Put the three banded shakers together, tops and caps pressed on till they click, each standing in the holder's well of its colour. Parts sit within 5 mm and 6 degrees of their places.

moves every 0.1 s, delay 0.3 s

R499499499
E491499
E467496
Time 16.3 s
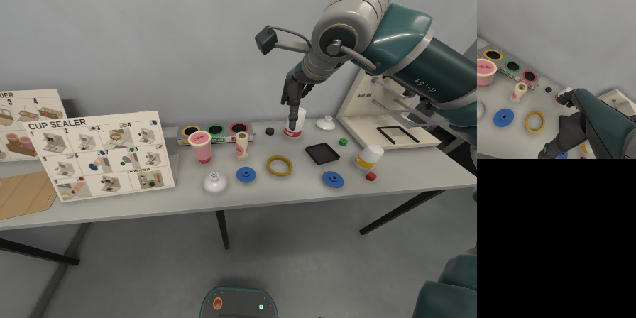C548 R534556341500600500506500600096t515488623i521606624m504606625r487607622l472604602e603538284 E503548

E434493
E402489
E378487
E369486
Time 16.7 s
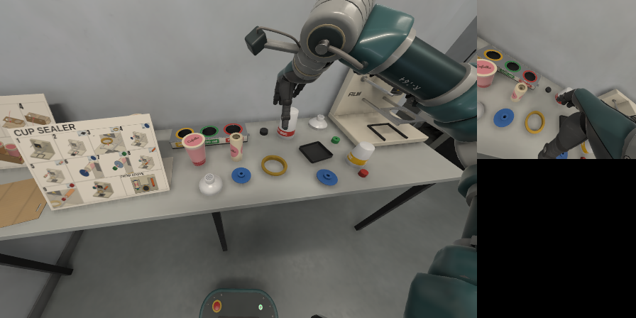C547 R521556344499600500494500600096t515488623i521606624m504606625r487607622l472604602e596538296 E497547

R499500498 E375486
E397489
E431492
hold
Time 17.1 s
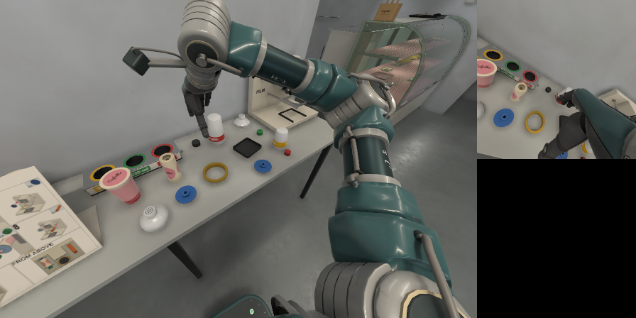C544 R459557337500600500444500583096t515488623i521606624m504606625r487607622l472604602e549540334 E466544

hold
hold
hold
hold
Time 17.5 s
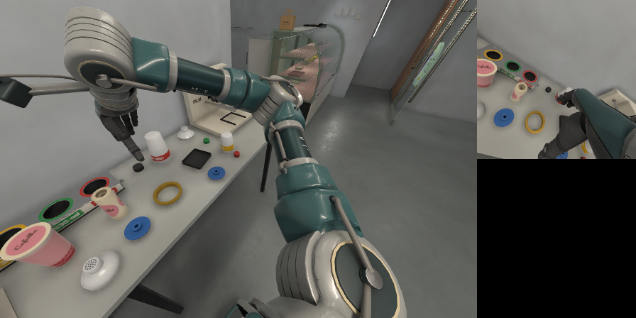C542 R435558325500600500426500568096t515488623i521606624m504606625r487607622l472604602e523540342 E453542

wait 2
E507500
E525500
E552500
E583500
E611500
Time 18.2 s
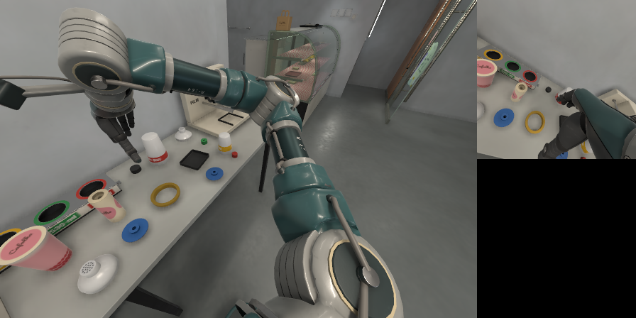C542 R436558325500600500427500568096t515488623i521606624m504606625r487607622l472604602e524540342 E453542

E634500
E651500
E661500
E663500
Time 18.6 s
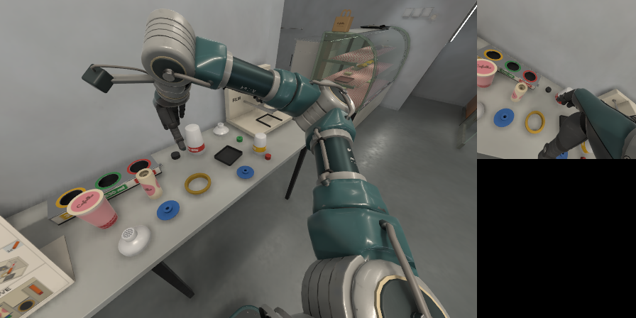C542 R475558342500600500456500590096t515488623i521606624m504606625r487607622l472604602e563540326 E474542

E657500
E643500
E622500
E595500
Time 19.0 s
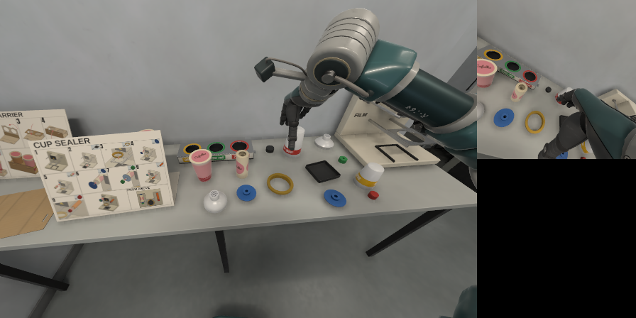C542 R553558332499600500523500597096t515488623i521606624m504606625r487607622l472604602e611540264 E514542

E564500
hold
hold
hold
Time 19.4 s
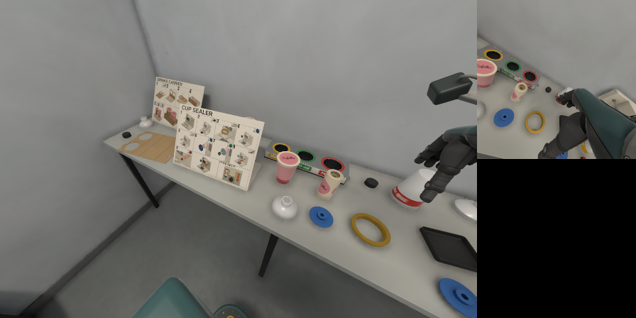C542 R598558293500600500569500573096t515488623i521606624m504606625r487607622l472604602e615540205 E543542

hold
hold
hold
hold
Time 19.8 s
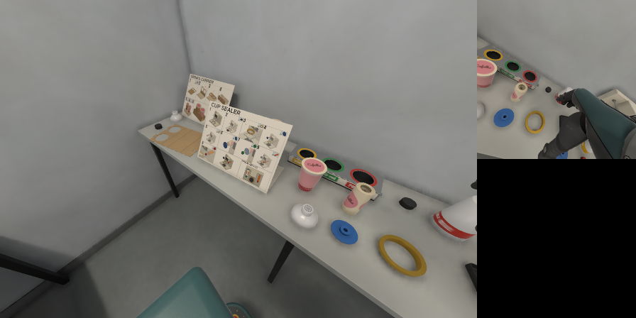C542 R603558285500600500574500567096t515488623i521606624m504606625r487607622l472604602e612540195 E548542

B503499502
B511497509
B523494519
B535492528
B542490534
B544489535
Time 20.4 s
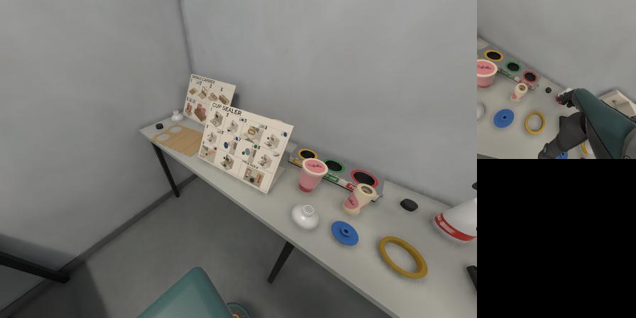C542 R604558285500600501574500567096t515488623i521606624m504606625r487607622l472604602e615541198 E548542

B540490533
B532492527
B521495518
B508498507
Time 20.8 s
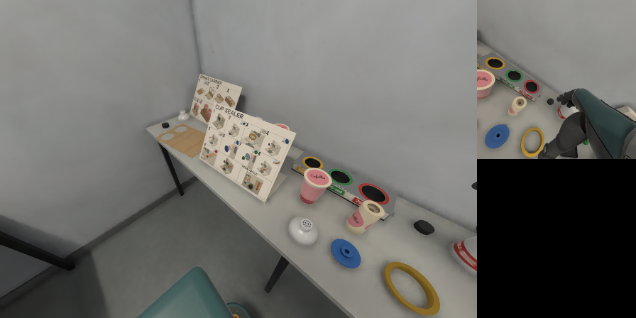C542 R603559285499600500574500567096t515488623i521606624m504606625r487607622l472604602e614540198 E548542

hold
hold
B501500501 E492502
E470506
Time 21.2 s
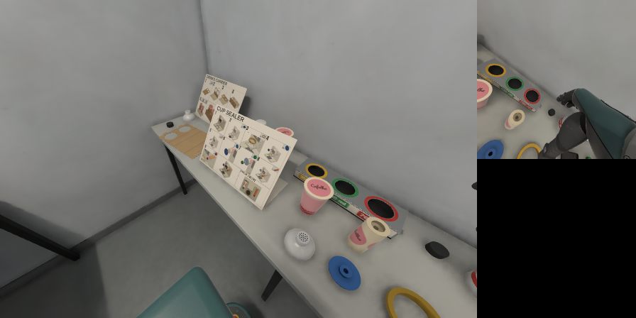C542 R602558284499600500574500567096t515488623i521606624m504606625r487607622l472604602e611540194 E548542

E438511
E405517
E379521
E365524
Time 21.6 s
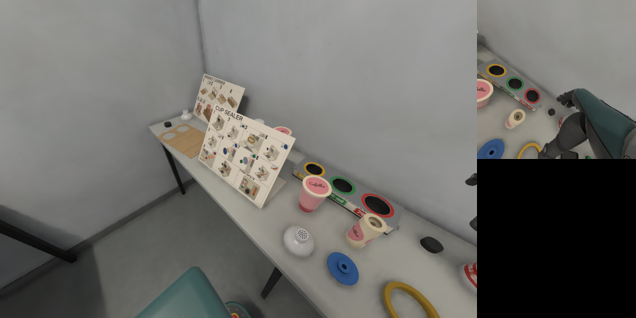C543 R599558292499600500570500572096t515488623i521606624m504606625r487607622l472604602e614540203 E544543

E366524
E381521
E409516
E445510
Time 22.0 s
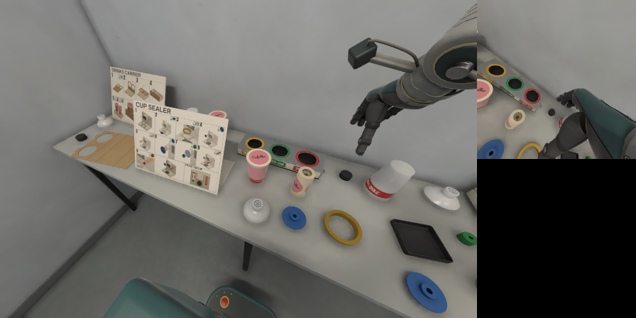C547 R563556328499600500533500595096t515488623i521606624m504606625r487607622l472604602e614538254 E519547

hold
hold
hold
hold
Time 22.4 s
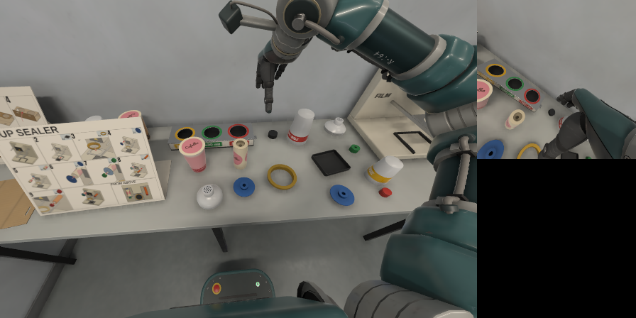C552 R514555346499600500488500599096t515488623i521606624m504606625r487607622l472604602e592537303 E493552

hold
hold
R510503506500501504500
R522507514500502508500
R534511522500504512500
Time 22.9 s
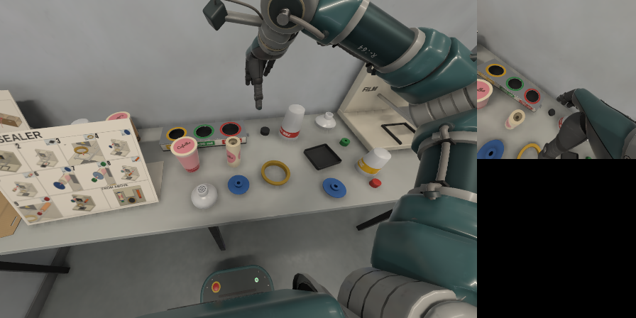C552 R511554347499600500486500599096t515488623i521606624m504606625r487607622l472604602e590537304 E492552

R540513526500505515500
R541517527500504515500
R539521526501504515500
R538524525501505515500
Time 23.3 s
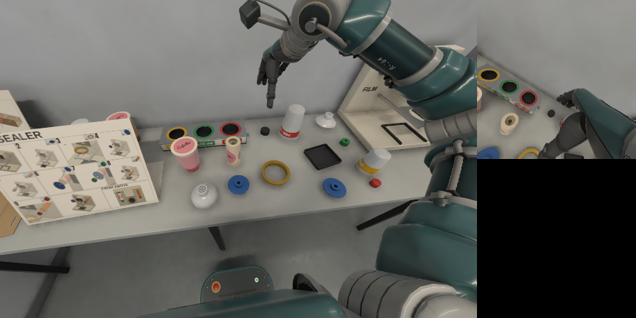C552 R524559356482598500491499600096t515488623i521606624m504606625r487607622l472604602e602545295 E492552

R538525525500505514500
R537526525500504514500
R537527525500504514500
R537527525500504514500
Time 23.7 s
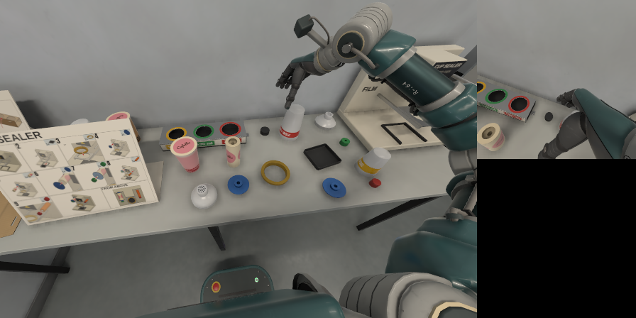C552 R540569368461592502498497600096t515488623i521606624m504606625r487607622l472604602e612554284 E492552

R536528524500505513500
R535530523501505513500
R534531523501504513500
R533533522500504512500
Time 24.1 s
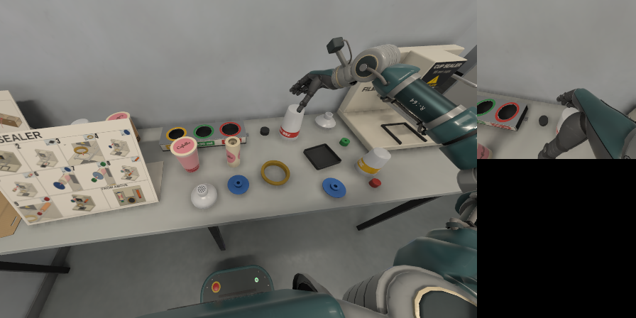C552 R556580380443582504504498600096t515488623i521606624m504606625r487607622l472604602e615559278 E492552

R530534521500504511500
R525529517500504510500e492514510
R519522512500503508500
R510511506
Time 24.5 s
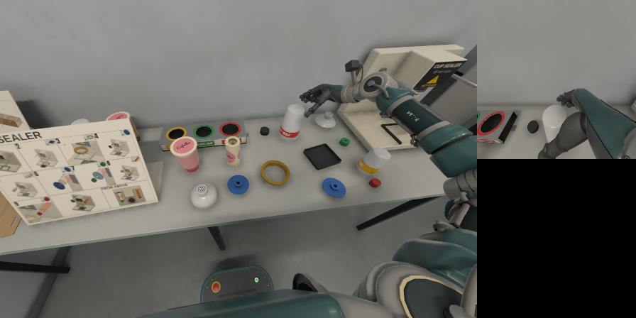C552 R571594390428569508510499599096t515488623i521606624m504606625r487607622l472604602e613566279 E492552

hold
hold
hold
hold
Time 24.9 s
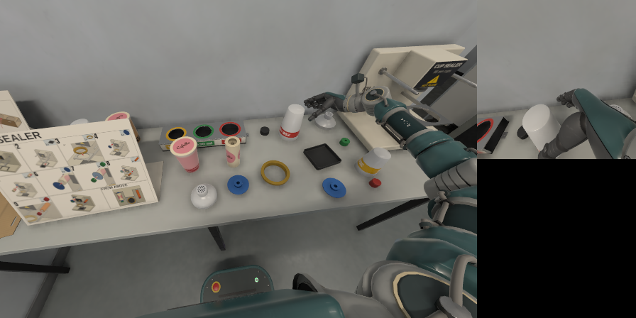C552 R576600394424564510513500599096t515488623i521606624m504606625r487607622l472604602e611569282 E492552

hold
hold
R498498498
hold
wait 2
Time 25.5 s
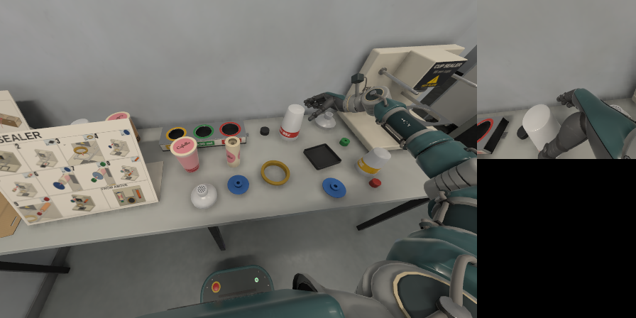C552 R576600394424564510513500599096t515488623i521606624m504606625r487607622l472604602e611569282 E492552

R493504501
R487510504501500501500t500502501i500498501m500497500r500497500l500498501
R482515504t500503501m500499500r500496500
R481516503t500509502i500496501m500498500l500498501
R480515502t500502501i500498501
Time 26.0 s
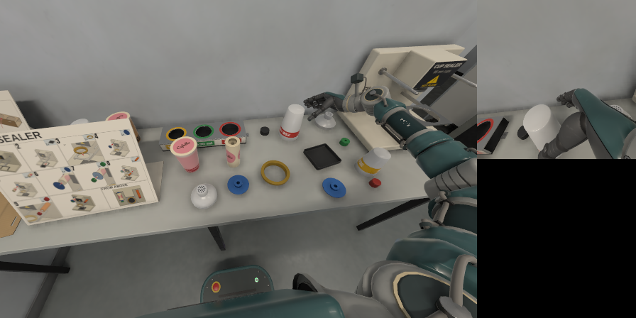C552 R575601394424564510513500599096t515488623i521606624m504606625r487607622l472604602e611569282 E492552

R481514501m500498500
R485511501m500498500
R488508500
hold
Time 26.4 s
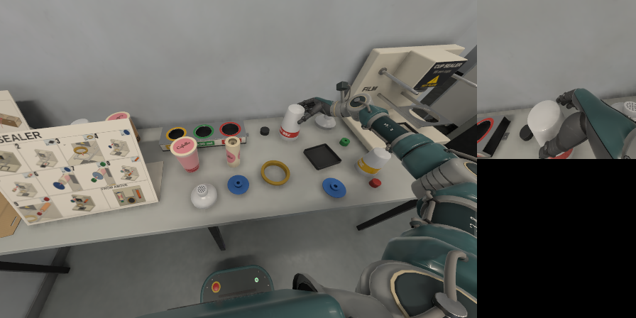C552 R566609396423563510513499599094t515494625i521602625m504604625r488603622l472602603e608573285 E492552

hold
hold
R499499499t500506500i500495500m500494500r500495500l500499501
Rt500512500i500489500m500489500r500489500l500494503
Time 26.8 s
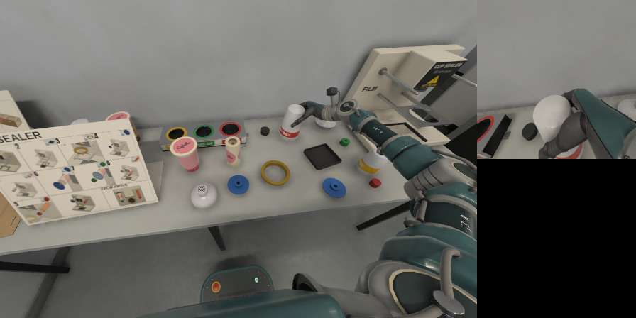C552 R562612397423563510513499599096t515492624i521602625m504603625r488603622l472602603e607574286 E492552

Rt500512500i500489500m500488500r500488500
Rt500509500i500490500m500490500r500490500l501493503
Rt500504500i500499500m500498500l501492503
Rt500511501i500498501m500498500r500499500
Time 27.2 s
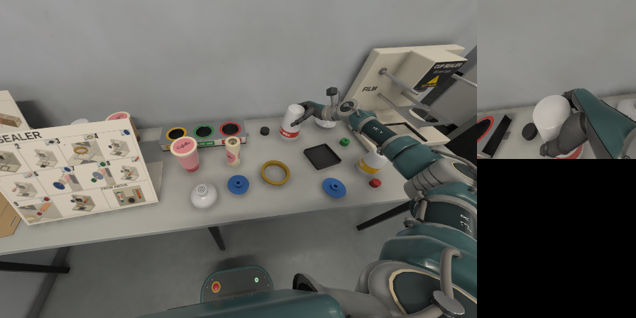C552 R562612397423563510513499599076t515502624i521592626m504593625r488593622l472597606e607574286 E492552

Rt500518501i500496501m500497500r500499500
Rt500518500i500494500m500496500r500498500
R499495499i500492500m500493500l500499501
R499488499
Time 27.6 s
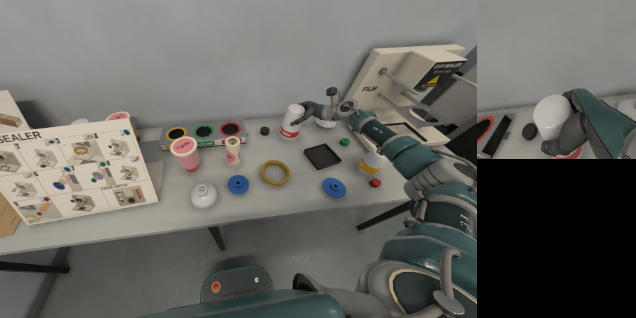C552 R562612397423563511513499599072t516504625i521590626m504593625r487592622l473590609e607574286 E492552

R499482499
R499481498
R499485498
R499492499
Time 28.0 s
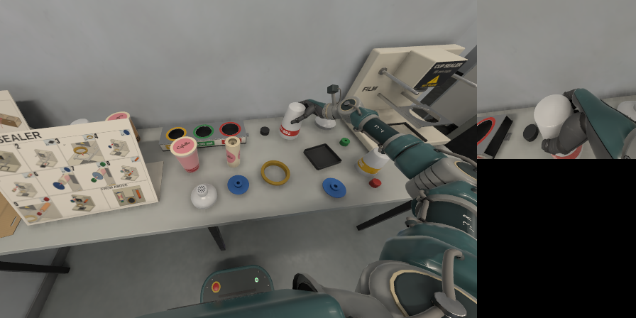C552 R562609397423563510513500599071t516505625i521589626m504592625r487592621l473589609e608573286 E492552

hold
hold
hold
R499498499499501494500
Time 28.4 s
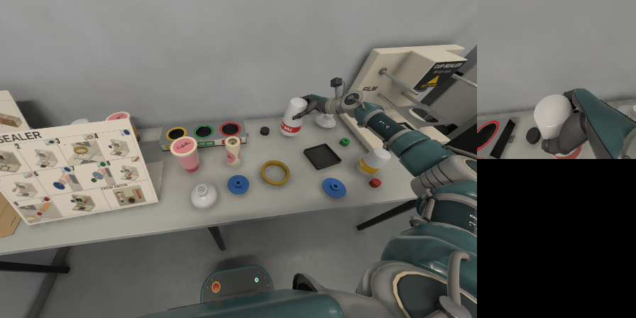C552 R563604397423563510513499599071t516505625i521589626m504592625r487592621l473589609e608571285 E492552

R499497500497501486500
R499495501495502480500
R498496501493503476500
R499496502493503474500
R499498503494503473500
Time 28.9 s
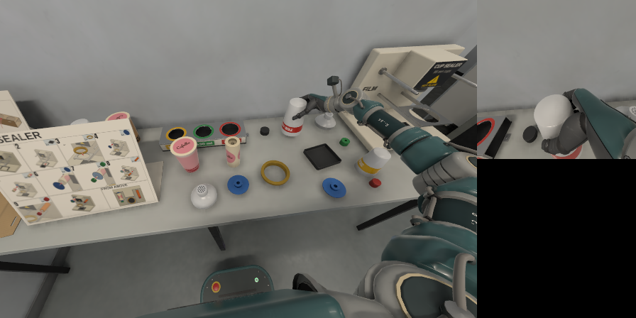C552 R563604397433573509514501599071t516505625i521589626m504592625r487592621l473589609e608566287 E492552

R500500503494503473500e484484519
R499502502493503473500t498516499
R498505502493503473500
R498510502493503473500
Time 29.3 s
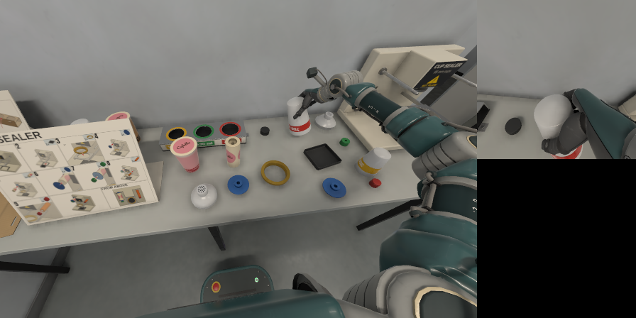C552 R564605398466594503521505598071t516505625i521589626m504592625r487592622l473589609e603559295 E492552

R499513502493503473500
R498516502493503474500
R498519502493503474500
R499522502493503473500
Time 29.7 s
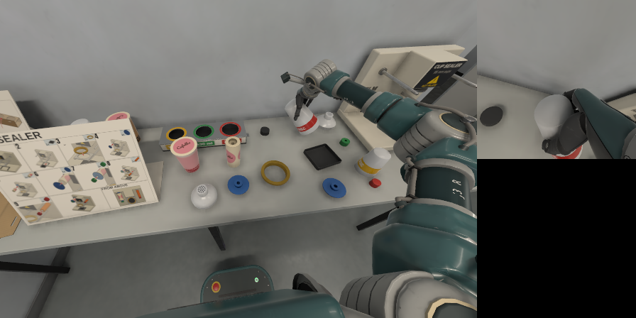C552 R566609399505600493528506596071t515505625i521589626m504592625r487592622l473589609e592555305 E492552

R499525502493502473500
R499526501493502474500
R499525501494502478500
R499524500496502483500
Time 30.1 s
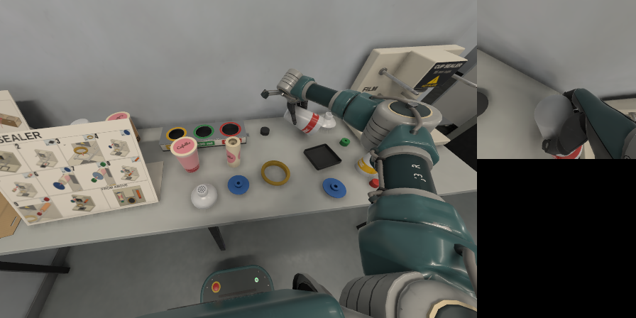C552 R567617400542589481535504594071t515505624i521589626m504592625r487592622l473589609e576558315 E492552

R499520499498501490500t500516500i499493500r501496500
R500514498499500496500t500512500i499495500m500495500r501497500
R500507497t500504500i500498500m500498500r500499500
Rt499500500i500501500m500501500r500501500
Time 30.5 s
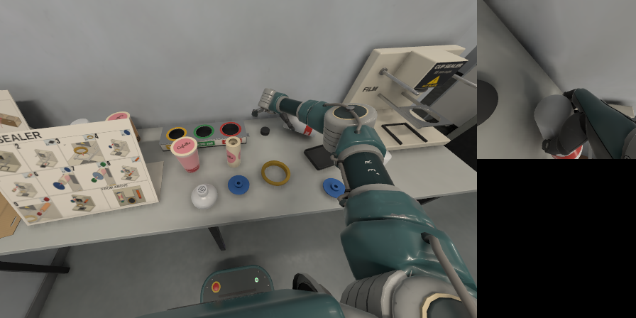C552 R568628401565571473538500592071t515505624i521589626m504592625r487592622l473589609e560566319 E492552

Rt499499500i500501500m500502500r500502500l500502500
Rt499499500i500502500m500502500r500503500l500502499
Rt500498500i500503500m500503500r500503500l500503499
Rt500493500i500506500m500505500r500506500l500507497
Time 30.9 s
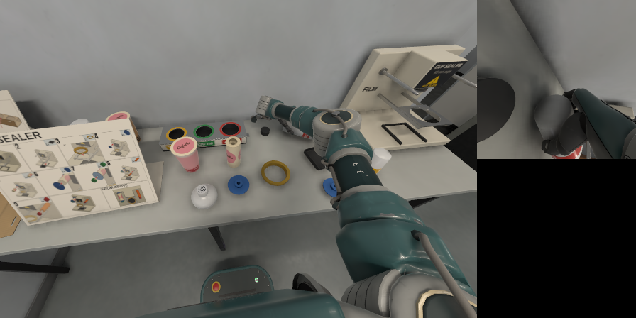C552 R568631401566570473538500592074t515503624i521590626m504593626r487592621l473589609e559567319 E492552

Rt500492500i500507500m500506500l499510496
Rt500494500m500503500
hold
R500499499501500501500t500497500i500503500m500502500r500503500l499506497
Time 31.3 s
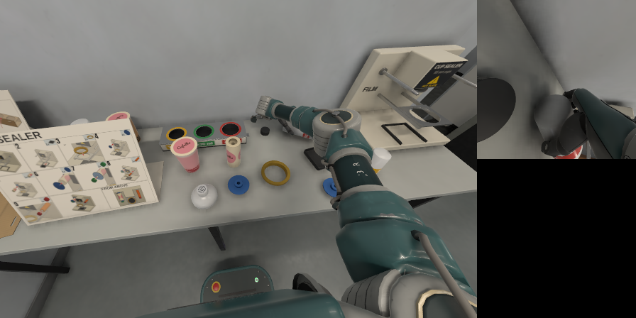C552 R569631401566570473538500592083t515499624i521595626m504597626r487597622l473592608e559567319 E492552

R503496497503500507500t500493499i500507499m500507500r500508500l500507496
R508492495506500515500r500507500
R513488494509500523500l499505497
R514486493511500528500
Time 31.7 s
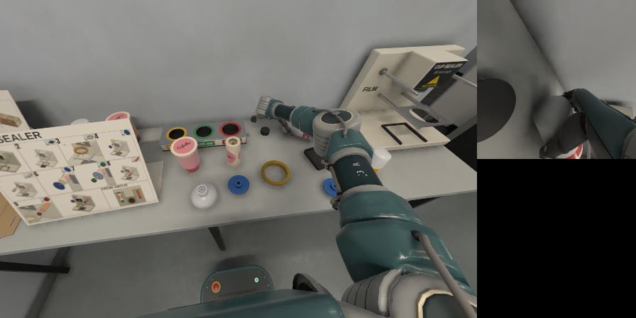C552 R569631401565572473538500593093t515493624i521601626m504601626r487601622l472598606e563566318 E492552

R515486492512500530500l499504498
R515488492512500530500
R515491492512501530500
R514493493512501530500
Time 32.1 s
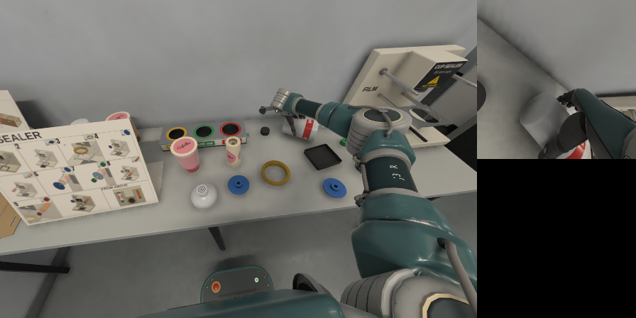C552 R573627399536592486538500593096t515488623i521604625m504606626r487607622l472601604e586561309 E492552

R515495493512500530500
R515498492512500531500
R515500492512500531500
R515501493512500529500
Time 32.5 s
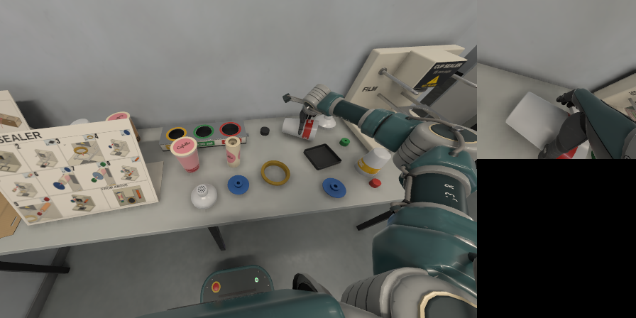C552 R577623398492600503538500592096t515488623i521604625m504606626r487607622l472604602e604562294 E492552

R513502494511500525500
R510501495509501519500
R506500497505501511500
hold
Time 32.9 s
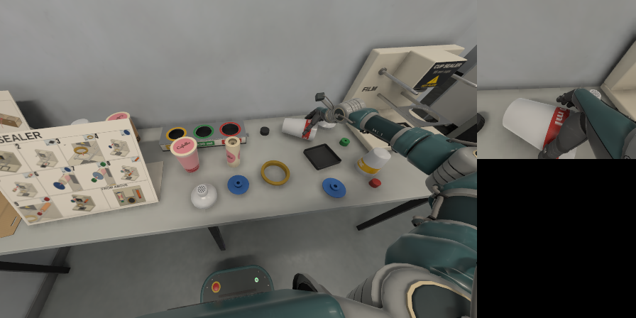C552 R582623396451585520538500593096t515488623i521604625m504606626r487607622l472604602e612566282 E492552

hold
hold
hold
hold
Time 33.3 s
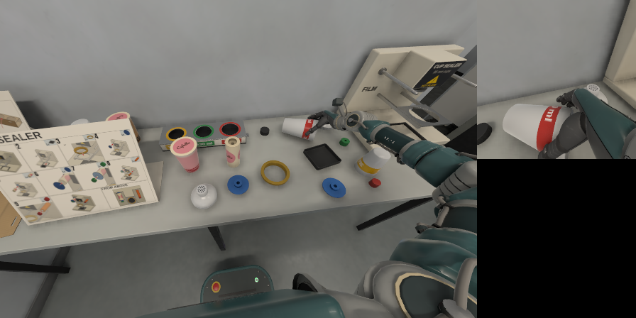C552 R584623395440576526538499592096t515488623i521604625m504606626r487607622l472604602e613568280 E492552

hold
R498500498
hold
R499499498
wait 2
R497500498
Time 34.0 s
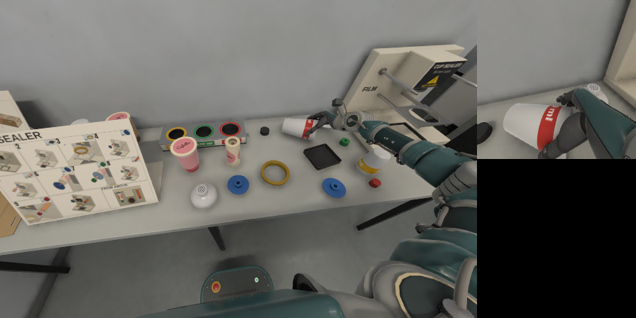C552 R584623395440576525538499592096t515488623i521604625m504606626r487607622l472604602e613568280 E492552

R494502497
R493503496
R494502497500501499500
hold
hold
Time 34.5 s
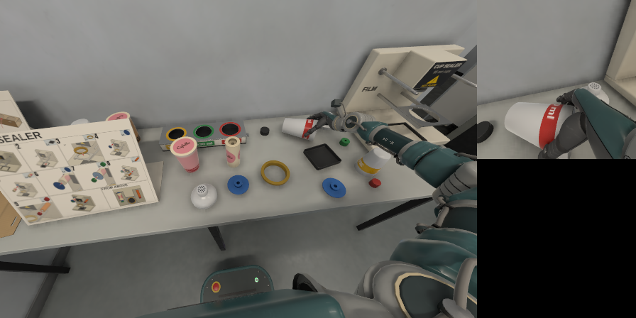C552 R583624394440576525538500592096t515488623i521604625m504606626r487607622l472604602e613568279 E492552

hold
Rt500509502i500495501m500494500r500494500l500496502
Ri500489501m500489500r500489500l500492504
Rt500508501i500490500m500489500r500488500l500492504
Rt500505500m500491500r500495500
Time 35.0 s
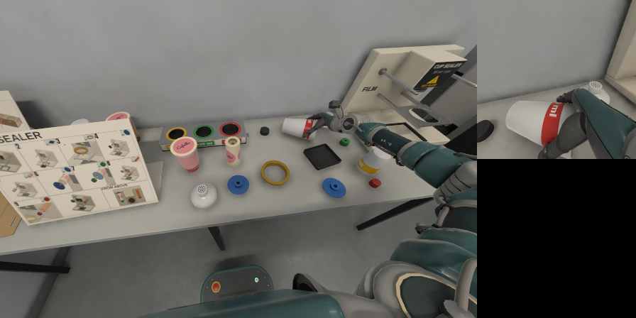C552 R582625394441576526539499592096t515489623i521602625m504606626r487605622l472603603e613568280 E492552

Rt500499500i500507499r500496500l500505497
Rt500504501i500501500m500501500r500499500l500503499
Rt499512502i500496501m500499500l500503499
Rt500520502i500489501m500498500r500498500l500503498
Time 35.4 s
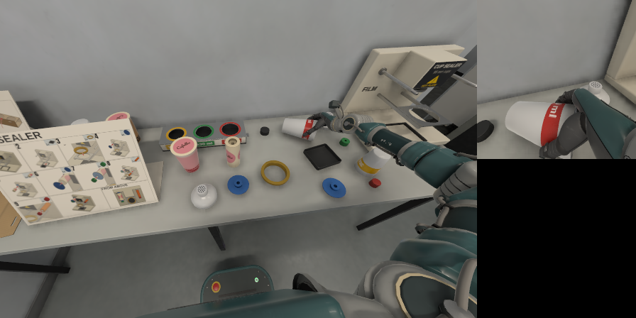C552 R582625394441576526539499592085t515494624i521594626m504594626r487596622l472598606e613568279 E492552

R499495498t500519502i500492501m500495500l500501499
R499488498r500496501l500498501
R499483499i500492500m500494499r501495501l500498501
R498481499l500498501
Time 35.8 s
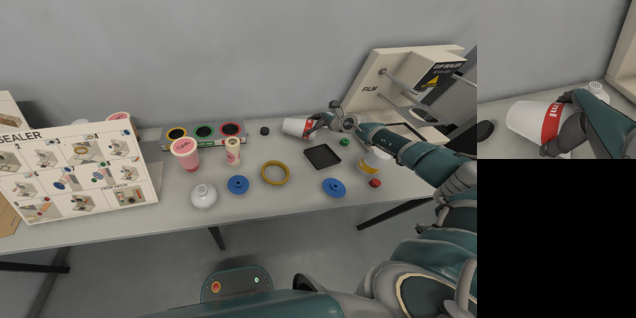C552 R582624394441576526539500592082t515498625i521594626m504596626r487596621l472600604e613567279 E492552

R498485498m501494500r501496500
Rt499517501m501495500
R499497499
hold
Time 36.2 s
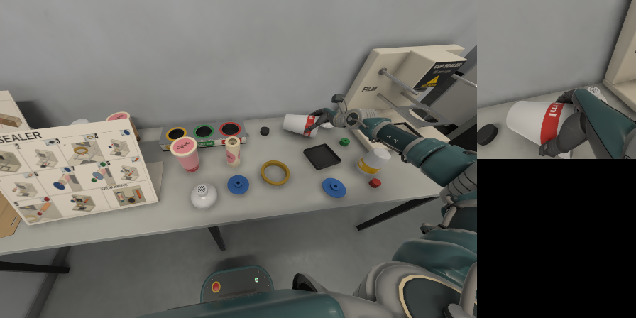C552 R582618394441576526539499592082t516497625i521593626m504595625r488595622l472598606e614565278 E492552

hold
hold
R488490498502497496500
R476480498503493490500t498517501r500496500
R465471498504489485500
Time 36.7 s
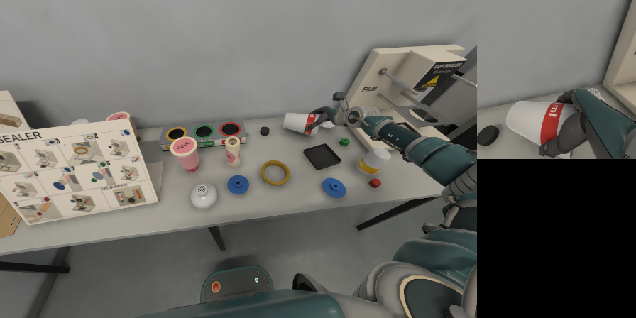C552 R582617394441576526539499592082t516497625i521593626m504595625r488595621l472598606e614565278 E492552

R459467497504487483500
R455466497505487481500
R453468497506486480500e490488518
R451473497506485479500
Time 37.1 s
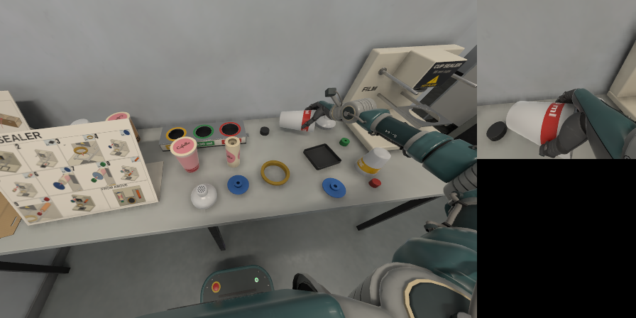C552 R572609394451584523527490596082t516497625i521592626m504595625r487595621l472598606e613562281 E492552

R450478497505484478500
R448483496505484478500
R448486496506484478500
R448487496506484478500t497518501i499494501r501496501l501501500
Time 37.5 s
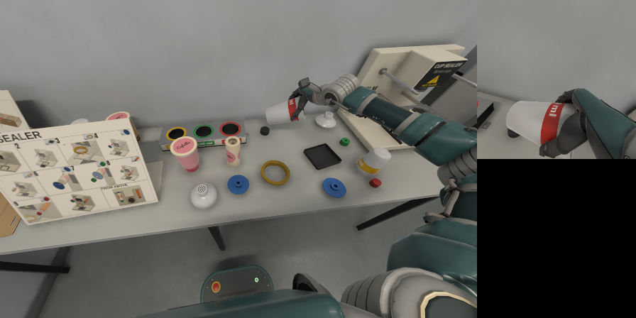C552 R552596393475594522500477597082t516497625i521592626m504594625r487595621l472598606e608557289 E492552

R449487496506484478500
R448489495506484478500
R449491495506484477500r501496500l500503498
R449497495506484477500
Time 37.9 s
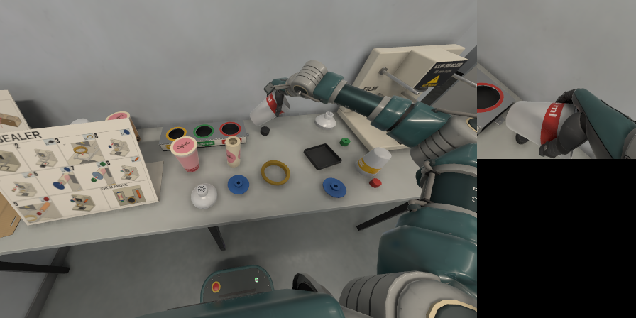C552 R531590392502596527469475592082t516497625i521593626m504595625r487595621l472599605e597553301 E492552

R449503495506484478500
R449509495506484478500t499516501l499503499e459490521
R451513495506485478500e457492519
R458513495506487482500e461495515
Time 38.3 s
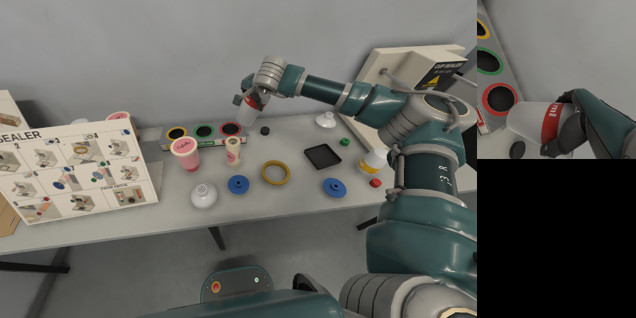C552 R510588391526588539440483578082t515498625i521593626m504595625r488596621l473602603e582549312 E492552

R468511495504490486500e470490509
R484505497502494492500e483489504
hold
Rt500516501r500495501
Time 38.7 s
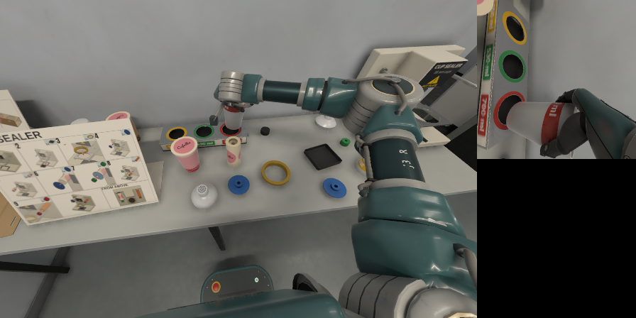C552 R492594390541574553423498563082t515497625i521593626m504595625r488596621l472604602e565545318 E492552

R499499499
R498500499
R499505499501500501500
R500512499r500497500
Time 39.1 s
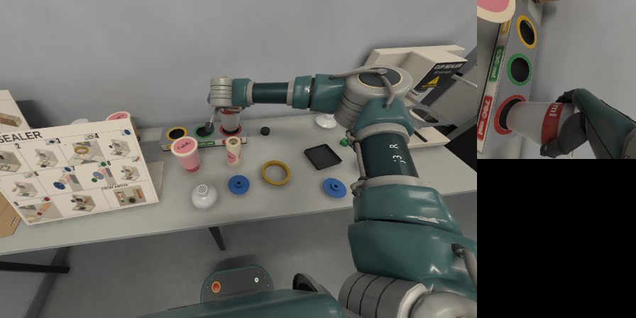C552 R490594390543572555420501561082t515497625i521593626m504595625r488596621l472604602e564544318 E492552

R501519499
R500523499500500501500
R499522499
R499519498
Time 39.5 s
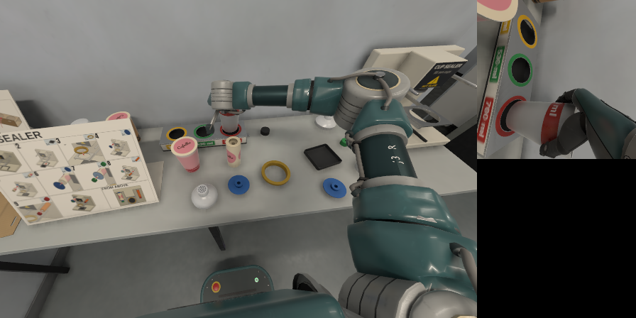C552 R490597390542572556420500561082t516498625i521593626m504595625r487596622l472604602e564546319 E492552

R499514498
R499509499
R499504499
hold
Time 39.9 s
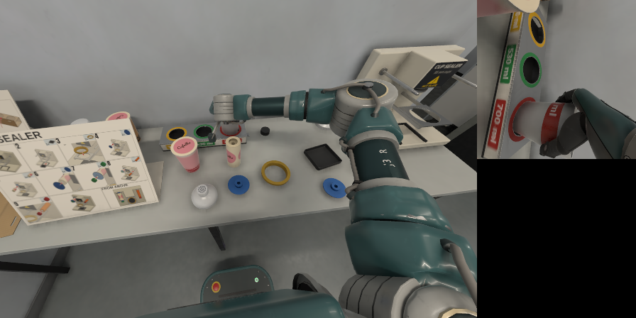C552 R490607390542572555421499561082t516498625i521593626m504595625r487596621l472604602e564551319 E492552

hold
hold
hold
hold
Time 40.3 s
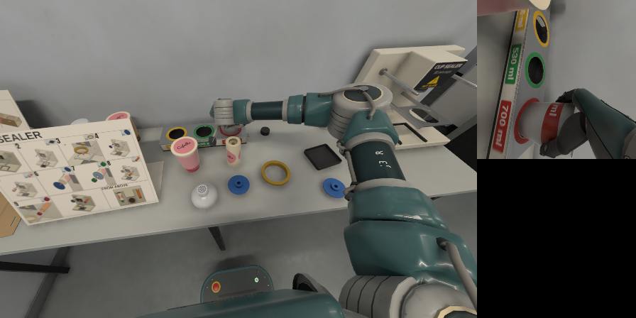C552 R490609390542572555421499561082t515498625i521593626m504595625r487596621l472604602e563552319 E492552

Rt500508501i500496500m500497500r500498500
Rt501500500i500499500m500499500r500499500
Rt500499500i500501500m500501500r500501500
Rt500499500i500502500m500502500r500502500
Rt500499500i500503500m500503500r500503500
Rt500498500i500503500m500503500r500503500
Rt500493499i500508499m500509500r500509500
Ri500507499
Ri500506499
hold
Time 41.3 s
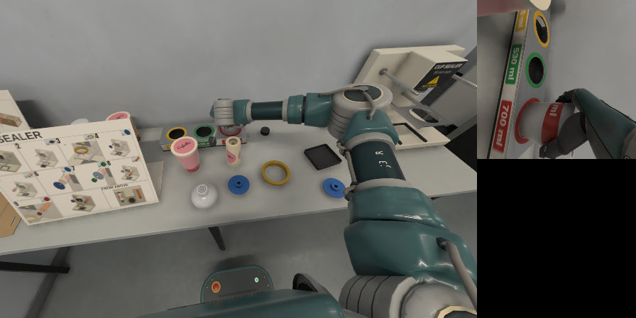C552 R490609390542572555421499561089t515494624i521597626m504599625r487600621l472604602e563552319 E492552

Ri500501500
hold
R497495496i500501500
R493488491
R488480484
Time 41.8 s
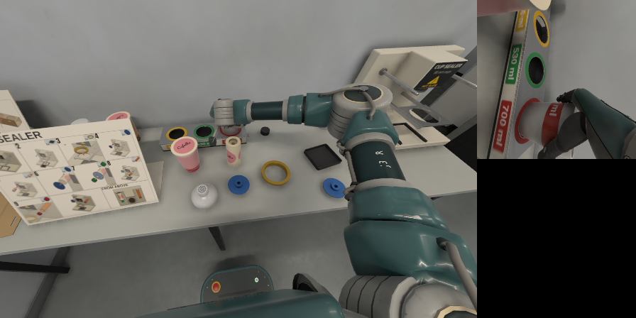C552 R490609390542572555421499561096t515488623i521605624m504606625r487607621l472604602e564552319 E492552

R485474479
R492468479500502502500t500504501i500495501m500495500r500494500l500497502
R507464481500505505500i500495501
R525464484500508509500i500497500m500495500
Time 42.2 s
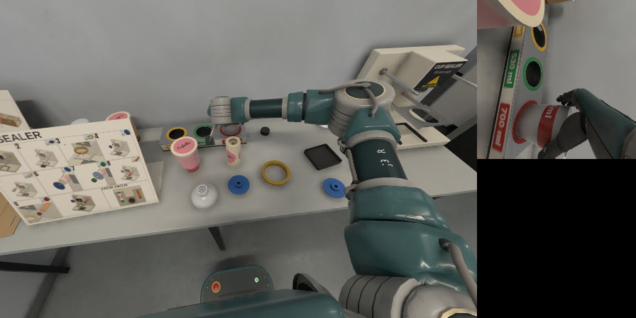C552 R486603385541572556420499561096t515488623i521604625m504606625r487607621l472604602e562548319 E492552

R539469485500510513500t499505501i500504499m501500500r500498500l500498501
R547478486500512516500t499510502i500503499m500499500
R551490485500513517500t500501500i500503498m500499500
R552498485500513517500t500504500i500502499m500498500
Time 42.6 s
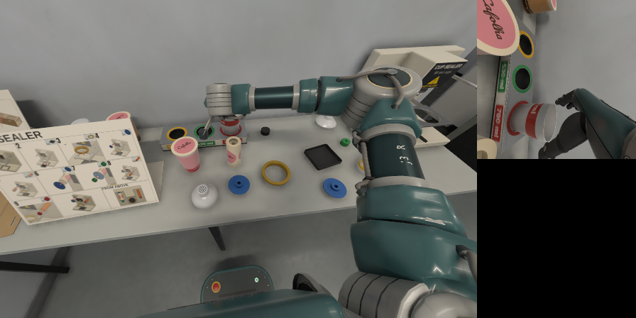C552 R490591378539575553425493566092t516492624i521596627m504601625r487601621l472601604e570543317 E492552

R553501484500513517500t500496499i500501499l500501500
R553502484500513517500
R553503484500513517500
R554503484500513517500t500498500
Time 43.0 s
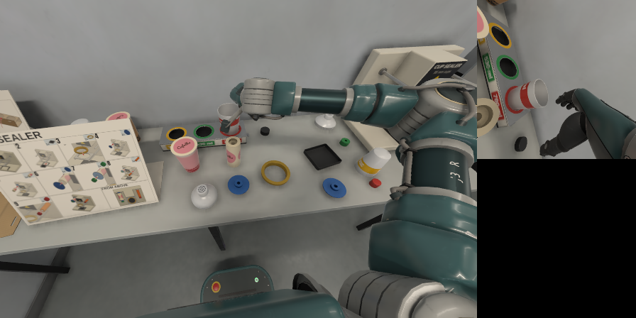C552 R514585371526584547445473579088t515498625i521600625m504600625r487600621l472600605e597547301 E492552

R554503484500513517500l500501500
R553503484500514517500
R553503484499514517500
R553504483499513517500
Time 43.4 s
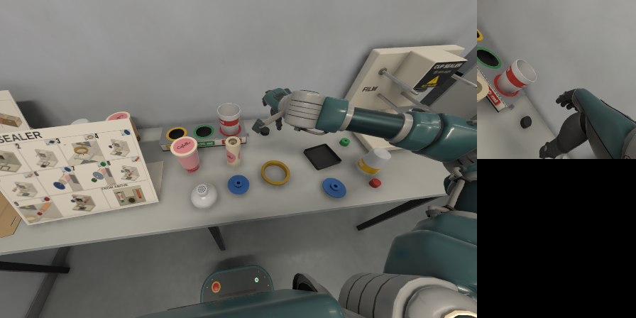C552 R537587364512589543470461587091t515494625i521600625m504600625r487600621l472599605e615553279 E492552

R554503483500513518500
R554503483500513518500
R554504483500513517500e508501444
R554504484500513517500e503502449
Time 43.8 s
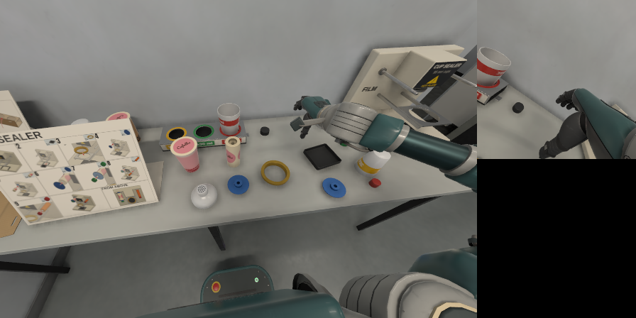C552 R560589357496591542500458591091t515494625i521600625m504600625r487600621l472600605e624554254 E492552

R553504484500513517500
R553505483500513517500
R553507483500513517500
R553510483500513517500e495502468
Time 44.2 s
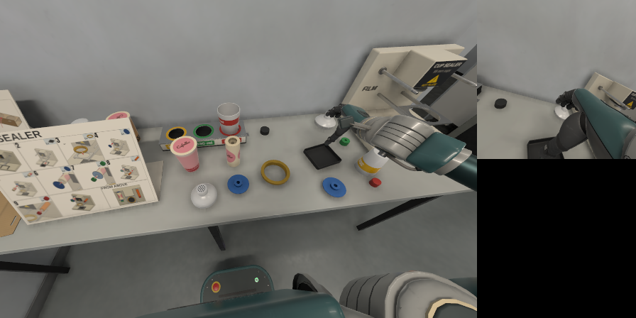C552 R584589351480587545528461588091t515494625i521600625m504600625r487600621l472600605e625553232 E492552

R551515484500513517500
R550518484501513516500
R549520484500513516500
R545519485500512515500e498488494
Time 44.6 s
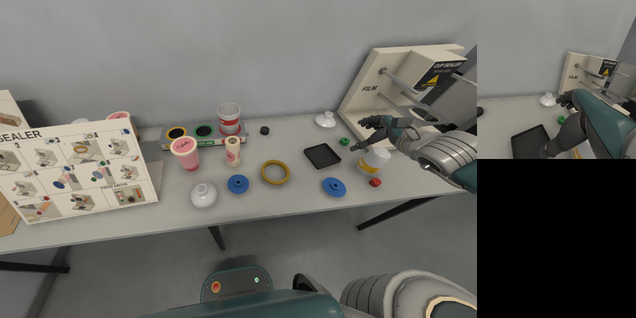C552 R607593344467580550554472580091t515494625i521600625m504600625r487600621l472600605e623553218 E492552

R539517487500510512500e499487499
R535515489500509511500e500488502
R533514490500509510500e501503502
R530513490500508509500
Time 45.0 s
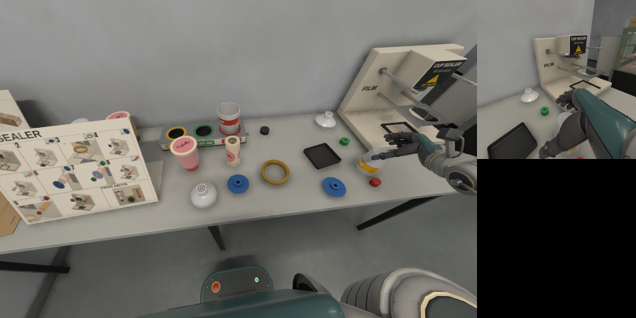C552 R627602338459571557572487568091t515494625i521600625m504600625r487600621l472600605e622549214 E492552

R520509493500505507500
R507504497
hold
R497499500499501500500
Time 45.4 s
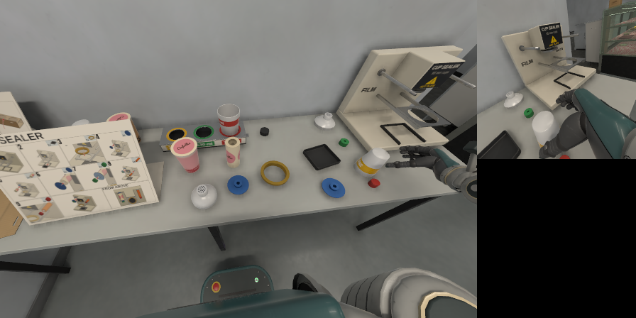C552 R642609334456564563581498559091t515494625i521600625m504600625r487600621l472600605e621555213 E492552

hold
R498499500500500500500
hold
hold
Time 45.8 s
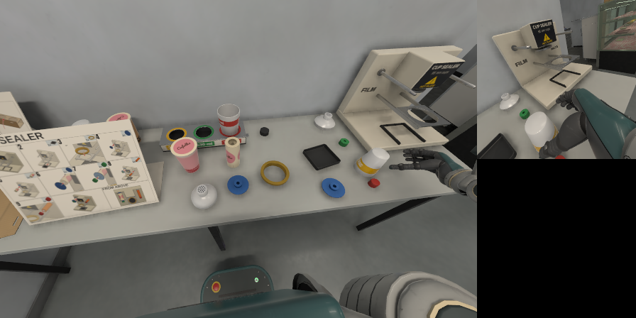C552 R643609333455564563582500558091t515494625i521600625m504600625r487600621l472600605e621554213 E492552

hold
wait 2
R497499502
hold
hold
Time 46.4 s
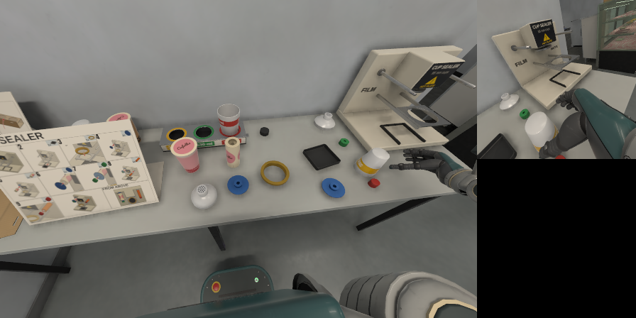C552 R643609333455564563581500558091t515494625i521600625m504600625r487600621l472600605e621554213 E492552

R498499500
hold
R497500501
R493505506
R489510510t500502500i500496500m500497500r500496500
R488512512500500499500t500504500m500496500l500499501
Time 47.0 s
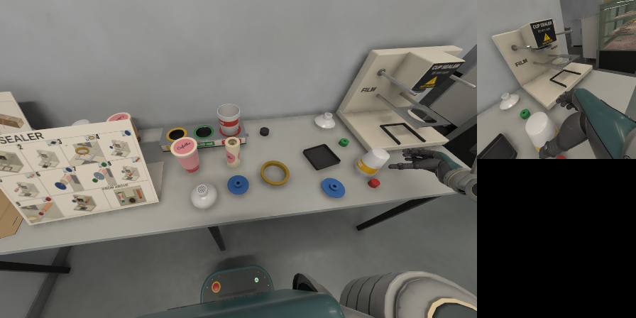C552 R642609334455564563581500558091t515494625i521600625m504600625r487600621l472600605e621554214 E492552

R487510512
R487511512t500502500i500498500m500499500l500497502e502474534
R487513513t500499500i501500500m500499500l500499500
R487515513t500500499i500501500l500499500
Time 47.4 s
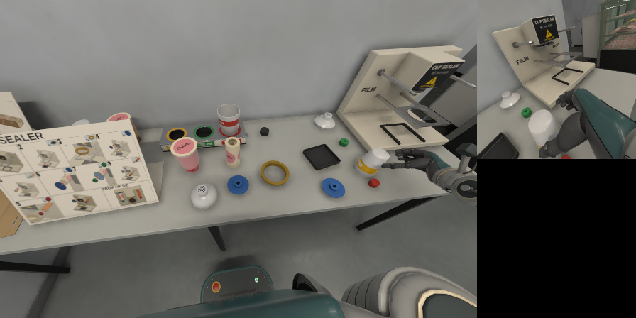C552 R639613338455564563581499558085t515497625i521596625m504597625r487597621l472600605e623547222 E492552

R489512511t500501500i500501500
R492508507t500501500
hold
hold
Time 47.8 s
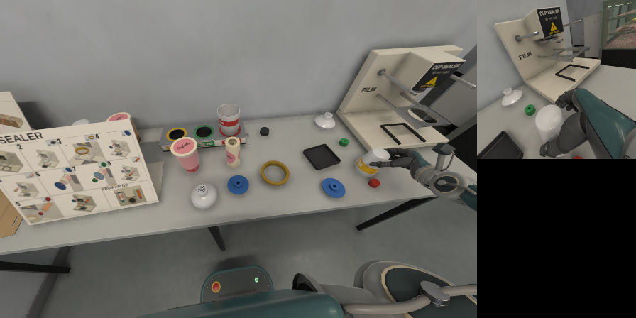C552 R635619344456564563582500558083t515497624i521596625m504596625r487597621l472597606e624541234 E492552

R498499500
R498499500t500503500i500495500m500496500r500495500l500486504
Rt500508500i500490500m500490500r500490500
Rt500511500i500487500m500488500r500487500
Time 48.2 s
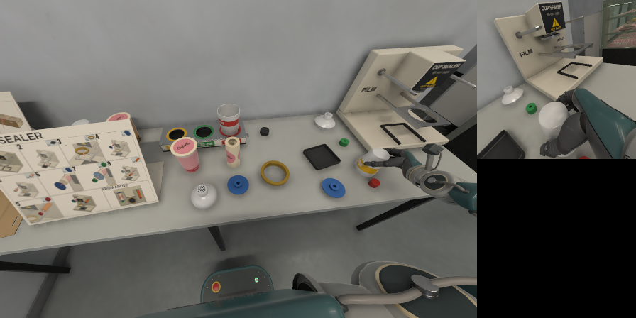C552 R633621345456564563582499558083t515498625i521596625m504596625r487597621l472597606e624541236 E492552

Rt500510500i500489500m500489500r500489500
Rt500509500i500495500m500495500r500495500l500499500
Rt500499500i500499500m499500500r500495500l500498500
Rt500506500i500498500m500499500r500499500
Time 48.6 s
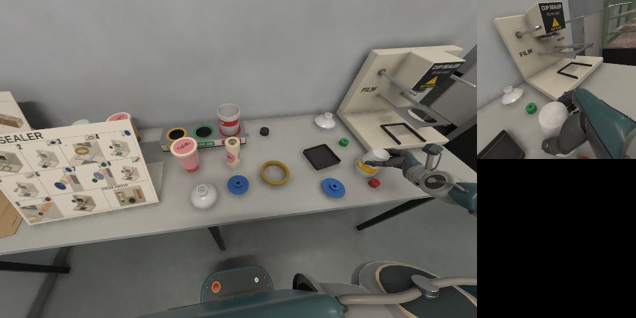C552 R634621345456564563582500558064t515506625i521585625m504586625r487586621l472584610e624541236 E492552

Rt500513499i500494499m500496499r500498500
R498497500t501517499i500493500r501498500
R498490500t500518498i500491499m500493499l500499500
R497484500i500491499m500492499r501497500l500496500
R497481500i500490499
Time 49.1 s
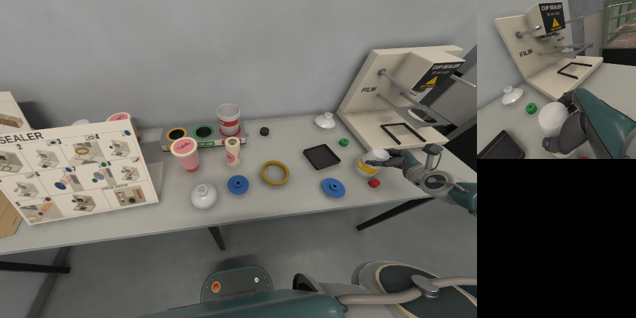C552 R634621345456564563582500558059t516509625i521581625m504584625r487583622l472581610e624541236 E492552

R498483500
R498490500t500518498i499491499r500497500
hold
hold
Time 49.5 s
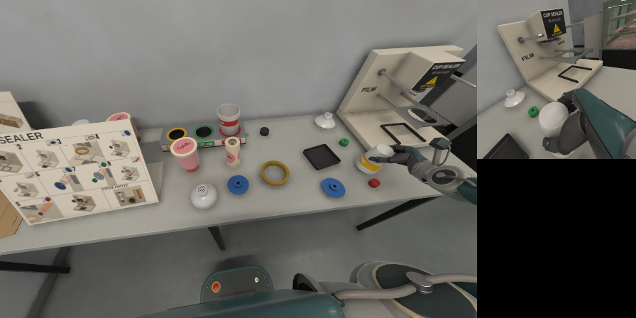C552 R633614345456564563582500558058t516509624i521580625m504583625r488582622l472578610e623537234 E492552

R490492506500495499500
R480484515500490497500
R472479523499485494500
R466479529497481491500
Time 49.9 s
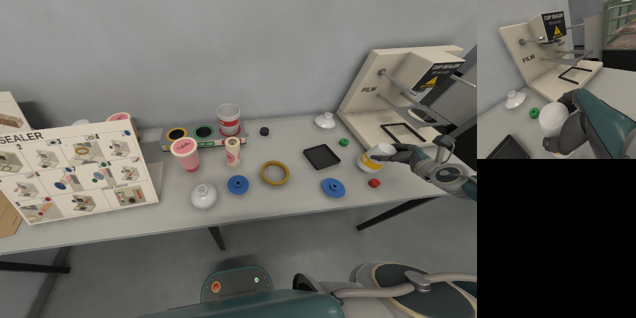C552 R632612346454564562580499560058t515509624i521580625m504583625r487582622l472578610e623537233 E492552

R462479534496480489500
R460482536494481487500t500517499i500492500
R459488536492483484500
R459494535490485482500
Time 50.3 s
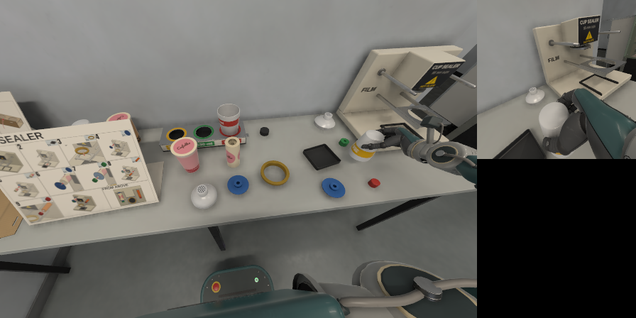C552 R619604358448572546561493579058t516509624i521580625m504583625r487582622l472578610e624542239 E492552

R462500532489487480500
R465505530488489478500
R467510527487491477500
R468513525488493476500
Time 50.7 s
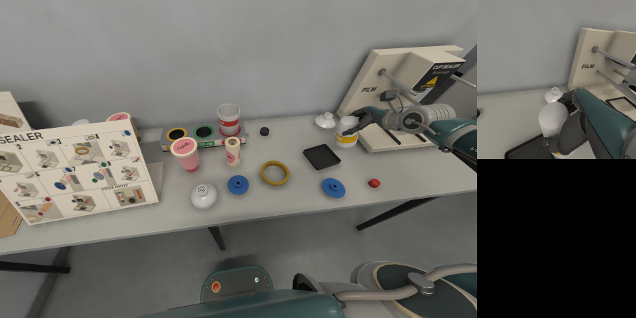C552 R602602372461589523538493592058t516508624i521580626m504583625r487582622l472578610e623556256 E492552

R471515522488494475500
R473517520488495474500t500517499i500493499m500494500
R474518518489497474500
R475519517490498474500
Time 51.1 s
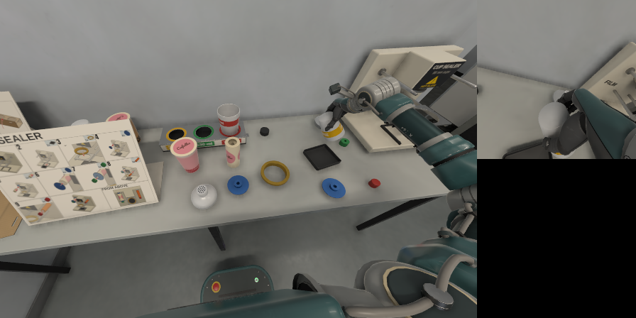C552 R591608383494600501526500596058t516508624i521580626m504583625r487582622l472578610e613570279 E492552

R476521516491499473500t500516499m501494499
R476523516492500473500e456504539
R477523515493503473500e452495539
R480523515495506473500e446493536
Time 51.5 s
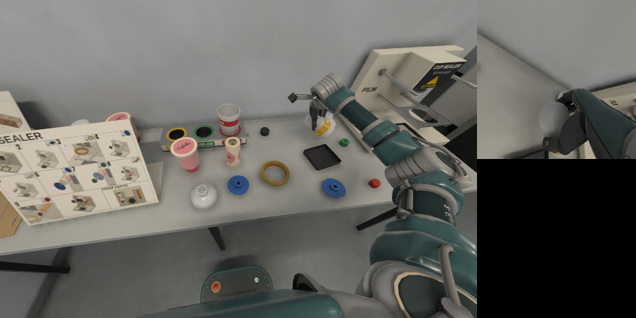C552 R582616390532594486525506597058t516509624i521580625m504583626r487582622l472578610e596575298 E492552

R484523513497507477500e444498529
R488523509499506482500e449504521
R494520503500503490500e467504512
R498515499t499512499i500494499m500495499
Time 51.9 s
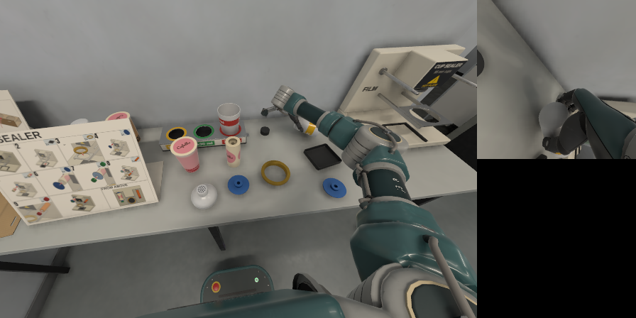C552 R574625397562574474535504594058t516509624i521580625m504583626r487582622l472578610e574572313 E492552

R501508498500500500500t500504500i500498500m500498500r500499500
Rt500499500i500501500m500501500r500501500l500501500
Rt500499500i500502500m500502500r500502500l500502500
Rt500499500i500502500m500502500r500503500l500503500
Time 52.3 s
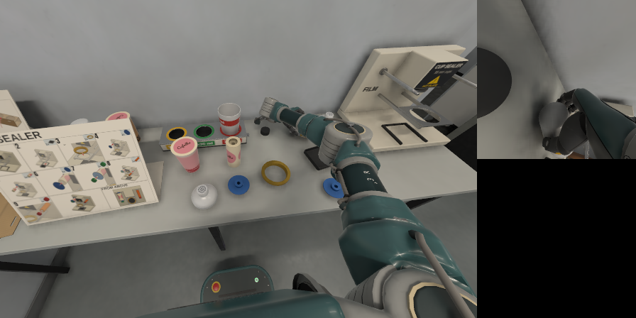C552 R573631398567568472538501593059t516508624i521580625m504583626r487582622l472578610e566574316 E492552

Rt500498500i500503500m500503500r500503500l500503500
Rt500495500i500507500m500505500r500507500l500507500
Rt499494500i500510500m500507500r500508500l500511499
Rt499496500
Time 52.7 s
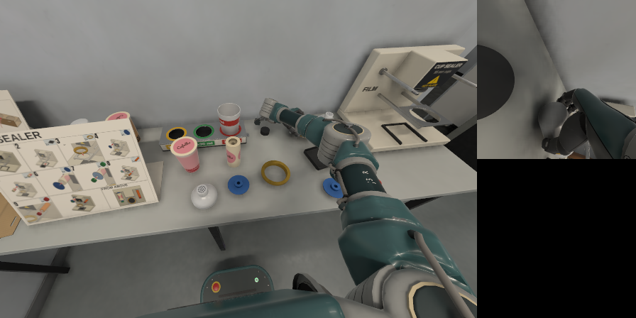C552 R573631398567568472538501593063t516506624i522582625m504585626r487584622l472580610e566574316 E492552

Rm500503499l501505499
R500498498501500501500t500498500i499503500m500503499r500504500l500505498
R502495497504500508500t500493500i499508500m500508500r500509500l500508496e516491497
R505492496507500517500t500490499i500510500m500511500r500509500l499510495e532485492
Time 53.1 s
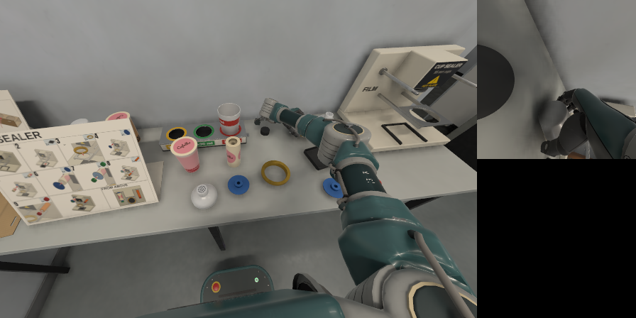C552 R573631398567568472538501593077t515501624i522592625m504592626r487592622l472591608e566574316 E492552

R509490495510500526500i500507500r500508500l500507497e546487483
R511488494512500531500i500503500l499506497e553493473
R512487493513501533500m500501500
R511489493514501534500
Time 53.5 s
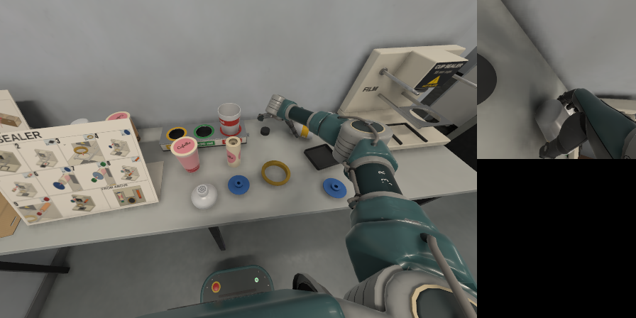C552 R575629397549584480537501593096t515492624i521603625m504602625r487602622l473598606e579569311 E492552

R511492494514500535500l500501499
R512495494514500535500
R512497494514500534500
R511499494514500534500
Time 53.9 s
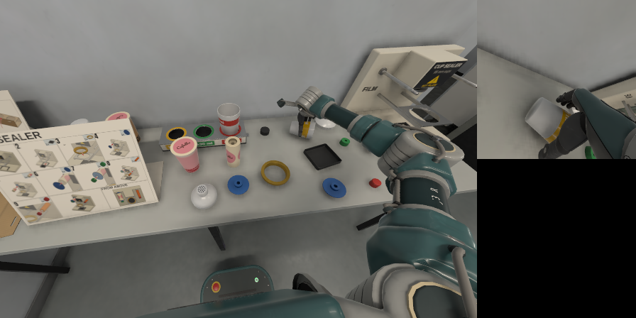C552 R578626396502600499537500593096t515490624i521603625m504604625r487604622l472602604e600568296 E492552

R510501494513500533500
R511502494513501532500e511518477
R510503496511501528500
R509504496509501522500
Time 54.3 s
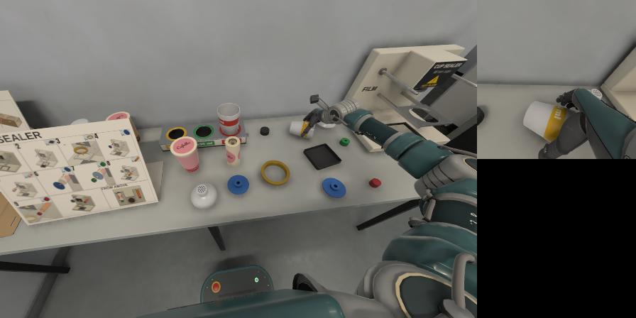C552 R580625395454587518537500593096t515490624i521603625m504603625r487604622l472602603e611571282 E492552

R504501498507501514500
R501500498
hold
hold
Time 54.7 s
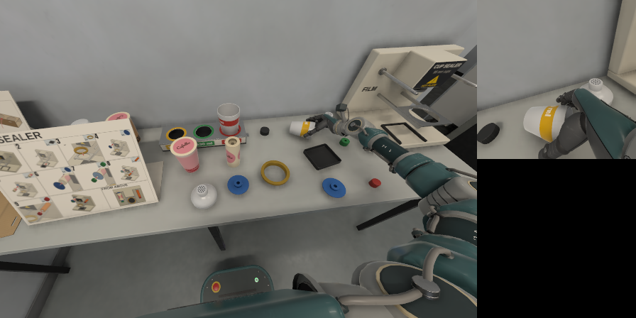C552 R583625394429564529538499593096t515490624i521603625m504603625r487604622l472602603e612579276 E492552

hold
hold
hold
R499499498
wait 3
R497500500500501500500
R496501502
R495502503
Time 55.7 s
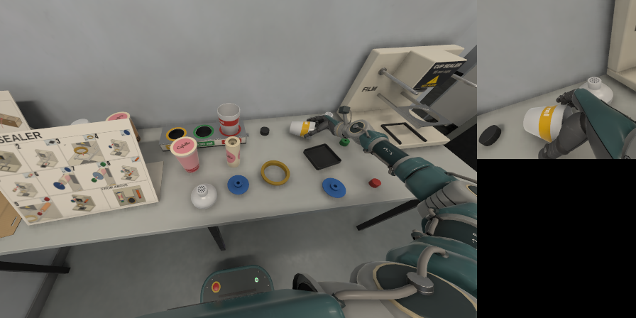C552 R584625394429563530538499592096t515490624i521603625m504603625r487604622l472602603e612579275 E492552

R495502503
hold
R498499500
hold
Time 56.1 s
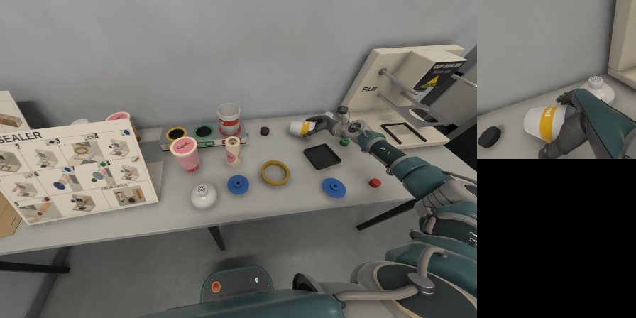C552 R582626395429563530539500592096t515490624i521603625m504603625r487604622l472602603e611580277 E492552

Rt500509501i500494500m500495500r500496500l500484506
Rt500514501i500488500m500489500r500490500
Rt500514501i500488500m500488500r500489500
Rt500511500i500489500m500488500r500489500
Rt500504500i500495500m500489500r500489500
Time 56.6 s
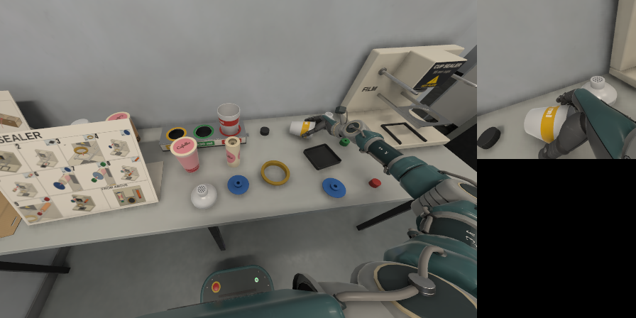C552 R582627396429563530539500592090t515495624i521599626m504601625r487602622l472595606e611580277 E492552

Rt500499500i500495500m500495500r500496500
Rt499503500i501500500m500501500r500495500l501498500
Rt500512500i500497500m500501500r500496500
Rt500520499i500494500m500499499
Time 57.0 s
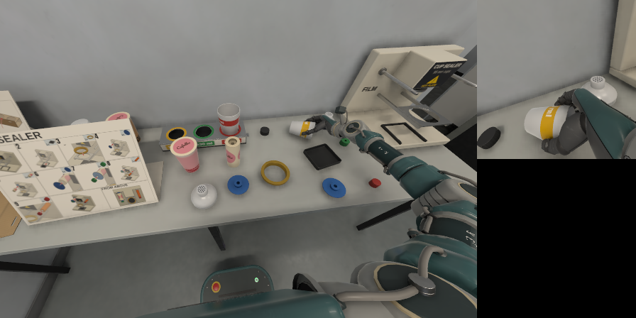C552 R582627396429563530539500592068t516504625i521587626m504588626r487587622l472587609e611580277 E492552

Rt500520499i499493500m500496499r500498499
R499495499i500492500m500494500l501497501
R499488499m500494500l501496501
R499482499r501496500
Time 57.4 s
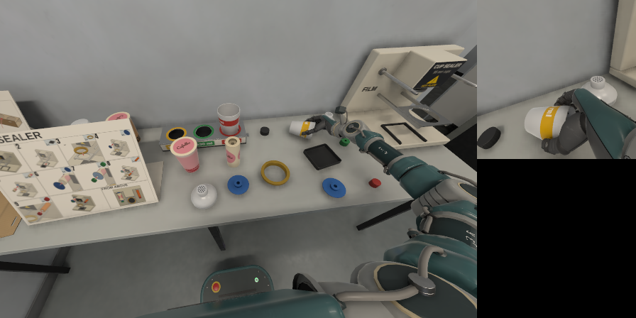C552 R582627396429563530539500592065t516507625i521585626m504588625r487586622l472586609e611580277 E492552

R500481498l501498500
R499484499t498519498
hold
hold
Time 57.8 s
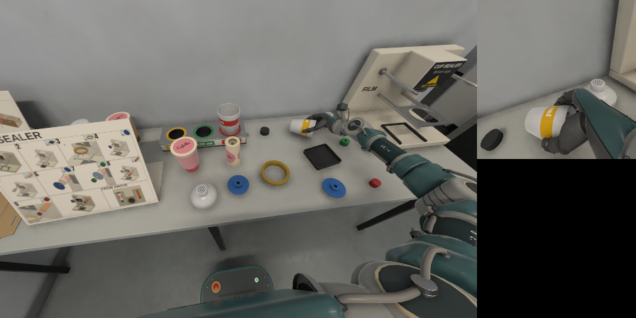C552 R582622396429563530539499592064t517507625i521585626m504588625r487586621l472585609e612577276 E492552

Rl500497501
R499498498
R499496498
R499492499e499494501
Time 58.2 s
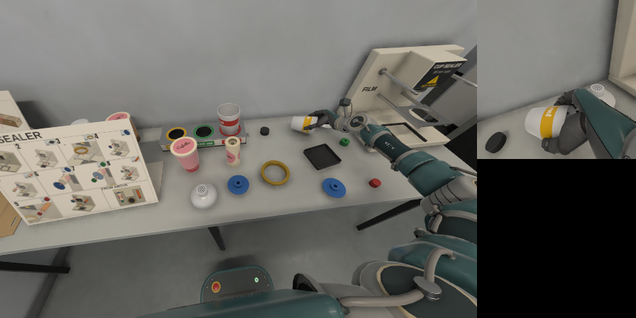C552 R582619396429563530539500592064t517507624i521585626m504588625r487586621l472586609e612576276 E492552

R499486499l501498500e499487502
R499479499e499483501
R499474498e500480500
R499475498e500480500
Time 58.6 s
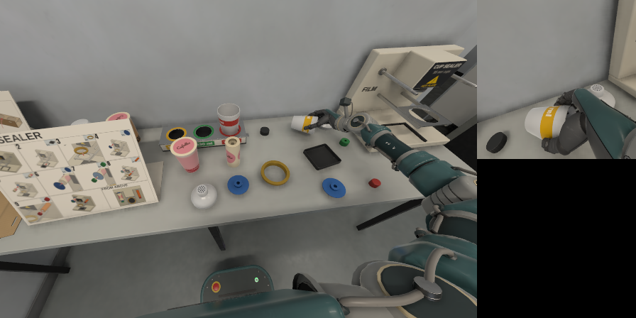C552 R582619396429563530539500592064t517507624i521584626m504588625r487586621l472585609e613576276 E492552

R498478499t497519498e499482501
R498481499e498484502
R498478499e499482501
R499479499e499483501
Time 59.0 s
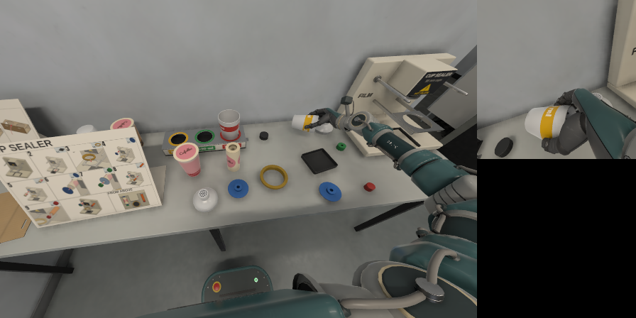C552 R582617396429563530539499592064t517507624i521585626m504588625r487586621l472586609e613574276 E492552

R499481499e499484501
R499483498e498485501
R499480498e498483501
R498478498e499481501
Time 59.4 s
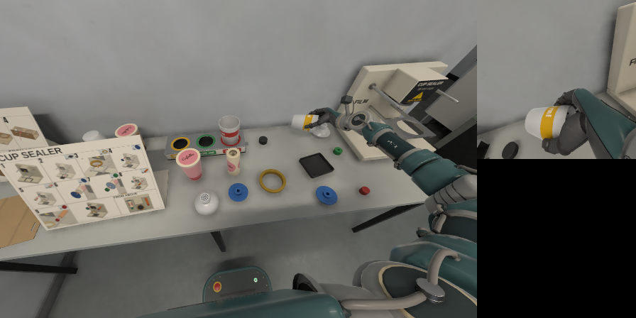C552 R582617396429563530539499592064t516507624i521584626m504588625r487586621l472586609e613574276 E492552

R498478499e499481502
R499480499e499483502
R499482499e498485501
R499488498e497488502
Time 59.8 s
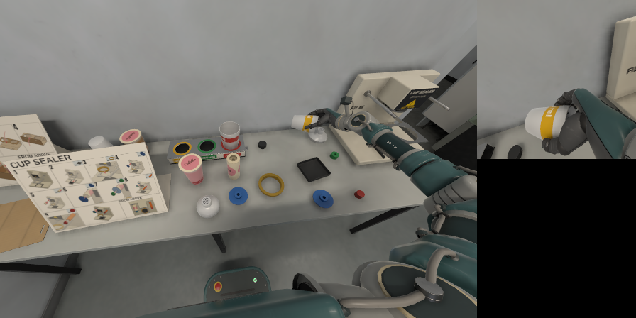C552 R582617395429563530539500592064t516507624i521584626m504588625r487586621l472586609e613574276 E492552

hold
hold
R499498499
hold
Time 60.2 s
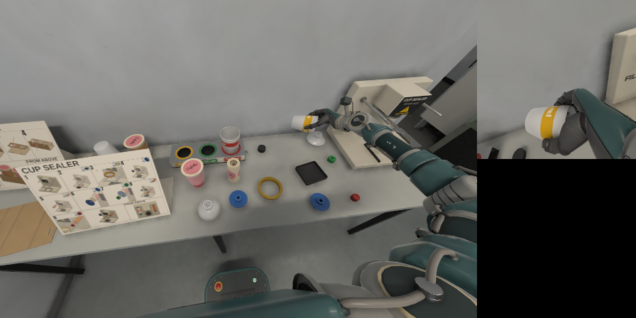C552 R582619396429563530539500592064t516507624i521584626m504588625r487586621l472586609e612576276 E492552

hold
B500501500
B500510500
B500525499
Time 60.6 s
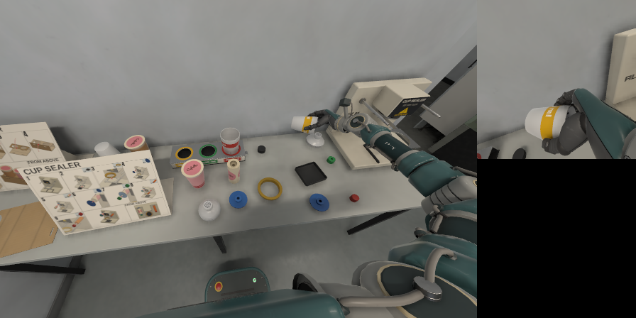C552 R582619396429563530539500592064t516507624i521584626m504588625r487586621l472586609e612576276 E492552

B499540499
B499551499
R496497498500501499500 B499555499
B499552499
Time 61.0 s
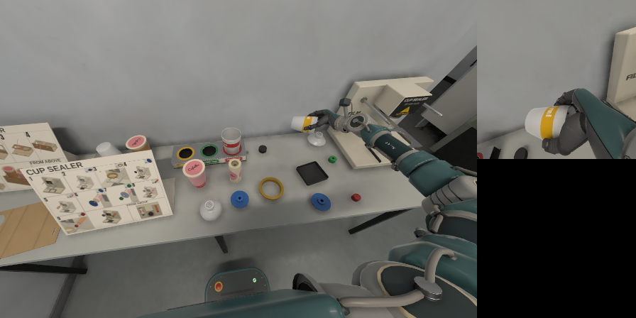C552 R581619395429563530539500592064t516507624i521584626m504588625r487586621l472586609e608576275 E492552

B499542499
B500528499
B500511500
hold
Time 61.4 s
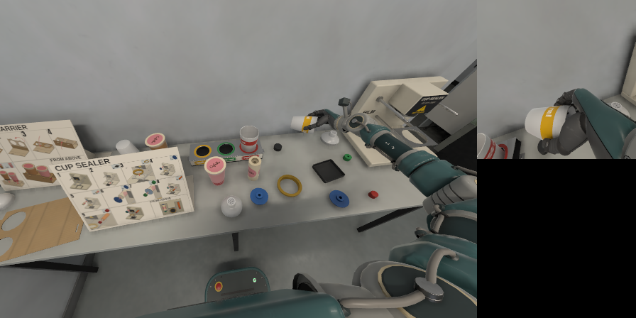C552 R582618396430564531539499592064t516507624i521584626m504588625r487586621l472586609e612576276 E492552

hold
hold
hold
hold
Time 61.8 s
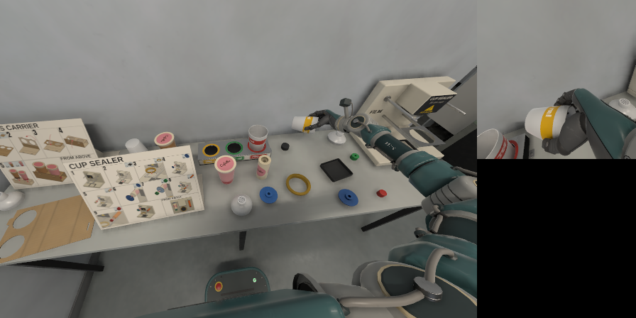C552 R583619396429564531540500592064t516507624i521584626m504588625r487586621l472586609e613576276 E492552

R497498498
hold
hold
hold
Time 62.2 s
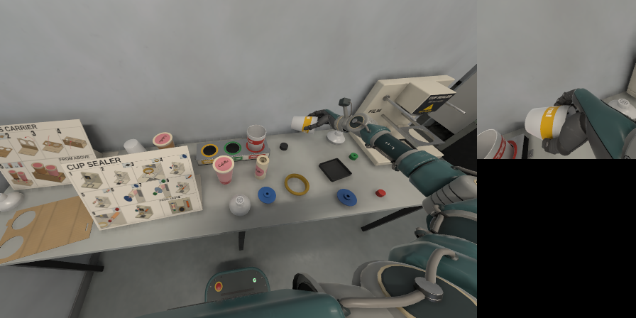C552 R582619396429564531539499592064t516507624i521584626m504588625r487586621l472586609e613576276 E492552

R485495498502496495500
R470491497504491490500
R457487496506487486500
R449486496507484484500
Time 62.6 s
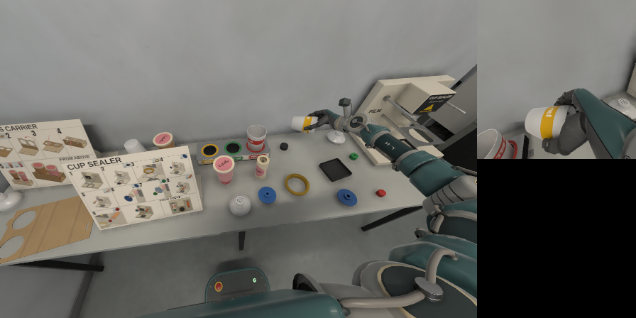C552 R581619395430564530539499592064t516507624i521584626m504588625r487586621l472586609e612575276 E492552

R446485496507483483500
R446485495507483482500
R446485495508483482500
R445486495508483483500
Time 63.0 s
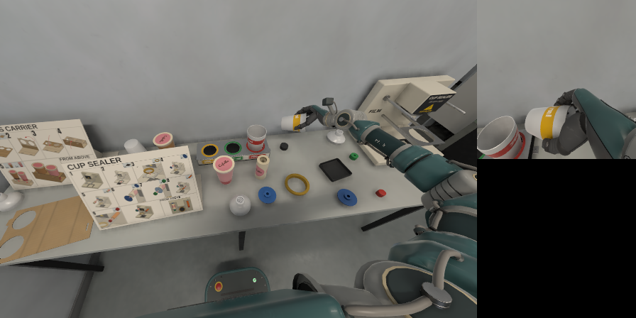C552 R563615394440576523517484597064t516507624i521584626m504588625r487586621l472586609e611574281 E492552

R445486495507483483500
R445487495507483482500
R445493494508484482500e478498525
R445500494508484483500e475498526
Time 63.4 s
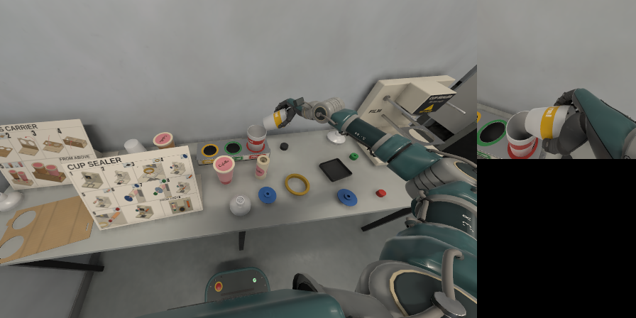C552 R540609393457588519486472595064t516507624i521584626m504588625r487586621l472586609e605573289 E492552

R447509494507484483500
R449517494507484483500
R450522494507485484500
R451524494507485484500
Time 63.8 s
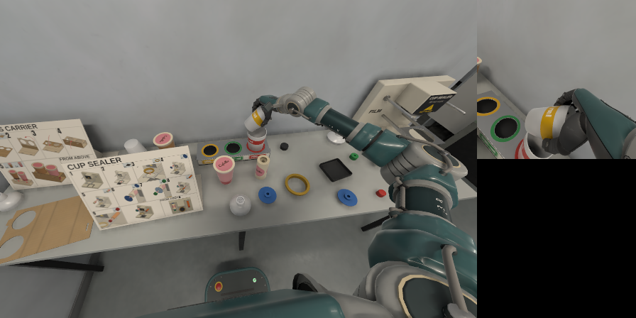C552 R518608391477595521456470585064t516507624i521584626m504588625r487586621l472586609e594573300 E492552

R452525494507485484500t499519498l502497500
R452525494506485485500e462494521
R452524494506485485500e458482523
R452523494507485484500e453478522
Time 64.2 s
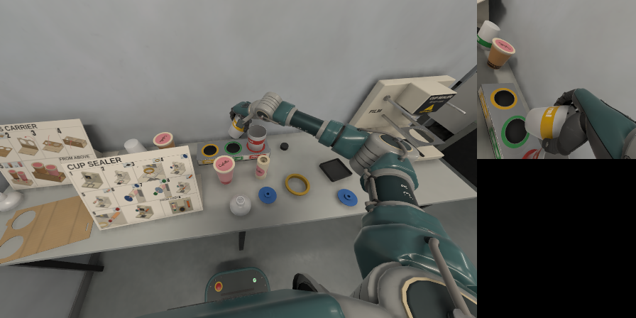C552 R497618389496596528431477569064t516507624i521584626m504588625r487586621l472586609e579576310 E492552

R452525493507485484500e448478519
R454524494507486485500e444479515
R461520495506488487500e447482510
R470515496505491490500t498518499l500498501e459490504
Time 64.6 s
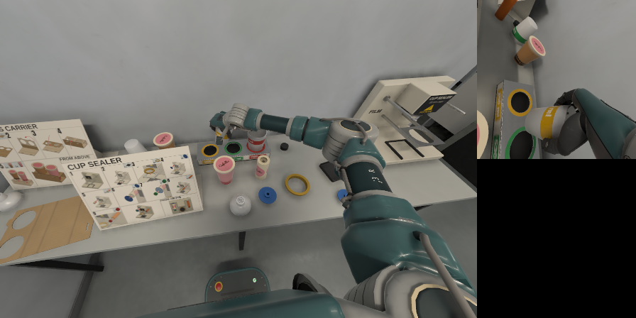C552 R477630388512592538414491549064t516507624i521584626m504587625r487586621l473585608e559568319 E492552

R484507497503495495500e478498501
Re493500500
hold
hold
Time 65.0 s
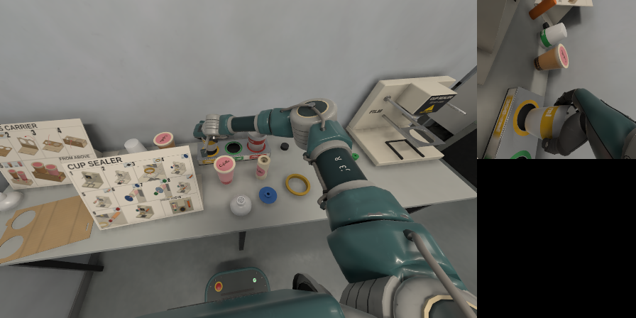C552 R463638387521586547406504534064t516507624i521584626m504588625r487586621l472586609e543562322 E492552

hold
hold
R499500498
R499500498
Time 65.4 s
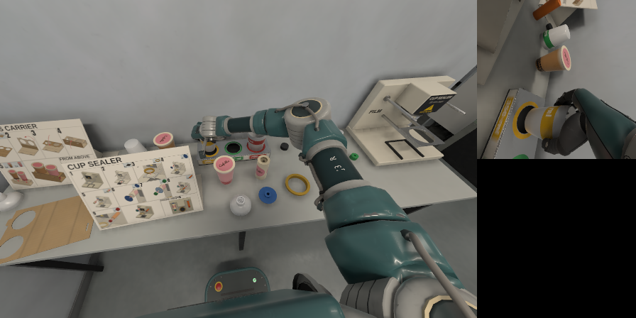C552 R462638387520585548406503534064t516506624i521584626m504587625r487586621l472586609e543562322 E492552

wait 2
R499506499
R499513499501500499500
R499520498
R499524498501500500500
R500524499
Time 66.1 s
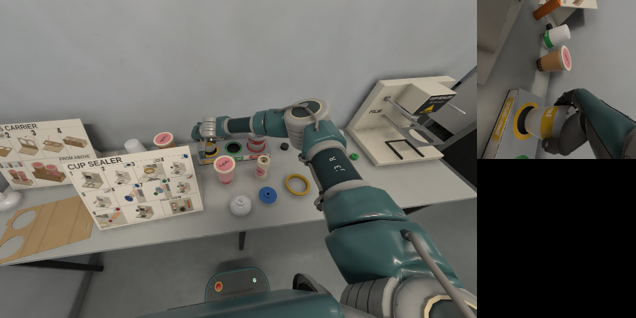C552 R462640387521585548406503534064t516506624i521584626m504587625r487586621l472586609e542564321 E492552

R500520499
R500514498
R499509498
R499505498
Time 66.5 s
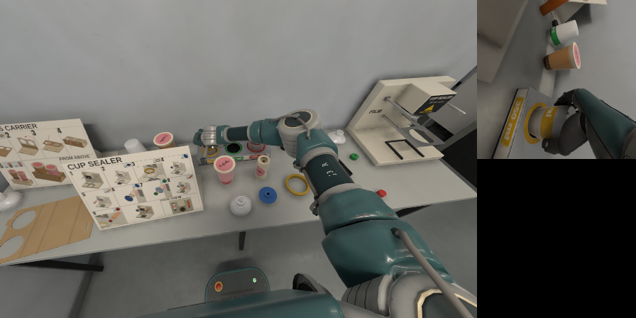C552 R462650387521585548406503534064t516506624i521584626m504587625r487586621l472586609e539571320 E492552

hold
hold
Rt499510500i500497500m500498500r500498500l501499500
Rt500499500i500499500m500499500r500499500l500500501
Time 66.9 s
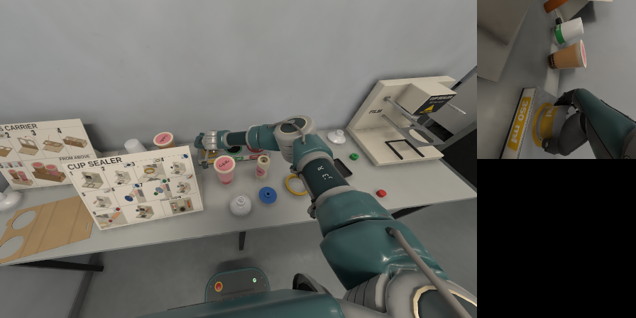C552 R462654387521585549406503534064t516506624i521584626m504587625r487586621l472586609e539573320 E492552

Ri500501500m500501500r500501500l500501500
Rt500499500i500502500m500502500r500502500l500501500
Rt500499500i500503500m500503500r500503500l500503499
Rt500498500i500503500m500503500r500504500l501501500
Rt500493500i500509500m500508500r500508500l501508498
Rt499494500m500506500
hold
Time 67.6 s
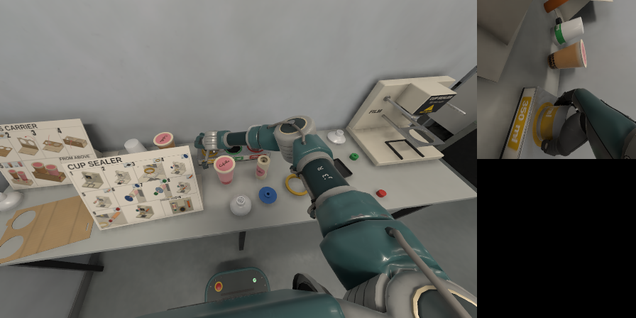C552 R462654387521585549406503534070t516504624i521587626m504590625r487589622l472588609e539573320 E492552

Ri500502500l500503499
R498495496t500496500i500506500m500505500r500506500l499505497
R496486491t500494500i499504500m500506500r500507500l499506497
R494477486i499505500
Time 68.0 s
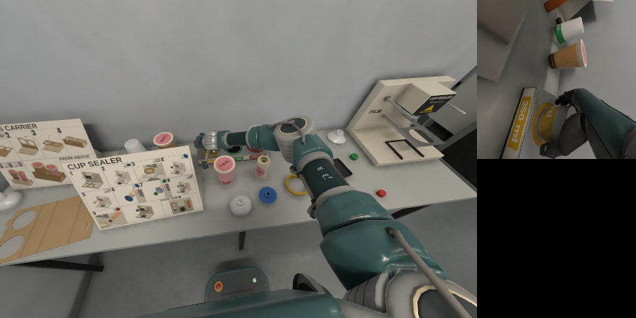C552 R462654387521585549406503534083t515497624i521595626m504596625r487596622l473595607e539573320 E492552

R492470482i500503500
R495465485499505502500i500502500
R502461493498513505500t500501500
R510461503497520507500
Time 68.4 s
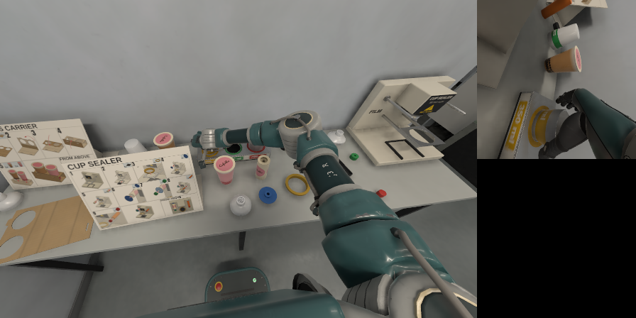C552 R460645382521585549406503534096t515491624i521602625m504602626r487602622l472599605e541568321 E492552

R515463510496525509500
R518469514496527510500
R518476515496527510500
R518484514496528510500
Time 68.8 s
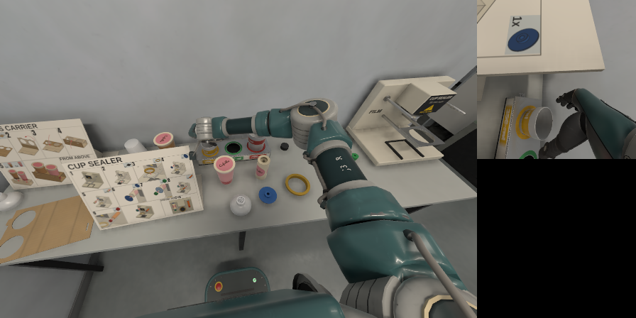C552 R464629382524589539419496559095t515492624i521602626m504602625r487603622l472600605e547561322 E492552

R518489514496528510500
R518494514496527509500
R518497514496527509500
R518498513496527510500
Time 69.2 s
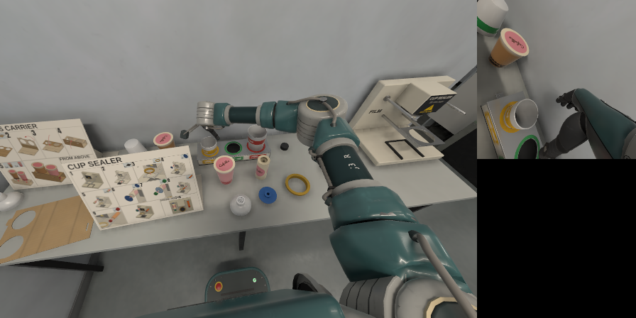C552 R472621388522595523451490587095t515492624i521602626m504602625r487603622l472600605e548560322 E492552

R519498513496527510500
R519499513496527510500
R519500513496528510500
R517499512497525509500
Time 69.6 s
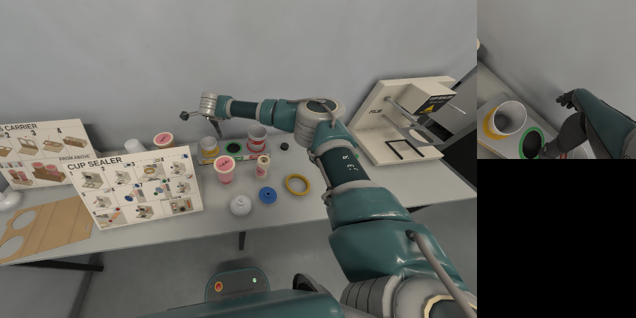C552 R480620394513599509492493599095t515492624i521602626m504602625r487603622l472600605e547561322 E492552

R514499509498520507500
R510499505498513504500
R504499502499506502500
hold
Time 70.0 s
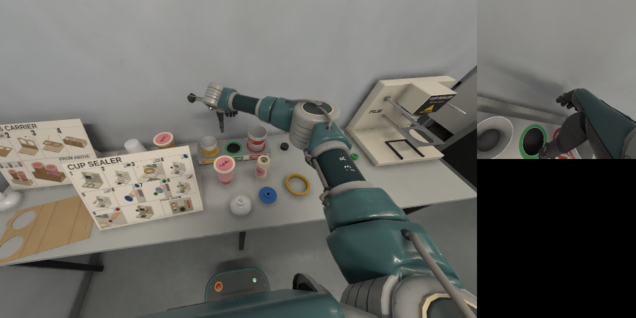C552 R487621399501600500529500596095t515492624i521602626m504602625r487603622l472600605e544563321 E492552

hold
hold
B500502500
B500507500
B500515500
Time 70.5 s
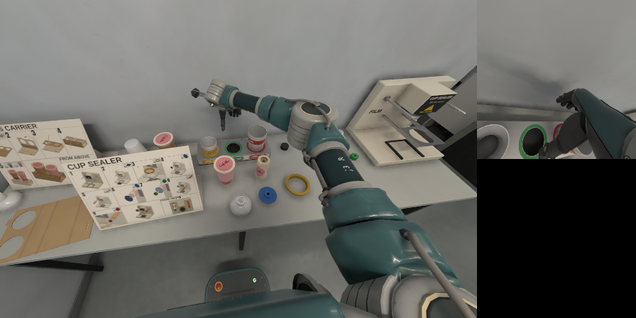C552 R489621400499600499534501594095t515492624i521602626m504602625r487603622l472600605e544563321 E492552

B500524500
B500532500
B500539500
B501545500
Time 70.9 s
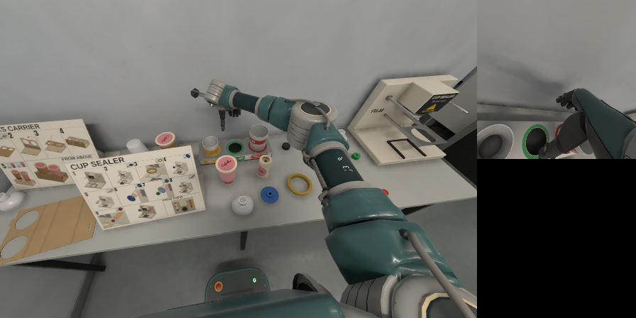C552 R488621400499600499534501594095t515492624i521602626m504602625r487603622l472600605e544563322 E492552

B501550500
B500555501
B500560501
B500563500
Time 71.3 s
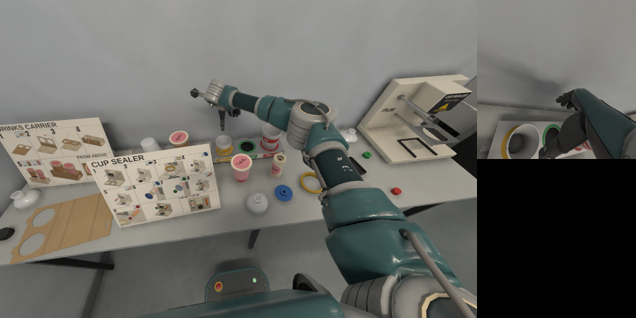C552 R488620400499600499534501594095t515492624i521602626m504602625r487603622l472600605e543563321 E492552

B500566500
B500567500
B501568500
B501567500
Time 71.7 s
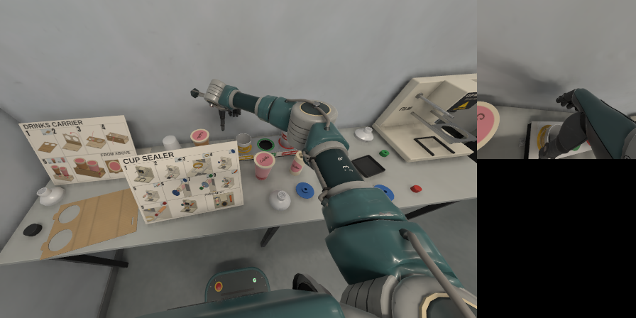C552 R488620400499600499534501594095t515492624i521602626m504602625r487603622l472600605e543563321 E492552

B500566500
B500563500
B500560500
B501555500
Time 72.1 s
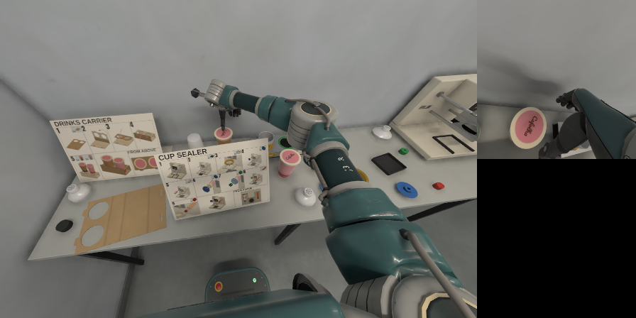C552 R489621400499600499534501594095t515492624i521602626m504602625r487603622l472600605e544563321 E492552

B501550500
B500545500
B500539500
B500531500
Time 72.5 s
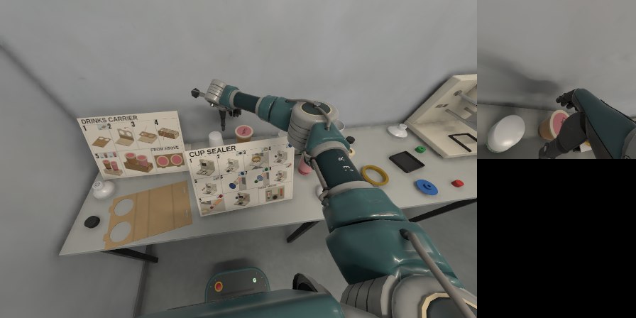C552 R489620400499600499534501594095t515492624i521602626m504602625r487603622l472600605e545563322 E492552

B500524500
B500516500
B500508500
hold
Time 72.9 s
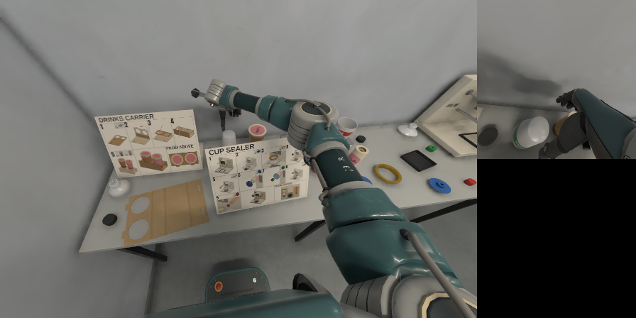C552 R489620400499600499534501594095t515492624i521602626m504602625r487603622l472600605e545563322 E492552

hold
hold
hold
hold
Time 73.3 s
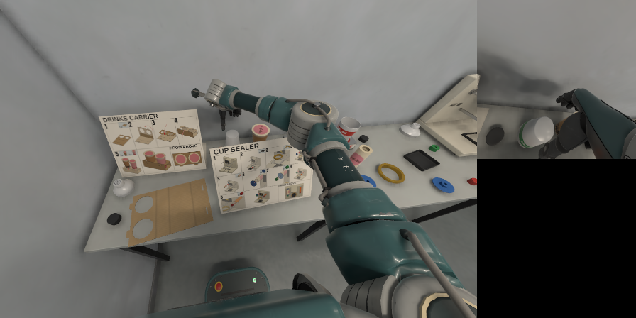C552 R489621400499600499534501594095t515492624i521602626m504602625r487603622l472600605e544563321 E492552

hold
Re497492501
Re495483502
Re495482501
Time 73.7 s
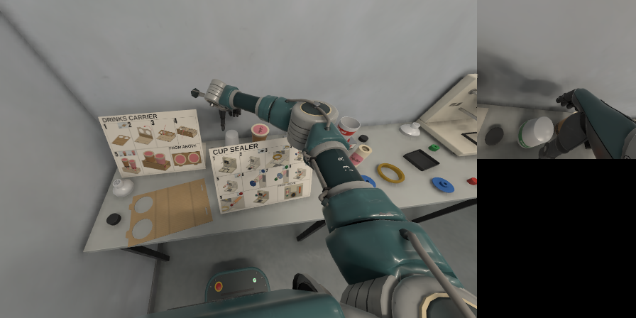C552 R488621400499600499534501594095t515492624i521602626m504602625r487603622l472600605e544563321 E492552

Re493482501
hold
hold
R501500499
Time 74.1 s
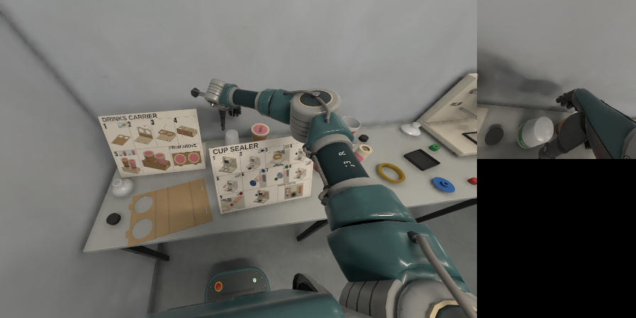C552 R488620400499600499534501594095t515492624i521602626m504602625r487603622l472600605e542555322 E492552

R501499499
hold
hold
R500509499
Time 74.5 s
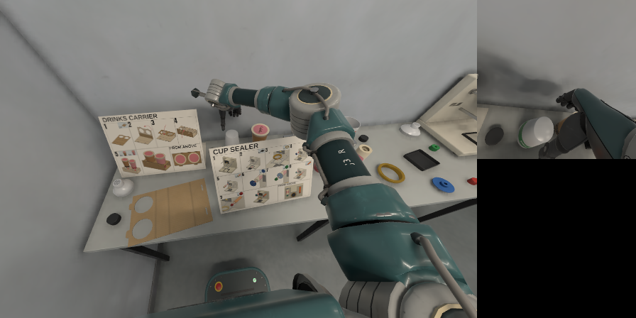C552 R489620400499600499534501594095t515492624i521602626m504602625r487603622l472600605e542554322 E492552

R501521499
R502533499
R502537499t500503500i500499500m500498500r501497500l500499500
R501534498t500503501i500501500m500499500
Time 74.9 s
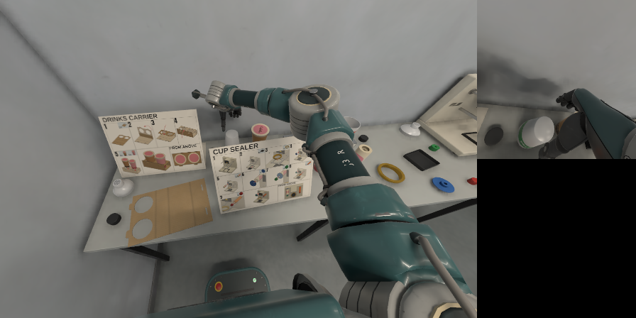C552 R489625400499600499534501594095t515492624i521602626m504602625r487603622l472600605e542556322 E492552

R500527498t500510502i500497501m500498500
R500522498t500502500i500499500m500500499r500499500
R500521498t500507501i500496501m500498500
R499518499t500511501i500494501m500497500l499504498
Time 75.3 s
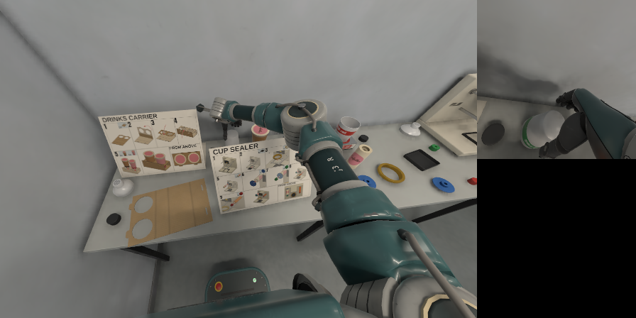C552 R490639400499600499534501594091t515496625i521602626m504601625r488600622l473596607e539565321 E492552

R499514498t499496499i500505498m500499500
R499507498i500505498
hold
hold
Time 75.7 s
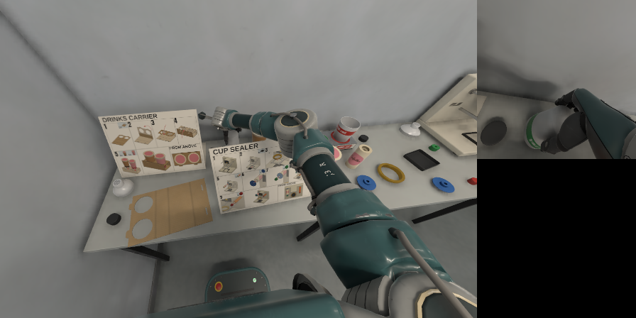C552 R490648400499600499534501594076t515505626i521593628m504598625r488600622l473596607e537570320 E492552

Rt501501500i501501498m500497500r500497500l499501500
Rt501508500i501497498m500492500r500491500l500496502
Rt501512500i500504498m500487500r500488500l500491503
Rt500511500i500509499m500488501r500488500l500489502
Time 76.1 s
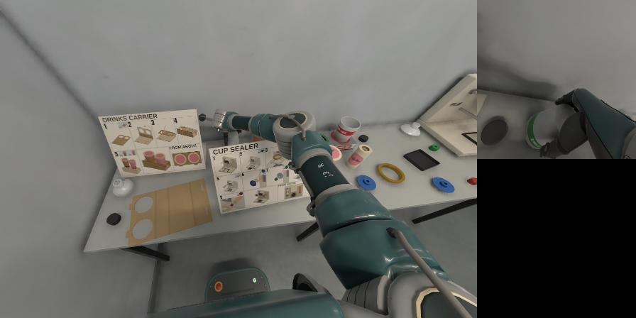C552 R490648401499600499534501594087t514496624i521596627m504599625r488599622l473596607e537570320 E492552

Rt500501500i500504500m500499500r500496500l500496501
Rt500504500i500489500m500501500r500498500
Rt500512500i500483501m500499500l500502500
Rt501520499i500484500m500495500
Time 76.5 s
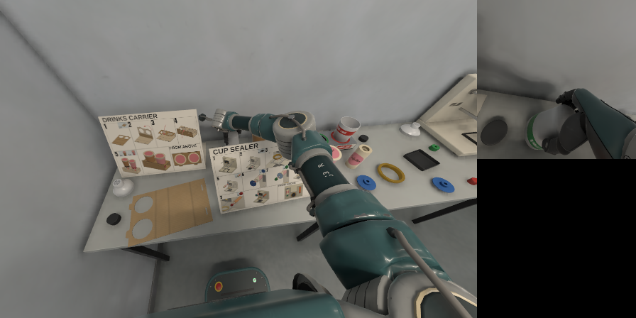C552 R490648401499600499534501594073t515506624i521602625m504587626r488587622l473586609e537570320 E492552

Ri500490500m500494500r500498500l500499500
Rt500517498i500491499m500489499r500496500l500496500
R500498499t500517498m500488499l500496500
R500492499i499491499l500496500
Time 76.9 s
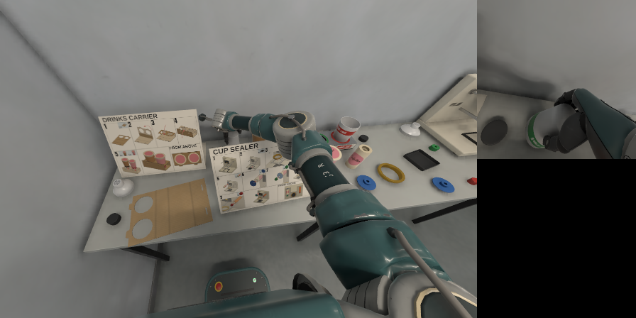C552 R490648401499600499534501594061t516511625i521586626m504590626r488586622l472587609e537570320 E492552

R500484498t499519498r500497500
R500475498r500497500
R499469498
R499460499
R499453499
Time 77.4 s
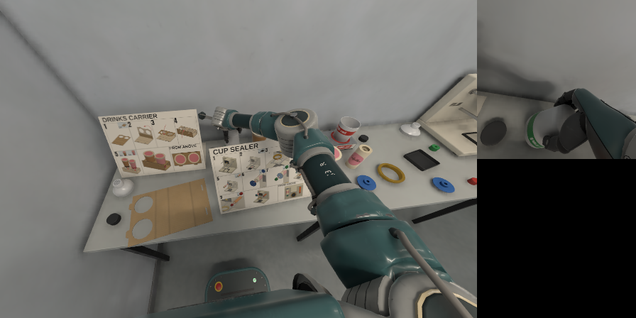C552 R490644400499600499534501594061t516510625i521584625m503588626r487585622l472583609e539566321 E492552

R499448497
R500448494t499518498i500494500
R501448489
R501451485
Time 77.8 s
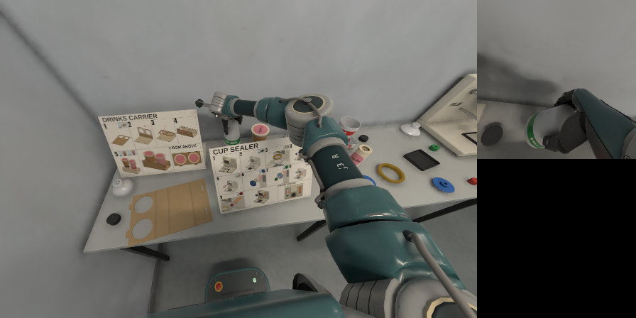C552 R490626400499600500534501594061t516510625i521584625m503588626r487585622l472583609e543555322 E492552

R501459484
R501469486
R500483492
R500494497
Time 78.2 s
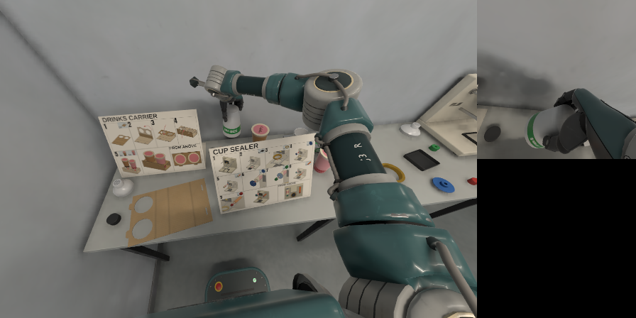C552 R491604396499600500534501594061t516510625i521584625m503588626r487585622l472583609e550543321 E492552

Rt498519498
hold
R499499498
hold
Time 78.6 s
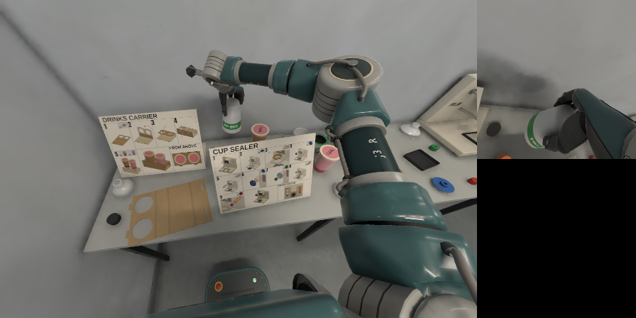C552 R491598393499600499534501594061t516510625i521584626m503588626r487585622l472583609e551541320 E492552

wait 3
B500499500
B500496500
R500499498 B500491500
B500486500
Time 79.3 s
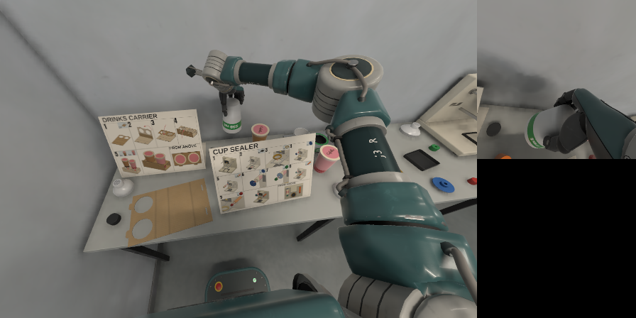C552 R491598393499600499534501594061t515510625i521584626m503588626r487585622l472583609e551541320 E492552

B500482500
B500479500
B500475500
B500470500
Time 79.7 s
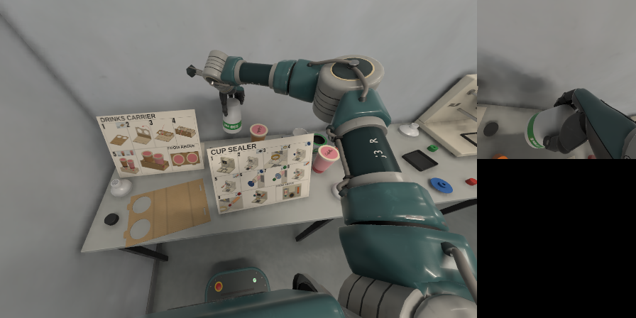C552 R492598393499600499534501594061t515510625i521584626m503588626r487585622l472583609e553541321 E492552

B500466500
B500463500
R500499499 B500460500
B500457500
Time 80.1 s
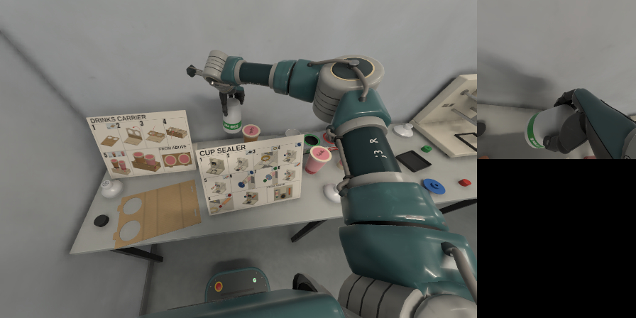C552 R492598393499600499534501594061t515510625i521584626m503588626r487585622l472583609e554541321 E492552

B500454500
B500451500
B500449500
B500447500
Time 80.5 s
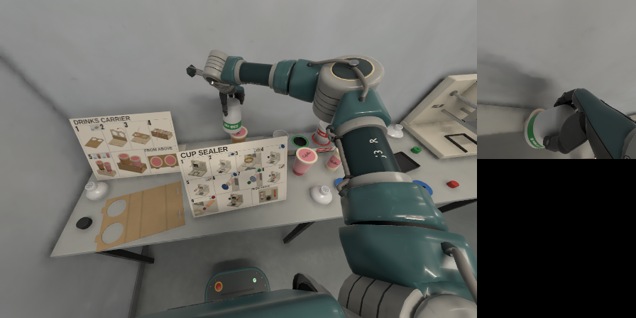C552 R491598393499600499534501594061t515510625i521584626m503588626r487585622l472583609e554541321 E492552

B500445499
B500444500
B501443500
B501442500
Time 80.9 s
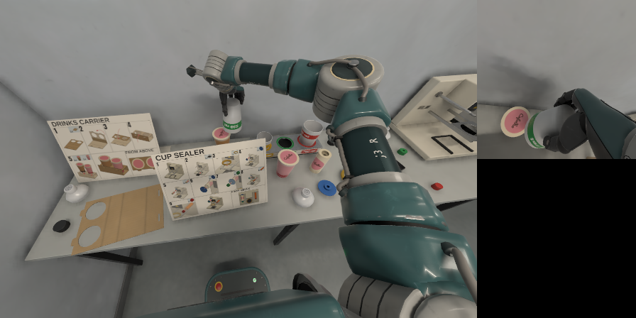C552 R491598393499600499534501594061t515510625i521584626m503588626r487585622l472583609e555541321 E492552

B500441500
B500441500
B500441500
B500442499
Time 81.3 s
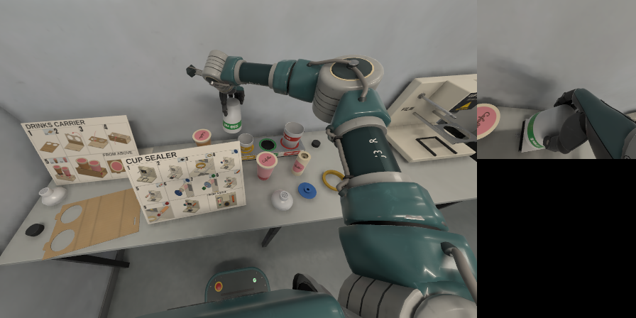C552 R491598393499600499534501594061t515510625i521584626m503588626r487585622l472583609e555541321 E492552

B500443500
B500444500
B500445500
B500447500
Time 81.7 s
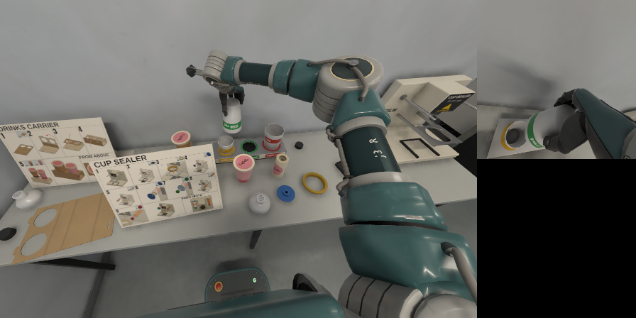C552 R491598393499600499534501594061t515510625i521584626m503588626r487585622l472583609e554541321 E492552

B500449500
Rt498518498i499494500m502490499r501497500 B500452500
B500455500
B500458500
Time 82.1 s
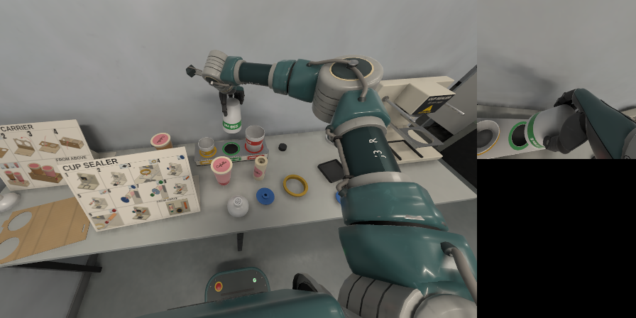C552 R491598393499600499534501594061t515510625i521584626m503588626r487585622l472583609e554541321 E492552

Rt499519497m500490498 B500461500
B500464500
B500467500
B500471500
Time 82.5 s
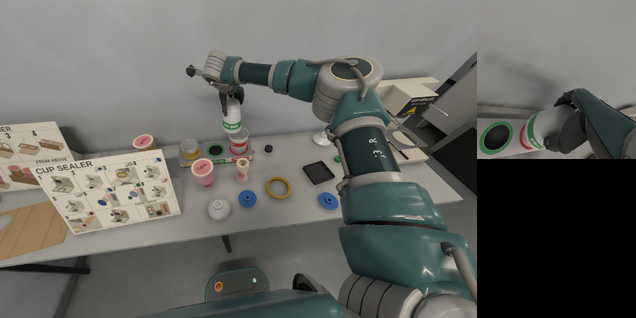C552 R491598393499600499534501594061t514510625i521584626m505588626r488585622l472583609e553541321 E492552

Rt500518498 B500476500
B500480500
Rt500517499m501491499r501497499 B500484500
Rt500516499i499495500 B500488500
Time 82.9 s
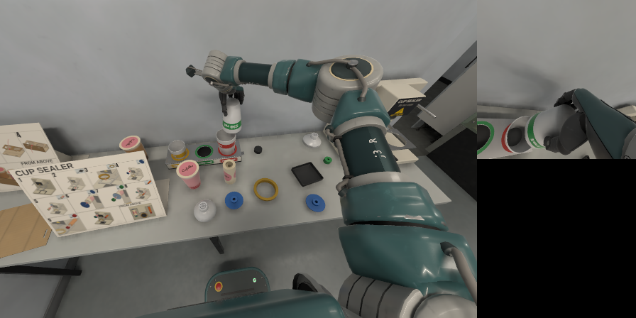C552 R491598393499600499534501594061t514510624i521584626m504588625r488585622l472583609e552541320 E492552

B500493500
Rt501518498
Rt501519498i500494500r500497500
hold
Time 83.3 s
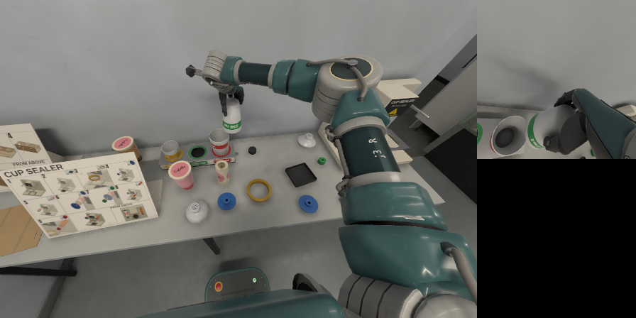C552 R491598393499600499534501594061t514510625i521584626m504588625r488585621l472583609e551541320 E492552

hold
hold
R511507497
R521515496500499500500
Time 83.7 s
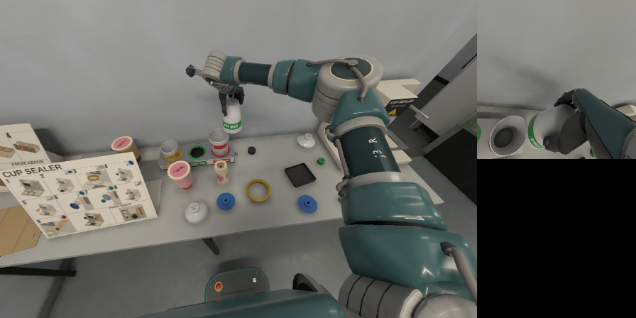C552 R491598393499600499534501594061t515510625i521584626m504588625r488585621l472583609e551541320 E492552

R532523495
R538527495500499500500
R541529494500498500500
R541529494
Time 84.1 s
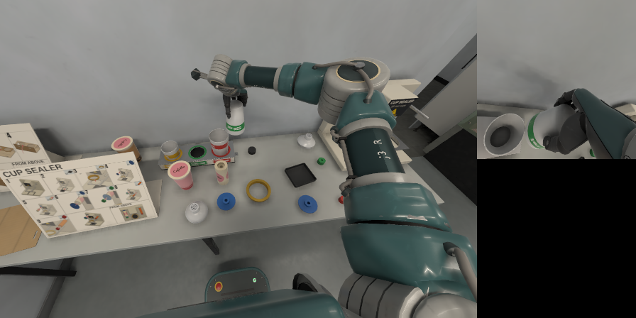C552 R498603392499600499533501594061t515510625i521584626m504588625r488585621l472583609e560543319 E492552

R540530494499499500500
R540529494499499500500
R541529494500499500500
R541528494500498500500
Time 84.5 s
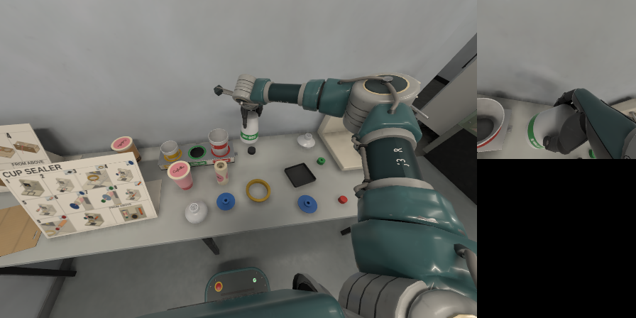C552 R516616391499600499531501595061t515510625i521584626m504588625r488585621l472583609e574549315 E492552

R541529494
R540529495500499500500
R536529495500499500500
R530528495500499500500
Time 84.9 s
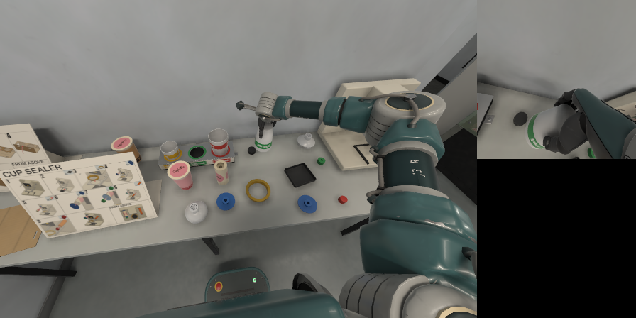C552 R534629389499600499529502596061t515510625i521584626m504588625r488585621l472583609e586554309 E492552

R518525496
R507521498
R500516499
R498512499t500514499i499495500m500493499r500498500
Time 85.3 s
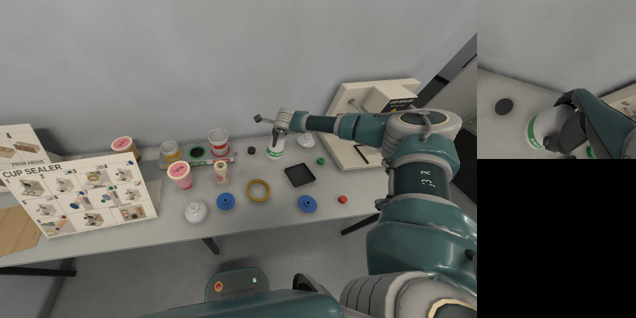C552 R548642387499600498528502596061t515510625i521584626m504588625r488585621l472583609e591560305 E492552

R499506498t500505500i500498500m500498500r500499500
Rt500499500i500501500m500501500r500501500
Rt500499500i500502500m500501500r500502500l500502500
Rt500498500i500502500m500502500r500503500l500503500
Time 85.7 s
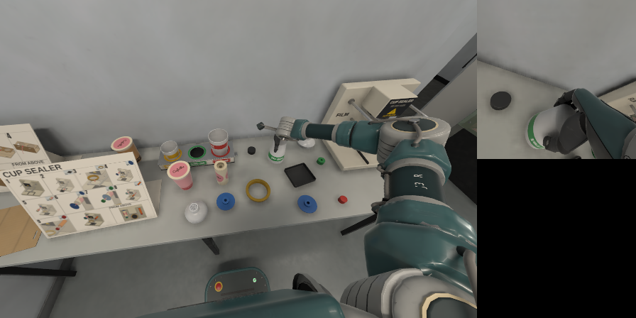C552 R549648387499600499528501596061t515510625i521584626m504588625r488585621l472583609e591563306 E492552

Rt500498500i500503500m500503500r500503500l500503500
Rt500493500i500506500m500506500r500506500l500507499
Rt499488500i500511500m500510500r500511500l500513496
R499499499l500512496
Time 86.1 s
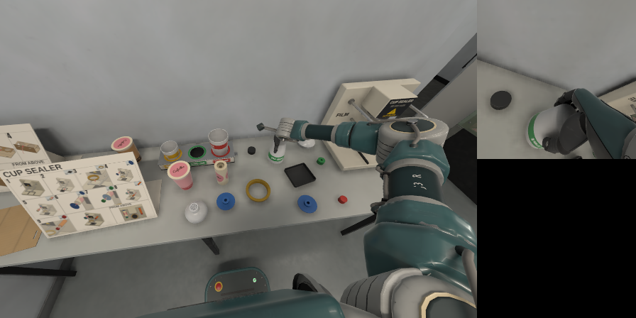C552 R549649387499600499528502596066t516507625i521586626m504590625r488587621l472585609e590563305 E492552

Rm500503500
R499499499501500501500t500497500i500504500m500502500r500504500l500504498
R500500498502500507500t500497500i500505500m500502500r500504500l500503499
R502500498504500514500
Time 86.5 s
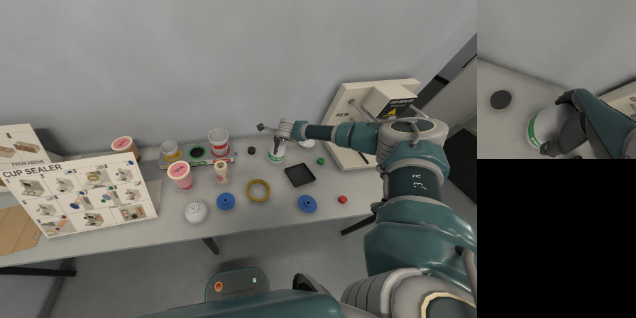C552 R549649387499600499528502596088t515496625i521597626m504599625r488598621l472598606e590563305 E492552

R505501497506500520500r500502500
R506502497507500524500m500501500
R505502497508501526500
R505502498508501527500
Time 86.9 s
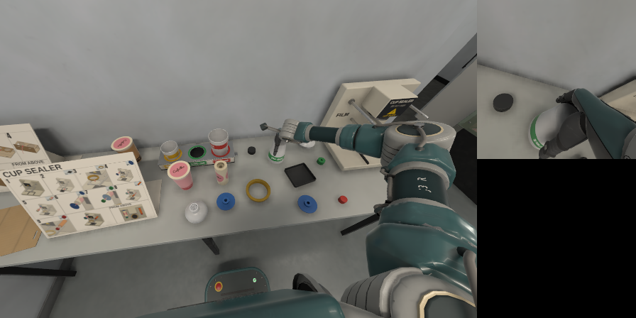C552 R549649387484599503528502596094t515492624i521601626m504601625r488602621l472601604e597565300 E492552

R505503497508500527500
R504503497508500526500
R503503498507501522500
R502502498505501517500
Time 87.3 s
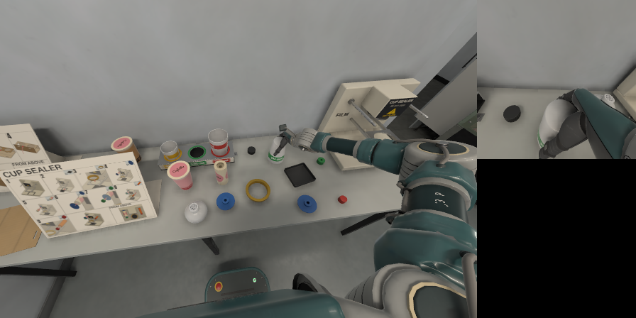C552 R551650387448584514528501596094t515492624i521600626m504602625r487602621l472601604e603570292 E492552

R500501497503500509500
R499499498501500503500
hold
hold
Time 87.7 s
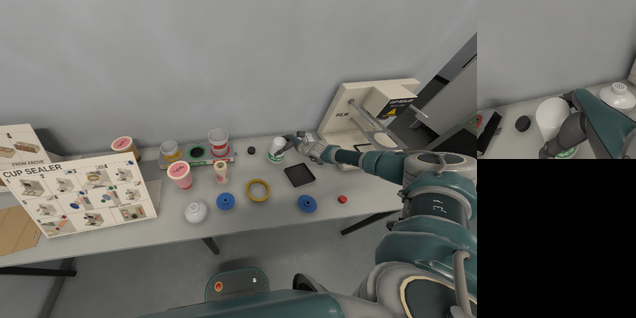C552 R551650387426564521528500596094t515492624i521600626m504602625r487602621l472601604e604573291 E492552

hold
hold
R498499499
hold
R498499499
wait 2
Rt500502500m500497500r500497500
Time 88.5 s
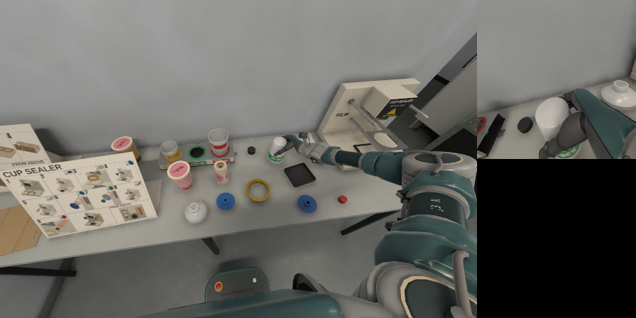C552 R551650388426563521528501596094t515492624i521600626m504602625r487602621l472601604e603573291 E492552

Rt500508500i500496499m500492500r500491500l500496502
Rt500511500i500492499m500488500r500487500l500493504
Rt500511500i500491499m500488500r500487500l500493503
Rt500511500i500491500m500489500r500495500l501491503
Rt500504500i500495500m500495500r500495500
Rt500499500i500495500m500501500r500499500l500496501
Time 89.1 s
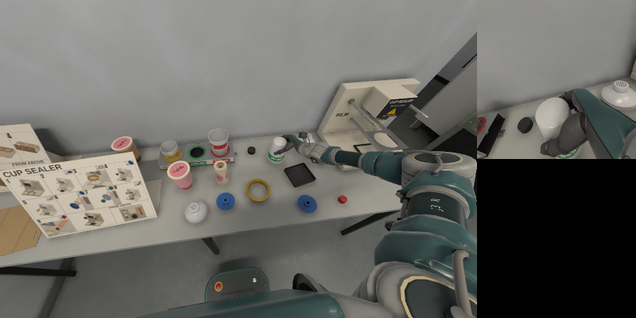C552 R551650388426563521528501596077t515501625i521594626m504592625r488592621l472596606e603573291 E492552

Ri500496500m500501500
Rt500504500i500499500m500499500l499499499
Rt500511500i500497500m500496500r500498500l499501499
Rt501518499i500494500m500494499l499502498
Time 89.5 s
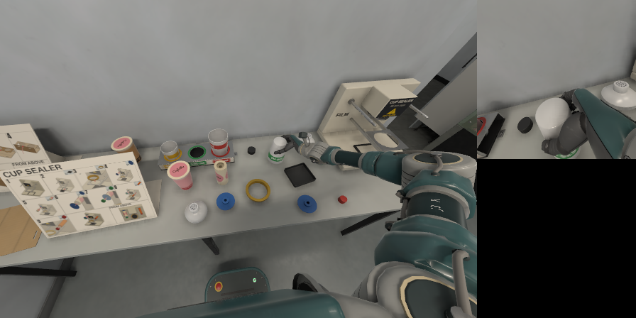C552 R551650388426563521528500596069t515503625i521586625m504589625r487588621l474584611e603573291 E492552

Rt500518499i500493500r500497500
R499498498t500518499i500491500m500492499l499501498
R499492498t500518499r500496500l499499499
R499485498501501500500
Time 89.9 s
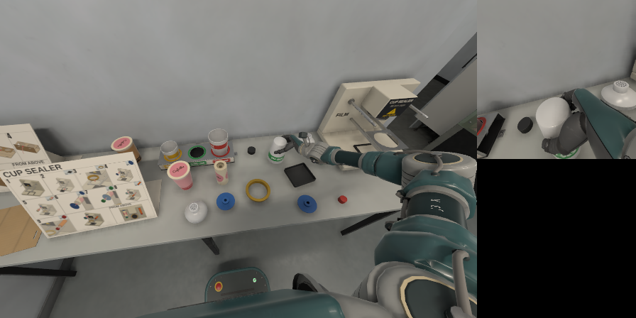C552 R551650388426563521528500596065t516507624i521585625m504588625r487588621l473583610e603573291 E492552

R499481498
R499483497501500499500
R499488499
hold
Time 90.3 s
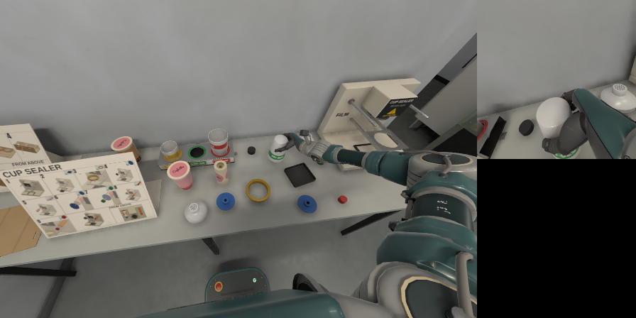C552 R552645387426563522529500596064t516507624i521584626m504588625r487588621l472582609e606571289 E492552

R498499498
hold
R498499498500500499500
R497498499498500493500
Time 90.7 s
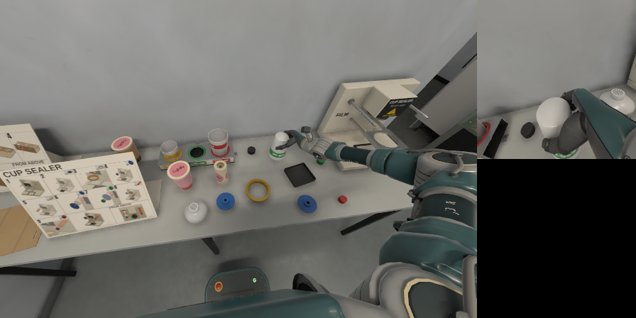C552 R552643388426564523528499596064t516507624i521584626m504588625r487588621l472582609e606569288 E492552

R495497499496500485500t499518499r501496500
R492496500494500478500e496491507
R491498500493500473500e490487515
R490497501493499471500
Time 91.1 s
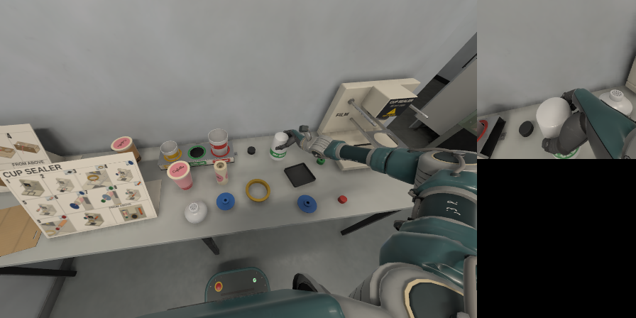C552 R551642388431569521528499596064t516507624i521584626m504588625r487588621l472582609e606569289 E492552

R491498501492499471500
R492501501492499470500
R491505501492499470500
R490508501492499470500
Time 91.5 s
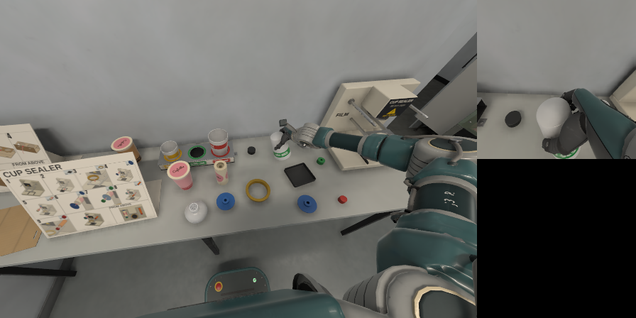C552 R549643388468594510527499596064t515507624i521584626m504588625r488588621l472582609e601563296 E492552

R490512501492499470500
R491516501492499471500
R491520501492500471500
R491523500492500470500
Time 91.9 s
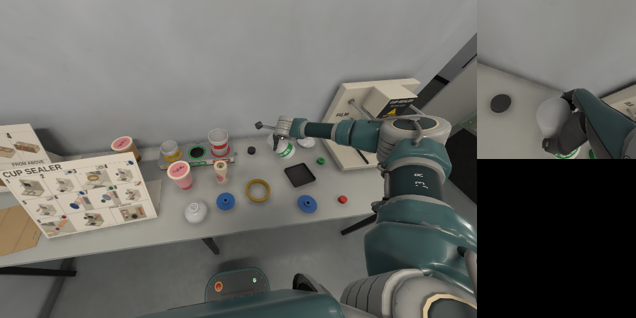C552 R548647388512599498526499597064t515507624i521584626m504588625r488588621l472582609e585562309 E492552

R491524500492499470500
R492526500493499473500
R493526500494499478500
R495521499496499487500
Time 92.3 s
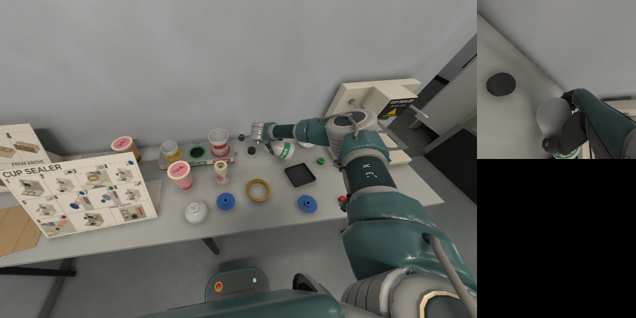C552 R546656388553584486525500597064t515507624i521584626m504588625r488588621l472582609e561569318 E492552

R498516498499500495500t499514500i499494500m501494500r500497500e481523493
R500509498t500505500i500498500m500498500r500499500e493515495
Rt500499500i500501500m500501500r500501500
Rt500499500r500502500l500502500
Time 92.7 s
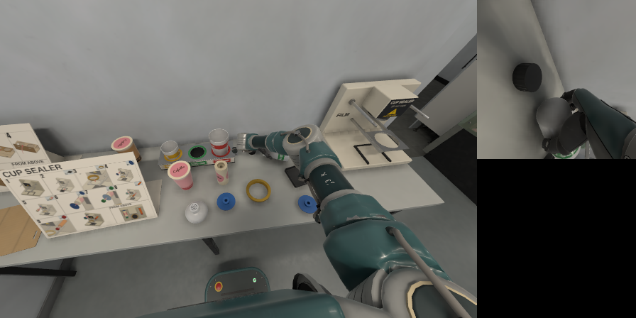C552 R545665389569570481525501597064t515506624i521584626m504588625r488588621l472582609e545581317 E492552

Rt500499500i500502500m500502500r500503500l500503500
R499499498t500498500i500503500m500503500r500503500l500504500
Rt500495500i500508500m500506500r500505500l500507500
Rt499493500i500509500m500506500r500506500l501509498
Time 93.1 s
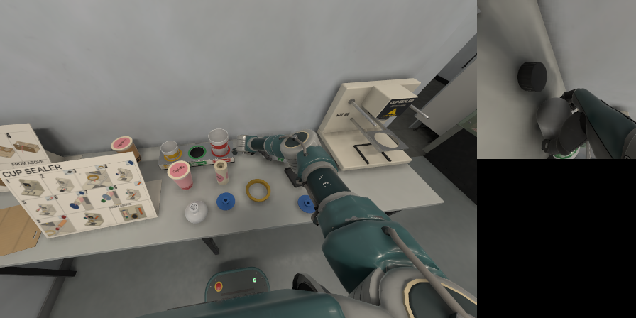C552 R545666389569570482525501597068t516504624i521586626m504589625r487589621l472584609e544582317 E492552

Rt499495500m500504500
Rl500506498
R500499499500500501500t500497500i500504500m500503500r500503500l499506497
R503496498502500508500t500492499i500508499m500508500r500507500l499509496
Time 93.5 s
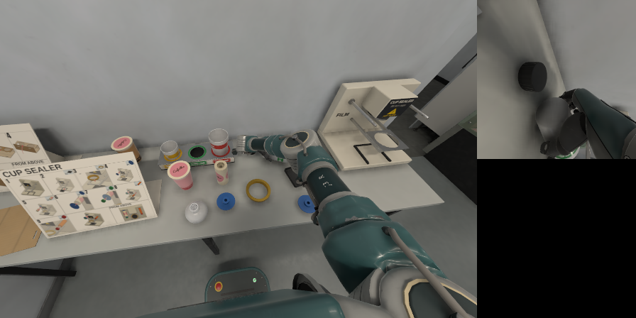C552 R545666389569570482525501597082t515498624i521595626m504595625r487596622l473591608e545582317 E492552

R507493497504500516500t500491499i500509499m500510500l499511495
R511490496506500523500r500506500
R513489495507500529500i500503499r500505500
R513488495508501531500
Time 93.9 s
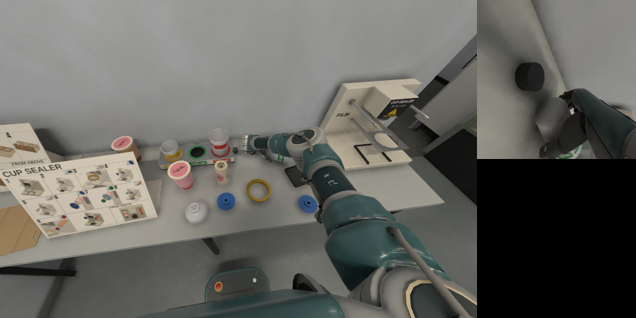C552 R547665388561578484525501597096t515491624i521603625m504602626r487602622l473598606e554578318 E492552

R513488496508501532500
R512491496508500532500
R513493496508500532500
R513495495508500532500
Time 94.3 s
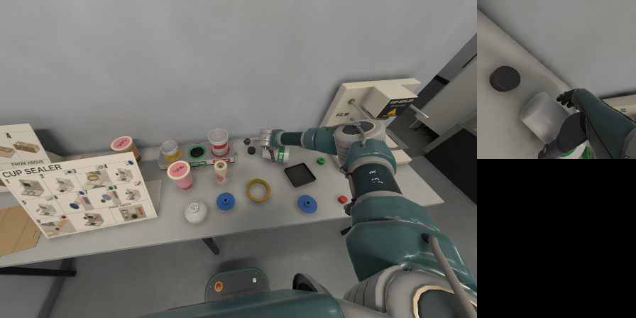C552 R550661388521598495525500597096t515488623i521605624m504606625r487607622l472603603e580570311 E492552

R513497495508501532500
R513500495508501531500
R513502495508500531500
R512503495508500532500
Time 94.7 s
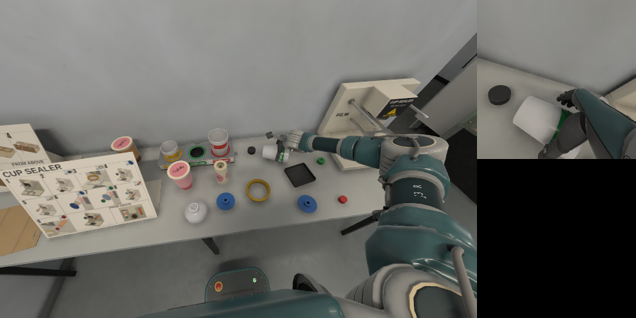C552 R554659387474596507525500597096t515488623i521606624m504606625r487607622l472603603e598571298 E492552

R513503496508501531500
R511502497507501526500
R507502496505500520500
R503501497503500511500
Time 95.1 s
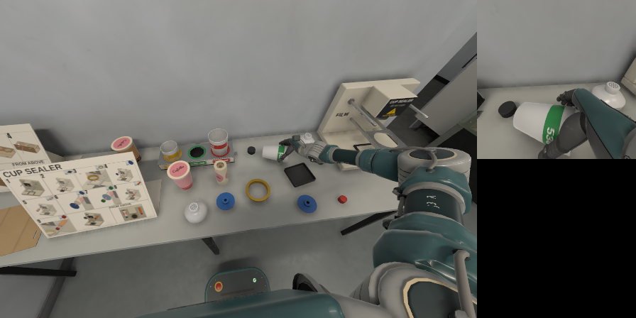C552 R558659386434573518526499597096t515488623i521606624m504606625r487607622l472603603e601571294 E492552

R500499498
hold
R498499498500500500500
hold
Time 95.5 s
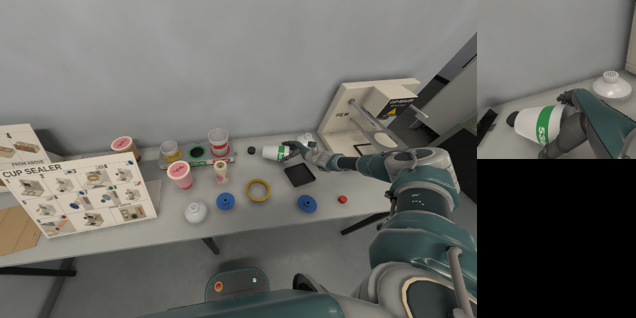C552 R560659386422558521526499597096t515488623i521606624m504606625r487607622l472603603e599575295 E492552

hold
hold
hold
R499499499
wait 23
R497500499
R494502499
R493502499
R494502499
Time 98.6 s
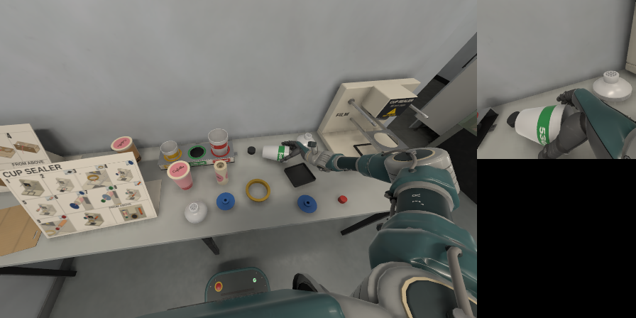C552 R560659386422558521526499597096t515488623i521606624m504606625r487607622l472603603e599575295 E492552

hold
hold
hold
Rt500510502i500490502m500495500r500494500l500495503
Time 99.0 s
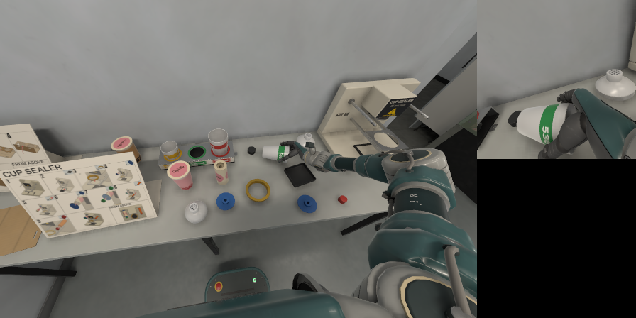C552 R557660386422558521526499597096t515488623i521606624m504606625r487607622l472603603e598576295 E492552

Rt500515502i500484502m500489500r500489500l500491505
Rt500515501i500485501m500488500r500488500l500490505
Rt500510500i500491500m500488500r500488500l500492503
Rt500496500i500502500m500495500r500495500l500501499
Rt500496500m500495500r500495500
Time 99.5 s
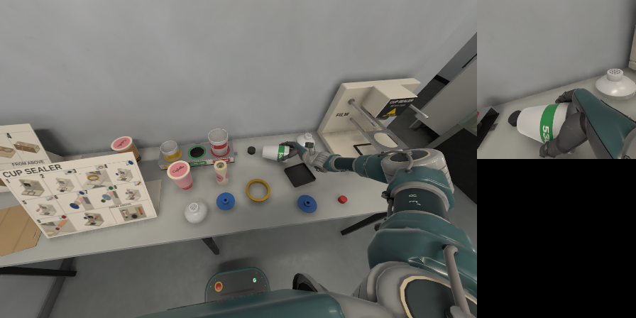C552 R557660386422558521526499597078t515501625i521591626m504596625r487597622l472595607e598576295 E492552

Rt499506500i500499500m500500499r500495500l501498501
Rt500515500i499493500m500499500
Rt500521500i499489500m500497500r500498500
Rt499521500r501497500
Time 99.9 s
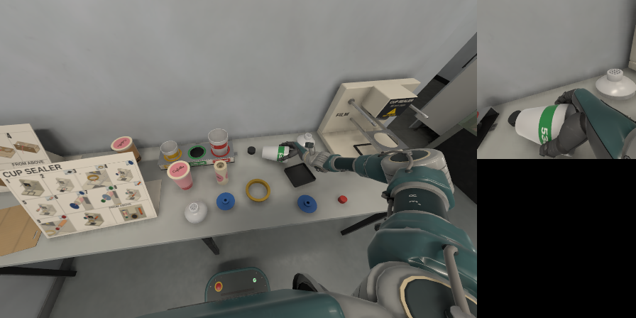C552 R558660386422558521526499597079t516498625i521592626m504590625r487589622l472592608e598576295 E492552

R499495499i500492500m500495500
R499488499
R499482499t498519500
R499481498
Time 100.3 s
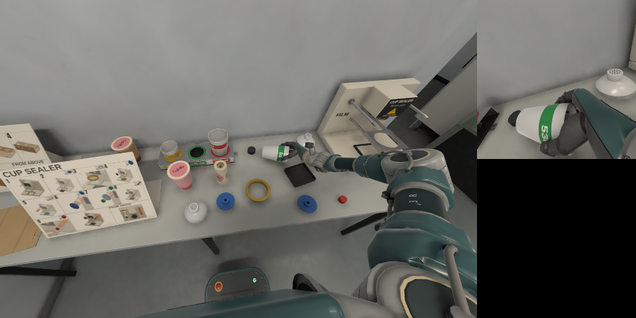C552 R557660386422558521526500597074t517501624i521588626m504591625r487590622l472592608e599575295 E492552

R499486498
R499493499
hold
hold
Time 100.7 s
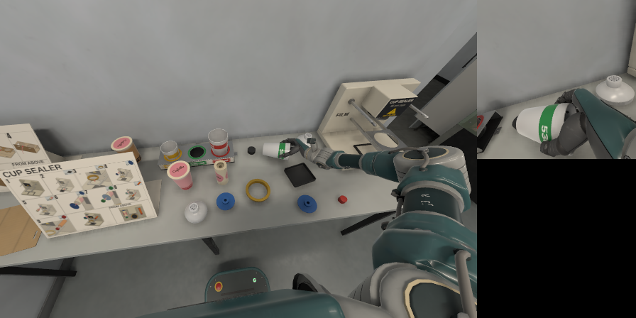C552 R557653386422558521526499597073t516501624i521588626m504591625r487590622l472592608e602571293 E492552

hold
R492486498501499498500
R485473498502497496500
R479461499502496494500
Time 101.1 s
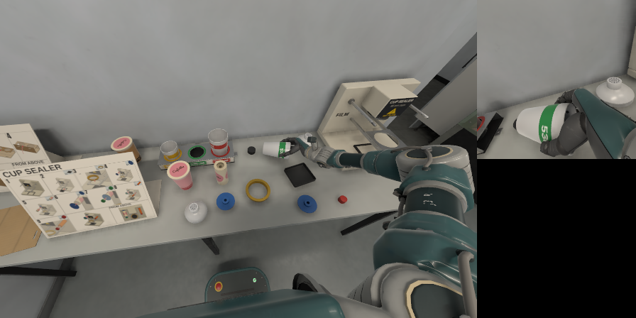C552 R558653386422558521526499597073t516501624i521588626m504591625r487590622l472592608e602571293 E492552

R475455499502495492500
R473452499503494491500
R473452499503494490500
R473452499502494491500
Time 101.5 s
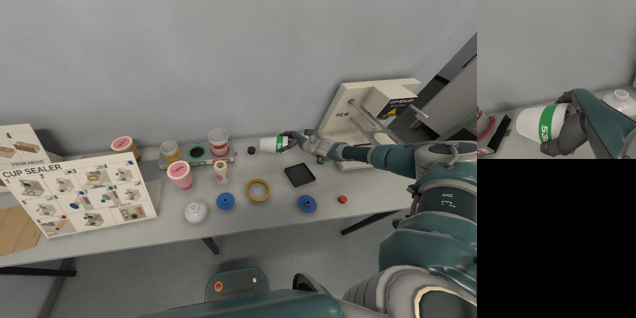C552 R550638386426565519520495598073t516501624i521588626m504591625r487590622l472592608e606562291 E492552

R472452499502494491500
R471452499503494491500t497519500l502498501
R470454499503493490500
R464461499503492487500e473454514
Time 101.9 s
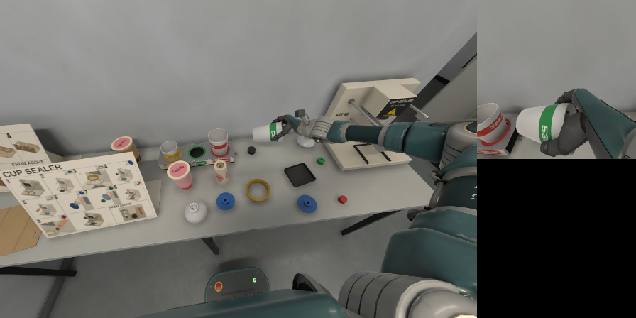C552 R539617386435574515510489599073t516501624i521588626m504591625r487590622l472592608e605547292 E492552

R455469499504491484500e473469515
R448483498505489482500e472487520
R444492498506488481500e470499524
R443497498506488481500e468505525
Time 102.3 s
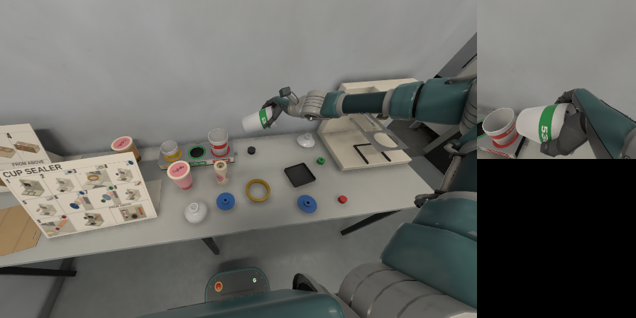C552 R524601386449585512496484599073t516501624i521588626m504591625r487590622l472592608e596530297 E492552

R444498498506489481500e465508525
R444498497506489481500e459504524
R444498497506488481500
R443498497506488481500
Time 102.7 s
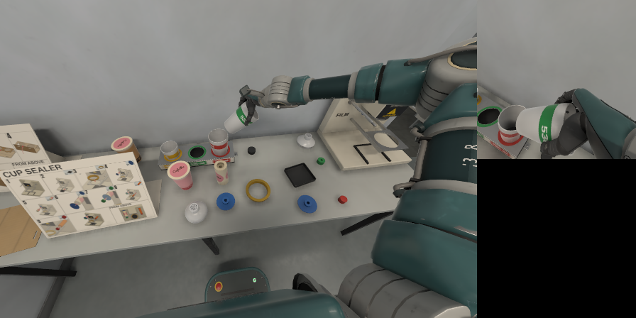C552 R501600386473596512473480594073t516501624i521588626m504591625r487590622l472592608e582530308 E492552

R443498497506489481500
R444498497506489481500
R445500497506488481500e440508509
R447507497506489482500e445524509
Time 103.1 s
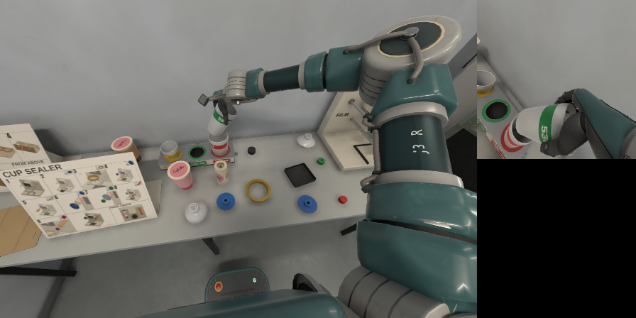C552 R478600385500598518452484586073t516501624i521588626m504591625r487590622l472592608e557526316 E492552

R451517497505490483500e445527505
R461530498504492487500e452529502
R472541497504494491500e466541503
R481549497503496494500e478553503
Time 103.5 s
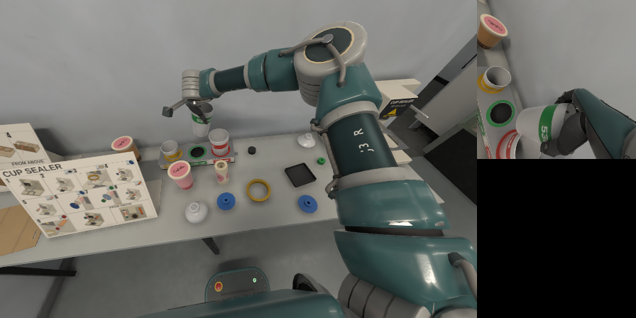C552 R456603385523594527435494576073t516501624i521588626m504591625r487590622l472592608e533533319 E492552

R485549498502497495500e482556500
R488542498502497496500
R491532498502498497500e488540495
R495516498e496528496
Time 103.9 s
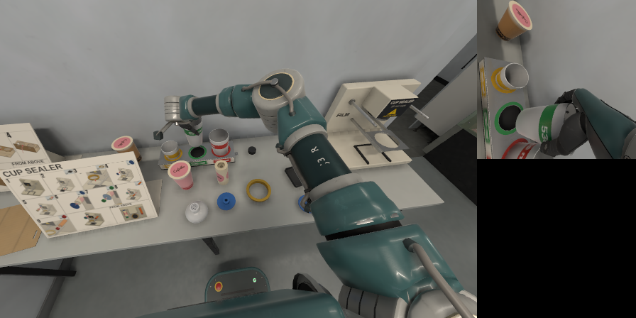C552 R447620385531590531430499572073t516501624i521588626m504591625r487590622l472592608e523547320 E492552

hold
R500499499
hold
hold
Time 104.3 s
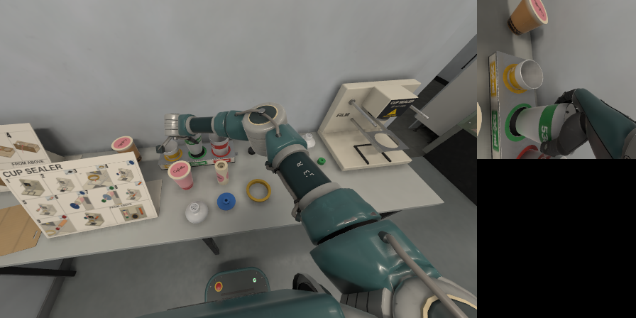C552 R444632385534588534429501570073t516501624i521588626m504591625r487590622l472592608e518563318 E492552

hold
R501499499
hold
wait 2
R500506498501500499500e498510498
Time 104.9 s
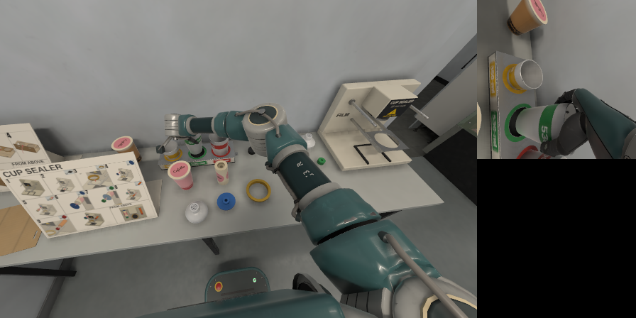C552 R444632385533588534429500570073t516501624i521588626m504591625r487590622l472592608e518563318 E492552

R500513498501500498500e496519496
R500521499e495525494
R500524499e494526493
R500524498e495526492
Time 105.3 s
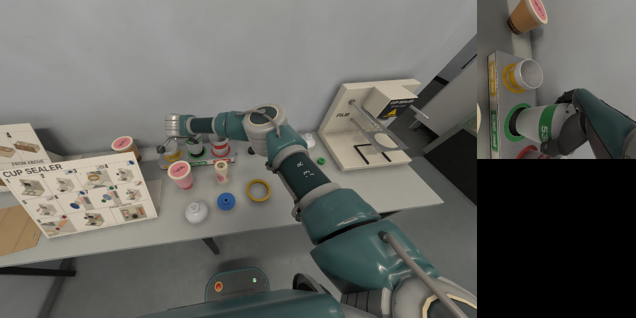C552 R445634385534587534428501570073t516501624i521588626m504591625r487590622l472592608e518567318 E492552

R500520498501500500500e495522492
R500515498e495515494
R500510499
hold
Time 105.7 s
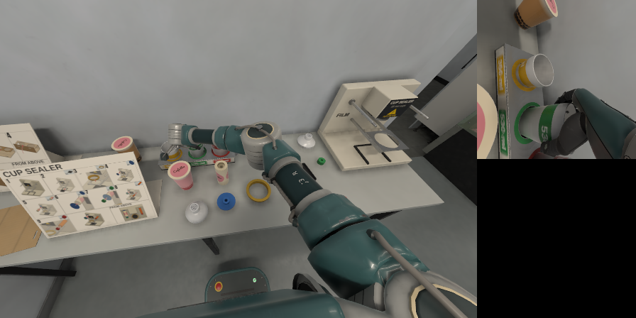C552 R445644385535587534429501570073t516501624i521588626m504591625r487590622l472592608e516578315 E492552

hold
R501502499t497515500i500495500m501497499r500497500l501498501
Rt499505500i500498500m500499500r500499500l500499500
Rt500499500i500501500m500501500r500501500l500501500
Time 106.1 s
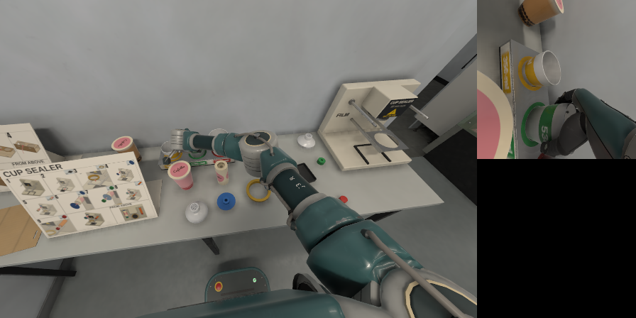C552 R444647385535587535429500570073t516501624i521588626m504591625r487589622l472592608e515579314 E492552

Ri500502500m500502500r500502500
Rt500499500i500502500m500502500r500503500l500503499
Rt500498500i500503500m500503500r500503500
R500499498t500495500i500507500m500506500r500507500l501505498
Rt500492500i500508500m500508500r500509500l500508496
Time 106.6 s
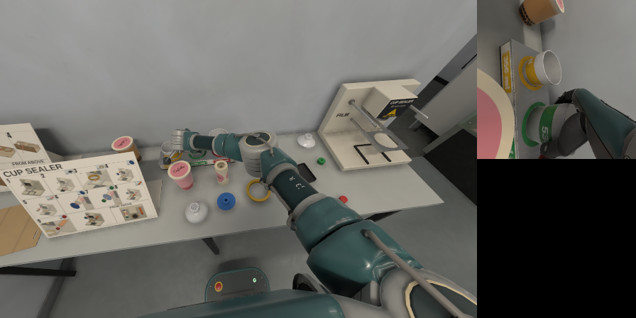C552 R445648385535587535429501570077t516499624i521589626m504592625r487591622l472593608e515580314 E492552

Rt500496500r500508500l500506497
Ri500505500
R499498498t499500500i500504500m500503500r500503500l500503498
R496491495t500496499i500507499m500506500r500506500l500505497
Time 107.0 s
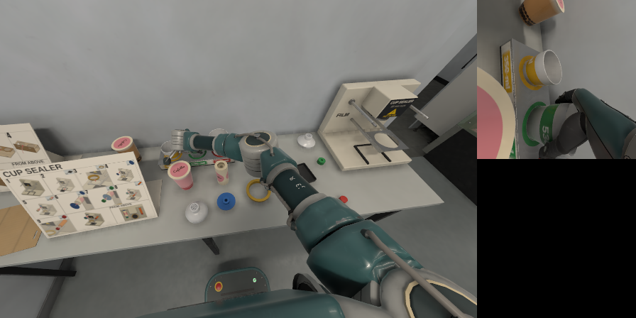C552 R445648385535587535429501570093t516491624i521598626m504600625r487600622l472599605e516579314 E492552

R493483492
R491475490t500497499
R489472487l499504498
R489473488
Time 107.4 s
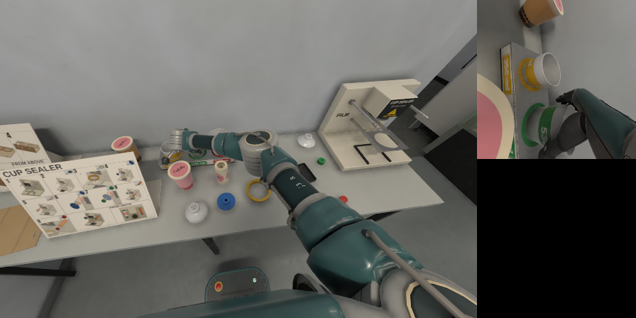C552 R443644383535587535429501570096t515489623i522604625m504606625r487607622l473601604e516577315 E492552

R492479491
R495489495
R499497497
hold
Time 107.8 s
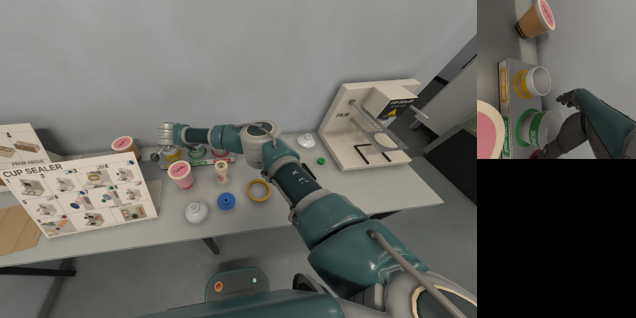C552 R439634379535587535428501570096t515488623i521604625m504606625r487607622l472604602e516572316 E492552

R500499499
hold
hold
hold
hold
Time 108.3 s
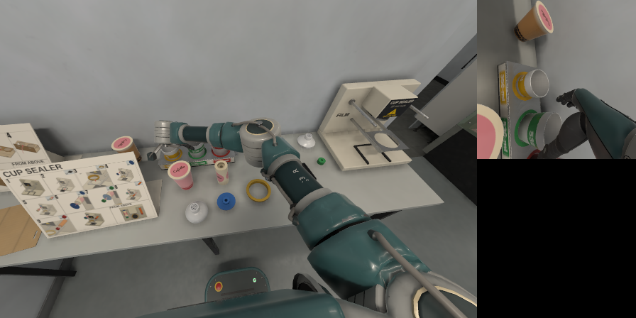C552 R438633379535587535429501570096t515488623i521604625m504606625r487607622l472604602e515571316 E492552

Rr500497500
Ri501502499m501500500r500474500l501490505
Ri502502499m502500500r501444484l504460505
Rm502500500r502440459l507437484
Rr503460446l506447458
Rl503473455
Rl501496474
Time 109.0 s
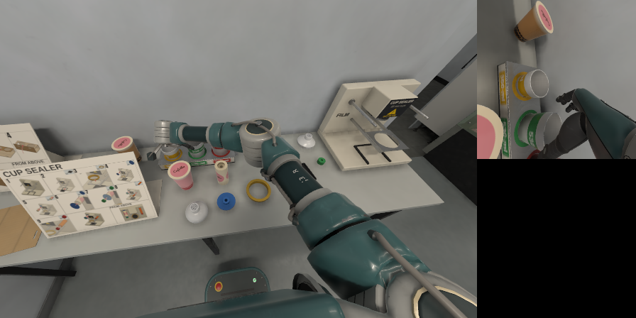C552 R438633379535587535429501570096t515488623i523602625m505606625r487566616l474579610e515571316 E492552

Rr500500495l501500492
Rl501500498
Rl501500498
hold
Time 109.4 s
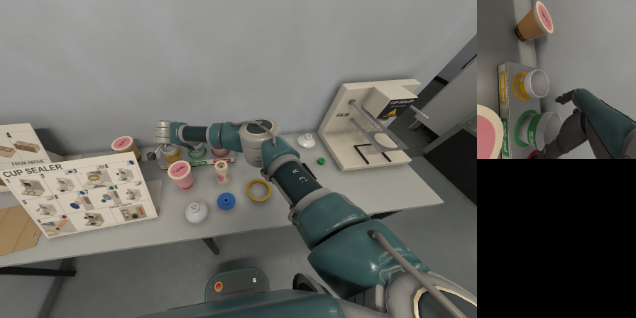C552 R438633379535587535429501570096t515488623i523602626m506606625r490540567l478538564e515571316 E492552

Rl500500498
hold
hold
Rl500501499
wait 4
R511490502499502502500t500507501i501500500m500497500
R523482505498505504500t500513501i501494500m500491500
R539483510497509506500t500516501i500491500m500488500e537495510
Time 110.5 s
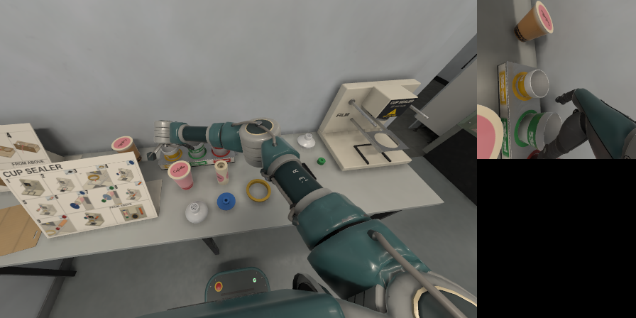C552 R438633379535587535429501570096t515488623i523602626m506606625r490540566l478539560e515571316 E492552

R549490511496511508500t500513500m500488500e545500509
R555494513495512509500t500506500i500492499m500488500e550501506
R555497513495512509500t500504500i500501499m500499500e549502502
R554499512495513508500t500510500i500497500m500496500r500500499l501500499
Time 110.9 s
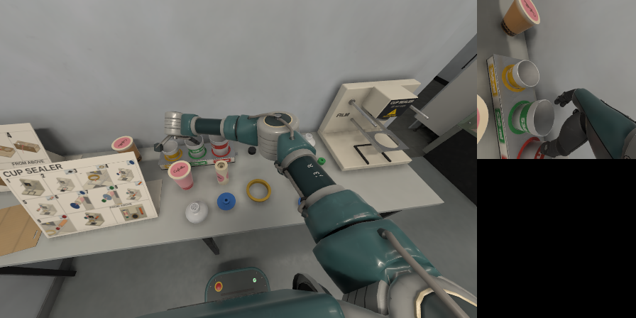C552 R453627382531591527437498578075t515504624i523593626m506595625r490540566l478539560e531569320 E492552

R554500512495513508500t500502500i500498500m500496500r501500500
R554500512495512509500t500503500i500497500m500497500
R554501512495512509500t500507500i500494500m500495500r500501498l500500498
R552508511496512508500t500498500i500497500m500498500r499500500l500500501
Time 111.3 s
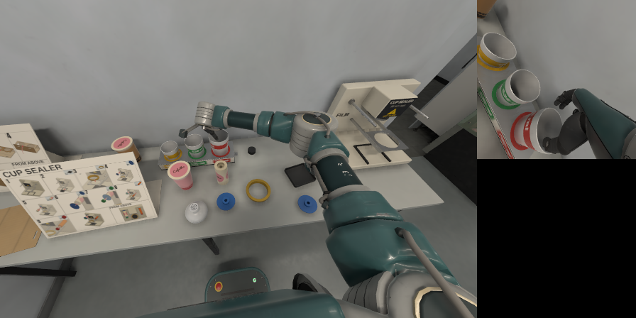C552 R477626388522596515454496588063t515512624i523589626m506589625r490540565l479539559e552569320 E492552

R548517511496512508500l500500501
R542529509496510507500
R537538508497508506500r500500501
R533543506498507505500
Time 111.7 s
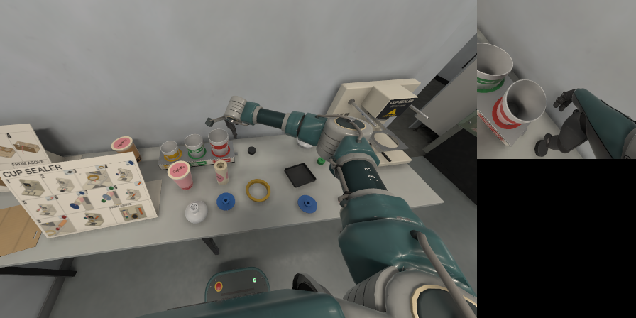C552 R497629392512599507468497595057t515513624i523585625m506585625r490540565l479539559e564570317 E492552

R531542506498507505500
R525536505498506504500
R519528503499505503500
R510515500
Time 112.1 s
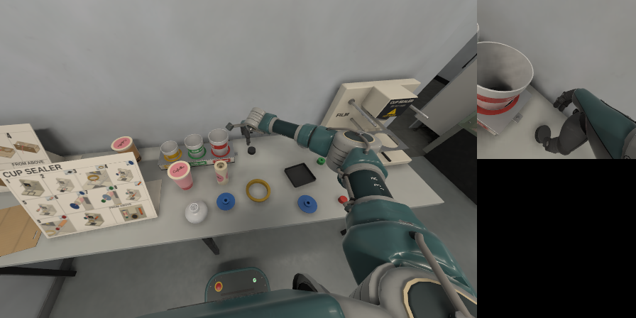C552 R514648396502600501482500598062t515509624i523585625m506585625r490540566l479539560e573579312 E492552

R503504499500501500500
hold
hold
hold
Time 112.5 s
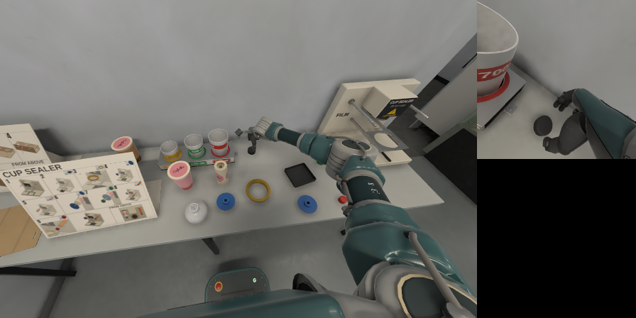C552 R520656397499600499487501599062t515509624i523585625m506585625r490540566l479539560e573583310 E492552

hold
R499509499
R498519498t500503500i500498500m500497500
R498523498501500500500t500504500m500498500
R499520499t500511500i500495500m500495500r500500498l500500498
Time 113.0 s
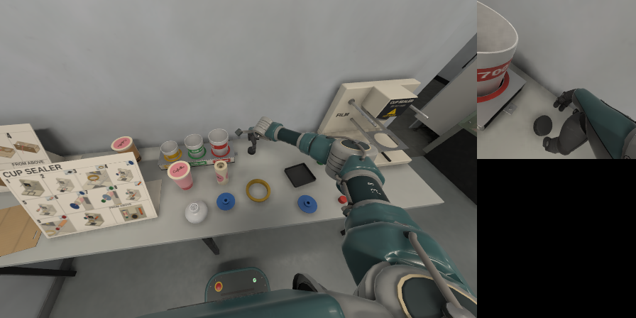C552 R520656398499600499487501599062t515509624i523585625m506585625r490540566l479539560e572583310 E492552

R500516498t500502500i500499500m500499500r501500500l500500499
R500511498t500499500r501500500l501500500
R500506498r500500501l500500501
Rt500497500l500500501
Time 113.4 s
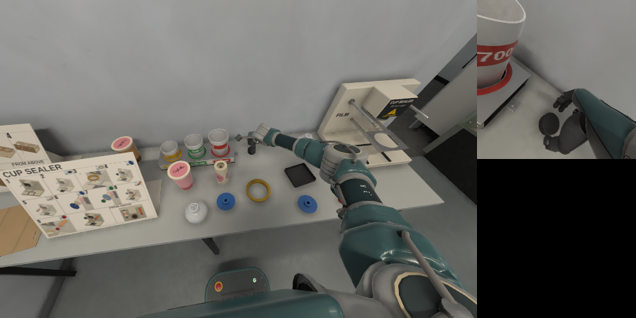C552 R519666397499600500487500599052t515515624i523582625m506582625r490540565l479539559e569588310 E492552

hold
Rt500503500i500497500m501497500
Rt500509500i500492500m501492500
Rt500512500i500488500m500488500
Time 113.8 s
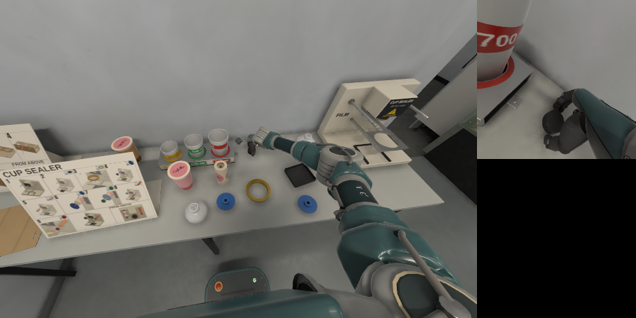C552 R519668397499600500487500599056t515512624i523582625m506582625r490540566l479539560e568589310 E492552

Rt500507500i500492500m500492500
Rt500507499i500497499m500497499r500500499l500500499
Rt502520495i499493498m500493497r500500497l501500497
Rt503531491i499487497m499487495
Rt503531490i499486497m499486495r500500497
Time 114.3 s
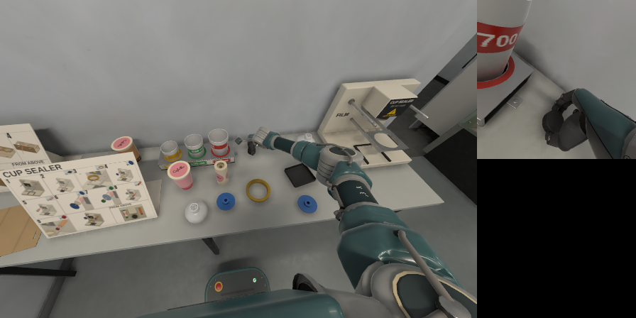C552 R519668397499600500487500599040t515518625i524574626m506574626r490540566l478539560e568589310 E492552

R499498499t502531490i498483496m499483494r500500497l501501497
R499490499i498482496
R499480499r500500497
R500476499t501523493i499487497m501487496r500500497l500500498
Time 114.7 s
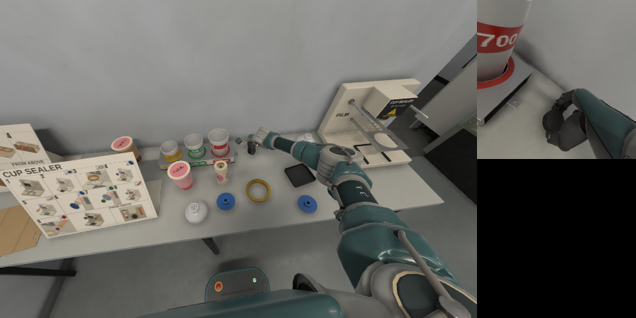C552 R519668397499600500487500599037t516522624i524574625m506574625r490540563l479539557e568589310 E492552

R499478499t501521495i498488498m501488497l500500498
R499486498i498489498m500489497r500501497l500500498
Rm500489497l500501498
hold
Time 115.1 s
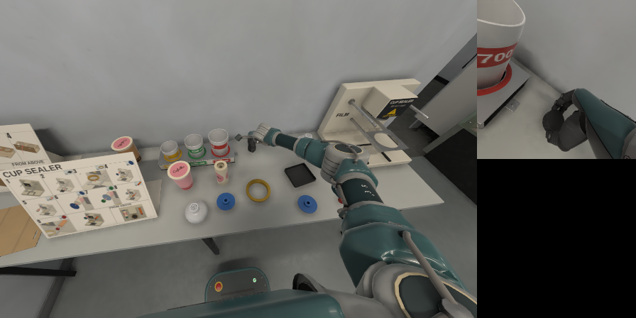C552 R519661398499600500487500599037t515521624i524573625m506573625r490540559l479540554e572585310 E492552

hold
Rr499501499l500501499
R499499499
R498499499
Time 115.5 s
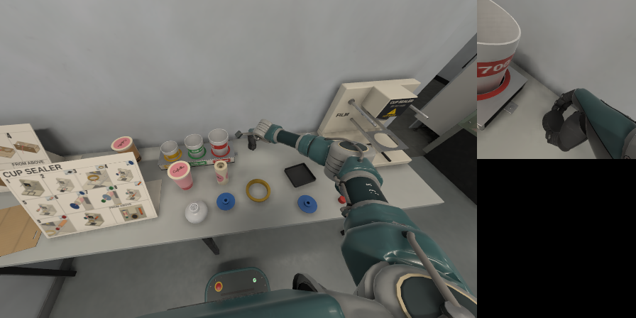C552 R519658397499600500487500599038t515521624i524573625m506573625r490541557l479541551e572584310 E492552

Rr500502499
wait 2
R497496485500498500500
R494493470501495501500
R492491456501493501500e530501484
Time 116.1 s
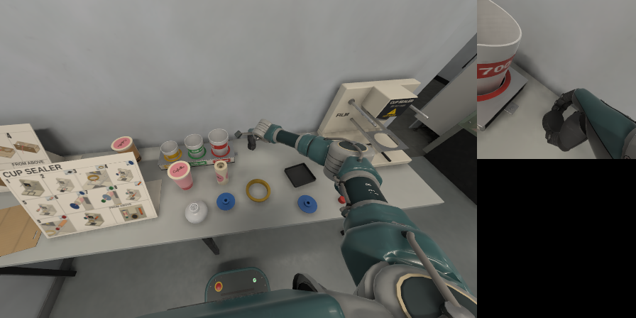C552 R519658397499600500487500599038t515521624i524573625m506573625r490543556l478542551e572584310 E492552

R490489448501492501500t501526493i499487497m500487496
R488488445501491502500t502529492i498485497m500486496
R488489445501491502500t502532490i498484496m499484495
R489490445501491501500
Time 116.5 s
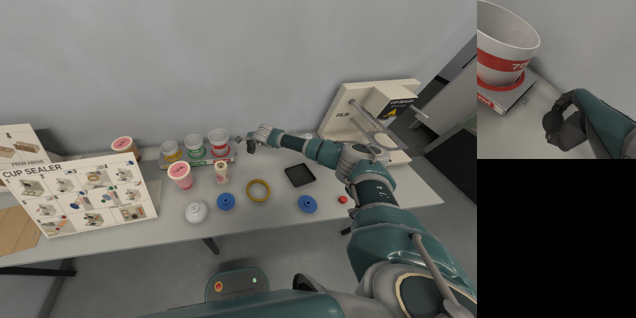C552 R517655384498600501479498598038t515521624i524573625m506573625r490543556l478542551e584584304 E492552

R489489446501491501500t503531490m499485495
R488489445501490502500t503530490m500485495
R486489446501489502500
R479491449501487502500
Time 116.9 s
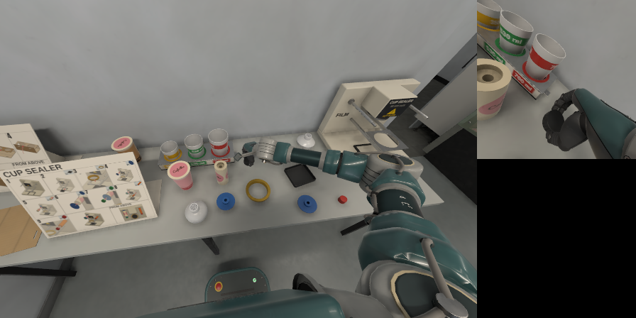C552 R512650360496600504466495594037t515521624i524573625m506573625r490543556l478542551e595583296 E492552

R470493455502483503500t502529491i498485496
R460496463503478504500
R453498470504475504500t502525493i498487497m500487496
R450499475505474504500t501519495i499490498m501490497
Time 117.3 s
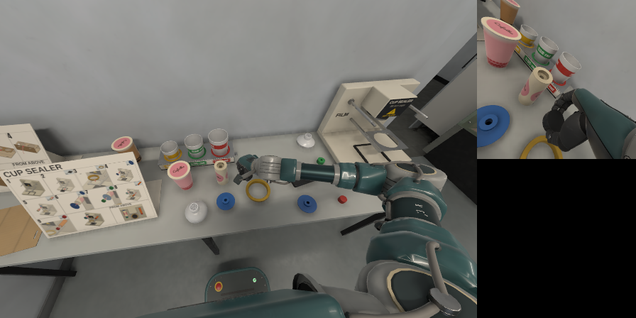C552 R504646339492599506450491586037t515521624i524573625m506573625r490543556l478542551e598584292 E492552

R450500477505474505500t501522495i499489498m501489497
R450500477504473505500t501521495i499490498m500490497e473499522
R452500477504474505500t502525494i498488498m500488497e470494524
R458499481504478504500t502528492i498487497m499487496
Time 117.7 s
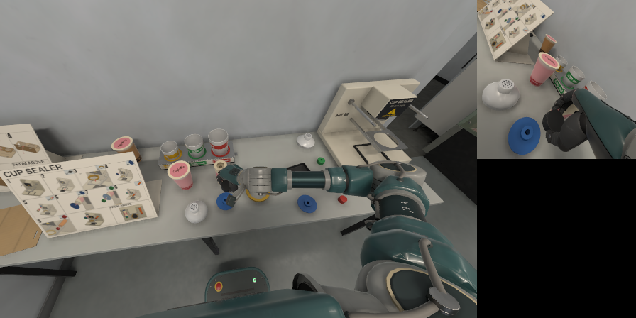C552 R484645326484598508423482561038t515521624i524573625m506573625r490543556l478542551e590587298 E492552

R468499485503483503500t503530490i498485496m500485495
R483500491502491502500t503530491
hold
hold
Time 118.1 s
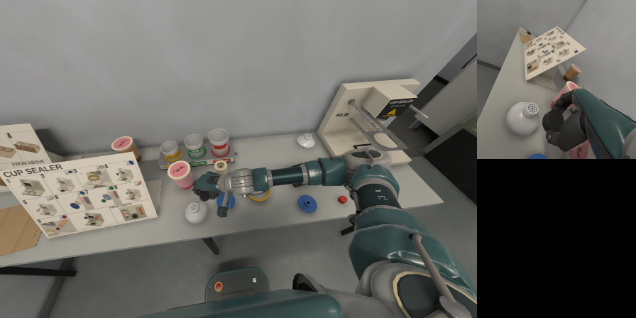C552 R464645317475597507408474529037t515521624i524573625m506573625r490543556l478542551e578585308 E492552

R499499499
R498500499
R497503496t502528491i498486497m500486495
R496505492
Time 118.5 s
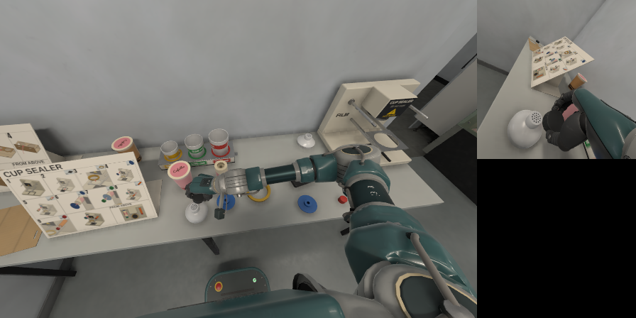C552 R462645316473596507407472524037t515521624i524573625m506573625r490543556l478542551e577585308 E492552

R494507489
R493508487
R493508488
R494506491500499501500
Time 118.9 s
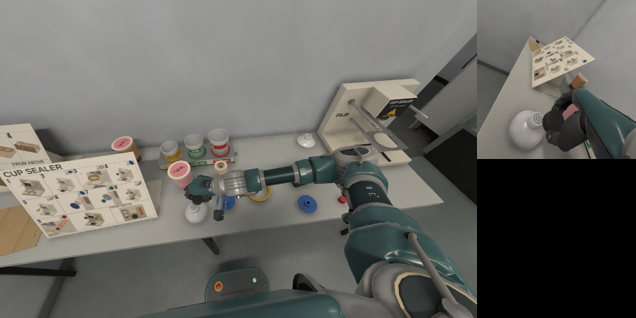C552 R461647314473596507407472524037t515521624i524573625m507573625r490543556l478542551e576588307 E492552

R496509495
R498512498500500500500
R496509499500500498500
R493503501499500495500
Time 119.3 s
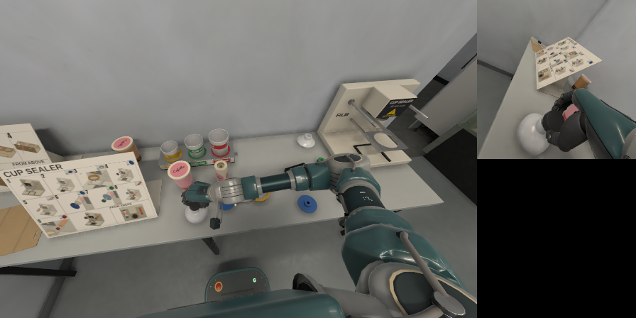C552 R458650310473596506407472524037t515521624i524573625m507573625r490543556l478542551e574593306 E492552

R491501501498500492500
R492502501497500488500
R494503501497500486500
R495503500497500486500
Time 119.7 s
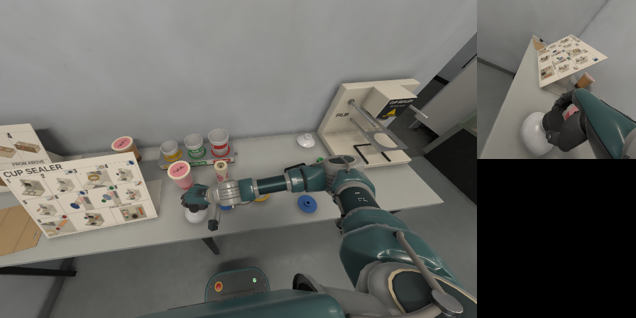C552 R456653311477597505406477524037t515521624i524573625m507573625r490543556l478542551e569591309 E492552

R497505499498500490500
R499506498499500495500
R501508499499500498500
R500510499
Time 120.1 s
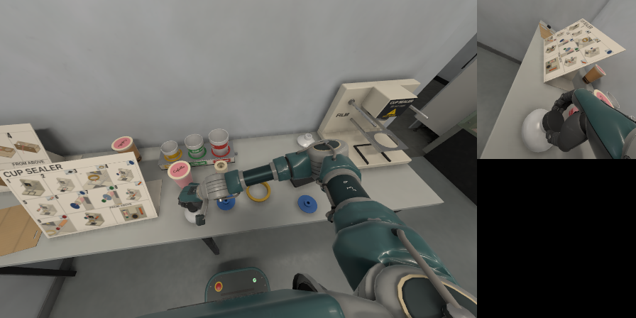C552 R455655311496600500403496525037t515521624i524573625m507573625r490543556l478542551e558584315 E492552

R499510498t503528492
R499510498
R499510499t504531491i498486497
R500508499500500499500
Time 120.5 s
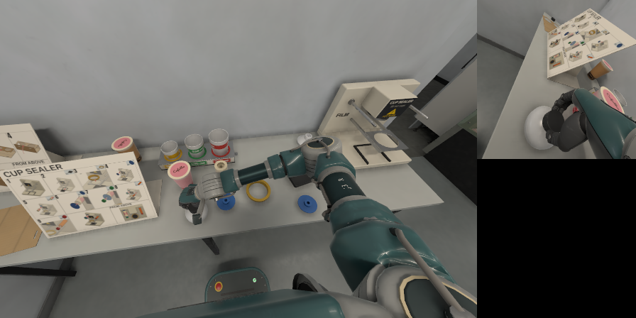C552 R455658311499600499403499524037t515521624i523573625m507573625r490543556l478542551e557585315 E492552

R500503499t503532490i499486497m499486496
R500496499
R500487499
R499479499
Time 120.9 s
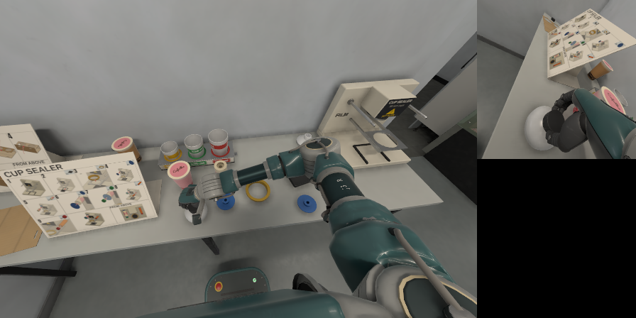C552 R454659311499600499403499524037t515520624i523572625m507572624r490543556l478542551e556585316 E492552

R499478498t503527493i498487497m500486496
R499483498t502520495i498490498m500489497
R499491499
Rt501520496m500490497
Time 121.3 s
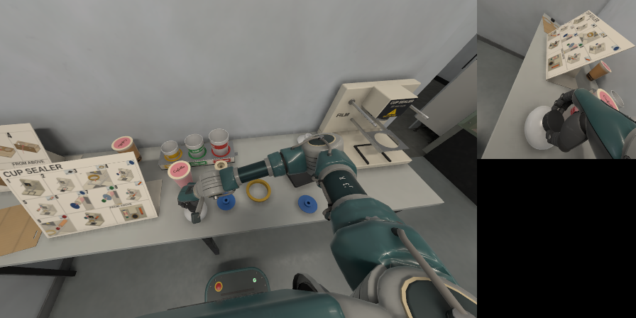C552 R455653311499600499403500524037t515521624i524573625m506573625r490543556l478542551e558581316 E492552

hold
hold
Rt501522495
hold
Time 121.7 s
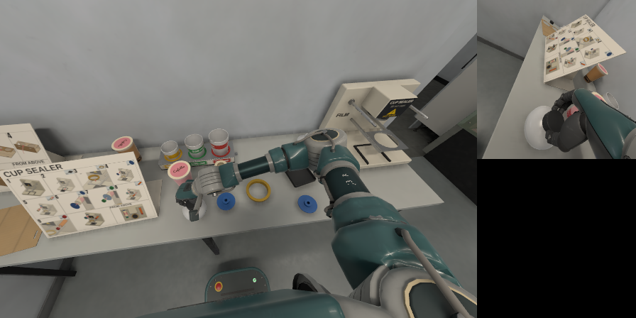C552 R455649311499600499403500524038t515520624i524573625m506573625r490543556l478542551e558580317 E492552

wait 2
R499488503500502500500
R499474507501503500500
R498462510501504500500
R498456512500505500500
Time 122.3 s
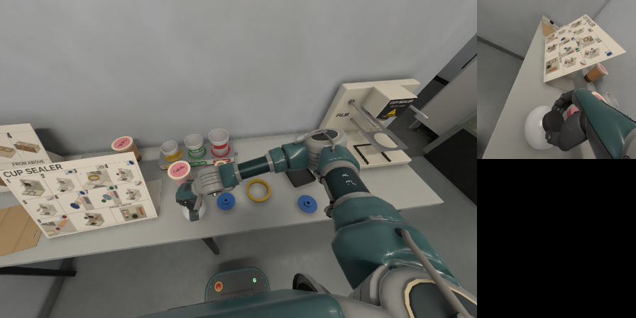C552 R455649311500600499403500525038t515520624i524573625m506573625r490543556l478542551e558579317 E492552

R497452514501506501500
R497454517501507501500
R497461525501511501500
R496470535502514501500
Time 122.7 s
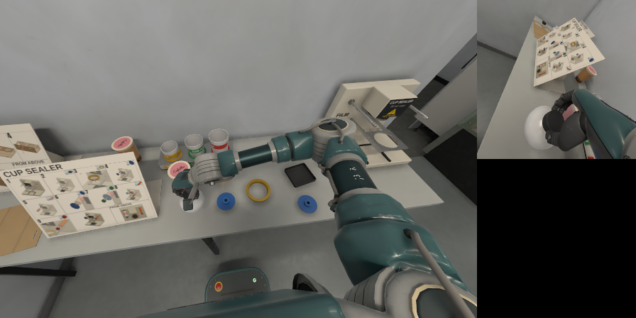C552 R455632316499600500405499531038t515520624i524573625m506573625r490543556l478542551e560568319 E492552

R495483542503517502500
R495494546503519503500
R496500547503520503500t501523494m500489496
R495500548503520503500t501526493i498487497m500487496
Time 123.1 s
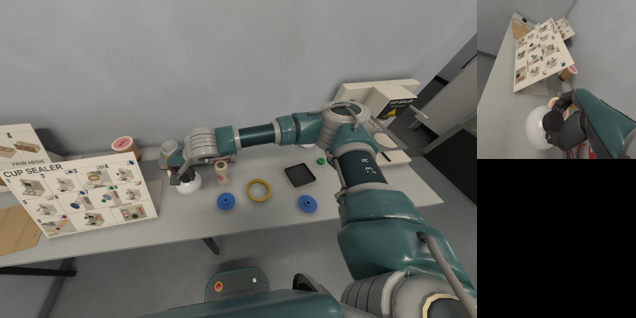C552 R453616329497600503412496548038t515520624i524573625m506573625r490543556l478542551e559561320 E492552

R495500548503520502500t502528492i498486497m500486495
R495500548503519502500t502530491i498485497m500485495
R495500548504519503500
R495500547504519503500
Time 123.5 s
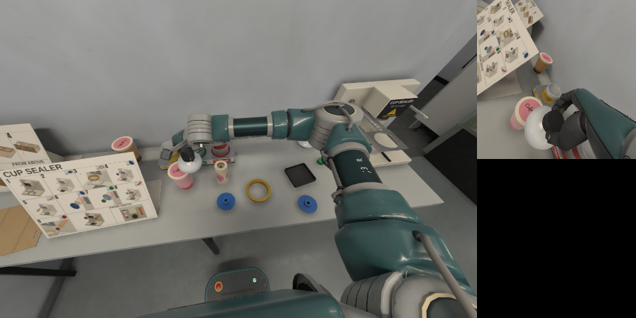C552 R452616350494600507431491571037t515521624i523573625m506573625r490543556l478542551e553563321 E492552

R496500539503517502500
R497500529503513501500
R498500516502507501500t502528491i498486496m500486495
hold
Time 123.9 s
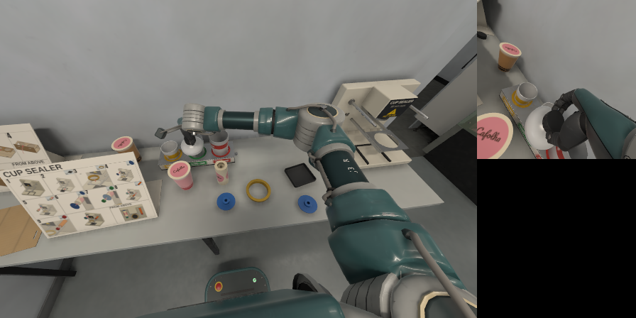C552 R450616372493599513454486587037t515521624i523573626m506573625r490543556l478542551e544565321 E492552

Rt501527492
Rt501519496i499490498m501490497
Rt501520495
hold
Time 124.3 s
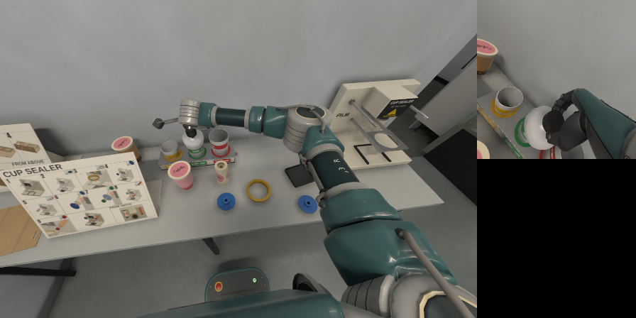C552 R450616378493599515462484591037t515521624i523573625m506573625r490543556l478542551e542565321 E492552

hold
R498503502501500500500t501522495m500489497
R496506505502500500500t502524494i498489497m499488496
R495507506t502525494i498488498
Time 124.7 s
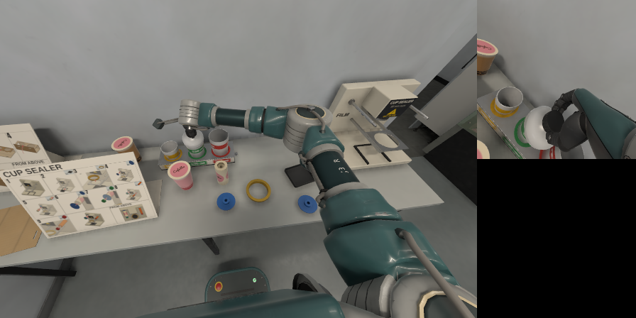C552 R450616378493599515462483591038t514520624i524573625m507573625r490543556l478542551e542565321 E492552

R495506506501500501500t502526493i498488497
R497509504501500501500m500487496
R498512502i499487497
R497509503500500500500
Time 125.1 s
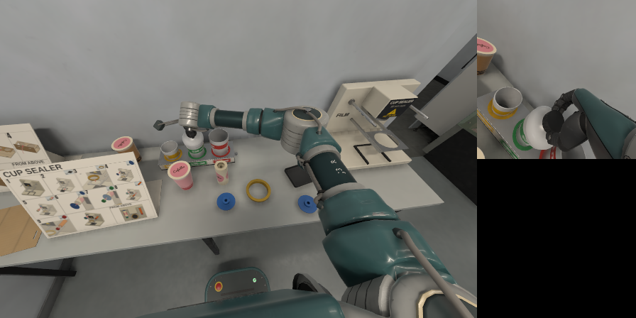C552 R448619381493598517462482591037t514520624i523573625m506573625r490543556l478542551e539567321 E492552

R496503506498500499500
R496502508495500498500
R496502508493500497500
R496503507492500496500
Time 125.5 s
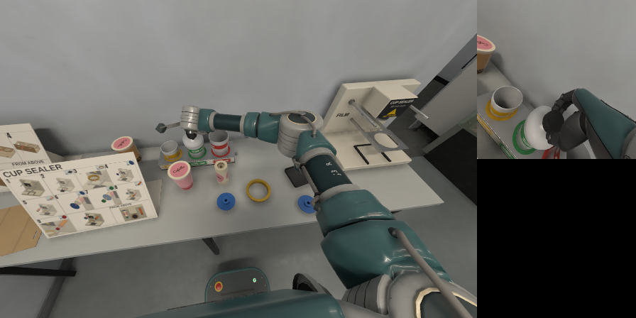C552 R447623383492598517462482591037t514520624i524572625m506573625r490543556l478542551e537569321 E492552

R496504505491500496500
R498504501494500497500
R500503498497500498500
R501503497
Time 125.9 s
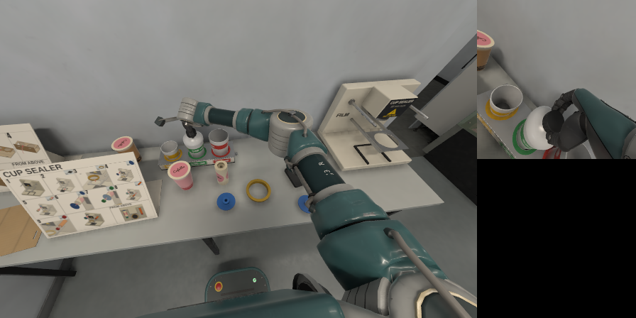C552 R446624386497600505462494592037t514520624i524572625m506573625r490543556l478542551e529568320 E492552

R500504497
R500507498t503527493i498487497
R500510498t504530491i498485496m500485494
R500512497t504532490m500484494
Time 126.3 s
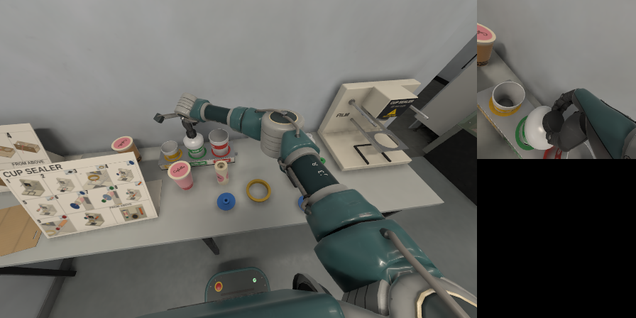C552 R446626386499600500461499592037t514520624i524572625m506573625r490543556l478542551e527568320 E492552

R500514498
R500514498i497485496
Ri498485497m499485496
R500510498
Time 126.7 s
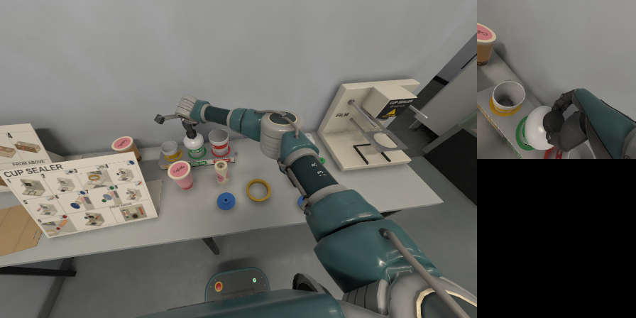C552 R446627387499600501461499592037t514521624i524572625m507573624r490543556l478542551e526569320 E492552

R500506498
R500500498
R500495498
R500491498
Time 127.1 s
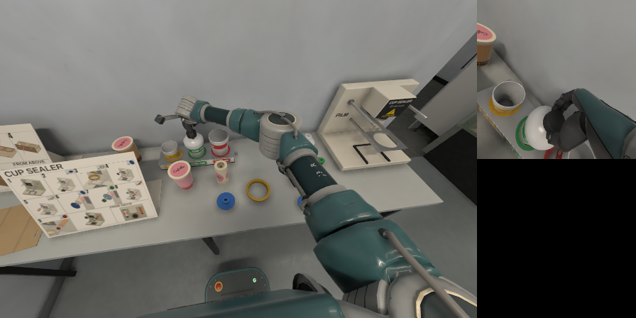C552 R446627387499600501461499592037t514521624i524572625m506573624r490543556l478542551e526569321 E492552

R500489497t503527492i498487497m500487496
R500491497t501520495i499491498m500490497
Rm500491497
Rt501519495
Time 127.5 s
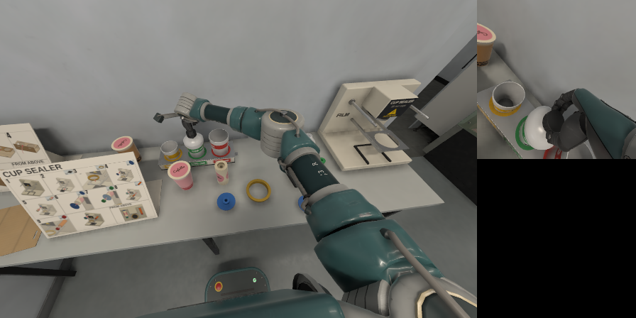C552 R446624386500600500461500592037t515521624i524573625m506573625r490543556l478542551e528566320 E492552

Rt501519496
hold
Rt501521495i498490498m500489497
Rt501523495i498490498
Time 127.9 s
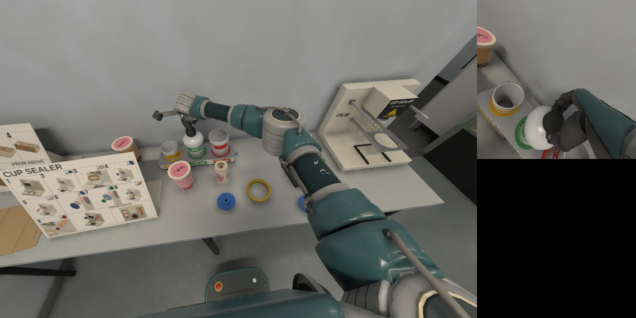C552 R446623386500600500461500592037t515521624i524573625m506573625r490543556l478542551e528566320 E492552

hold
R499501499
R499504499499500500500
R499506498
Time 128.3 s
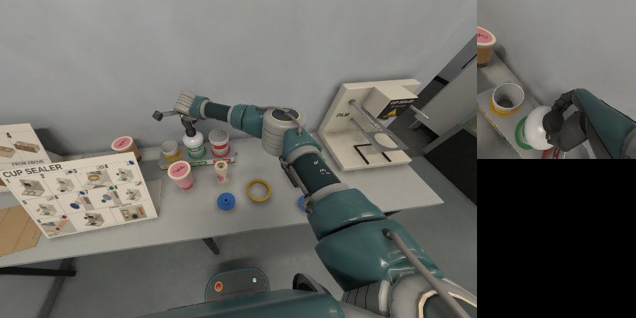C552 R446623386500600500461500592037t515521624i524573625m506573625r490543556l478542551e528566320 E492552

R499506498t501520495i499490498m500490497
Rt500509498i499496499m500495499
R500501499t500499500i500501500m500501500
Rt500499500
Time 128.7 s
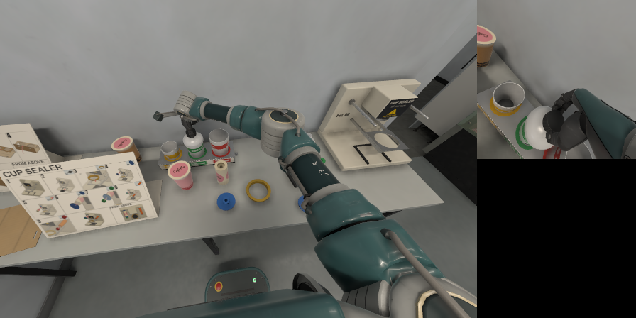C552 R446625386499600499461501592037t515521624i524573625m506573625r490543556l478542551e527567320 E492552

Rt500499500i500502500m500502500
Rt500499500i500502500m500502500
Rt500497500i500504500m500504500
Rt500493500i500506500m500506500r500498504l500499504
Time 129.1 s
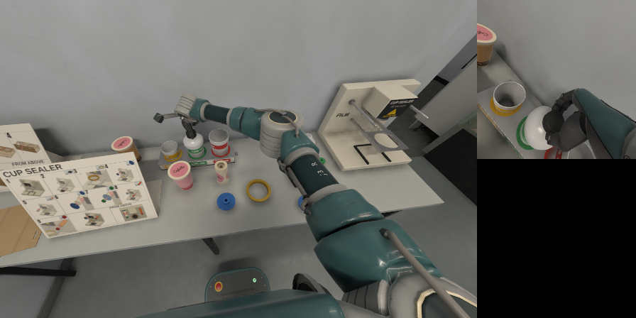C552 R446626386499600499461500592042t514518625i524575625m505575625r490543556l478542551e527568320 E492552

Rt500495500i500504500m501504500l500499503
Rr500498507l501498506
R500499498l500499503
R500492498t501497500i500504500m500504500r500500504
R500482498t501500500i500501500m500501500r500500502l500500502
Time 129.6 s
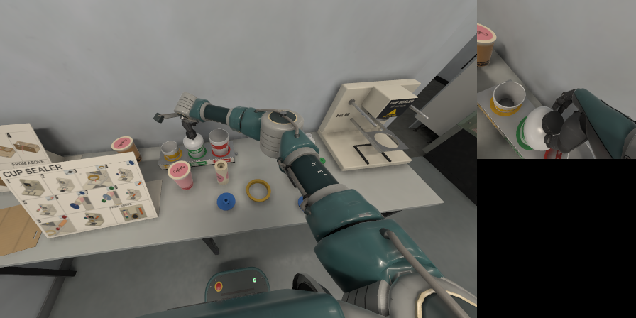C552 R446626386499600499461500592053t514513625i524580625m506580625r490541559l478541554e527568320 E492552

R502474492t500496500i500504500m500504500r500500502
R506469484t500497500r500500502
R511471474500499500500l501500502
R515475465
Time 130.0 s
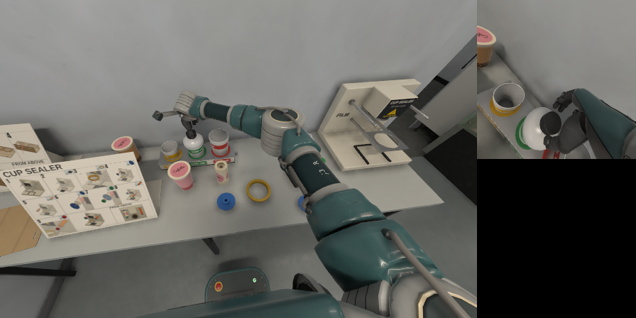C552 R446622386500600499461500592057t515511625i524583625m506583625r490541564l478540557e528566320 E492552

R518478460
R518479459499499500500
R517479458
R517479459499499499500
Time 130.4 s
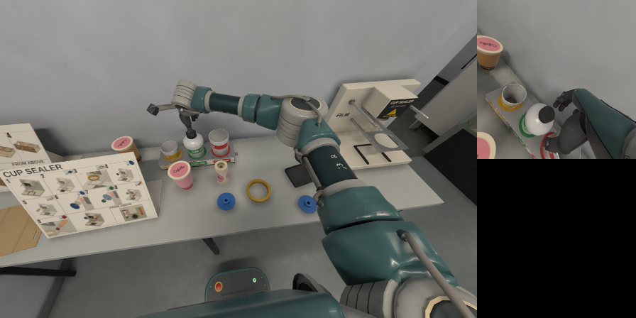C552 R452609373499600500461500592061t515509625i524585625m506585625r490541566l479540559e543558322 E492552

R517479459
R517479459499499499500
R515481464
R512485470
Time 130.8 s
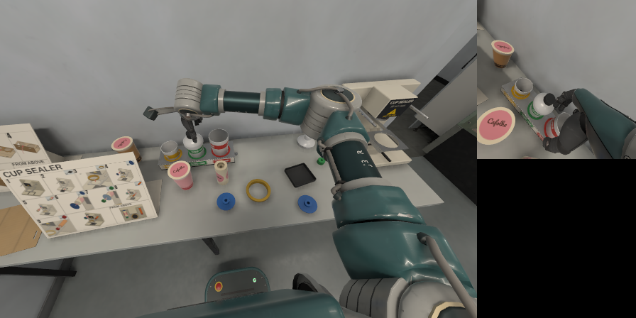C552 R459600356499600500459500591061t515508625i524585625m506585625r490541566l479540559e554552321 E492552

R507491481
hold
hold
R499500499500499500500
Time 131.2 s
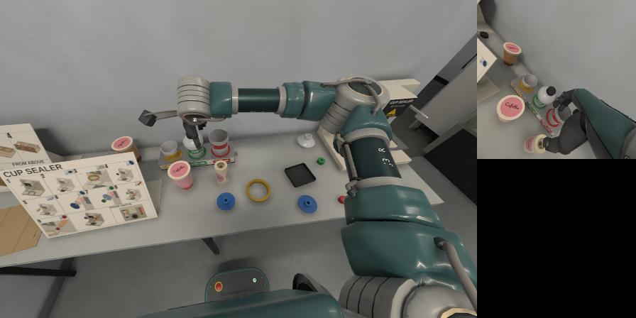C552 R466593342500600500459500591062t515508625i524585625m506585625r490541566l479540559e560548320 E492552

hold
B500501500
B500506500
R498500499 B500514500
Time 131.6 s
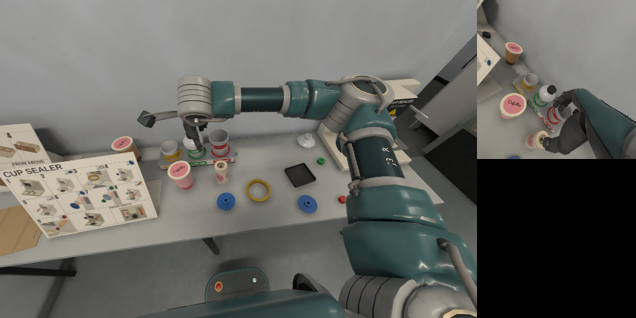C552 R466592341500600499458501591062t515508625i524585625m506585625r490541566l479540559e560548320 E492552

B500524500
B500533501
B500541501
B500547500
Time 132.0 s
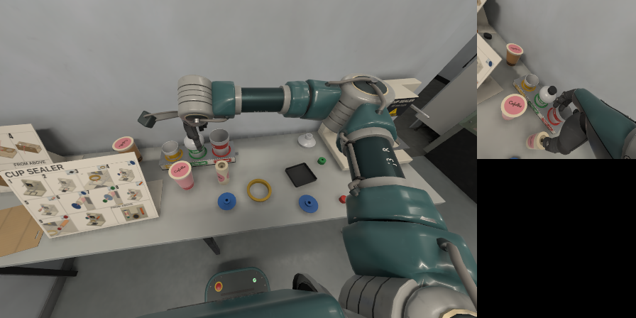C552 R465592341500600499458500591062t515508625i524585625m506585625r490541566l479540559e557548320 E492552

B499553500
B499558500
B500562500
B500564500
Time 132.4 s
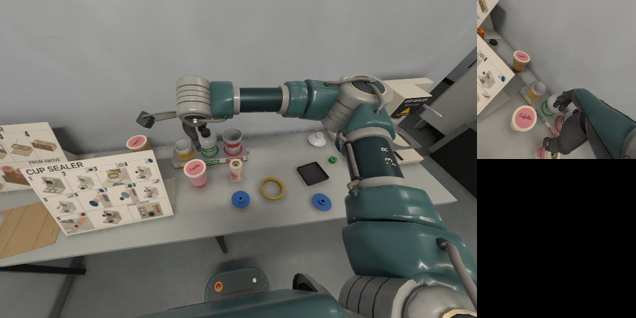C552 R466592341500600499458500591062t515508625i524585625m506585625r490541566l479540559e556548319 E492552

B500566501
B500566501
B500565500
B499562500
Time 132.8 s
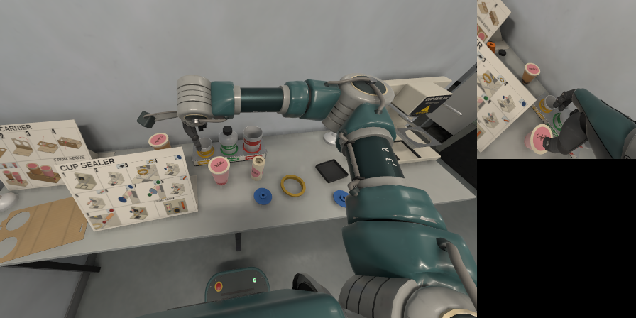C552 R466592341500600499458500591062t515508625i524585625m506585625r490541566l479540559e556548319 E492552

B499558500
B500554500
B500548500
B500541501
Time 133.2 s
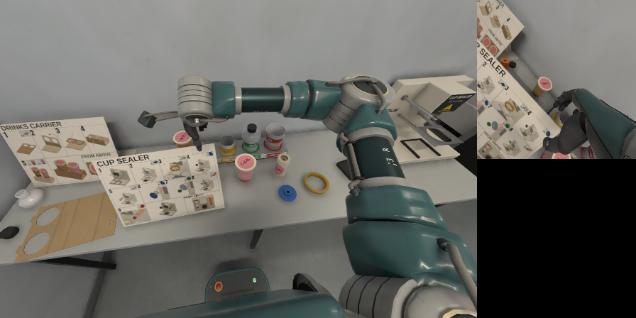C552 R466592341500600499458500591062t515508625i524585625m506585625r490541566l479540559e558548319 E492552

B500534501
B500526500
B500517499
B500508500
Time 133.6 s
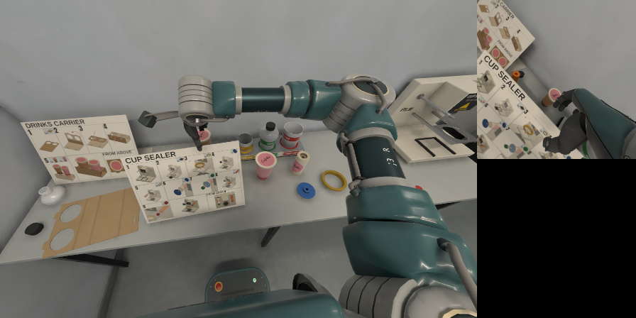C552 R467592341500600499458501591062t515508625i524585625m506585625r490541566l479540559e561548320 E492552

B500505502
B502509507
B505518513
B507528520
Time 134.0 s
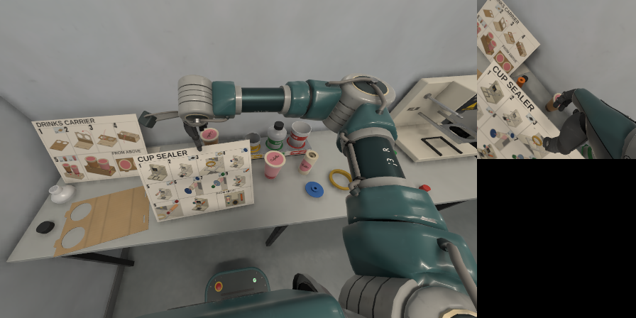C552 R466592341500600499458501591062t515508625i524585625m506585625r490541566l479540559e561548320 E492552

B509537527
B511545532
B512551536
B513556539
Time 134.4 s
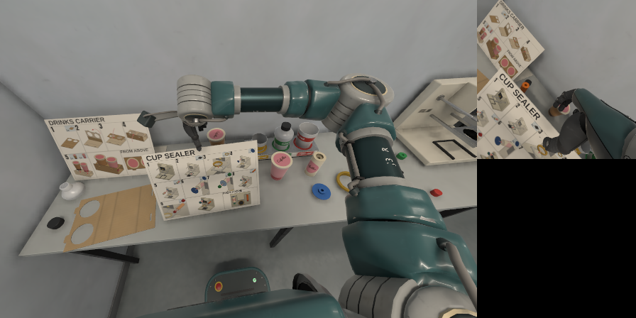C552 R465592342500600499458500591062t515508625i524585625m506585625r490541566l479540559e554548321 E492552

B513560542
B514564545
B514566547
B515566547
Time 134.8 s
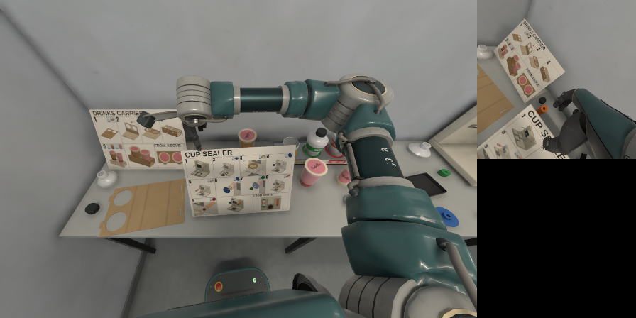C552 R466592341500600499458500591062t515508625i524585625m506585625r490541566l479540559e554548321 E492552

B514565547
B514564546
B513561543
B513557540
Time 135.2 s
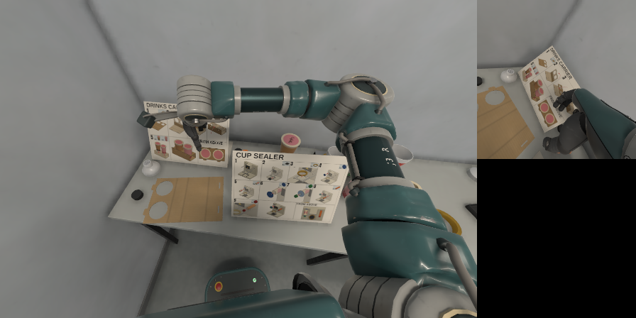C552 R466592341500600499458501591062t515508625i524585625m506585625r490541566l479540559e555548321 E492552

B512551537
B511545532
B509537527
B507530521
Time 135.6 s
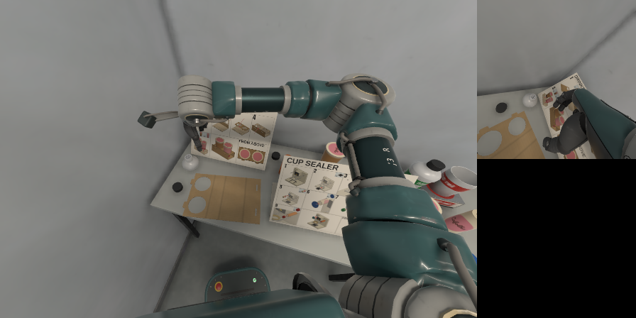C552 R466592341500600499458500591062t515508625i524585625m506585625r490541566l479540559e557548321 E492552

B505521516
B503512509
hold
hold
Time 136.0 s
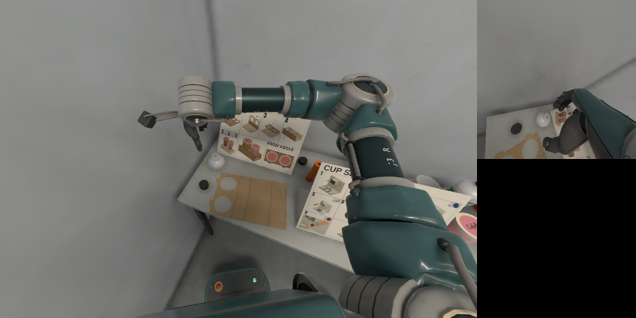C552 R467592341500600499458501591062t515508625i524585625m506585625r490541566l479540559e560548320 E492552

hold
hold
hold
hold
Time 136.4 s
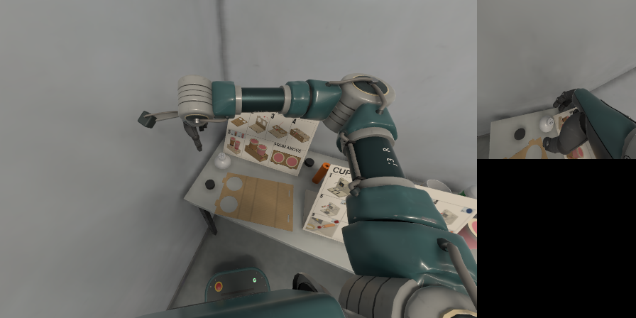C552 R466592341500600500458500591062t515508625i524585625m506585625r490541566l479540559e561548320 E492552

hold
hold
R499514499
R499530499
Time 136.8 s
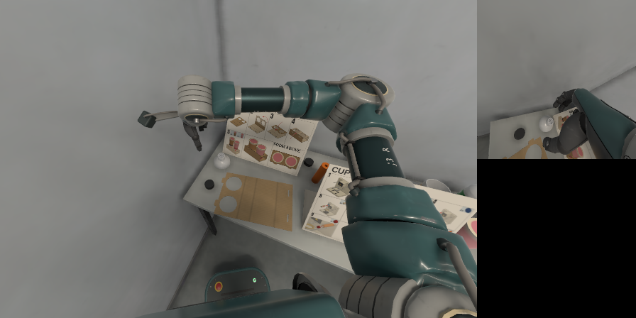C552 R466592341500600499458500591062t515508625i524585625m506585625r490541566l479540559e560548320 E492552

R499544499500499500500
R499551500
R500555500
R500556499500499500500
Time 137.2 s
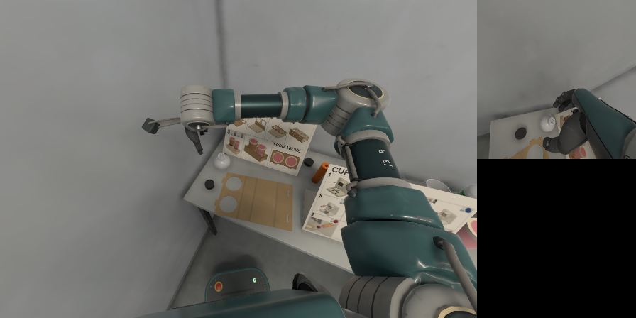C552 R466601342500600499458501591062t515508625i524585625m506585625r490541566l479540559e560554320 E492552

R499556499
R499555500
R499555499501499500500
R500554499
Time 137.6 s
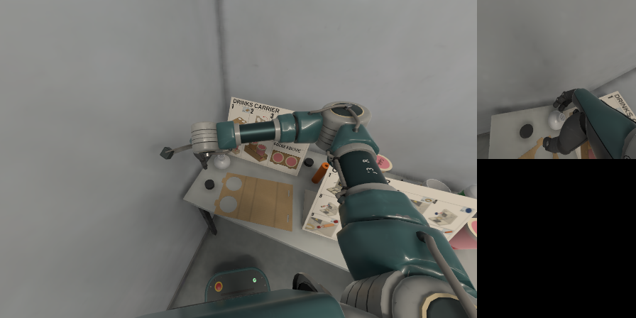C552 R466625342500600499457501590062t515508625i524585625m506585625r490541566l479540559e560568319 E492552

R500546499
R500535500500500500500
R499519499
hold
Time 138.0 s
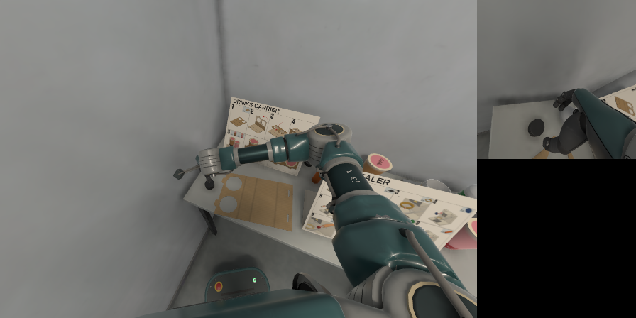C552 R466649343500600499456501590062t515508625i524585625m506585625r490541566l479540559e558580316 E492552

hold
R500499499
hold
hold
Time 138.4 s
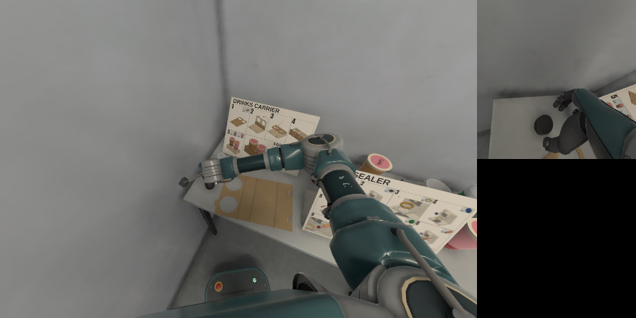C552 R466656343500600499456501590062t515508625i524585625m506585625r490541566l479540559e557583316 E492552

hold
R500499500
hold
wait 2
R498509499
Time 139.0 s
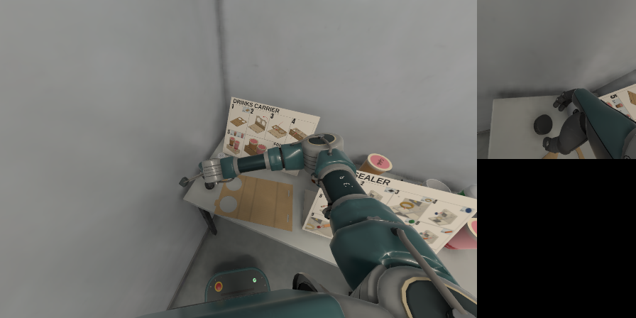C552 R466656343500600499456501590062t515508625i524585625m506585625r490541566l479540559e557582316 E492552

R498519499501499500500t500503500i500498500m500497500
R498523499t500505500
R499522499t500502500m500498500
R499518499t500505500i499497500m500497500
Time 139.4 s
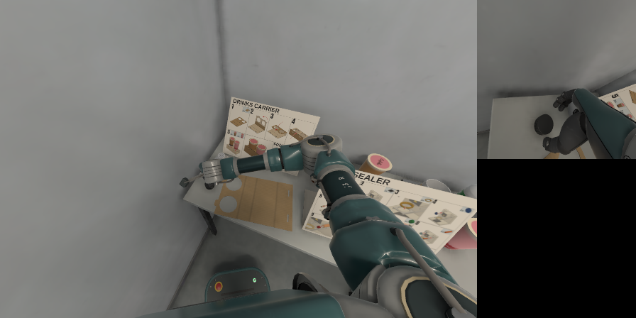C552 R466659343500600499456501590061t515508625i524585625m506585625r490541566l479540559e557583316 E492552

R499512498t500499500i500499500m500500499
R499506498m500501500
Rt500498500m500501500
hold
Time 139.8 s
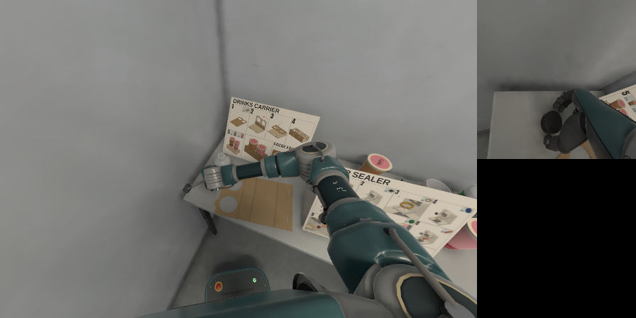C552 R466668343500600500455500589053t515513625i523582625m506581625r490541566l479540559e554589314 E492552

Rt500502500i500497500m500497500
Rt500508500i500491500m500492500
Rt500512500i500488500m500488500
Rt500511500i500489500m500489500
Rt500504500i500495500m500495500
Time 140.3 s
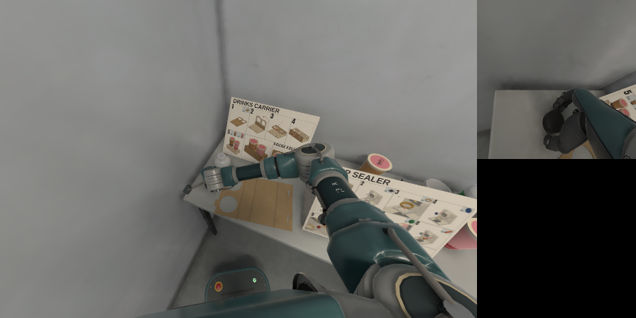C552 R466669343500600500455500589051t515513625i524579625m506580625r490541566l479540559e554589313 E492552

Rt501506499m500498499
Rt502520495i498493498m500493497r500500498l500500498
Rt503531491i498487496m499487495r500500497
R500498499t502531491i498485496m499486495l501500497
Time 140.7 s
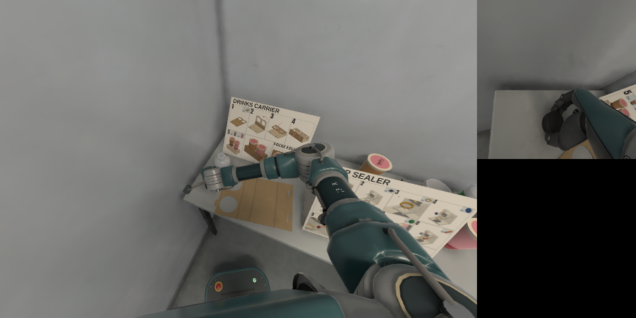C552 R466669343500600500455500589040t515518625i524571626m506573626r490541566l479540559e554589314 E492552

R500490500t502531490i498482495m499483494r500500497
R499481500r500500497l501500498
R499477499t502530491i498483496l500500498
R499478499t502529491m501484495r500500497l500500498
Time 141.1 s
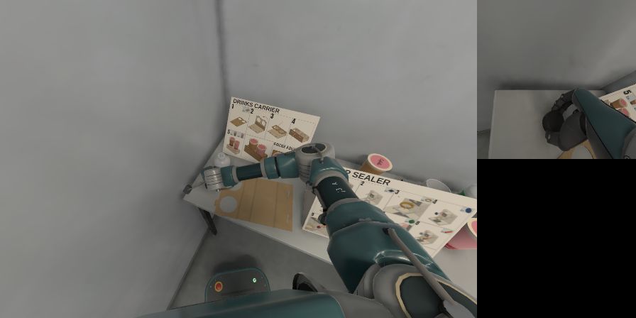C552 R466667343500600500455500589037t515521624i524572625m505573625r490541563l479540557e555588314 E492552

R499486499t502528492i498484496m501485495l500500498
Rt502526493i498486497m500486496r500501497l500501498
Rt501525493m500487496l500501498
Rt501524494i498487497r500501498l500501498
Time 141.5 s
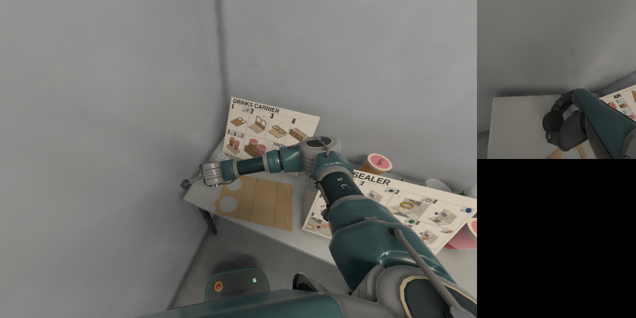C552 R466659343500600500455500589037t515521624i524571625m506573625r490540559l479540554e556584315 E492552

R500499500t501522494i498488497m500488496
R505496508502500501500t501521495r499501499l500501499
R511493518504501502500m500489497r499501499
R517490526506501503500t502523494m500488496
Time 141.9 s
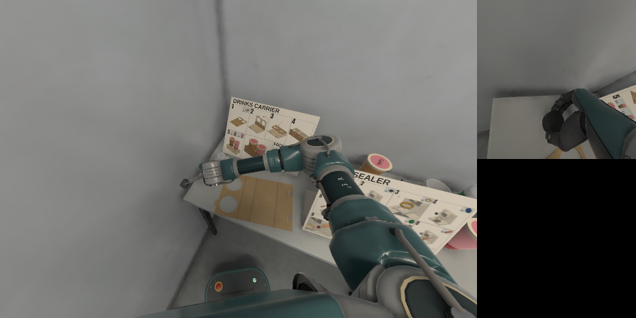C552 R466658343500600500455500589037t515520624i524571626m506573625r490541557l479541552e556584315 E492552

R521487532507501504500t502525494i499487497r500501499
R522486534508501504500
R522486534508501504500t502526493m500487496
R522487534508501504500
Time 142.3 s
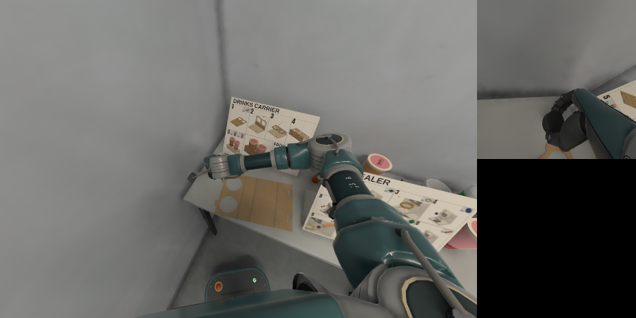C552 R473654355496600508457491590037t515520624i524571625m506573625r490542556l478542551e564581315 E492552

R522487534508502504500
R518488529507502503500
R514491522505501502500
R507495511
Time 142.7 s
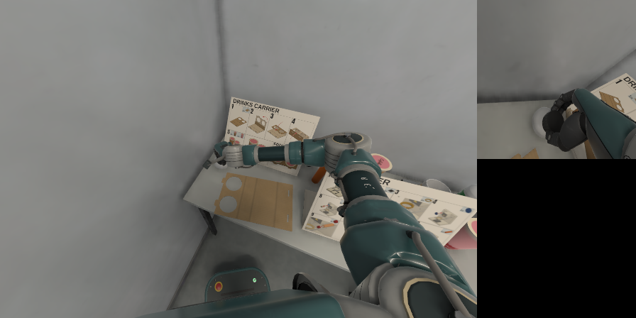C552 R483648371490597520459478589037t515520624i525571625m507573625r490543556l478542551e572579312 E492552

R502498503501500501500t503525494i497487497
hold
R499500498
hold
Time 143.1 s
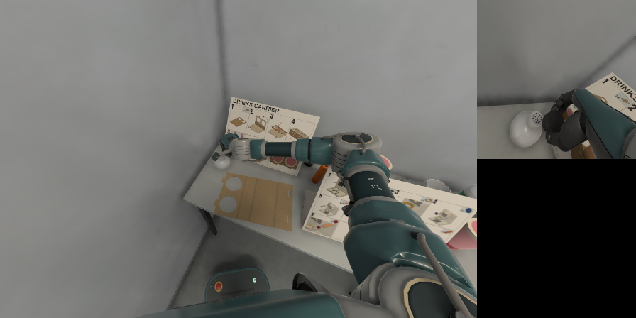C552 R487646377488596524461473588037t515520624i525571625m507573625r490543556l478542551e574578312 E492552

hold
R493503498500494499500
R487506498499488498500
R484508498498486498500
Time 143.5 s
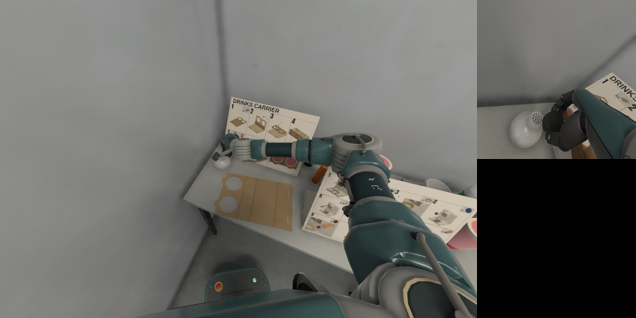C552 R487646377488596524461473588037t515520625i524571626m506572625r490543556l478542551e574578312 E492552

R485508497498487498500
R491510498499492499500
R497511499
R498509501499500499500
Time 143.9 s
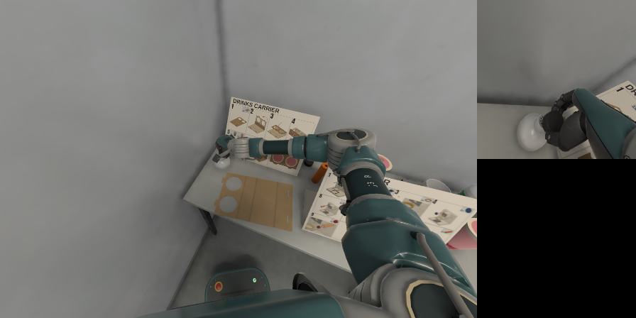C552 R481650376486597520444476579037t515520625i524571626m506572625r490543556l478542551e570576314 E492552

R496504504497500498500
R494501504495500496500
R495501503494500495500
R497501502494500495500
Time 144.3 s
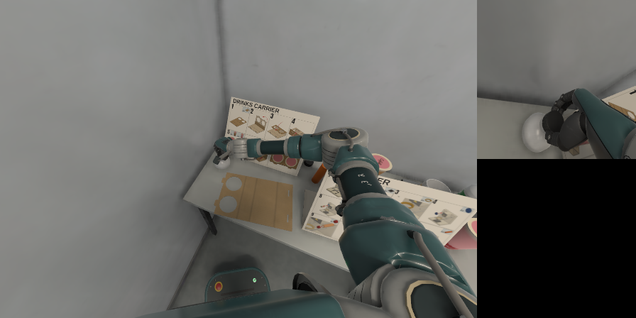C552 R479653378487598517442479579037t515520625i524571626m506572625r490543556l478542551e566576315 E492552

R498501502494500495500
R498501501494500495500
R498501500494500496500
R499503499495500496500
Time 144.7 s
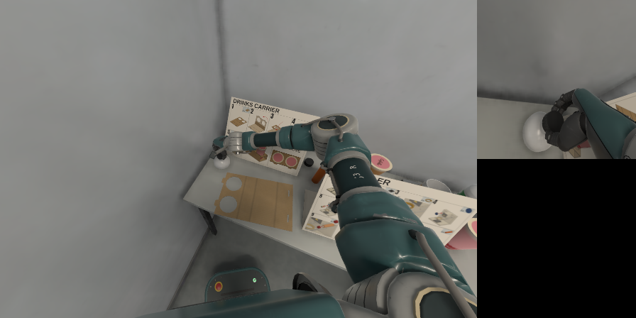C552 R478654379494600508441490580037t515520625i524571625m506572625r490543556l478542551e558568319 E492552

R500505499497500497500
R499507498
R500510498
R499510498t501525494
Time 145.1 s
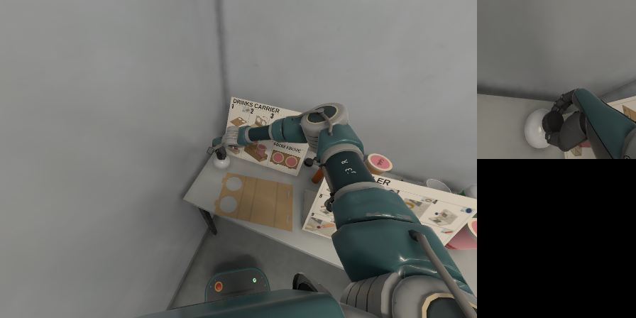C552 R478656379499600500440499580037t515520625i524571626m506572625r490543556l478542551e553565321 E492552

R500511498
R500511498
hold
R500504497t502527493
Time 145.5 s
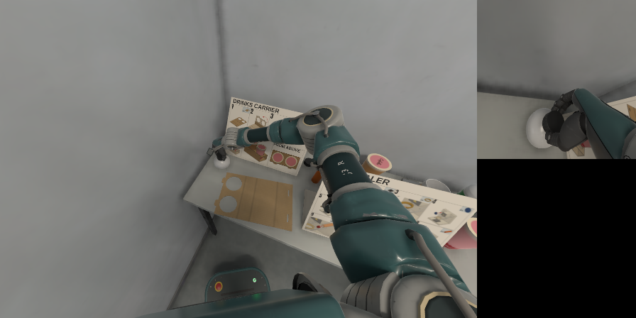C552 R478658380499600501440499580037t515519625i524570625m506572625r490543556l478542551e552567321 E492552

R500497497i499487497
R500488498m499487496
R500479498
R500477498
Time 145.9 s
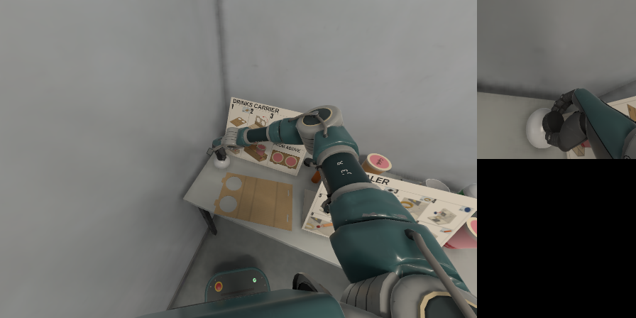C552 R478658379499600500440499580037t515519625i524570625m506572625r490543556l478542551e552567321 E492552

R500483498
R499490498
hold
Rt502525493m500488496
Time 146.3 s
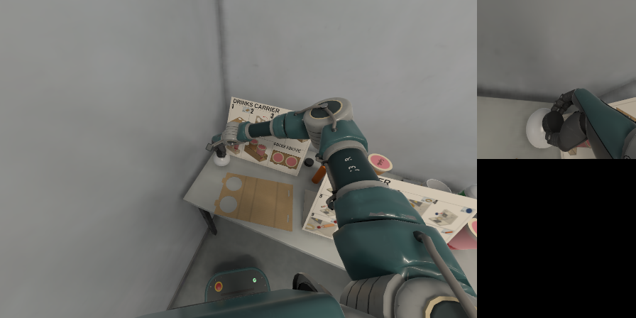C552 R478650379500600500440499580037t515519625i524570625m505572625r490543556l478542551e555561321 E492552

hold
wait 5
R503488499500501500500
R507475501500502500500e507482500
R511463504500503500500
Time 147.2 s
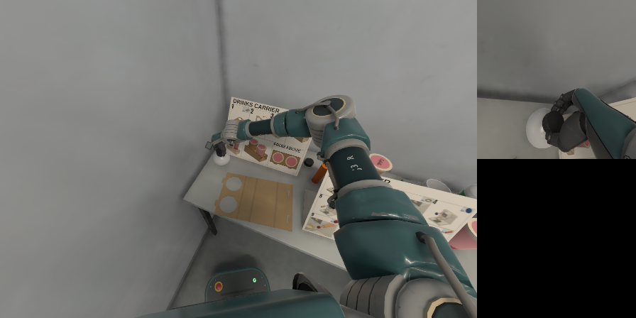C552 R478649378500600500440500580037t515520624i524570625m505572625r490543556l478542551e555560321 E492552

R512458504500503500500
R513455504500503500500
R513455504499503500500
R513454504499503500500
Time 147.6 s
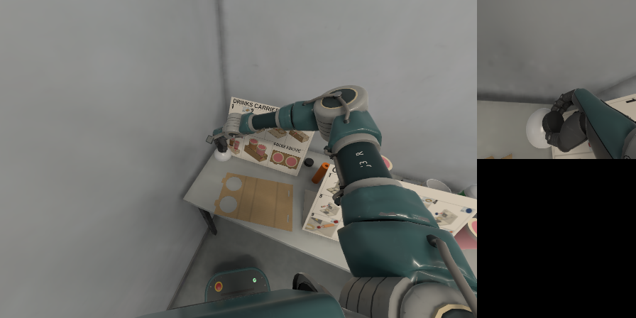C552 R482637380499600500443499582037t515520624i524570625m505572625r490543556l478542551e560550320 E492552

R513454504500504500500
R513455504500504499500
R513455505500503500500
R513454505500503500500
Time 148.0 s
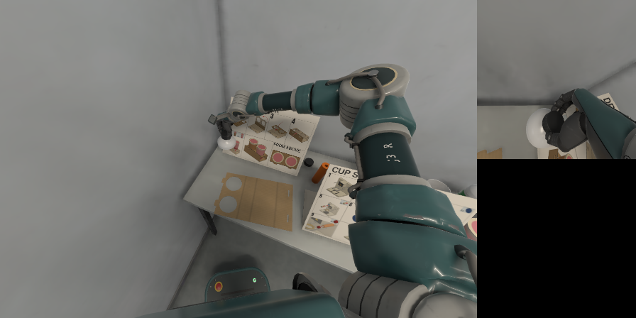C552 R488617382499600500447500585037t515520624i524570625m505572625r490543556l478542551e567540317 E492552

R513456504499503500500e507480492
R511462503499503500500e504484494
R508471503
R504484501
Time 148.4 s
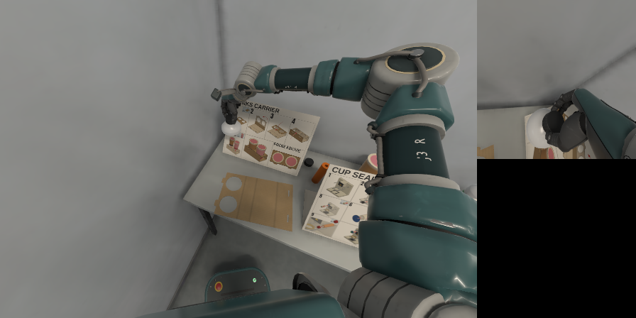C552 R494598384499600500451500587037t515520624i524570625m505572625r490543556l478542551e572531313 E492552

R500494499
hold
hold
hold
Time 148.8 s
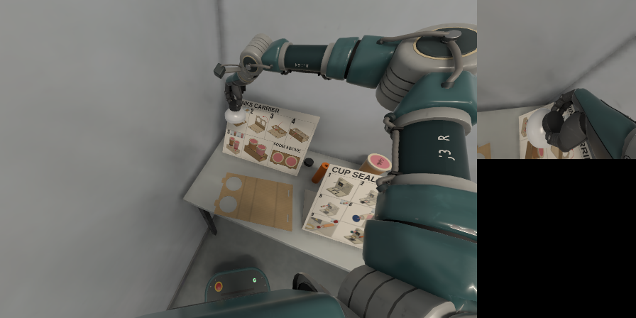C552 R497588386498600499453500588037t515520624i524570625m505572625r490543556l478542551e573528312 E492552

Rt502526494i497486497m501487496
B499497498
B498493496
R501499498501501500500 B497487493
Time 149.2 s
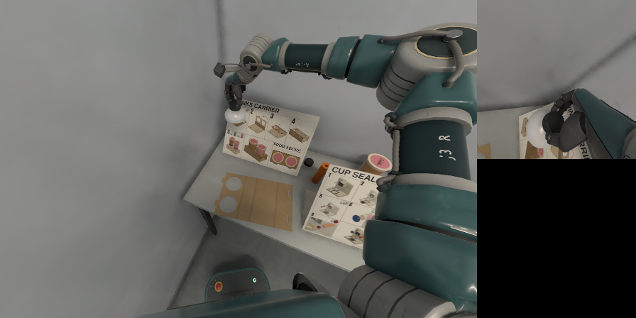C552 R497588385499600499453500588037t515520624i524570626m506572625r490543556l478542551e573528312 E492552

Rt502525494i498487496m500488496 B495482489
R500499499500500500500t502524494i498488496m500489496 B493477486
Rt502523495i498488497 B492472483
B491468481
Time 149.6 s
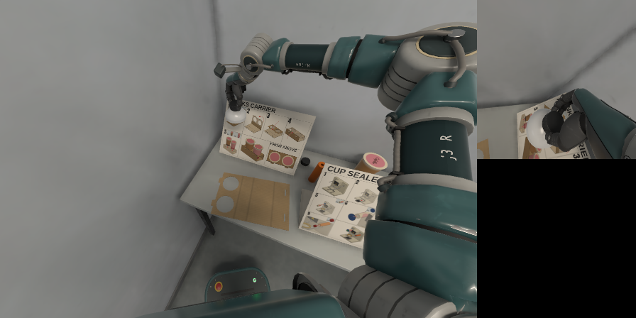C552 R498588385499600500454500589037t515519625i523570626m507572625r490543556l478542551e573528312 E492552

Rt502525494i498487497m500488496 B490464478
B488461476
B487457474
B486454472
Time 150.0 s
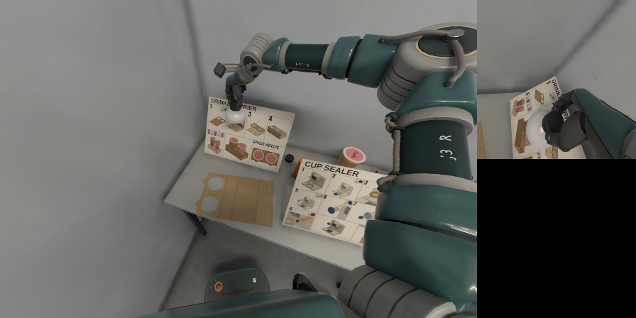C552 R498588386499600499453500588037t515519625i523570625m507572625r490543556l478542551e574528311 E492552

B485452470
B484450469
B484448468
B484446467
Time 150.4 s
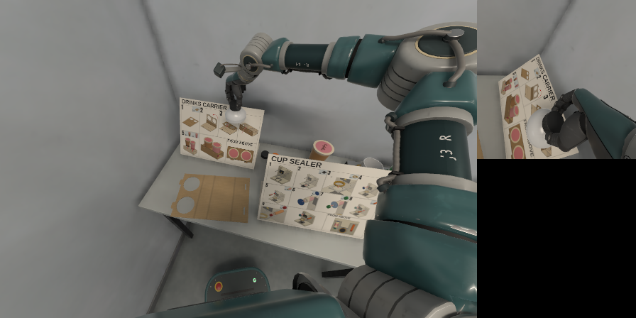C552 R497588385499600499453500588037t515519625i523570625m507572625r490543556l478542551e573528311 E492552

B484445467
B483445467
B483446467
B484447467
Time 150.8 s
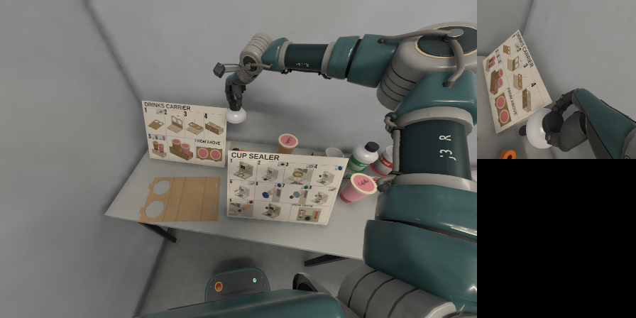C552 R497588385499600499453500588037t515519625i523570625m507572625r490543556l478542551e573528311 E492552

B484448468
R499500499 B484449469
B485451470
B487454471
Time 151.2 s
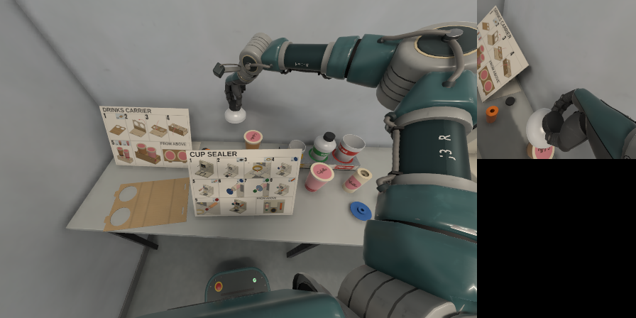C552 R497588385499600499453500588037t515519625i523570625m507572625r490543556l478542551e573528311 E492552

B487457473
B488460476
B489464479
B491468481
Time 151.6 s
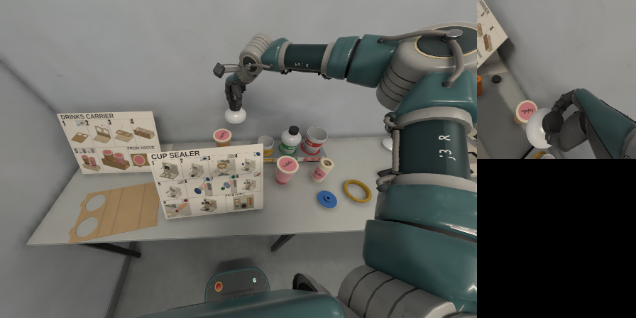C552 R497588386499600499453500588037t515519625i523570625m507572625r490543556l478542551e572528311 E492552

B492472483
B494476485
B495482489
B496487492
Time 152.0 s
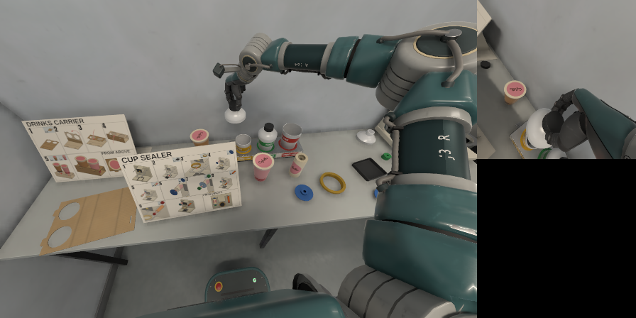C552 R497588386499600499453500588037t515519625i523570625m507572625r490543556l478542551e572528312 E492552

B497492495
hold
hold
hold
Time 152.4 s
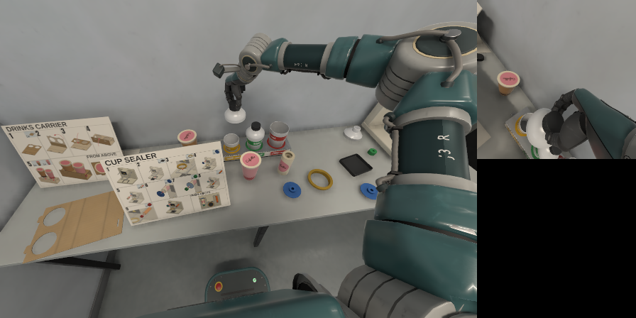C552 R497588386499600499453500588037t515519625i523570625m507572625r490543556l478542551e572528312 E492552

hold
hold
hold
hold
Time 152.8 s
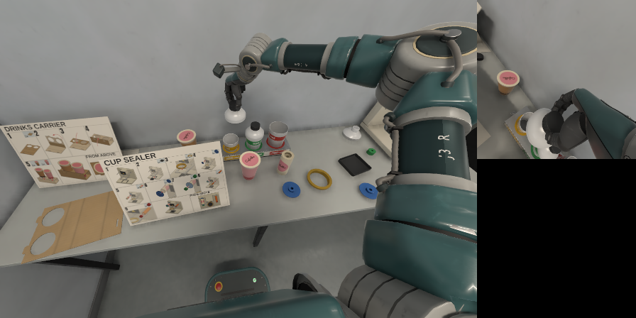C552 R497588386499600499453500588037t515519625i523570625m507572625r490543556l478542551e573528312 E492552

hold
R497512498502502501500
R496526498504503501500
R495538499505505502500
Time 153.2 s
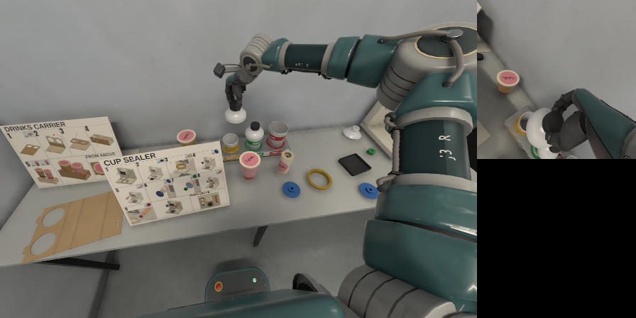C552 R497588386499600499453500588037t515519625i523570625m507572625r490543556l478542551e573528312 E492552

R493544499506506503500
R493549498506506503500
R494547498506506503500
R495540498506506502500
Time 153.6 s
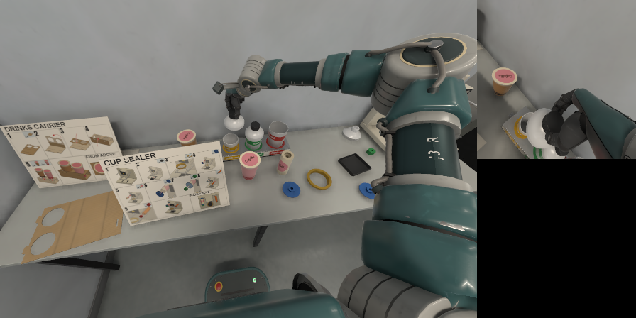C552 R495603386496600507460492591037t515519625i523570625m507572625r490543556l478542551e572534314 E492552

R495530498505504502500
R497516498
R499505498501501500500
hold
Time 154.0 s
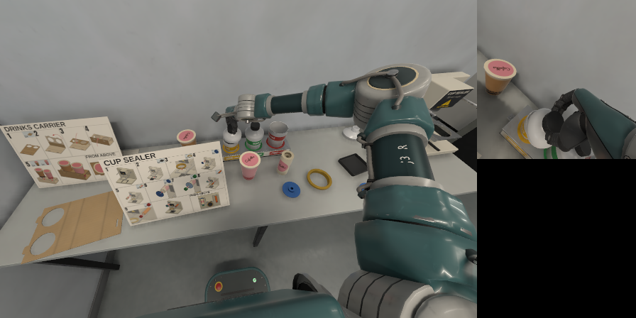C552 R493621386493599515468484593037t515519625i523570625m507572625r490543556l478542551e570545316 E492552

hold
hold
hold
R499499500
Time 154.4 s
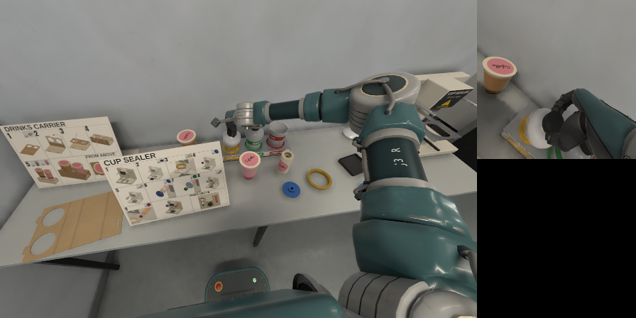C552 R493622386493599516469483593037t515519625i523570625m507572625r490543556l478542551e570546316 E492552

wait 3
R498503502501500500500
R497506505502500500500
R496508507503500500500t503525494i499488497m499488496
R496507507
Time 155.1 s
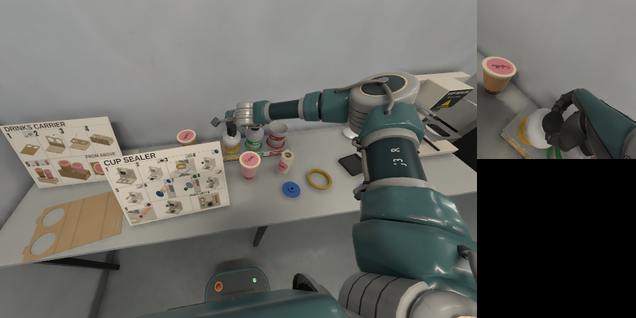C552 R493622387493599516469483593037t515519625i523570625m507572625r490543556l478542551e570547317 E492552

R497510503e494506502
R498511501e495508502
R498508504e494506502
R497504508498500499500e489501503
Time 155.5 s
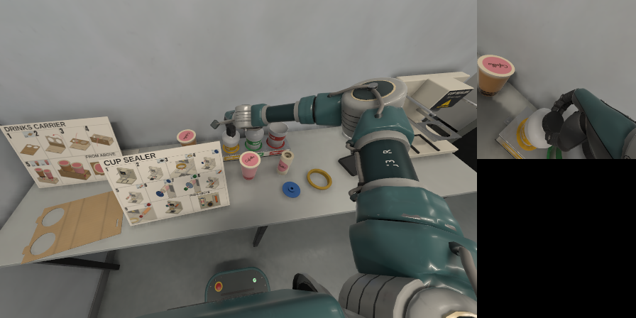C552 R492626390493598518469480593037t515519625i524570625m506572625r490543556l478542551e567550318 E492552

R496503508495500498500e482495505
R496502508492500497500e479493505
R496502507491501497500e477494505
R497503506490500497500e479499504
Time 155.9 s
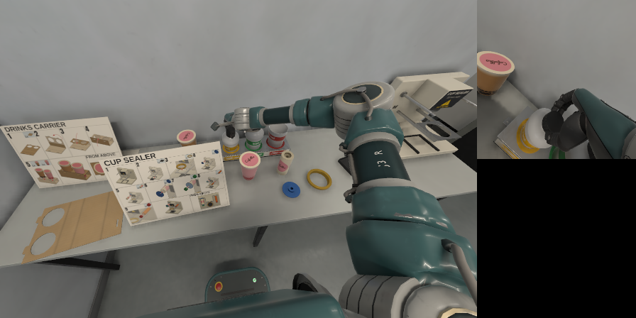C552 R491630393494599516469483593037t516519625i524570625m506571625r490543556l478542551e562550319 E492552

R498503502492500497500e486505503
R499504498
R500504496499500500500
R500505497
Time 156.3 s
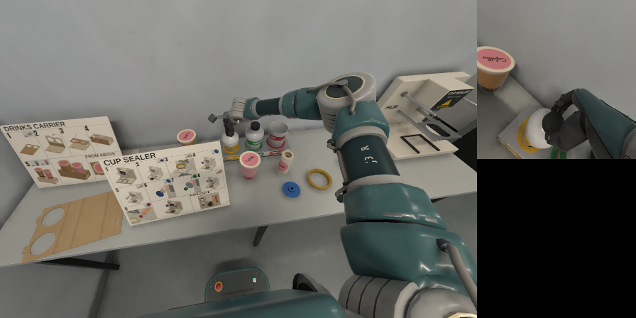C552 R490631396498600502468498595037t516519625i524570625m506571625r490543556l478542551e555549321 E492552

R499508497t501526494m500488496
R499510497
R499513497t501527493i498487497m500487496
R500514497499500499500t502527493
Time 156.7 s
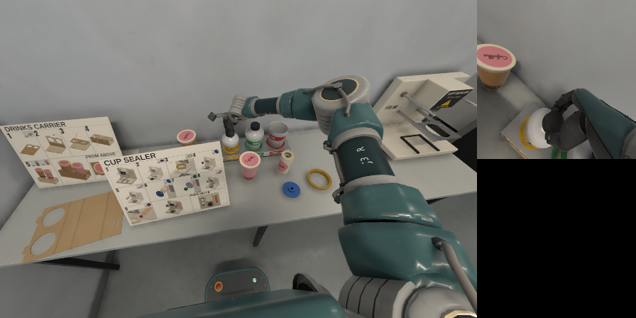C552 R490632396498600500468499595037t515519625i524570625m506571625r490543556l478542551e555550321 E492552

R499514496m500488497
Rt503528492
R500511496
R500506496t503529492m500487496
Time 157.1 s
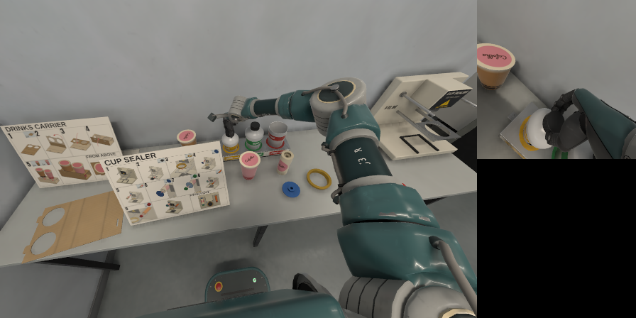C552 R490633397498600500468499595037t515519624i524570625m506571625r490543556l478542551e554551322 E492552

R500501496i499486496
R500495496
R500491496i498487496
R499489497
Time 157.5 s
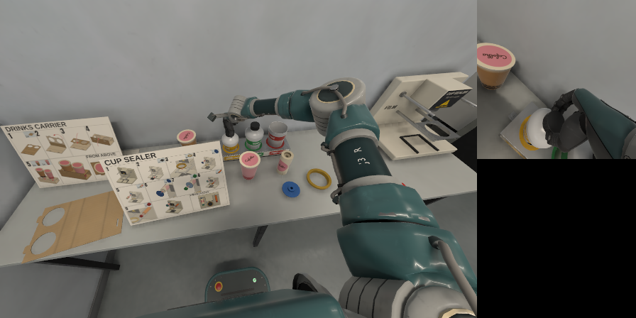C552 R490633396499600500468500595037t515519624i524570625m506572625r490543556l478542551e554551322 E492552

R499492498t502527493i498488497m500488496
hold
hold
hold
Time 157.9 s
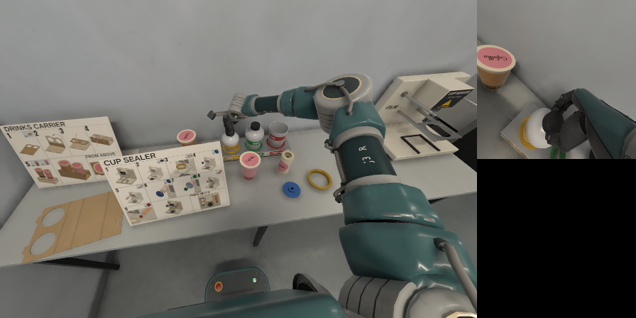C552 R490630395499600499468500595037t515519624i524570625m506572625r490543556l478542551e556549321 E492552

hold
R499501498
R499504499
R500506499
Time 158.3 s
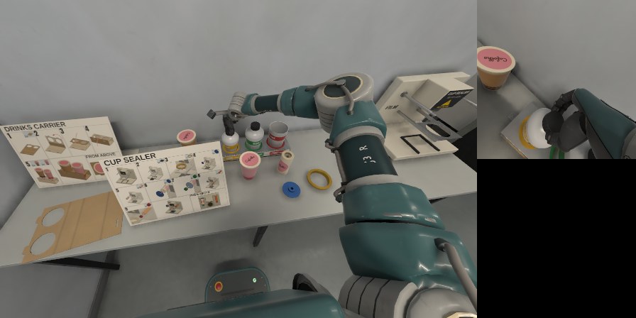C552 R490630395499600499468500595037t515519624i524570625m506572625r490543556l478542551e556549320 E492552

R500505499t502520496i498491498m500491498
R499502499t501507499i499497499m500497499
R499500499t500499500i500501500m500501500
Rt500499500
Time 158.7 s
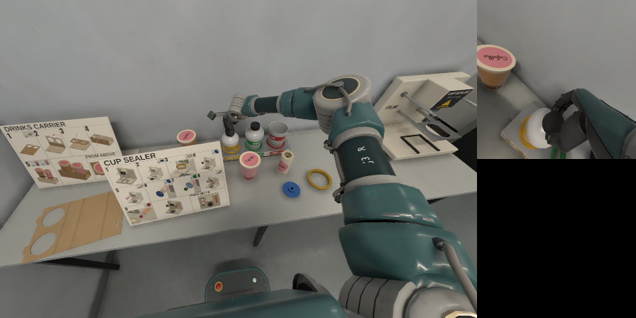C552 R490632395499600499468500595037t515519624i524570625m506572625r490543556l478542551e555550321 E492552

Rt500498500i500502500m500502500
Rt500498500i500502500m500502500
Rt500495500i500507500m500506500r500499501l500499501
Ri500507500m500506500r500497503l500500503
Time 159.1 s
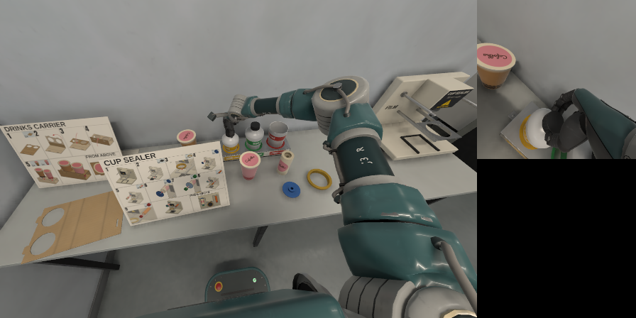C552 R490632395499600499468500595041t515517624i524572625m506573625r490543556l478542551e555550321 E492552

Rt500497500r500498506l500499503
Rt500500499l501497504
R499498498t500499500i500503500m500502500r500500503l501498505
R499489498t500497500i500505500m500504500r500500502l500500503
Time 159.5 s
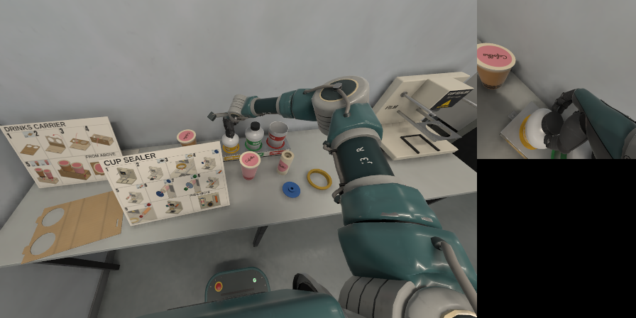C552 R490632395499600499468500595052t515512625i524579625m506579625r490541558l478541553e555550321 E492552

R501479498r500500502l500501503
R511473495500501500500r500500502l500500502
R523474489500502501500r500500502e526480492
R535480485499504502500r500500502e535481488
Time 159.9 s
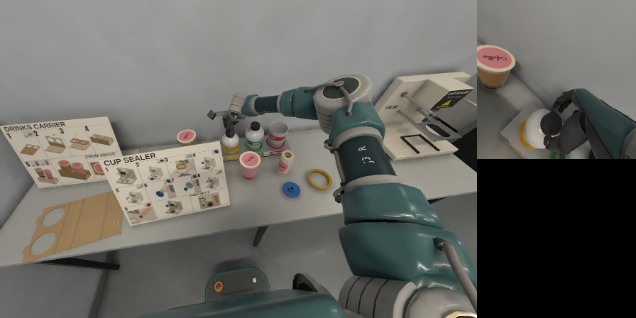C552 R490628395499600500468500595058t515510624i524584625m506583625r490540563l478540558e556548320 E492552

R543487482498505502500r500500502
R546490481498505502500
R545490481499506503500
R545490481499506503500e543501477
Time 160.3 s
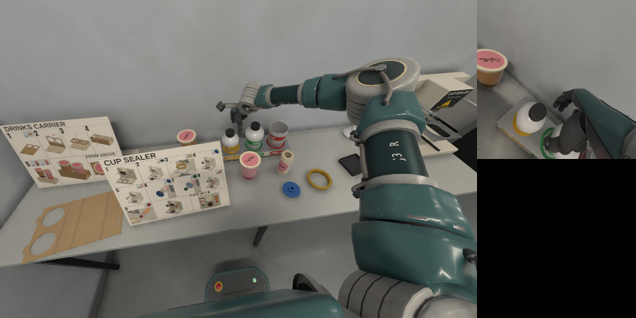C552 R505619390497600499473500596060t515509624i524584625m506584625r490540565l478539559e571540315 E492552

R545491480498505502500e543506474
R546490481498505502500
R546490481498506502500
R545490481498505502500
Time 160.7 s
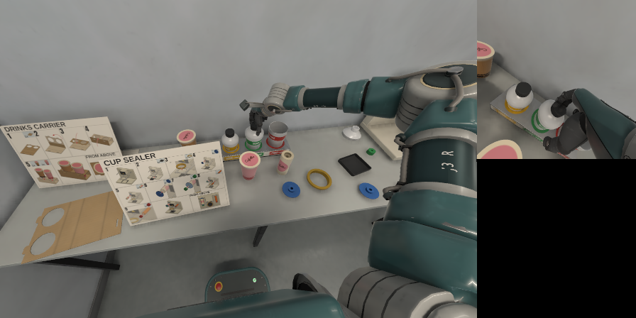C552 R525615382492600498482501598060t515509624i524584625m506584625r490540566l478539559e590539305 E492552

R545490481498505502500
R546490481498506502500
R545490481499506502500
R545489481499505502500
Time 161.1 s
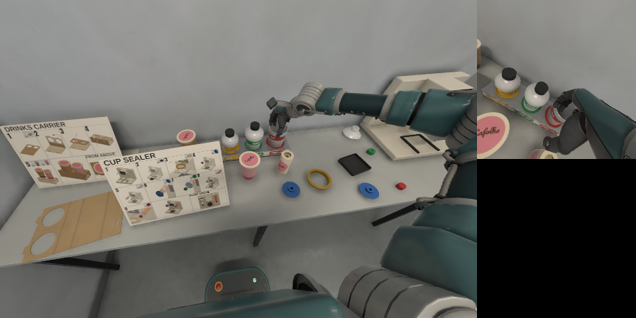C552 R545611374488599496490502599060t515509624i524584625m506584625r490540566l478539559e606541290 E492552

R545490481498505502500
R545490481498505502500
R544490481499505502500
R538491484499505502500
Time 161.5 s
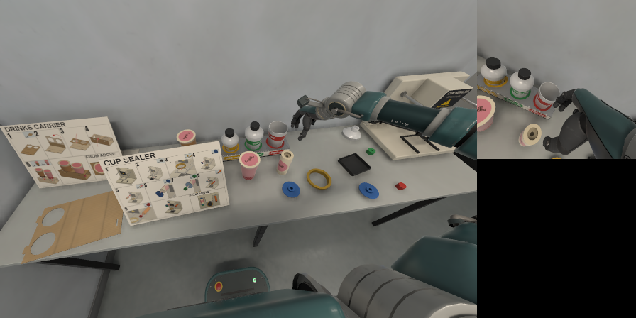C552 R565606366484599496498504600060t515509624i524584625m506584625r490540566l478539559e617545274 E492552

R528493488499504501500
R514496493499502500500
hold
R499499499
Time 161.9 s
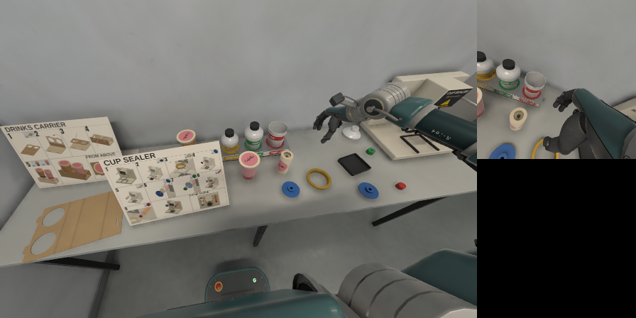C552 R581603360481598496505505600060t515509624i524584625m506584625r490540566l478539559e622551261 E492552

R499499499500500500500
hold
B500500501
B502502506
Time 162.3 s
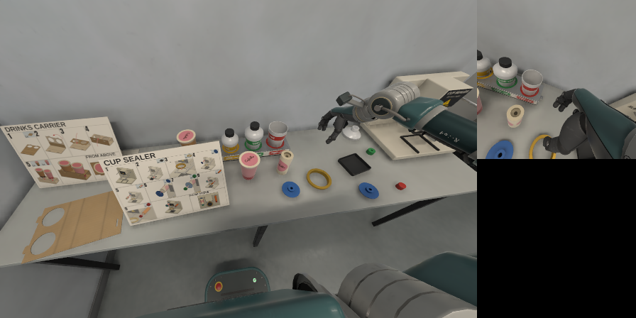C552 R583603359481598495505506600060t515509624i524584625m506584625r490540566l478539559e622551260 E492552

B505505515
B509510526
B513514537
B516517547
B518519556
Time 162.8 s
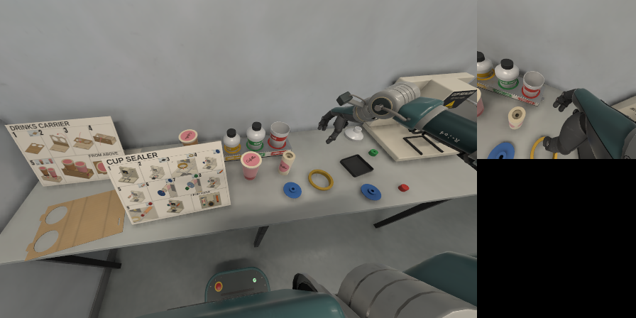C552 R582603360481598495505506600060t515509624i524584625m506584625r490540566l478539559e620551263 E492552

B520522563
B523525568
B524527573
B525528577
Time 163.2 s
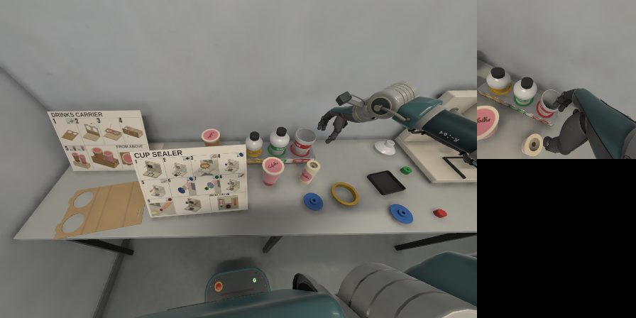C552 R582603360481598495505506600060t515509624i524584625m506584625r490540566l478539559e619551264 E492552

B525529579
B525529578
B524528577
B523527574
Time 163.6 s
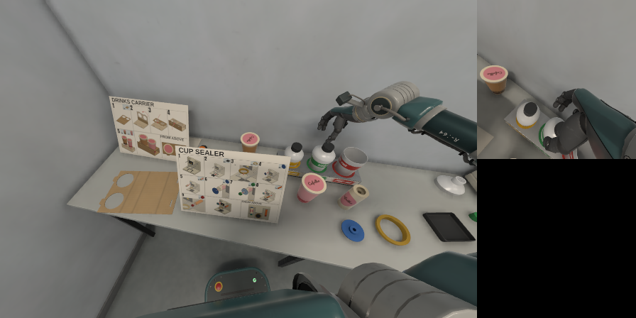C552 R582603359481598495505506600060t515509624i524584625m506584625r490540566l478539559e619551265 E492552

B522525569
B521523563
B519520556
B516517548
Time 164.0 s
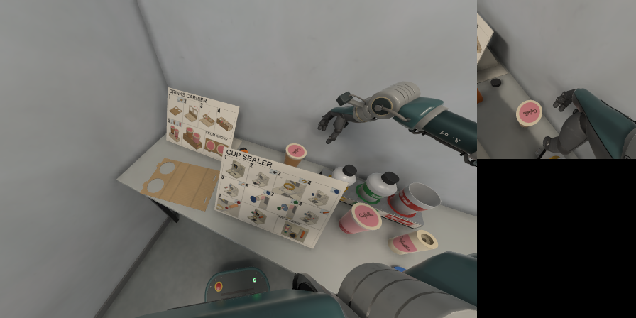C552 R583603359481598495505506600060t515509624i524584625m506584625r490540566l478539559e620551263 E492552

B512513538
B509510528
B506506518
hold
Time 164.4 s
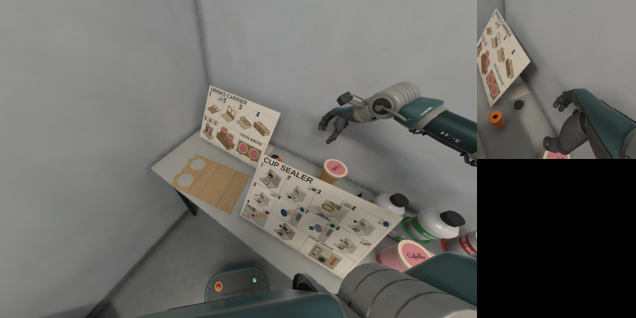C552 R583603359481598495505506600060t515509624i524584625m506584625r490540566l478539559e622551261 E492552

hold
hold
hold
hold
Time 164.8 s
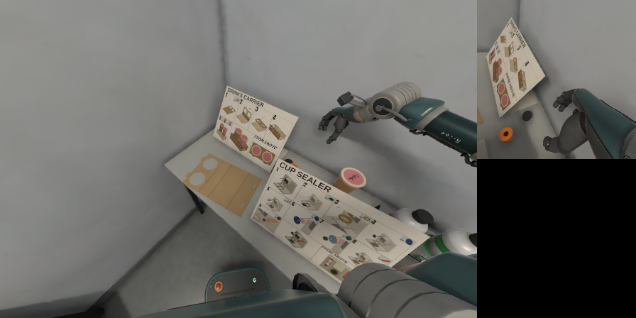C552 R583603359481598495505506600060t515509624i524584625m506584625r490540566l478539559e623551259 E492552

hold
hold
hold
hold
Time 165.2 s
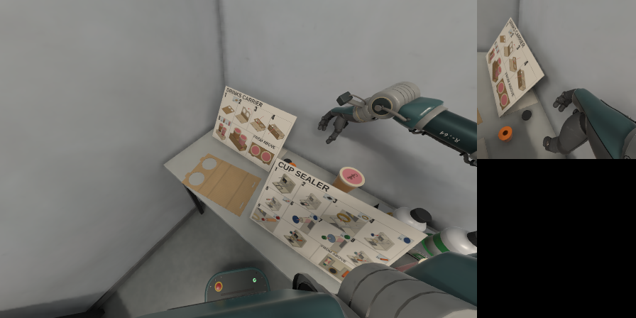C552 R583603359481598495505506600060t515509624i524584625m506584625r490540566l478539559e622551260 E492552

R496511501
R492524505
R490535508
R489541509
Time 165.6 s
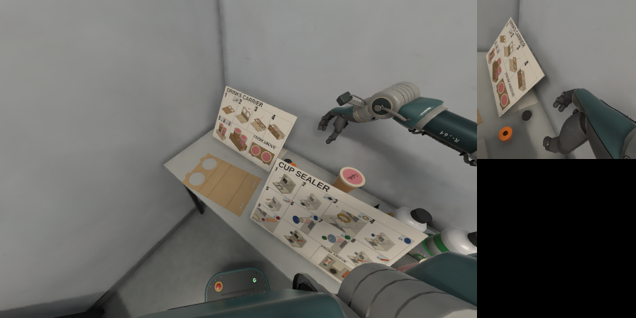C552 R582604360481598495505506600060t515509624i524584625m506584625r490540566l478539559e622551261 E492552

R488544508
R487545508
R487545509
R488545509
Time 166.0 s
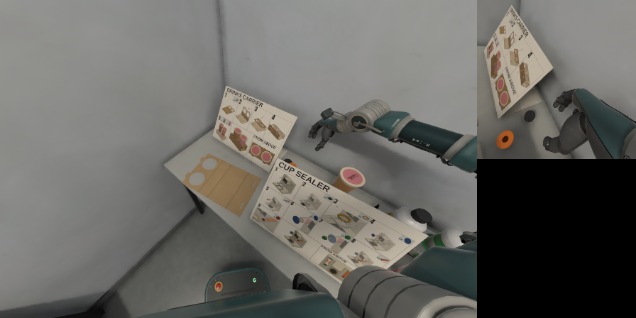C552 R578622364481598495505506600060t515509624i524584625m506584625r490540566l478539559e619551269 E492552

R488544509501501500500
R488543509
R490537507
R492528505
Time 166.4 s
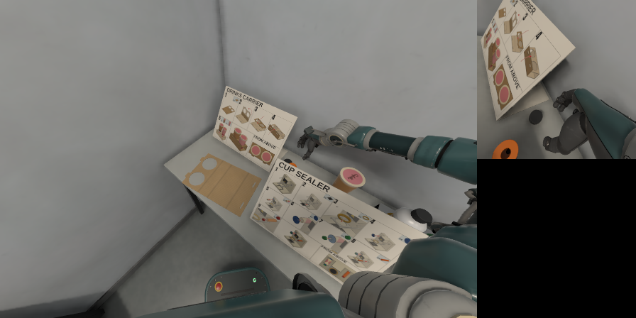C552 R574640368481598495506506600060t515509624i524584625m506584625r490540566l478539559e615553278 E492552

R495514502
hold
hold
hold
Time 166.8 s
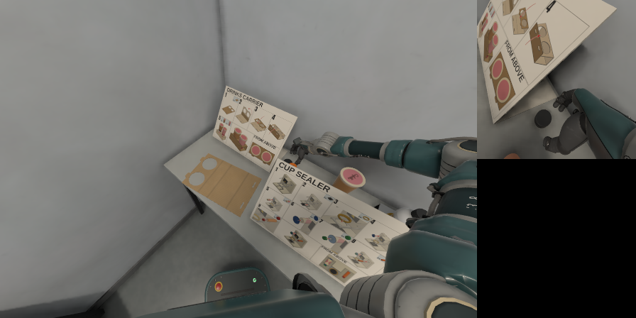C552 R570655372481598495506506600060t515509624i524584625m506584625r490540566l478539559e608559288 E492552

hold
hold
R500499499
hold
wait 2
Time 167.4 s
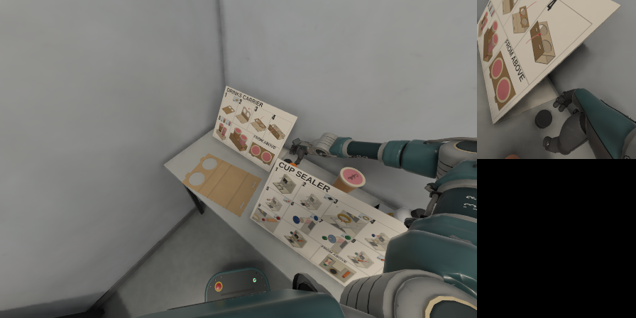C552 R570655372481598496506506600060t515509624i524584625m506584625r490540566l478539559e609559288 E492552

R495509502500500499500
R491518506t500501500i499499500
R489524507500500499500t500505500i499497500m500498500r500500499
R491524506t500502500i500498500r500499500
R495520502t500505500i500498500m500497500r500500499
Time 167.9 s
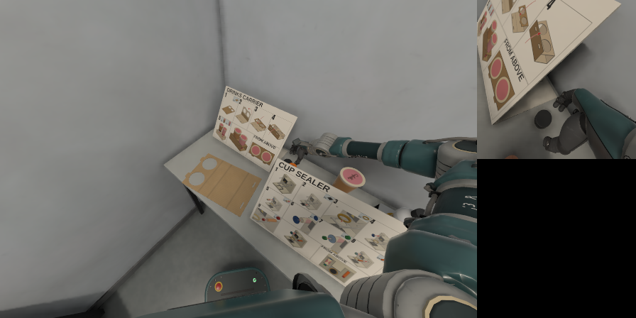C552 R569657373481598495507506600060t515509624i524584625m506584625r490540566l478539559e606562291 E492552

R498513499t500499500m500499500r500500501
R499507498
Rm500501500
hold
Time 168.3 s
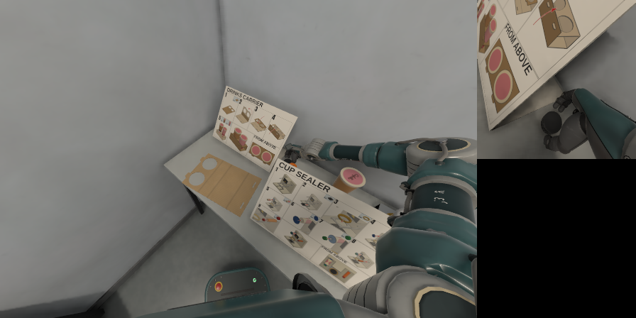C552 R567667375482598495507506600054t515513624i524582625m506582625r490540566l478539559e602567294 E492552

Rt500503500i500497500m500497500
Rt500509500i500492500m500491500
Rt500512500i500488500m500488500
Rt500511500i500489500m500490500
Rt501506499i500498500m500498499r500500499
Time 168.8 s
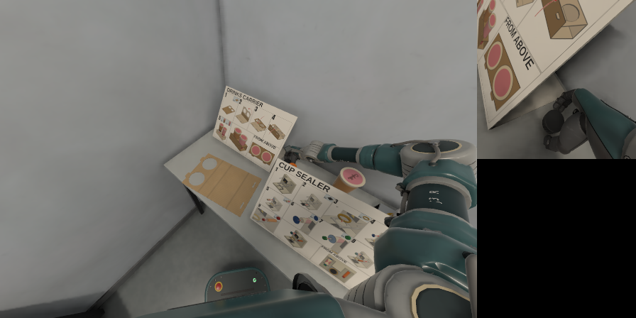C552 R566668375482598496507506600053t515513624i524580625m506581625r490540566l478539559e602568295 E492552

Rt502519495i499494498m500493497r500500497l501500498
Rt503531491i498489497m500488495
Rt503531491i498486497m500486495r500500497l501501497
R499497499t502531490i498482496m500482494r500500497
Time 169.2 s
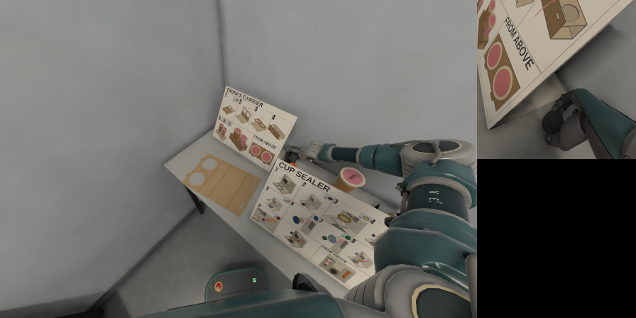C552 R566668375482598496507506600040t515519625i524573626m506574626r490540566l478539559e602568295 E492552

R499490499r500500497l501500498
R500481497r500500497l500500498
R504468493r500500497l500500498
R509457490e518475482
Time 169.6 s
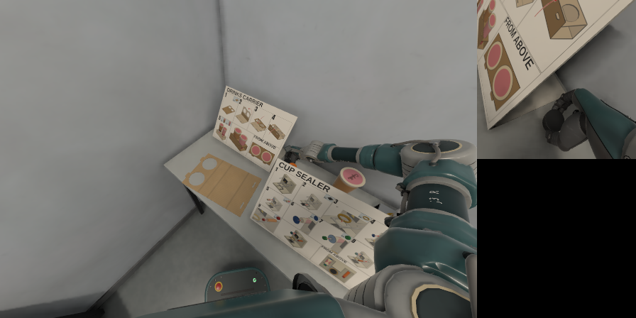C552 R566668375482598496507506600037t515521624i524573625m506574625r490540562l479540556e602567294 E492552

R513452487t502529491i498485496m499484495r500501497l500501498e521474476
R513451486500500500500e521479472
R510450486t502528492l500501498
R506448488t502527492i499486497m500485495r500501498l500501498
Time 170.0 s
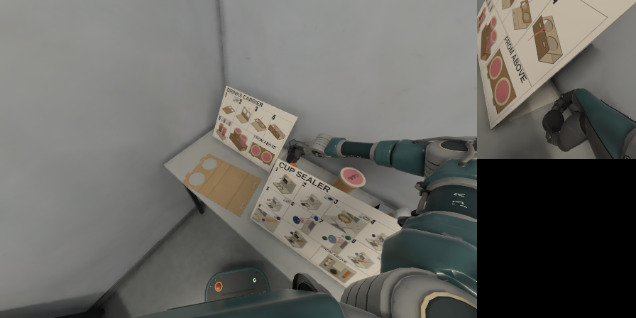C552 R570653373482598496507505600037t515521624i524573625m507574625r490540559l479540554e610557286 E492552

R501448490
R495447493r499501499
R489448494
R486450495500500501500t502526493i498487497m499486496r499502500
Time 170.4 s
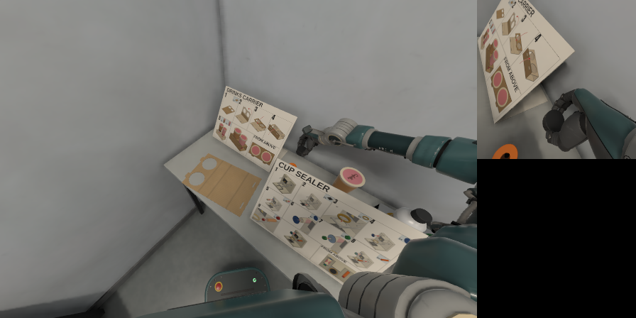C552 R574631368482598496507505600037t515521624i524573625m506574625r490541557l478541551e617552274 E492552

R487457497e500490498
R489467497
R493481498t503525493
hold
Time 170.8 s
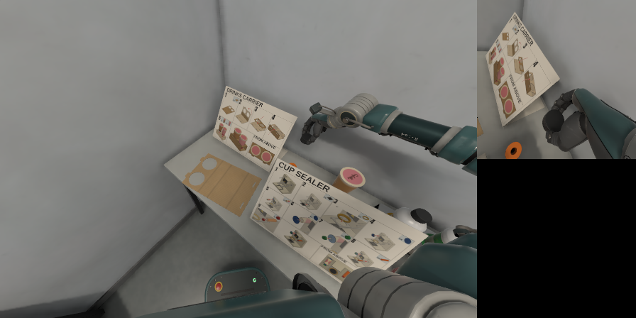C552 R570609365481598497507505600037t515521624i524573625m506574625r490542556l478542551e618548271 E492552

hold
Rt502527493i498486497
hold
Rt501524494i499488497m500487496r500500499
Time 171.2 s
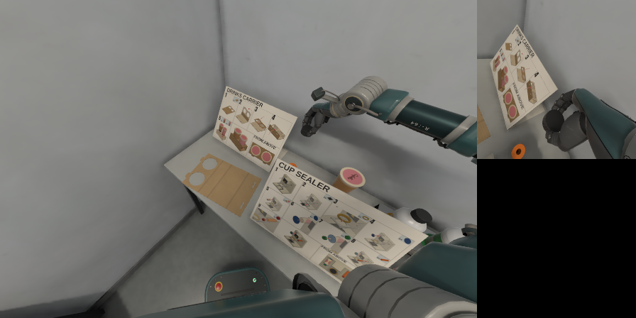C552 R568602365481598496506505600037t516521624i524573625m506573625r489543556l478542551e618547271 E492552

Rt501519496i499490498m500490497 B499499497
B497498490
B494495479
Rt501520495 B491493468
B488491457
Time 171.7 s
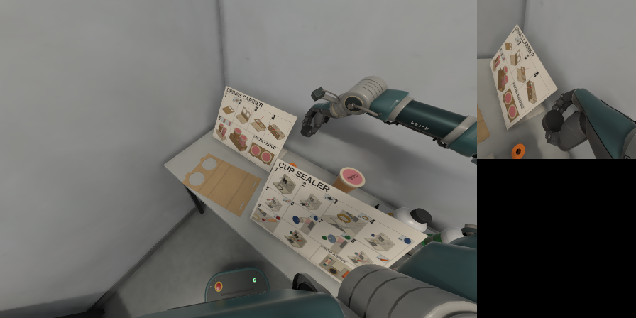C552 R568602365481598496506505600038t515520624i524573625m506573625r490543556l478542551e619547270 E492552

Rt502521495m499489497 B485489448
Rt502522495i499489498 B483487441
Rt502523494m500488496 B481486434
B480485428
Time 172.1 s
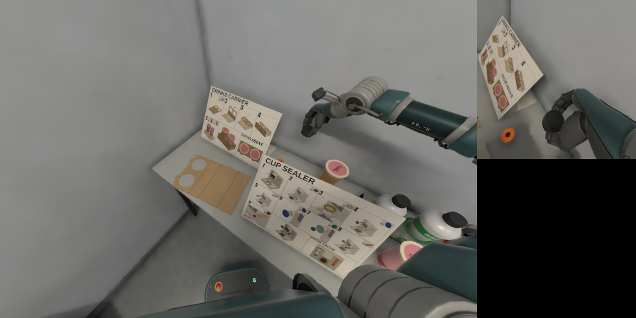C552 R568602365481598496506505600038t515520624i524573625m506573625r490543556l478542551e621547266 E492552

B478484425
B477484423
B477484422
B478484422
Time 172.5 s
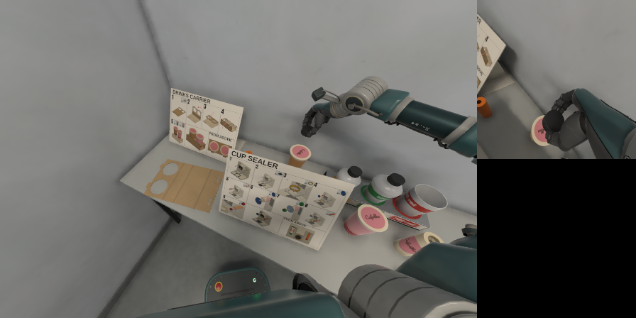C552 R568602365481598496506505600038t515521624i524573625m507573625r490543556l478542551e621547266 E492552

B479485425
B480486429
B481487435
B483487442
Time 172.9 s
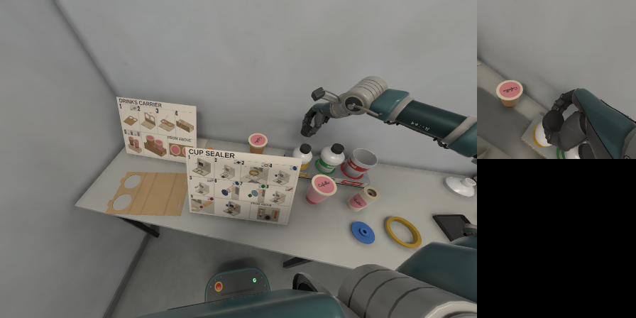C552 R568602365481598496506505600038t515521624i524573625m507573625r490543556l478542551e620547267 E492552

B486489450
B489491459
B492494470
B494496481
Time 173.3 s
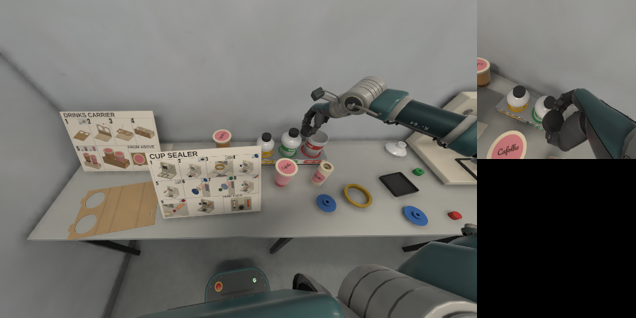C552 R568602365481598496506505600038t515521624i524573625m507573625r490543556l478542551e619547269 E492552

B497498491
B500498498
B501495501
B500491501
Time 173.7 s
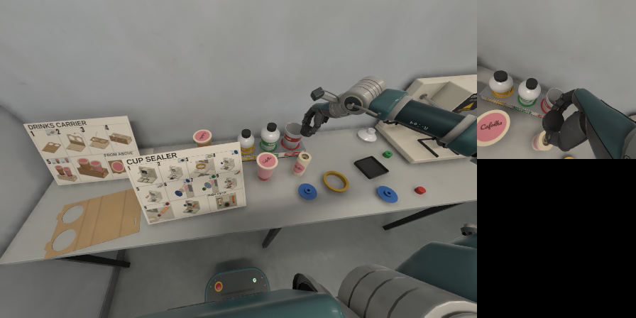C552 R567602365481598496506505600038t515521624i524573625m507573625r490543556l478542551e618547271 E492552

B500487500
B500483499
B500479499
B500475500
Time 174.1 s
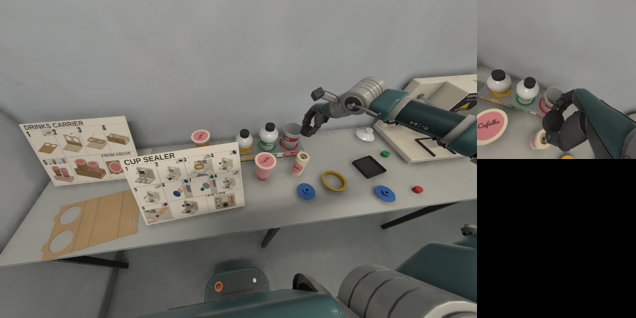C552 R568602365481598496506505600038t515521624i524573625m507573625r490543556l478542551e620547270 E492552

B500472500
B500469500
B500466500
B500463500
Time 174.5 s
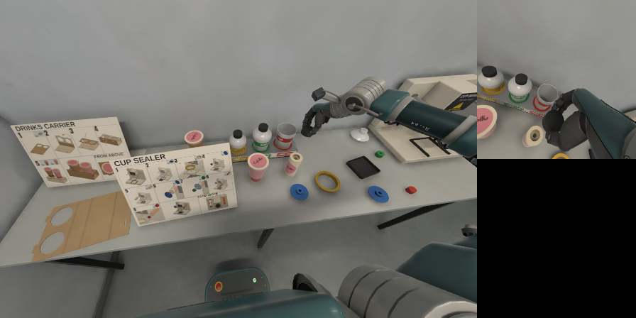C552 R568602365481598496506505600038t515521624i524573625m507573625r490543556l478542551e620547271 E492552

Rt502522495m499489497 B500460500
B500458500
B500456500
B500455500
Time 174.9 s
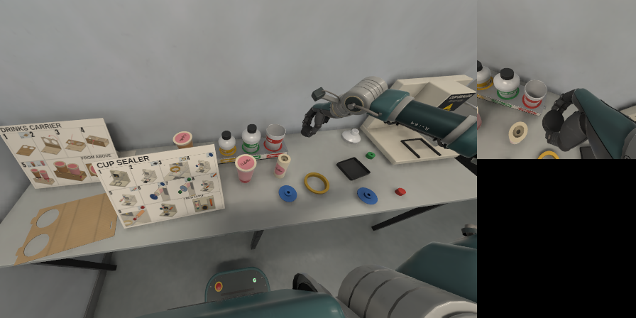C552 R568602365481598496506505600038t515521624i524573625m507573625r490543556l478542551e621547271 E492552

B500453500
B500451500
B500450500
B500450500
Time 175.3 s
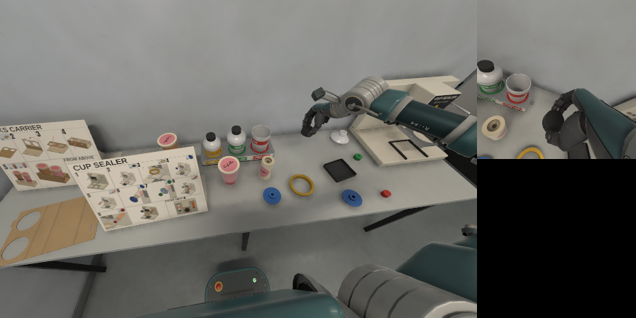C552 R568602365481598496506505600038t515521624i524573625m506573625r490543556l478542551e621547271 E492552

B500450500
B500450501
B500451501
B500451500
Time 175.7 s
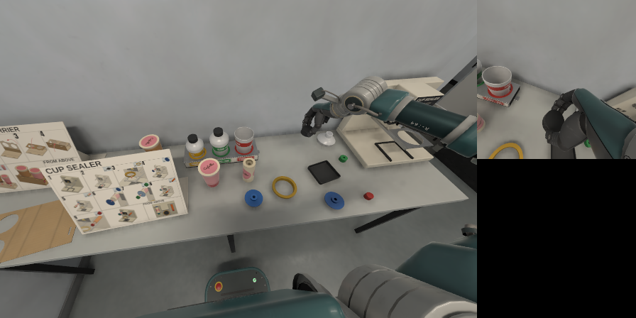C552 R568602365481598496506505600038t515521624i524573625m506573625r490543556l478542551e621547271 E492552

B500452499
B500453500
B500455500
B500457500
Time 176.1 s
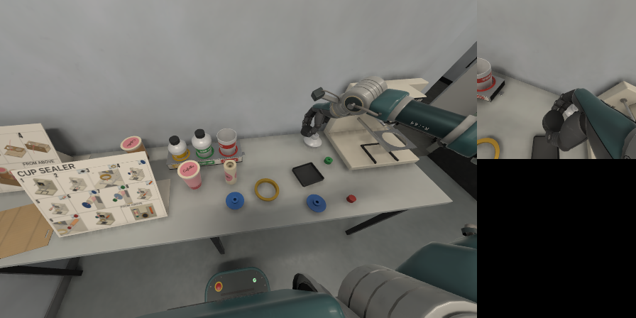C552 R568602365481598496506505600038t515521624i524573625m506573625r490543556l478542551e621547271 E492552

B500460500
B500462500
B500465500
B500468500
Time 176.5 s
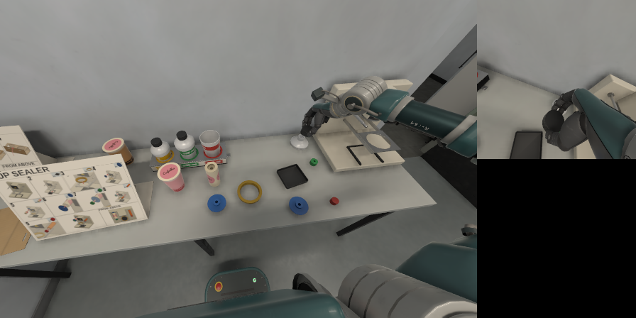C552 R568602365481598496506505600038t515521624i524573625m506573625r490543556l478542551e620547271 E492552

B500471500
B500474500
B500478500
B500481500
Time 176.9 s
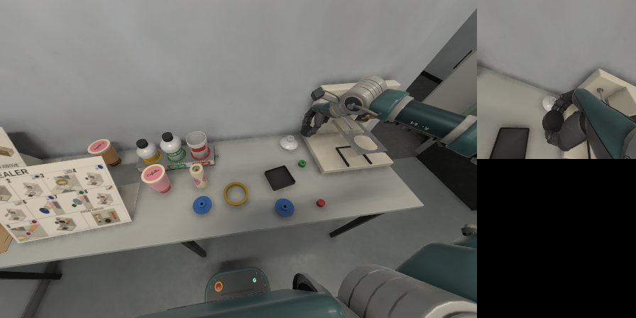C552 R568602365481598496506505600038t515521624i524573625m506573625r490543556l478542551e619547271 E492552

B500485500
B500489500
B500494500
B500497500
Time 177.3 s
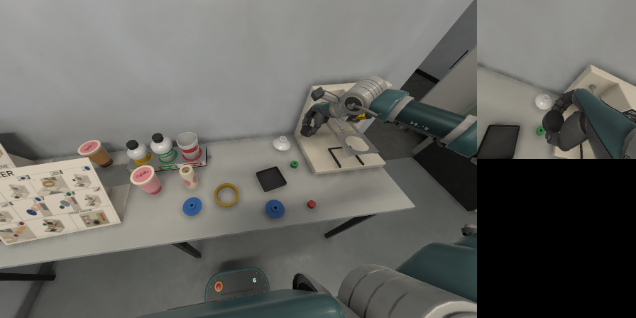C552 R568602365481598496506505600038t515521624i524573625m506573625r490543556l478542551e619547271 E492552

hold
hold
hold
hold
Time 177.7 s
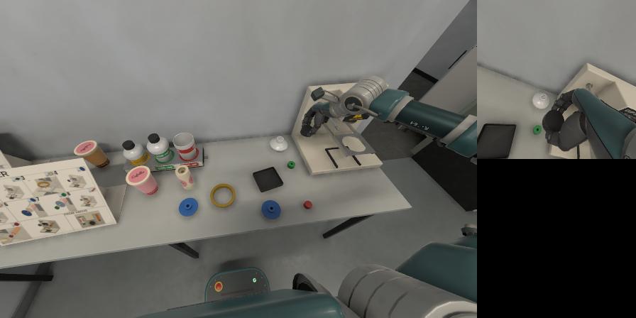C552 R568602365481598496506505600038t515521624i524573625m506573625r490543556l478542551e618547271 E492552

R498509507502502499500
R497520516504505499500
R495529523505507498500t502523494i498488497m500488496
R495534528507508497500t502524494i498487497
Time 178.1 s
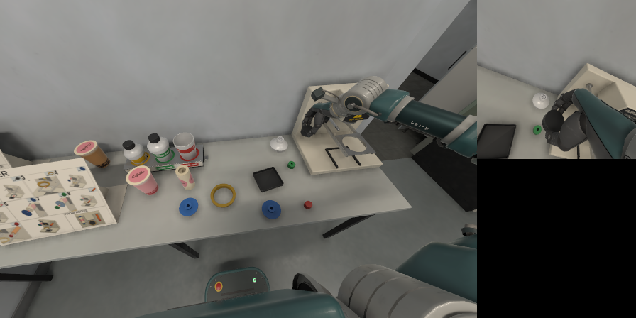C552 R568603366481598497507505600038t515521624i524573625m506573625r490543556l478542551e618547272 E492552

R495537530507509497500t503527492i498486496m500486495
R495538529507509498500t503531490i498484496m500485495
R494538530508509498500
R495538530508509497500m500484495
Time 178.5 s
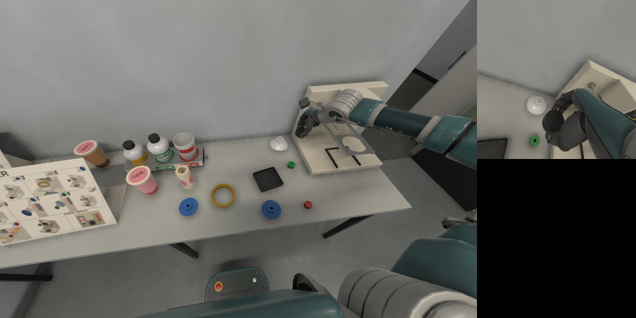C552 R567616377485599506518497598037t515521624i524573625m506573625r490543556l478542551e612549283 E492552

R495537530508509497500e472520531
R494536530508509497500
R495531526507508498500t503529491i498485496m499485495
R497524519506507498500
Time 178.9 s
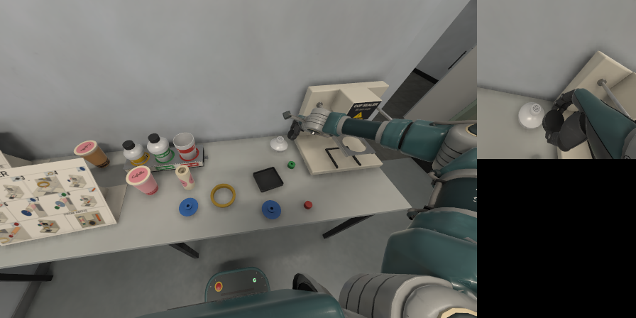C552 R565634391490598518530486594037t515521624i524572625m507573625r490543556l478542551e602557296 E492552

R498511509t502527492m499486495
R499502502
Rt502523494i498488497m500488496
Rt501519496i499490498m500491498
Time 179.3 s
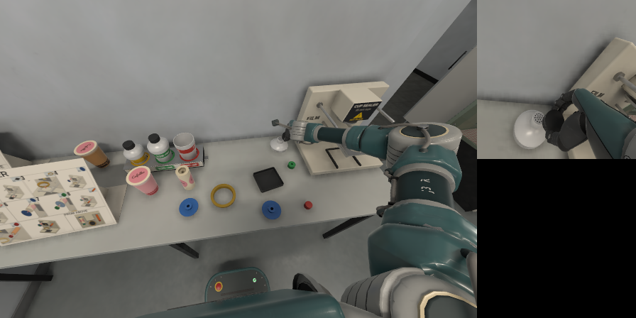C552 R564646402495596526540478589037t516521624i524573625m506573625r490543556l478542551e593565303 E492552

R497500500
R493503503i499490498
R490506506m500490497
R488507507t502521495
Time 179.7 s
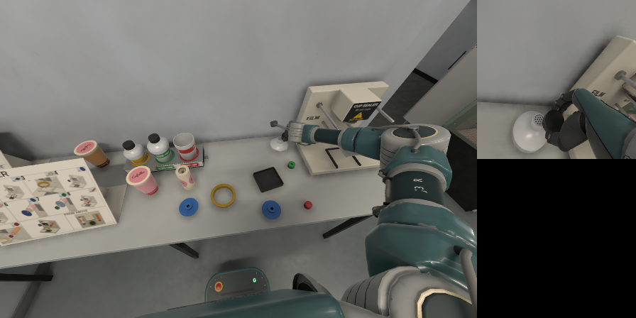C552 R564646402495596527540477589038t515520624i524573625m506573625r490543556l478542551e592565304 E492552

R488507507t502522495i498489498m500489497
R493510504
R498511501
R501508502498500500500t502523494
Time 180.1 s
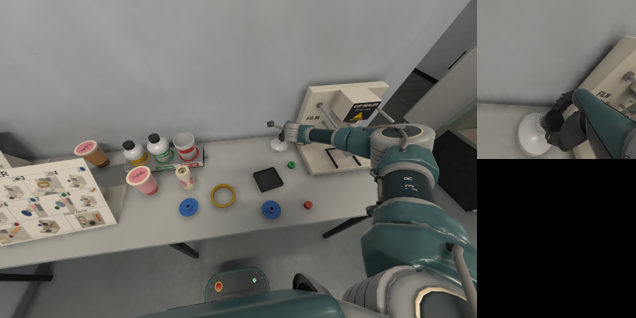C552 R560649405495596527540477589038t515520624i524572625m507573625r490543556l478542551e589567306 E492552

R502503505496500501500
R503501506493500503500
R502502505489500505500
R502501504487501506500t502523494i499488497m499488496
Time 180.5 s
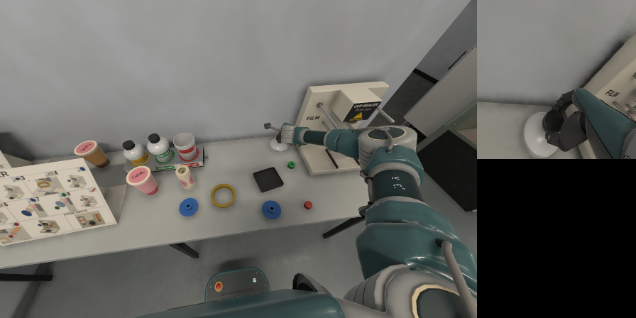C552 R559654407495597525540479589038t515520624i523573625m507573625r490543556l478542551e584570309 E492552

R500501503488500505500t502526493i499486497m499486496
R499503500491500504500t502525494i499487497m500487496
R498506497495500503500t502522495i499489498m500489497
R499508497
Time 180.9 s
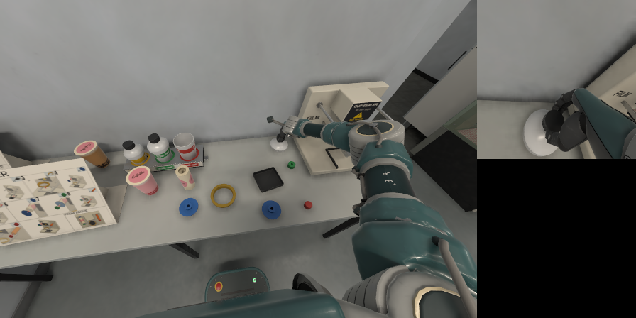C552 R560655409487599509541497591038t515521624i523573625m506573625r490543556l478542551e578569312 E492552

R499509498
R499509498500500499500t502521495
R499511497t502525493i498489497
R499511497t502527493i498487497m500488496
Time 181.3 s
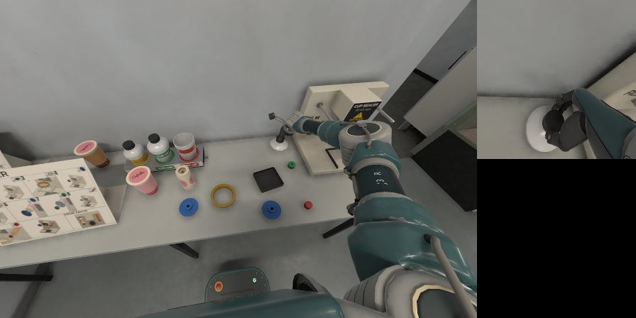C552 R560658409483599503541505591038t515520624i524572625m506573625r490543556l478542551e575572313 E492552

Rt502531491i498486497m500486496
R500504497t503533490i498486497
R500497497i498486496
R500488497i498485496m499485495
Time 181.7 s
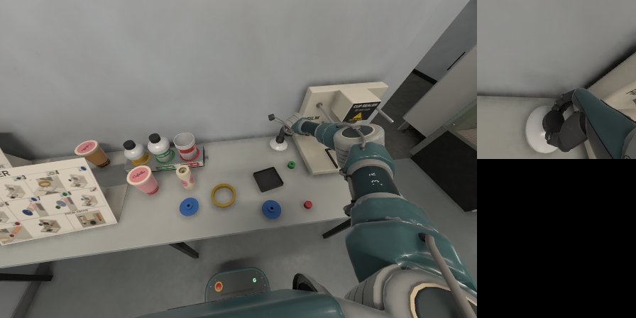C552 R560659411484599503541504591037t515520624i523571625m506572625r490543556l478542551e574573314 E492552

R499479497
R499476497t501525493i499488497m500488496
R499481497t501521495i499490498m500490497
R499489498t501520495
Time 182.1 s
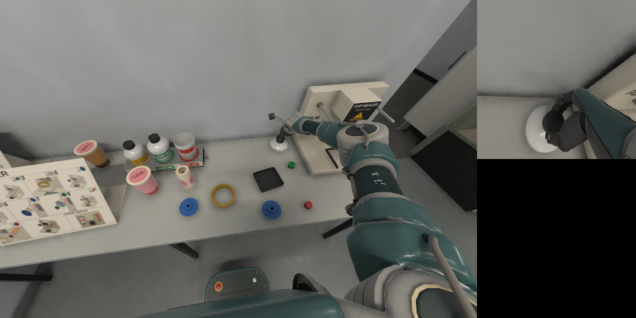C552 R560657409484599502541505591037t515520624i523572625m506573625r490543556l478542551e576571312 E492552

Ri499491498m500491497
hold
hold
Rt501521495i499489498m500489497
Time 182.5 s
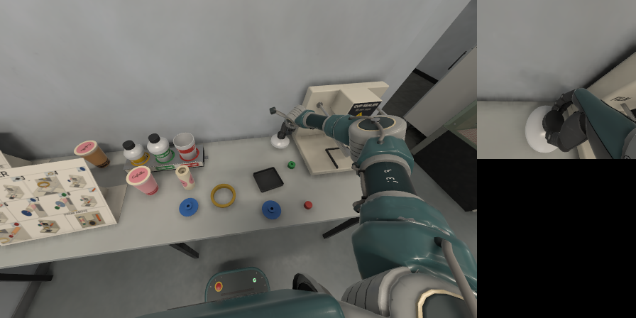C552 R560650409484599502541505591038t515520624i523572625m506573625r490543556l478542551e579566312 E492552

hold
Rt501522494i499488497m500488496
R498499497
hold
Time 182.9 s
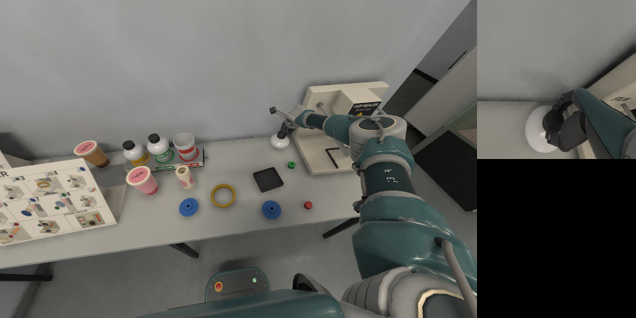C552 R560650409484599502541505591038t515520624i524573625m507573625r490543556l478542551e579566312 E492552

R499498498
hold
Rt503523495
hold
R492496496500499500500
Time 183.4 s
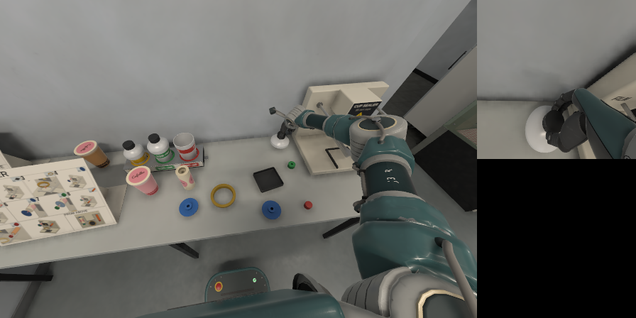C552 R560650409484599502541505591038t514520624i524572625m507573625r490543556l478542551e579566312 E492552

R480492493501498500500
R467487489502496500500
R456483486502494500500
R451481485501494500500e494484504
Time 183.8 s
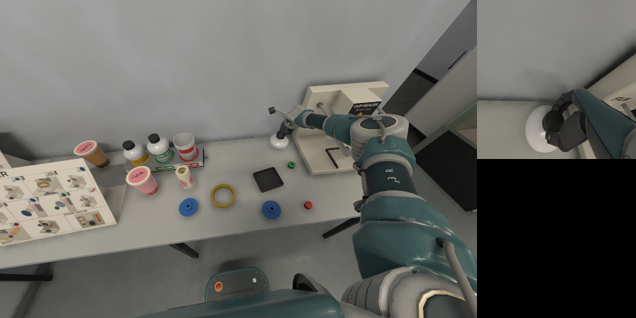C552 R556648408484599502540504592038t515520624i524572625m507573625r490543556l478542551e580565312 E492552

R449481484501494500500
R449481485502493500500
R450482485502493500500
R450481485502493500500
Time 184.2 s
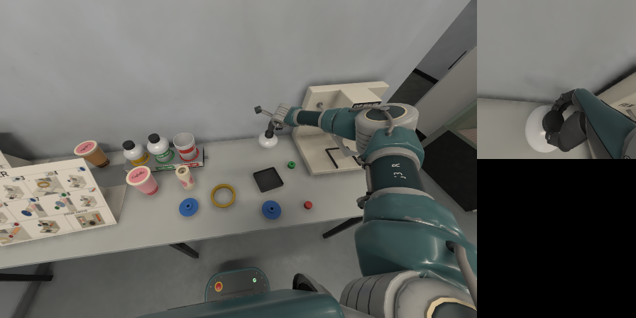C552 R536641402484599504531502595038t515520624i524572625m507573625r490543556l478542551e578558313 E492552

R449481484502493500500
R450481484502494500500
R450481485502494500500
R450481485502493499500
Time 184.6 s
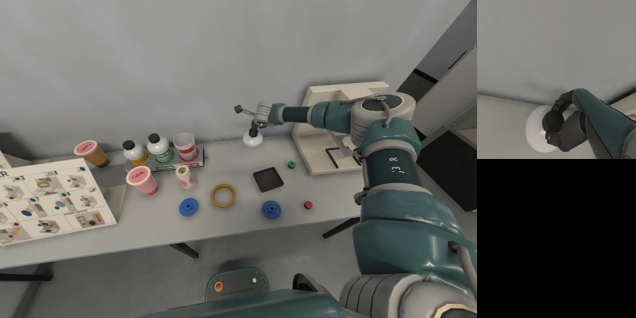C552 R514633396484599505521498598038t515520624i524572625m507573625r490543556l478542551e573554316 E492552

R450481485502493499500e473489508
R449481485502494500500
R450481485502494500500
R450481485502493500500
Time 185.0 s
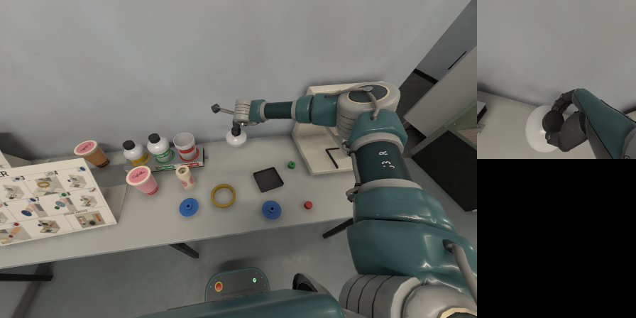C552 R493625390484599507511495599038t515520624i524572625m507573625r490543556l478542551e564550319 E492552

R450481485502493500500
R450482485502494500500
R449483485502494500500
R449487484502493500500
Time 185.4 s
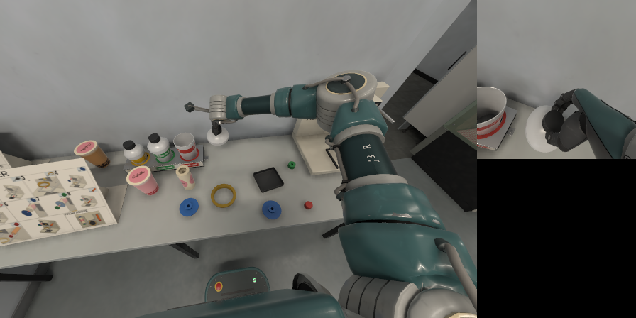C552 R471617384484598508502492600038t515520624i524572625m507573625r490543556l478542551e551547321 E492552

R448491484503493500500
R452495485503494500500
R460498488502495500500
R474499492501496500500
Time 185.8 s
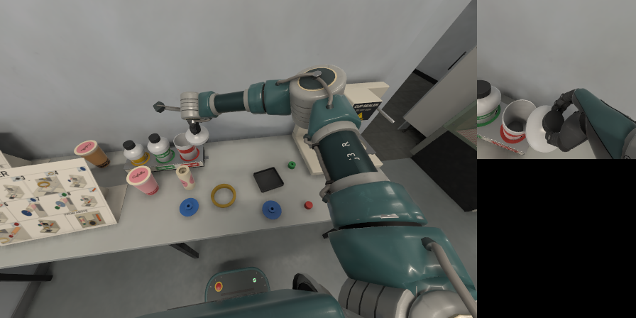C552 R449611378483598509492489599038t515520624i524572625m507573625r490543556l478542551e536545322 E492552

R489499495
hold
hold
Rt504523494i498490498m499489497
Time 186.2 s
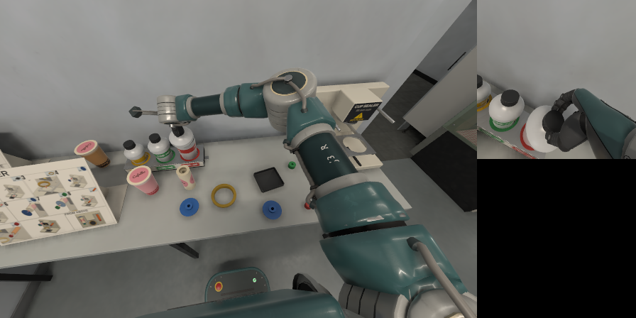C552 R438611375483598510486488598038t515520624i524572625m507573625r490543556l478542551e528546321 E492552

hold
R499500499
R500500500
Rt501523494i499488497
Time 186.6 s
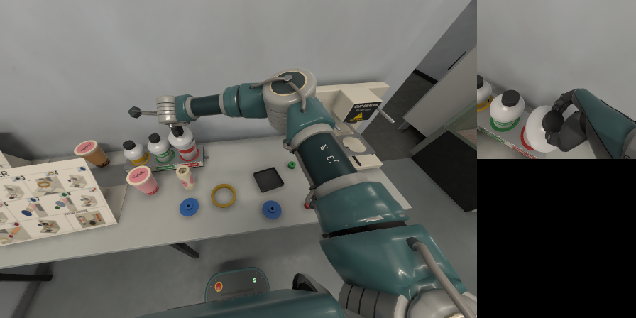C552 R438611375483598510486487598038t517520624i524572625m506573625r490543556l478542551e527546321 E492552

hold
R500500498
hold
hold
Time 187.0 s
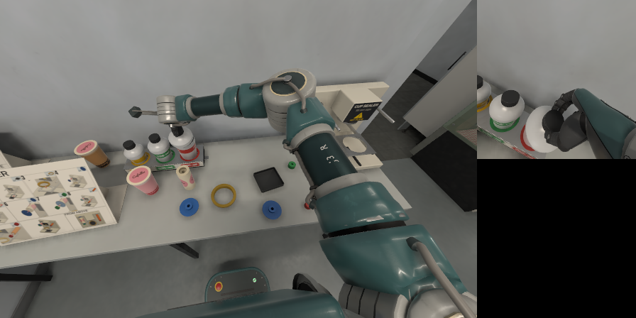C552 R438611375483598510486487598037t517520624i524572625m506573625r490543556l478542551e527547321 E492552

R499503503t500523495
R499507506
R499509507
R499508507501500499500
R499510504
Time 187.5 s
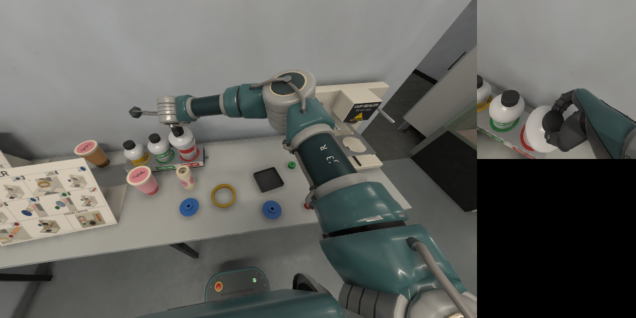C552 R437612376483598510486488598038t516520624i524572625m506573625r490543556l478542551e526548321 E492552

R498512501500500500500t501523494i499490498
R499509504499500500500
R499504508498500500500
R499502509496501499500
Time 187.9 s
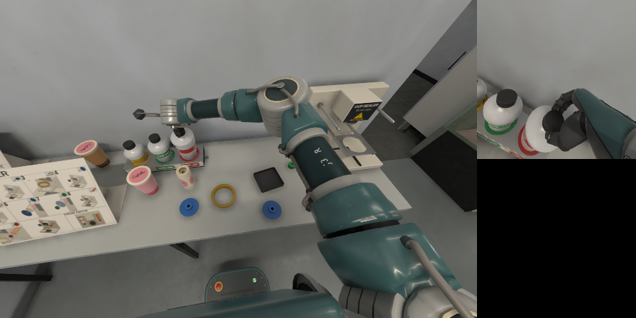C552 R437617379483598510486487598038t516520625i524572625m506573625r490543556l478542551e524551320 E492552

R498503507493500499500e490517498
R498503506491500499500e490521497
R500505505491500499500e489518496
R500504501494500499500e490514497
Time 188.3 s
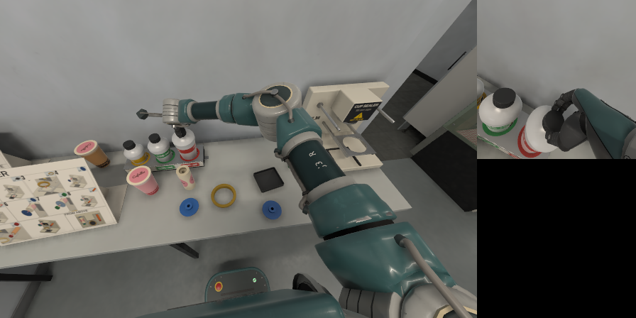C552 R437619382484599505486493599038t515520624i524572625m506573625r490543556l478542551e521555320 E492552

R499504498497500499500e493512497
R500504497e497510498
R500505497i498489497e500509498
R500508497t502526493i498487497m500487496
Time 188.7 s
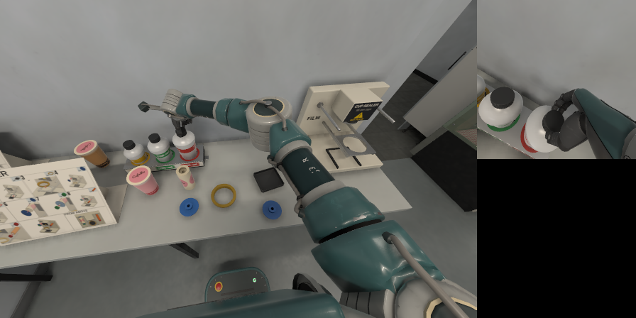C552 R436621383485599493486504599038t515520624i524572625m506573625r490543556l478542551e518561318 E492552

R500510498t502529491i498485496m500486495
R500513498t502532490i498484496m500484495
R500515497
R500514497
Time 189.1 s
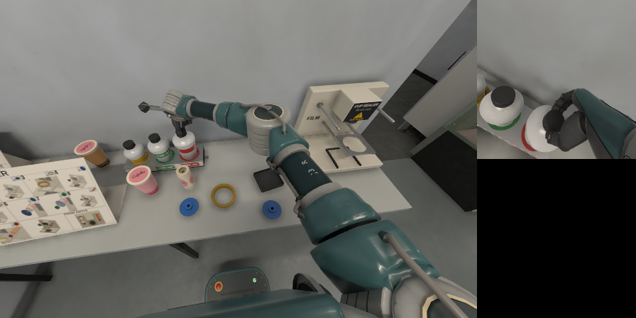C552 R436622384485599494486504599037t515521624i524572625m506573625r490543556l478542551e518563319 E492552

Rt503532490m499484495
R500510497
R500506497
R500500497
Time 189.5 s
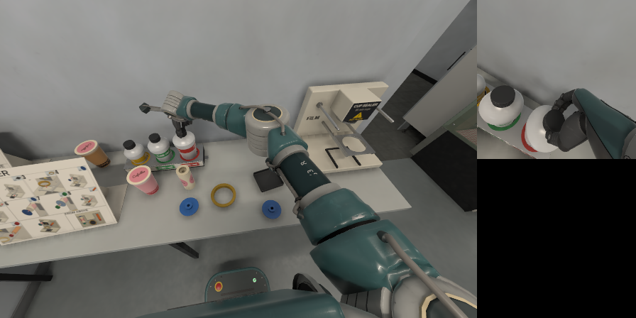C552 R436622385485599494486504599037t516521624i524572625m507573625r490543556l478542551e517564319 E492552

R500495497
R500491497
R500489497t502528492i498487498m500487496
R500492497t502524494i499489498m500488497
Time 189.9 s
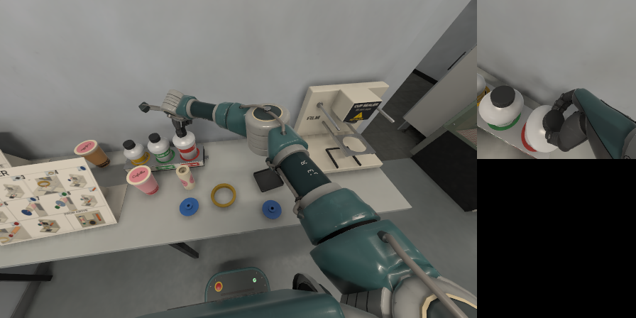C552 R436621384486599493486505599037t516521624i524572625m506573625r490543556l478542551e518563319 E492552

R500496498t501521495i499490498m500490497
Rt501520495
Ri499491498
Rt501519495
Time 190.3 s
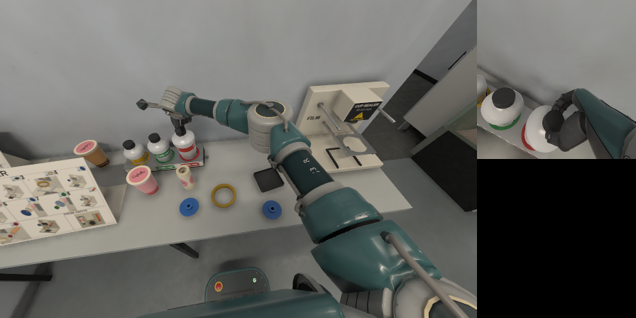C552 R436619383486599493486505599037t516520624i524572625m506573625r490543556l478542551e519561319 E492552

Rt502520495
hold
R501498498t502522495i498490498m499489497
Rt502523495i498489498
hold
Rt502523494
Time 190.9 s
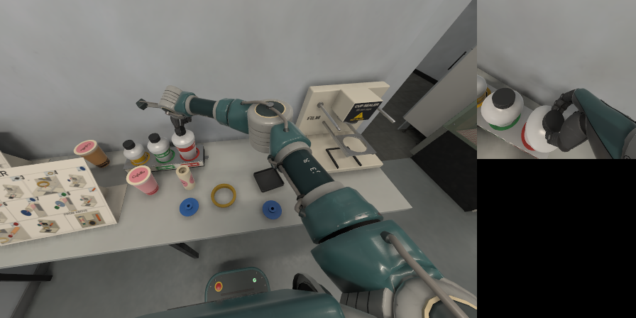C552 R436619383486599493486505599038t515520624i524572625m507573625r490543556l478542551e519561319 E492552

Rt502526493i499487497m500487496
R500501499499500500500t503529491i498485496m500485495
R500503500t503530490
R500505500
R500506500t503530491
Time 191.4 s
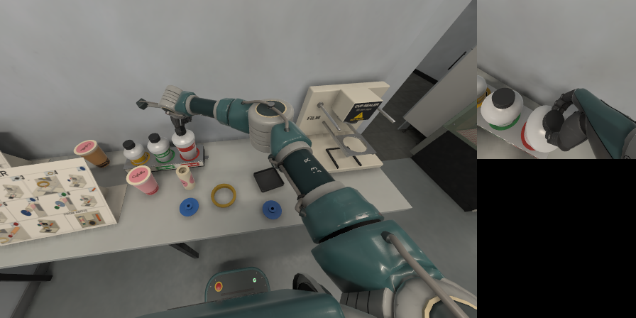C552 R437618383486599493486505599037t515521624i524573625m506573625r490543556l478542551e519561319 E492552

R500505500t501515497i499492499m500492498
Rt500499500i500499500m500499500
Ri500501500m500501500
Rt500499500i500502500m500502500
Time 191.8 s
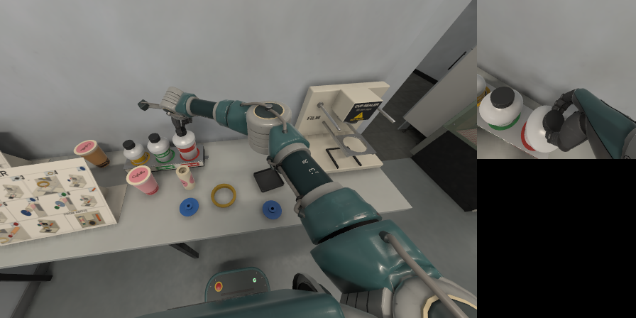C552 R437621384486599493486505599037t516521624i523573625m506573625r490543556l478542551e518562318 E492552

Rt500499500i500503500m500503500
Rt500498500i500503500m500503500
Rt500494500i500506500m500506500r500499504l500499503
Rt500495500i500504500m500504500
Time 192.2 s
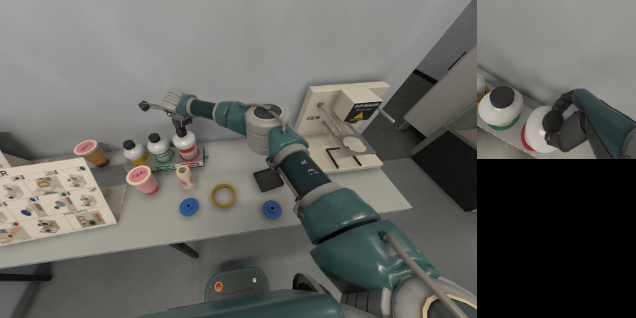C552 R437621384485599493486505599042t515518624i524574625m506575625r490543556l478542551e518562318 E492552

Rt500497500i500503500r500498507l501498506
Rr500500504l500499504
R500494498t500496500i500505500m500504500r500501503l500500503
R500484498r500500502l500500502
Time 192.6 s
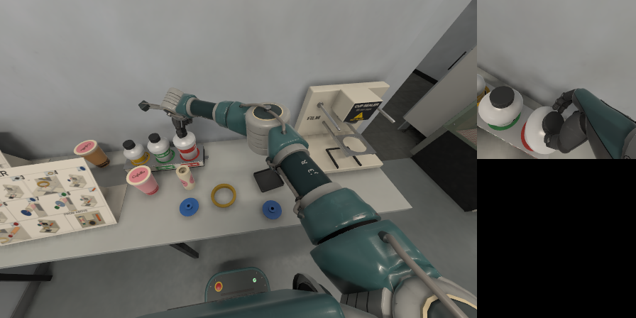C552 R437621384486599493486505599052t515513625i524580625m506580625r490542559l478541553e518562318 E492552

R501474492t500496500i500505500m500505500r500500502
R503468481t500492500i500508500m500508500
R505467469t500488500i500512500m500513500r500499501l501500501
R506471459t500489500r500499501
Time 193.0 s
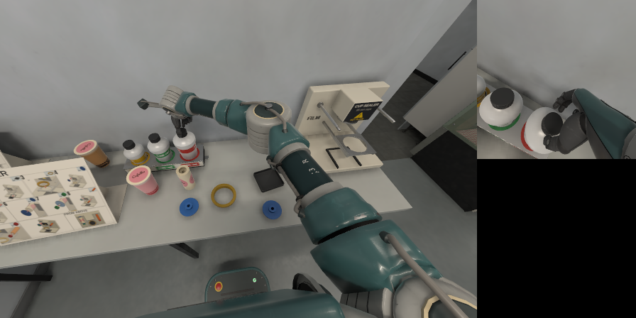C552 R437617383486599493486505599059t515510625i524584625m506584625r490542563l478540558e520559319 E492552

R505478458l501500501
R504483464r500499501
R503489476
R501495489
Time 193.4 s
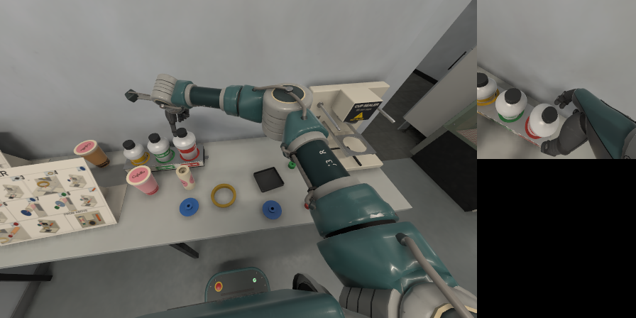C552 R439604370485599493486505599083t515498625i524596626m506596626r490541565l479540559e530550321 E492552

hold
R499500499
hold
hold
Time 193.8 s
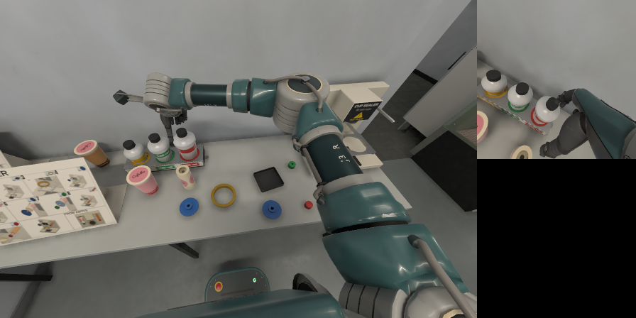C552 R440600362486599493486505599085t515497625i524596626m506597625r490540566l479540559e532548322 E492552

hold
R499500499
hold
hold
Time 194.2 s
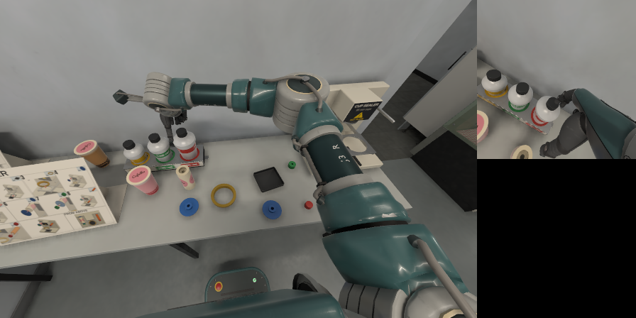C552 R440600362486599493486505599085t515497625i524596626m506597625r490540566l479540559e532548322 E492552

hold
hold
hold
hold
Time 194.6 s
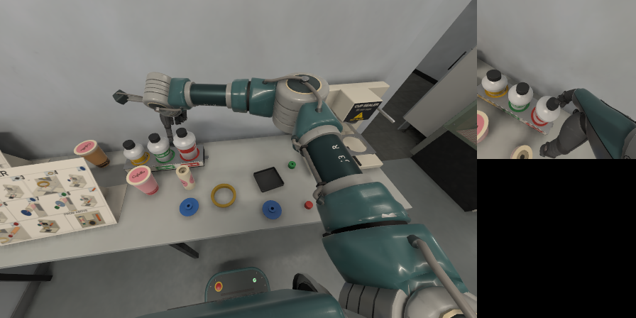C552 R440600362486599493486505599085t515497625i524596626m506597625r490540566l479540559e532548321 E492552

done
